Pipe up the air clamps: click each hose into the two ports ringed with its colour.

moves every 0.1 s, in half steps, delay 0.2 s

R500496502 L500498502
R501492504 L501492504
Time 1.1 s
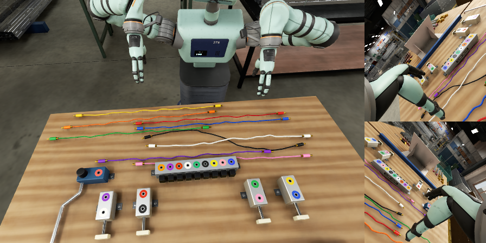C554 R463601374500600500498500400081t513490603i518589604m503590605e413580449 L562608366500600500501500600080t513510603i518411604m503410605e629590413

R501480506498500500500e501490496 L501478506498500500500e500472512
R501464508e499476496 L501462508e500450522
R502452510e502460500 L502450510e498440525
R501446508e506456499 L501446508e496440521
R501444504e508456497 L502444502e493444517
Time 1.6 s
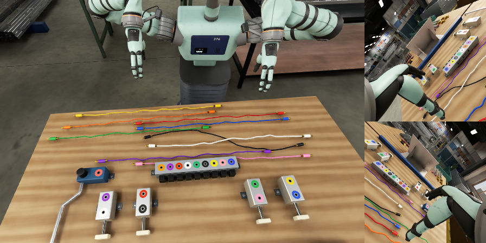C554 R463594375500600499499499400081t513490603i518589604m503590605e413575449 L562601367500600499501501600080t513510603i518411604m503410605e629580417

R502452500e506456499 L502452500e493450516
R502458498e506458501 L500460500e494454513
R502460500e506462501 L500462500e494458511
R500462502498500500500e504464501 L502464502e495462509
R500462502e504462501 L502462502e496460509
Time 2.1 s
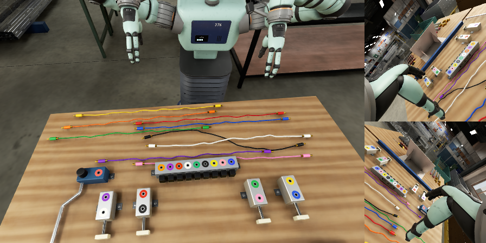C554 R463581376500600500499500400081t513490603i518589604m503590605e414563450 L562588367500600500501500600080t513510603i518411604m503410605e627565422

R502460502e506460501 L500460502e494458509
R502462502e506462499 L500462502e493462507
R500462500e506462499 L502462500e495462507
R500460500500500500500e506462499 L502460500e493460507
R502462500e506464497 L500464502e493462507
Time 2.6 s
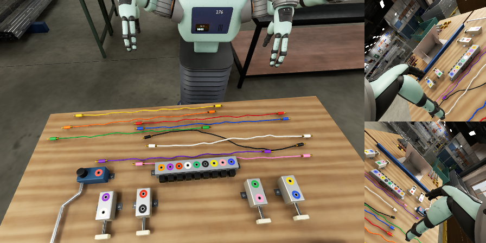C554 R463571375500600499498499400081t513490603i518589604m503590605e415552451 L562578367500600499501501600080t513510603i518411604m503410605e626553425

R502468500e506466497 L500468500e495464505
R502476500500500500500e502470498 L502476500500500500500e497466505
R500488500502500500500 L502488500e498484500
Le498498498
L502500500
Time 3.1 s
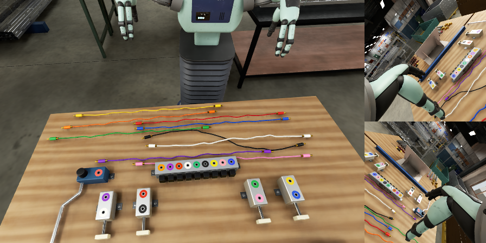C554 R463564375500600500499500400081t513490603i518589604m503590605e416543451 L562571366500600500501500600080t513510603i518411604m503410605e625544427

R502494500 L500496500500500500500
L501494504
hold
B504497501
B512489505
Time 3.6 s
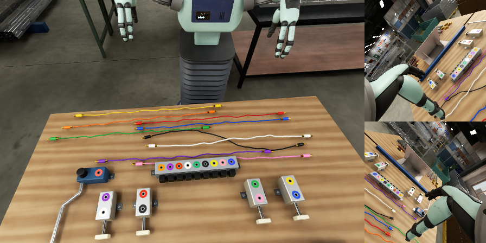C554 R463564374500600501499501400081t513490603i518589604m503590605e416544451 L562571366500600500501500600080t513510603i518411604m503410605e625544427

B522480509
B532472512
B539467514
B543463516
B545461517
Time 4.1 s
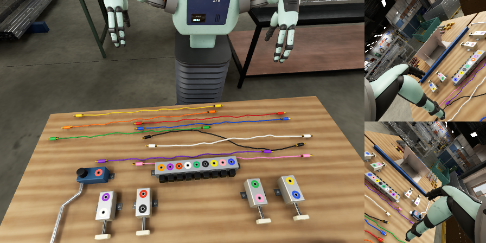C554 R456564359500600500502500400081t513490603i518589604m503590605e406544433 L555571354500600500498500600080t513510603i518411604m503410605e616544417

B543463516
B538468514
B530474511
B521481508
B511490505
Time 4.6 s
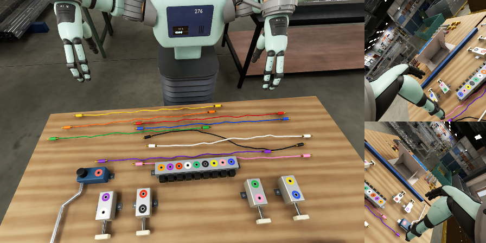C554 R444565331500600501508501400081t513490603i518589604m503590605e391544405 L544572332500600500492500600080t513510603i518411604m503410605e602544401

hold
hold
hold
hold
hold
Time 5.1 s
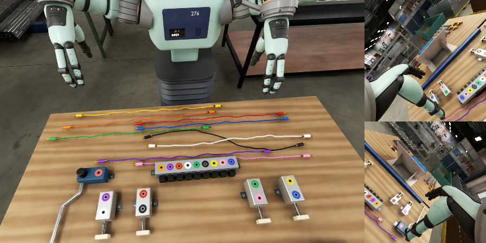C554 R444563330500600500509500400081t513490603i518589604m503590605e389543401 L544571332500600500491500600080t513510603i518411604m503410605e600544398

hold
hold
hold
hold
hold
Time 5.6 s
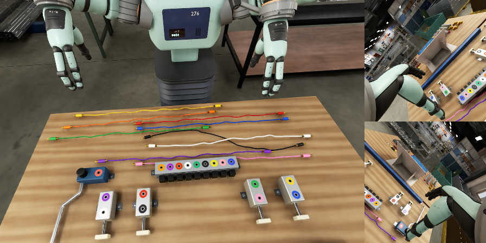C554 R443564329500600501509501400081t513490603i518589604m503590605e389544401 L543571331500600500491500600080t513510603i518411604m503410605e600544398

E508508
E524525
E538540
E537538
hold
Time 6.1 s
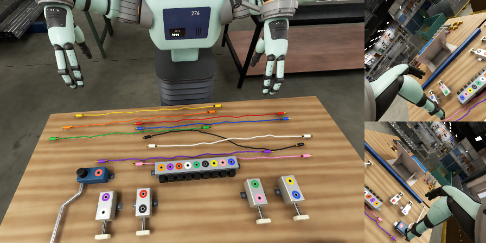C554 R444564329500600501509500400081t513490603i518589604m503590605e389544400 L543571331500600500491500600080t513510603i518411604m503410605e600544398

R502496504
hold
hold
hold
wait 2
Lm500501500
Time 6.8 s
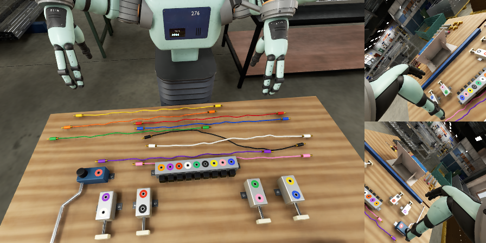C554 R444564329500600500509500400081t513490603i518589604m503590605e389544400 L543571331500600500491500600080t513510603i518411604m503410605e600544398

Li498500500m500513500
Li497500500m500540488
Li496500500m501546471
Li497500500m502534461
Lm502515470
hold
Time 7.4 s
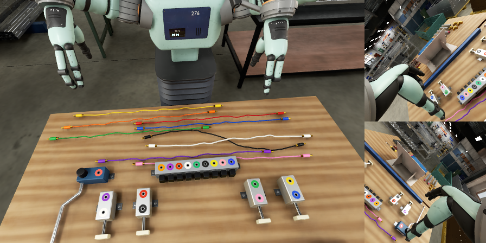C554 R444564329500600500509500400081t513490603i518589604m503590605e389544400 L543571331500600500491500600063t513510603i514411604m504459578e600544398

Lm500501495
hold
L500498502m500500499
L498504502500504500500
L494516503502510498500e501522488
L488528503502514496500e500536480
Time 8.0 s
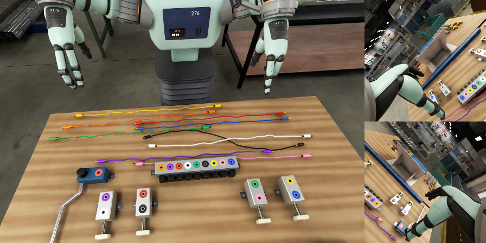C554 R444564329500600500509500400081t513490603i518589604m503590605e389544400 L543571331500600500492500600061t513511603i513412604m505463563e600544398

L484538505504520498500e500548476
L484546505504524498500e504566474
L483552507502528498500e506580472
L487558509502530502500e508594479
L495562510502530504500e509608485
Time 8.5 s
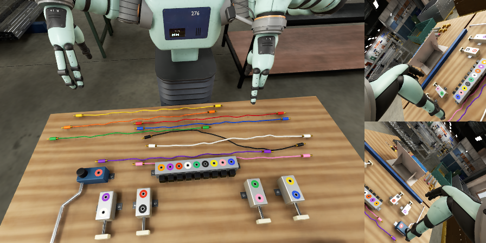C554 R444564329500600500509500400081t513490603i518589604m503590605e390544400 L539582331503600503510497599060t513511603i513412604m505463562e601559392

L505562508497528506500e510620495
L519564508495524510500e511632507
L540564507495518510500e510638523
L559568509493510509500e511640541
L581574513493500509500e509638559
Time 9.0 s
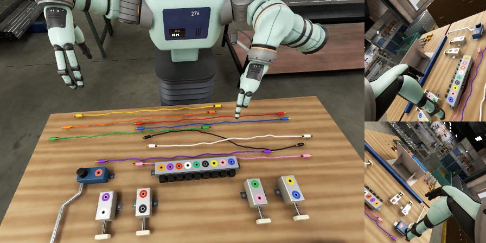C554 R444564329500600500509500400081t513490603i518589604m503590605e389544400 L540600333498600501535500594060t513511603i513412604m505463562e605593393

L603580521493492507500e506632577
L622584530494486501500e502622591
L637590544498480498500e499610600
L646594559503474492500e497594608
L646590575505470488500e492576612
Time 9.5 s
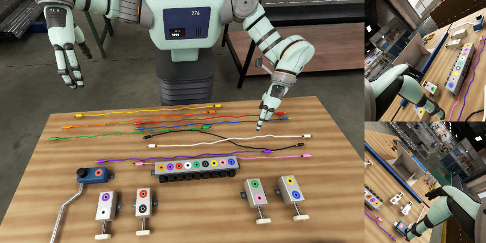C554 R444564329500600500509500400081t513490603i518589604m503590605e389544400 L567622338491599494531508595060t513511603i513412604m505463562e607628416

L643584590507470485500e489560611
L632576600511472483500e487546603
L616564602513474483500e488532593
L594550596513478483500e489522579
L573536585513482485500e491514561
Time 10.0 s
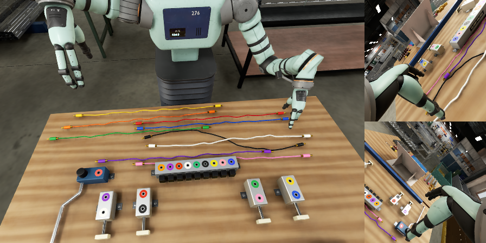C554 R444564329500600500509500400081t513490603i518589604m503590605e389544400 L607646361503600499505500600060t513511603i513412604m505463562e604644446

L553522565511486489500e492508544
L531512539507492493500e496502524
L511504517504496496500e499500508
hold
L498496500
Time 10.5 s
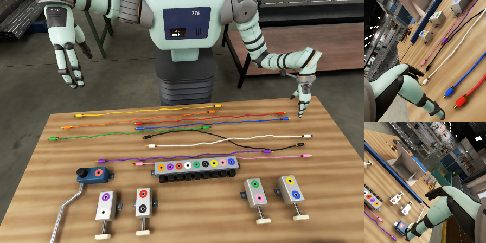C554 R444564329500600500509500400081t513490603i518589604m503590605e390544400 L623654380513599509491492599060t513511603i513412604m505463562e602647458

hold
hold
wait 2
L498494502
hold
hold
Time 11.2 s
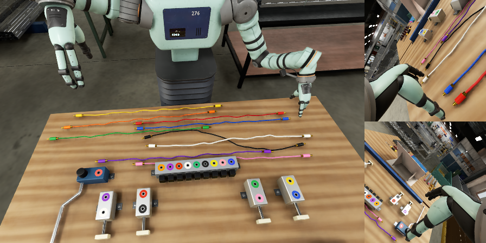C554 R444564329500600500509500400081t513490603i518589604m503590605e390544400 L623654380513599510491491599060t513511603i513412604m505463562e602646458

hold
Rm500498500
Ri498500500m500483498
Ri496500500m500460486
Ri496500500m501453466
Ri497500500m502467462
Rm501487473
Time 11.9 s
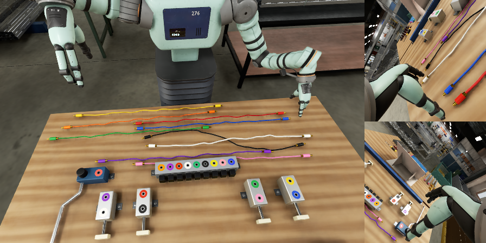C554 R444564329500600500509500400072t513490603i515589604m503559597e390544400 L623653380513599510491491599060t513511603i513412604m505463562e602646458

hold
Rm500500496 L500496502
hold
R502498502500500498500
R510504503503500494500
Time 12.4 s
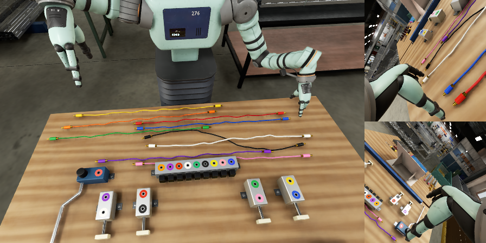C554 R444564329500600500509500400061t513489603i513589604m505537563e390544400 L623653380513599510491491599060t513511603i513412604m505463562e602646458

R522514504505498488500
R536524505508498479500e501510492
R549532508513500469500e501512490
R561536511518502459500e499518488
R575538516524504450500e497526486
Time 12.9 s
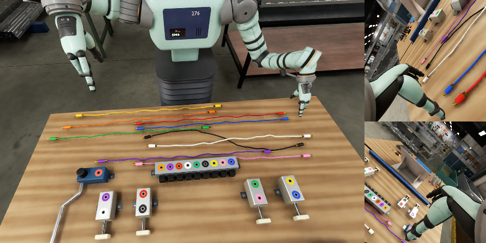C554 R452569330516598507510506401061t513489603i513589604m505537563e390546398 L623653380513599510491491599060t513511603i513412604m505463562e602646458

R584538523533508441500e500530482
R590532528542514431500e498536482
R592522528551522422500e496544482
R590512526563530415500e496550482
R579502519578536410500e495552484
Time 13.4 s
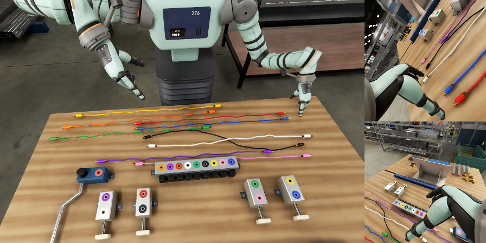C554 R478578337569566531510534407061t513489603i513589604m505537563e390554394 L623653379513599510491491599060t513511603i513412604m505463562e602646458

R564494503592544407500e495560484
R542492481604554407500e493566487
R515504461616560408500e495566492
R497518446626562406500
R487526443624562406500
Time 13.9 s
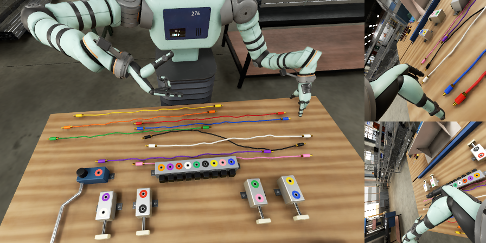C554 R494575333594466501531585458061t513489603i513589604m505537563e388570390 L623653379513599510491491599060t513511603i513412604m505463562e602646458

R478540448620562406500
R466556457618560406500e506592499
R450578470616560406500e505590506
R441598487614562405500e507592515
R435612509610564409500e506590525
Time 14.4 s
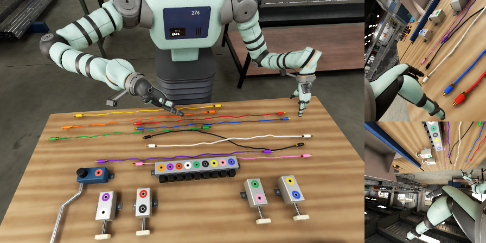C554 R484590316523467409591541507061t513489603i513589604m505537563e389593390 L623653380513599510491491599060t513511603i513412604m505463562e602646458

R433622532602566414500e507588533
R435620551593568422500e509584537
R438614565586570431500e509580541
R443604577577568440500e510574545
R449590584567566449500e510566549
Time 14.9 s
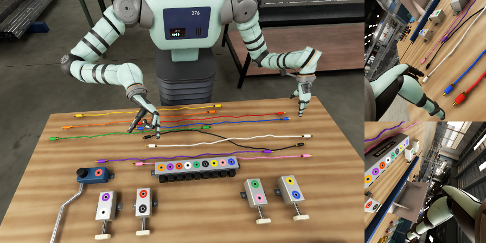C554 R465625326474561425586479453061t513489603i513589604m505537563e390616399 L623653380513599510491491599060t513511603i513412604m505463562e602646458

R453576584558564459500
R457562581549560468500
R459548575542552475500e512542543
R464536565534546483500e511536541
R469528558527540488500e509530535
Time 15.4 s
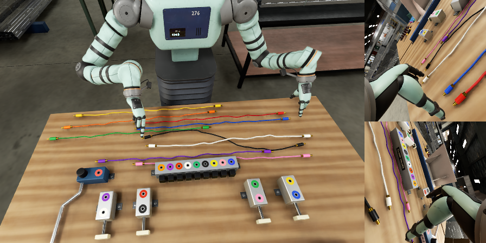C554 R452647350478596483538492408061t513489603i513589604m505537563e392631413 L623653380513599510491491599060t513511603i513412604m505463562e602646458

R474522548521532492500e507524531
R479514536515524493500e506518525
R486508525510518497500e505512516
R491504515506512499500e503508508
hold
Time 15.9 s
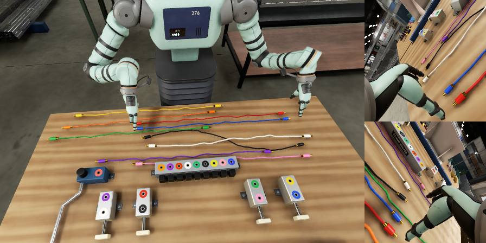C554 R446653362485599506511508401061t513489603i513589604m505537563e393637421 L623653380513599510491491599060t513511603i513412604m505463562e602646458

hold
hold
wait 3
R498496504
R498494504
hold
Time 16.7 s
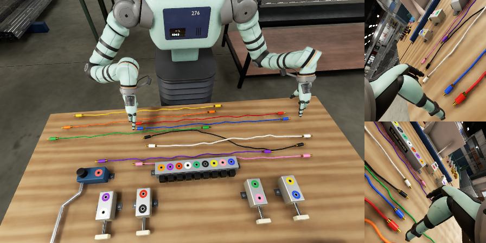C554 R446653363486599507509509401061t513489603i513589604m505537563e393637422 L623653380513599510491491599060t513511603i513412604m505463562e602646458

hold
R500500502t500501500i500499500 L498500502t500498501i500502501
R500504502t500507501i500493501 L498504502t500493501i499507501
R500510504t500510499i500489496 L500510502t500490499i499512495
R498516504t500512494i500485489 L500514502t500488494i500512491
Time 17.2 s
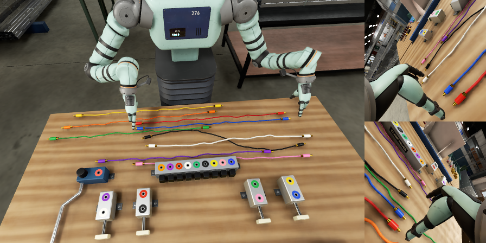C554 R446654363486599507509509401057t513492604i513586604m505537563e393637422 L623654380513599510491491599057t513509604i513415605m505463562e602647458

R498520504t500513487i500488487 L500518502i500511487
R500522504t500510488i500490491 L500522502i501509491
R499524506t500511492i501490497 L498524502t497502492i501510495
R499524506t500510497i501490499 L498524502i501509499
R500524504t501511499i501490500 L500524502t499500488i501511500
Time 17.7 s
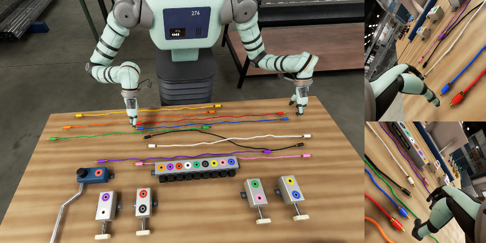C554 R445660364485599508509509401028t513511591i513565592m505537563e393639426 L623660380513599510491491599030t514492604i513434592m505463562e599648460

R498524504t501510500i500495500 L500522502t500493492i501505500
R497522506t500504500i500498499 L500520502t500490495i500504500
R500520504t500505497i502490495m500500498 L500520502t500490498i500502500e484508503
R500518504t500496500i500498500m501500500 L500518502t501490499
R500514504t501501500 L498514502t500498499i501504498
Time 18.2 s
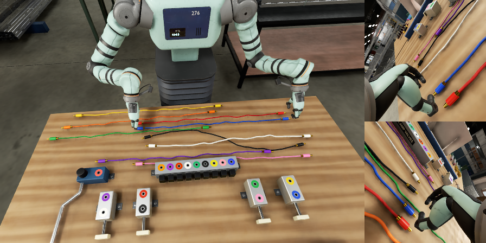C554 R445667365485599508509509401010t514523590i515555590m505537562e393639430 L623667380513599510491491599018t513484591i514444592m505463562e595650461

R500510504t501506498i501496499m500499500 L498510502t501491497i503512494m500500498
R500508502t502516493i503486492m500500497 L500508502t500499500i500499500m499500500
R500504502t500500501i500501500m499500500 L500504502t501498501i499496502m500500501
R500500502i498507504m500500501 L500500502t500500501i498494503m500500501
Rm500500502 L500498502
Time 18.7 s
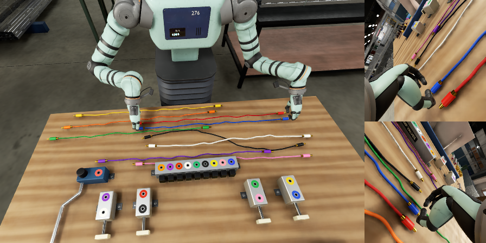C554 R445671365485599508509509401000t515532587i517545587m505536561e393640431 L623671380513599510491491599009t514477590i515447591m505463562e594651462

hold
hold
Ri500501500
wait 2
R506500503t500501500i500499500 L492498501t500499500i500502500
R514502503 L486500501t501495498i501505498m500500498
R520506504 L480506500t500498499i500502499m500500499
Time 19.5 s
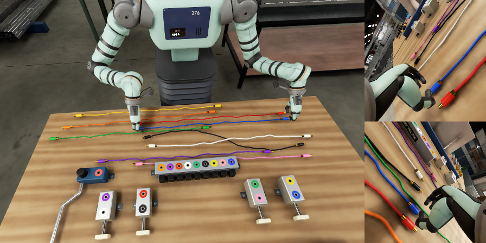C554 R445671365486599508509509401009t514524591i515555592m505536562e393640431 L623671380513599510491491599009t514476590i515445592m505463562e593651462

R522512506 L478514500t500500501i500499500m500500501
R518518506500498502500 L482520500m500500501
R512522503 L488522501t500501501
R506518503500500500500 L492516501
R502512504 L496510502
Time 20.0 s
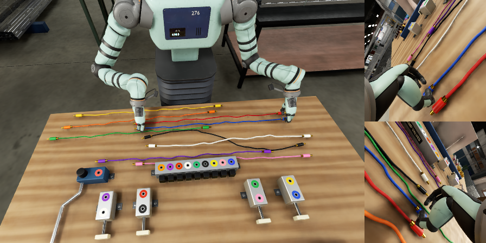C554 R450675366484599507509509401008t515525591i515554592m505536562e397643431 L618675379513599510491491599007t515475591i515447591m505464562e589653463

R499506506 L500506500
R499504510 L500504496
R499506512 L500504496
R497510512 L500504498
R497510510 L500504500
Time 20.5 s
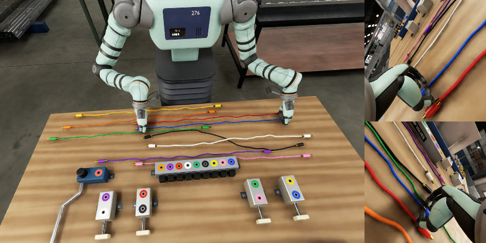C554 R451678367485599507509509401008t515525591i515554591m505536562e397643432 L617678378513599510491491599007t514475591i515446591m505464562e589653463

R497512508
L498502502
Li499499502
Ri500498502
hold
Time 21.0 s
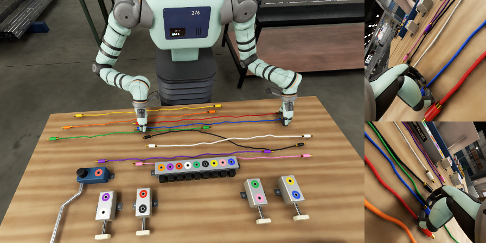C554 R451678367485599506509508401008t515525591i515555590m505536562e397643433 L617679378513599510491492599007t515475591i515447590m505464562e589653463

Ri500497502 Li499498502
Rt500503500i500501502 L500502502t500496500i500503501
R497510506t500504500i500501501 L500500502t500495500i500504501
R497508506
Ri500501501 L500500502t500497500i500504501
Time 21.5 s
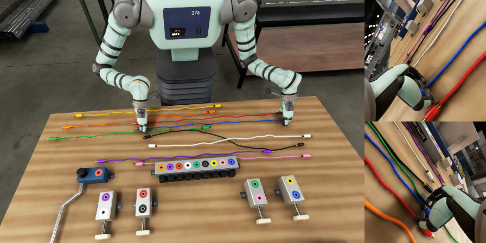C554 R451678367485599506509507401007t515526591i515555591m505536562e397643433 L617679378513599509491492599005t515473591i515448591m505464562e589653463

Ri500501502 Lt500498500i500504501
Lt500501499i500501500
Rt500499499i500499501 Lt501495496i501505496m500500499
Rt501504497i501494499m500500498 Lt501489493i502510493m500500497
Rt501510494i502489496m500500497 Lt502487492i503512492
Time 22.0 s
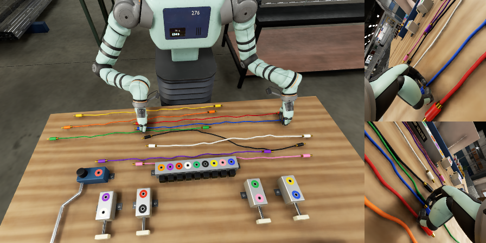C554 R451678368485599506509508401005t515529591i515556590m505536562e397643433 L617679378513599510491492599001t515471591i515452591m505464562e589653463

Rt501512493i502487495 Lt502487493i503512493m500500497
Ri502490497m500500497 Lt502488494i503512494m500500497
Lt501492497i501508497
Rt501510494m500500497 Lt501495498i501505498m500500497
Rt501511494i501489497 Lt501493497i501507497
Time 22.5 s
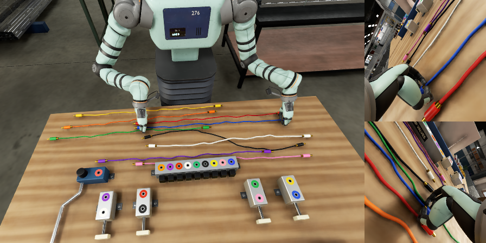C554 R451679368485599507509508401000t516532588i516551588m505536559e397643433 L618679378513599510491491599000t515469589i516453590m505463558e589653463

Rm500500497 Lm500500498
Lt501494498i501506498m500500498
Rt502513492i502489496m500500498 Lt501492497i502507497
Lt501490496i502509496m500499498
Lt501488494i501510494
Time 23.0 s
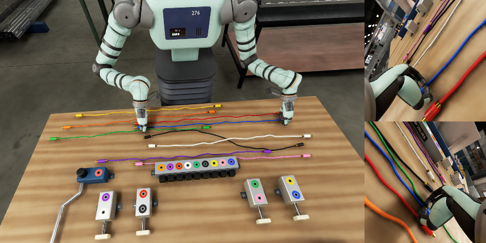C554 R451679368485599507509508401000t515532590i516550588m505537555e397643433 L618679378513599510491491599000t515470590i516453591m505463554e589653463

Rt501514492m500501499 Lt502488493i500511493
Lt502486492i498512493
Lt503486492
Li501513492
R498504504 L500496500
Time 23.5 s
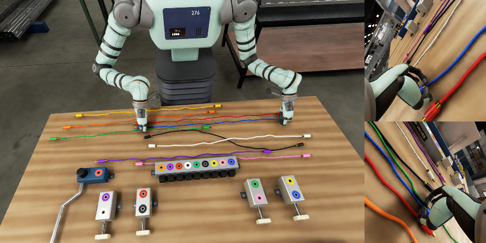C554 R451679368485599507509508401000t516532590i517549588m505537553e397643433 L617679378513599510491491599000t513469589i517454591m505462553e589653463

R498498504 L500492500
R492490503 L494484501t503489494i501511494
R480482504t501514491i501489496 L480476502t503493497i501507497
R466478503 L466476501t502494497i500506497e482506494
R459482505t501514491i499488494 L460482501e476508494
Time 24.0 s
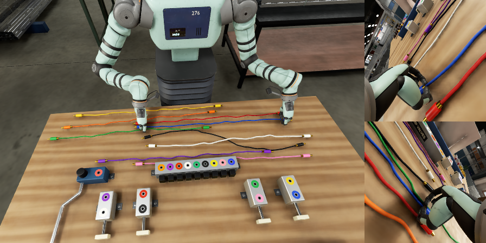C554 R450677368485599508509509401000t516532591i517550590m505538553e395642434 L616677378513599510491491599000t513469590i517454591m505462553e588653463

R457488504 L458488500e478508498
R458494502 L456494500t502493497e478508500
R458500502t503512493m500500499 L458500500t502491496i502509496e476508502
R457506504 L460508501t502489495i502510494e476508504
R461510505t502508496i502491496 L464512501t502488494i502511493e477506506
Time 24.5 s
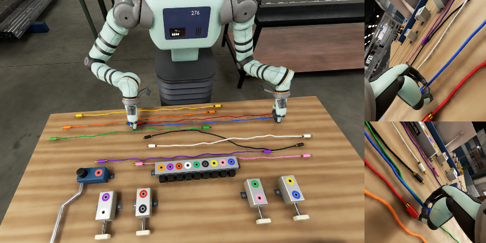C554 R439675369485599508509509401000t514534589i515550591m505538553e386635438 L605674378513599510491491599000t514470590i516453591m505462553e582655462

R472514504t501506497i501494497 L474514502t502486493i501513492e481504506
R482516502 L484514503t502485492i502514491
R492512501 L492512501
R498506502t502507496i502493496 L498508500
Ri501494497 Lt501490495i502510494
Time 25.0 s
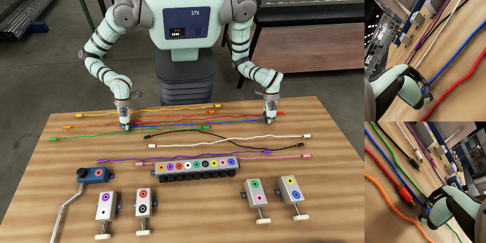C554 R431679369485599508509509401000t514534590i515550591m505537552e382631442 L597678378513599510491491599000t515469590i516453592m505462553e577657464

Rt501508495i501492496 L502500502t501493497i501507496
Rt501510495i501491496 Lt501491496i501509495
Rt502511494i502489495 Lt502490495i502510494
R500498500t502512493i502489494 L500498500t502488494i503511493
hold
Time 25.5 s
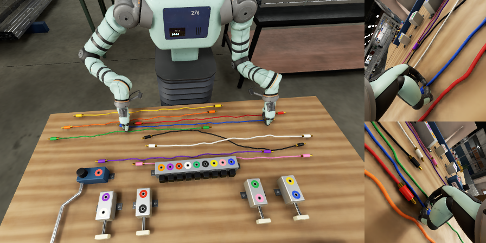C554 R431679369485599507509509401000t514533590i515549591m505537552e382631442 L597679377513599510491491599000t514469590i515453592m505462553e577657464

hold
Ri502489494
hold
hold
hold
hold
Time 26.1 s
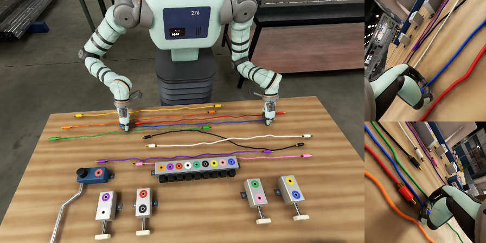C554 R431679369485599507509509401000t514533590i515549591m505537552e382631442 L597679377513599510491491599000t515469590i515453591m505462553e577657464

hold
Rt502509494i502492495m500500502 Lt501492496i502508495m500500502
R500500502t501499499i500499499m500500505 Lt500500498i500499498m500500505
Rt500491501i499505500m500498507 L502500502t500507501i499492500m500501509
Rt500489502i499507501m500499507 Lt500508502i499491500
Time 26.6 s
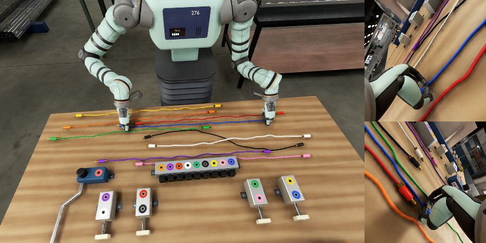C554 R431679369485599507509509401000t515533590i516549591m505537554e382631442 L597679377513599510491491599000t514470590i516453591m505463555e577657464

Rt499490502i498507502m500500505 Lt500508501i499491501m500500505
Rt499496500i498507502m500501503 Lt500503500i499493501
Rt500499499 Li498495501
Rt500501499i499505501
hold
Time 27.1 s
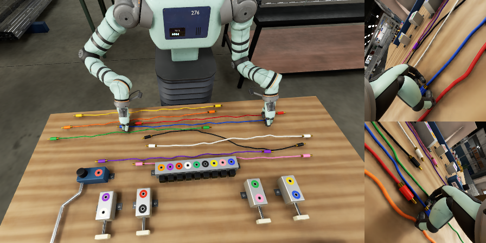C554 R431679369485599507509509401011t514523591i514556591m505537562e382631442 L597679378513599510491491599012t514477591i514443591m505463563e577657464

Ri499503502 Li499499502
R500496500 L502494500
R500490500 L502488500
R496478500 L506478499i500500501
R490466499i500499500 L512468501i500502499
R484466499i500497499 L518468504
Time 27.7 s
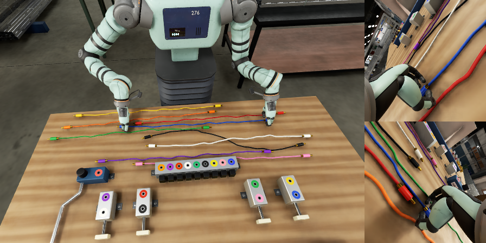C554 R430677369485599508509509401012t514523590i514559593m505537562e382630441 L598676377513599510491491599012t514477591i514442593m505463563e578656463

R480474498500500498500 L524474502i500502499
R482482500i500498499 L520482502
R488488501 L514490503
R494494499 L508496503
R498496500
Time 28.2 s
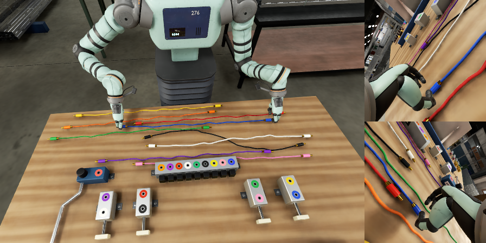C554 R426671368486599508509509401011t514523590i514556592m505537562e378625442 L603671378513599510491491599011t514477591i514444592m505463563e582656461

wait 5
L502498502
hold
hold
R508502503500502500500i500498500 L492500501500502500500t500499500i500502500
R516508501500504500500t500501499i500498499 L482506502t500499499i500502499
R518518502498506502500t501506498i501493497m500500498 L476516502500502500500t500494497i501507497m500500498
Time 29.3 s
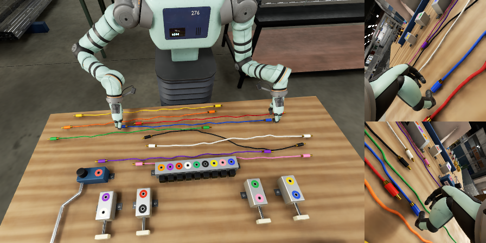C554 R426671368486599508509509401011t514523590i514556592m505537562e378626441 L603671378513599510491491599011t514477591i514444592m505463563e582656461

R518526502498508502500t500501500i500499500m500499500 L474524502500502500500t500499499i500502499m500501500
R514526501500508500500t501506498i501494498m500500499 L480526502500504500500t501494498i501506498m500500499
R508522503t500498501i500502501m500500501 L490522501t500501502i499498502m500500501
R504514502500502500500t500498501 L496516502
R502506502500502500500i499504502 L500510502
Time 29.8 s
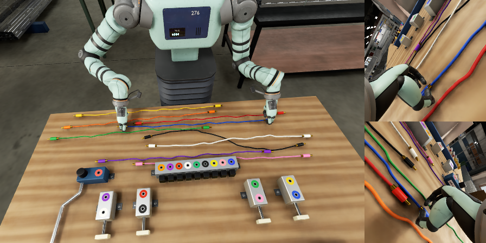C554 R430678368486599508503509400003t515528589i515550590m505536561e384633441 L597677378514599510494491599003t515472589i515450590m505464562e578656464

R500502502500502500500 Li500498500
Lt500501500
Ri499503502 Li500498501
hold
Rt500502501i500500502 Lt500497500i500500502
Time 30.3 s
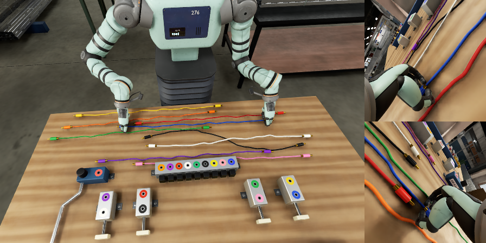C554 R430679368486599508501508400007t515525590i515552590m505537562e384633442 L597679378513599509494491599007t514475591i515447590m505463562e578656464

Rt500505500i500497501 L500500500t500495500i500503502
R498500500i500496501 L502498500
Rt500504500i500496501 Lt500497500i500504501
Ri500496501 Lt500498500i500505500
Rt500500499i500498499 Lt500502500i500501500
Rt501507496i502492496m500500498 Lt501496497i501505497m500500499
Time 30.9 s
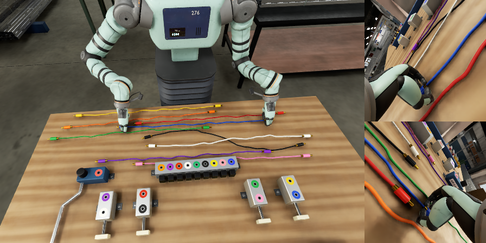C554 R430679368486599508501508400001t515529591i515549591m505537562e384633441 L597679377513599509494491599001t515471591i515451592m505463562e578656464

Rt502513492i503487492m500500497 Lt502490493i502509494m500500497
Rt502515492i503487493 Lt502486492i503512493
Rm500500497 Lm500500497
Lt500493497i501507497m500500497
Rm500500497 Lt500495498i501505498
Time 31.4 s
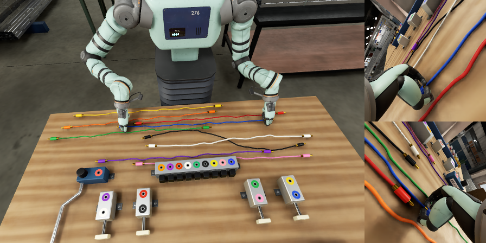C554 R430679368486599508501509400000t515530590i516546590m506537559e384633442 L597679378513599510494491599000t515469589i516453590m506463560e578656464

R500498502i503487493 Lm500500497
R500490500 L500490498i501506498
R500478496500500498500m500500498 L501478494498498502500m500500497
R505460484497500490500t501511494i502490494m500500498 L503460484493494509500
R510446473496500482500t501507497i501494497m500500498 L504446472491492515500
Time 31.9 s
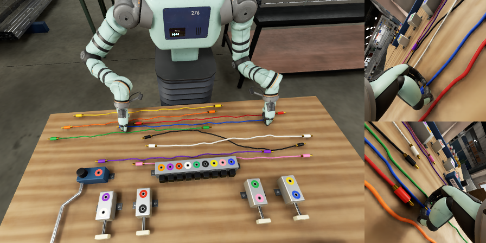C554 R430678368486599508501509400000t515531590i516546591m506537556e384633441 L597678377513599510494491599000t515470589i515453591m506463556e578656463

R515442467496500476500m500501498 L507444464488488521500t501494498m500499498
R519446465497500470500 L509446461486484527500
R525448464497500468500 L512448457485482529500
R529450462497502468500 L516448457488482527500
R533450461499502468500 L518450455488482527500e505490442
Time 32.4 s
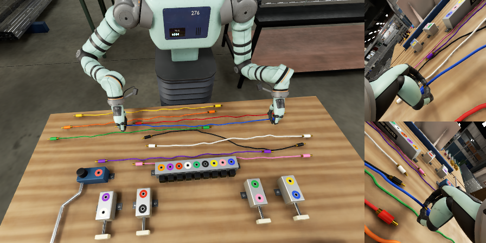C554 R434665359508600505503505400000t515530590i516547591m506538553e382629435 L598664368494600500483499599000t515470590i515453592m506462553e580656450

R538452459501502466500t501508496i501493496 L518452451489480529500
R540454457501502466500 L520454452491480529500
R542454457503502466500t501510495i502491495 L522454452492480527500
R546456460505504466500t501511494i502490494 L524456450494480528500
R548460460505504466500t502513493i502489493 L526460450494478528500
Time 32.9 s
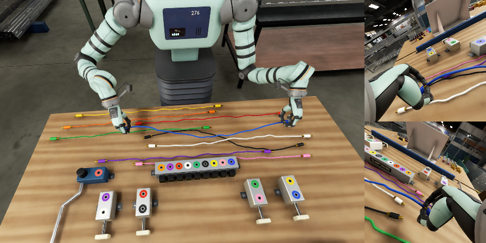C554 R446652347538592506502505400000t515530590i516547591m506538553e385629424 L602651353468594487465501594000t515470590i515453592m506462552e584652434

R548462458505504468500t502514492i501487492 L528462452494476528500t501492497i502508496
R548464458505506468500t503515491i502486491 L528464454496476528500t501491496i502509495
R548468460507508468500 L530466454496478526500t502489495i502511494e504474452
R549470462507508466500 L532468455494476526500t502488494i501512493
R549472462505508466500 L534470457494474524500t502487493i502513492
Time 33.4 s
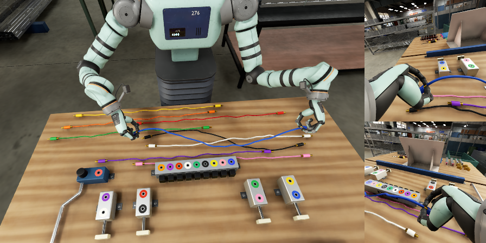C554 R460641335565576508500511401000t514531590i516546591m506538553e393632412 L609641339448581474447493585000t515469590i517453592m506462552e587644420

R545474462503510468500 L536474459494474524500t502485492i503514491
R545478464503510468500 L535478461494474524500
R545482466503510468500 L535482463494474522500
R551486470503512470500 L529486462492472521500
R559488473501512470500e565530489 L521486460490472521500
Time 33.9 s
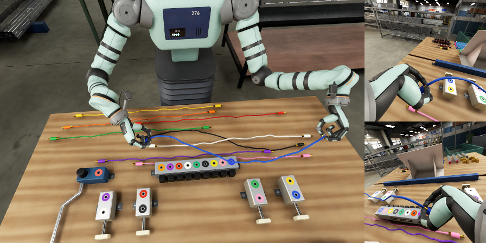C554 R474634324586551506497516401000t514531590i516546591m506538553e405637405 L619634326438565457432482571000t514469590i516453592m506462552e589637411

R568492478499512470500e575534496 L510490457488472519500
R578494483497512470500e580532499 L500494454486472519500
R589498488496510474500e586528501 L488500451489478515500
R597504492496508480500e586520499 L478506448491482513500
R601512497493506485500e567508496 L470512447489486509500
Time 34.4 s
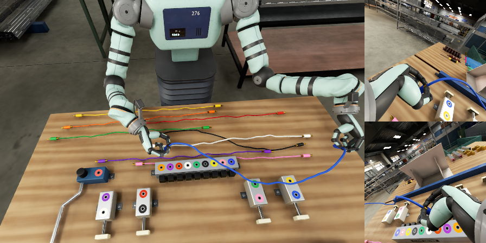C554 R493632316597525496491518402000t514531590i516546591m506538553e426645404 L622631312440547435420473554000t514468590i516453592m506462552e585634405

R600518503493506487500e545498488 L464518451487488507500
R598524506489504491500e543496488 L456522454486492505500
R595528510484502495500e557500495 L452526456484496501500
R595532514480502496500e564500499 L449532458480496498500e480506500
R593536516478502496500e560494497 L443536459478498498500
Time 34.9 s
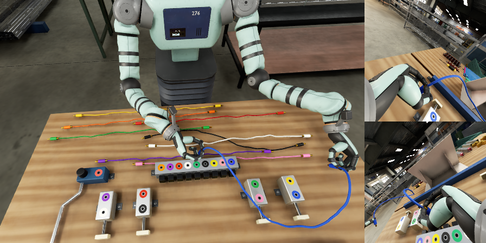C554 R521637315599512491489512401000t514531590i516546591m506538553e441646402 L613637297444535425417472549000t514468590i516453592m506462552e577634402

R583540517476500498500e549488490 L441538463476500498500
R571542518476500498500 L438540469474500498500
R553540517478500498500 L448538477476500498500
R537534515480500498500 L461534487480500498500
R517524511488500499500 L478526496488500501500t503487492
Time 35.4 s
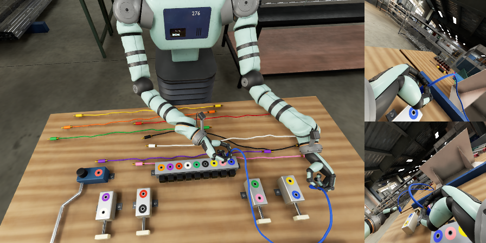C554 R545648319599507488489491401000t514531590i516546591m506538553e454642399 L598648286445519419417485553000t514469590i516453592m506462552e573636402

R505516506494500499500 L494516503494498499500t502491496i502509495
Rt502511494i502489494 L498504504t501494497i501507496
Rt501507497i501493497 L498498504498500500500
Lt501493497
hold
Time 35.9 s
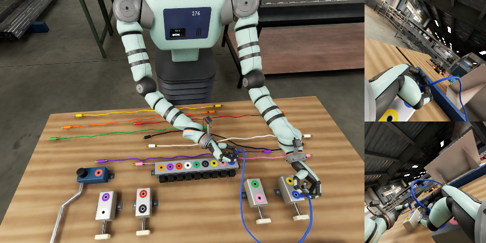C554 R549654321599505488489483402000t514531590i516546591m506538553e456640397 L594654284446512417416490554000t514469590i517453592m506462552e576635402

hold
hold
hold
R496496504
hold
hold
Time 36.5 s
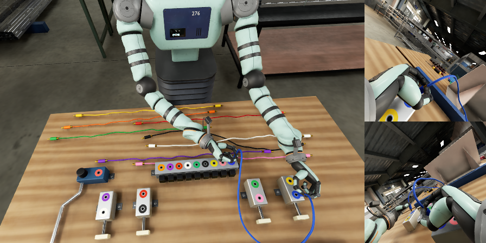C554 R549654321599505488489483402000t514530591i515547592m506538553e456640397 L594654284445512417416490554000t514469590i515453592m506462552e576635402

R498496504498500502500
R497494506495502508500
R497494506493504513500
R497494508491504517500
R497494508489504517500
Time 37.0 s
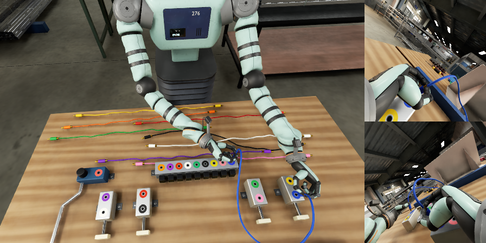C554 R548654321599509486488480403000t514530591i515547592m506538553e456642400 L594654284445512417416490554000t514469590i515453592m506462552e576635402

R496496506493504513500
R498498504495502508500
hold
R498496502
hold
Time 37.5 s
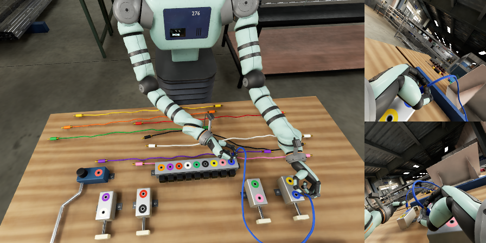C554 R548654322596520483488472405000t514530591i515547592m506538553e458644404 L594654284445512417416490554000t514469590i515453592m506462552e576635402

hold
hold
hold
hold
R500496502 L496494504
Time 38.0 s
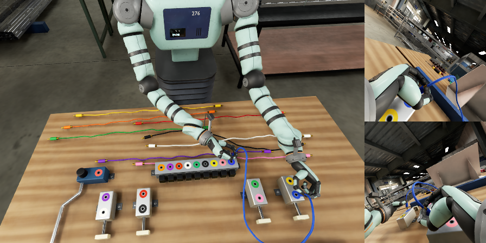C554 R548654322597520483488472405000t514530591i515547592m506538553e458644404 L594654284445512417416490554000t514469590i515453592m506462552e576635402

R502498500 L494496503
hold
R500498502
R500500502 L496496504
R498502502
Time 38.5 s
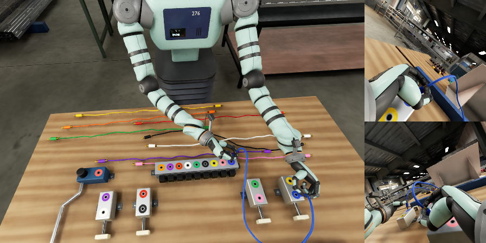C554 R549655322597520483488472405000t514530591i515547592m506538553e458644403 L594654284445512417416490554000t514469590i515453592m506462552e575635402

R498502504 L496498502
R498502504 L496500502
R498504502 L498500504
R498502502 L498500504
R494500499508500501500 L498502504
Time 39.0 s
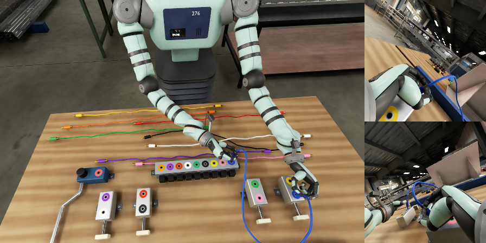C554 R549656322597519483488472405000t514530591i515547592m506538553e458643402 L594655284445512417416490554000t514469590i515453592m506462552e575635402

R492498495518500500500 L498502504
R493498493520500500500t501509496 L501498508504500498500
R493500493520500500500t501510495i502491495 L503498512508502497500
R492502495522500498500t501512494i502489494 L503498512508502495500i502508496
R492502495522500500500t501513493i502488492 L503500510508502495500t502490495i502509495e509506509
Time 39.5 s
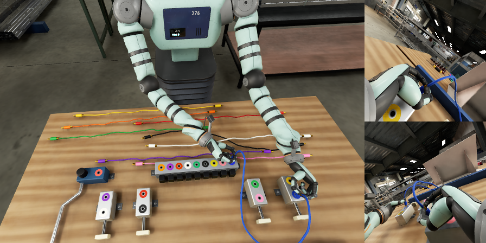C554 R548656320597522486489486402000t515530591i516547592m506538553e459644403 L594656285445515418417490554000t514470590i515453592m506462552e576635402

R493502493520500500500t502514492i502487491e502496496 L503502510508502495500t502489494i502511493e507504509
R495504494518500500500t502516491i502485490e497494490 L505502510506500497500t501487493i501512492
R494508496512500499500 L503506506504500498500t501486492i501513491
R496512500 L500510504t502485491i502515490
R498512502
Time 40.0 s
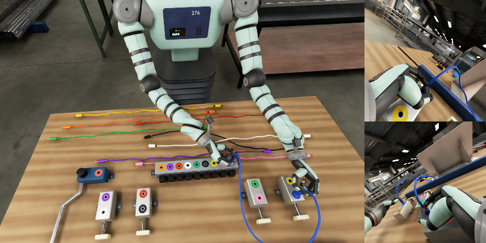C554 R546657319597522490489503401000t515531590i515546592m506538553e460643403 L595657287445522419417490554000t515469590i516453592m506462552e577636404

hold
hold
R498510502e495496494 L502506504
R498514502e493494491 L504512504
R498518502e495496492 L502514502
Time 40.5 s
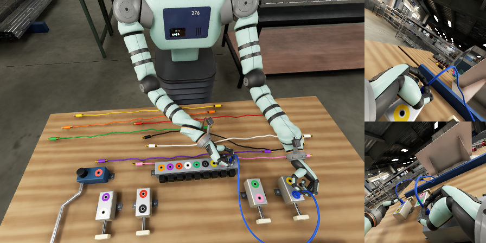C554 R546658319597522490489503401000t515531590i516546592m506538553e459643402 L595658287445522420417490554000t515469590i516453592m506462552e578636404

R500520500e495498492 L502518502
R500522500e495500494 L502520502
R498524500e496500496 L500520500
Re496500500
hold
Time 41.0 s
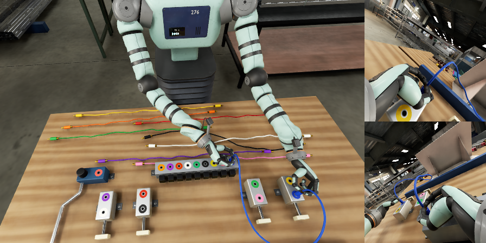C554 R546658319597521489489502401000t515531590i516546592m506538553e458641400 L596658288445521419416490554000t515469590i517453592m506462552e579635403

hold
R498526496 L498522500
R499528494 L498524500
L498524500
R496522498 L500524502
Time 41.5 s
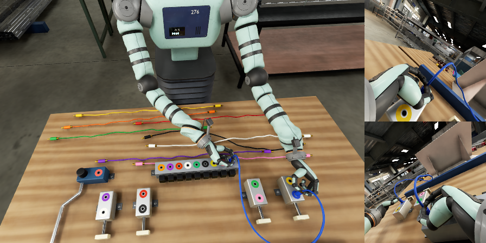C554 R547659319597522490489502401000t515531590i516546592m506538553e458641399 L596659287445522419417490554000t516469590i517453592m506462552e579635403

R496524498
hold
L502520502
hold
hold
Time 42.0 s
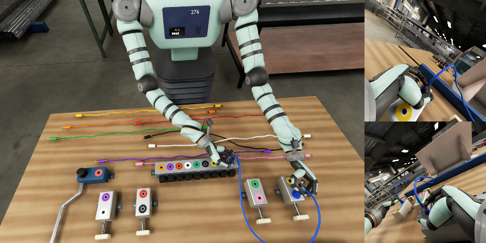C554 R547659319597522490489502401000t516531590i516546592m506538553e459641399 L595659287445522419417490554000t515469590i517453592m506462552e579634403

hold
R498514500 L500512502
R498506500 L500504504
R496500502 L500500504
R496496502 L498496504
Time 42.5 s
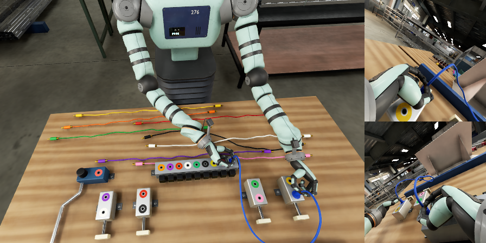C554 R547659319597522490489503401000t515531590i516546592m506538553e459641400 L595659287445522420417490554000t515469590i517453592m506462552e579635404

R498496502
hold
hold
hold
hold
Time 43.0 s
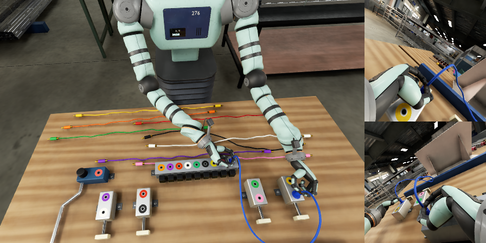C554 R546659319597523490489503401000t515531590i515546592m506538553e459642402 L595659287445522420417489554000t515469590i516453592m506462552e578636405

Rt501511494i502489493
Rt501510495i502491494e495496492 Lt502487493i502513492m500500501
Rt500503498i500498497m500499504 Lt501495497i501505496m500501504
R498498502t500496500i498505499m500499507 Lt500504500i499495499m500500505
Rt500493501i499508500m500501507 Lt500507501i499492500m500501507
Rt500493501i499508500m500500505 Lt499507501i498492500m500501506
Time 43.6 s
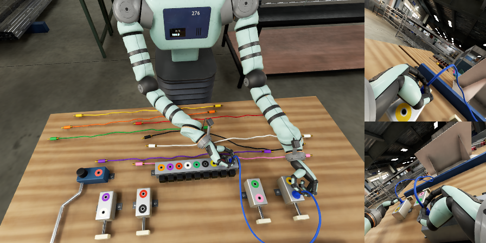C554 R546659319597523490489503401000t515530590i516548591m506537556e458642401 L595659287445522420417489554000t515470590i516452591m506463556e578637405

Rt500496500i499504500m500500504 Li498494500m500500505
Lt500502500i499498500
Li500501500
R492496503 L499494506i500501500
R482494504e480502498 L503494512t500499500
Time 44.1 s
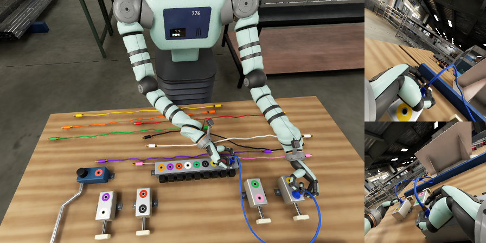C554 R546659319597523490489503401010t515524591i514555592m506537563e458642401 L596659287445522420417489554010t514477591i514444592m506463563e578637405

R467492507501500506500e468508501 L508492519502502496500
R455490512501498514500e455510504 L512490525505504492500
R443490511500496520500 L515490531507508487500
R439488511502496524500 L515486533510514479500
R437490509502496528500 L517488534514518475500
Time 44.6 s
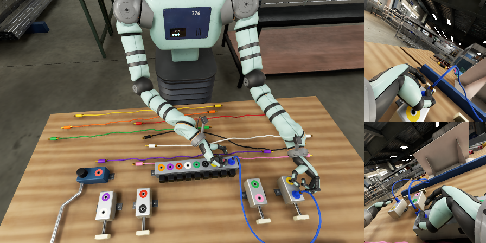C554 R537658320594532491489503401010t515524591i514555592m506537563e448645402 L599658292444528422418492557009t514476591i514445592m506463563e579640409

R437492507502494528500e450498494 L519490534516518473500
R437494507502494528500 L519492534514520473500
R437496507502494528500 L519492534514520473500
R437496507502494528500 L519492532514518473500
R437496505501496530500 L519494532516518473500
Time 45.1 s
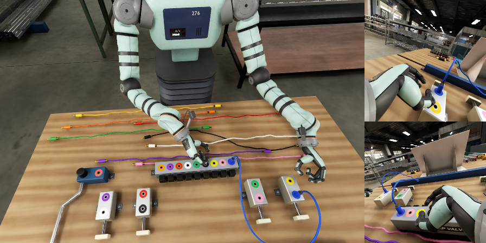C554 R519657322582556496493502400010t515524591i514555592m506537563e434644401 L604657302442553438428503570009t514476591i514445592m506463563e588640415

R437498505501496530500 L519494532516518473500
R437500505504494528500 L519496532514520473500
R438500503504494528500 L519498532514520473500
R438500503502496528500 L519498532516518473500
R438502503502496528500 L522500530516518473500
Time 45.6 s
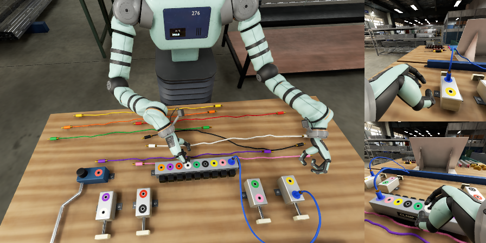C554 R501658323564577500497503400010t515524591i514555592m506537563e422640398 L610658311450575457444509582009t514476591i514445592m506463563e597638419

R438502503501494530500 L520500530514518473500
R438502501501494530500 L520500530514518473500
R438504501502496528500 L520502530516518473500
R438504501502496528500 L520504530516518473500
R440506501501496530500 L520506528514520473500
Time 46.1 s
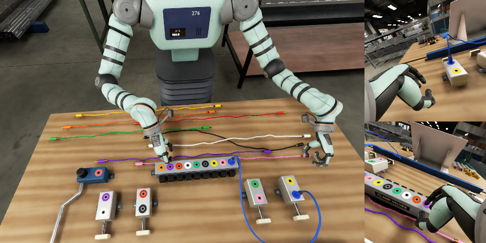C554 R483660323540592504501504400010t515524591i514555592m506537563e412634397 L617660319466591477461508592009t514476591i514445592m506463563e604634421

R440508501501496530500 L520508528514520473500
R440508501504494528500 L520510528516518473500
R438510501504494528500 L520510528516518473500
R438512499501496530500 L520512526516518473500
R444514497502496528500 L518516522514516475500
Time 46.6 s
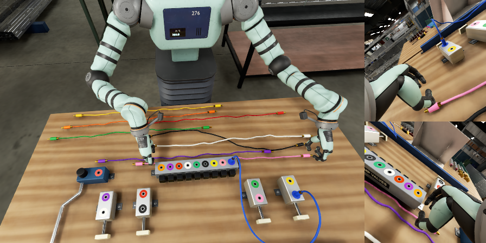C554 R465664323513599507504506400010t515524591i514555592m506537563e406628396 L623663327489599496480502598009t514476591i514445592m506463563e609631423

R448514498502496526500 L515518517512516477500
R458516496502496522500 L513518513512514479500
R468516495500498518500 L507516507509512483500
R480514496499498514500 L502510502507508489500
R490510499499498508500 L500506500505504492500
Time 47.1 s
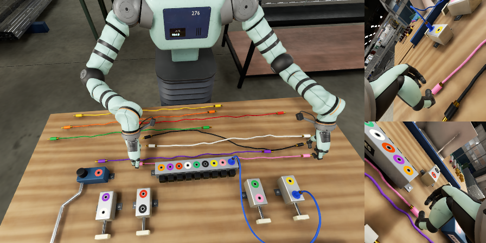C554 R452669322490599508506509401010t515524591i514555592m506537563e403626395 L628669332510599508494493600009t514476591i514445592m506463563e611629423

R496506500500500504500 L500502500502502496500
hold
L498496502
hold
hold
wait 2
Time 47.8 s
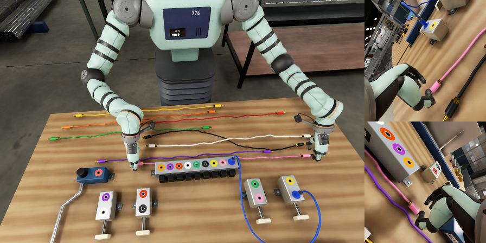C554 R451671321486599508506509401010t515524591i514555592m506537563e404626395 L628670331513599510495491599009t514476591i514445592m506463563e610629422

hold
R500498502 L498496502
hold
L498496502
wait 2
R506500501t500502499i500498499 L490500501t500499499i500502499
R514502501t500507498i501494498m500500498 L482506500t500494498i501506498m500500498
R520508504t500503499i500498499m500500499e515500491 L478518500t500498499i500503499m499500500
R522516504t500507498i501494498m500500498 L476528500t501494498i501506498m500500498
R516524503t500497501i500502501m500500501 L482528500t500503501i499497501m500500501
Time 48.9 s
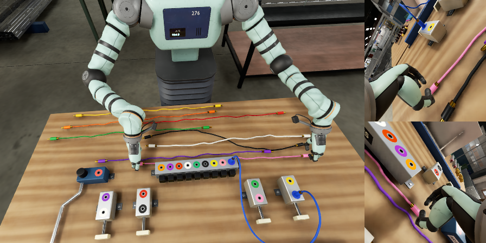C554 R454672321486599508506509401004t515528589i515552590m506537562e405627394 L625673331514599510495491599004t514472589i515449590m505463562e609630422

R512526503 L490522501
R506518503i499504502 L496514502
R500512502 L498508502i500499501
R500508500500500500500
R500506498
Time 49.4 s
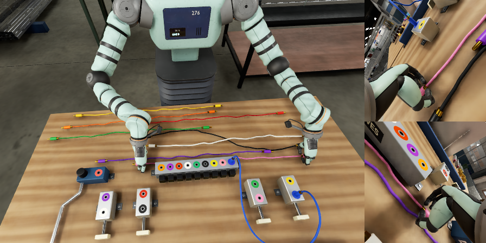C554 R456678321486599508506509401008t515525590i515554592m506537562e408629394 L623679331513599510495491599007t514475590i515446591m505463562e607632422

hold
R500502502
hold
hold
R498500502 L500496502
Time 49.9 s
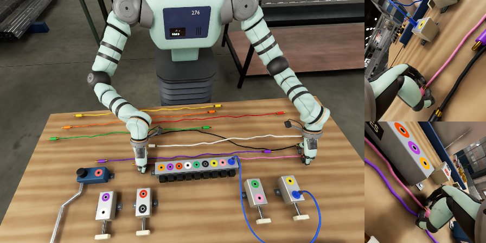C554 R456679321485599508506509401008t515525590i515553591m506537562e409629394 L623679331513599509495491599007t514475590i515446591m505463562e607632422

R498498502 L500494504
Li499499501
Ri500502501 L500494502
R498498502
Li500500499
Rt500503501i500498501 Lt500498500i500504499
Rt500505500i500496500 Lt500495500i501506499
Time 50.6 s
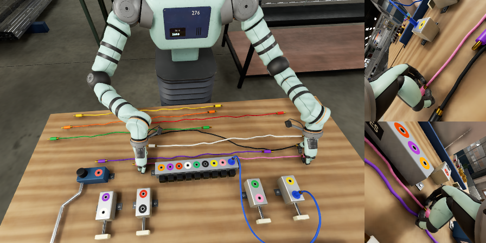C554 R456679321485599508506509401008t515525590i515554591m506537562e409629394 L623678331513599510495491599008t514475590i514446592m505463562e607632422

Ri501495500 Lt500496500
Ri501495500 Li500505500
Ri501495500 Li500504500
Rt500497500i500499500 Lt500498500i500501500
Rt500504498i500495497m500500499 Lt500499499i500502499
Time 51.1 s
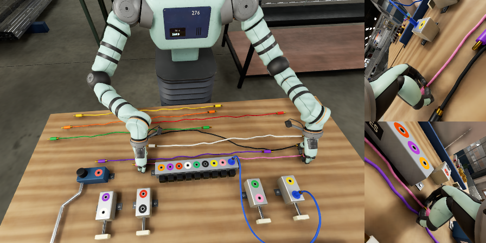C554 R456679321485599508506509401001t515529591i516548592m506537562e409629394 L623678331513599510495491599001t514471590i515452592m505463562e607632422

Rt501511494i502489493m500500497 Lt501493496i502507495m500500497
Rt502515492i503486491 Lt502488493i503512492
Ri503487492m500500497 Lt502487493i503513492
Rt502514493m500500497 Lt502486493i503514492m500500497
hold
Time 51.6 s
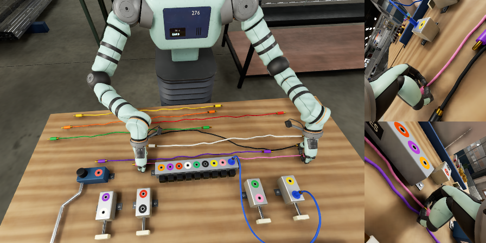C554 R456679321485599508506509401000t515530589i516546591m506537559e409629394 L623678331513599510495491599000t515470589i516454591m505463560e607632422

Ri503487492m500500497 Li503514491m500500497
Rt502514493 Lt502486492m500500497
hold
R500494502t502515492i503486491m500500498 L498494502
R500486500 L498484500498500500500i503515490m500500498
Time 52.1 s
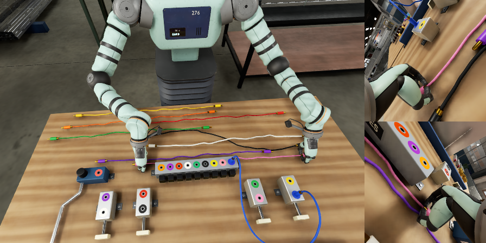C554 R456679321485599508506509401000t515530590i516546591m506537556e409629394 L623678331513599510495491599000t515470590i516454592m506463555e607632422

R500474498500500496500 L498472498498498504500
R502456496497500488500m500501498 L498456496495496512500
R504442494496500482500 L497444492492492519500
R507440493494500475500 L495440488490488527500
R509442491495500469500 L495440486489488531500
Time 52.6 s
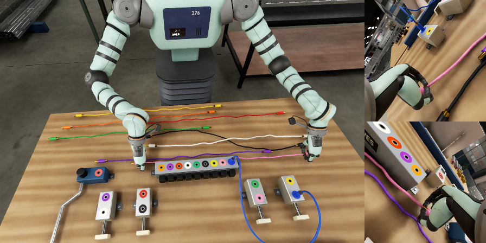C554 R457670320494600507507507400000t515530590i516546591m506538553e406627394 L622670329505600506492494600000t515470590i516454592m506463553e608630422

R513444489495500467500 L493444483491488533500
R515448489497500468500 L494448481491486533500
R517450489499500468500 L494448481493484534500
R519450490501502468500 L492450481495484534500
R519452490503502468500 L492452481497484534500
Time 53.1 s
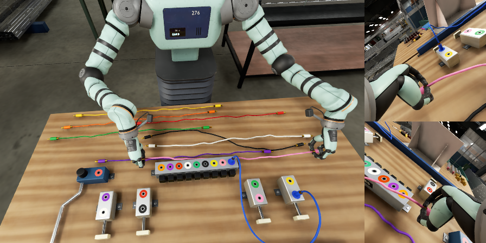C554 R463656316523597503508501400000t515530590i516546591m506538552e402624395 L620655324473596497480498598000t515470590i516454592m506463553e609626418

R519454490505502468500 L492454481499484534500
R519456490505504468500 L494456481499484532500
R521460490505504470500 L494460481499482532500
R521462492505504470500 L493462483499480532500
R519466492505506468500 L495464484499480530500
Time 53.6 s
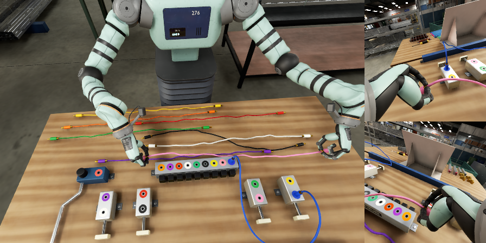C554 R469644313551586506505503400000t515530590i516546591m506538552e403623393 L617643317445583489466490594000t515470590i516455592m506463553e609621412

R517468489505508468500 L497468484501480530500
R515472489505508470500 L497472486501480530500
R513476489505508470500 L499474486499478530500
R513478491505508470500 L501476486497478530500
R517482493503508470500 L497480488497476530500
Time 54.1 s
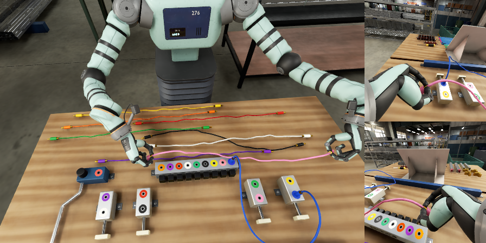C554 R475635309574567505500508400000t515530590i516546591m506538552e406625392 L616635312427564476453478586000t515470590i516455592m506463553e608619409

R523484494501510468500 L491484485496476528500
R534488499499510470500 L479488482494476528500
R550492504496510472500 L466490477492476527500e470532497
R571498510494510471500 L446498469492478523500
R589506516494510475500 L427506464492480521500
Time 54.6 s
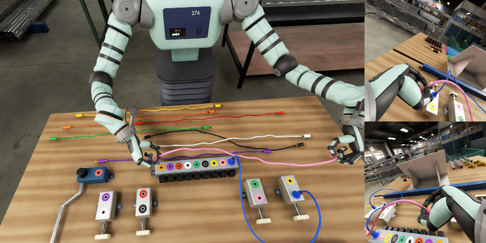C554 R484632308590544499494509401000t514530590i516546591m506538552e413632395 L612631306420541456443467575000t515470590i516455592m506463553e604624409

R597512520494508481500 L415512461491484517500
R600520525491504485500 L411518462487490511500
R600526525487502491500 L411524464486494505500
R598530526484502495500e571522518 L409530464484496503500
R596536528480502496500e561514515 L409534466480498500500
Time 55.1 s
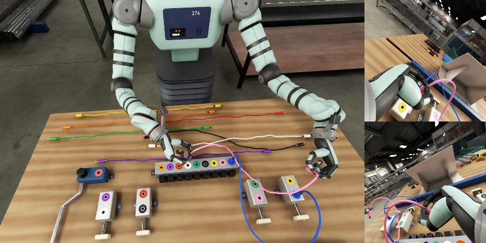C554 R511636312596528491490502401000t514530590i516546591m506538552e433643400 L590636294421525443438466571000t515470590i516455592m506463553e590633406

R592540528476500496500 L410538468476500498500
R584540527476500498500 L418540471476500498500
R574540524476500498500 L426538476476500498500
R558538521480500498500 L441534483478500498500
R539534515484500499500 L459532488482498498500
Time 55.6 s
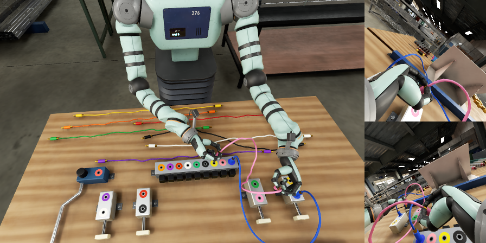C554 R536647319596523485489482402000t514530590i516546591m506538552e449646404 L567647285422513439438482576000t515470590i516455592m506463553e575635402

R521524510488500499500 L476524496488498499500
R506514504 L488516501
R498506504498500500500 L496504502498500498500
R498500502 L498498504
hold
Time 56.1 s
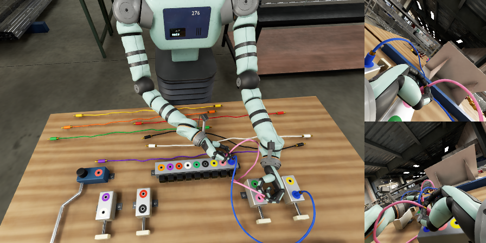C554 R542654321596520483489473404000t514530590i516546591m506538552e453645403 L561653283422507438437490577000t515470590i516455592m506463553e568633399

hold
hold
hold
hold
L497492506
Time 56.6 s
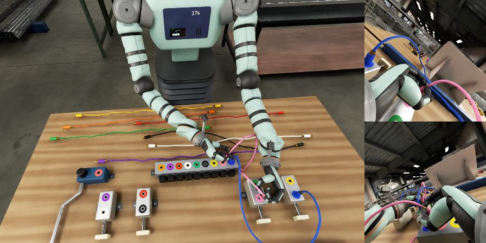C554 R542654321596520483489473404000t514530590i516546591m506538552e453645403 L561653283422507438437490577000t515470590i516455592m506463553e568633399

hold
hold
hold
hold
hold
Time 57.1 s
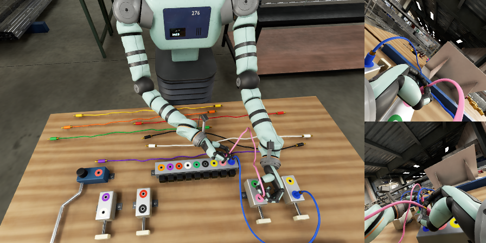C554 R542654321596520483489473404000t514530590i516546591m506538552e453645403 L561653283422507438437490577000t514470590i516455592m506463553e568634399

hold
hold
hold
hold
hold
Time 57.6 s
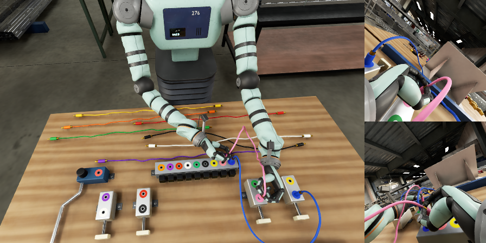C554 R542654321596520483489473404000t514530590i516546591m506538552e453645403 L561653283422507438437490577000t514470590i516455592m506463553e568634399

hold
R496496506499508492500
R491498507497514486500
R494498505497512488500
R496496504499506492500
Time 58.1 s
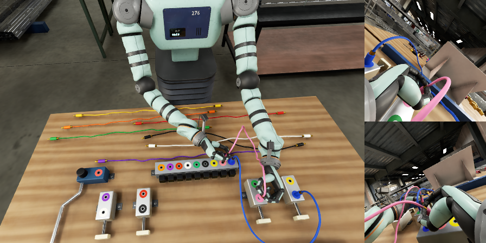C554 R541654321596515478483473405000t514530590i516546591m506538552e455646407 L561653283422507438437490577000t514470590i516455592m506463553e568634399

hold
R498498502500502498500
hold
hold
hold
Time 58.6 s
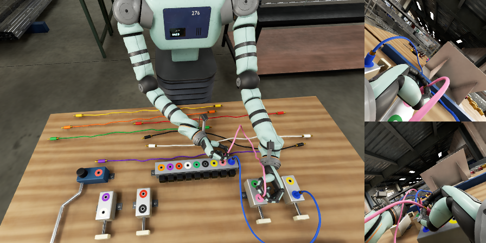C554 R541654321596511474478473406000t514530590i516546591m506538552e456647408 L561653283422507438437490577000t514470590i516455592m506463553e568633399

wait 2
Re491496487
Re486494481
R498496502e484490479
Re480488474
Re477484468
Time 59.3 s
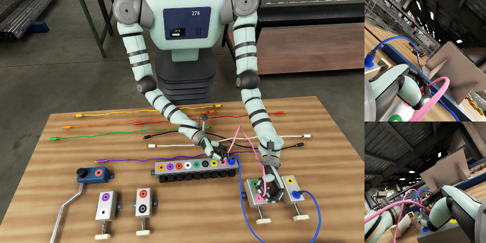C554 R541654321596511474478473406000t514530590i516546591m506538552e454646406 L561653283422507438437490577000t514470590i516455592m506463553e568634399

Re475480464 L500496504
R500494502e474472458
Re474464450
Re479456446
Re485450444
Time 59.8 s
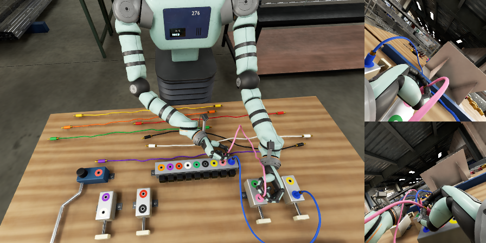C554 R541654321596511474478473406000t514530590i516546591m506538552e447640396 L561653283422507438437490577000t514470590i516455592m506463553e568634399

R498498502e492456455
R498500502e498478478 L500498504
R498502504e502494496 L500500504
R498504504 L500498504
R500506504 L500500504
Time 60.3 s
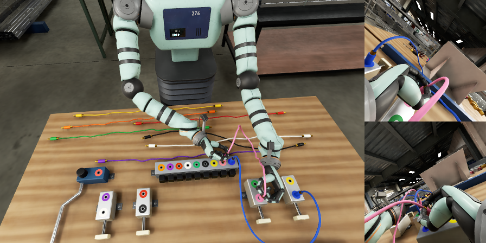C554 R541655321596511474478473406000t514530590i516546591m506538552e445632387 L561654283422507438437490577000t514470590i516455592m506463553e568634399

R500506504 L500504504
R498504500504500500500 L498504502
R494500496516500501500 L498504502
R491498493524500502500 L502504504502500496500
R491498493526500502500 L503502506507502491500
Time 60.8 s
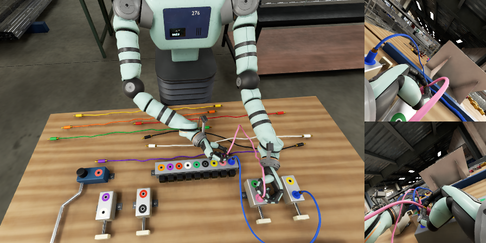C554 R540657321596513475478478405000t514530590i516546592m506538552e445632387 L561656283422507438437490577000t514470590i516455592m506463553e567632398

R491498491526500502500 L505500508511502487500
R493500491526500502500 L505500508513502485500
R493502493526500500500e490470475 L507502507513502485500
R493502493526500502500e493462469 L507502507511502485500
R495504494520502502500e496468476 L505502506509500487500
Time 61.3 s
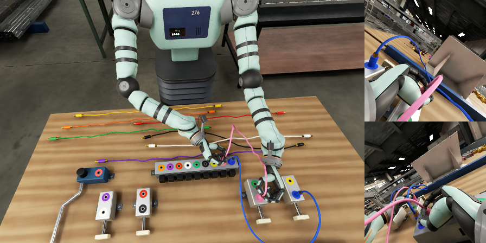C554 R539657319596520479479501402000t515530590i516546592m506538552e441628383 L562657284423522440437490577000t515470590i516454592m506463553e572633400

R496506498510502501500 L503506506
R496506502 L499508506502502498500
R498504502
hold
hold
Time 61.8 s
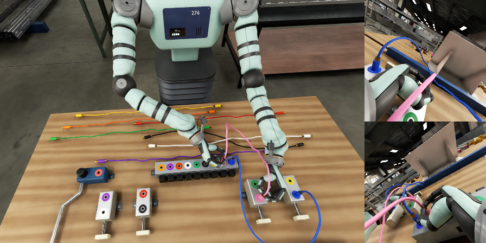C554 R538658318595522480478510403000t515530590i516546592m506538552e440623380 L563658285424529442438491578000t515470590i516454592m506463553e574634400

hold
R498510500 L498510504
R498516498 L498516502
R498518498 L498518502
R498518498 L498520502
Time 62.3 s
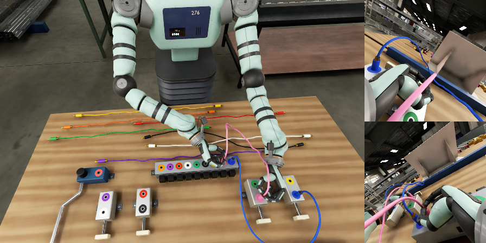C554 R538659318596522480478510403000t515530590i516546592m506538552e441624381 L563658285424529442438491578000t516470590i516454592m506463553e574633400

R498516498 L498518502
L500516502
R498518500 L500518502
hold
hold
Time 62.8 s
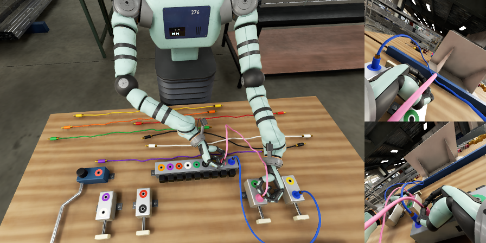C554 R538659318596522480478510403000t515530589i516545591m506538552e442625381 L563659285424528442438492578000t516470589i516454592m506463553e573632399

hold
R498506498 L500510502
R498498500 L500502502
R498492500 L500498504
R498488502 L500494504
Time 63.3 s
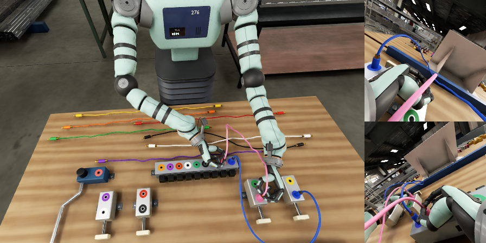C554 R538659318595523480478510403000t515530590i516545592m506538552e441624381 L563659285424529442438491578000t516470590i516454592m506463553e574633400

R498488502
hold
R498490502
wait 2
R498496504
hold
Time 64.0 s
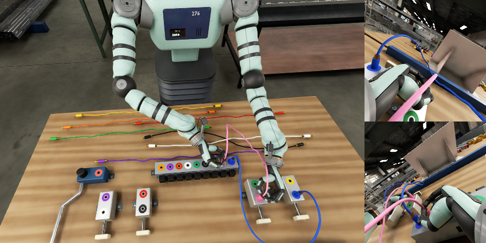C554 R538659317595523480478511403000t513530590i516546592m506538552e440624380 L563659284424529442438491578000t515470590i516455592m506463553e574634401

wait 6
Rt503515492i503485490 Lt502485492m500499499
Rt503513493i503488492m500500501 Lt501487494i502512492m500499500
R498494502t502505497i501497496m500499504 Lt500497499i500502497m500500504
R498492502t501496500i499506499m499500506 Lt499506501i498490499m500501507
Rt501494501i499509500m499499509 Lt499510501i498487500m500500506
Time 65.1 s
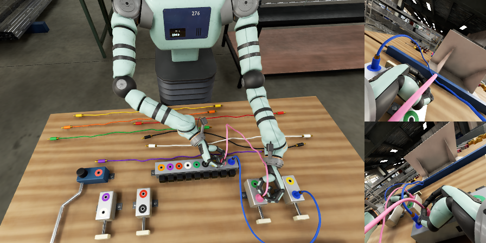C554 R538659318595522480478510403000t513530590i516546592m506538554e440624380 L563659285424529442438491578000t515470590i516454592m506462554e574634401

Rt502493501i499509500m500498504 Lt499511501i498488500
Rt501496501i499505501m500499503 Lt500506500i499494500m500500503
R500498502i500501500m500500502 Lt500502500i500499500
L498496504
R492496503t500501500 L501494508t500499500
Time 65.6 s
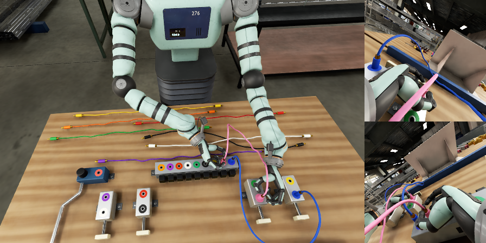C554 R538658317595523480478510403010t515523591i514556592m505536562e440623380 L563659285424529442438490578016t514481591i514441591m506463561e574634401

R481496506 L509494513
R461492511 L520490520
R437488515 L533488531
R416484519 L541482540501502494500
R404482524 L546476546503504484500
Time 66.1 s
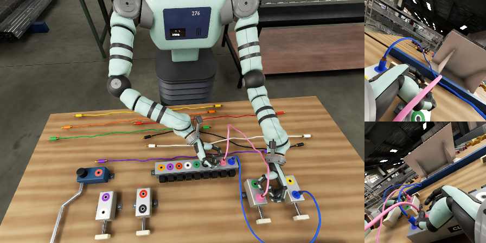C554 R530657319595523480477510403009t515524591i515555592m505536563e431622380 L568658288424529442438490577015t514480591i514441592m506463562e577637405

R400480524 L546472552506508474500
R398482523500500500500 L544470554507510468500
R399484526 L539470556507512466500
R399486526 L533470557507512466500
R400486524500500500500 L529470561507512466500
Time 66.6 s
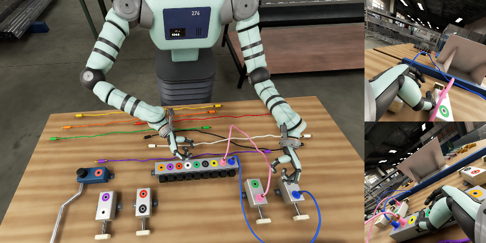C554 R502653325595523480477510403009t515524591i515555592m505536563e405617387 L580652302430550450442501582015t514480591i514441592m506463562e589641417

R398486523 L525470564507512466500
R399488526 L518472566509512467500
R399488526500500500500 L512476567509512465500
R400490524 L508480569509514465500
R402490524 L504482571509514467500
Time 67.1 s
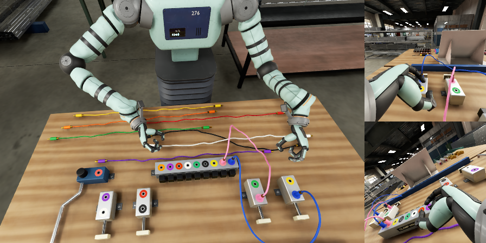C554 R474650332595524479476511403009t515524591i515555592m505536563e384611403 L587646320446575461453512587015t514480591i514441592m506463562e601641428

R402490524 L496486572509512467500e527496540
R404490524 L490492571509512467500e521496538
R402492524500502500500e502578623 L482496569509512467500
R395494525500504502500e515572612 L474502568509512467500
R395494525e517550588 L466510563509514465500
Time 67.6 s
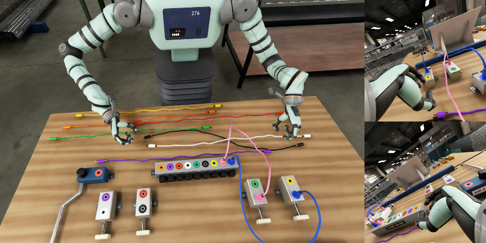C554 R447648338595525480476511403009t515524591i515555592m505536563e375618431 L586644340470591472468518593015t514480591i514441592m506463562e609639440

R399494526 L457516555509514465500
R406494522 L452520542509512467500
R412494521 L451524530509510471500
R426492518 L454522518506508474500
R443494515 L461518511506508480500
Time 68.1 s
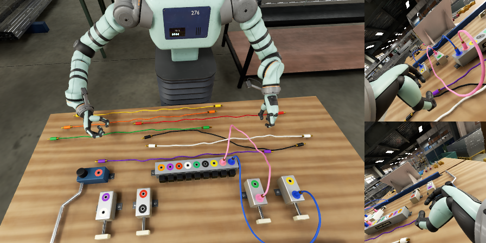C554 R419647345594526479475511404009t515524591i515555592m505536563e378625449 L576650354499598481484519597015t514480591i514441592m506463562e608640443

R461496511 L473512506505506486500
R477494508 L486508503503504492500
R488494505500502502500 L494504501500502496500
hold
R502496502500500500500
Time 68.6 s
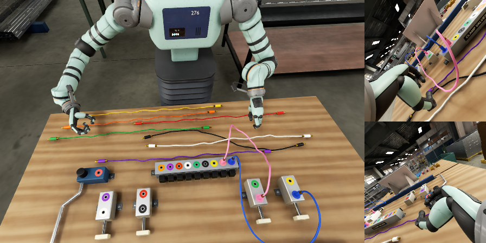C554 R408647347594526478475511404009t515524591i515555592m505536563e378625452 L569653355510598484491517598015t514480591i514441592m506463562e604643440

hold
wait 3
L502498500
R504496500 L504500500
hold
hold
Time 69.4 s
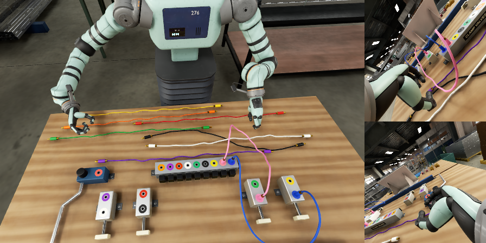C554 R408647347594526478475511404009t515524591i515555592m505536563e377625451 L570654355510598484491517598015t514480591i514441592m506463562e604643440

hold
L496502502500504502500
L492510503500508504500
L490524503501516506500
L486534501501522508500
L486540501501524510500
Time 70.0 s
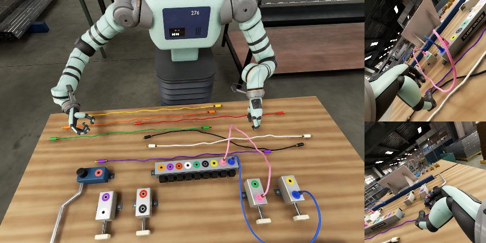C554 R409647347594526478475511404009t515524591i515555592m505536563e377625451 L568656355508598483495517598015t514480591i514441592m506463562e606642442

L488542501501526510500
L490542497501526512500
L492540497499526512500
L494534497499522508500
L496526498499516506500
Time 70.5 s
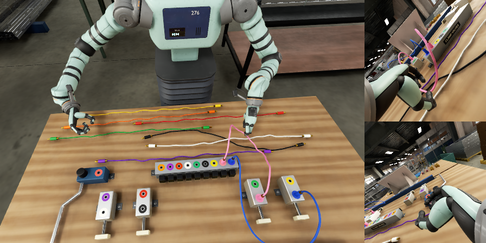C554 R409647347594526478475511404009t515524591i515555592m505536563e377625451 L564668354495599485518516597015t514480591i514441592m506463562e611638445

L498516500499510506500
L500508500500506504500
hold
hold
L500498502
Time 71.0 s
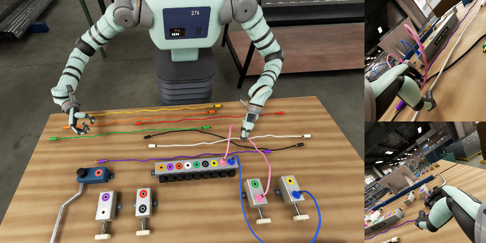C554 R409647347594526478475511404009t515524591i515555592m505536563e377625451 L563674353489598485528517594015t514480591i514441592m506463562e612637445

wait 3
Lt501496500i501505500
hold
Lt500496500i500505500
Li500505500
Lt500498500i500505500
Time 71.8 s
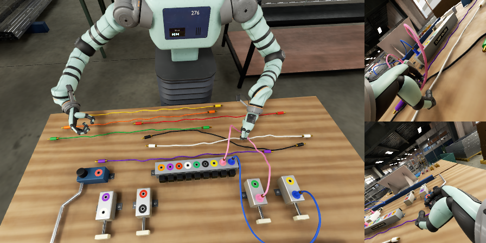C554 R409647347594526478475511404009t515524591i515555592m505536563e377625451 L563674353488598485528517594009t515476591i515446592m506463562e612637445

Lt500498500i500505500
Lt500497500i500505500
Lt500497500i501505500
Lt500497500i501505500
Lt500496499i500504499
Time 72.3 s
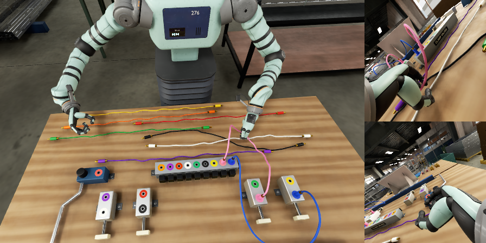C554 R409647347594526478475511404009t515524591i515555592m505536563e377625451 L563674353488598485528517594001t514473591i515454592m506463562e612637445

Lt500496499i500503499
Lt500496500
Lt500496500
Lt500496500
Lt500498500
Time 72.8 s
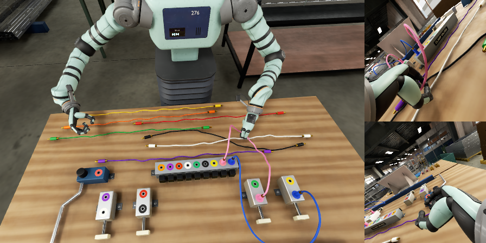C554 R409647347594526478475511404009t515524591i515555592m505536563e377625451 L563674353488598485528517594000t514468591i516457592m506463562e612637445

Lt501498499i501503499m500500499
Li501503498m500500498
R500496504500500502500 L502492502m500500497
R497494508499498506500 L504480504t501493495i501508495
R493494513501496512500 L506460504t502487492i502512492m500500497
R484496521500494518500 L508438505498502500500t502485491i502514490
R474500526502492524500 L506418503496502502500m500500497
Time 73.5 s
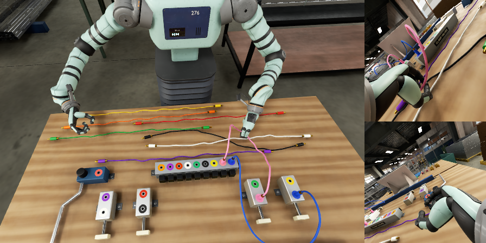C554 R408646348593529479475510404009t515524591i515555592m505536563e376623452 L563671354489598485528517594000t515466590i517458591m506463559e614635445

R468506527502492528500 L504402498494500501500i503514490
R468508527501492530500 L499396492492500501500t503485490i503514489m500500498
R466510527503490532500 L493396483490502501500m500500498
R466512525503490532500e483462509 L490398477490502501500m500500498
R468514525501490532500e485462509 L484400471492500503500m500499498
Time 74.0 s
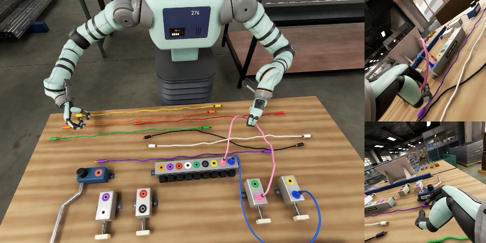C554 R400649355585552486480506402009t515524591i515555592m505536563e372614456 L564647352488597480529523593000t514466590i516459591m506463555e620625438

R470514526501490532500e489468509 L479404464492500503500
R468514527503492532500 L474408458490502501500
R468514527503492532500 L468414449490502501500
R468514525501490532500 L463422443492500501500
R470516526501490530500 L459430436490500501500
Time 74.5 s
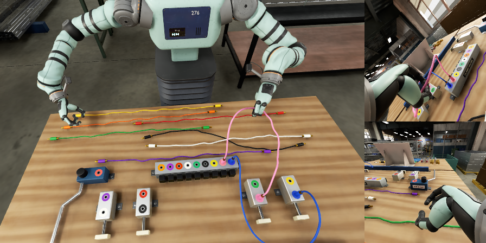C554 R390655362565575495488504401009t515524591i515555592m505536563e369605459 L558621341486595472529531590000t514466590i516459591m506462553e619615420

R470516528503490530500 L454440432490502501500
R470514528503490532500 L448454427490502501500
R472516528501490532500 L446468423490500503500
R474516528501492532500 L443484421488500503500
R474516528503492532500 L441502421488500501500
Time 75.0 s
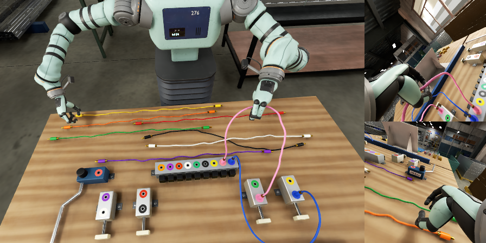C554 R380661369540592501496503400009t515524591i515555592m505536563e368599462 L544605321485592465530538587000t514466590i516459591m506462553e605609399

R473516530503490532500 L442520423490500501500
R473516530503490532500 L446536427490500501500
R477516532501492532500 L447552433488500501500
R479518534501492532500 L451566440490500501500
R481514533502492528500 L460568452494500501500
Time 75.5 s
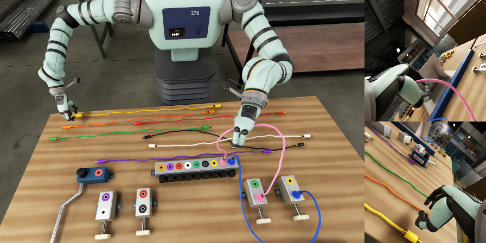C554 R371667377510599506504505400009t515524591i515555592m505536563e367594466 L528609299484589457530546584000t514466590i516459591m506462553e586611388

R487510529502492524500 L471560465496500502500
R494506524502494518500 L482548478
R499502516501498510500 L491532489t502487492i502511492m500500499
R501500510501498506500 L496516496t501492495i501506495m500500498
L500506500t501497498i501502498
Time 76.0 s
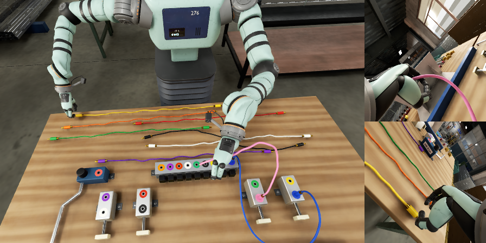C554 R366671384487599507509508401009t515524591i515555592m505536563e369594471 L519625288483587454530549582000t514466590i516459591m506462553e575614386

R502496502 Lt500499499i500500499m499500500
Li500500499m500501503
Lt500499499m500501504
Lm500501504
hold
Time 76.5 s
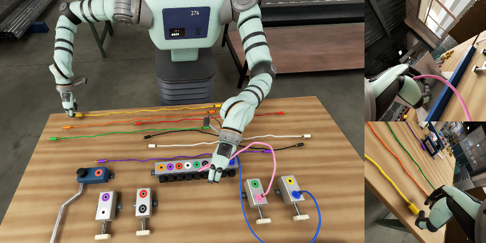C554 R366671384485599508509509401009t515524591i515555592m505536563e369594471 L518626288483587454529549582000t514466590i517457591m505463553e574614386

Lm500500502
hold
Lt501500500i500500501m500500501
Lt500507508i498490510m500501510
Lt498521514i498471516m499493530
Lt499535513i500459511m498470544
Lt498534506i502465502m499452536
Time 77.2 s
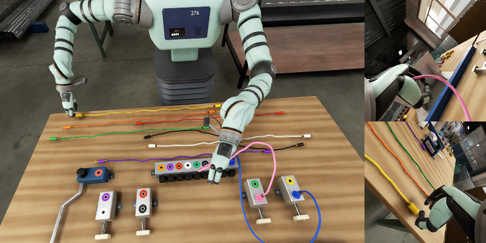C554 R366671384485599508509509401009t515524591i515555592m505536563e369594471 L518626288483587454529549582000t515471595i516451598m505465563e574614386

Lt500521500
Lt500511498
Lt500506498m500487499
hold
hold
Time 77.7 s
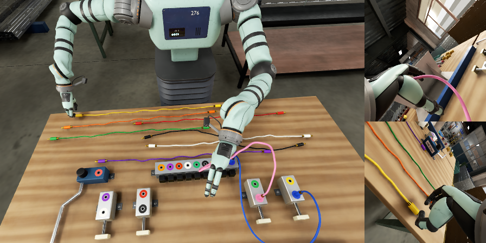C554 R366671384485599508509509401009t515524591i515555592m505536563e369594471 L518626288483587454529549582080t513508604i517411604m504417606e574614386

L504488504m500498500
L505478508
L507466515
L506454519
L506448521
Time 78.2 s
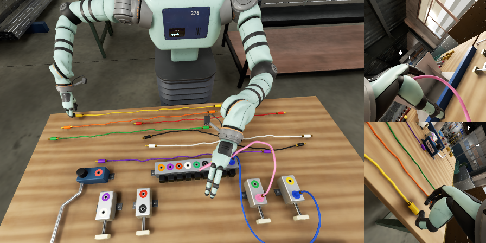C554 R366671384485599508509509401009t515524591i515555592m505536563e369594471 L519624289483587453530549582080t513511603i517410604m504410605e576613386

L508450521500502500500
L509458517
L505472510
L503484506
hold
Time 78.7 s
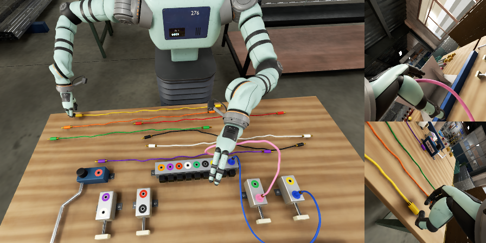C554 R366671385485599508509509401009t515524591i515555592m505536563e369594471 L520612293483587454530550581080t513511603i517410604m504410605e579611386

hold
hold
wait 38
L507498493496496502500
L514498481494492501500
L525502464492486501500
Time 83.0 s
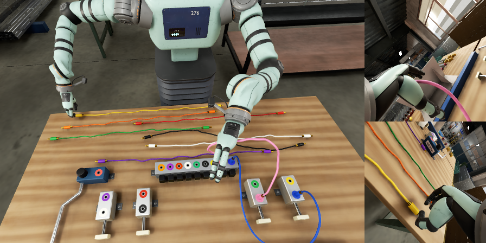C554 R366671385485599508509509401009t515524591i515555592m505536563e369594471 L521611292483586452529551581080t513511603i517410604m504410605e579611386

L534508449488480503500
L537516443484478503500
L537522443484478503500
L535526445484476503500
L534530449484476501500
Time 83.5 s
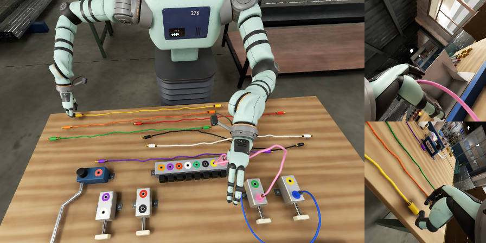C554 R366671384485599508509509401009t515524591i515555592m505536563e369594471 L529615278490580441514560579080t513511603i517410604m504410605e573611385

L530532454486478501500
L525530464488482501500
L518522477490488501500
L511512489494492501500
L506504497
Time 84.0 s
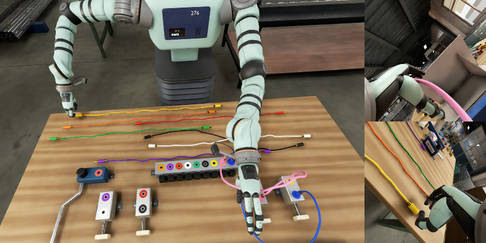C554 R366671384485599508509509401009t515524591i515555592m505536563e369594471 L536623266500573431500569573080t513511603i517410604m504410605e562609383

hold
hold
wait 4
L504494504
hold
hold
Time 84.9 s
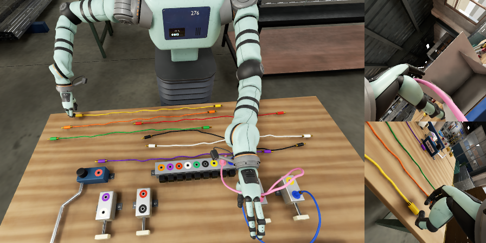C554 R366671384485599508509509401009t515524591i515555592m505536563e369594471 L537624265501572431498569572080t513511603i517410604m504410605e560609382

hold
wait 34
L504486504
L506474504502500500500
L506454504504500500500
L507436507504500500500
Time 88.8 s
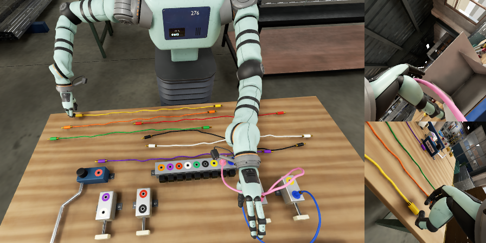C554 R366671384485599508509509401009t515524591i515555592m505536563e369594471 L537622265501572431498569572080t513511603i517410604m504410605e561608382

L509428509504500500500
L507428507506500501500
L507434507506500499500
L507444507
L506460504502500500500
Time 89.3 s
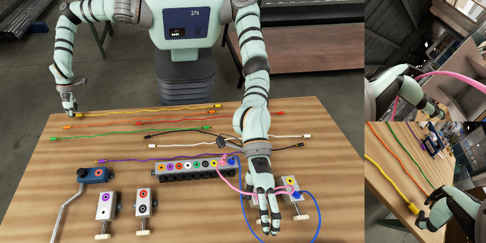C554 R366671385485599508509509401009t515524591i515555592m505536563e369594471 L539605266501575434498566575080t513511603i517410604m504410605e564602380

L506476504
L504486504
L504494502500500500500
hold
hold
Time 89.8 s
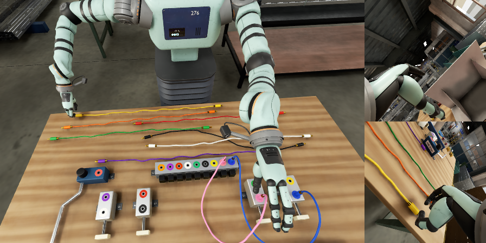C554 R366671384485599508509509401009t515524591i515555592m505536563e369594471 L540598267502576436499564576080t513511603i517410604m504410605e565599379

L502496504
hold
hold
hold
hold
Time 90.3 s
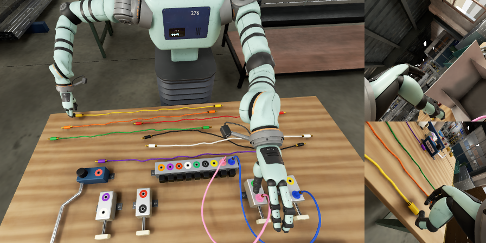C554 R366671384485599508509509401009t515524591i515555592m505536563e369594471 L540598267502577436499564577080t513511603i517410604m504410605e565599379

hold
hold
hold
hold
hold
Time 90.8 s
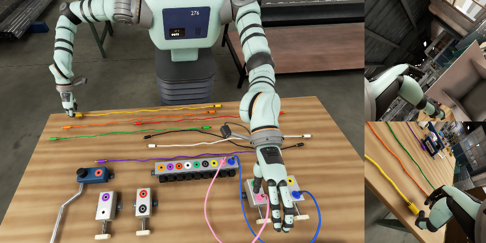C554 R366671384485599508509509401009t515524591i515555592m505536563e369594471 L540598267502577436499564577080t513511603i517410604m504410605e565599379

hold
hold
hold
hold
hold
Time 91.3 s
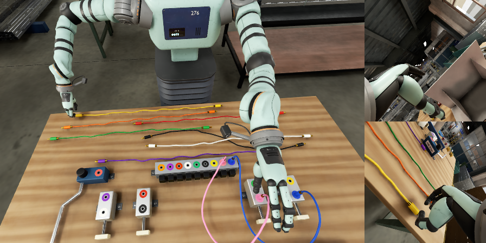C554 R366671384485599508509509401009t515524591i515555592m505536563e369594471 L540598267502577436499564577080t513511603i517410604m504410605e565599379

hold
hold
hold
hold
hold
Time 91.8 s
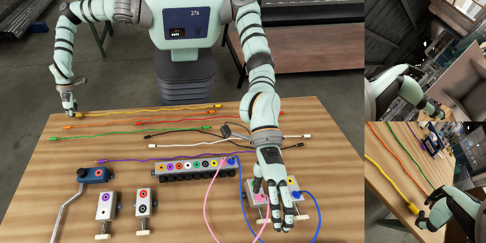C554 R366671384485599508509509401009t515524591i515555592m505536563e369594471 L540598267502577436499564577080t513511603i517410604m504410605e565599379

hold
hold
hold
hold
hold
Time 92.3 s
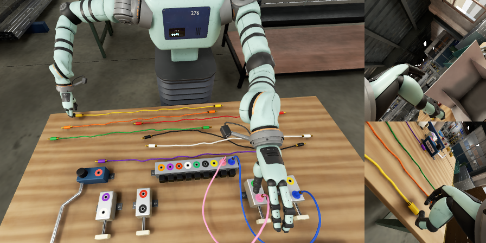C554 R366671384485599508509509401009t515524591i515555592m505536563e369594471 L540598267502577436499564577080t513511603i517410604m504410605e565599379

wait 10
Li499500500m500508500
Li498501500m500526495
Li496501500m500544478
Lm501542461
Lm503525465
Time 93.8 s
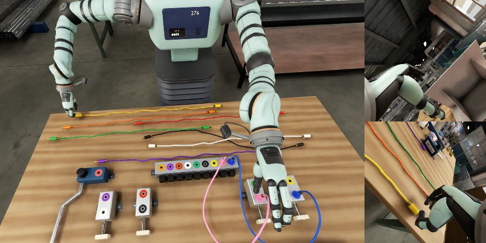C554 R366671384485599508509509401009t515524591i515555592m505536563e369594471 L540598267502577436499564577073t513511603i515411604m503439598e565599379

Li499500500
Lm500502492
hold
Lm500500499
L503498506t500492501i500508501
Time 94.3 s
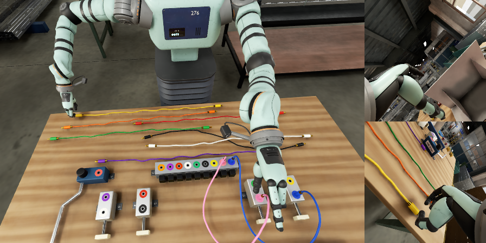C554 R366671384485599508509509401009t515524591i515555592m505536563e369594471 L540598267502577436499564577061t513511603i513411604m505464562e565599379

L505498514502500500500t500488498i500514494e514504503
L510500529506500501500t500484491i500515489
L518508552510498499500t500486487i500511487
L524512570512498499500t500489490i500510493
L525518586516498499500t501490494i501510497
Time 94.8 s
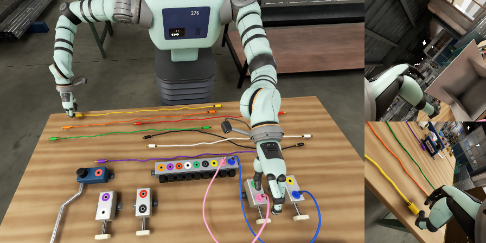C554 R366671384485599508509509401009t515524591i515555592m505536563e369594471 L541599273502579439498561579034t513494596i513429594m505463562e570604382

L526522595518498498500t501490498i501509499
L526526597520498498500t501488499
L526530597520498498500i501505500
L524534594520498498500i500505500e519550538
L522538594520498500500t499505500i500503499e515546537
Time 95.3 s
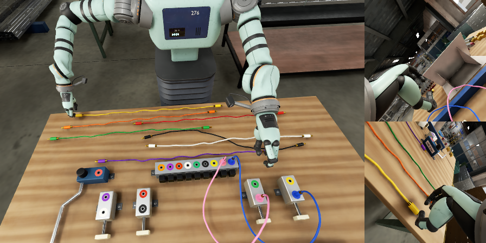C554 R366671385485599508509509401009t515524591i515555592m505536563e369594471 L548607298505588452498548588013t514478590i514441591m505463562e578621392

L520540592520498500500i500501500
L518542592520498498500t501500500i500501500
L516544592522496498500t501497500
L514548590522496498500t501496500
L510550589520498498500t500498499i501503499
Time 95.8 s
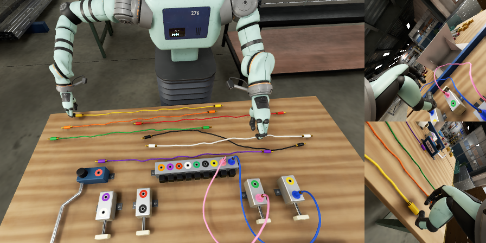C554 R366671385485599508509509401009t515524591i515555592m505536563e369594471 L553619324506595469496531595012t514479591i514445591m505463562e580635404

L509552587520498498500t500501500i500500501
L509554587520498498500t500498499i500502499e483542557
L507558585522498498500t500500501i499499500e483540561
L503560585522496498500t500499500i500499500e478538564
L499560584520496500500e488534565
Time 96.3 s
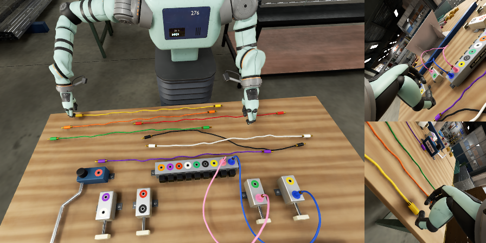C554 R366671385485599508509509401009t515524591i515555592m505536563e369594470 L555634348509599487495514599009t514476590i515446591m505463562e577648420

L497560584520498500500e504526567
L495562582520498498500e500524570
L493562582520498498500e490522573
L489562581520498500500e487518577
L483560581520498500500e488514575
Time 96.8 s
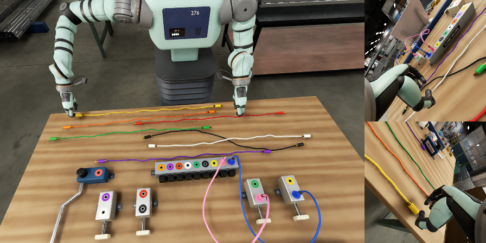C554 R366671385485599508509509401009t515524591i515555592m505536563e369594470 L554651372511599505493496600009t514476590i515445591m505463562e577655440

L479558579520498500500e488508571
L478552572518498498500e486506565
L476542566516498499500e487502557
L477532556e492500551
L480522542e501498540
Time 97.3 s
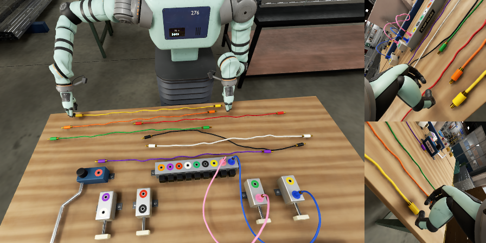C554 R366671385485599508509509401009t515524591i515555592m505536563e369594470 L548667393512597521491480597009t514476590i515445591m505463562e574657459

L488512527e504496522
L495506516e503498512
Le500498504
hold
L500498500
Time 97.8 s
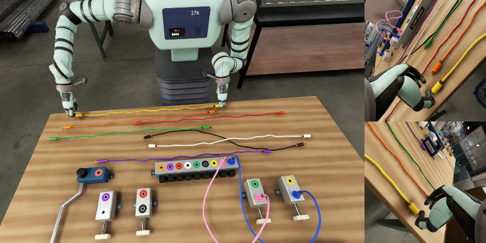C554 R366671385485599508509509401009t515524591i515555592m505536563e369594470 L544670400512597522491479597009t514476590i515445591m505463562e575657466

hold
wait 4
L502500498
hold
hold
R510502501i500499500 L496500502498500500500t500499500i500501500
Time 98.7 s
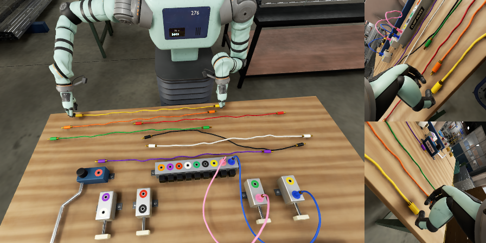C554 R366671385485599508509509401009t515524591i515555592m505536563e369594470 L544671399512597523491478597009t514476590i515445591m505463562e575657466

R518508502t500501499i500498499 L488504503494500499500
R524516502498502500500t500506497i501494497m500500498 L482510504492500499500t501494498i501506498m500500498
R526524502t500501500i500499500m500501500 L480514504490502499500t500499500i500501500m499500500
R520526504t500505498i501495498m500500498 L484520505488502499500t501494498i501506498m500500499e537490491
R510522503t500498502i500501502m500500501 L490526503488500499500t500501501i500499501m500500501e541488491
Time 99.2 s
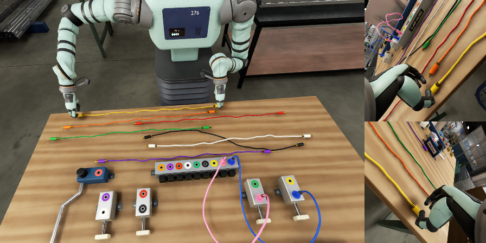C554 R370674385486599507508508401004t515527589i515552590m505536562e370600471 L541672400512598518491483598005t515473589i515448590m505463561e579656465

R504514500t500502499i500497499m500500499 L494520501492500499500t500498499i500503499m501500500
R504508500t500497501i499503501m500500501 L498512500496502500500t499503501i499497501m500500501
R502502500 L502508502
Rt500498501 L502504504
Ri500502502 L502502502t500501501i500499501
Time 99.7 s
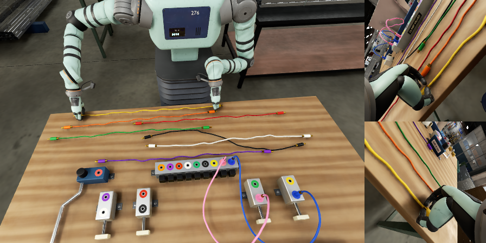C554 R372679385486599507508508401004t515527590i515551590m505536562e371603471 L538678400514598510492491599004t515473589i515449591m505464562e586654464

L502502500
hold
hold
Rt500503500i500498501 L500498500t500497500i500503500
R502498500t500505500i500496501 L500496500t500495500i500505500
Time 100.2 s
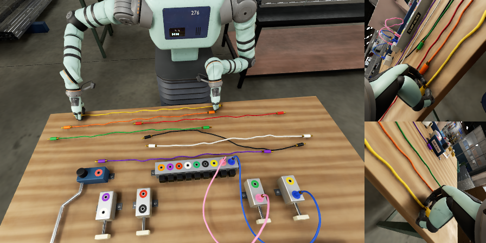C554 R372679385486599507508508401006t515526590i515552591m505536562e371603471 L538679400514599510492491599006t514474591i515447592m505464562e586654464

Ri500495500
Rt500503500i501495500 Lt500497500i500505500
R500498502t500501499i500498499 L502498502t500500499i500502499
Rt501507496i501493496m500500498 Lt501494496i501507496m500500498
Rt501512492i502488492m500500497 L502498500t502488493i503512492m500500497
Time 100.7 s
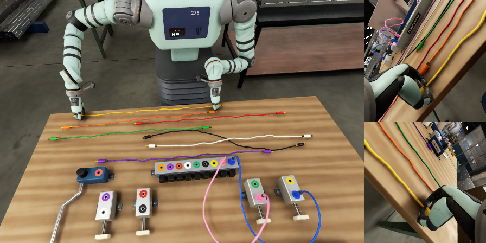C554 R372679385486599507508508401000t515530591i516548592m505536562e371603471 L538679400514598510492491599000t514470591i515452592m505464562e586654464

Rt502513492i503487492 Lt502487492i503513492
Rt502514493i503487492m500500497 Lt502486492i503514491m500500497
Rt502513493i502487492
Rm500500497 Lm500500497
hold
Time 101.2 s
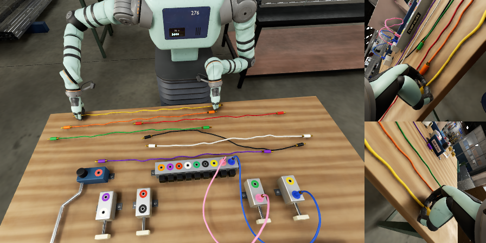C554 R372679385486599507508508401000t515531589i516547591m505536558e371603471 L538679400514598510492491599000t515469589i516454591m505463558e586654464

R502494500 L502496500
R504486496m500500498 L502486496498498502500m500500498
R505474490500500498500 L503474490498498504500
R510458477497502490500 L508460477495494510500
R517446463496504480500m500501498 L513448463491490515500m500499498e491504483
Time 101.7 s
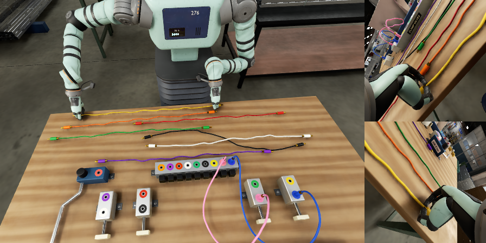C554 R372677384486599507509508401000t515531589i516547591m505536555e370601471 L538677400513599510491491599000t515469589i516454591m505463555e584655464

R526440454494504473500 L520442452486486523500e500500478
R536442451493504467500 L527444446484482527500e506500478
R545446448493506465500 L533448443485480529500e508498477
R553446444495506465500 L539448439485480529500
R561448443497506466500 L545448438487480529500
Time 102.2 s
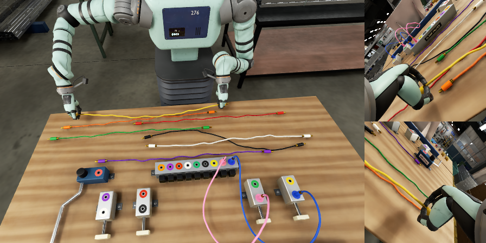C554 R379663373509600502506502400000t515531589i516547591m505537553e367594462 L542663387493600500480499598000t515469589i516454591m505462553e584655459

R567450443499506466500 L550450436489480529500
R571452442501506466500 L554452436492480527500
R575454442501508466500 L557456439494478528500e514492459
R579458445503508466500 L561458439494478528500e516490459
R583460447503508468500 L565460441494478526500e514490459
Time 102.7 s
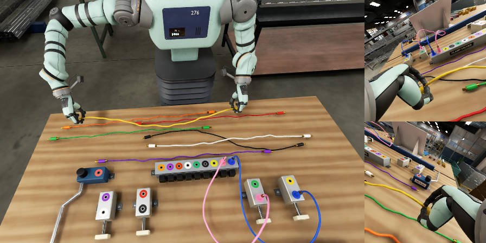C554 R398650356541591500500500400000t515531589i516547591m505537553e365593448 L555649369467593487461499592000t515469589i516454591m505462553e586654449

R583462449503510468500 L565464443494478526500
R585464449503512468500 L569466444494476526500
R587468449503512468500 L573468444496474526500
R589472449503512468500e523548442 L575472446496474524500
R589474449503514468500e529554442 L577474448494474524500
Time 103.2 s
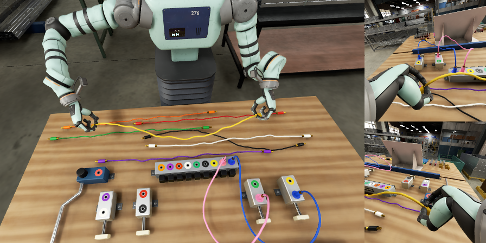C554 R421640341566575498491505401000t515531589i516547591m505537553e368598432 L572639351448581474444490582000t515469589i516454591m505462553e590650437

R591476450501514468500 L581478449494472524500
R592480452501516468500 L578482450492472521500
R594484456499516468500 L574484452490472521500
R598488462497516468500 L564488453490472521500
R601492468497516470500 L552492452490472519500
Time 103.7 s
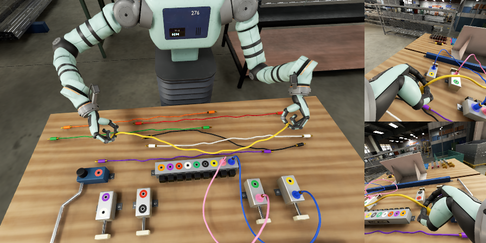C554 R446633326585552490480512403000t515531589i516547591m505537553e378613417 L593633336439566456429479567000t515469589i516454591m505462553e593645428

R605496475494514473500 L540498453489474515500
R606498479494512477500 L530500454489478513500
R606502483493512483500 L520504454491484509500
R607508489495510488500 L514510455493486507500
R607512493495506490500 L508514456492488505500
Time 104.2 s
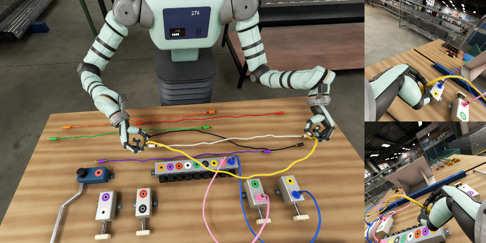C554 R475632318593529477472515405000t515531589i516547591m505537553e402636408 L606631321441550437420471552000t515469589i516454591m505462553e590643420

R605518495491506489500 L500518458490492503500
R605522497489504491500 L491522459488494501500
R604526501486502495500 L485526459486494501500
R602532505482502496500 L477532458482496498500
R598536506478502496500 L471536461478500498500
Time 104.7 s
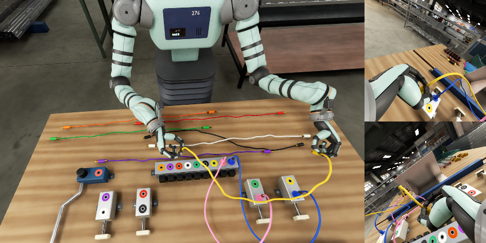C554 R505637315594518471469511406000t515531589i516547591m505537553e432648408 L607636308444541428417472548000t515469589i516454591m505462553e586642415

R586540509476502498500 L461540467476500498500
R573544512474500498500 L454544470474500496500
R553542515476500498500 L456542478476500496500
R535536515480500498500 L463536487480498498500
R517528511488500499500 L478526496486498499500
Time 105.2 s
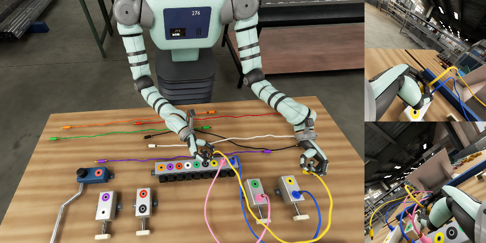C554 R529648317594509468468491406000t515531589i516547591m505537553e455650414 L598648298445525421417484553000t515469589i516454591m505462553e579644415

R503518506494500499500 L490516501492500499500
R500506504 L498506502
R498500502
L498496502
hold
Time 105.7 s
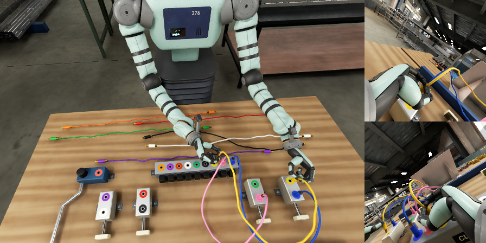C554 R533654318594506467468483407000t515531589i516547591m505537553e459650415 L594653296445519418416489554000t515469589i516454591m505462553e580644416

hold
hold
hold
hold
R494496501 L494494503
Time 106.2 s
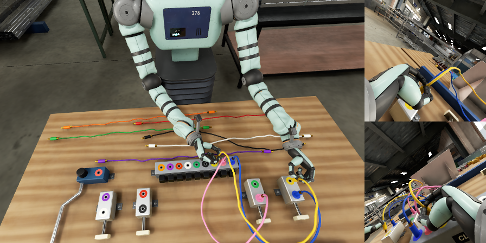C554 R533654318594506467468483407000t515531589i516547591m505537553e459650415 L594653296445519418416489554000t515469589i516454591m505462553e580644416

hold
R496496502 L496494504
hold
hold
R496498506 L498498502
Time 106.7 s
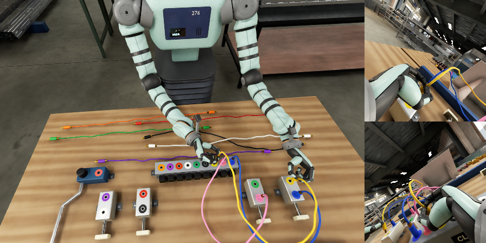C554 R532654318594506467468483407000t515531589i516547591m505537553e458650415 L593653297445519418416489554000t515469589i516454591m505462553e579645416

R491498509 L496500500
R491498509
R491500507
R494502503 L498498502
R498502502 L496502500
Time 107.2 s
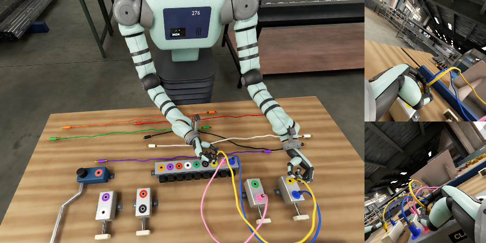C554 R531655320594506467468483407000t515531589i516547591m505537553e457651416 L593654296445519418416489554000t515469589i516454591m505462553e579645416

R498504502 L496504500
R498504502 L498504502
R498506502 L498506502
R498508500 L498506502
R496508496510500501500 L499502506502500496500
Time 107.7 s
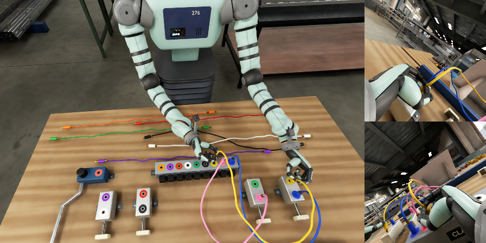C554 R531656320594505467468483407000t515531589i516547591m505537553e457651416 L593656296445519418416489554000t515469589i516454591m505462553e580644416

R495508492522500502500 L503502508507500493500
R493510491526500502500 L503502508507502493500
R493510491526502502500 L503502510507502493500
R495512492526502502500 L503504510507502493500
R497514494524500500500e487498485 L503506508507500493500
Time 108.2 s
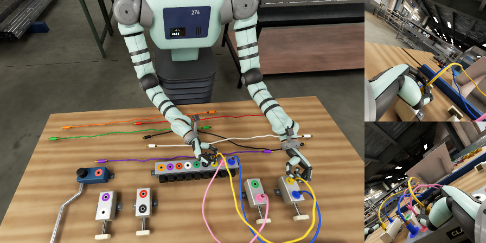C554 R530656318594511468468498405000t516531589i516547591m505537553e456650414 L594656298446525420416492554000t515469589i516454591m505462553e579645417

R496518498516500501500e485498487 L503508506504500494500
R496520500e492500495 L502512504
Re496502500
R496520502
R496520502 L500506500
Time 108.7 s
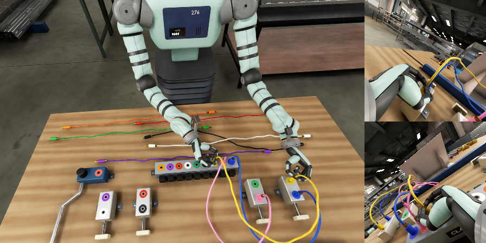C554 R530656317594515470468508406000t516531589i516547591m505537553e453649411 L594658299447529421416494554000t515469589i516453591m505462553e579646418

hold
hold
R496514502
R496508502
R498500502500502500500e496502504
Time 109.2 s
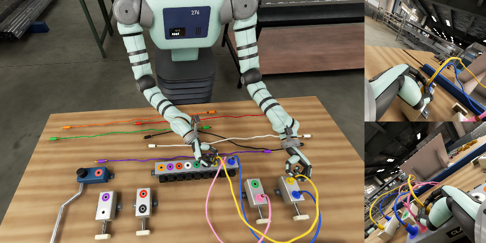C554 R530656317594515470468508406000t516531589i516547591m505537553e453649411 L594658299447529421416494554000t515469589i516453591m505462553e579646417

R500494504494502499500
R502490504488500499500
R504488504482498498500
R504490504480500498500
R503492506480500498500
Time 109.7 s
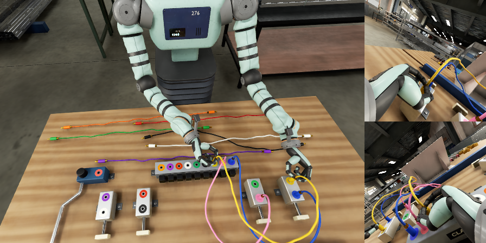C554 R530655317594513469468501405000t515531589i516547591m505537553e454650412 L594658299447529421416494554000t515469589i516453591m505462553e579646418

R505492506480500500500
R506494504480500500500
R506496504486500499500
R504498504492500499500
hold
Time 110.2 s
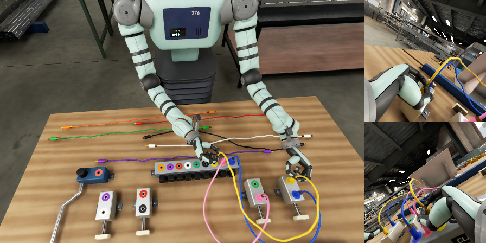C554 R532653318594507467468485406000t515531589i516547591m505537553e458650415 L594658299447529421416494554000t515469589i516453591m505462553e579646418

hold
hold
hold
hold
hold
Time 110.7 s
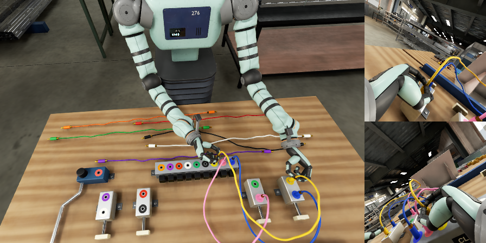C554 R532653318594506467468483407000t515531589i516547591m505537553e459650415 L594658299447529421416494554000t515469589i516453591m505462553e579646418

hold
R500498500
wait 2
R496502506
R491504509
R491504507
R492504505
R496506504
R498504502
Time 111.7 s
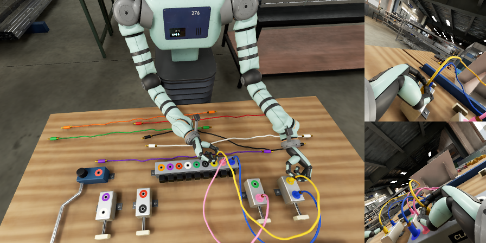C554 R531655319594506467468483407000t515531589i516547591m505537553e458651417 L594658299447529421416494554000t515469589i516453591m505462553e579646418

R500504502
R500506502
R498508502500500500500
R498510500502500500500
R499510494510500501500
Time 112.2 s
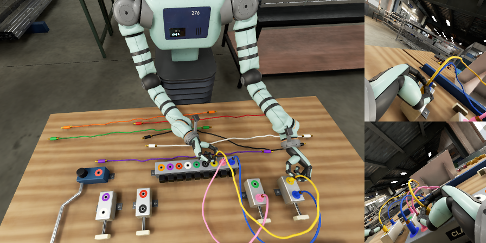C554 R531656320594506467468483407000t516531589i516547591m505537553e458651417 L594658299447529421416494554000t515469589i516453591m505462553e579646418

R497510490520500502500
R495512490526500502500
R495514492526500500500
R495514492526500500500
R495516492526502502500
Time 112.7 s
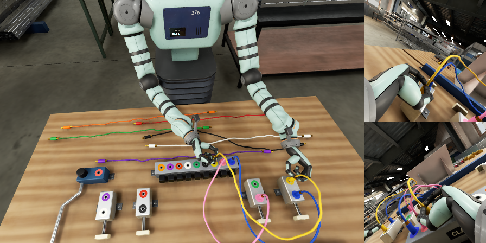C554 R531656318594510468469496405000t516531589i516547591m505537553e455650413 L594658299447529421416494554000t515469589i516453591m505462553e579646418

R496520496
R496522500506500501500
R496522502
hold
hold
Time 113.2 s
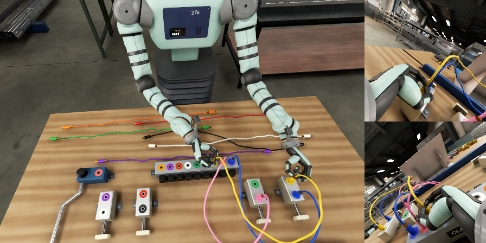C554 R530656317594514470469508405000t517531589i516547591m505537553e453649410 L594658299447529421416494554000t515469589i516453591m505462553e579646417

R496516502
R496510502
R498502504500502502500
R500494504496502502500
R502490504488500499500e500500502
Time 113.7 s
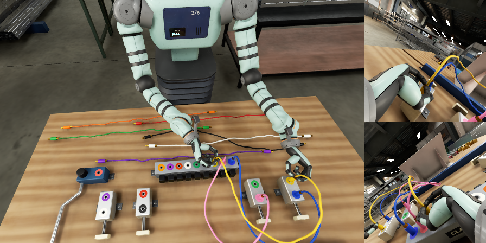C554 R530656317594515469468508406000t516531589i516547591m505537553e453649411 L594658299447529421416494554000t515469589i516453591m505462553e579646418

R504488504482500498500e502500504
R505488506480500498500t500511494i502489493e515502511
R505490506480500498500t501511494e523502516
R506490504480500500500e527500514
R508492505480500500500i501488493
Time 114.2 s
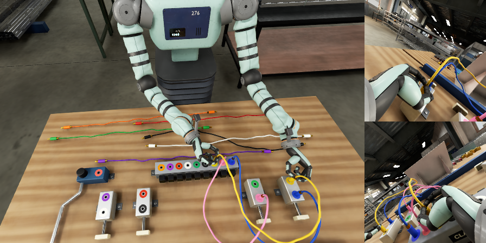C554 R531654317594510467468494406000t515531589i517547591m505537553e455650413 L594658299447529421416494554000t515469589i516453591m505462553e579646418

R504494504486500499500
R502496504492500499500
Rt501513493
R500498502498500500500i502487492
hold
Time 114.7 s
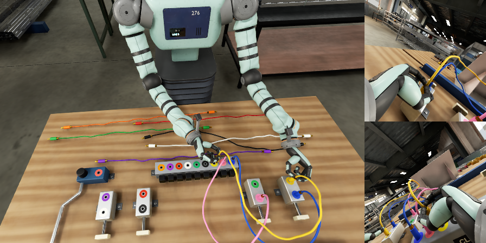C554 R532653318594506467468483407000t515531589i516547591m505537553e460650415 L594658299447529421416494554000t515469589i516453591m505462553e579646418

hold
Rt502514493i503486492
hold
hold
hold
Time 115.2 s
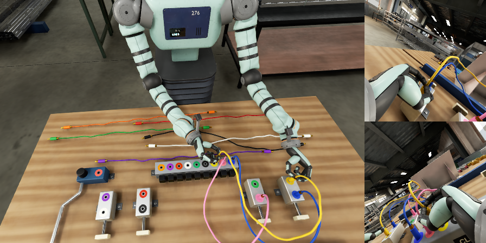C554 R532653318594506467468483407000t515531590i515547592m505537553e460650416 L594658299447529421416494554000t515469589i516453591m505462553e579646418

hold
hold
R494500501
R492504501
R492506501
R492506501
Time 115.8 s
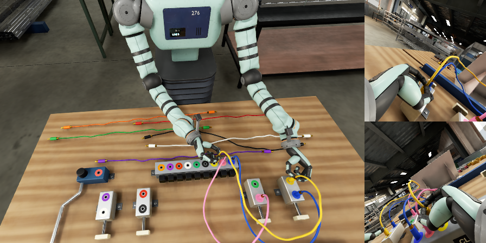C554 R532653318594506467468483407000t515531590i515547592m505537553e459650416 L594658299447529421416494554000t515469589i516453591m505462553e579646418

R496506502
R498506502e495498494
R500504502
R500504500
R500504500
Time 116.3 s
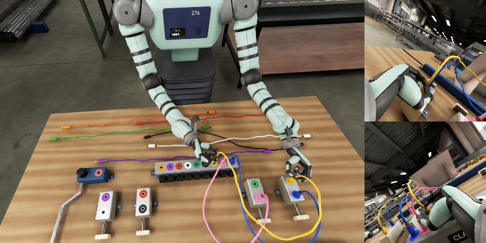C554 R531655318594506467468483407000t515531590i515547592m505537553e458650415 L594658299447529421416494554000t515469589i516453591m505462553e579646418

R498504502502500500500
R496504500508500501500
R496502496516500501500
R497504494520500502500
R494504496520500504500
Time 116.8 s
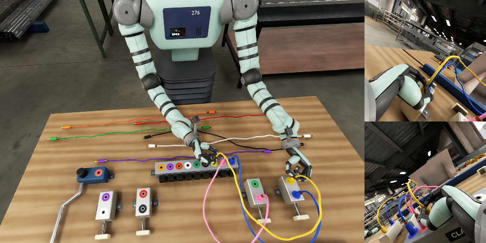C554 R530656318594507467468487406000t515531590i515547592m505537553e457650415 L594658299447529421416494554000t515469589i516453591m505462553e579646418

R494506496522500504500e477498484
R494506496520500502500
R496506498512500501500
R498508500
R498508502
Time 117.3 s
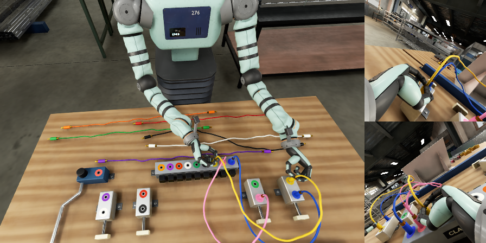C554 R530657317594515469468503405000t515531590i515547592m505537553e453649411 L594658299447529421416494554000t515469589i516453591m505462553e579646418

hold
hold
hold
R496512502 L500508502
R496518504 L500514502
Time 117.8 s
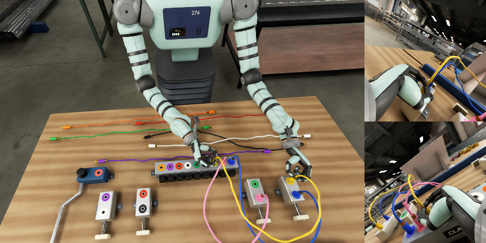C554 R530658317594515469468503405000t515531590i515547592m505537553e453649411 L594658299447529421416494554000t515469589i516453591m505462553e579646418

R496522504e498502502 L500518504
R496524500e496502500 L500522502
R498526498e498502500 L500524500
R498520500e500502502 L500524500
R498520500e500502504
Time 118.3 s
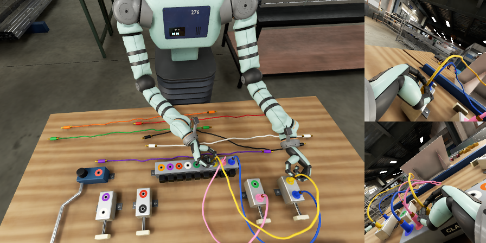C554 R530659317594515469469503405000t515531590i516547592m505537553e453649410 L594658299447528420416495554000t515469589i516453591m505462553e580645417

Re500502504
hold
R496520500
hold
R496518500
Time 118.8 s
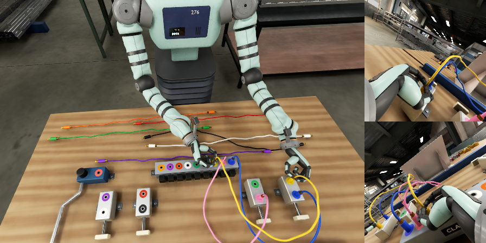C554 R530659317594515469469503405000t515531590i516547592m505537553e452649410 L594659299447529420416494554000t515469589i516453591m505462553e580645417

R498510500 L500510502
R498500502 L500502502
R498494502 L500498502
R498490502 L500496504
R498490502
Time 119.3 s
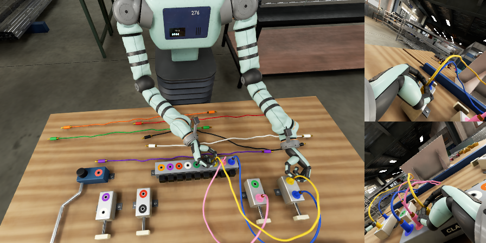C554 R530659317594516469468504405000t515531590i515547592m505537553e451649411 L594659299447529421416494554000t515469589i516454591m505462553e579646418

hold
Ri503485490
L498496504
Rt503515491
Lt501488495i502512493
Lt501493497i501508496m500500499
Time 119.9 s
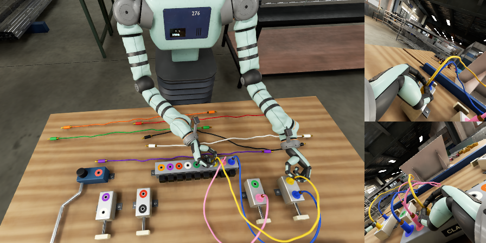C554 R530659317594516469468504405000t514531590i516546592m505537553e451650411 L594659299447529421416493554000t515469589i516453591m505462553e579646418

Lt501494498i501507497
hold
Lt501492496i502509495
Lt501490496i502510494
R498494502 Lt501489495i501511493
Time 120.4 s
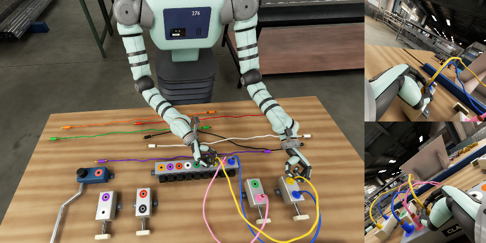C554 R530658317594516469468504405000t513531590i516546592m505537553e451650411 L594659299446529421416493554000t515470590i516453592m505462552e579646418

R498496502 Li502512492
Lt501488494
Li501512493
hold
hold
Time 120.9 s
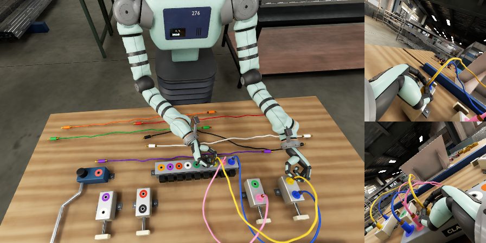C554 R530658317594516469468504405000t513531590i516546592m505537553e451649411 L594659299446529421416493554000t514469590i515453592m505462552e579646418

Rt503512493i502489492m500500501 Lt502492495i502508494m500500502
Rt502503498i500498497m500500505 Lt501500499i500500498m500501505
Rt501495500i499507499m500498507 Lt500506500i499493499m500502507
Rt501493500i499508500m500500505 Lt500508501i499491500m500501507
Rt501493501i499508501m500500503 Lt500508501i499491500m500500503
R498498502i499504501m500500503 Lt500504501i499496501m500499503
Rt500499500i500501500m500500503 Lt500501500i500499500
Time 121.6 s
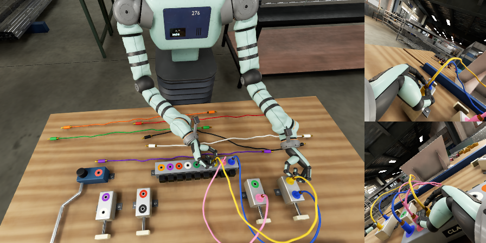C554 R530658317594516469468504405008t514525590i515554592m505537560e451649411 L594659299446529421416493554009t514477590i515445591m505464560e579646418

Ri500499500 Lt500499500i500501500
R490496505 L503496510
R479494510 L510494521
R469492513501498506500 L516490529503504494500
R462490517503496516500 L519488536507510487500
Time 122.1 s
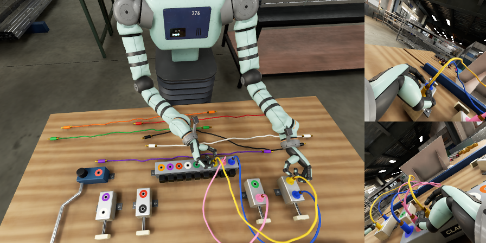C554 R528658318594516469468504405009t514524590i514555592m505537562e449650411 L596659301447530421416493554011t514477590i514444591m505463562e580647420

R456488520504496524500 L525488540512516479500
R454488522506494529500 L526488542514518475500
R452492524507492533500 L530490545516520473500
R452492524507492533500e426470470 L530492545516520473500
R452494522505492533500e432468470 L530492543514520473500
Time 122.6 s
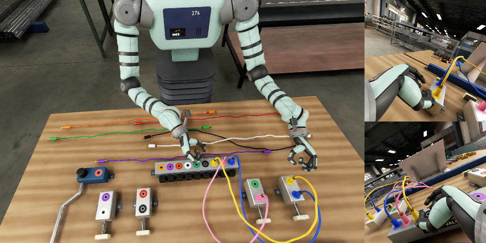C554 R516657323589539475472501404009t514524590i514555592m505537562e431648408 L603657312444549433424502565010t514477590i514444591m505463562e593645429

R450496520505490533500e442468475 L531492541514520473500
R452496520507490533500e448466477 L530494543516520473500
R452496522507492533500 L532496543516520473500
R452498522507492533500 L533498541516520473500
R452500520507492533500 L533498541516520473500
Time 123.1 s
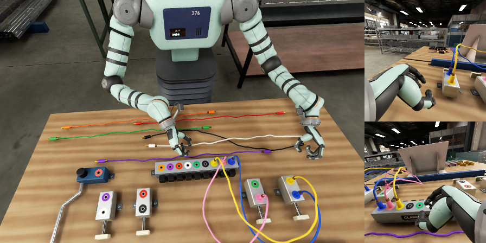C554 R502657329574566484479499402009t514524590i514555592m505537562e415640402 L612658324449572452439509579010t514477590i514444591m505463562e608638436

R452502520507492533500 L533498541516520473500
R452502520507492533500 L531500541516520473500
R452502518505492533500 L531502539514520473500
R452504518507492533500 L533504539514520473500
R452506518507492533500 L533504539516518473500
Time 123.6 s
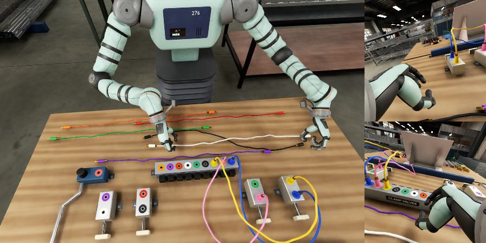C554 R488659335550586493487500401009t514524590i514555592m505537562e405632399 L622659336463589473458510590010t514477590i514444591m505463562e618629442

R452506518507494533500e479470486 L533504539516518473500
R452508518507494533500 L531506539516520471500
R454510518507492533500 L531510539516520471500
R454512516507492533500 L531512537516518473500
R455514514507492533500 L531512535516518473500
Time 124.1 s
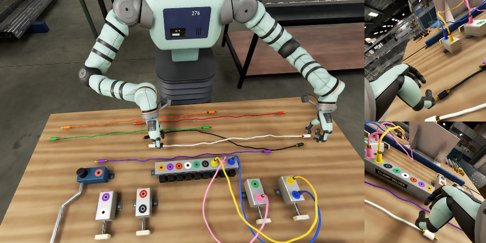C554 R475662340521598502493503400009t514524590i514555592m505537562e400625397 L632662347485599492478504597010t514477590i514444591m505463562e624622446

R459516513505494531500 L529514533514518475500
R463518511506494529500 L528516528514516477500
R469518505504494524500 L520518520512514479500
R480518502504496520500 L513518511509512485500
R488512501503498514500 L506512504507508491500
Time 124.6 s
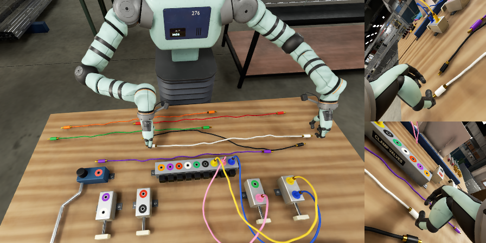C554 R463668343493600507498507400009t514524590i514555592m505537562e398622396 L641668355508600506494494600010t514477590i514444591m505463562e626619448

R496508500501498508500 L502508502505504492500
R498504500
hold
hold
hold
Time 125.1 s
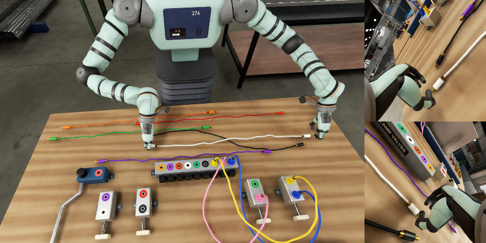C554 R462670342486599509499509400009t514524590i514555592m505537562e400623395 L642670356514599510497491600010t514477590i514444591m505463562e626619447

hold
R508502503 L492502499
R516508501t500504499i501495498m500500499 L488510499
R520518502t500502500i500498500m499500500 L488518501
R520528502t501504499i501496498m500500499 L488526501
R516528503t501509496i501492496m500500498 L490524501
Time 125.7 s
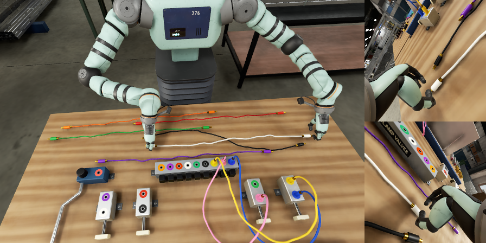C554 R465673342486599509499509400006t514526590i515552591m505536562e403625394 L640673355514599509497491600010t514477590i514444591m505463562e625621446

R508524503t500499500i500499500m500500501 L494518501
R502516502i499503502 L496512502
R500508502t499495503i499505503 L498506502
R498502502
hold
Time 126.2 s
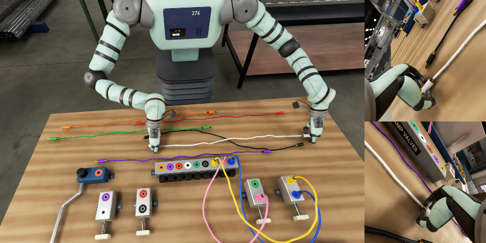C554 R467679342486599509499509400005t515527590i515551591m505536563e406628395 L639679355513599509497491600010t514477590i514444591m505463562e623623446

hold
Ri499502501
hold
Rt500506500i500496501 L498496502t500496500i500504500
R498498500 L498494502
Ri500495500 Li500505500
Rt500499499i500499499 Lt500498500i500505500
Rt501504497i501495497m500500498 L498494502t500498500
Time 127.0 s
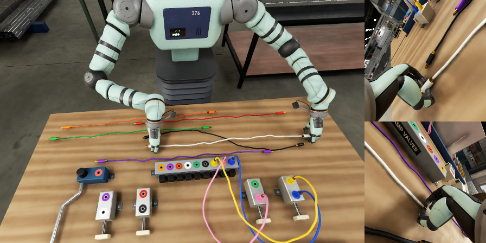C554 R467679342486599508499508400000t514530591i515549592m505536563e406627395 L639679355514599509497491600005t515474591i515448591m505463562e623623446

Rt502510494i502490494m500500497 Lt500500499i500502499
Rt502514491i503487492 Lt501494496i502507496m500500498
R498492502t502514492i503487492m500500497 L498492502t502488493i503511492m500500497e496506500
R496484502 L498484502t502487493i503512492
R490470505m500500497 L491470507t502486493i500513492m500500497
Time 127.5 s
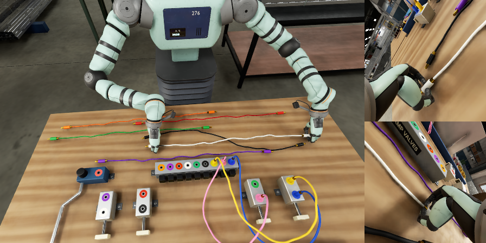C554 R467679342486599509499509400000t515531589i516547590m505536559e406627395 L639678355513599509497491600002t515472589i518451591m505463560e623624446

R481456514e478476498 L483454515t502487494i499513493
R468448525m500500497 L470448524m500500497
R453450534 L455448534
R442460541502500500500 L444456541
R438468545m500501498 L438466545m500500498
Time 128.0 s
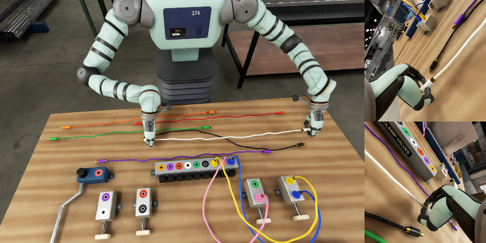C554 R461668347486599508499508400000t515531589i516547590m505536555e397622397 L633667360514599509497491600002t515472590i516451591m505463556e627619452

R434476547 L436476547
R432484546 L434484547500502500500
R432494546 L432492546m500499498
R432502546 L432500546e489516529
R438514541 L438514541e484526525
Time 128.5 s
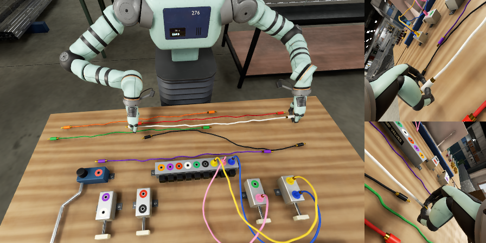C554 R443663360486599509499509400000t515531589i516547590m505537553e380612410 L615662372515599508498492600002t515472590i516451591m506463554e628616463

R447532534 L447532534e480530520
R460542521 L464544521
R479546510 L481548510
R494544503 L492544503
R498536502 L498534502
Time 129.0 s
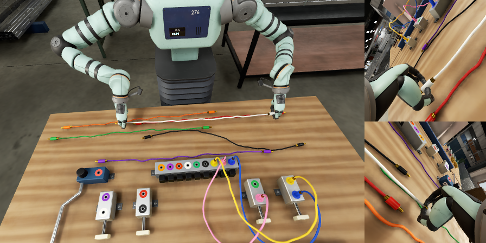C554 R430672367486599509499509400000t515531589i516547590m505537553e373607421 L603671379514599509498491600002t515472590i516451591m505462553e622624468

R498524502 L500522502
R500512502 L500514502
R500506502 L500506502
hold
hold
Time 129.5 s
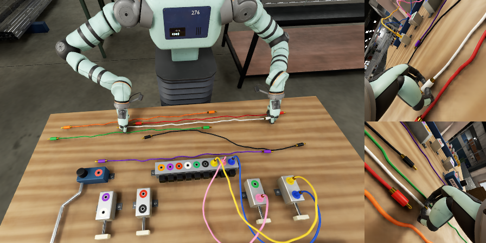C554 R430679367486599509499509400000t515531589i516547590m505537553e374611423 L603678379514599509498491600002t515472590i516451591m505462553e620628468

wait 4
L502498500
hold
hold
hold
Rt502512494i502489494 Lt501493497i501507496
Rt501504498i501496498m500499504 Lt499500500i500501500
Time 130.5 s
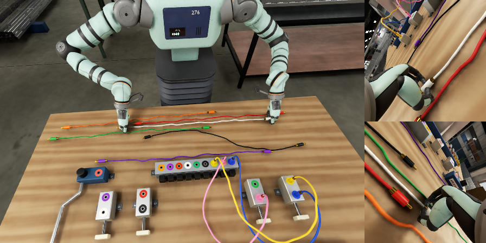C554 R430679367486599509499509400000t515531589i516547590m505537553e374611423 L603678379514599509498491600002t515472590i516451591m505462553e620628468

Rt500496501i499505501m500499507 Lt500501500i500499500
Rt500493501i499508501m500501506 Lt500502500i500498500
Rt500493501i499508501m500500505 Lt500502500
Ri499507501m500500502 Lt500503500i500498500
Rt500498500m500499502 Lt499504500i499495500m500501503
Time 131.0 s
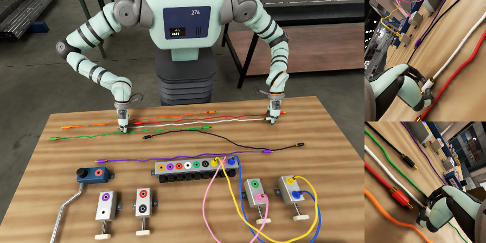C554 R430679367486599509499509400007t515525590i515553591m505537560e375611423 L603678379514599509498491600006t515474590i516449592m505462553e620628468

Ri499503501m500500501 Lt499502500i499495500m500500505
Rt500501500 Lm500500505
Lm500500505
Ri499501501 Lm500500504
Lm500501504
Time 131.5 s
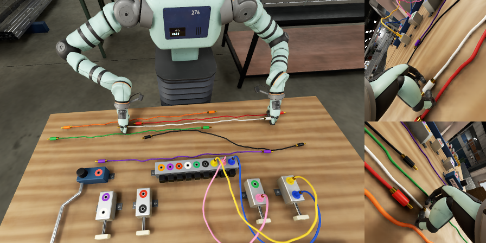C554 R430679367486599509499509400010t515524590i514556591m505537562e375611423 L603678379514599509498491600011t514477590i515444592m505463559e620628468

R500496502 L500492502
R500490502i499500501 L500484500
R502478500 L505472492
R508464497i500498499 L516460481
R519458492500496500500 L527456468500496500500
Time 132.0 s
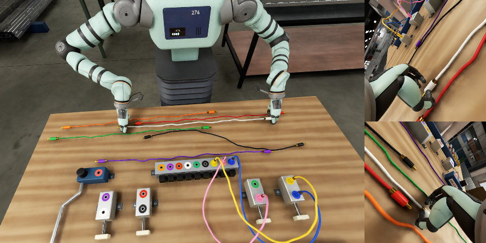C554 R430677367486599509499509400010t515524590i514557592m505537562e374610422 L604675378514599509498491600011t514477590i515444592m505464562e621626467

R530460482500490500500 L540460453500492500500
R540466477500484500500 L547470444500490500500
R546474476500482500500 L549480438498488500500
R550484474500482498500e523512460 L549488438498486500500
R550492474500482498500 L549494438498486500500
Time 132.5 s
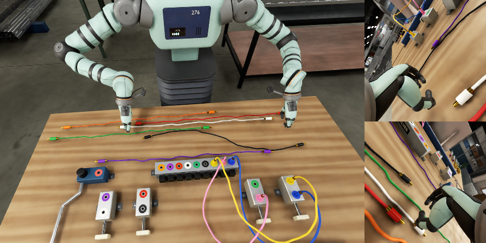C554 R439668362485599508510509401009t515524590i514555591m505537562e377611415 L615667365513599510490491599011t514477590i515444592m505464562e625622455

R548500476500482500500 L547498442500488500500
R544504478500482500500 L545502446500490498500
R538508481500486500500 L538508453498490498500
R527510486498490500500 L527510464498492498500
R517510491498492498500 L518510477498494498500
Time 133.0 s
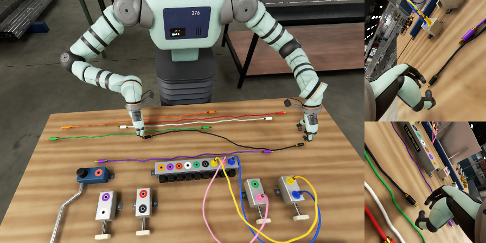C554 R452669355484599506526510404009t515524590i514555591m505537562e385616405 L627668349511599512479491597011t514477590i515444592m505464562e622623440

R508508499500494498500 L511510489
R502504500 L504506496498498500500
hold
hold
hold
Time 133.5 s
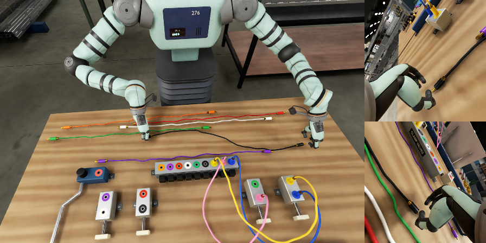C554 R455671353484599505530510405009t515524590i514555591m505537562e387617404 L630670345512599511476492597011t514477590i515444592m505464562e621624437

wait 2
R508502505i500499500 L492502499
R515508507t500505498i501494498m500500499 L488508499
R521518510498498500500t500501500i500498500m500500501 L488518499502502500500
R523526510t500506498i501494498m500500499 L488524499
R517526508t500499501i500501501m500500501 L492522501
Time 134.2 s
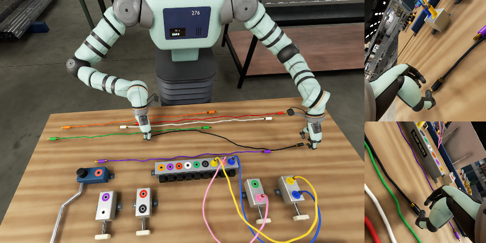C554 R458673354484599504530509405005t515527590i515552591m505536562e389620404 L629673344511599512477491597011t514477590i515444592m505464562e619625436

R508522505t500502499i500497499m500500499 L494520501
R502516504t500498501i500503501m500500501 L496512502500502500500
R500510502t500498501i500502501 L498504502
L500500502
hold
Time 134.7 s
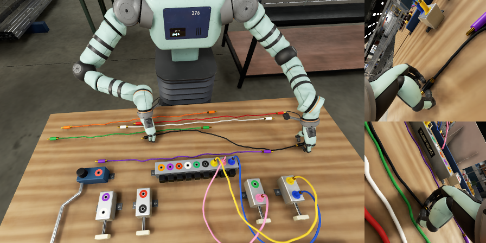C554 R461679355484599504531509405004t515527590i515551590m505536562e392624405 L627678344512599512478491597011t514477590i515444592m505464562e618627435

Ri499503502
hold
Rt500504500i499500502 Lt500498501i500503500
Rt500506500i500497502 Lt500495501i500505500
R498498502i500497501 Li500505500
Rt500501500i500496501 Li501505500
Rt501503497i501496497m500500499 Li501505500
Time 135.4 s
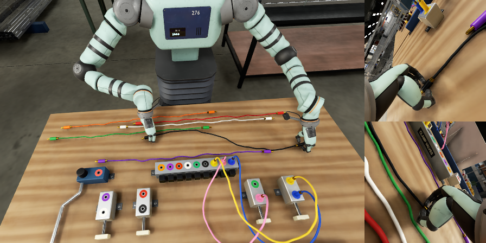C554 R461679355484599504531508405000t515530591i515550592m505536562e392624405 L628678344511599512478491597005t514474591i515448592m506464562e618627435

Rt501509494i502491494m500500497 Lt500501499i500502499
Rt502514491i503488492 Lt501494496i501507496m500500498
Rt501512493i502489494m500500497 Lt502488493i502511492m500500497
Rt501507497i501493497m500500497 Lt502487492i503512492
Rt501505498i501495498 Lt502486493i503514492m500500497
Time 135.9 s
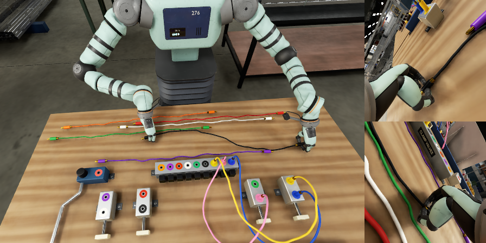C554 R461679355484599504531509405000t515531589i516547590m505536559e392624405 L627678344512599512478491597002t515473590i515451591m506464561e618627435

Rm500500497
Lm500500497
Rm500500497
hold
R500498502 Lm500500497
Rm500501499
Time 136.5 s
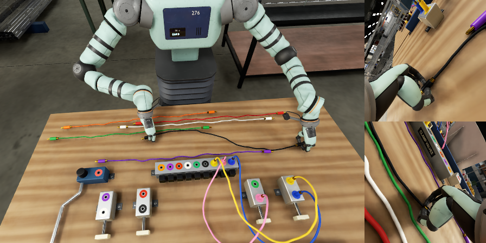C554 R461679355484599504531509405000t515531590i516547591m505537554e392624405 L627678344511599512478491597002t515472590i515452591m506464556e618627435

hold
hold
Lm500499499
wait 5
R500486500 L498486500
R500474496498502496500 L498472498500500504500
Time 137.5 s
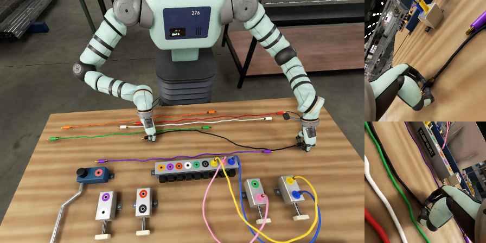C554 R461679355484599504531509405000t515531590i516547591m505537553e392624405 L627678344511599512478491597002t515472590i515452591m506463553e618627435

R499458490497506488500 L497456494497498512500
R495446484498510480500 L493446487494498518500
R494446479496512472500 L487444485492498523500
R492450475495514467500 L483448485491498529500
R490450473497516466500e475476512 L481450482493498532500
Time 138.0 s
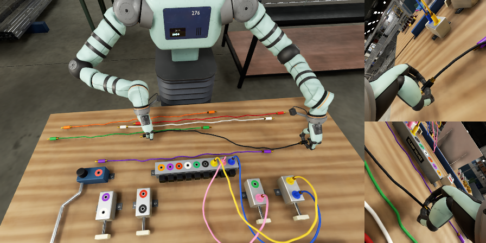C554 R461668351499600502525503403000t515531590i516548591m505537553e388620406 L626668341499600508477491597002t515472590i515452591m506463553e620624434

R490452473497516466500e477476510 L477452482495496532500
R488454471499516468500e481480512 L473456482497496530500
R484456471501516468500 L471456482497496530500
R483458468501516466500 L467456481497496532500
R483460468503518466500 L465458481499496532500
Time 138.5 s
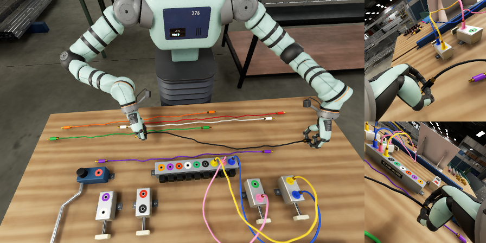C554 R459656343531595499509496401000t515531590i516548591m505537553e382614409 L618655336469595504477489597002t515472590i515452591m506463553e620621429

R481460468505518468500 L463460481501496532500
R479462468505518468500 L462462479501494530500
R478464470505518468500 L462464479501492530500
R476466470505520470500 L460466480503494532500
R474468470505522470500 L458468480503494532500
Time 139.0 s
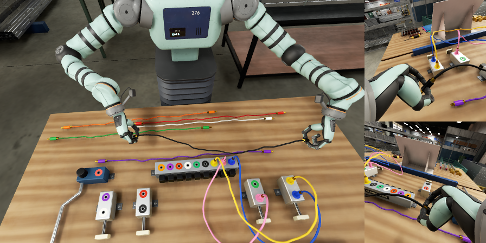C554 R455645333558581495491500400000t515531590i516548591m505537553e379611412 L607645329442582502476481595002t515472590i515452591m506463553e618619423

R472470470505522470500t501507497i501494497m500500499 L458470480503492530500
R472474472507522470500t501506498 L460472480503490530500e480510478
R472476474506522472500 L460474478501490530500
R470476473504522472500 L460478480501490530500
R468478475502524472500 L460478480501488530500
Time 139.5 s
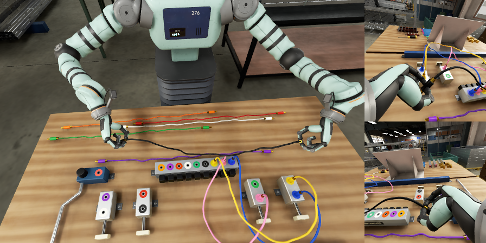C554 R448637324576563485472512405000t515531590i516548591m505537552e378610414 L595637323421561499477471593002t515472590i515452591m506463553e614620417

R468482475502524472500 L460480480499488530500
R470484475502524472500 L459484482500488528500
R476488474500526474500 L453488486500488528500
R482490470500526474500t501507497 L447490489498488528500t501487494i503514490m500499500
R491492463498526474500t501509496i501492496 L436492495495486530500
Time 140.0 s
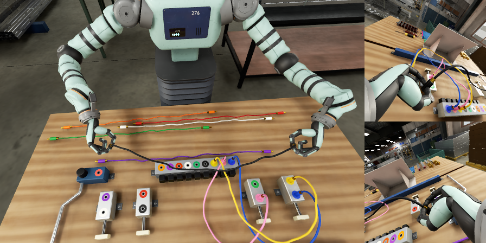C554 R440632316585542468456524413000t515531590i516548591m505537552e379615416 L583632317408537490476463590002t515472590i515452591m506463553e609625415

R500496458496526474500t501510495i501491495 L426496502494486528500
R512500451496522478500t501512494i502489494 L411502508494488524500
R521504444496518482500t502513493i503488493 L400510514494492520500
R529512440493514485500t502514492i503487492 L400518518493494515500e442554521
R535520441491512489500 L400524522491496511500e434554524
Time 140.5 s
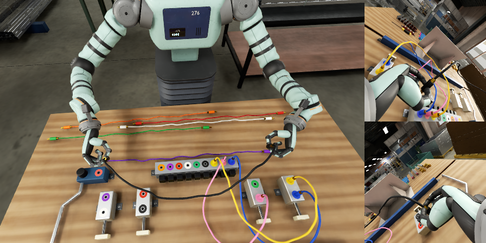C554 R441632302584521449445534423000t514532590i516548591m505537552e391627410 L560632317403514478474461589003t514472590i516452591m506462553e599637419

R541524443489508493500 L401530528487496507500
R547528446484504495500 L405534530482498504500
R553532448478502498500 L409540532480500502500
R556536451476502500500 L413546533478500498500
R558540455476502500500 L423548534476500498500e463520531
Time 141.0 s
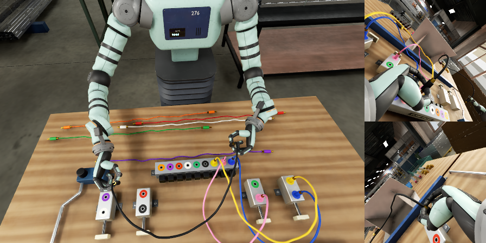C554 R452640285582508443443528423000t514532590i516547591m505537552e409634399 L533641324404504474474472592003t514472590i516452591m506462553e581650428

R556540461476502498500 L435550533476502498500e482512527
R549536472478500498500 L455548528478502498500e484510519
R536532483482500500500 L470540520482500498500e489506511
R517520491488502501500 L485528513488500499500e494502503
R506512499 L495516508e496500500
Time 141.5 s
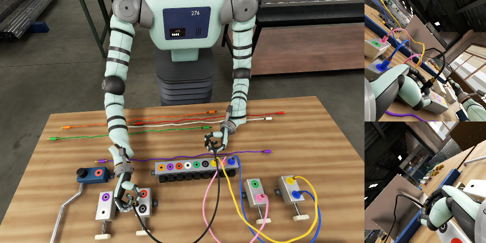C554 R465651275582494442443512419000t514532590i516547591m505537552e427631388 L517655331404500474474492596003t514472590i516452591m506462553e573655435

Rt502512493i502488493 L498506504e496500498
Rt501508496i501492496m500501500 Le498500496
Rt501506497i501494497
hold
hold
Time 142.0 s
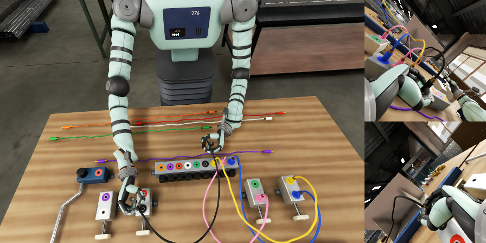C554 R466653275581493442443511419000t514531590i515548591m505538552e430630387 L516658331403500474474494596003t514472590i516452591m506462553e573655436

hold
hold
R501494506
hold
hold
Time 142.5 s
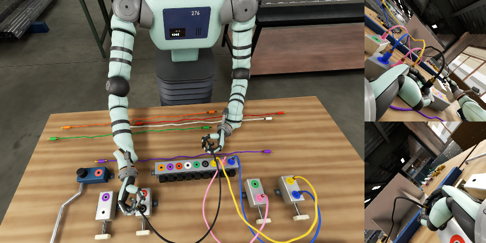C554 R466653275581493442443511419000t514531590i516548591m505538552e430631387 L516658331403500474474494596003t514472590i516452591m506462553e573655435

hold
R504498504
R508500505
R508500505 Lt503487495
R504500504
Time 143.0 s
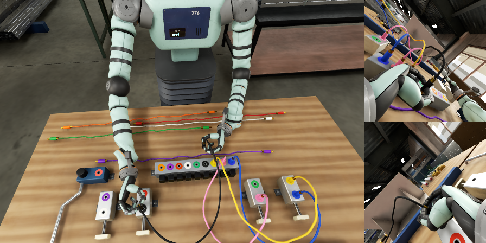C554 R466653275581493442443511419000t514531590i516548591m505538552e431631387 L516658331403500474474494596003t514472590i516452591m506462553e573655435

R502502504
R502502502
R502502502
R500504504
R502502504
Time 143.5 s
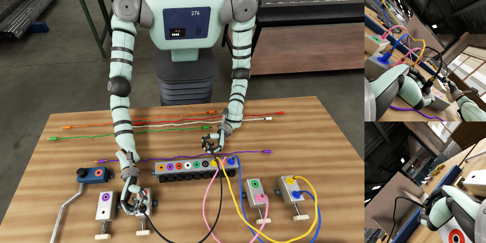C554 R467655275581493442443511419000t514531590i516548591m505538552e432631386 L516658331403500474474494596003t516472590i516452591m506462553e573655435

R502502504500498502500
R500500504503498508500
R497500506507498515500
R495500508509498517500t501508496i501492496
R496500506511498517500t501510495i501491495
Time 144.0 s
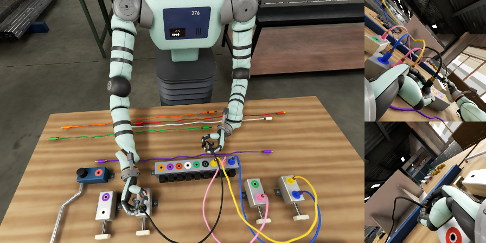C554 R467656276582499443443509418000t514531590i516548591m505538552e431631387 L516658331403500474474494596003t516472590i516452591m506462553e573655435

R496502506511498517500t502511494i502489494
R496504506509498515500t502512493i503488493
R497508506505498508500t502514492i503487492
R500510504
R500506502i503487492
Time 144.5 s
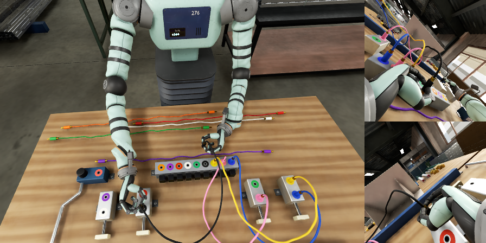C554 R466658276582515445444508418000t514531589i515547591m505538552e427631388 L516658331403500474474494596003t516472591i516452591m506462553e573655435

Lt500487493
hold
hold
R498510504
R496516502
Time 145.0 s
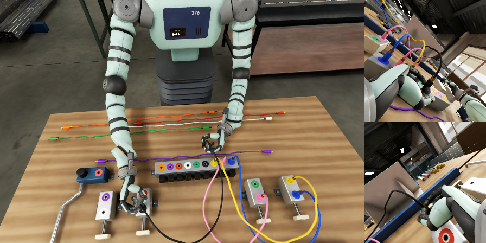C554 R466658276582515445444508418000t514531589i516547591m505538552e427631387 L516657331403500474474494596003t516472590i516452591m506462553e573655435

R496518502
R496520504
R498520504 L500498498
R498518504
hold
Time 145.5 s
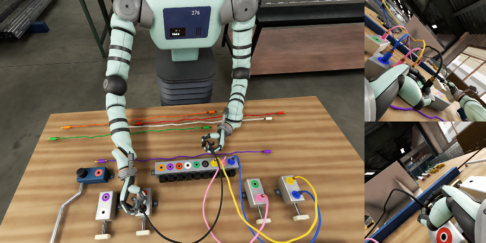C554 R466659276582514445444508418000t515531589i516547591m505538552e428629386 L516657331403500474474494596003t516472590i516452591m506462553e573655435

hold
hold
hold
R498510504
R499502506
R499496506
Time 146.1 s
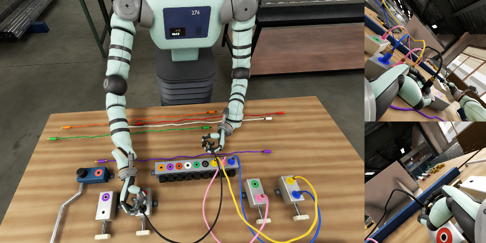C554 R466659276582515445444507418000t515531589i516547591m505538552e428629386 L517657332403500474474495596003t516472590i516452591m506462553e573655435

R499492506
hold
Rt502512494i502488493
Rt502508497i502492496
R502494504t502509496i502491495
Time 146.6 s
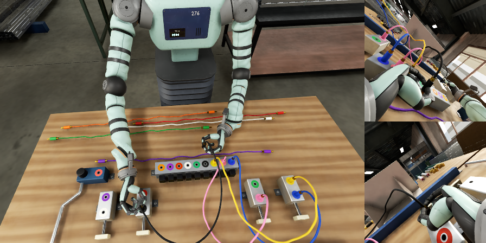C554 R466659276582515445444508418000t514532589i516547591m505538552e427631388 L516658331403500474474494596003t516472590i516452591m506462553e573655435

Rt502511494i501489493
Rt502513493i500488492
Rt502514492i500487491
Ri503486491
Rt503514492
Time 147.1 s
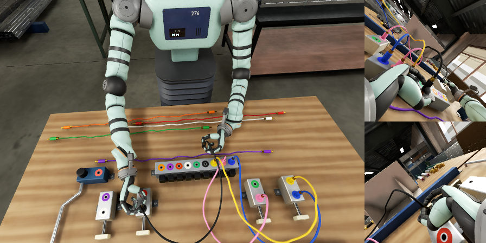C554 R466659276582515445444508418000t513532590i515547591m505538552e427631388 L516657331403500474474494596003t516472590i516452591m506462553e573655435

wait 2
Rt503513493i503487492
Rt503512494i503488493
Rt502508497i501492496
Rt502506498i501493497
Rt502506497
Rt502507497
Rt502508496i502492495
Rt502507497i502493496
Lt500487494
hold
Rt502509496i501491495
Rt502510495i501490494
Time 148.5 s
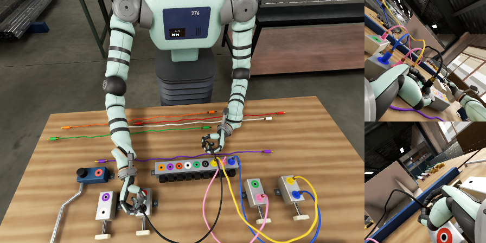C554 R466659276582515445444508418000t514531590i517548592m505538552e427631388 L516658331403500474474494596003t516472590i516452591m506462553e573655435

Rt502509495i500491494m500499501
Rt501502498i497496497m500499504
Rt500495500i495504499m500500506
Rt501492501i498507500m500499508
Rt501492501i499508500m500499506
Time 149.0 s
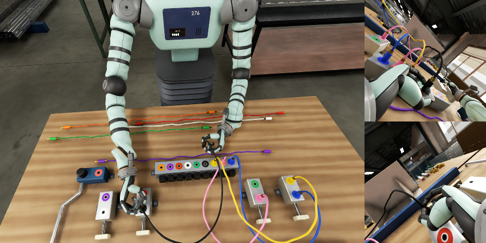C554 R466659276582515445444508418000t514530590i517549591m505537556e427631388 L516658331403500474474494596003t516472590i516452591m506462553e573655435

Rt500496501i498505501
Rt500499500i499501500
hold
R495496508
R489494515
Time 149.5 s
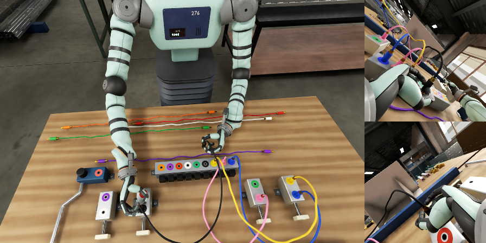C554 R466659276582515445444508418009t514524591i515555592m505536562e427631388 L516658331403500474474494596003t516472590i516452591m506462553e573655435

R481490533
R477484556500496500500
R483482581500492502500
R500482596500488502500
R519484602500486502500
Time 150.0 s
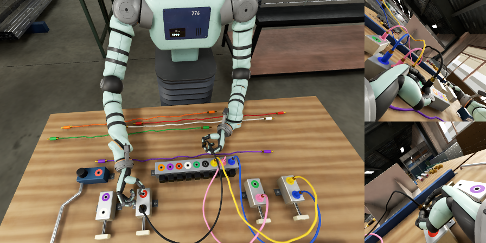C554 R462657288583516447446508417009t514524590i515555592m505536562e417639400 L516658331403500474474494596003t516472590i516452591m506462553e573655435

R538486600500484502500
R552490595500484502500e479518556
R563492588500484500500e492518547
R571494580500484500500
R580496575502484502500
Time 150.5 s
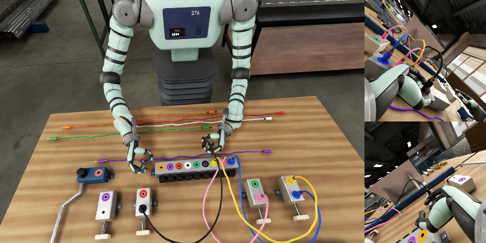C554 R472654314589518458456508410009t514524590i515555592m505536562e410647419 L516657331403500474474494596003t516472590i516452591m506462553e573655435

R587496566502482502500
R593498558500482502500
R592500546500486502500
R587500534500486502500
R579502521500488502500
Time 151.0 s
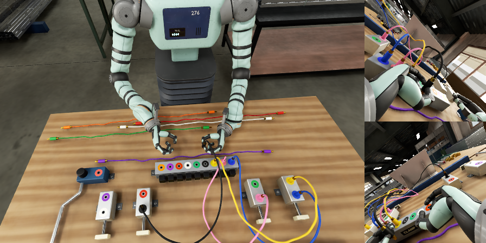C554 R496654331593521471469508405009t514524590i515555592m505536562e420653425 L516658331403500474474494596003t516472590i516452591m506462553e573655435

R563504509
R546502500
R530500497
R514500497
R504498500
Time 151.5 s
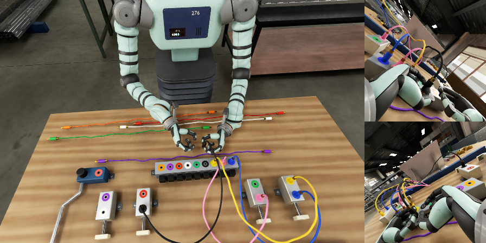C554 R512655333595522476474507404009t514524590i515555592m505536562e431655424 L517658331403500474474494596003t516472590i516452591m506462553e573655435

hold
hold
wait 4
R498498500
hold
hold
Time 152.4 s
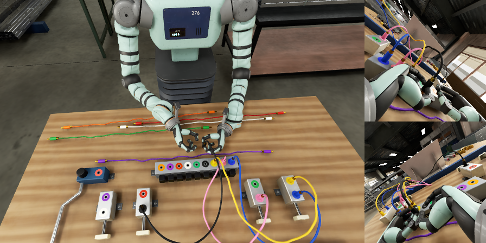C554 R512656333595522476474507404009t514524590i515555592m505536562e432655423 L517658331403500474474494596003t516472590i516452591m506462553e573655435

R500498502
hold
R500496502
R506492501
R512488499
R518486498500500498500e511496487
R524484496e515496485
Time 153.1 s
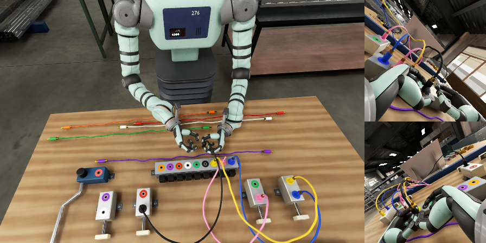C554 R514655332595522476474507404009t514524590i515555592m505536562e433655423 L516658331403500474474494596003t515472590i516452591m506462553e573655435

R526486496e523498490
R522492498498500500500e523500492
R516494499e514500495
R510494501e510500495
R504496500e504498496
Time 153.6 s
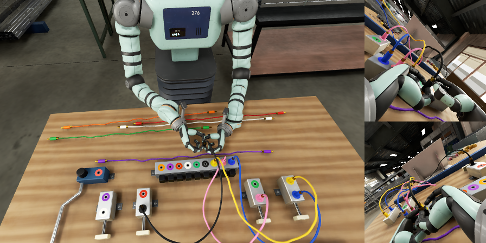C554 R520653331595521476474507404009t514524590i515555592m505536562e438654420 L517658331403500474474494596003t515472590i516452591m506462553e573655435

Re500498498
hold
hold
Rt500505500i500495500
hold
Ri500495500
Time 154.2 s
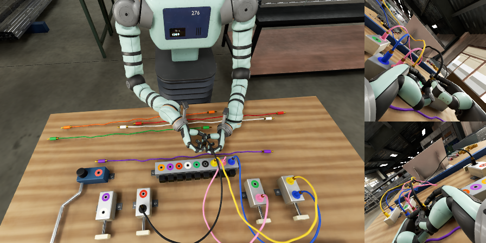C554 R520653331595521476474507404008t514525590i515554592m505536562e438654420 L517658331403500474474494596003t515472590i516452591m506462553e573655435

Rt500497500i501495500
Ri501495500
Ri501495500
Rt500502499i500498499
Rt501509496i501493495m500500498
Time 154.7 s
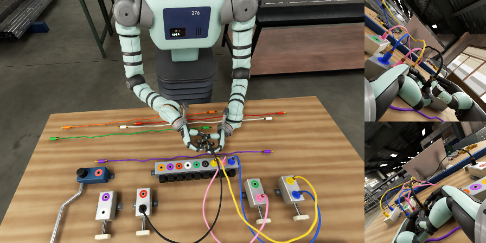C554 R520653331595521476474507404004t514525591i516547592m505536562e438654420 L517658331403500474474494596003t515472590i516452591m506462553e573655435

Rt501514494i502489492m500500497
Rt501511495i502490493 Lt500487494i503515489
Rt501510496i502490494m500500497
Rt501506498i501493497
Rm500500497
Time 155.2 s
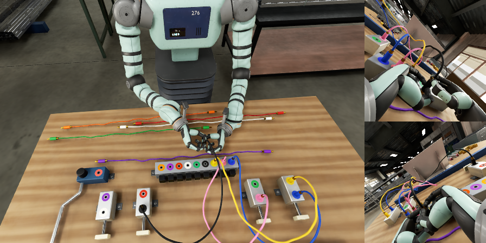C554 R520653331595521476474507404000t515529589i516545591m506536559e438654420 L516657331403500474474494596003t515472590i515452591m506462553e573655435

hold
Rt500507497i500492496m500500497
Lt500489495i503513491
Lt500495498i501506497
Rm500501498 Lt500501500i500499500e508498495
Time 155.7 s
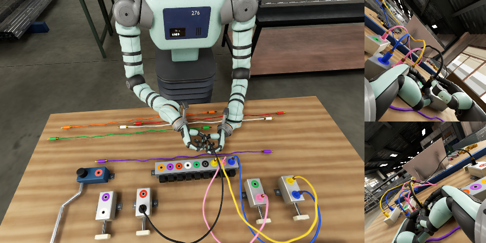C554 R520653331595521476474507404000t514529590i516545592m506536555e438654420 L517658331403500474474494596003t514472590i515452591m506462553e573655435

L498498502t500501500
Lt500501500i500498500
Lt500502500i500498500
Lt499504500i499495500
Lt499508501i499492500m500501504
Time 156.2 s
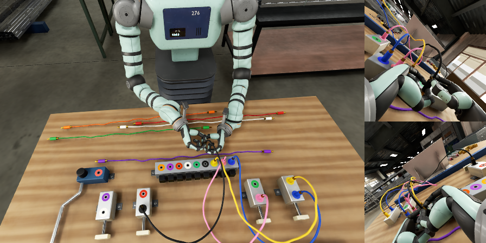C554 R520653331595521476474507404000t514529590i516545592m506537553e438654420 L516658331403500474474494596006t514475591i515449592m506462553e574654435

Lt500505500m500500505
Lt500502500m500500505
Lm500500505
L506496504
L511496507m500501503
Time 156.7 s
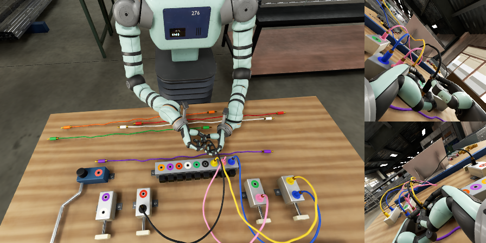C554 R520653331595521476474507404000t514529590i516545592m506537553e438654420 L516658331403500474474494596016t514481591i514441592m506462559e574654435

L523496512
L537496517
R500496498500498498500 L542496522
R503496490 L542496522
R504494476500500496500 L533496515
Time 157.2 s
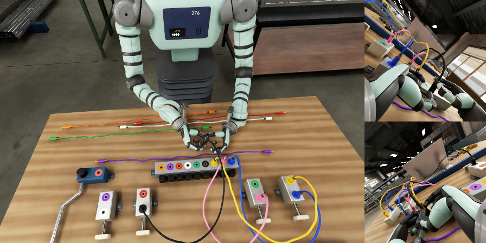C554 R520652331595520477475507403000t514529590i516545592m506537553e438654419 L524658335403500474474494596015t514481591i514441592m506463562e579654439

R507492464501500494500 L521498510
R507494460501498494500 L510496505
R508496458501498494500
R507500462501498494500
R505502468501498494500t502509496i502491494
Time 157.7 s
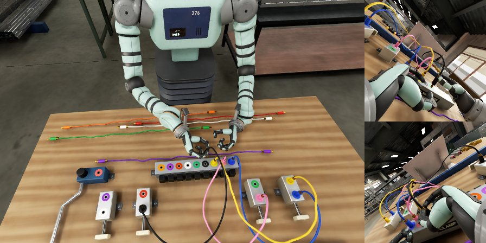C554 R523652321596515478477509403000t514529590i516545592m506537553e439650410 L530658337403500474474494596015t514481591i514441592m506463562e581654442

R502502478500500496500t502508497i502492495
R501502488500500498500
R500500496
R498498500t501507497
hold
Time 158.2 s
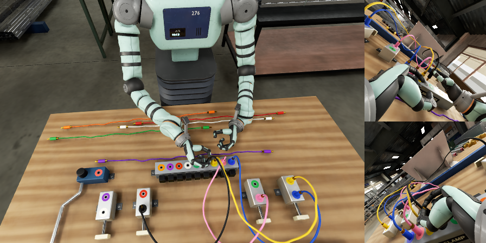C554 R524653315597512479478510403000t515529590i517545592m506537553e440646404 L530657337403500474474494596015t514481591i514441592m506463562e581654442

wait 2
R498500504
R496504504
R494504503
R496504504
R498504504
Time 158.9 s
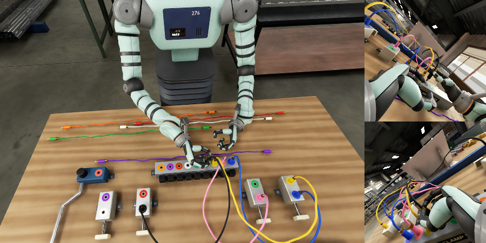C554 R523654315597512479478510403000t515529590i517545592m506537553e440647404 L530657337403500474474494596015t514481591i514441592m506463562e581654442

R498504504
R498504502
R500504502
R500504502
R498504502
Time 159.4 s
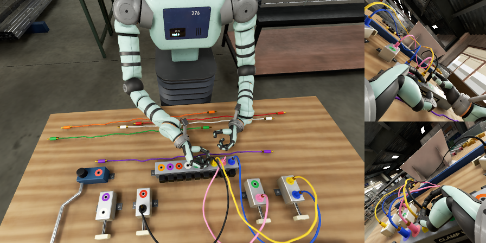C554 R523656315597512479478510403000t515529590i517545592m506537553e440647404 L529657337403500474474494596015t514481591i514441592m506463562e581654442

R496502502500500502500
R492502503501500506500t501509496i501491494
R492502503501498508500t501511495i501489493
R492504503501498510500t501512494i502488492
R492506503503500510500t501514493i503486491
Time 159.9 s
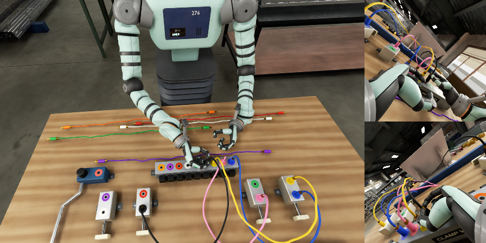C554 R522657316597515479478510403000t515529590i516545592m506537553e438646404 L530657337403500474474494596015t514481591i514441592m506463562e581654442

R492506505503500508500t501515492i503485489
R492510503501500506500t502516492
R496510502t502516491i503484488
hold
L500498502
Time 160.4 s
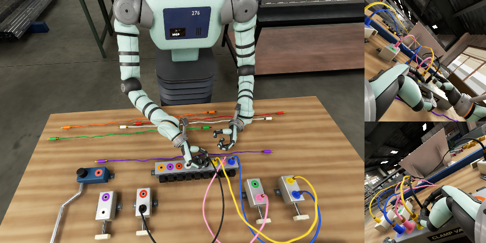C554 R521658316596522480478509403000t515529590i516545593m506537553e437646404 L530657337403500474474494596015t514481591i514441592m506463562e581654442

hold
hold
hold
R492512501
R490518501
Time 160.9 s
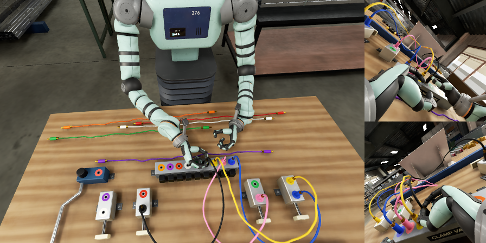C554 R521658316596522480478509403000t515529590i516545593m506537553e437646404 L530658337403500474474494596015t514481591i514441592m506463562e581654442

R490522501
R492524501
R494526501
R494520501
hold
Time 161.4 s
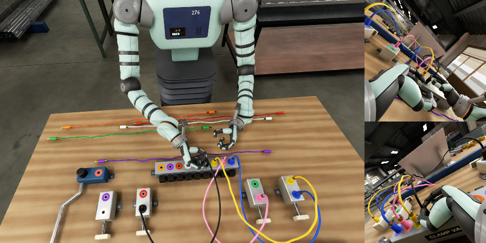C554 R521659316596521480478509403000t515529590i516545592m506537553e437646403 L530657337403500474474495596015t514481591i514441592m506463562e581654442

hold
hold
R494512501
R496502502
R496496502
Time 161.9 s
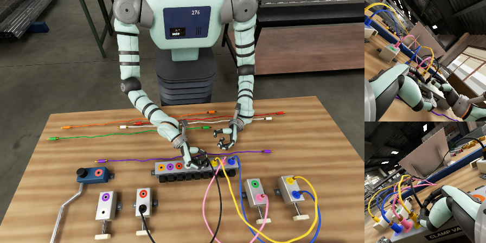C554 R521659316596521480478509403000t515529590i517545592m506537553e437646403 L530657337403500474474495596015t514481591i514441592m506463562e581654442

R496492504
R498492504
hold
R496492504
hold
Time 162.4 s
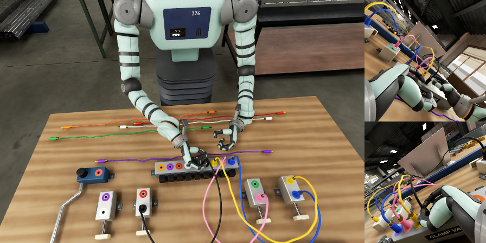C554 R521659316595522480478510403000t514529590i516545593m506537553e437647404 L530658337403500474474494596015t514481591i514441592m506463562e581654442

hold
hold
R498496502
hold
hold
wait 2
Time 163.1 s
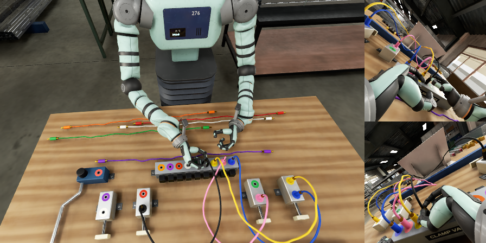C554 R521659316596522480478510403000t514529590i516545593m506537553e437646404 L530658337403500474474494596015t514480591i514441592m506463562e581654442

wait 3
Lt500499500i500501500
Rt503514492i503487490m500500501 Lt500498500
Rt502506496i501496495m500499505 Lt501495498i501505498m500500499
Rt501497500i499507499m500499508 Lt500497499i500503500m500500501
Rt501495501i499510499 Lt500497499i500503499m499500500
Rt501494501i499510500m500500505 Lt501492497i501507497m500500498
Ri499505500 Lt500501500i500501500m500500501
Rt500499500 Lt501497499i501505499m500500499
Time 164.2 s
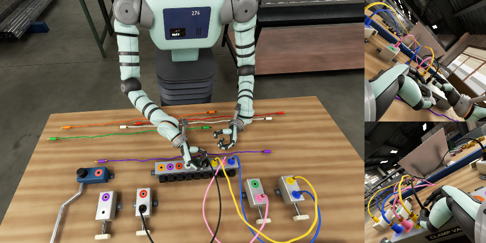C554 R520659316596522480478510403008t515525591i515554591m506536561e437646404 L530657337403500474474494596007t514475589i515447590m505463561e581654442

Ri500499500 Lt500503502i499496502m500500501
R492496503 L500496502500500496500m500500501
R481494506 L500494504501500494500
R463490513500498504500 L497490510501502490500
R440488519501496510500 L497488514502504482500
R422490521501494516500 L497488516504504478500
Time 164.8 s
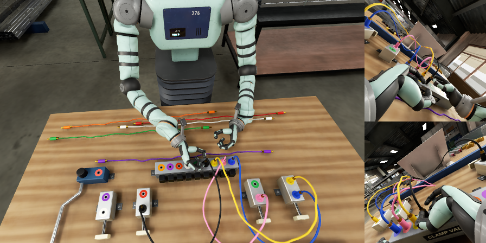C554 R518658317595523480478510403009t515524591i515555591m506536562e432646405 L530657337403503474474495596008t515475590i515445591m505464562e585653442

R408490524500494522500 L494490520504504474500
R401490526502492524500 L494492524504506472500
R401492526502492526500 L496494524504506472500
R402494524502492526500e400434499 L496494522504504472500
R400494524502492526500e403424502 L496496522505504470500
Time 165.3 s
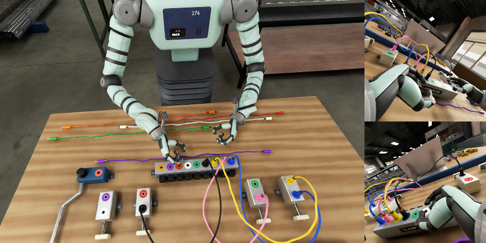C554 R494657323590541486481507402009t515524591i515555591m506536562e406638407 L529656342406526479477497597009t515476590i514445591m505464562e593650443

R400494524502492526500e413418507 L496498522507504470500
R400496522502492524500e423414509 L496498522506506472500
R402498522502492524500e431412512 L496498522504506472500
R402498522502492526500e441410513 L498500522505506470500
R402498522502492526500e451408514 L496500522504504472500
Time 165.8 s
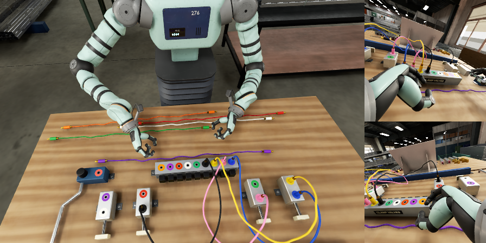C554 R466657329578562492487504401009t515524591i515555591m506536562e383616410 L528657348416552485481498598009t515476590i514445591m505464562e592650443

R402498522500492526500e459408515 L496500522504504472500
R402498522500492526500e466412517 L496500522504506472500
R404500522502492526500 L496502522504506472500
R404500522502494526500 L496502522506506472500
R404500522502494526500 L496502522506506472500
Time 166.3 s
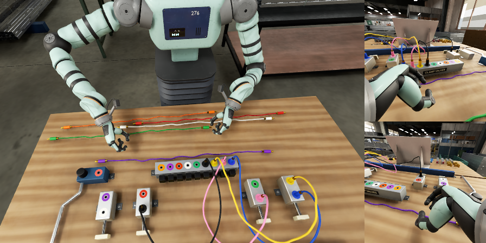C554 R438658335561579498493502400009t515524591i515555591m506536562e372592415 L527659354432573491485499599009t515476590i514445591m505464562e592650440

R406502520502492526500 L496502522504504472500
R406502520502492526500 L494504520504504472500
R404504522502492526500 L494504520504506472500
R404504522502492526500 L496506520507506470500
R406504520502492526500 L496506520507504470500
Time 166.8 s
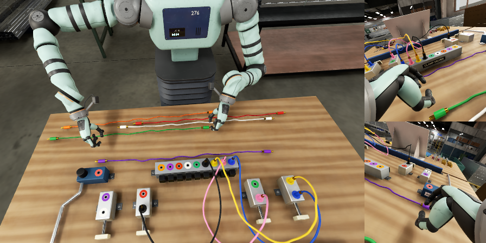C554 R410660341540591502499503400009t515524591i515555591m506536562e369579421 L526661359454589497488498599009t515476590i514445591m505464562e591649435

R404506520502494526500 L496508520504504472500
R404506520502494526500 L496508518504506472500
R404506520502492526500 L498510518504506472500
R404508518502492526500 L497512516504504472500
R404510518502494526500 L497514514506504472500
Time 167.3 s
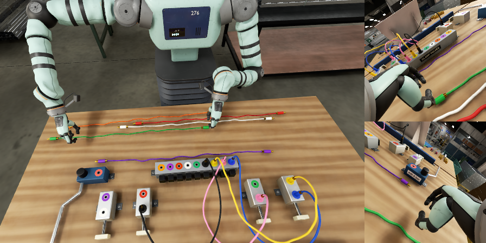C554 R382663346517598505505505400009t515524591i515555591m506536562e368576426 L526664364480598503492495600009t515476590i514445591m505464562e585650431

R408510518502494526500 L497514510506504472500
R416512515500494524500 L497514506504504474500e479500484
R431514512500494520500 L500512504504504480500
R445514509501496516500 L500510502503504484500
R463512505501498514500 L500508500501502488500
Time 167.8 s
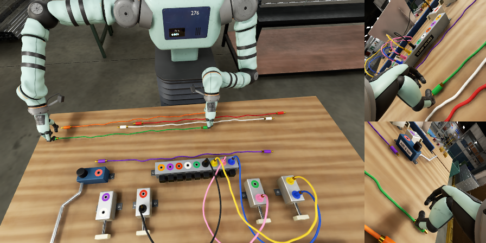C554 R356667350494600507510507401009t515524591i515555591m506536562e367579428 L526668367506600508494493600009t515476590i514445591m505464562e579650427

R482510500 L502502500501500492500
R492504499500500504500
L502498502
hold
hold
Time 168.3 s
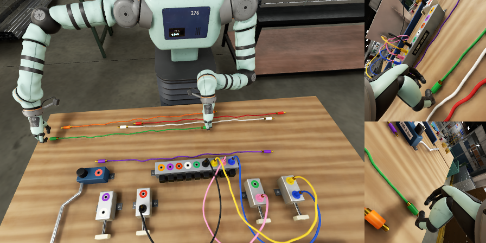C554 R348671350486599508511509401009t515524591i515555591m506536562e367582427 L526670367514599509495491600009t515476590i514445591m505464562e577651426

hold
hold
hold
L502498502
R504496502
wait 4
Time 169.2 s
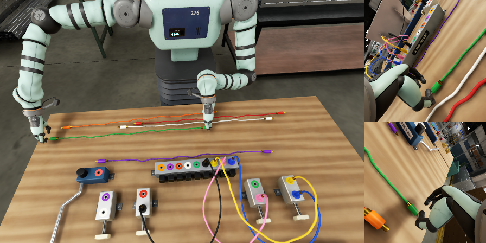C554 R348671350486599507511509401009t515524591i515555591m506536562e367582427 L526670367514599509495492600009t515476590i514445591m505464562e577651426

Re497518508
R504496500e496534522
Re496542524 L502498502
Re498546524
Re502550528
Re504558524
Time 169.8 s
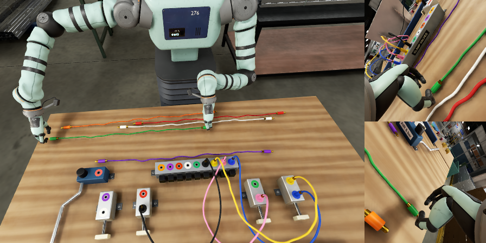C554 R349671350486599508511509401009t515524591i515555591m506536562e367590432 L526671367514599509495491600009t515476590i514445591m505464562e577651426

Re510566527
Re516574523
Re523578516
R502494502e530582507
Re536582499
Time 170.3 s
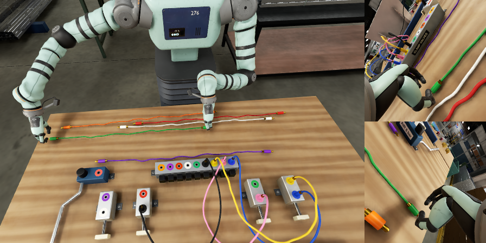C554 R349671350486599508511509401009t515524591i515555591m506536562e370609438 L526670367514599509495492600009t515476590i514445591m505464562e577651426

Re543578490
Re533554489
hold
R502496500
hold
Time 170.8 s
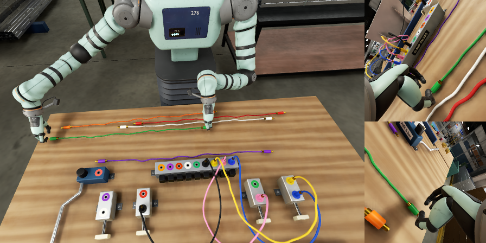C554 R349671350486599507511509401009t515524591i515555591m506536562e378625437 L526671367514599509495491600009t515476590i514445591m505464562e577651426

hold
R510500503t500501500 L494502501
R518506506t500504499i500496499 L486508501t500496499i500504499m500500499
R523518508500500502500t500502500i500498500 L480516500t500498500i500502500m500499500
R523526508t500504498i500496498 L480524500t500496499i500504499m500500499
R518526506t501509496i502492496m500500498 L486526503t501491496i501508496m500500498
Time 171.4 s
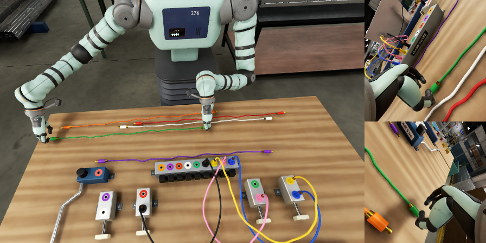C554 R351672351485599507511509401006t515526590i515553591m506536562e379626439 L524672367514599509495491600006t515474590i515447591m505464562e575651425

R512522503t500499500i500499500m499500500 L494524503500498500500t500501500i500501500m500500501
R506514503i499503502 L500516502i500497502m500500501
R504510502i499506503m500500501 L500508502e506496495
R502510500t501496503
Rt500499501i500501500 Lt500501501
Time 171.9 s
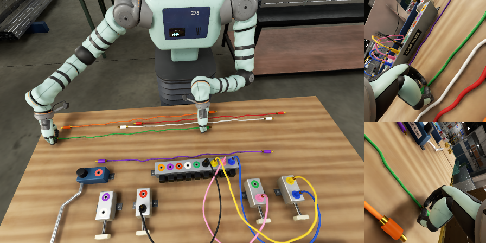C554 R354678352485599507511509401004t514527589i515551591m505536562e381629439 L521679367514599509494491599004t515473590i515448591m505463562e575651425

Ri499501501 Li499499500
hold
Rt500503500i500499501 Lt500497500i500502500
R500496502t500505500i500496501 Lt500495500i500505500
L502496500
Rt500503500i500495500 Lt500497500i500505500
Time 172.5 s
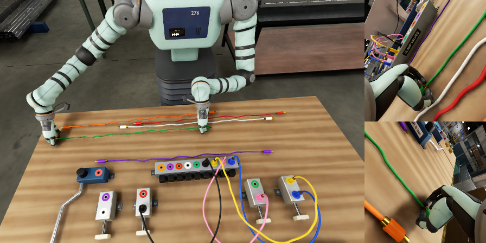C554 R354679351485599507511509401004t514527590i515552591m505536562e381629439 L521679367514599509494491599004t515473591i515448591m505463562e575650425

R502496504t500500499i500498499 Lt500500499i500502499
Rt501506496i501493496m500500498 Lt501494496i502507496m500500498
Rt502512493i503489493m500500497 Lt502489492i503511492m500500497
Lt502487492i503512492
Rt501507497i502493497m500500497 Lt502487493i503513492m500500497
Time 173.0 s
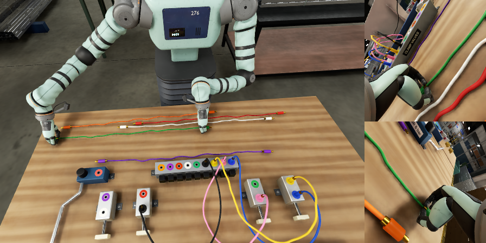C554 R354679352485599507511509401000t515530590i515547591m505536561e381629439 L521679367514599509494491599000t515470590i516453591m505463561e575650425

R502494500t500505498i501494497 L502496502
R502484498m500500497 L502486500500500502500m500500497
R502472496498500496500t501506498 L503474494500498504500
R509456487499502488500i501494497m500500497 L505458484495496512500
R516446479500504480500 L510446477492494521500t502487493i503513492m500500498
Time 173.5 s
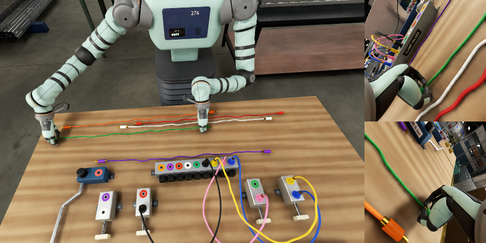C554 R354677351486599507511509401000t514530590i516547591m506536557e380628439 L521677366513599510494491599000t515469589i516453591m506463557e575650424

R524442474500506472500 L516444471490490527500
R530444472501506468500m500501499 L523448470487488529500e531490495
R537448471501506466500 L527450468489488533500m500499498e537488495
R545450470503506464500 L531450465491488533500e534488499
R551450470505508464500 L535452465491486533500e530490501
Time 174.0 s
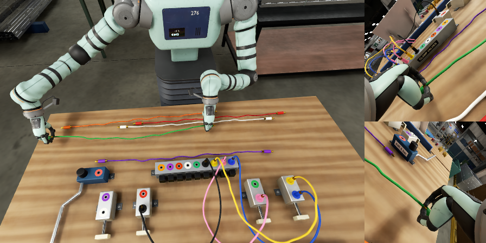C554 R361664344509599508508507401000t515530590i515547591m506537554e378622431 L524663358490599501487497599000t515469589i516453591m506463554e581648423

R555452471507508464500t501507497i502493497m500501499 L537454465493486534500
R561454469507508466500t501509496i502491496 L543456464495486534500
R565454469509508467500t501510495i502490494 L547458462495486534500
R569458470511510465500t502512494i501488493 L549460464497484534500
R571460470511510467500t502513493i502487492 L553462464497484534500
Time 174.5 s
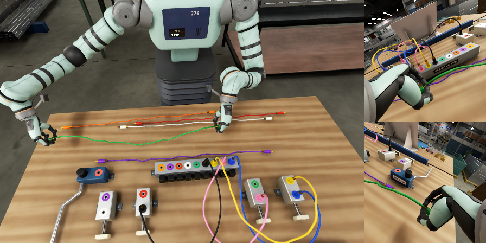C554 R377651335542590512503511401000t515531590i517547592m506538553e378618421 L533651347459591492475497597000t515469589i516453591m506462553e589646424

R575462470511510467500t502515492i503486491 L555464465497484534500
R577464470511512467500e521508470 L557466465499482532500
R577466472511514467500 L559468467499480532500
R579470473511514467500 L561472467499480532500
R577474472511514467500 L565476469499480530500
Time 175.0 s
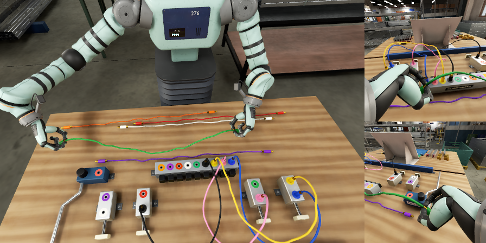C554 R398641326569570515498522403000t514531590i516547592m506538553e382618413 L547641336434573483462488592000t515469589i516453591m506462553e594644425

R577476472509514469500 L567476472497480530500
R576476474509516469500 L569478472497478530500
R576480476509516469500 L567482472497478530500
R580484479507516468500 L562484473496478528500
R584488481507518468500 L555488473494476528500
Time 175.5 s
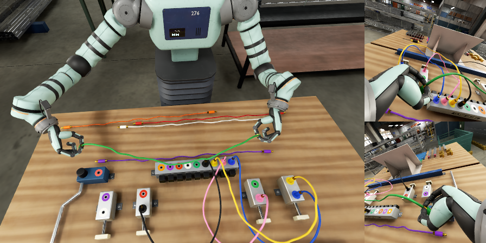C554 R419634318589545510493534406000t514531590i516547592m506538553e388623408 L565634327420551468451475583000t515469589i516453591m506462553e596642426

R590490486505518468500e540542497 L547492472494476528500
R595492488503518470500e548546500 L537494471492478525500
R601496491502516476500e550544498 L525496470492480521500
R605500495500512480500 L517500469492484517500
R605504497498510482500 L511504469493486513500
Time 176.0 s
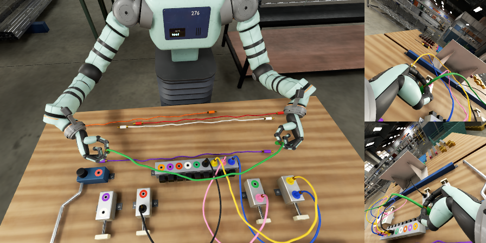C554 R445631312598517496489541410000t514531590i516547592m506538553e399634408 L577631318419528449442466574000t515469589i516453591m506462553e592644424

R606508499499508486500 L503508468493488511500
R604514503497506490500 L495512469491492509500
R604518505493504491500 L488516473491494507500
R602522507491504493500 L484520473488494503500
R602524509486502495500e582530507 L478524472486496501500
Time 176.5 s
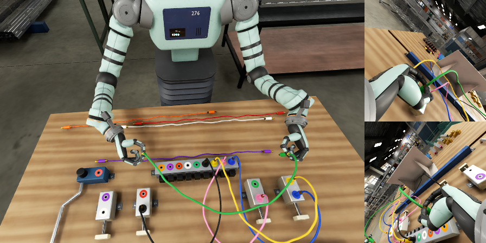C554 R474634311599503488488541410000t514532590i516547592m506538553e415643407 L579634308422514439439464570000t515469589i516453591m506462553e586645420

R599528510482502496500 L470530471482498500500
R597534510480500498500e562514503 L462534471478500500500
R587538513478500498500e535502495 L454536474476500498500
R575538514476500498500e513494487 L448538477476500498500
R555538515478500498500e513494487 L453536486478500498500
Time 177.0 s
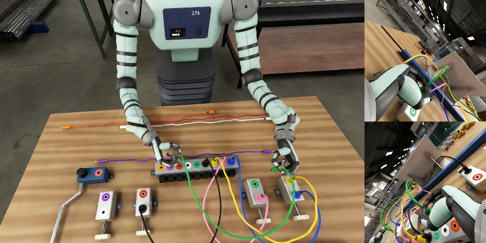C554 R502642313599497487488527404000t514532590i516547592m506538553e433648408 L571642299422502437438475575000t515469589i516453591m506462553e578645417

R535536511482500498500e536506503 L467536491482498496500e465498483
R517526508486500499500e545510514 L480526496488498497500e465498485
R508516505e535508511 L490514501492500499500e473498488
R502506504e520504506 L496504502496500500500
Re508500501
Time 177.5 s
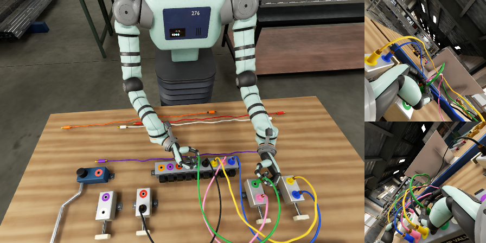C554 R514652315599493488489511401000t514532590i516547592m506538553e441650409 L562652296423493437438488577000t515469589i516453591m506462553e571645413

hold
hold
hold
hold
hold
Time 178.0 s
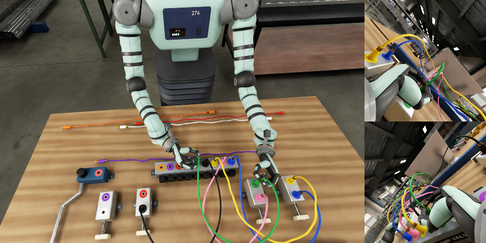C554 R514653316599493488489511401000t514532590i516547592m506538553e441650410 L561653295423493437437489577000t515469589i516453591m506462553e570645413

R498496502498500500500 L498494504
hold
R498496502
hold
hold
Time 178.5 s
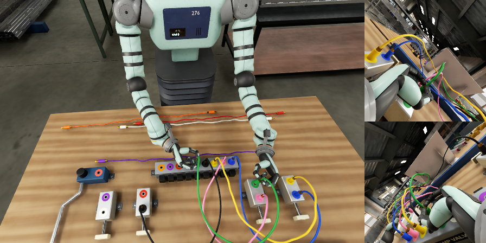C554 R513653315599493488489510401000t514532590i516547592m506538553e442650410 L561652296423493437437489577000t515469589i516453591m506462553e570645413

R496498504 L502498504
R492500503 L504500504
R492500503 L506502504
R494502503 L504502504
R498502504 L502502502
R500502504 L500502502
R500504502 L498502504
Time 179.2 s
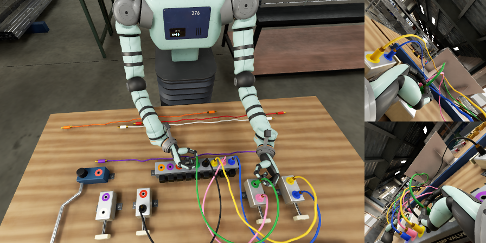C554 R512654316599493488489510401000t514532590i516547592m506538553e442650411 L562654296423493437437489577000t515469589i516453591m506462553e570645413

R498504502 L500502504
R500502502 L500502502
R500502502500500502500 L500502502500500498500
R500502502501500508500 L498502504503500490500
R500502502501500516500e452488474 L496500504505500484500
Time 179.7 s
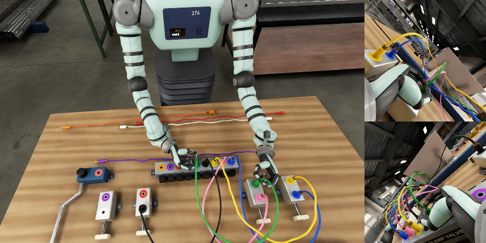C554 R512656316599493488489510401000t514531590i516547592m506538553e443650411 L562655296423493437437489577000t515469589i516453591m506462553e569645413

R502502502500500520500 L496500502508502481500
R500502502502498520500e449476466 L496502502508502481500
R500502502502498520500 L496504504508502481500
R502500502500498518500 L497504506508502481500
R502502502 L499508506505500488500
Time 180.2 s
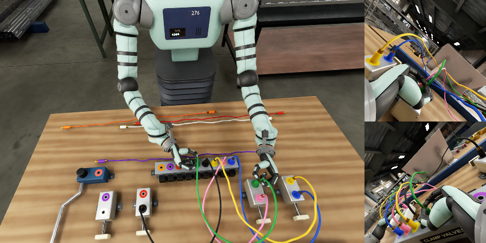C554 R512657316599509489488509401000t514531590i516547592m506538553e431646404 L561656296422508437437495577000t516469589i516453591m506462553e577644414

R500506502500500504500 L500510504502500496500
hold
hold
hold
R498510500 L500510502
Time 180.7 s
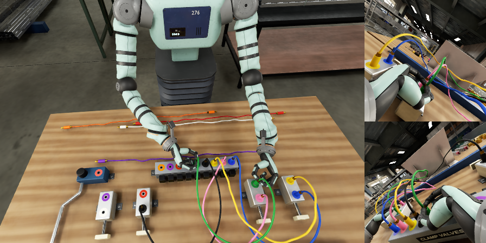C554 R513658316598515489488508401000t515531590i516547592m506538553e432646404 L561657296423515438437497578000t516469589i516453591m506462553e579644414

R498514500 L500516504
R498518500 L500518504
R498520500 L500522502
R498518500 L500524502
R498518500e490496495 L500524502
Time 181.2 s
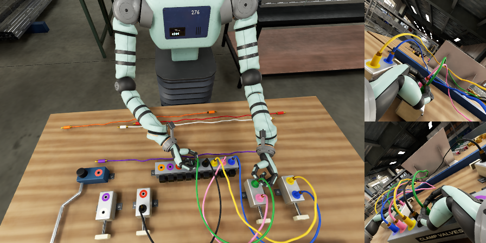C554 R513659316598515489488508401000t515531590i516547592m506538553e431644402 L561658297423515438437498578000t516469589i516453591m506462553e577643413

Re492498497
hold
hold
R498508502 L502510502
R498498502 L500502502
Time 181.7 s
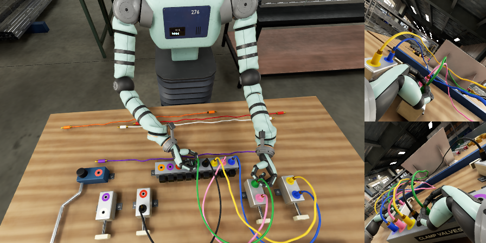C554 R513659316598515489488507401000t515531590i516547592m506538553e430644401 L561659297423515438437498578000t516469589i516453591m506462553e577644413

R498492502 L500496502
R498488502 L500492504
Le512496503
R498490504
hold
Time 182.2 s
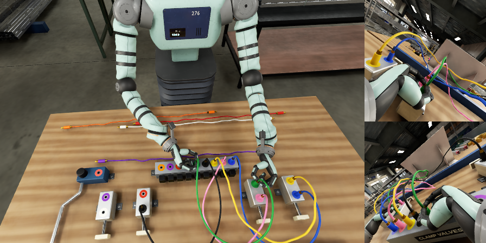C554 R513659316598516489488509401000t514531590i516547592m506538553e431646404 L561659296423516438437497578000t515469589i516453591m506462553e580644414

hold
hold
R500494504
hold
hold
hold
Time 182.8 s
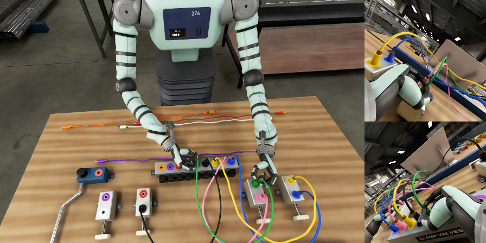C554 R513659316598516489488509401000t513531590i516547592m506538553e431646405 L561659296423516438437497578000t515469589i516453591m506462553e580644415

Rt504515491i503485490 Lt502486493i503514492
Rt503511493i502489492m500499502 Lt501490495i502510494m500500501
Rt502502498i500498497m500499505 Lt500499499i500501498m500501505
R498494502t502494501i499506500m500500506 L498496504t500506501i499493500m500501509
Rt502493501i499508500m500499507 Lt499508501i498491500
Rt502493501i499508500m500499505 Lt500508501i499491500m500500502
Rt500496500i499504500 Lt500504500i500496500m500500502
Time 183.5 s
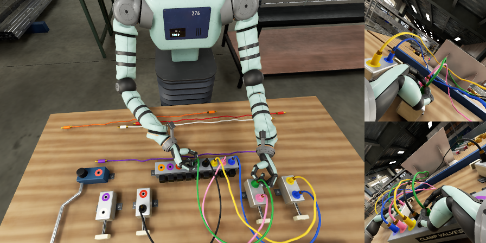C554 R513658316598515489488508401005t514527591i515552592m506537559e431646404 L561659297423516438437497578005t515474590i515448591m506464561e580644415

Rt500499500 Lt500501500
Ri500499500 L500496504i500501500
R492496505 L505494508
R479492508 L513492517
R465490515501498508500 L522490528503504492500
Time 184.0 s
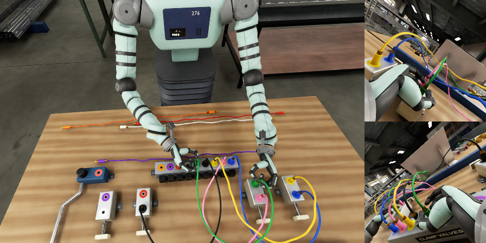C554 R512658316598516489488508401009t515524591i514555591m506536562e430646405 L562659297423516438437497578011t514477590i515444591m506464563e580644415

R452490520501498516500 L529488541507508485500
R443488527502496524500 L532486551510510479500
R439488533501494530500 L531488557510512473500
R437492537501494532500 L531490559511512469500
R438494539503496532500 L531492561513514469500
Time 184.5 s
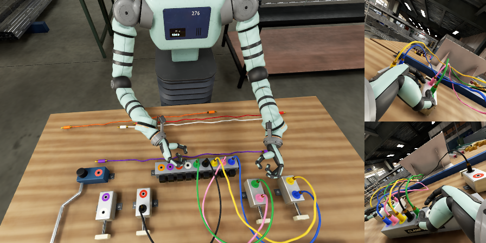C554 R498657322594533492489508401009t515524591i515555591m506536562e421648411 L570657308423532445442501582011t514477590i515444591m506464563e590645425

R438496539503496532500 L529494561513514469500
R439498537501494532500 L529496561513514469500
R439500537501492534500 L529496561513514469500
R438500539503494534500 L527498561513514469500
R440500541503494532500 L527498561513514469500
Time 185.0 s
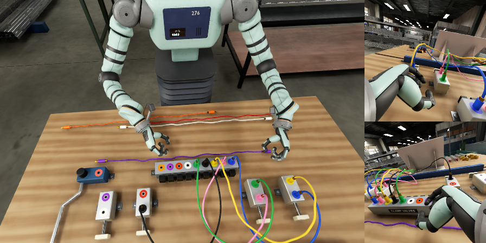C554 R481657332579561496491506401009t515524591i515555591m506536562e406643417 L579657325432561460454507588011t514477590i515444591m506464563e604642437

R440500541503494532500 L527498561513514469500
R440502539503494532500 L527500561513514469500
R441504537503494532500 L527502561515514469500
R440506539503494532500 L527504561515514469500
R440506539503494534500 L525504560513514469500e531470533
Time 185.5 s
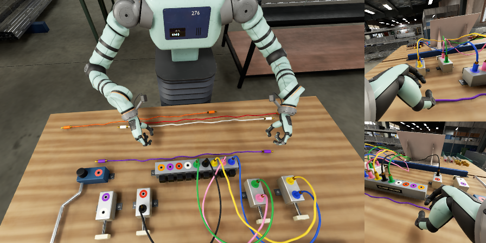C554 R463659343557582501493506400009t515524591i515555591m506536562e392635421 L587659343449583476467507594011t514477590i515444591m506464563e616634447

R440506539503494534500 L525504560513514469500e527470532
R442506539503494532500 L527504561513514469500e528464530
R442508539503494532500 L527506561513514469500e526462530
R442510539501496532500 L525510560515514469500e522466528
R442512539501496534500 L525512558515514469500
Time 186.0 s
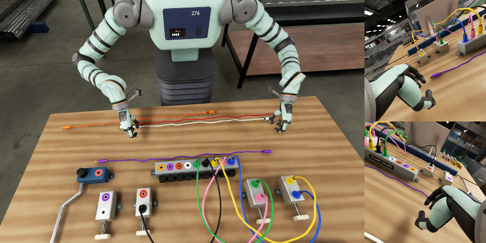C554 R446662353528596506497507400009t515524591i515555591m506536562e381626427 L595662360475596492482504598011t514477590i515444591m506464563e624624457

R442512539503494534500 L525512558513512469500
R447514538503496530500 L523514556513512471500
R451514534504496528500 L522516550512512473500
R462514527502496524500 L517516540510510479500
R472514522502498520500 L511516531508508483500
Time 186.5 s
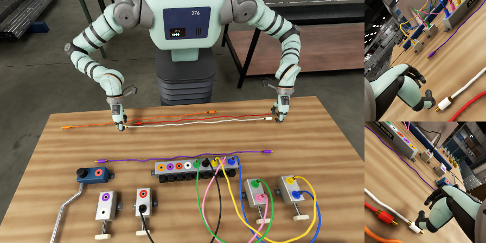C554 R430667364498600508499508400009t515524591i515555591m506536562e375618433 L603666375503600505494495600011t514477590i515444591m506464563e628616465

R481512516501498514500 L506512519505504488500
R491510509501498508500 L503508508505502492500
L502504504
hold
R500498502
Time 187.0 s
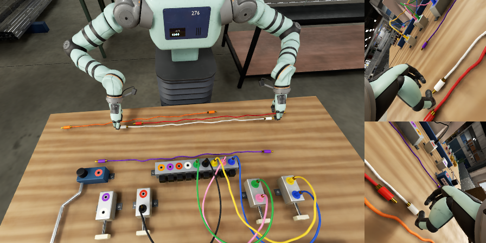C554 R425670367486599509500509400009t515524591i515555591m506536562e374618435 L605670380513599510497490600011t514477590i515444591m506464563e628616466

hold
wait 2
R500496500e515532517
Re533564537
Re546576544
Re557578543
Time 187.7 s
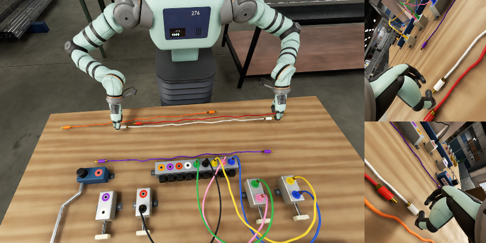C554 R425670367487599509500509400009t515524591i515555591m506536562e378625439 L605670380513599510497490599011t514477590i515444591m506464563e628616466

Re565576540
Re573572534
R500498502e582568529
Re567548520
hold
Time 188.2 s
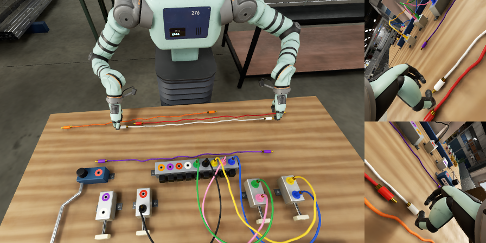C554 R425670367487599509500509400009t515524591i515555591m506536562e397645449 L605670380513599510497490600011t514477590i515444591m506464563e628616466

hold
R498498502
hold
Rt500501500i500499500
R506502503t500502499i501498499 L496502502
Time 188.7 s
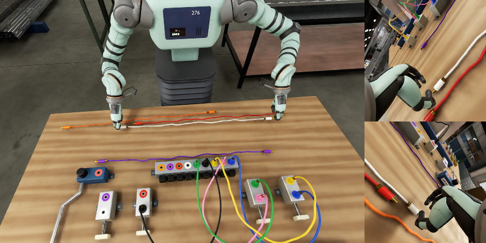C554 R425670367486599509500509400009t515524591i515555591m506536562e400647450 L605670380513599510497490600011t514477590i515444591m506464563e628616466

R514508503500498500500t500501500i500499500 L492510501
R520516502498496500500t500503499i500497499 L490520503498500500500
R522526502498494500500t500508497i501492497m500500498 L488528503498498498500
R518528504500494500500t499500500i500499500m500500501 L492526503
R510524503500496500500t500498501i500502502 L496522502
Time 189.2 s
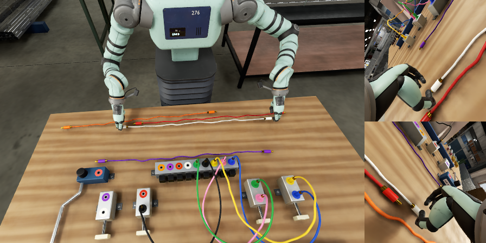C554 R428674367486599508502509400005t515526590i515552591m506536562e402648451 L604674380514599509497491600011t514477590i515444591m506464563e626620467

R504518502500496500500i499504502 L498516502
R502510502 L498506502
R500504502 L498502502
R498500502
hold
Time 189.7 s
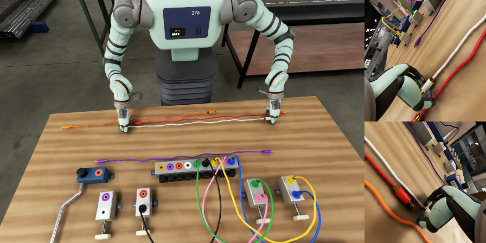C554 R431679367485599508505509401006t515526590i515552591m506536563e402648451 L603679380514599509496491600011t514477590i515444591m506464563e624622467

Ri500501501 Li500500501
Rt500503500i500499501 Lt500499500i500501501
R498498502t500506500i501496501 L500496502t500495500i500504501
R498496502t500505500 L500496502i500505500
Ri501495500 L500496500i500505500
Rt500499499i500498499 Li500505500
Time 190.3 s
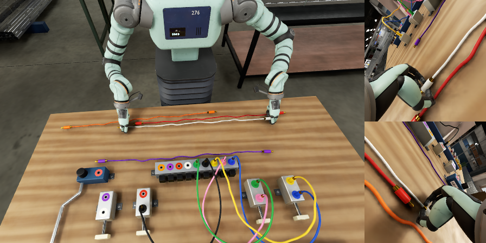C554 R430679367486599508505509401001t515530591i516550592m506536563e402648451 L603679380514599509496491600006t514474590i515448592m506464563e624622467

Rt501506496i501493496m500500498 Lt500501499i500502499
Rt502512493i502489493m500500497 L498496502t501495497i502506496m500500498
Rt502514492i503488492 Lt501489494i502511493m500500497
Rt502514493i503487492m500500497 Lt502487493i503512492
Ri503487492m500500497 Lt502487494i503513493m500500497
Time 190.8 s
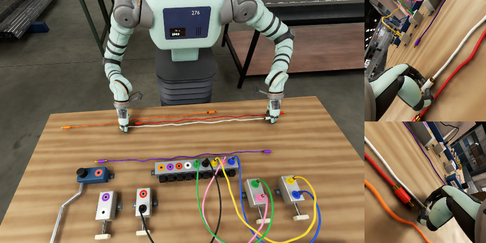C554 R430679368486599508505509401000t515531589i515547591m506536560e402648451 L603679380514599509496491600002t515473589i515451591m506464561e624622467

Lt502486494
R500488498m500500497 L500488500498498502500m500500497
R500476496498502498500 L500476496
R499460484497506492500 L497460486497498510500
R500446472493510483500t502514492m500500498 L494446473496496518500m500500497
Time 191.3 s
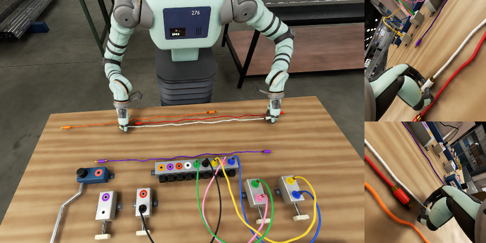C554 R430677367486599508505508400000t515532589i515547591m506536556e402648451 L603676380513599509495492600002t515472590i515451591m506464557e625621467

R497442464492514477500 L491440467496494526500
R494444457490516473500 L487440463493494532500
R492444453490518471500i503486492m500501499 L481444460493492534500
R488446451490518471500 L475446458495492534500m500499499
R486448449492520471500 L470446457499492534500e501502464
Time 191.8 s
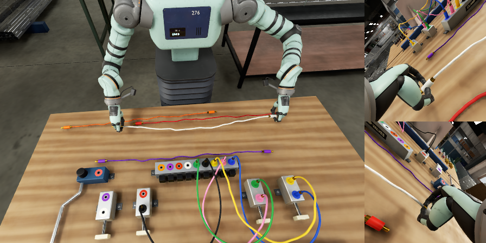C554 R430662356509600501492501400000t515532589i515547591m506537554e404649441 L599662370488599504491495600002t515472590i515451591m506464554e628616461

R484450446494520471500 L468448457499490536500
R482450446496520472500 L464450455501490536500
R481452446498520472500 L462454455503490534500
R479456446498520474500 L460456454503488534500
R477460446500522474500 L458458454503488534500
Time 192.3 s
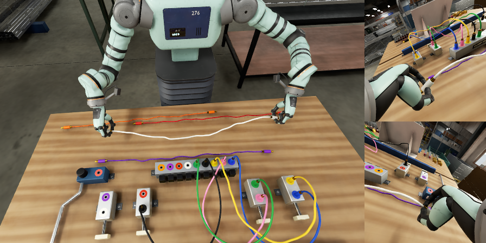C554 R427649340535593493474503404000t515532590i515547591m506537553e404647427 L589648357456590502485490598002t515472590i515451591m506463553e628616449

R474462448500524474500 L456462456503488532500
R472464447500524476500 L458466456505486533500
R470468449500522478500e510486455 L458468456505486533500
R468470451500524478500 L456470456503486532500
R468474453498526478500 L456474456503484532500
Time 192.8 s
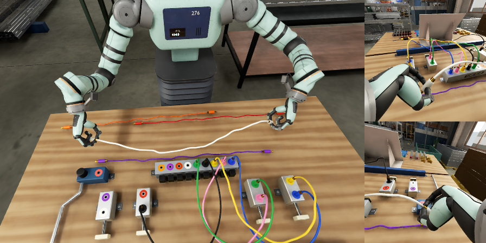C554 R420639324554582484456512411000t515532590i515547591m506537553e405642414 L576638344430571499477479595002t515472590i515451591m506463553e624619436

R466476455498526478500 L457476458503482532500
R466478455496526478500 L455478460501482532500
R470482455494526477500 L451482464499482532500e460534471
R478486452494528477500 L443488467499480530500e456540476
R488490449492528479500 L434490472497480530500e452542480
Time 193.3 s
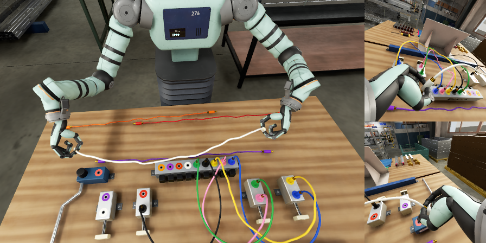C554 R412633310566568468440523424000t515532589i515547591m506537553e407637405 L563632331412546488471468590002t515472590i515451591m506463553e616625426

R501496442492526481500 L419496479496482528500e441548481
R513502437491522483500 L407502484494484524500e431552482
R524510436489518487500 L401510490492488517500e423554485
R529516438489514491500 L400520495493492513500
R537522443487510493500 L400528501489494509500
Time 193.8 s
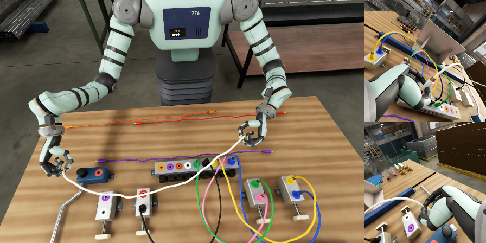C554 R413633293568553449429530436000t515532589i515547591m506537553e415635396 L540632324407524473465464586002t515472590i515451591m506463553e599638421

R543530445482506496500 L403534506486496505500
R549536448478504498500 L407542512480498500500
R554540452476502498500 L410546514476498500500
R556542459474500498500 L422550517476498498500
R557546465472500500500 L434552520474500498500t501487493i503514491
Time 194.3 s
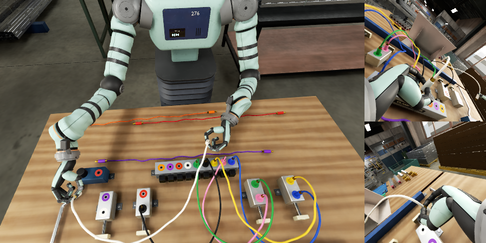C554 R424642276568540438427523435000t515532589i515547591m506537553e424634391 L513643325407515467464476590002t515472590i515451591m506463553e576651425

R550542476476500500500 L450548520476500498500
R537538487480500498500 L469544515482500498500
R520528496486502499500 L483532511488500499500
R506516501 L496520506494500499500
R502506504 L500508504498500500500
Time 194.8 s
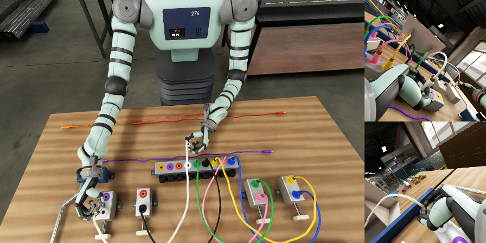C554 R435653269568526432427511432000t515532589i515547591m506537553e428632389 L500656329407511464464494593002t515472590i516451591m506463553e566654431

L502500502
hold
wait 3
R504494502498500500500
R506494504 L502498502
hold
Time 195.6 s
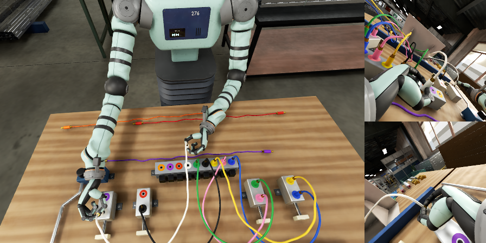C554 R435654269568526431427511432000t515532589i515547591m506537553e428632388 L500657329407510464464495593002t515472590i516451591m506463553e567654431

hold
hold
R500496504
R499498506
R499500506
R500500504
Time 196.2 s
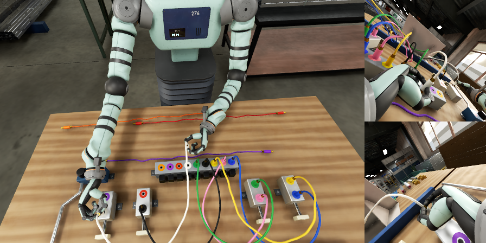C554 R435654270568525431427511432000t515532589i515547591m506537553e428633389 L500657329407510464464495593002t515472590i516451591m506463553e567654431

R500502504
R502504504
R502506504
R502506504500500502500
R501500508501498506500
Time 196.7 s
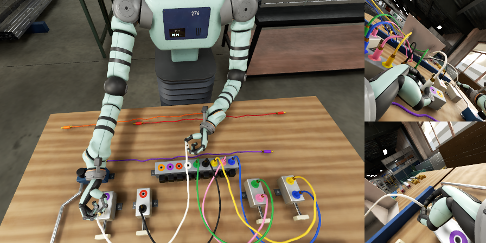C554 R435657270568525431427511432000t515532589i515547591m506537553e427632389 L500657329407510464464495593002t515472590i516451591m506463553e567654431

R497498512503498508500
R495498514503500510500
R495500514503500510500
R495504514503500510500
R495506514503500510500
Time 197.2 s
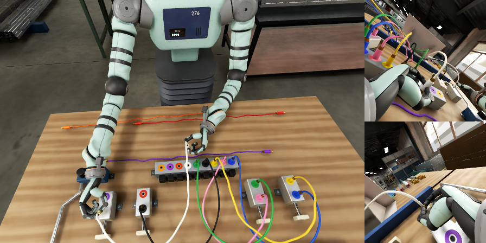C554 R434657272566532432427506432000t515532590i516547592m506537553e428634390 L500657329407510464463495593002t515472590i516451591m506463553e567654431

R495508510
R497512508502500502500
R497512506
hold
L500496500
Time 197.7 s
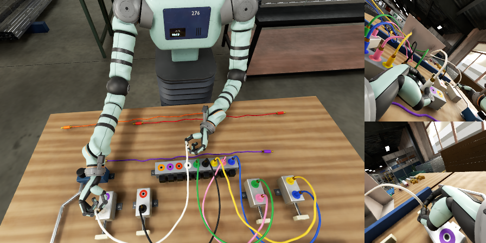C554 R433658273565535432427503432000t515532590i516547592m506537553e428635391 L500657329407510464464495593002t515472590i516451591m506463553e567654431

hold
hold
R497512506
R495516508
R495520508
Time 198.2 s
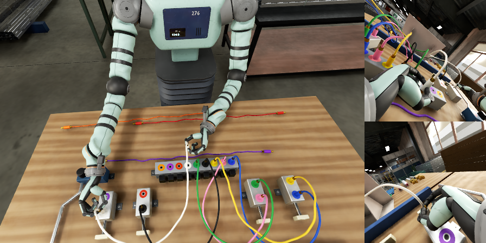C554 R433658273565535432427503432000t515532590i516547592m506537553e428635391 L500657329407510464464495593002t515472590i516451591m506463553e567654431

R497524508
R497526506
R498526504
hold
hold
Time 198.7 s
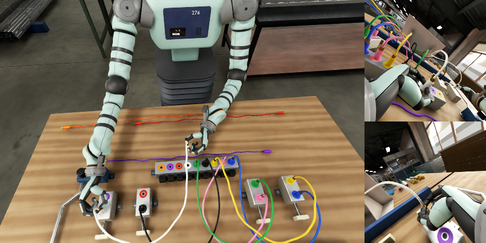C554 R433659273565535432427502432000t515532589i516547591m506537553e427634391 L501657329407510464464495593002t515472590i516451591m506463553e567654431

R497518508
hold
hold
R497510508
R499502506
R499498506
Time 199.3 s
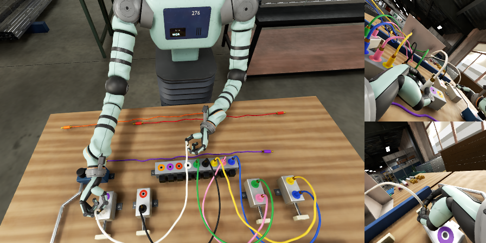C554 R433659273565535432427503432000t515532589i516547591m506537553e427635391 L501657329407510464463495593002t515472590i516451591m506463553e567654431

R499494506
hold
hold
hold
Lt502488494
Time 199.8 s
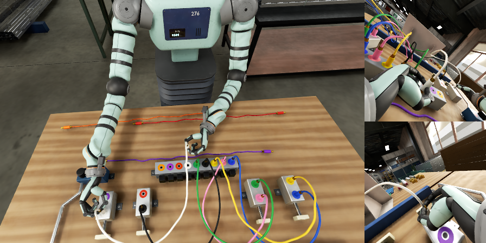C554 R433659273565536433427504432000t514532590i515547592m506537553e428636392 L500657329407510464463495593002t515472590i516451591m506463553e567655431

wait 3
Ri503485491m500501499
Rt502512493i503488492m500501500
R500496504t501504497i501496496m500499504
Rt500495500i499505499m500499507
Rt500493501i499507500m499501506
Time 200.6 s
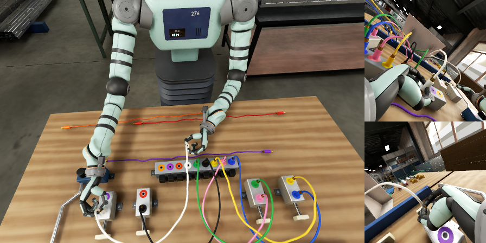C554 R433659273565536433427504432000t514531590i515548592m506538554e428636392 L500657329407510464464495593002t515472590i516451591m506463553e567654431

Rt500492501i499507500m500500502
Rt500495501m500500502
Rt500499500i500501500m500500502
Rm500500503
R499494510
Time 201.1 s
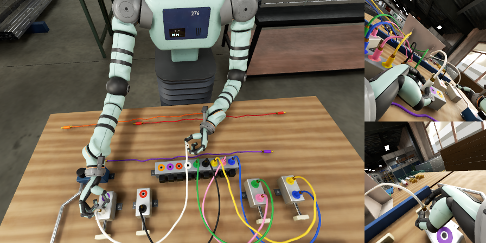C554 R433659273565536433427504432010t514523591i514555591m505537560e428635392 L500657329407510464464495593002t515472590i516451591m506463553e567654431

R492492519
R487488537500498500500
R485486561498494498500
R493484582496490496500
R512484595497484492500
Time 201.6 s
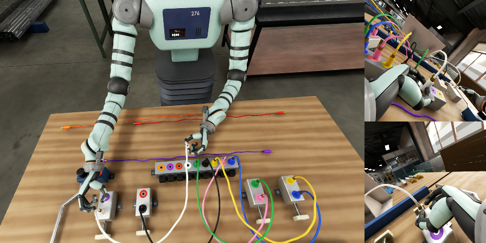C554 R430658281566536434428504431009t514524590i515555591m505537562e426642400 L500657329407510464464495593002t515472590i516451591m506463553e567654431

R534484597495480490500
R548486592495478490500
R563490586495478490500
R572492578495478488500
R578492573495478488500
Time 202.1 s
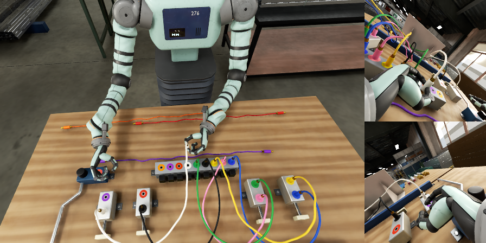C554 R440655306578528444441507420009t514524590i515555591m505537562e421652422 L500657329407510464464495593002t515472590i516451591m506463553e567654431

R585492567495478490500
R591494560495478490500
R594496554497478488500
R596498548497478488500
R599500543495478490500
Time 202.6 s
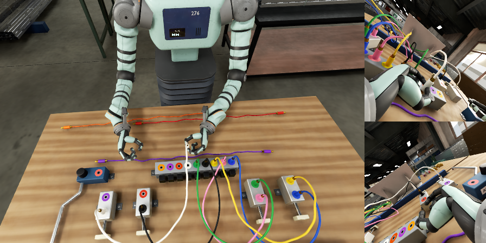C554 R463653324590517460458509410009t514524590i515555591m505537562e424656435 L500657329407510464464495593002t515472590i516451591m506463553e567654431

R598500532495480490500
R592500524497482490500e499498486
R579502515499486494500e496496478
R564502505e510498481
R544502500e513498485
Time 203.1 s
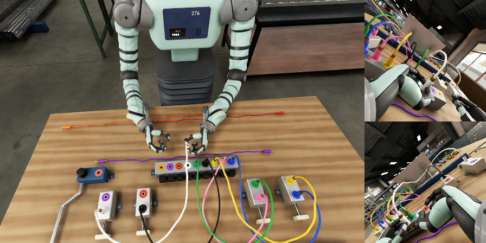C554 R488654332596508475474509404009t514524590i515555591m505537562e427657434 L500657329407510464463495593002t515472590i516451591m506463553e567654431

R528500498e507498487
R514498499
R504498500 L500498502
hold
hold
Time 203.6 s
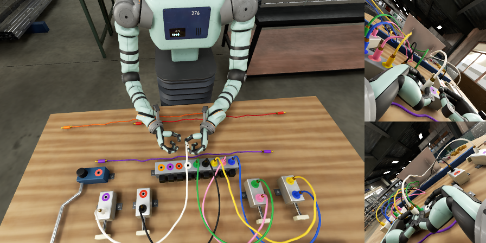C554 R495655331597508475475509404009t514524590i515555591m505537562e429657432 L500657329407510464464495593002t515472590i516451591m506463553e567654431

hold
hold
hold
R498498500
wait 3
R506494501 Li503514490
R512490497e507500491
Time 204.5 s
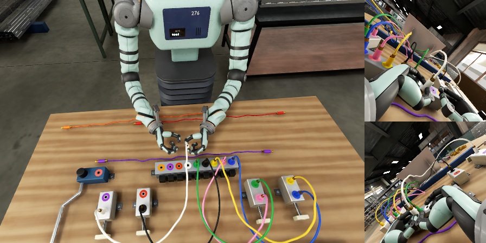C554 R495655331597508475475509404009t514524590i515555591m505537562e429656431 L500657329407510464464495593002t515472590i516451591m506463553e567654431

R521486494e511498485
R527486494502500500500e515498485
R527488494e517498485
R523490494e519500488
R516494497e515500493
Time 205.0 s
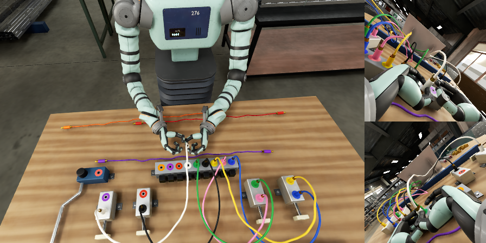C554 R501652329597508476475510404009t514524590i515555591m505537562e432656428 L500657329407510464464495593002t516472590i515451591m506463553e567654431

R510496499e510500497
Re504500496
hold
hold
hold
Rt500504500i500495500
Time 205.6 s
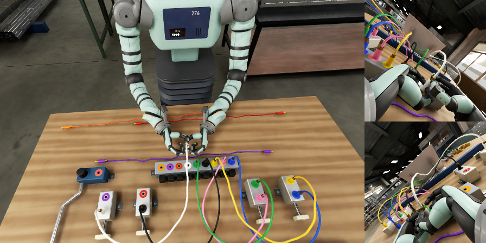C554 R503652328597508476475510404009t514524590i515555591m505537562e435656427 L500657329407510464464495593002t516472590i515451591m506463553e567654431

hold
Ri500495500
Rt500498500i501495500
Ri501495500
Ri501495500
Ri500495500 Lt500488494
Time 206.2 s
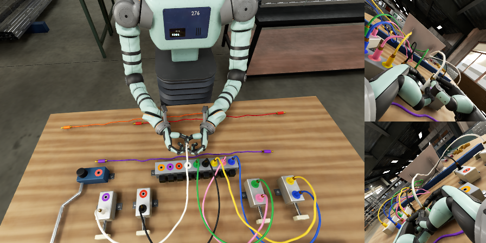C554 R503652328597508475475510404005t514525591i516547592m505537562e435656427 L500657329407510464464495593002t516472590i515452591m506463553e567654431

Rt501505498i501496497m500500499
Rt501510496i501493495m500500497
Rt501509496i501494495
Rt500507498i501494497m500500497
Rm500500497
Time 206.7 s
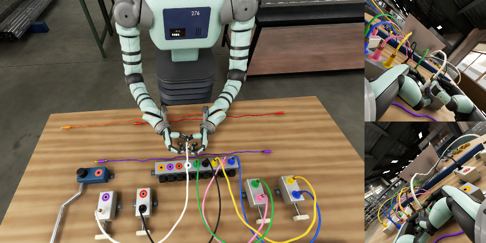C554 R503652328597508476475510404002t515527590i516545591m506537560e435656427 L500657329407510464464495593002t515472590i515452591m506463553e567654431

hold
Rm500500497
hold
Lt500494498i501508496
Rm500500498 Lt501500500i500501500
Lt500501500i500499500
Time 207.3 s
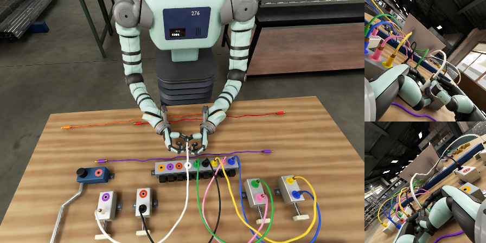C554 R503652328597508476475510404002t515527591i516545592m506537556e435656427 L500657329407510464464495593002t515472590i515451591m506463553e567654431

Rt501508497i502492496m500500498 Lt500501500i500498500
Lt500502499i500498499
Lt500503499i500498499
R502496502 Lt499506500i499492499m500501503
Lt499504501i499491500m500500505
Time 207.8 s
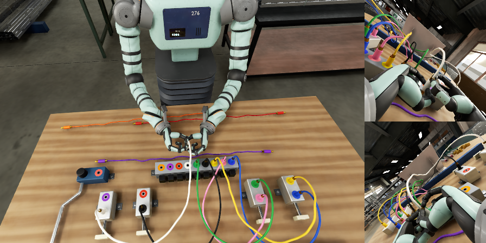C554 R503652328597508476475510404000t514527591i521543592m506537553e435656427 L500657329407510464464495593007t515475589i515448591m506463553e567654431

Li499495501m500500505
Lm499500505
L504498504m499500504
L509496507m500500503
Rt503508496i497493495m500501499 L519496512m500500502
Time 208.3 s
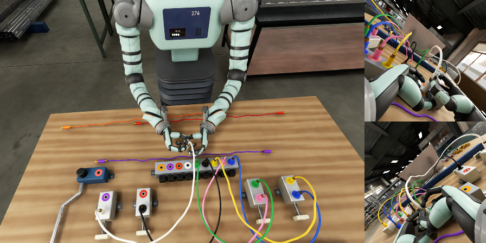C554 R503652328597508476475510404000t514528591i521543592m506537553e435656427 L501657329407510464464495593015t514479590i514441592m505463560e567654431

L533498519
R500496500500502500500t503509495 L542496526
R503496494t501509496i502492495 L544496526
R505494484500502498500t500509496 L536496521
R507494470500504498500 L525498514
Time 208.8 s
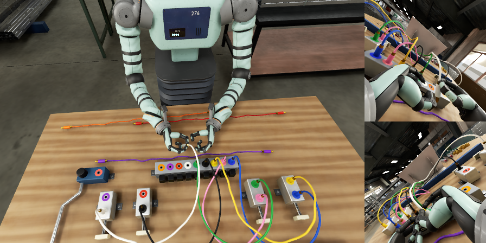C554 R503652328596508475474510404001t516527591i516544592m506538552e436656427 L509657334407510464463495593015t514480590i514441592m505463562e575655436

R507496462500506498500 L511498507
R507496460500508498500t500510496 L504498504
R505498464
R507502470500506498500t500511495i502490494
R504504476t501509496i502492495
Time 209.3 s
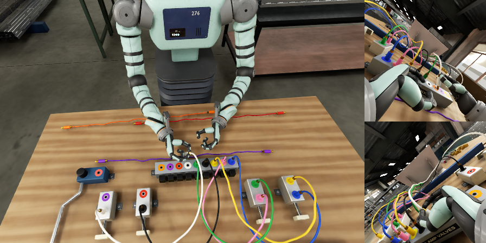C554 R505652318595506470470511405001t515528591i516544592m506538552e441654419 L513657336407510464464495593015t514480590i514441592m505463562e579654438

R501502486
R499502494500502500500t501509496
hold
hold
hold
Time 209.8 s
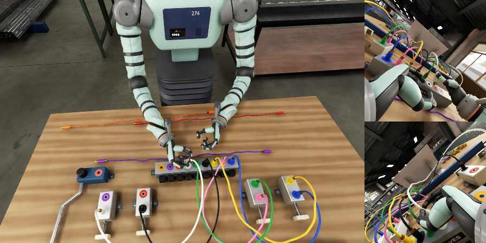C554 R506653313595505468467511406001t515528591i516544593m506538552e442653416 L513657336407510464464495593015t514480590i514441592m505463562e579654438

hold
hold
R500496502
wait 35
R506498495495500494500
R511500487491500487500
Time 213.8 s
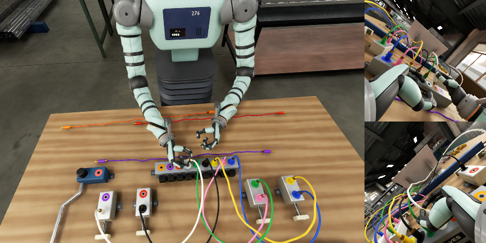C554 R506653313595505468467511406001t515528591i516544593m506538552e442653416 L513657336407510464464495593015t514480590i514441592m505463562e579654438

R507504489491500489500
R501504494495500494500
hold
R500498502
hold
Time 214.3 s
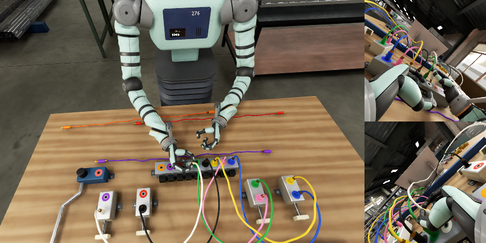C554 R507654311595496468468508406001t515528591i516544593m506538552e436650409 L513657336407510464464495593015t514480590i514441592m505463562e579654438

hold
R500496502
hold
hold
hold
hold
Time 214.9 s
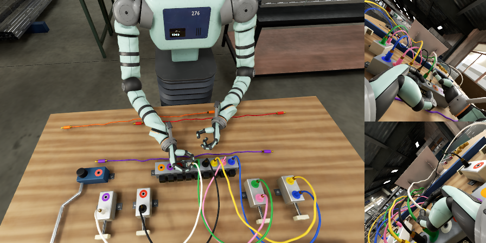C554 R508654311595496468468508406001t515528591i516544593m506538552e436649409 L513657336407510464464495593015t514480590i514441592m505463562e579654438

hold
hold
hold
hold
hold
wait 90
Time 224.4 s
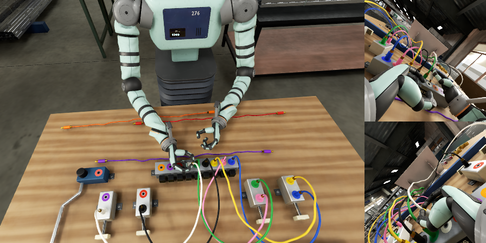C554 R508654311595496468468508406000t515528591i516544593m506538552e436650409 L513657336407510464464495593015t514480590i514441592m505463562e579654438

hold
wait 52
R500498504
R499500506
R499504506
R500506504
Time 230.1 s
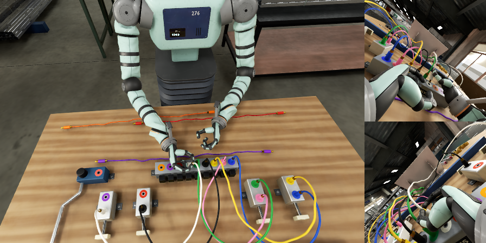C554 R508654311595496468468508406000t515528591i516544593m506538552e436650410 L513657336407510464464495593015t514480590i514441592m505463562e579654438

R498506502
R498506502
R496502506499500506500
R489496511501500514500
R485496513502500518500t500510495i502490493
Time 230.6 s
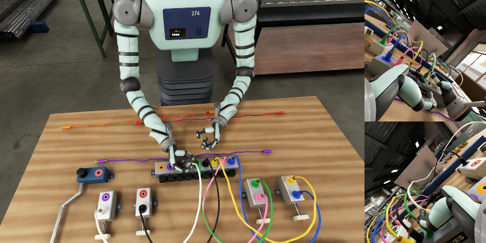C554 R507656312595498468468507406000t516528591i516544593m506538552e435650409 L513657336407510464464495593015t514480590i514441592m505463562e579654438

R485498513502500518500t500512494i502488492
R485500511502498518500t501513493i503487491
R485504509503500516500t501515492i503486490
R487510507501500510500t501516491i503484488
R492514505t501517490i504484487
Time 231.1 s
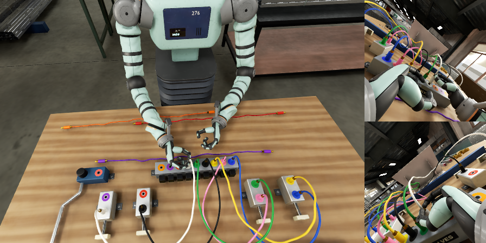C554 R504656314594514468468504405000t516529591i516544593m506538552e440653417 L513657336407510464464495593015t514480590i514441592m505463562e579654438

R496512502
R498508502
hold
hold
hold
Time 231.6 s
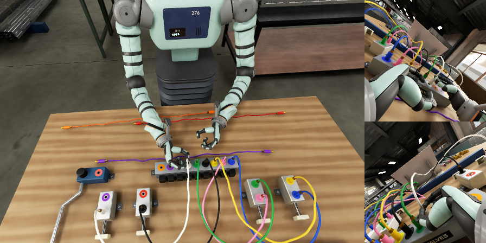C554 R503658314594515469468503405000t517529591i516545593m506538552e439653416 L513657336407510464464495593015t514480590i514441592m505463562e579654438

hold
R496512504
R494516505
R494520505
R496522504
R498524504
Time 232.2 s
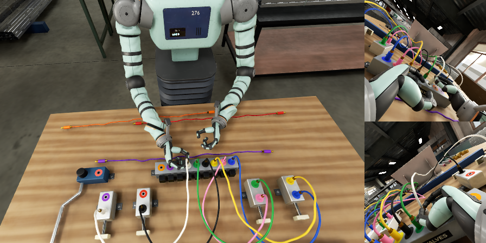C554 R503658314594514468468503405000t517529591i516545593m506538552e438653416 L513657336407510464464495593015t514480590i514441592m505463562e579654438

R498526504
hold
hold
hold
R496508504
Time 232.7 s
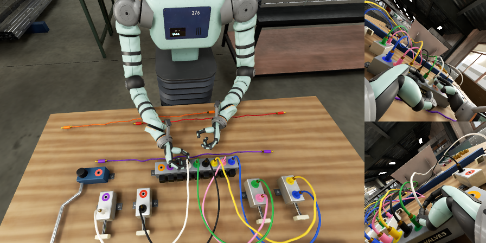C554 R503659314594514469468503405000t517529591i516545593m506538552e438653416 L513657336407510464464495593015t514480590i514441592m505463562e579654438

R496500504
R498496504
R498492504
R498492504
hold
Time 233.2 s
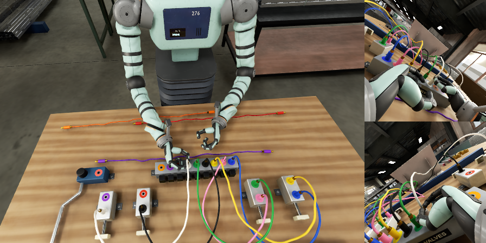C554 R503659314594516469468504405000t516529591i516545593m506538552e439653417 L513657336407510464464495593015t514480590i514441592m505463562e579654438

hold
R496494504
hold
hold
R500496502
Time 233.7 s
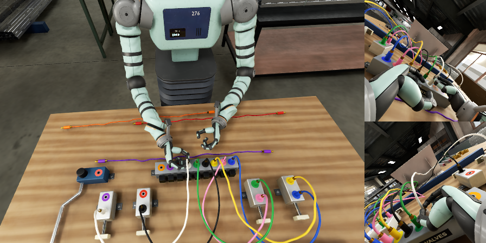C554 R503658314594515469468504405000t515529591i516545593m506538552e439653417 L513657336407510464464495593015t514480590i514441592m505463562e579654438

hold
R498496504
hold
R500496502
hold
hold
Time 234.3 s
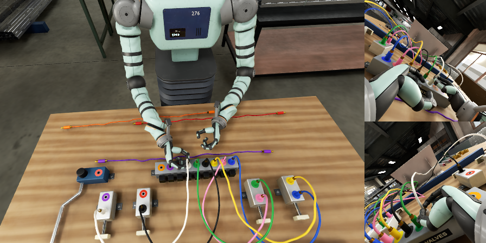C554 R504658314594515469468504405000t515529591i516545593m506538552e439653417 L513657336407510464464495593015t514480590i514441592m505463562e579654438

hold
Rt502516491i504484488m500500501 Lt500497500i500503500
R498496502t501511494i502490492m500499503 Lt500496499i501504498m500500499
R496496504t500501498i500502497m500497504 Lt500498500i500502500m500500501
Rt500495500i499509499m500499506 Lt500496499i501504499m500500499
Rt500494500i499510499m500500505 L498498502t501491497i502509497m500500497
Ri499508500m500500505 Lt500500499i500502499m501500500
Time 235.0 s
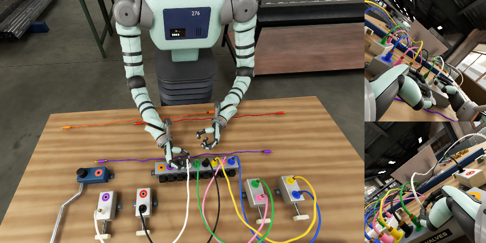C554 R503658315594515469468504405000t515529590i516547592m506536556e439653417 L513657336407510464464495593010t514477590i514444591m505463562e579654438

Ri499503500m500500504 Lt500504501i499497501m500500502
Lm500500502
Rt499500500 L502496504
R494496503 L507492509500500496500
R483494509500500502500 L517490515501502490500
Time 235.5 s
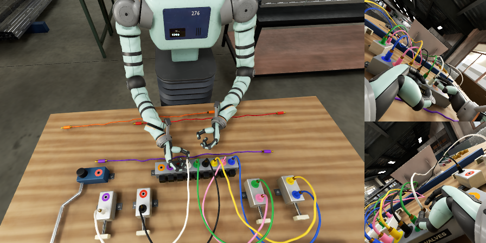C554 R503658315594515469468504405010t515523591i514555591m506536562e439653417 L513657336407510464464495593009t514476590i515445591m505463562e579654438

R472492518501498508500 L536490523503504484500
R464490525501496514500 L554490531506506478500
R457490532502494522500e458502519 L567494536506506472500
R455490536505492531500e450500516 L575496539509506469500
R454492540505490533500e450498516 L577496539509508469500
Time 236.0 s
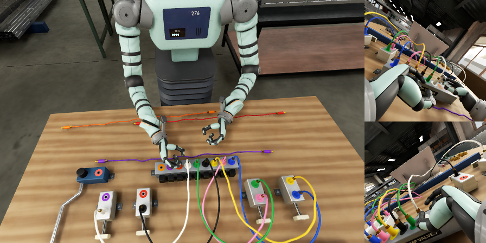C554 R496658319593523471469502405010t514524591i514555591m506536562e433655422 L523656342409525468466497594010t515477590i514445591m505463562e593650443

R454494542505490533500 L577500537507508468500
R456494540505490533500 L577500537509508469500
R456498542505490535500 L579500537509508467500
R456498542505490535500 L577502537507508466500
R456500542505490533500 L577502537509508469500
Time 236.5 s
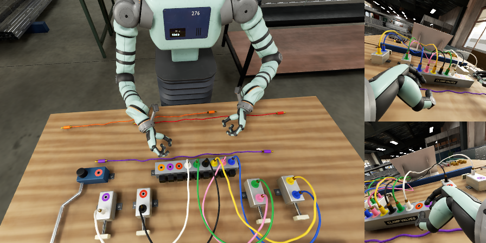C554 R483657330583553480478498403010t514524591i514555591m506536562e419653427 L545658352419554476471499596010t515477590i514445591m505463562e616634447

R458502545505490533500 L577502537509506469500
R458502545505490533500 L577504535509506467500
R458504543505490533500 L575504535509508467500
R458504543505490535500 L577504537509508467500
R460506543505490535500 L577504537509508467500
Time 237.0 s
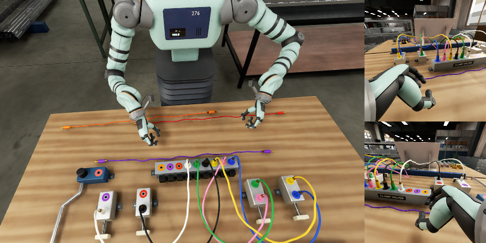C554 R471659342563577490487497401010t514524591i514555591m506536562e407649430 L568660362439578486477499597010t515477590i514445591m505463562e630611452

R460506545505490533500 L575504537507506468500
R460506545507490533500 L575506537507506468500
R460508545507490535500 L575508537509508467500
R460510543505492535500 L575508537509506467500
R460512543505492533500 L575508537509506467500
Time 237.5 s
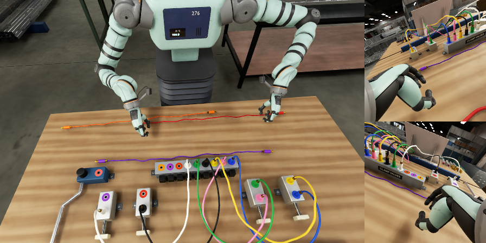C554 R459662354535594498497499400010t514524591i514555591m506536562e397643433 L590663372465594496484498599010t515477590i514445591m505463562e635591457

R462512545505490533500 L575510539509508467500
R462514543505490533500 L573512538509506467500
R466514541505492531500 L567512536509506469500
R471514538506492529500 L559512533508506473500
R477514530504494524500 L548512528506504478500
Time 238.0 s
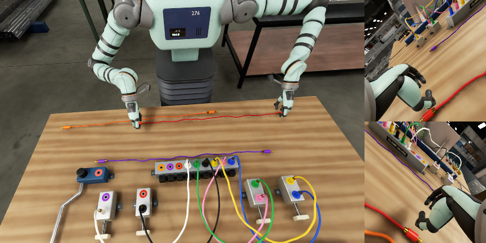C554 R447667366504600504505504400010t514524591i514555591m506536562e390639437 L612667383496600505489494599010t515477590i514445591m505463562e636578459

R484512523504496518500 L534510523504502482500
R491510515503496512500 L521508516503502488500
R495506510501498506500 L509506511503502492500
hold
hold
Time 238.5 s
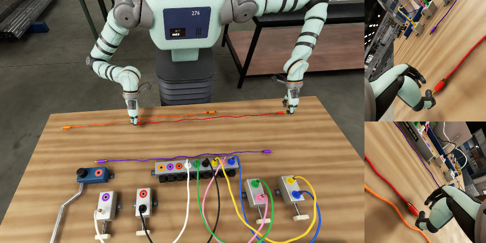C554 R442670373486599507509508401010t514524591i514555591m506536562e389639439 L623670389512599510491491599010t515477590i514445591m505463562e635577460

hold
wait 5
L496496502
hold
hold
R500498502 L498498500
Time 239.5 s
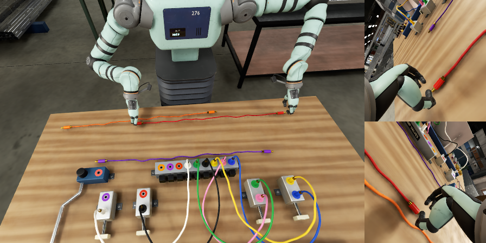C554 R442671373486599507509509401010t514524591i514555591m506536562e389639439 L623671389513599510491491599010t515477590i514445591m505463562e635577460

R508502501t500502500i500499500 L494502499
R516508501t501507498i501494498m500500498 L488508501
R520518502t500501499i500499499m499500500 L486518501
R522526504t501506498i501494498m500500499 L488526501
R516526503t500498501i500501501m500500501 L492524501
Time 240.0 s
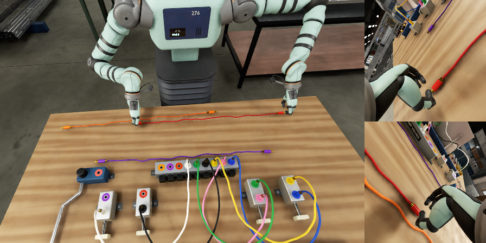C554 R445672373486599507509509401005t514527590i515552591m506536561e392641438 L621672389513599510491491599010t515477590i514445591m505463562e636582461

R508522503t500502499i500497499m500501500 L494518501e500522502
R502514502t500497501i500502501m500500501 L498512502e500512500
R500508500500500500500i500502501 L498506502e500508500
R498504502 L498500502
hold
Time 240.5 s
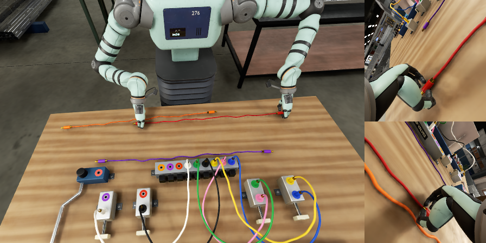C554 R448679373485599507509509401004t515527589i515551591m505536562e394643439 L620679389513599510491491599010t515477590i514445591m505463562e636588461

R498498502i499501501
hold
Rt500503500i500499501 Lt500498500i500502500
Rt500505501i500496501 L498494502t500495500i500504500
R498496502t500504500
Rt500503500i501495500 Li500504500
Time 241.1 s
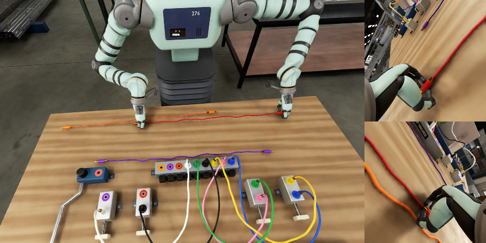C554 R448679373485599507509509401004t515527590i515552591m505536562e394643439 L620679389513599510491491599009t515476590i515446591m505463562e636588461

Rt500499499i500499499 Li500504500
Rt501504497i501495497m500500499 Lt500503500i500500501
Rt501510494i502490494m500500497 Lt501497498i501505497m500500499
R500496500t502514492i503487492 L498494500t501491495i502510494m500500497
R500486498t502514493i503487492m500500497 L498484498498498502500t502486493i503513492
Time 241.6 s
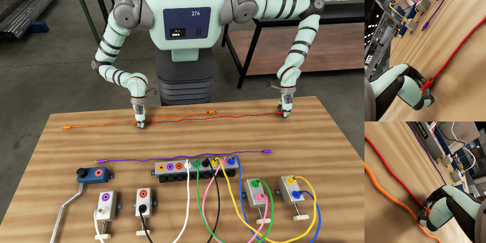C554 R448679373485599508509509401000t515530590i515548591m505536562e394643439 L620678389513599510491491599005t515474590i515449592m505463562e636588461

R499474494498500496500m500500497 L499472494498498504500t501488494m500500497
R499458484497504488500 L497458486497498510500t502486494i503513493m500500497
R498446474496508480500i503487492m500500497e491488483 L492446475496496518500t501486494
R497444466494510471500 L487442469494494526500m500500497
R495448461495510467500 L481446464493494530500t501487493
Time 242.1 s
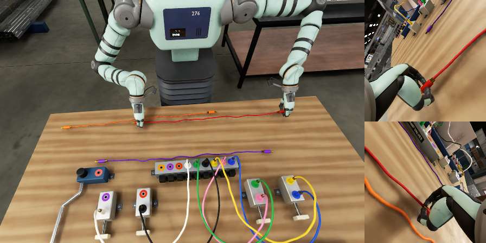C554 R448672370492599506507507400000t515531589i516547591m506536557e393642436 L619672386507599508490492599002t515472590i515451591m505463558e636580459

R491450459495512465500t502514493m500500498 L477448462493494530500
R489450459495512465500 L473448462493494532500m500500498
R488452457497512466500 L467450461497494532500
R486454455499514466500t502514492i503486491m500501499 L463452459499492532500
R484456452501514466500 L461456459499492532500i503514491m500499499
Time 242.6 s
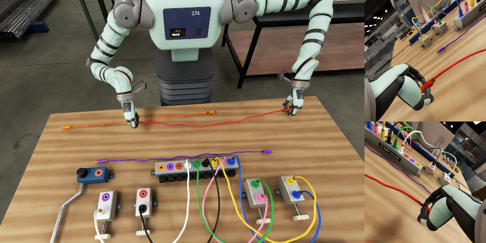C554 R448658358523597502498502400000t515532590i515547591m506536554e390638433 L612658375479598503486494599002t515471590i515451591m505463554e635572455

R482456452501514466500 L457458458501492532500
R480458452501516468500 L456458456503490532500
R478462452503516468500 L454460456503490532500
R476464452503516466500 L451462458503490532500
R474466454503518468500 L451464458503488532500
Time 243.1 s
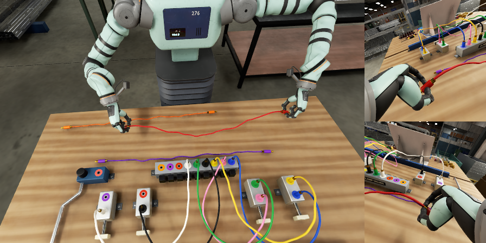C554 R444647344553585498485507401000t515532589i516547591m506537553e389636428 L600646363451587501480487597002t515471590i516451591m505462553e636579450

R472468453505518468500 L451468458503488530500
R470472453505518468500e514504479 L449470458503486530500
R468474455503520470500 L451472458503486530500
R467476459503520470500 L453476460503486530500
R465478459503522470500 L453478460501484530500
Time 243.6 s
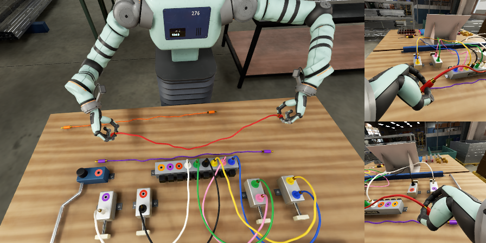C554 R437638330576565491473518406000t515532589i516547591m506537553e391635422 L586637350427568497475477594002t515471590i516451591m505462553e634589441

R463482459500522472500 L453480462500484528500
R469486461500522472500 L449484464500484528500
R477488462498524472500 L441486467500484528500
R489490459496524472500 L430490470498484528500
R502492458496522472500 L420494473496484526500
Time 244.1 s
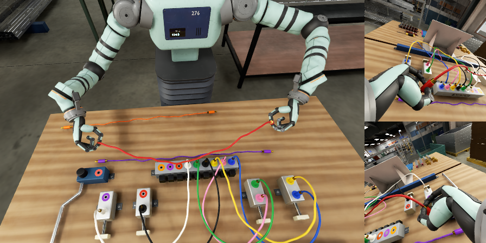C554 R429633318587542475461530413000t515532589i516547591m506537553e395637418 L572632338412546487469467589002t515471590i516451591m505462553e631597432

R514498457496520476500 L408498476496486524500
R524502458494516481500e550520474 L399502479494488520500
R531506461495512486500e553518472 L399506481495490514500
R537512463495510488500 L399512485495492512500
R541516463493508491500 L401520490491492509500
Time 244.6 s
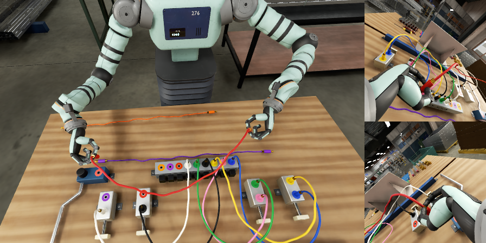C554 R432632305589520458454536419000t515532589i516547591m506537553e407642412 L547631330407526474466463587002t515471590i516451591m505462553e620615422

R547518466489506493500 L400524494490494505500
R551522468486504495500 L400528495486496503500
R555526471484502497500 L402534498484498501500
R561530473480502498500 L404538500482500498500
R564534475478502498500 L405542502478500498500
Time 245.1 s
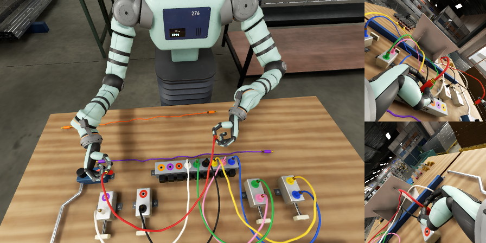C554 R444638294587509452452532418000t515532589i516547591m506537553e420645406 L519638327407517468464469588002t515471590i516451591m505462553e594639418

R566536480478500498500 L415546507476500498500
R564536483478500498500 L427546510476498496500
R551534490480500498500 L447544510480498498500
R537530495484502499500 L465538507484500499500
R522522498490502501500 L481528506490500499500
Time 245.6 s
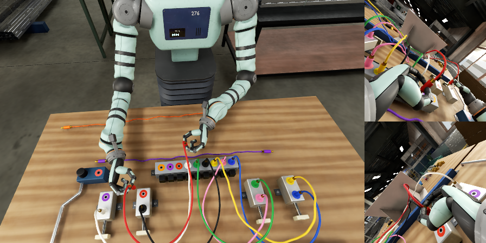C554 R462648288587497452453517413000t515532589i516547591m506537553e433645402 L495651327407512465463488592002t515471590i516451591m505462553e569651424

R510514501494500501500 L496518504494500499500
L500508502
hold
hold
R500496504
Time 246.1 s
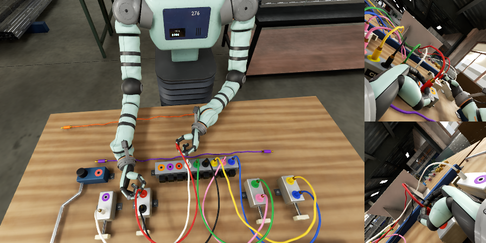C554 R465653287587493451452511413000t515532589i516547591m506537553e439645401 L492657328407510464464495593002t515471590i516451591m505462553e564653426

hold
hold
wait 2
L502498502
L504498502
hold
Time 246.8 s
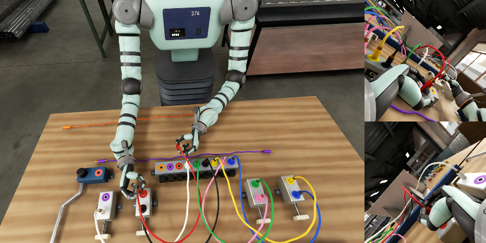C554 R465653287587493451452511413000t515532589i516547591m506537553e439645401 L492657328407510464464495593002t515471590i516451591m505462553e564653426

hold
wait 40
R498496504
R496500506 Lt503487493
R496502506
R498500504
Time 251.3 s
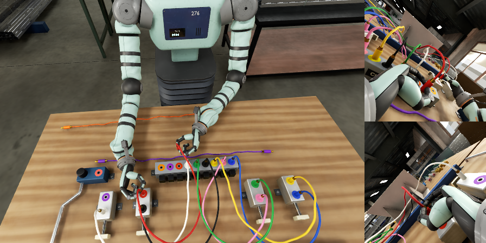C554 R465653287587493451452510413000t515532589i516547591m506537553e439645402 L492657328407510464464495593002t515471590i516451591m505462553e564653426

R498500504
R500502502
R502504502
R502504502
R500502502
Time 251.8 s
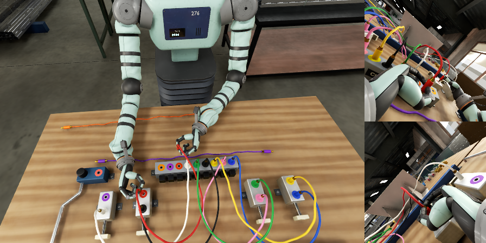C554 R464655287587493451452511413000t515532589i516547591m506537553e440645401 L492657328407510464464495593002t517472590i516451591m505462553e564653426

R500502504500500502500
R502502504501500508500
R504502504503500516500
R502500504504498520500
R502502504504498520500e466498501
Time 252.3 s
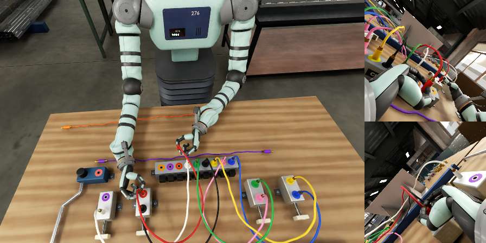C554 R464656288587497451452509413000t515532589i516547591m506537553e438645402 L492657328407510464464495593002t517472590i516451591m505462553e564653426

R502502502504498520500
R502504504504498518500
R502506504503500510500
R502510504502500504500
hold
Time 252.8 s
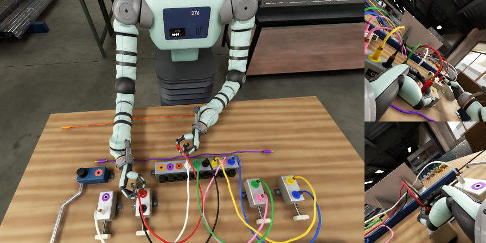C554 R465657288587515453452504412000t515532589i516547591m506537553e431644402 L492657328407510464464495593002t517472590i516451591m505462553e564653426

R500504504 L500496502
Lt500487493
hold
hold
R498510504
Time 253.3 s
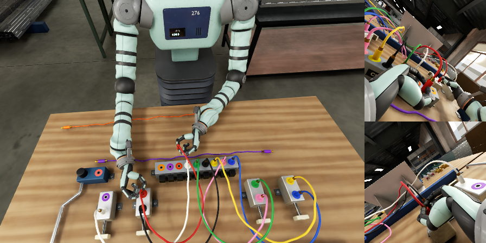C554 R465658288587515453452503412000t515532589i516547591m506537553e431644401 L492657328407510464464495593002t517472590i516451591m505462553e564653426

R496514504
R496518504
R498520504
R498522504
R498516502
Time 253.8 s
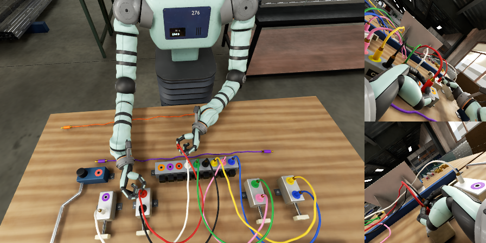C554 R465659288587515453452503412000t516532589i516547591m506537553e432644401 L492657329407510464464495593002t517472590i516451591m505462553e564653426

hold
hold
hold
R498508504
R498500504
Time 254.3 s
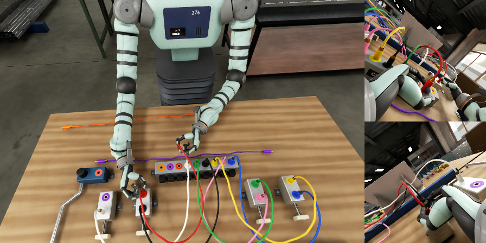C554 R465659288587515453452502412000t516531589i516547591m506537553e433644401 L492657329407510464464495593002t517472590i516451591m505462553e564653426

R500496504
R500492504
hold
R500492504t501512493i502487492m500501499
Rt502513493
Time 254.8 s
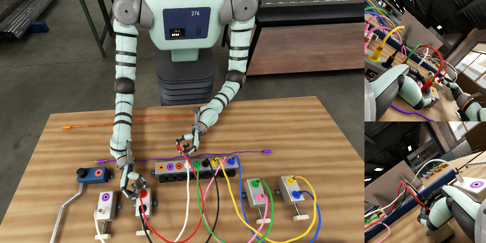C554 R465659288587516453452504412000t515531590i516547591m506537553e431644402 L492657328407510464464495593002t517472590i516451591m505462553e564653426

Rt502514492i503486491
hold
Lt499487493
hold
hold
hold
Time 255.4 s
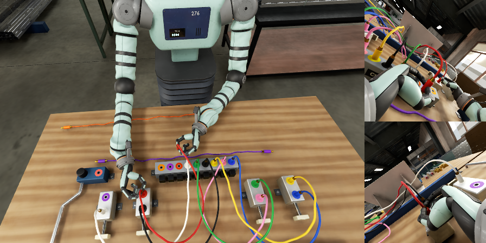C554 R465659288587515453452504412000t514531590i515547592m506538552e431644402 L492657328407510464464495593002t516472590i516451591m505462553e564653427

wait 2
Rt502513492m500499501
Rt502507496i502493495m500499504
Rt501497500i500503499m500499507
Rt500493501i499508500m500501506
Rt500492501i498508500m500500505
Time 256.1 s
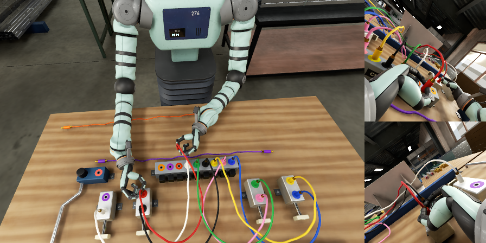C554 R465659288587515453452504412000t514531590i516547591m506537555e431644402 L492657328407510464464495593002t515472590i516451591m505462553e564653427

R502498502m500499504
Rt500498500i499502500
hold
R497496506i500499500
R489492511
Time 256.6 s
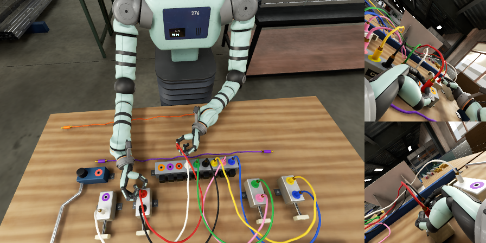C554 R465659288587516453452503412010t514523591i514556591m506536562e431644402 L492657328407510464464495593002t515472590i516451591m505462553e564653427

R480488524
R474484546502496498500
R474482566503492494500
R487480585503488492500
R506482595503486492500
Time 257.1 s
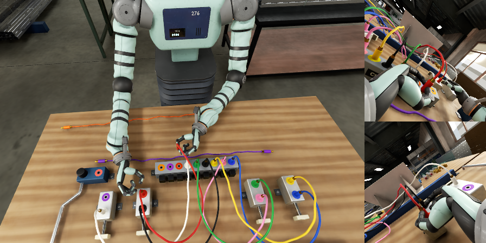C554 R460657295588515455453505412009t514524590i515555591m506536562e424648411 L492657328407510464464495593002t515472590i516451591m505462553e564653427

R526484597503486492500
R544486592503486490500
R559490583505486490500
R570494570505486490500
R576498555503486490500
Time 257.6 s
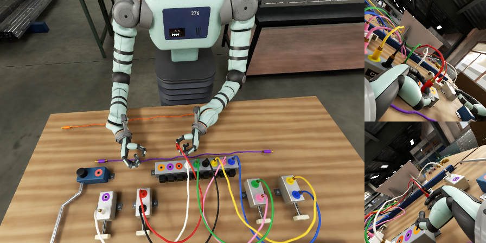C554 R465654320593510465464512407009t514524590i515555591m506536562e420654431 L492657328407510464464495593002t515472590i516451591m505462553e564653426

R573502536503488494500
R563504515500492496500
R548502502500494498500e513500487
R530500499e501498484
R516498497e497498488
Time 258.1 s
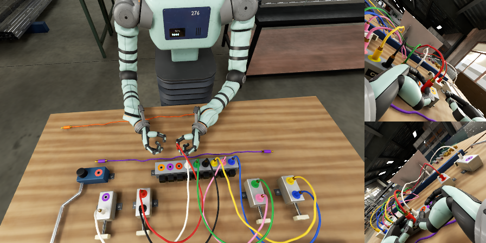C554 R484654330597505474474516405009t514524590i515555591m506536562e427656434 L492657328407510464464495593002t515472590i516451591m505462553e564653426

R506498499e499498492
Re498500496
hold
hold
hold
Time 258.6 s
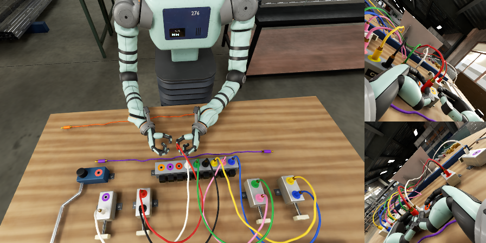C554 R487655330597505475475516405009t514524590i515555591m506536562e426656432 L492657328407510464464495593002t515472590i516451591m505462553e564653426

hold
hold
R502498502
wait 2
R506494501
R512490499498502498500
R520486498e509498491
R526484496498500500500e501496484
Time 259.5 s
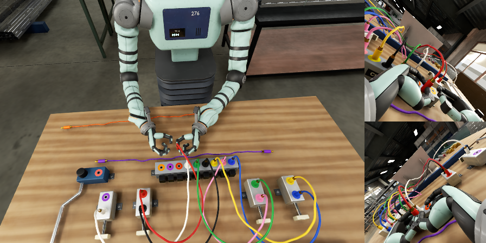C554 R488654329597504475474516405009t514524590i515555591m506536562e428657432 L492657328407510464464495593002t515472590i516451591m505462553e565653426

R526488496496500500500e503496484
R524492498e507498487
R516492497e503498488
R510494499e499498490
Re499498494
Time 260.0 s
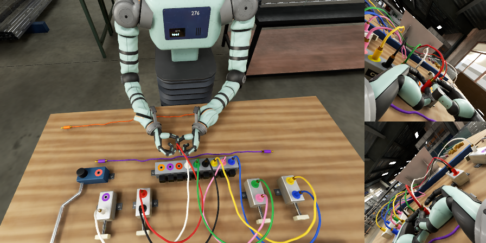C554 R494652328597503474474514404009t514524590i515555591m506536562e429656429 L492657328407510464464495593002t515472590i516451591m505462553e564653426

hold
hold
R502498502
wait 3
Rt500505500i500495500
hold
R500496502i500495500
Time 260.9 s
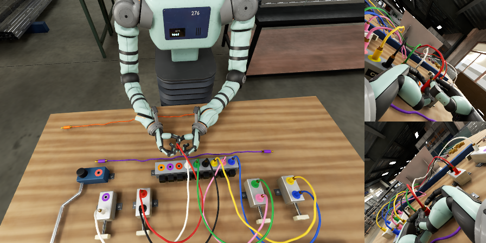C554 R495652328597503474474514404009t514524590i515555591m506536562e429656428 L492657328407510464464495593002t515472590i516451591m505462553e564653426

Rt501500500i500495500
Rt500497500i500495500
Ri501495500
Rt500501499i500498499
Rt501507497i501495496m500500498
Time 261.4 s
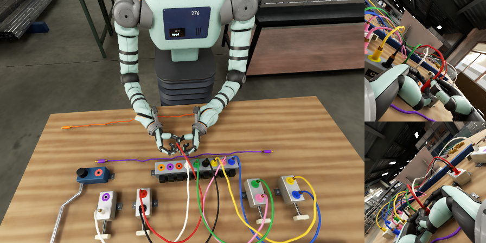C554 R495652328597503474474514404003t515526591i515547592m506536562e429656428 L492657328407510464464495593002t515472590i516451591m505462553e564653426

Rt501511495i502492494m500500497
Rt500506497i501495496
Rt501507498i501493497m500500497
Rm500500497
Rt501508497
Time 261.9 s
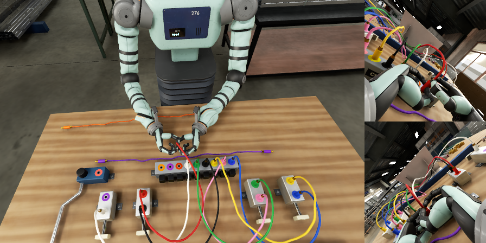C554 R495652328597503474474514404000t515528589i517545590m506536560e429656428 L492657328407510464464495593002t515472590i516451591m505462553e564653426

Rt501509496i500492495m500500497
Ri500491495
Rt501510496m500500497 Lt500493497i501507496
Lt501500500i500501500
Rm500501498 Lt500501500i500499500
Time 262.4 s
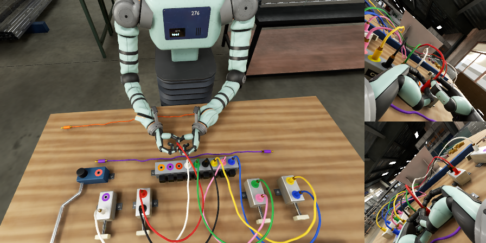C554 R495652328597503474474514404000t515529590i517545591m506536555e429656428 L492657328407510464464495593002t515472590i516451591m505462553e564653426

Rt501510495i502490494 Lt500502500i500498500
Lt500502500i500498500
Rt501511495i502489494 Lt500502500i500497500
Ri502489493 Lt499508501i499493500m500501503
Lt499506501i499493500m500501506
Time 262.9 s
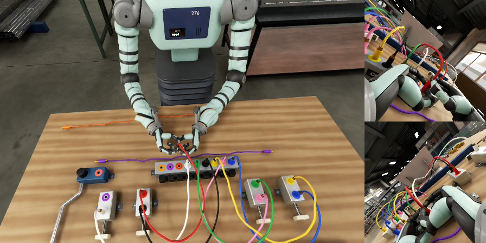C554 R495652328597503474474514404000t514529590i516545592m506537553e429656428 L492657328407510464464495593006t515475590i515449592m505462553e564653426

Rt502512494i502488492 Lt500503500m500501506
Lm500500505
L504498504m500500504
Rt502513494i502487492 L509498507
L521496512
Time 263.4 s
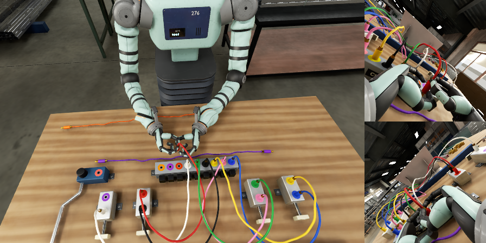C554 R495652328597503474474514404000t514529590i516545592m506537553e429656428 L492657328407510464464495593015t514480591i514441592m505464560e565653427

Rt502513493i503487491 L534496521
R502496498498498500500t502514493i502486491 L542496526
R503494490498496500500t502514492i503486490 L542496526
R506494476498492500500 L536496521
R509492461496488498500t502515492 L523498514
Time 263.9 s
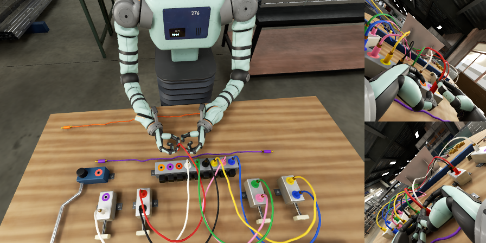C554 R495652327597503475475513404000t514530590i516545592m506537553e427655426 L500657333407510464463495593015t514480591i514441592m505464562e574653432

R508496453494486497500i503485490e446444403 L511498507
R502502450496488500500t503516491i504484489e482460426
R499502460498492500500e527492466
R504500478498494498500
R503500492
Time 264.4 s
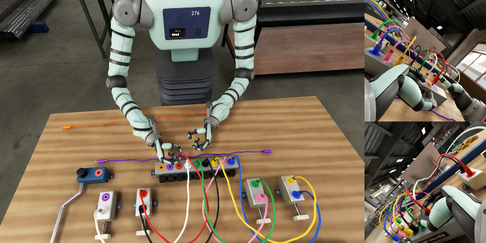C554 R497652315599501486486511402000t514530590i516545593m506537553e422646408 L504657335407510464464495593015t514480591i514441592m505464562e577654434

hold
hold
hold
hold
hold
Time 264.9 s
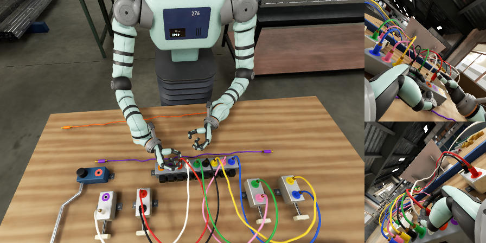C554 R497652313599500488488510401000t514530590i516545593m506537553e425647408 L505657335407510464464495593015t514480591i514441592m505464562e577654434

R502500504
R500504504
R500504502
R500506502
R500506502
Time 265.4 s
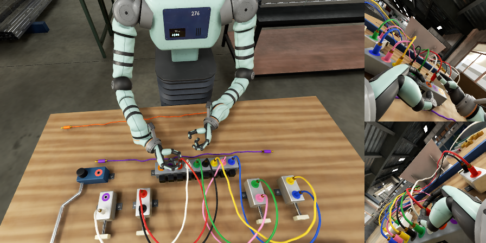C554 R497653313599500488488510401000t514530590i516545593m506537553e426647408 L505657335407510464464495593015t514480591i514441592m505464562e577654434

R500506502
R500506502
R500506502
R498504502499498508500
R496502504501498516500
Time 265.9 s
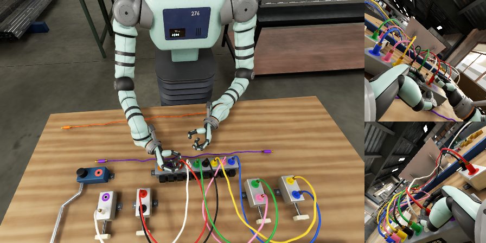C554 R497656313599500488488510401000t514530590i516545593m506537553e428648409 L505657335407510464464495593015t514480591i514441592m505464562e577654434

R494502503500498520500
R494502501502498520500
R494502501502498520500
R494504503500498518500
R496504504501498512500
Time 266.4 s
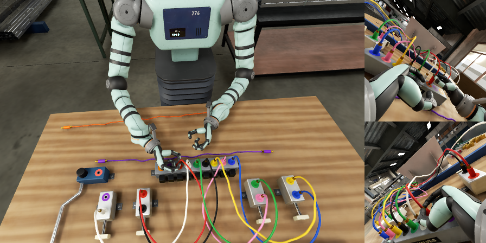C554 R496657313598515489488509401000t515529590i516545593m506537553e417641402 L505657335407510464464495593015t514480591i514441592m505464562e577654433

R498506504
hold
hold
hold
R496510506
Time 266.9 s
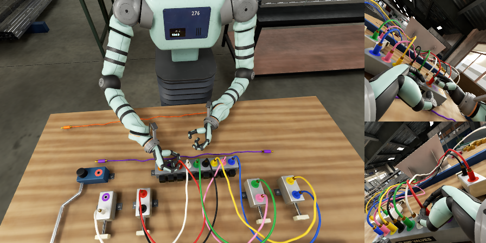C554 R496658314597522490488508401000t515529590i516545593m506537553e415639401 L505657335407510464464495593015t514480591i514441592m505464562e577654433

R494516505
R494520505
R494522505
R496516504
R496518504
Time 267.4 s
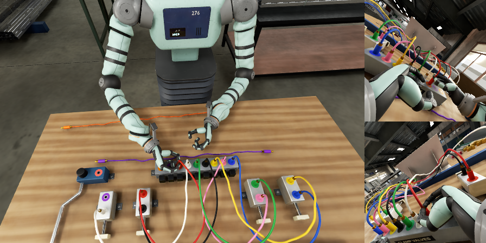C554 R496659314597522490488508401000t515529590i516545593m506537553e416640401 L505657335407510464464495593015t514480591i514441592m505464562e577654433

hold
hold
R496508504
R498500504e486490497
R498494504e488490495
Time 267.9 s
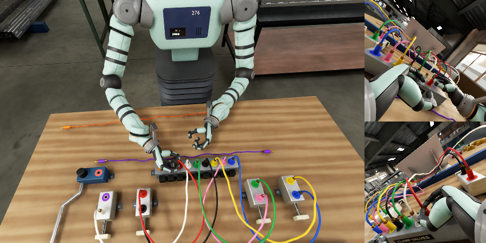C554 R496659314597522490488508401000t515529590i516545593m506537553e415640401 L505657335407510464464495593015t514480591i514441592m505464562e577654433

R500490504500500500500e492492497
R500488504e496496498
hold
hold
hold
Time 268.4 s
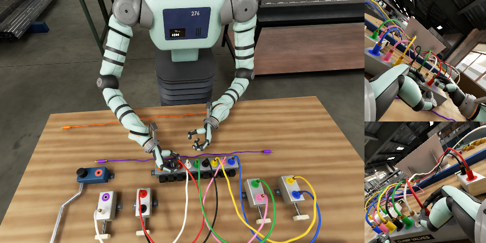C554 R496659314597522490488508401000t514529591i516545593m506537553e414638401 L505657335407510464464495593015t514480591i514441592m505464562e577654434

hold
R500494504
hold
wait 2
Ri503485489 Lt500499500i500501500
Rt503509495i502493494m500500502 Lt500494499i500506498m500500499
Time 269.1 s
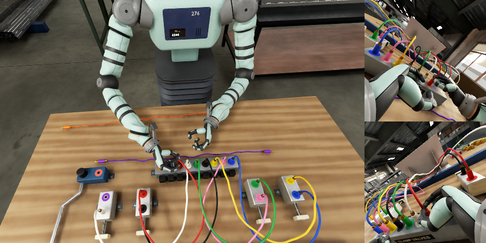C554 R496659314597522490488508401000t513529591i516545593m506537553e414638401 L505657335407510464464495593015t514480591i514441592m505464562e577654434

R500494502t502499499i500504498m500499507 Lt500498500i500501500m499500500
Rt501495500i498510499m500500507 Lt500494498i501505498m500500499
Rt501494500i497510499 L502498502t500502500i500500501m500500501
Ri498507500m499500504 Lt500500499i500503499
Rt500498500i499502500 Lt500502501i500498501
Rm500500502
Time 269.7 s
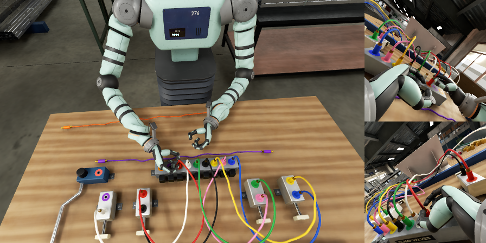C554 R495658314597522490488508401008t514525590i515554591m506537560e414638401 L505657335407510464464495593009t514476590i515445591m505464562e577653434

R498496504 L502496504500500498500
R492494505 L507490507501500494500
R479492506500500502500 L517488509503502490500
R465490509499498510500 L533490509504506482500
R455490512500498518500 L549490508504508474500
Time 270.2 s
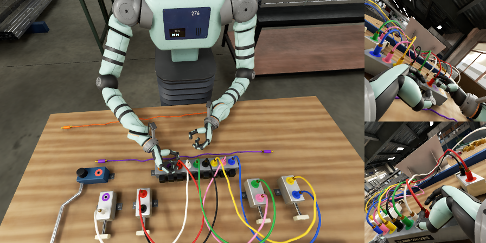C554 R494658314597523490488508401010t514524590i514555591m505537562e411637401 L506656336407513464464495593011t514477590i515444592m505464563e580652433

R444488515500496526500 L564492507507508468500
R438488517499494532500 L570494506507508464500
R436490517499494536500 L570496506507510464500
R434492516499496536500 L568498504509510465500
R434494516499496534500 L568498502509510465500e571406464
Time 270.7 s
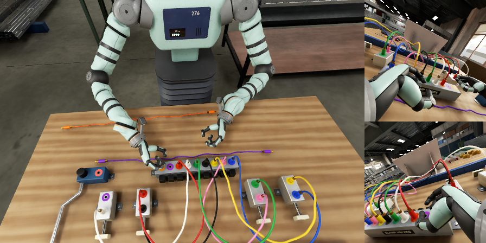C554 R479657317590544493490505401010t514524590i514555591m505537563e399631405 L522656338413540472469499595011t514477590i515444592m505464563e604637426

R435496514499494534500 L568500502507510464500e561404467
R435496513501494536500 L568500502507510462500e550410474
R437498513501494536500 L568500502507510462500e540416479
R437500515499494534500 L570502502507510464500
R437502515499494534500 L568502502509510465500
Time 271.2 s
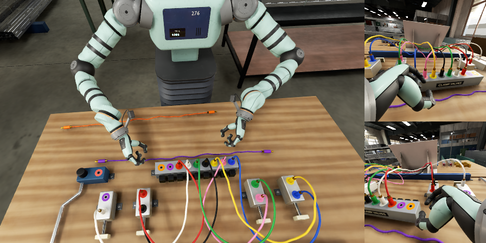C554 R460657321570572497493502400010t514524590i514555591m505537563e387620407 L541658338430569483478501598011t514477590i515444592m505464563e620613419

R435502513499494536500 L566502502509510465500
R435502511499496536500 L568504500507508462500
R437506511501496536500 L566506500507508462500
R437508511501494536500 L566508500509510465500
R437508511499494534500 L566508500509510465500
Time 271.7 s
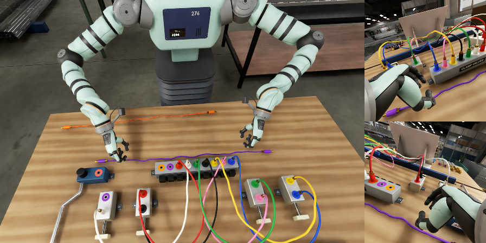C554 R441659324542591499498500400010t514524590i514555591m505537563e380610409 L561660338457590494487500599011t514477590i515444592m505464563e625597417

R437510511499496534500 L564510499507508462500
R437512509499496536500 L564512497507508462500
R441514507499496536500 L562512497507510464500
R447518506499496532500 L558514497507508468500
R453518504500496528500 L550518496507506470500e491494485
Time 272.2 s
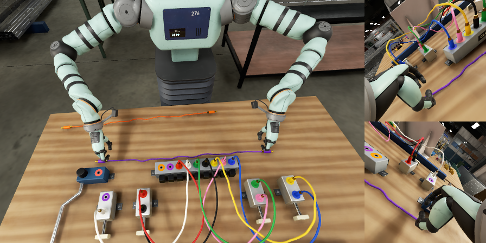C554 R422663326510599499503499400010t514524590i514555591m505537563e377605411 L581664338489599504495496600011t514477590i515444592m505464563e625590415

R466518501500496524500 L537518495504506476500
R478516498500498518500 L523514494504504482500
R488512499501500512500 L510512495503502488500
R496506500499500506500 L506506499501502492500
hold
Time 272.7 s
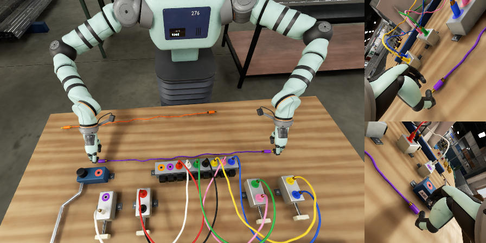C554 R411669326488599500506500400010t514524590i514555591m505537563e377606411 L592669336512599509499491600011t514477590i515444592m505464563e622591412

hold
hold
R500498502 L500498502
hold
hold
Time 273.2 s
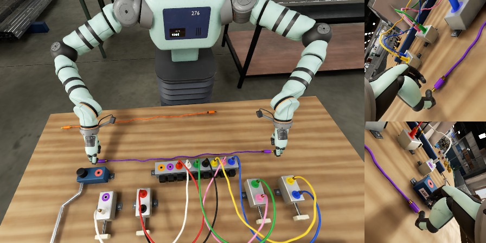C554 R411670326486599499506500400010t514524590i514555591m505537563e378607411 L592670336514599509500491600011t514477590i515444592m505464563e622591411

hold
hold
L494502501
L488510501
L488520501
L488526501
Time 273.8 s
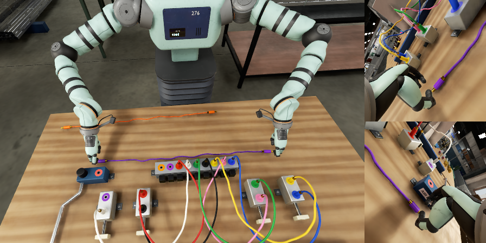C554 R411670326486599499506500400010t514524590i514555591m505537563e378607411 L591671336514599509500491600011t514477590i515444592m505464563e622592411

L492526503
L496520504
L498512502500500502500
L502506502
L502502502
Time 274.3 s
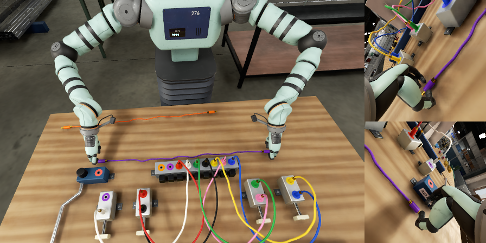C554 R411670326486599499506500400010t514524590i514555591m505537563e378607411 L589678336514599509500491600011t514477590i515444592m505464563e620597409

hold
hold
L500496502t500497500i500503500
L500494502t500495500i500505500
Li500505500
Li500505500
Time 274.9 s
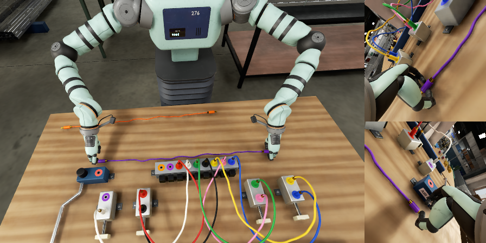C554 R411670326486599499506500400010t514524590i514555591m505537563e378607411 L589679336514599509500491600009t515476590i515445592m505464563e620597410

Li500505500
Lt500501499i500502499
Lt501495497i502507496m500500498
Lt501489494i502511493m500500497
Lt502487493i503512492
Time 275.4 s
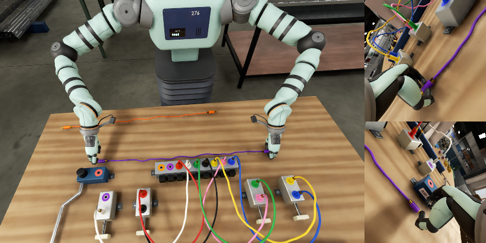C554 R411670326486599499506500400010t514524590i514555591m505537563e378607411 L589678336514599509500491600004t514474590i515450592m505464563e620597410

Lt502486493i503514492m500500497
Lt502485493
R502496502 Lm500500497
R506496503 L506496503t501485492
R514498503502498500500 L512494503
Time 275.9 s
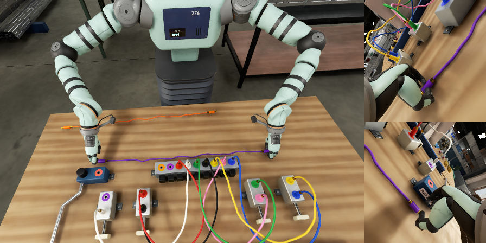C554 R411670326486599499506500400010t514524590i514555591m505537563e378607411 L589678336514599509500491600003t515473590i515451592m505464558e620597410

R526498502504498500500 L526492504m500500497
R538496503506500501500 L538494505
R544496502506500501500 L544496506
R544498500506500501500 L546496506
R540498497506500501500 L540496505m500499499
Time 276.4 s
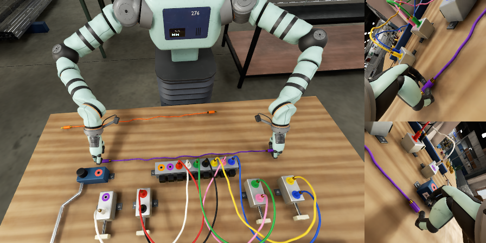C554 R418670326486599503507504400010t514524590i514555591m505537563e381609407 L596678336514599509500491600002t515473590i515451592m505463554e622595412

R532498497506500501500 L534496505
R522498498 L524496504
R514498499502500500500 L516496503
R506498501
hold
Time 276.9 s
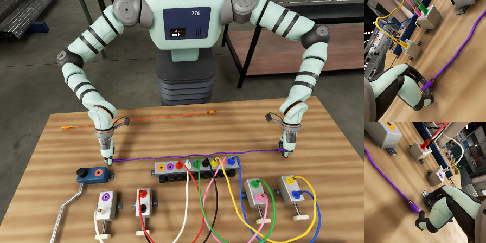C554 R427670325485599507507508401010t514524590i514555591m505537563e385611402 L605677337513599509500491600003t515473590i515451592m505463553e624593415

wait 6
L498496502
hold
hold
hold
Re509530509
R502496502e522564520
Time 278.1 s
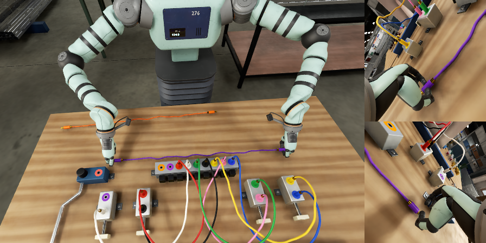C554 R427670325485599508507509401010t514524590i514555591m505537563e385611402 L605677337514599509500491600003t515473590i515451592m505463553e624593415

Re534578525
Re544580526
R498498502e554580525
Re566576522
Re575570518
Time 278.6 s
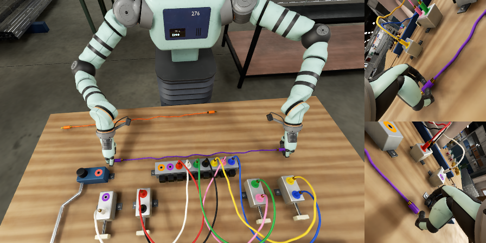C554 R427670325486599508507509401010t514524590i514555591m505537563e395631409 L605677337514599509500491600003t515473590i515451592m505463553e624593415

Re583564515
Re576548508
R500498502
hold
hold
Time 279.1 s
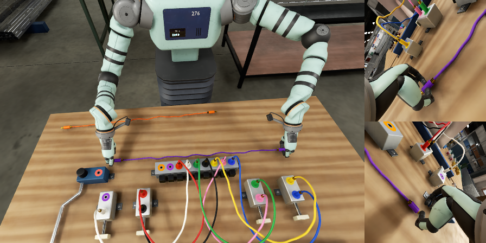C554 R427670325486599508507509401010t514524590i514555591m505537563e412645413 L605677337514599509500491600003t515473590i515451592m505463553e624593415

R508500501t500501500i500499500
R518506502t500502500
R526516500500498500500t501507498i501494498m500500498
R526524500500496500500t500501500i500499500m499500500
R518526502t501506498i501494498m500500499
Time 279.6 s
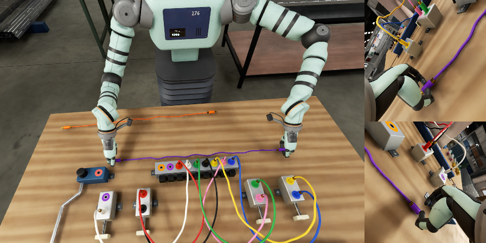C554 R430672325485599508507509401008t514525590i515554591m505537562e414646413 L605677337514599509500491600003t515473590i515451592m505463553e624593415

R510522503t500498501i500501501m500500501
R502516502500498500500t500501499i500497499m501500500
R500510502t499497501i499503501m500500501
Rt500498501
Rt500498501
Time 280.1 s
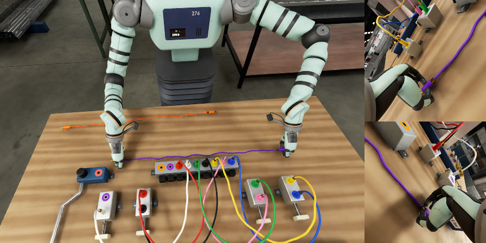C554 R433679325485599508509509401003t515528589i515550590m506537562e415647414 L605677337514599509500491600003t515473590i515451592m505463553e624593415

Ri500501501
hold
Rt500503500i500498500
Rt500505500i500495500
R500496502
Rt500503500i501495500
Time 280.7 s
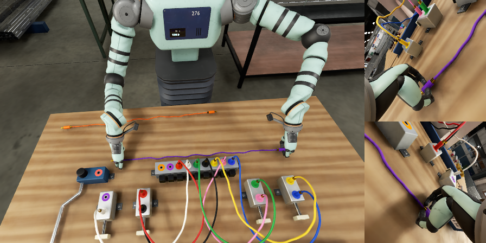C554 R433679325485599508509509401004t515527590i515552591m505537562e415647414 L605677337514599509500491600003t515473590i515451592m505463553e624593415

Rt500500499i500498499
R498496502t501506496i502493496m500500498
Rt502511493i503489492m500500497
Rt502513493i503488492
Rt502514493i503487492m500500497
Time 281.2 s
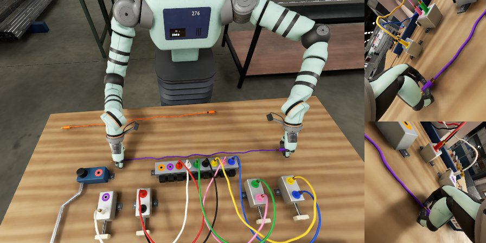C554 R433679325485599508509509401000t515530589i516547591m505537561e415647414 L605677337514599509500491600003t515473590i515451592m505463553e624593415

R500490500498500498500 L498492502
R500480500m500500497 L498480502500498502500
R498466498497504494500i503486492 L496466500497498506500
R497452494495510486500 L494452496497496514500
R495444492492514479500m500500498 L489444493496494522500e507466507
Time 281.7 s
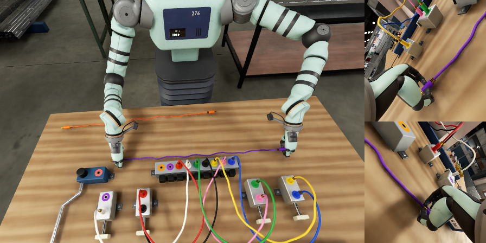C554 R433676325486599507509508401000t515531589i516547591m505537557e414646413 L605675337512599509499491600003t515473590i515451592m505463553e625591416

R493444489488516475500 L483444492494492526500
R489446487488518471500 L477446492496492528500
R485448487490520471500t502514492i503486491m500500498 L473450492497492530500
R483450485492520471500 L467450489497492532500
R481452484492520471500 L463452489499492532500
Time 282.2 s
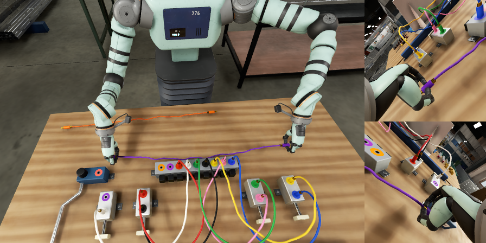C554 R432662321510600498495499400000t515531590i516547591m505537555e415646412 L600661334490599505495495600003t515472590i515451592m505463553e627584418

R479454484494522471500 L459454488501490530500
R475454482496522472500 L455454488503490530500
R473456482498522472500 L451456488505490533500
R471458482498522472500 L449460488505488533500
R469460481498524474500 L447462487505488531500
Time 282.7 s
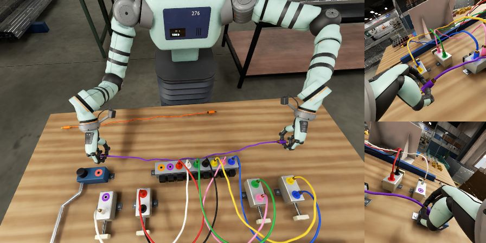C554 R427649316535593489474498403000t515531590i516547591m506537553e415644408 L588649331461592504487491599003t515472590i515451592m505463553e627582417

R467464483498526476500e508492479 L447464489505486531500
R465466483498526476500 L447466489505486531500
R463468485498526474500 L445468487507486531500
R461470485498526476500 L445472487505484531500
R459476484498526478500 L447476487505484531500
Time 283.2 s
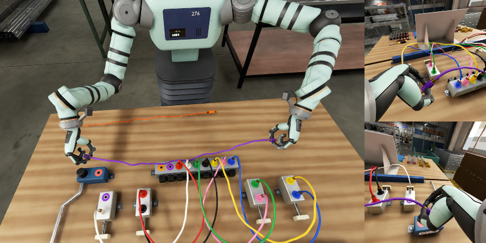C554 R419639310554581477453507412000t515531590i516547591m506537553e416641403 L573639327435576502479480596003t515472590i515451592m505463553e625582414

R459478484496528478500 L449478490503484530500e488502481
R459480486496528478500 L449482490502484528500
R465484487494528477500 L443486491502482526500
R475488484492528477500 L436488493502482526500
R488490479492528479500 L422492497500484526500
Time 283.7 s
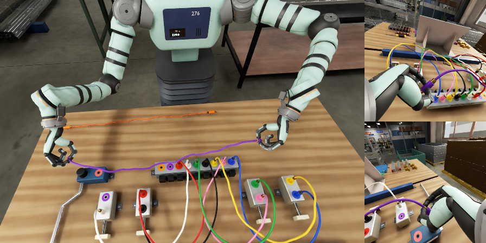C554 R408633304563567460434518427000t515531590i516547591m506537553e416639400 L557633322417555493472469591003t515472590i515451592m505463553e621583409

R498494476492526481500 L409496502496484524500
R508500475491522485500 L401502506496486522500
R518506473491518489500 L401506506496488518500
R524510474491514491500 L403514508495490512500
R530516474489510491500 L401520510491490509500
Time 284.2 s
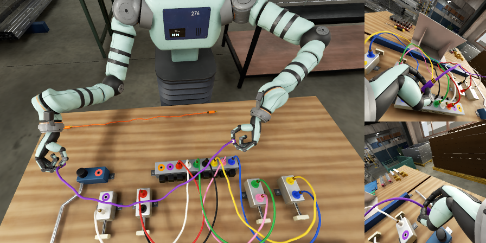C554 R407632297562552441423526442000t515531589i516547591m506537553e422640398 L533632321409536480467463587003t515472590i515451592m505463553e614599403

R536522475487506493500 L401526512487494507500
R540526475484504497500 L402532514486496503500
R546530476482502496500 L404538516482498500500
R552534476480502498500e517512511 L408542516478500500500e406594522
R556538477476502498500e507512515 L416546517476500498500e407584532
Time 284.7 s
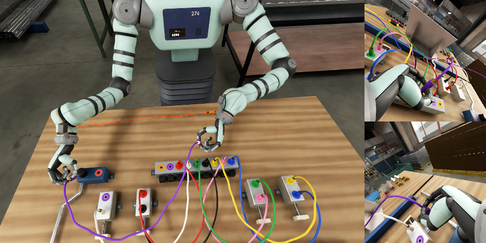C554 R417638289561540431421524444000t515531590i516547591m506537553e430642399 L505640323408528472464470588002t515472590i515451592m505463553e593626402

R558540481474500498500e503510514 L424550520476500498500e413570537
R551538486476500498500e503508508 L440550517476500498500e424558540
R541536491480500498500 L459544515480500498500e436544539
R527528494486500499500 L475536510486500499500e455530530
R512516499492500497500 L489524507492500499500
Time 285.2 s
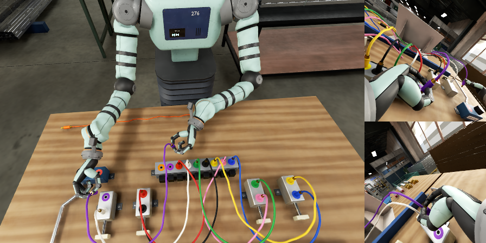C554 R431650282561523424421513441000t515531590i516547591m506537553e432645403 L485653327408522467464489593003t515472590i515451592m505463553e571644412

R504508502 L500512504496500500500
R502500502498500500500 L502502502
hold
R500496502
hold
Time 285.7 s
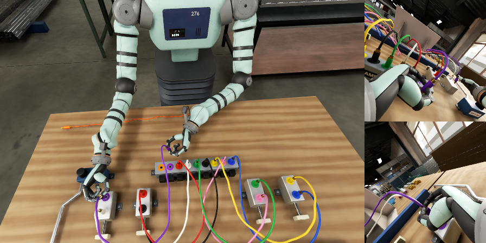C554 R433654282561518423421511440000t515531589i516547591m506537553e432645403 L483658328408521466464494593003t515472590i515451592m505463553e568647415

hold
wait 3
R504494502 L504496502
hold
hold
L502496502
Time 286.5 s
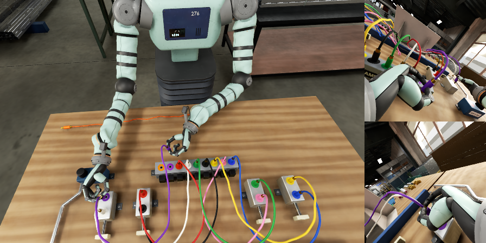C554 R433654282561518423421511440000t515531589i516547591m506537553e432645403 L483658328408521466464494593003t515472590i515451592m505463553e568647415

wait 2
R500498504
R500500504
R500502504
R500502504
R500504504
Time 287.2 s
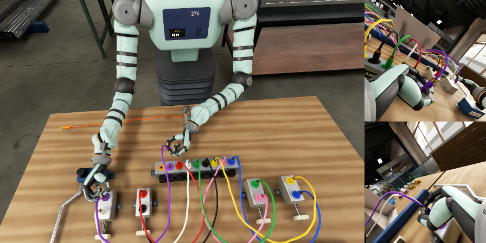C554 R433654282561518423421511440000t515531589i516547591m506537553e431646403 L483658328408521466464494593003t515472590i515451592m505463553e568647415

R500506502
R502506502
R502504504
R499502506502500504500
R497500510505498508500
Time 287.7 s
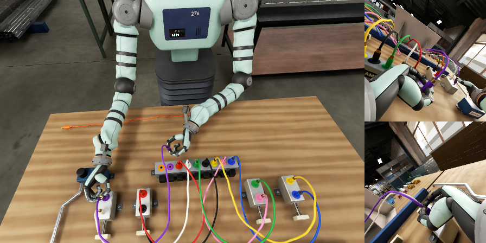C554 R433657282561518423421511440000t515531590i516547591m506537553e431646403 L483658328408521466464494593003t515472590i515451592m505463553e568647415

R497502512505498510500
R497502512505500510500
R497504512505500510500
R497506510505498510500
R497510508
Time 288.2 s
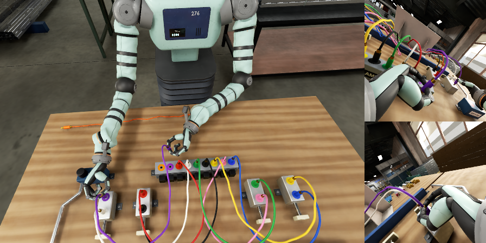C554 R432657284559527424420506440000t515531590i516547592m506537553e431647405 L483658328408521466464494593003t515472590i515451592m505463553e568647415

R497512506
hold
hold
hold
R498512504
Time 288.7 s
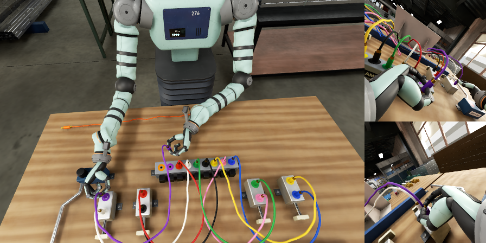C554 R432658285559529425421504439000t515531590i516547592m506537553e430647405 L483658328408521466464494593003t515472590i515451592m505463553e568647415

R498516504
R498520504
R498522504
R500524504
R500526504
Lt502486493i503514491
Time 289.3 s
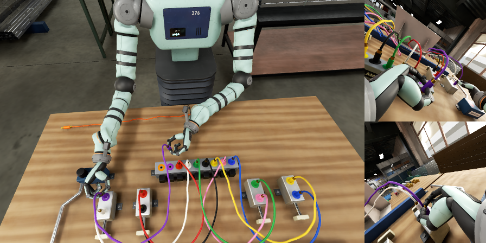C554 R432658285559528425421504439000t516531589i516547591m506537553e430646405 L483658328408521466464495593003t515472590i515451592m505463553e568647415

R498518504
hold
hold
hold
R498510504
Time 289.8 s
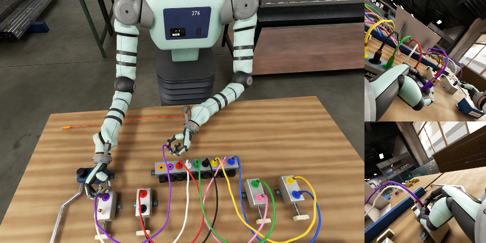C554 R432659285559529425421504439000t515531589i516547591m506537553e430646405 L483658328408521466464494593003t515472590i515452592m505463553e568647415

R498502504
R500498504
R500494504
hold
hold
hold
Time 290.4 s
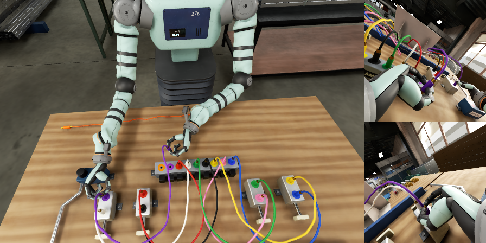C554 R432659285559530425421505439000t515531590i516547592m506537553e431647405 L483658328408521466464494593003t515472590i515452592m505463553e568647415

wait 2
Rt502513493i503487492m500501500
R500496504t501505497i501495496m500500503
Rt500496500i500504499m500500508
Rt500493501i499508500
Rt500493501i499508500m500500505
Rm500500503
Rt500499500i500501500
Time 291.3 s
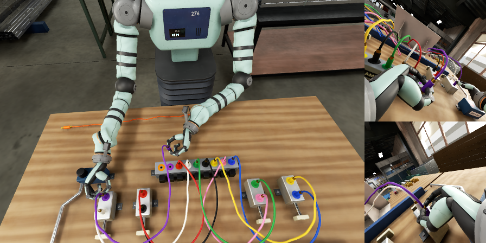C554 R432659285559529425421505439006t515526590i515552592m506537560e430647406 L483658328408521466464494593003t515472590i515452592m505463553e568647415

hold
R499494506
R495488514
R487480529500498498500
R484468549498494496500
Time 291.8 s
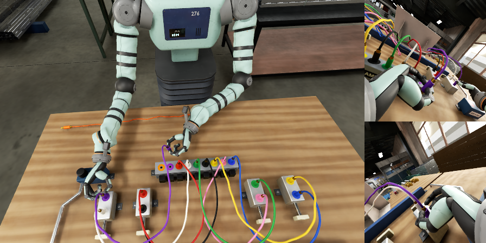C554 R431658286559530425421505439009t514524590i515555592m506537563e430648407 L483658328408521466464494593003t515472590i515452592m505463553e568647415

R488462565497488492500
R501460580497480488500
R521464586497474486500
R539472586497472484500
R551482581497474484500
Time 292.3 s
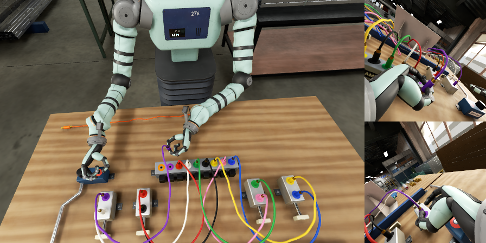C554 R431649304571523433430510429009t515524590i515555592m506537563e418652423 L483658328408521466464494593003t515472590i515452592m505463553e568647415

R562490576497474484500
R571496566497472484500
R577502559495472484500
R584508551495474484500
R589514544497474484500
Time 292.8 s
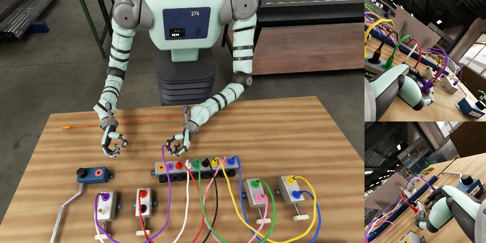C554 R448647324587509452451517414009t515524590i515555592m506537563e410652437 L483658328408521466464494593003t515472590i515452592m505463553e568647415

R590520532497474484500
R585522517497474486500
R570524504499482490500e478480454
R553522492501492494500
R539514491
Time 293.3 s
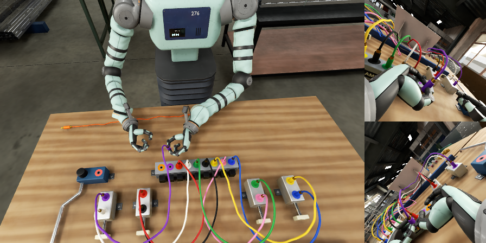C554 R471653331596496472473521406009t515524590i515555592m506537563e405649433 L483658328408521466464494593003t515472590i515452592m505463553e568647415

R527508492 L502496502
R512504495
R504500498
hold
hold
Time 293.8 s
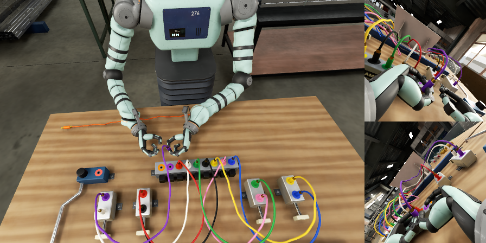C554 R477656329596495473474521406009t515524590i515555592m506537563e409650429 L483658328408521466464494593003t515472590i515452592m505463553e568647415

hold
R502496502
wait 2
R506492501
R514488499
R522484498
R527482494500498500500
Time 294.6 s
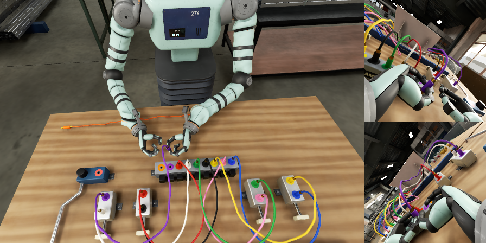C554 R478655329596495473474521406009t515524590i515555592m506537563e410650429 L483658328408521466464494593003t515472590i515452592m505463553e568647415

R527486494
R524490496
R518494498
R512496501
R506496503
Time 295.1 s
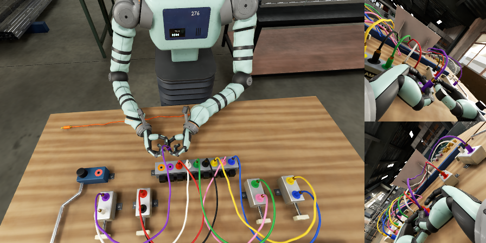C554 R484653327596495474475521405009t515524590i515555592m506537563e417653427 L483658328408521466464494593003t515472590i515452592m505463553e568647415

hold
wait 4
Rt500503500i500497500
Rt500505500i500495500
hold
Ri501495500
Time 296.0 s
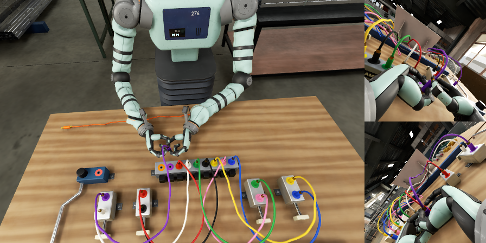C554 R485653327596495474475521405005t515527590i515552592m506537563e418653427 L483658328408521466464494593003t515472590i515452592m505463553e568647415

Ri501495500
Rt500499500i501495500
Rt500501498i500498498
Rt501507496i501493495m500500498
Rt502513493i502489492m500500497
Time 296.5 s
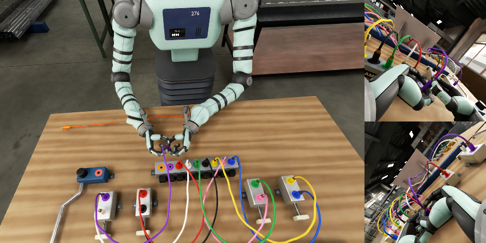C554 R485653327596495474475521405002t515528590i516547592m506537563e418653427 L483658328408521466464494593002t515472590i515452592m505463553e568647415

Rt502513493i503488492
R500496502t502514493i503486492m500500497
hold
Rm500500497
Rt502514492i503486491
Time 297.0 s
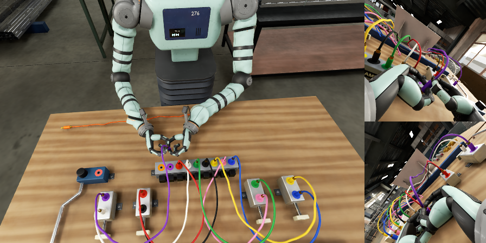C554 R485652327596495474475521405000t515530590i516546591m506537558e418653427 L483658328408521466464494593003t515472590i516452592m505463553e568647415

hold
Rt502515492m500500497
hold
R500498502
hold
Ri503485490m500501499
hold
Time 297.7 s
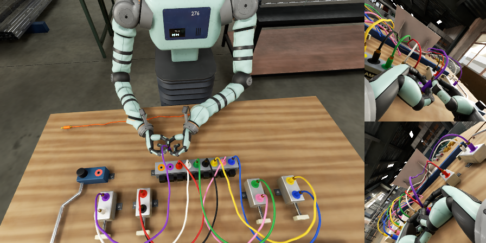C554 R485653327596495474475521405000t515530590i516546592m506537554e418653427 L483658328408521466464494593003t515472591i515452592m505463553e568647415

hold
hold
Lt500493497i501507496
Lt500501500i500501500
Li500499500
Lt500502500i500498500
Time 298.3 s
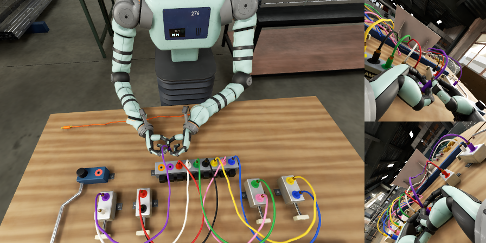C554 R485653327596495474475521405000t515530590i516546592m506538553e418653427 L483658328408521466464494593003t515473591i515452592m505463553e568647415

Lt500502500i500497500
Lt500503500i500497500
Lt499507500i499492500m500501504
Lt499505500m500501506
Lt499502500m500501506
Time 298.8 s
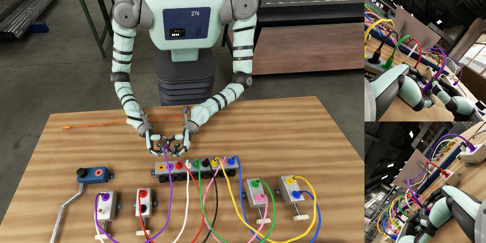C554 R485653327596495474475521405000t515530590i516546592m506538553e418653427 L483658328408521466464494593010t515478591i515446592m505463554e568647415

Lm500500505
L506498504
L511498507
L521496514m500500501
L534496521
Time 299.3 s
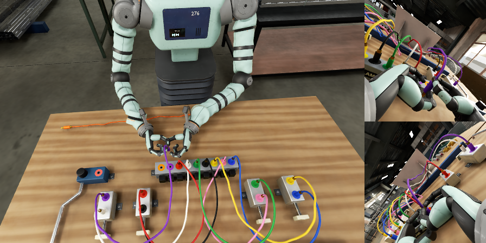C554 R485653327596495474475521405000t515530590i516546592m506538553e418653427 L484658328408521466464494593014t514480591i514442592m505464561e569647415

R502496500498500500500 L542496524
R504494494496498502500 L544496524498500500500
R506492482496494502500e475478460 L536498521
R507492470494492501500e484476448 L523498514500500500500
R507492462492492501500e516490457 L511498507
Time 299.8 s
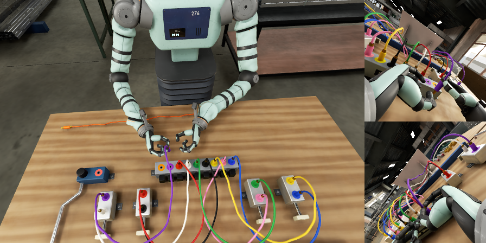C554 R486652325597495476477519404000t515530590i516546592m506538553e415651423 L494658334409521465464495593014t514480591i514442592m505464562e579648421

R507492460492490499500e543502468
R509496465492490499500
R509498471492492501500
R506500478494494501500
R501502488496496500500
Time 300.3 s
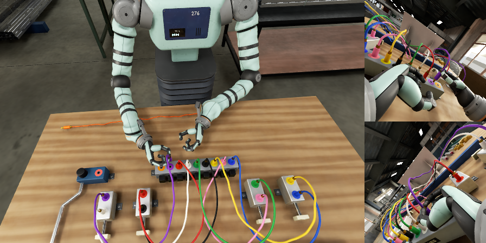C554 R488652315599493485486512402000t515530590i516546592m506538553e424650414 L496658334409521465464495593014t514480591i514442592m505464562e580648422

R500500496
hold
hold
hold
hold
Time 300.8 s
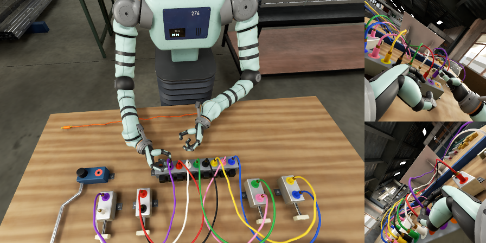C554 R488652313599493487488510401000t515530590i516546592m506538553e427650412 L496658334409521465464495593014t514480591i514442592m505464562e580648422

R496500500
R494504497
R494506499
R496506500
R498504500
R498504502
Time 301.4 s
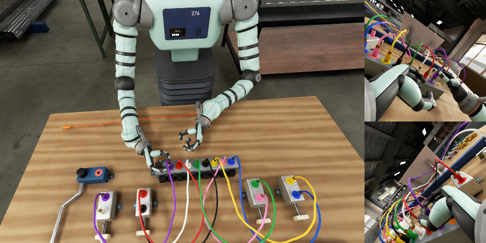C554 R487654312599493487488510401000t515530590i516546592m506538553e428650412 L496658334409521465464495593014t514480591i514442592m505464562e580648422

R500504502
R502504502
R502502502
R500504502500500502500
R500504504499500510500
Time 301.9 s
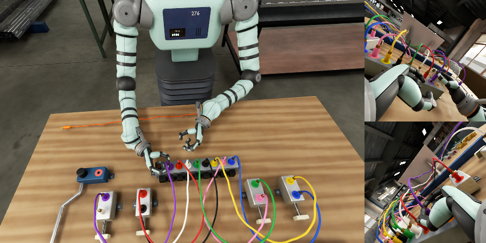C554 R487656312599493487488510401000t515530590i516546592m506538553e429650412 L496658334409521465464495593014t514480591i514442592m505464562e580648422

R502502504498498518500
R502502504496498520500
R502502504496498520500
R502504504496498520500
R502506504498498520500
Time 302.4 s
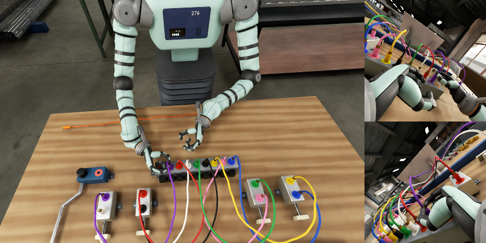C554 R487657313599505488488506401000t516530590i516546592m506538553e424648410 L496658334409521465464495593014t514480591i514442592m505464562e580648422

R502508504499500514500
R500506504
hold
hold
hold
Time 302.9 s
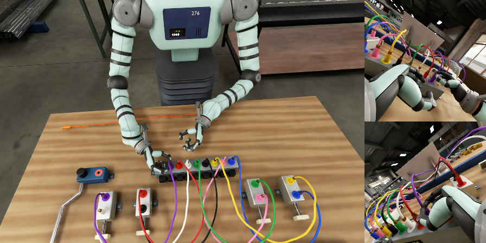C554 R488658313598516488488503401000t516530590i516546592m506538553e420646409 L496658334409521465464495593014t514480591i514442592m505464562e580648422

R498510504
R496516504
R496520504
R497522506
R496524506
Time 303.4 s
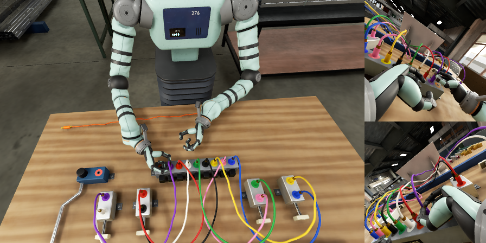C554 R487658313598516488488503401000t516530590i516546592m506538553e421647409 L496658335409521465464495593014t514480591i514442592m505464562e580648422

R496518502
L500498500
hold
hold
hold
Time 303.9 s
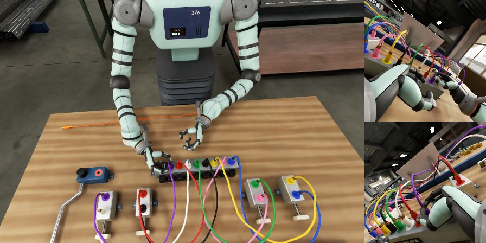C554 R487659313598516488488502401000t516530590i516546592m506538553e422647409 L496658335409521465464495593014t514480591i514442592m505464562e580648422

R498508502
R498500502
R498494502
R498490502
hold
hold
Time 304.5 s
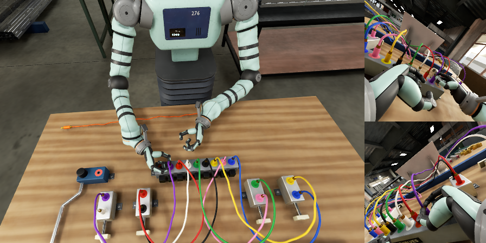C554 R487659313598516488488503401000t515530590i516546592m506538553e420647409 L496658334409521465464495593014t514480591i514442592m505464562e580648422

R500492502
hold
hold
R500496502
hold
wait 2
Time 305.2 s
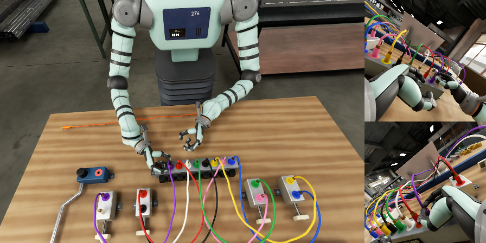C554 R487659313598516488488503401000t514530590i516546592m506538553e420647410 L496658334409521465464495593014t514480591i514442592m505464562e580648422

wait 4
Lt500499500i500501500
Rt502513493i502488492 Lt500498499i500503499
Rt501505497i501496496m500499504 L500498502t501493498i501507497m500500499
R500494502t501496500i499506499m500498507 Lt500498499i500503499m500500501
R500494502t500494501i498509500m500500505 Lt501493498i501506498m500500499
Rt500494501i498509501m499500505 Lt500501501i500498501m500500501
Rt500496500i499505500 Lt500502501
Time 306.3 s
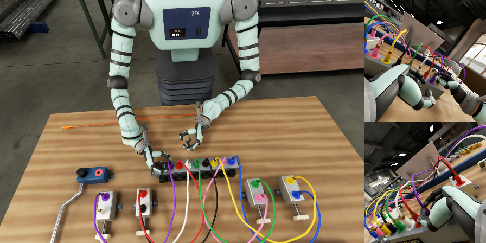C554 R487658313598516488488503401002t514528590i516549591m506536558e420646409 L496658334409521465464495593008t514476590i515447590m505464562e580648422

Rt500499500i500501500m500500503
hold
R494496503 L502494504500500498500
R483494507 L503490508501502494500
R465492513499498506500 L509490517503502488500
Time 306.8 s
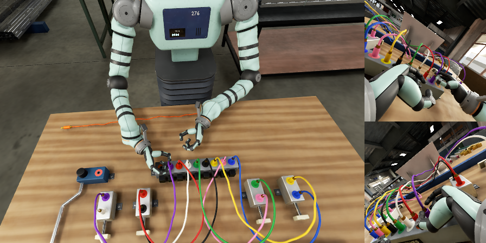C554 R487658313598516488488503401009t514524591i515555592m505537562e420646409 L496658334409521465464495593010t514477590i515445591m505464562e581648422

R444490519501496514500 L518492528506504482500
R425488528500496522500 L523494534506506476500
R413490535500494528500 L529496539506506472500
R408492538501492532500 L531498541509506471500
R408494538501492534500 L533498541509508471500e548458480
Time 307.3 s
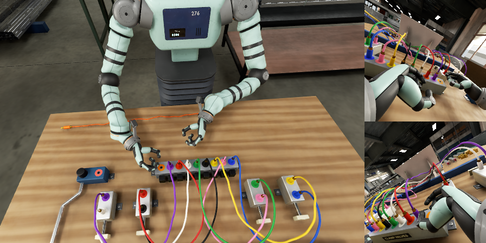C554 R472657318595529491490502401009t514524591i515555592m505537562e403641414 L500657341412537470466497594010t514477590i515445591m505464562e592641419

R408496538501492534500 L533502541509508469500e546456482
R408498538501494532500 L533504539509508469500e537462485
R408498538501494532500 L533502539509508471500e531464489
R410500539501492534500 L533502539509506471500e527468490
R410500539501492534500 L533504539509506469500e523470490
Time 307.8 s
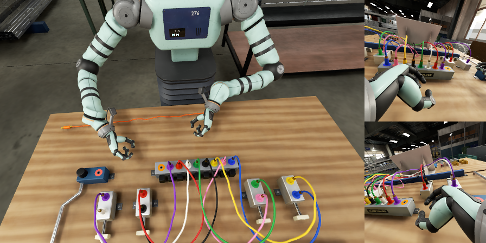C554 R445658328582557496495501400009t514524591i515555592m505537562e383627423 L509659352425563479471498596010t514477590i515445591m505464562e603631416

R410502539501492532500 L531506539509508469500e519474492
R412502539499492532500 L531504539509508471500e515476491
R412502539501494532500 L531504539509506471500e513478491
R412504539501494534500 L531506539509506471500
R410504539501494534500 L531506539509508469500
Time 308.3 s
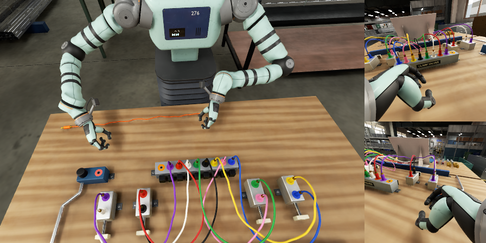C554 R419660339560580502502501400009t514524591i515555592m505537562e372613432 L519662363445583489477498597010t514477590i515445591m505464562e608625414

R412504539501494532500 L529508539509508469500
R412506539501494532500 L529508539509506471500
R412508539501494534500 L529508539507506470500
R414508541501492534500 L529508541509506471500
R414508541501492534500 L527508540509506471500
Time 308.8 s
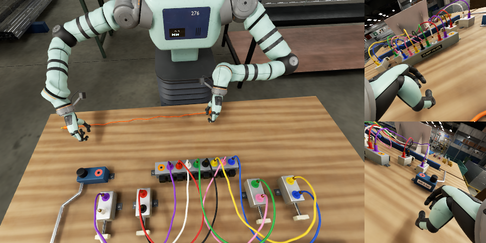C554 R393663349532595505507503400009t514524591i515555592m505537562e367601441 L527665374471596498482497598010t514477590i515445591m505464562e610622413

R414510541501494534500 L526510542509506469500e489502491
R418512539501494532500 L525512540509506471500e487506491
R425512538501494530500 L519512538508506473500e484514495
R439512535500496526500 L515510533506504476500e482518498
R453512528500498520500 L512506527506504482500
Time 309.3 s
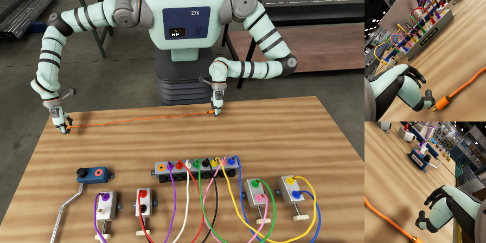C554 R368667360501600507512507401009t514524591i515555592m505537562e366595449 L535668385499600506487494599010t514477590i515445591m505464562e607624412

R468510521501498516500 L506506523505502486500
R483506517501498510500 L503504514503502490500
R493502509
R500500504500500502500 L502498502
hold
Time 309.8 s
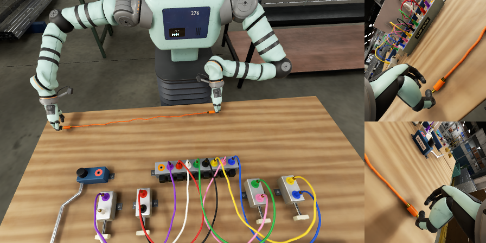C554 R358670366486599507514509401009t514524591i515555592m505537562e366594452 L537670391513599510489491599010t514477590i515445591m505464562e604627412

hold
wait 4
L502500502
hold
hold
Rt500501500i500499500 L500498502
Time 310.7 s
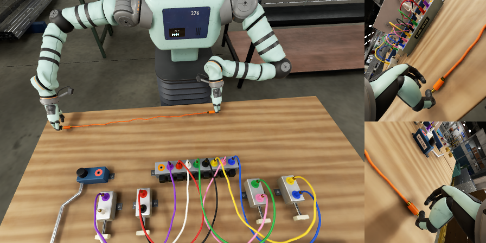C554 R358671366486599507514509401009t514524591i515555592m505537562e366594452 L537671391513599510489491599010t514477590i515445591m505464562e604627412

R510500505t500502499i500498499 L496502502
R518506506t501507497i501494497m500500498 L492508501
R526516506t500502499i500497499m500500499 L492518503
R528524506t501506497i501494497m500500498 L492526503
R519526508t500498502i500502502m500500501 L494526501
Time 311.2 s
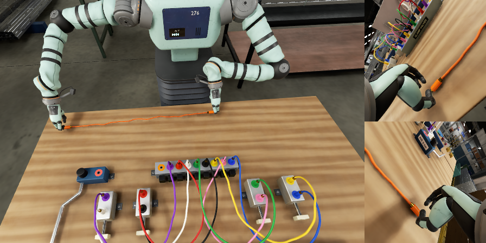C554 R361673367485599507513509401003t515528589i515551590m505537561e366596452 L536673391513599510489491599010t514477590i515445591m505464562e602629412

R512520505t500497502 L498520502
R506514503500500502500 L500512502
R502508502 L502506502
hold
L502498502500498500500
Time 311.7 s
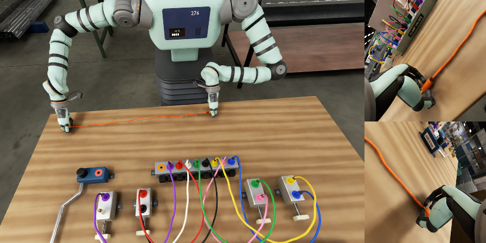C554 R363679368485599507513509401006t515526591i515552592m505537562e367600452 L535679391513599510489491599010t514477590i515445591m505464562e601631413

Ri499500500
hold
Rt500504500i500497500 Lt500497500i500502500
R502496500t500505500i501495500 Lt500495500i500504500
R502494502 L502496500i500504500
R502494502t500503500i501495500 Li500504500
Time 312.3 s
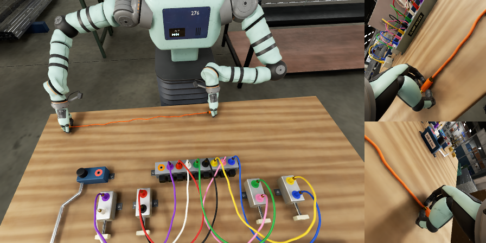C554 R363679368485599507513509401004t515528591i515551592m506537562e367601452 L535679391513599510488491599008t515475590i515446591m505464562e601631413

Rt500501498i500497498 Li500504500
Rt501507495i501493495m500500498 Lt500501499i500502499
Rt502513492i503488492m500500497 Lt501495496i502507496m500500498
Rt502514492 Lt501488493i502511493m500500497
Ri503487492m500500497 Lt501487493i502511493
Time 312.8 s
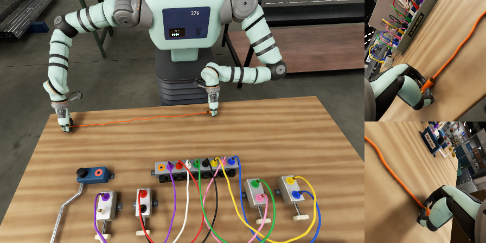C554 R363679368485599507513509401000t515530590i516547591m506537561e367600452 L535678391513599510488491599004t514473590i515450591m505464562e601631413

Rt502513493 Lt502486493i503513493m500500497
Rm500500497
Lt502486493m500500497
hold
Rt502514493m500500498
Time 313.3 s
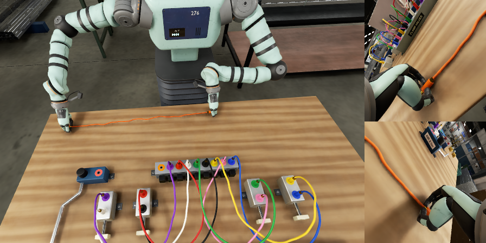C554 R363679368485599507513509401000t515531589i516547591m506537557e367600452 L535678391513599510488491599002t515472590i515451591m505464558e601631413

Li503513492m500500497
R504490500 L500492500
R504480496498502498500i503486492m500501498 L500480498500500502500e503490490
R503464490497506494500 L501466490497500508500
R504448480495510488500 L502450480495498516500m500499499
R507440470492514481500 L500442472494496524500
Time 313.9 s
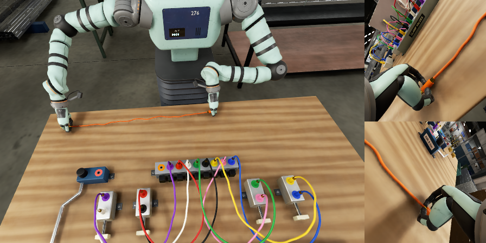C554 R364676367486599506512508401000t515531590i515547591m506537554e366598452 L535676390512599510488491599002t515472590i515451591m506464554e602629412

R509438465490518475500 L499442466493494530500
R511442463490522471500 L497444462493492534500
R511444461492522471500 L495446459493492536500
R512446459494522471500 L493446459495492536500
R512446457494524473500 L494448457499492536500e526464502
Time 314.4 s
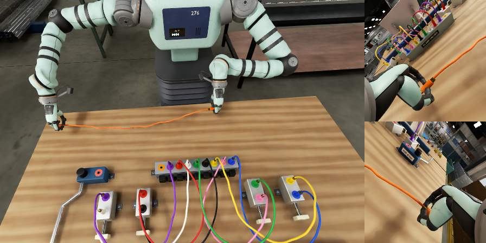C554 R367661357508600500496500400000t515531590i515547592m506538553e365593449 L533661380485599504485493599002t515472590i515451591m506463553e611619412

R512448455496524474500 L492450455501492536500
R512452455498524474500 L492452455501492536500
R514454455500526474500 L492456453501490536500
R514456457500526474500 L492458455503488534500
R512458457500526476500 L492462457503488534500
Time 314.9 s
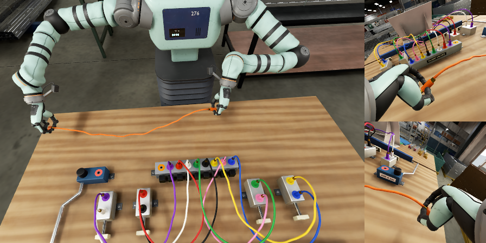C554 R370648344533594492474501404000t515531590i515547592m506538553e365590441 L529647367453588502480487597002t515472590i515451591m506463553e616612413

R510462457502526476500 L492464457503488534500
R510464459502528478500 L492468457505486535500
R507468460500528478500 L493472459503484534500
R505470460498528478500 L495474461503484534500
R505474462498530480500 L497478462501484534500
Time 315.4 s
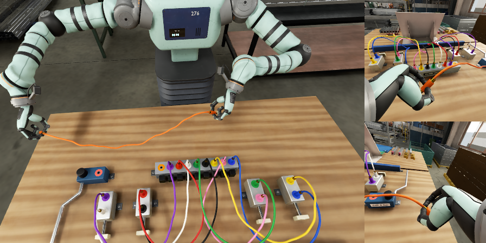C554 R373638331551585483451512414000t515531590i515547592m506538553e367588431 L525637354427569498474475593002t515472590i515451591m506463553e616613413

R509478463498530480500 L493482463499482534500
R515482465496530480500 L487484465499482532500
R525486466494530481500 L475488466497482532500
R539490465492530481500 L463492465495482532500
R557498465490528481500 L445502465494482528500
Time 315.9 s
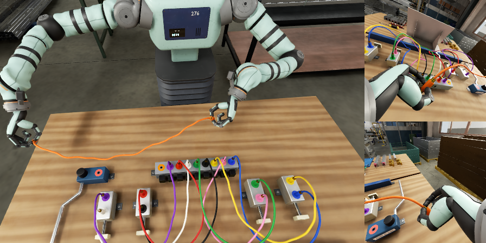C554 R376632319559572465432522430000t515531590i515547592m506538553e368589425 L522632343411543485469465589002t515472590i515451591m506463553e610623414

R575508462489524485500e517546467 L423512465492484523500
R587518463489518487500 L410524468489488517500
R589528467485512491500 L408536472485492511500
R591536474478508494500 L408546478479496506500e402546502
R590542482474504496500 L411550484476498502500e403538508
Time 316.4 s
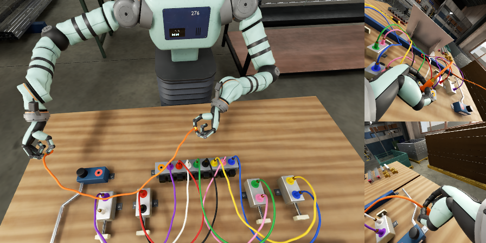C554 R395635308560560446422527443000t515531590i515547592m506538553e373602417 L502635332406521471465465587002t515472590i515451591m506463553e585640412

R583546487472500498500 L416552491474498498500e402536518
R575546492472500498500 L426554496472498496500e403530528
R560544497474500498500 L440552501474500498500e411526533
R544538500478500498500 L455546504478500498500e423518534
R528532500484500499500 L474538504484500497500e441512527
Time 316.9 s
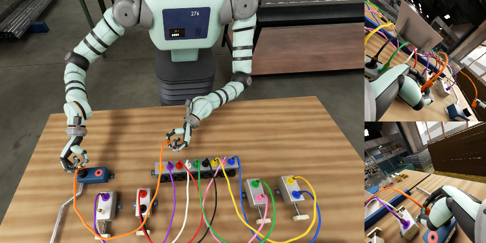C554 R417648302560543433422516440000t515531590i515547592m506538553e387628417 L480649327407513466464485592002t515472590i515451591m506463553e560649418

R514520501 L488524505492500497500e467506515
R504510502496500502500 L498514504496500500500e485502507
R502502502 Le494500501
hold
hold
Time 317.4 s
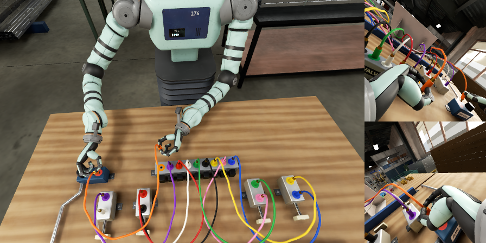C554 R422655302561535429422510439000t515531590i515547592m506538553e394636418 L474658328407510465465495593002t515472590i515451591m506463553e552651422

Lt501487493i503514491
hold
hold
R499498506
R497498508
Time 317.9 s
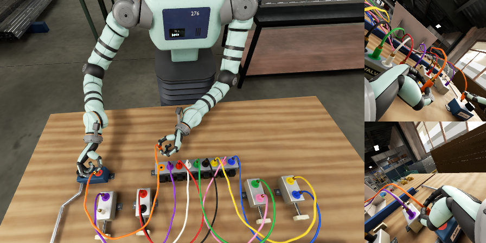C554 R422655302561535429422510439000t515531590i515547592m506538553e393636418 L474658328407511465465495593002t515472590i515451591m506463553e552651422

R497498506
R500500504
R500502504
R502502504
R502504502
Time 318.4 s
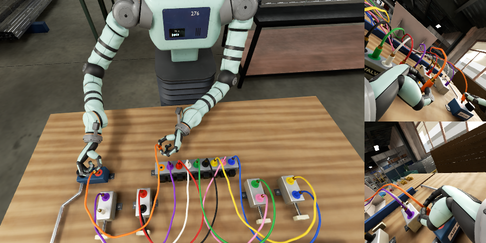C554 R421656303561535429422510439000t515531590i515547592m506538553e393636420 L474658328407511465465495593002t515472590i515451591m506463553e552651422

R502504502
R502502502
R502502504500502500500
R501500506502512502500
R499498510502522504500
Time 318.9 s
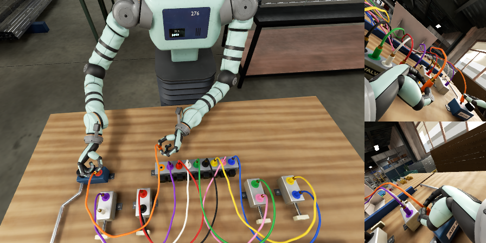C554 R421657303560535428421510439000t515531590i515547592m506538553e394637420 L474658328407511465465495593002t515472590i515451591m506463553e552651422

R497498512501526506500
R497498510501526508500
R497500510501528508500
R497500510501528506500
R499502510501528506500e548522498
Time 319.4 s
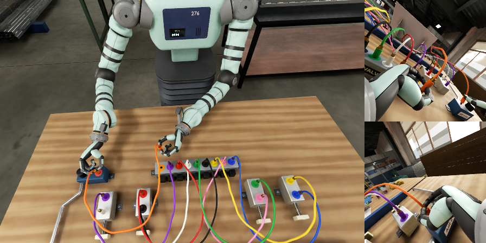C554 R420657305540540418409506458000t515531590i516547592m506538553e406646422 L474658328407510465465495593002t515472590i515451591m506463553e552651422

R499502510501528506500
R499504512501528506500
R499504510501526506500
R499504506502516504500
R500508504
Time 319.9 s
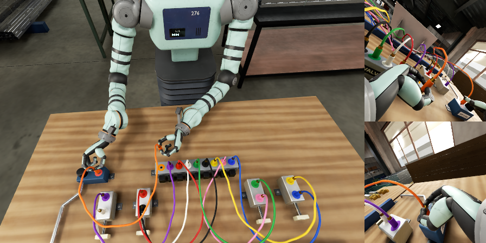C554 R419658306517542411402501482000t515531590i516547592m506538553e419651421 L474658328407510465465495593002t515472590i515451591m506463553e552651422

R500508504
hold
hold
hold
R500512502
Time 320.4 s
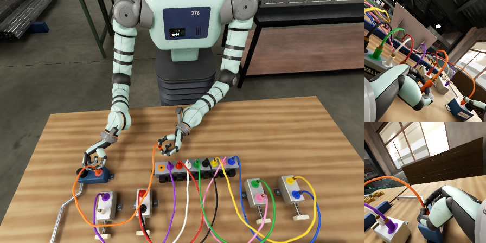C554 R418658306514542410401500484000t515531590i516547592m506538553e421652421 L474657328407510465465495593002t515472590i515451591m506463553e552650422

R500518502
R500520502 Lt500487494
R500522502
R500520502
R500520504
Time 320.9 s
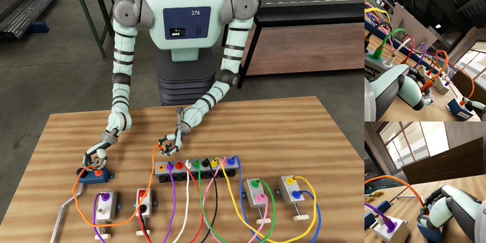C554 R418660306514542410401500484000t515531590i516547591m506538553e421652420 L475657328407510465465495593002t515472590i515451591m506463553e552650422

hold
hold
hold
R500510504
R500500504
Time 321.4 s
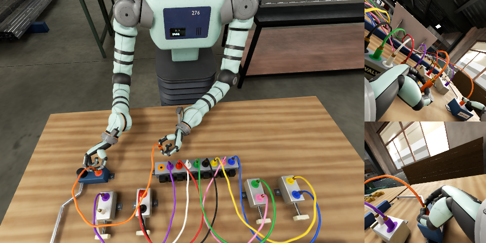C554 R419660306514542410401500484000t516531590i516547591m506538553e421652420 L475657328407510465465495593002t514471590i516451591m506463553e552650422

R500494504
R500490504
hold
hold
Rt502515491i503485490
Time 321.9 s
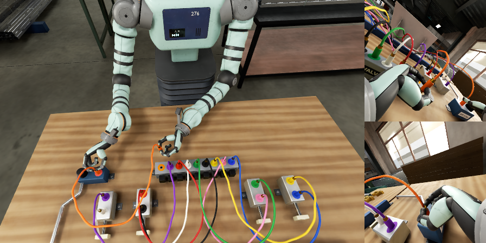C554 R418659306514543411401501484000t515531590i515547592m506538553e421652421 L474658327407511465465495593002t514471590i516451591m506463553e552651422

hold
hold
R502494504
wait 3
Rt502515492i502486491
Rt501508496i501493495m500499503
Rt500498499i499503498m500498506
Rt500493500i499508499m500500506
Rt500493500i499508500
R502496502m500501503
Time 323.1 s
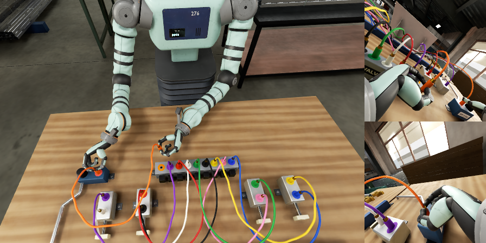C554 R418659306514543411401501485000t514529590i515549591m506536557e421652421 L474658328407511465465495593002t514471590i516451591m506463553e552651422

Rm500500503
Ri500500501
R501496506t501500500i500499500
R499494516
R500490528498496500500t500501500
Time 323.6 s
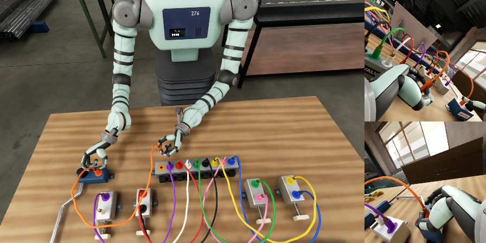C554 R418659306514543411401501484010t514523590i514555592m506537562e421652421 L474658328407511465465495593002t514471590i516451591m506463553e552651422

R503486540496490496500
R508486547495482492500
R518486546493474491500e449494552 Lt502487494i503514490
R528486543493468489500
R537488537493466487500
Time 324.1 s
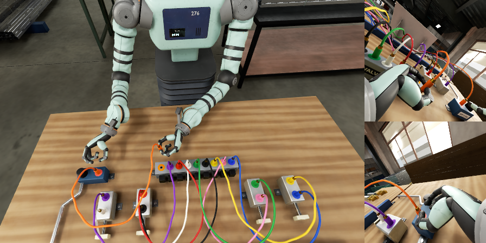C554 R420656316525539412403504475009t514524590i514555592m506537562e414653433 L474658328407510465465495593002t514471590i516451591m506463553e552651422

R546490530491466487500
R548492526491466487500
R550494524491464487500
R550496520491464487500
R551496518491466487500e460476499
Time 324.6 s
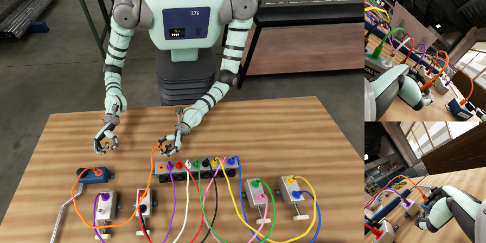C554 R432654325555528422417512445009t514524590i515555592m506537562e403649441 L474658328407510465465495593002t515472590i515451591m506463553e552650422

R553498517493466487500
R553498513493466487500
R553498511491466487500
R555498511491466487500
R554500507491466487500
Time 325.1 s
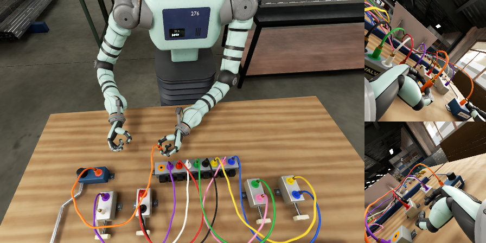C554 R447654329580515442440515421009t514524590i515555592m506537562e395643439 L474658328407511465465495593002t515472590i515451591m506463553e552651422

R552502504493466487500
R550502500493468489500
R546502498495474492500
R543500496496484496500
R537500495498492498500
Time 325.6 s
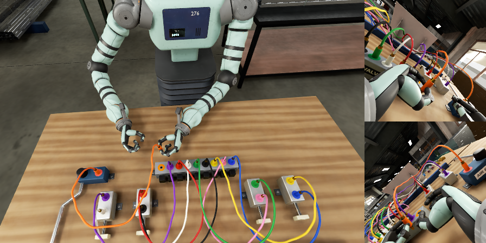C554 R461654331595501468469514406009t514524590i515555592m506537562e393639429 L474658328407511465465495593002t515472590i515451591m506463553e552651422

R528500496
R518498498500498500500
R508498499
hold
hold
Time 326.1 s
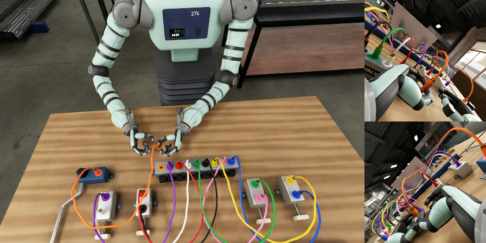C554 R469655330597498474475514404009t514524590i515555592m506537562e396640425 L474658328407510465465495593002t515472590i515451591m506463553e552651422

hold
hold
R508494501
R514490499502500500500
R520486496504500502500
R527484494504500502500
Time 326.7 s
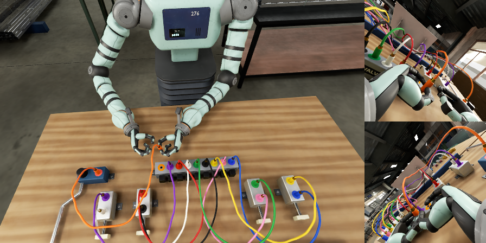C554 R470654329597499474475514404009t514524590i515555592m506537562e396640424 L474658328407511465465495593002t515472590i515451591m506463553e552651422

R528488496504500500500
R524490496504500500500
R518494498
R512496499
hold
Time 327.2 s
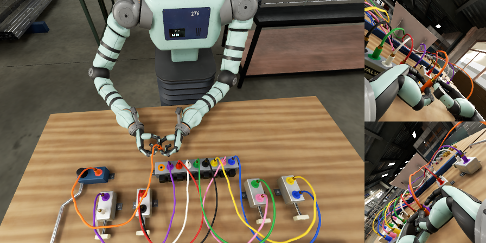C554 R476652327597500474475517405009t514524590i515555592m506537562e398640420 L474658328407511465465495593002t515472590i515451591m506463553e552651422

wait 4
Rt500504500i500495500
hold
Ri500495500
Rt500502500i500495500
Ri501495500
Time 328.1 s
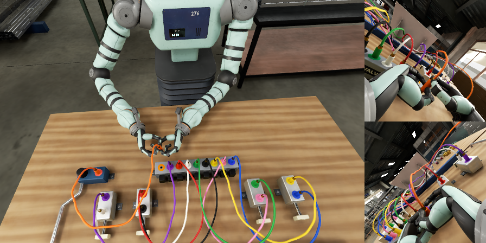C554 R477652327597500474475517405004t514527590i515551592m506537562e398641420 L474658328407511465465495593002t515472590i515451591m506463553e552651422

Rt500497500i501495500
Rt501502498i501496497
Rt501507496i501494495m500500497
Rt501508496i501494495
Rt500506498i501494497
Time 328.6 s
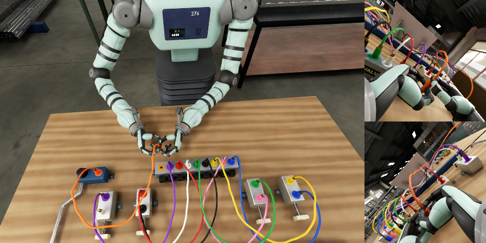C554 R477652327597500474475517405001t515527590i516546591m506537562e398641420 L474658328407510465465495593002t515472590i515451591m506463553e552651422

R500498504m500500497
Rt500506498
Rm500500497
R502496502
Rt501507497i502492496m500500498
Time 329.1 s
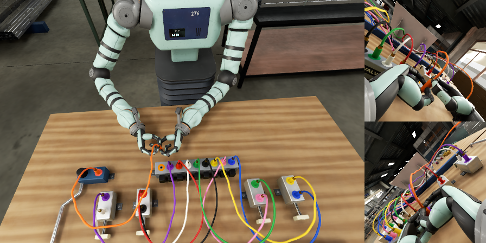C554 R477652327597500474475517405000t515529590i516546592m506537557e398641420 L474658328407511465465495593002t515472590i515451591m506463553e552651422

Lt501493498i502508496
Rm500500498 Lt500501500i500501500
L502498502i500499500
Lt500502500i499498500
Ri499493496m500501499 Lt500502499i499498499
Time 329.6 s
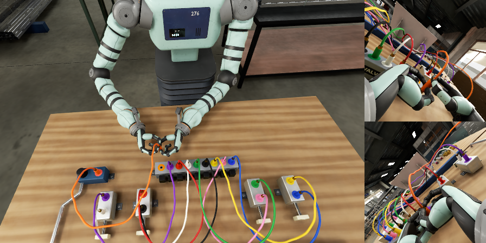C554 R477652327597500474475517405000t515529590i518545592m506537554e398641420 L474658328407510465465495593004t515473591i516451592m506463553e552651422

Lt500503500i500497500
Lt499506500i499493500m500501503
Lm500501506
Lm500501506
Li500498500m500500505
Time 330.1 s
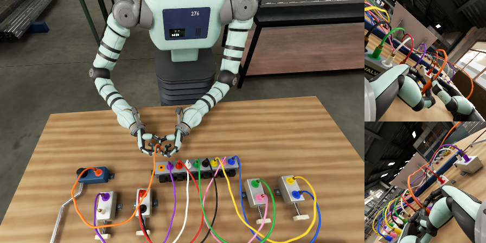C554 R477652327597500474475517405000t515529590i516545592m506538553e398641420 L474658328407511465465495593011t514478590i515444591m506463555e552651422

L506496504i500499500m500499504
L511496507e514500499
L521496512e528502502
L535496519e539506509
R502496498500502502500 L542498524e545508516
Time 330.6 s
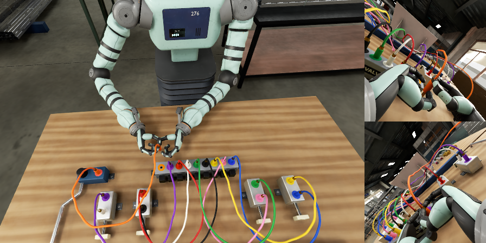C554 R477652327597500474475517405000t515529590i516545592m506538553e398640420 L476658328407511465465495593015t514480590i514441591m505463562e556651422

R504496494500504502500 L544496526e547508518
R508494483498510502500 L538496523e539506515
R509492469496516502500 L525498516e525502510
R509490461494520501500 L513496507
R510494459494522501500t501509496i501491495
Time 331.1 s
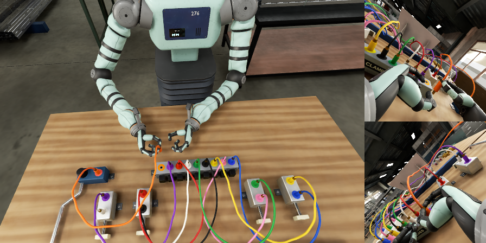C554 R478652324595501469469516406000t515529590i516545592m506538553e404644419 L486658334407511465464495593015t514480590i514441591m505463562e566653427

R509498463494522501500t501510496i501490494 L502498502
R509500467496520502500t501512495i501489493
R506502474498516502500t501514493i500487491 L502496502
R503504486498510502500t502515492i501486490
R503502494498506500500t502511495i501489493m500500499
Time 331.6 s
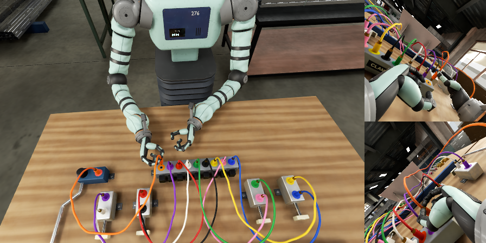C554 R480652312588501452453511413000t514530590i517545592m506538553e421651419 L487658335407510465465495593015t514480590i514441591m505463562e567653427

Rt502507497i501492496
R500496502500502500500
Ri501492495
hold
hold
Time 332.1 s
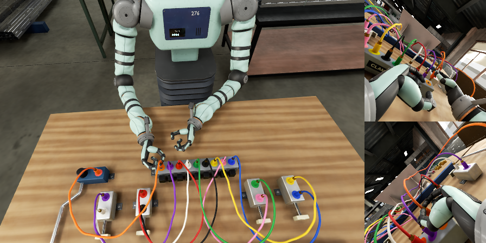C554 R480653311586501449449511415000t514529591i516545593m506538552e424652420 L487658334407510465465495593015t514480590i514441591m505463562e567653427

hold
hold
hold
hold
R500496504498488498500
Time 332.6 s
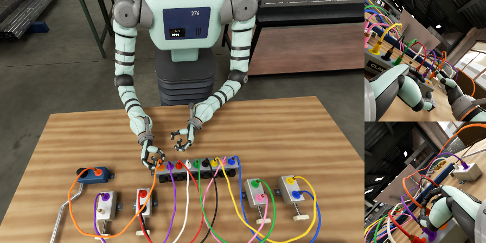C554 R480653311586501448449511415000t515529591i519545592m506538552e424652420 L487658334407510465465495593015t514480590i514441591m505463562e567653427

R497496506498478498500
R496498504498476496500t501509496i499491495
R496500504498476496500
R496498506498476496500
R496498506498476496500t501508496i501492495
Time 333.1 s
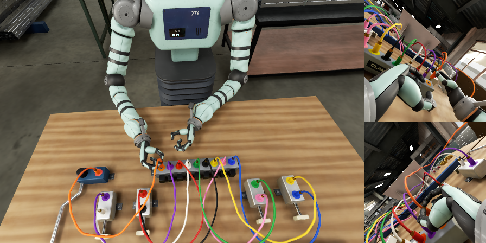C554 R479653312593497464464511407000t514529591i516545593m506538552e413646413 L487658334407511465465495593015t514480590i514441591m505463562e567653427

R498500504498482498500t502510495i502490493
R498500502498490500500t502508496i502492495
R500496502500494500500
Rt501508496
R502496502
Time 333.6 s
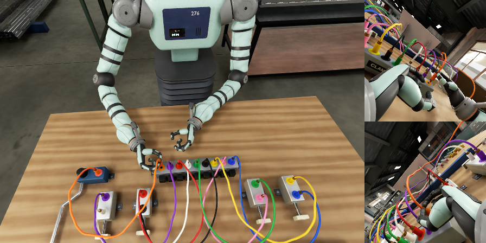C554 R478653313597495477478510403000t515529591i518545593m506538552e407639408 L487658334407511465465495593015t514480590i514441591m505463562e567653427

hold
hold
hold
hold
hold
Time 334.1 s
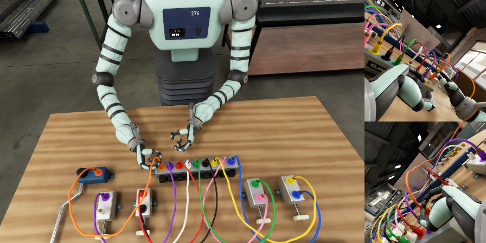C554 R479653313597495478478511403000t514529591i519545592m506538552e406639407 L487658334407511465465495593015t514480590i514441591m505463562e567653427

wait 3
R499500506
R497502510
R495502510
R497502508
R500502504
R500502502
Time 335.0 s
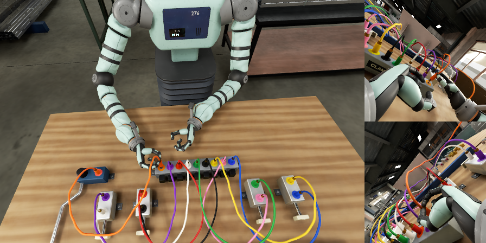C554 R478654314597495478478511403000t514529591i519545592m506538552e406639409 L487658335407510465465495593015t514480590i514441591m505463562e567653427

R502502502
R502504502
R502504502e510508503
R502502502500500502500
R502502500503500510500
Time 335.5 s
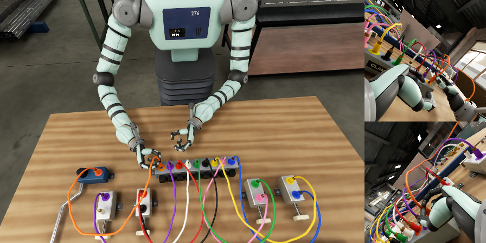C554 R478656314597495478478511403000t514529591i519545592m506538552e407641409 L487658334407511465465495593015t514480590i514441591m505463562e567653427

R502500496507498517500t501509496i498492495
R504500496508498521500t501511495i498490494
R502502496510498523500t501510495i499491494
R502502496510496521500t501511495i499490493
R502504496510498519500t501512494i501488492
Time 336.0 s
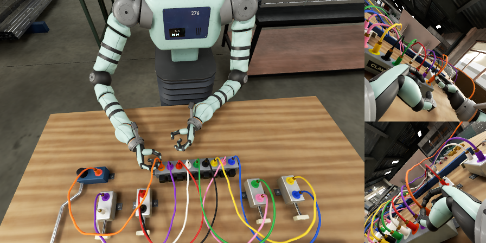C554 R478657313597508479478513403000t515529591i518545593m506538552e402634404 L487657335407510465465495593015t514480590i514441591m505463562e567653427

R500508500507500513500t503513493i503486490
R498510502t503515492i503485489
R498510504t503516491i503484488
hold
hold
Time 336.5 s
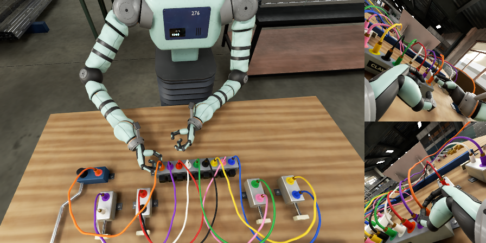C554 R479658312596520481478515404000t514529591i516545593m506538552e400628400 L487657335407510465465495593015t514480590i514441591m505463562e567653427

R494514501
R492520501
R494522503
R496520504
R496522504502500502500
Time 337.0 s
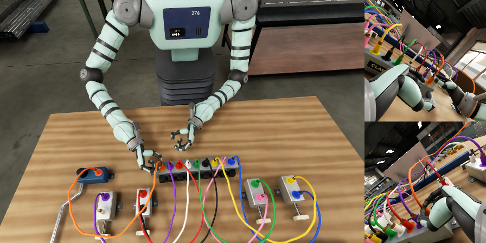C554 R478659312596520481478515404000t514529591i516545593m506538552e400628400 L487657335407510465465495593015t514480590i514441591m505463562e567653427

hold
R494524501502500502500
hold
hold
R496512504
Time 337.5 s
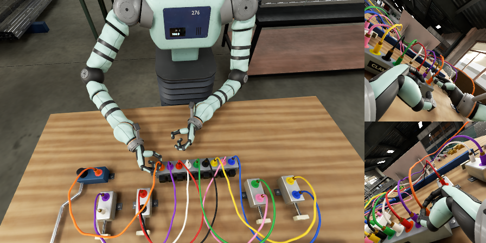C554 R478659312596520481478514403000t514529590i516545593m506538552e401628399 L487657335407510465465495593015t514480590i514441591m505463562e567653427

R498502504
R498494504
R500490504
R500488504
hold
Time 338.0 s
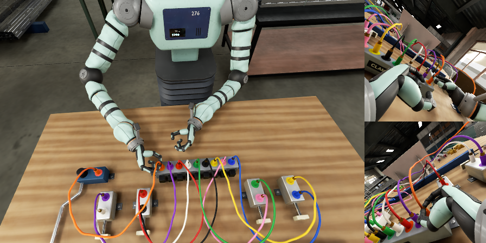C554 R478659312596521481478515404000t514529591i516545593m506538552e399627400 L487658334407511465465495593015t514480590i514441591m505463562e567653427

hold
hold
hold
R502496504
hold
hold
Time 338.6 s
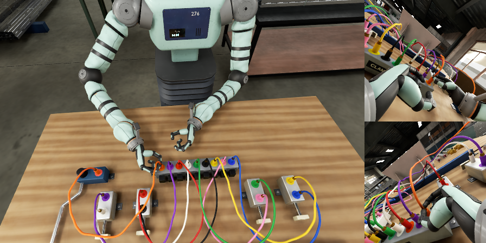C554 R478659312596520481478515404000t512529591i516545593m506538552e399628400 L487657334407511465465495593015t514480590i514441591m505463562e567653427

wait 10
Rt504515491i503486489m500500501 Lt500502500i500498500
R500494502t503506496i501496494m500499504
Rt502494500i499510498m500497507 L502498502
R498494502t501488501i498515499m499499506
Rt501487502i498515500m499500505
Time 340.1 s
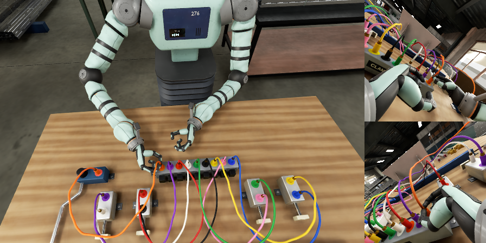C554 R478659312596521481478515404000t513530590i515546592m506537555e399627400 L487658334407510465465495593017t514482590i514440591m505463562e567653427

Rt500492500i499508500m500501504
Rt500498499
hold
R498496504 L504494504
R491494507 L507486511
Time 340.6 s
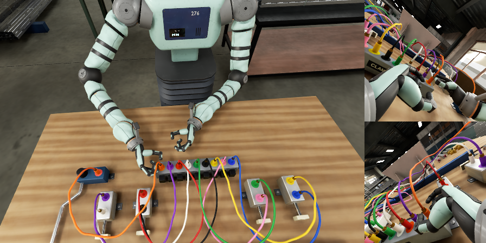C554 R478658312596521481478515404019t514518590i514561591m505537562e399627400 L487658334407511465465495593018t514482590i514439591m505463562e567653427

R481488514 L519480518
R468480525 L538472523
R461472537 L554468527
R462466549 L570468530
R463460557 L580470531
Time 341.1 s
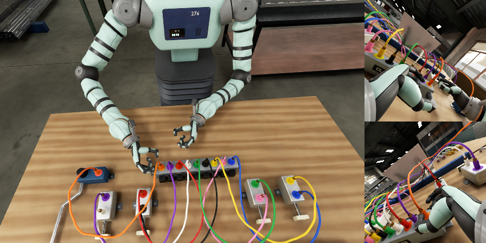C554 R472656316596521481478516404018t514518590i514561591m506537562e391624405 L493653338407511465464495593018t514482590i514439591m505463562e577652429

R466458563 L582472529e580476523
R468460564 L582476527e580470525
R468462566 L584478525e574468530
R468470566 L582482523e567468534
R471482562 L577488519e557470533
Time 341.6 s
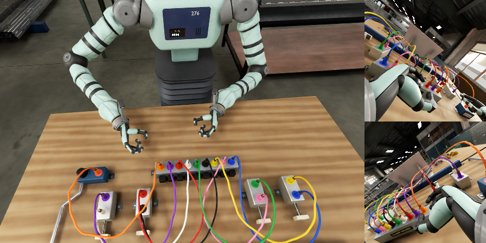C554 R462646332596521481477515404018t514518590i514561591m506537562e378617419 L515646346407511465464495593018t514482590i514439591m505463562e599645437

R476498544 L567498514e544474530
R487518517 L553506509e528482524
R494526497 L536512501e513492517
R499520492 L518514498e501502508
R500510496 L506510499e496504504
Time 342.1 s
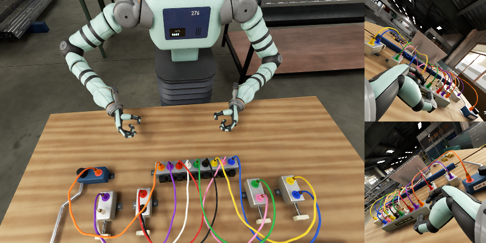C554 R456646343596521481478515404018t514518590i514561591m506537562e375616429 L533646350407511465465495593018t514482590i514439591m505463562e610639444

L502502500e498502502
R500496502 Le498500500
hold
hold
hold
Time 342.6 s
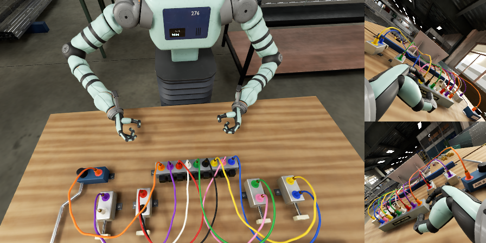C554 R455648342596521481478515404018t514518590i514561591m506537562e375617428 L534648349407510465465495593018t514482590i514439591m505463562e609640445

hold
R500498502
L500496502
hold
L500498502
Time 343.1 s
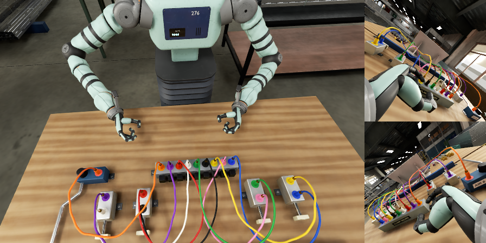C554 R455648342596521481478515404018t514518590i514561591m506537562e376617428 L534648349407510465465495593018t514482590i514439591m505463562e609640445

hold
hold
hold
hold
hold
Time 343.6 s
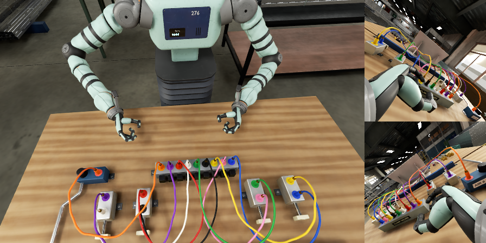C554 R455648342596521481478515404018t514518590i514561591m506537562e376617428 L534648349407510465465495593018t514482590i514439591m505463562e609640445

done
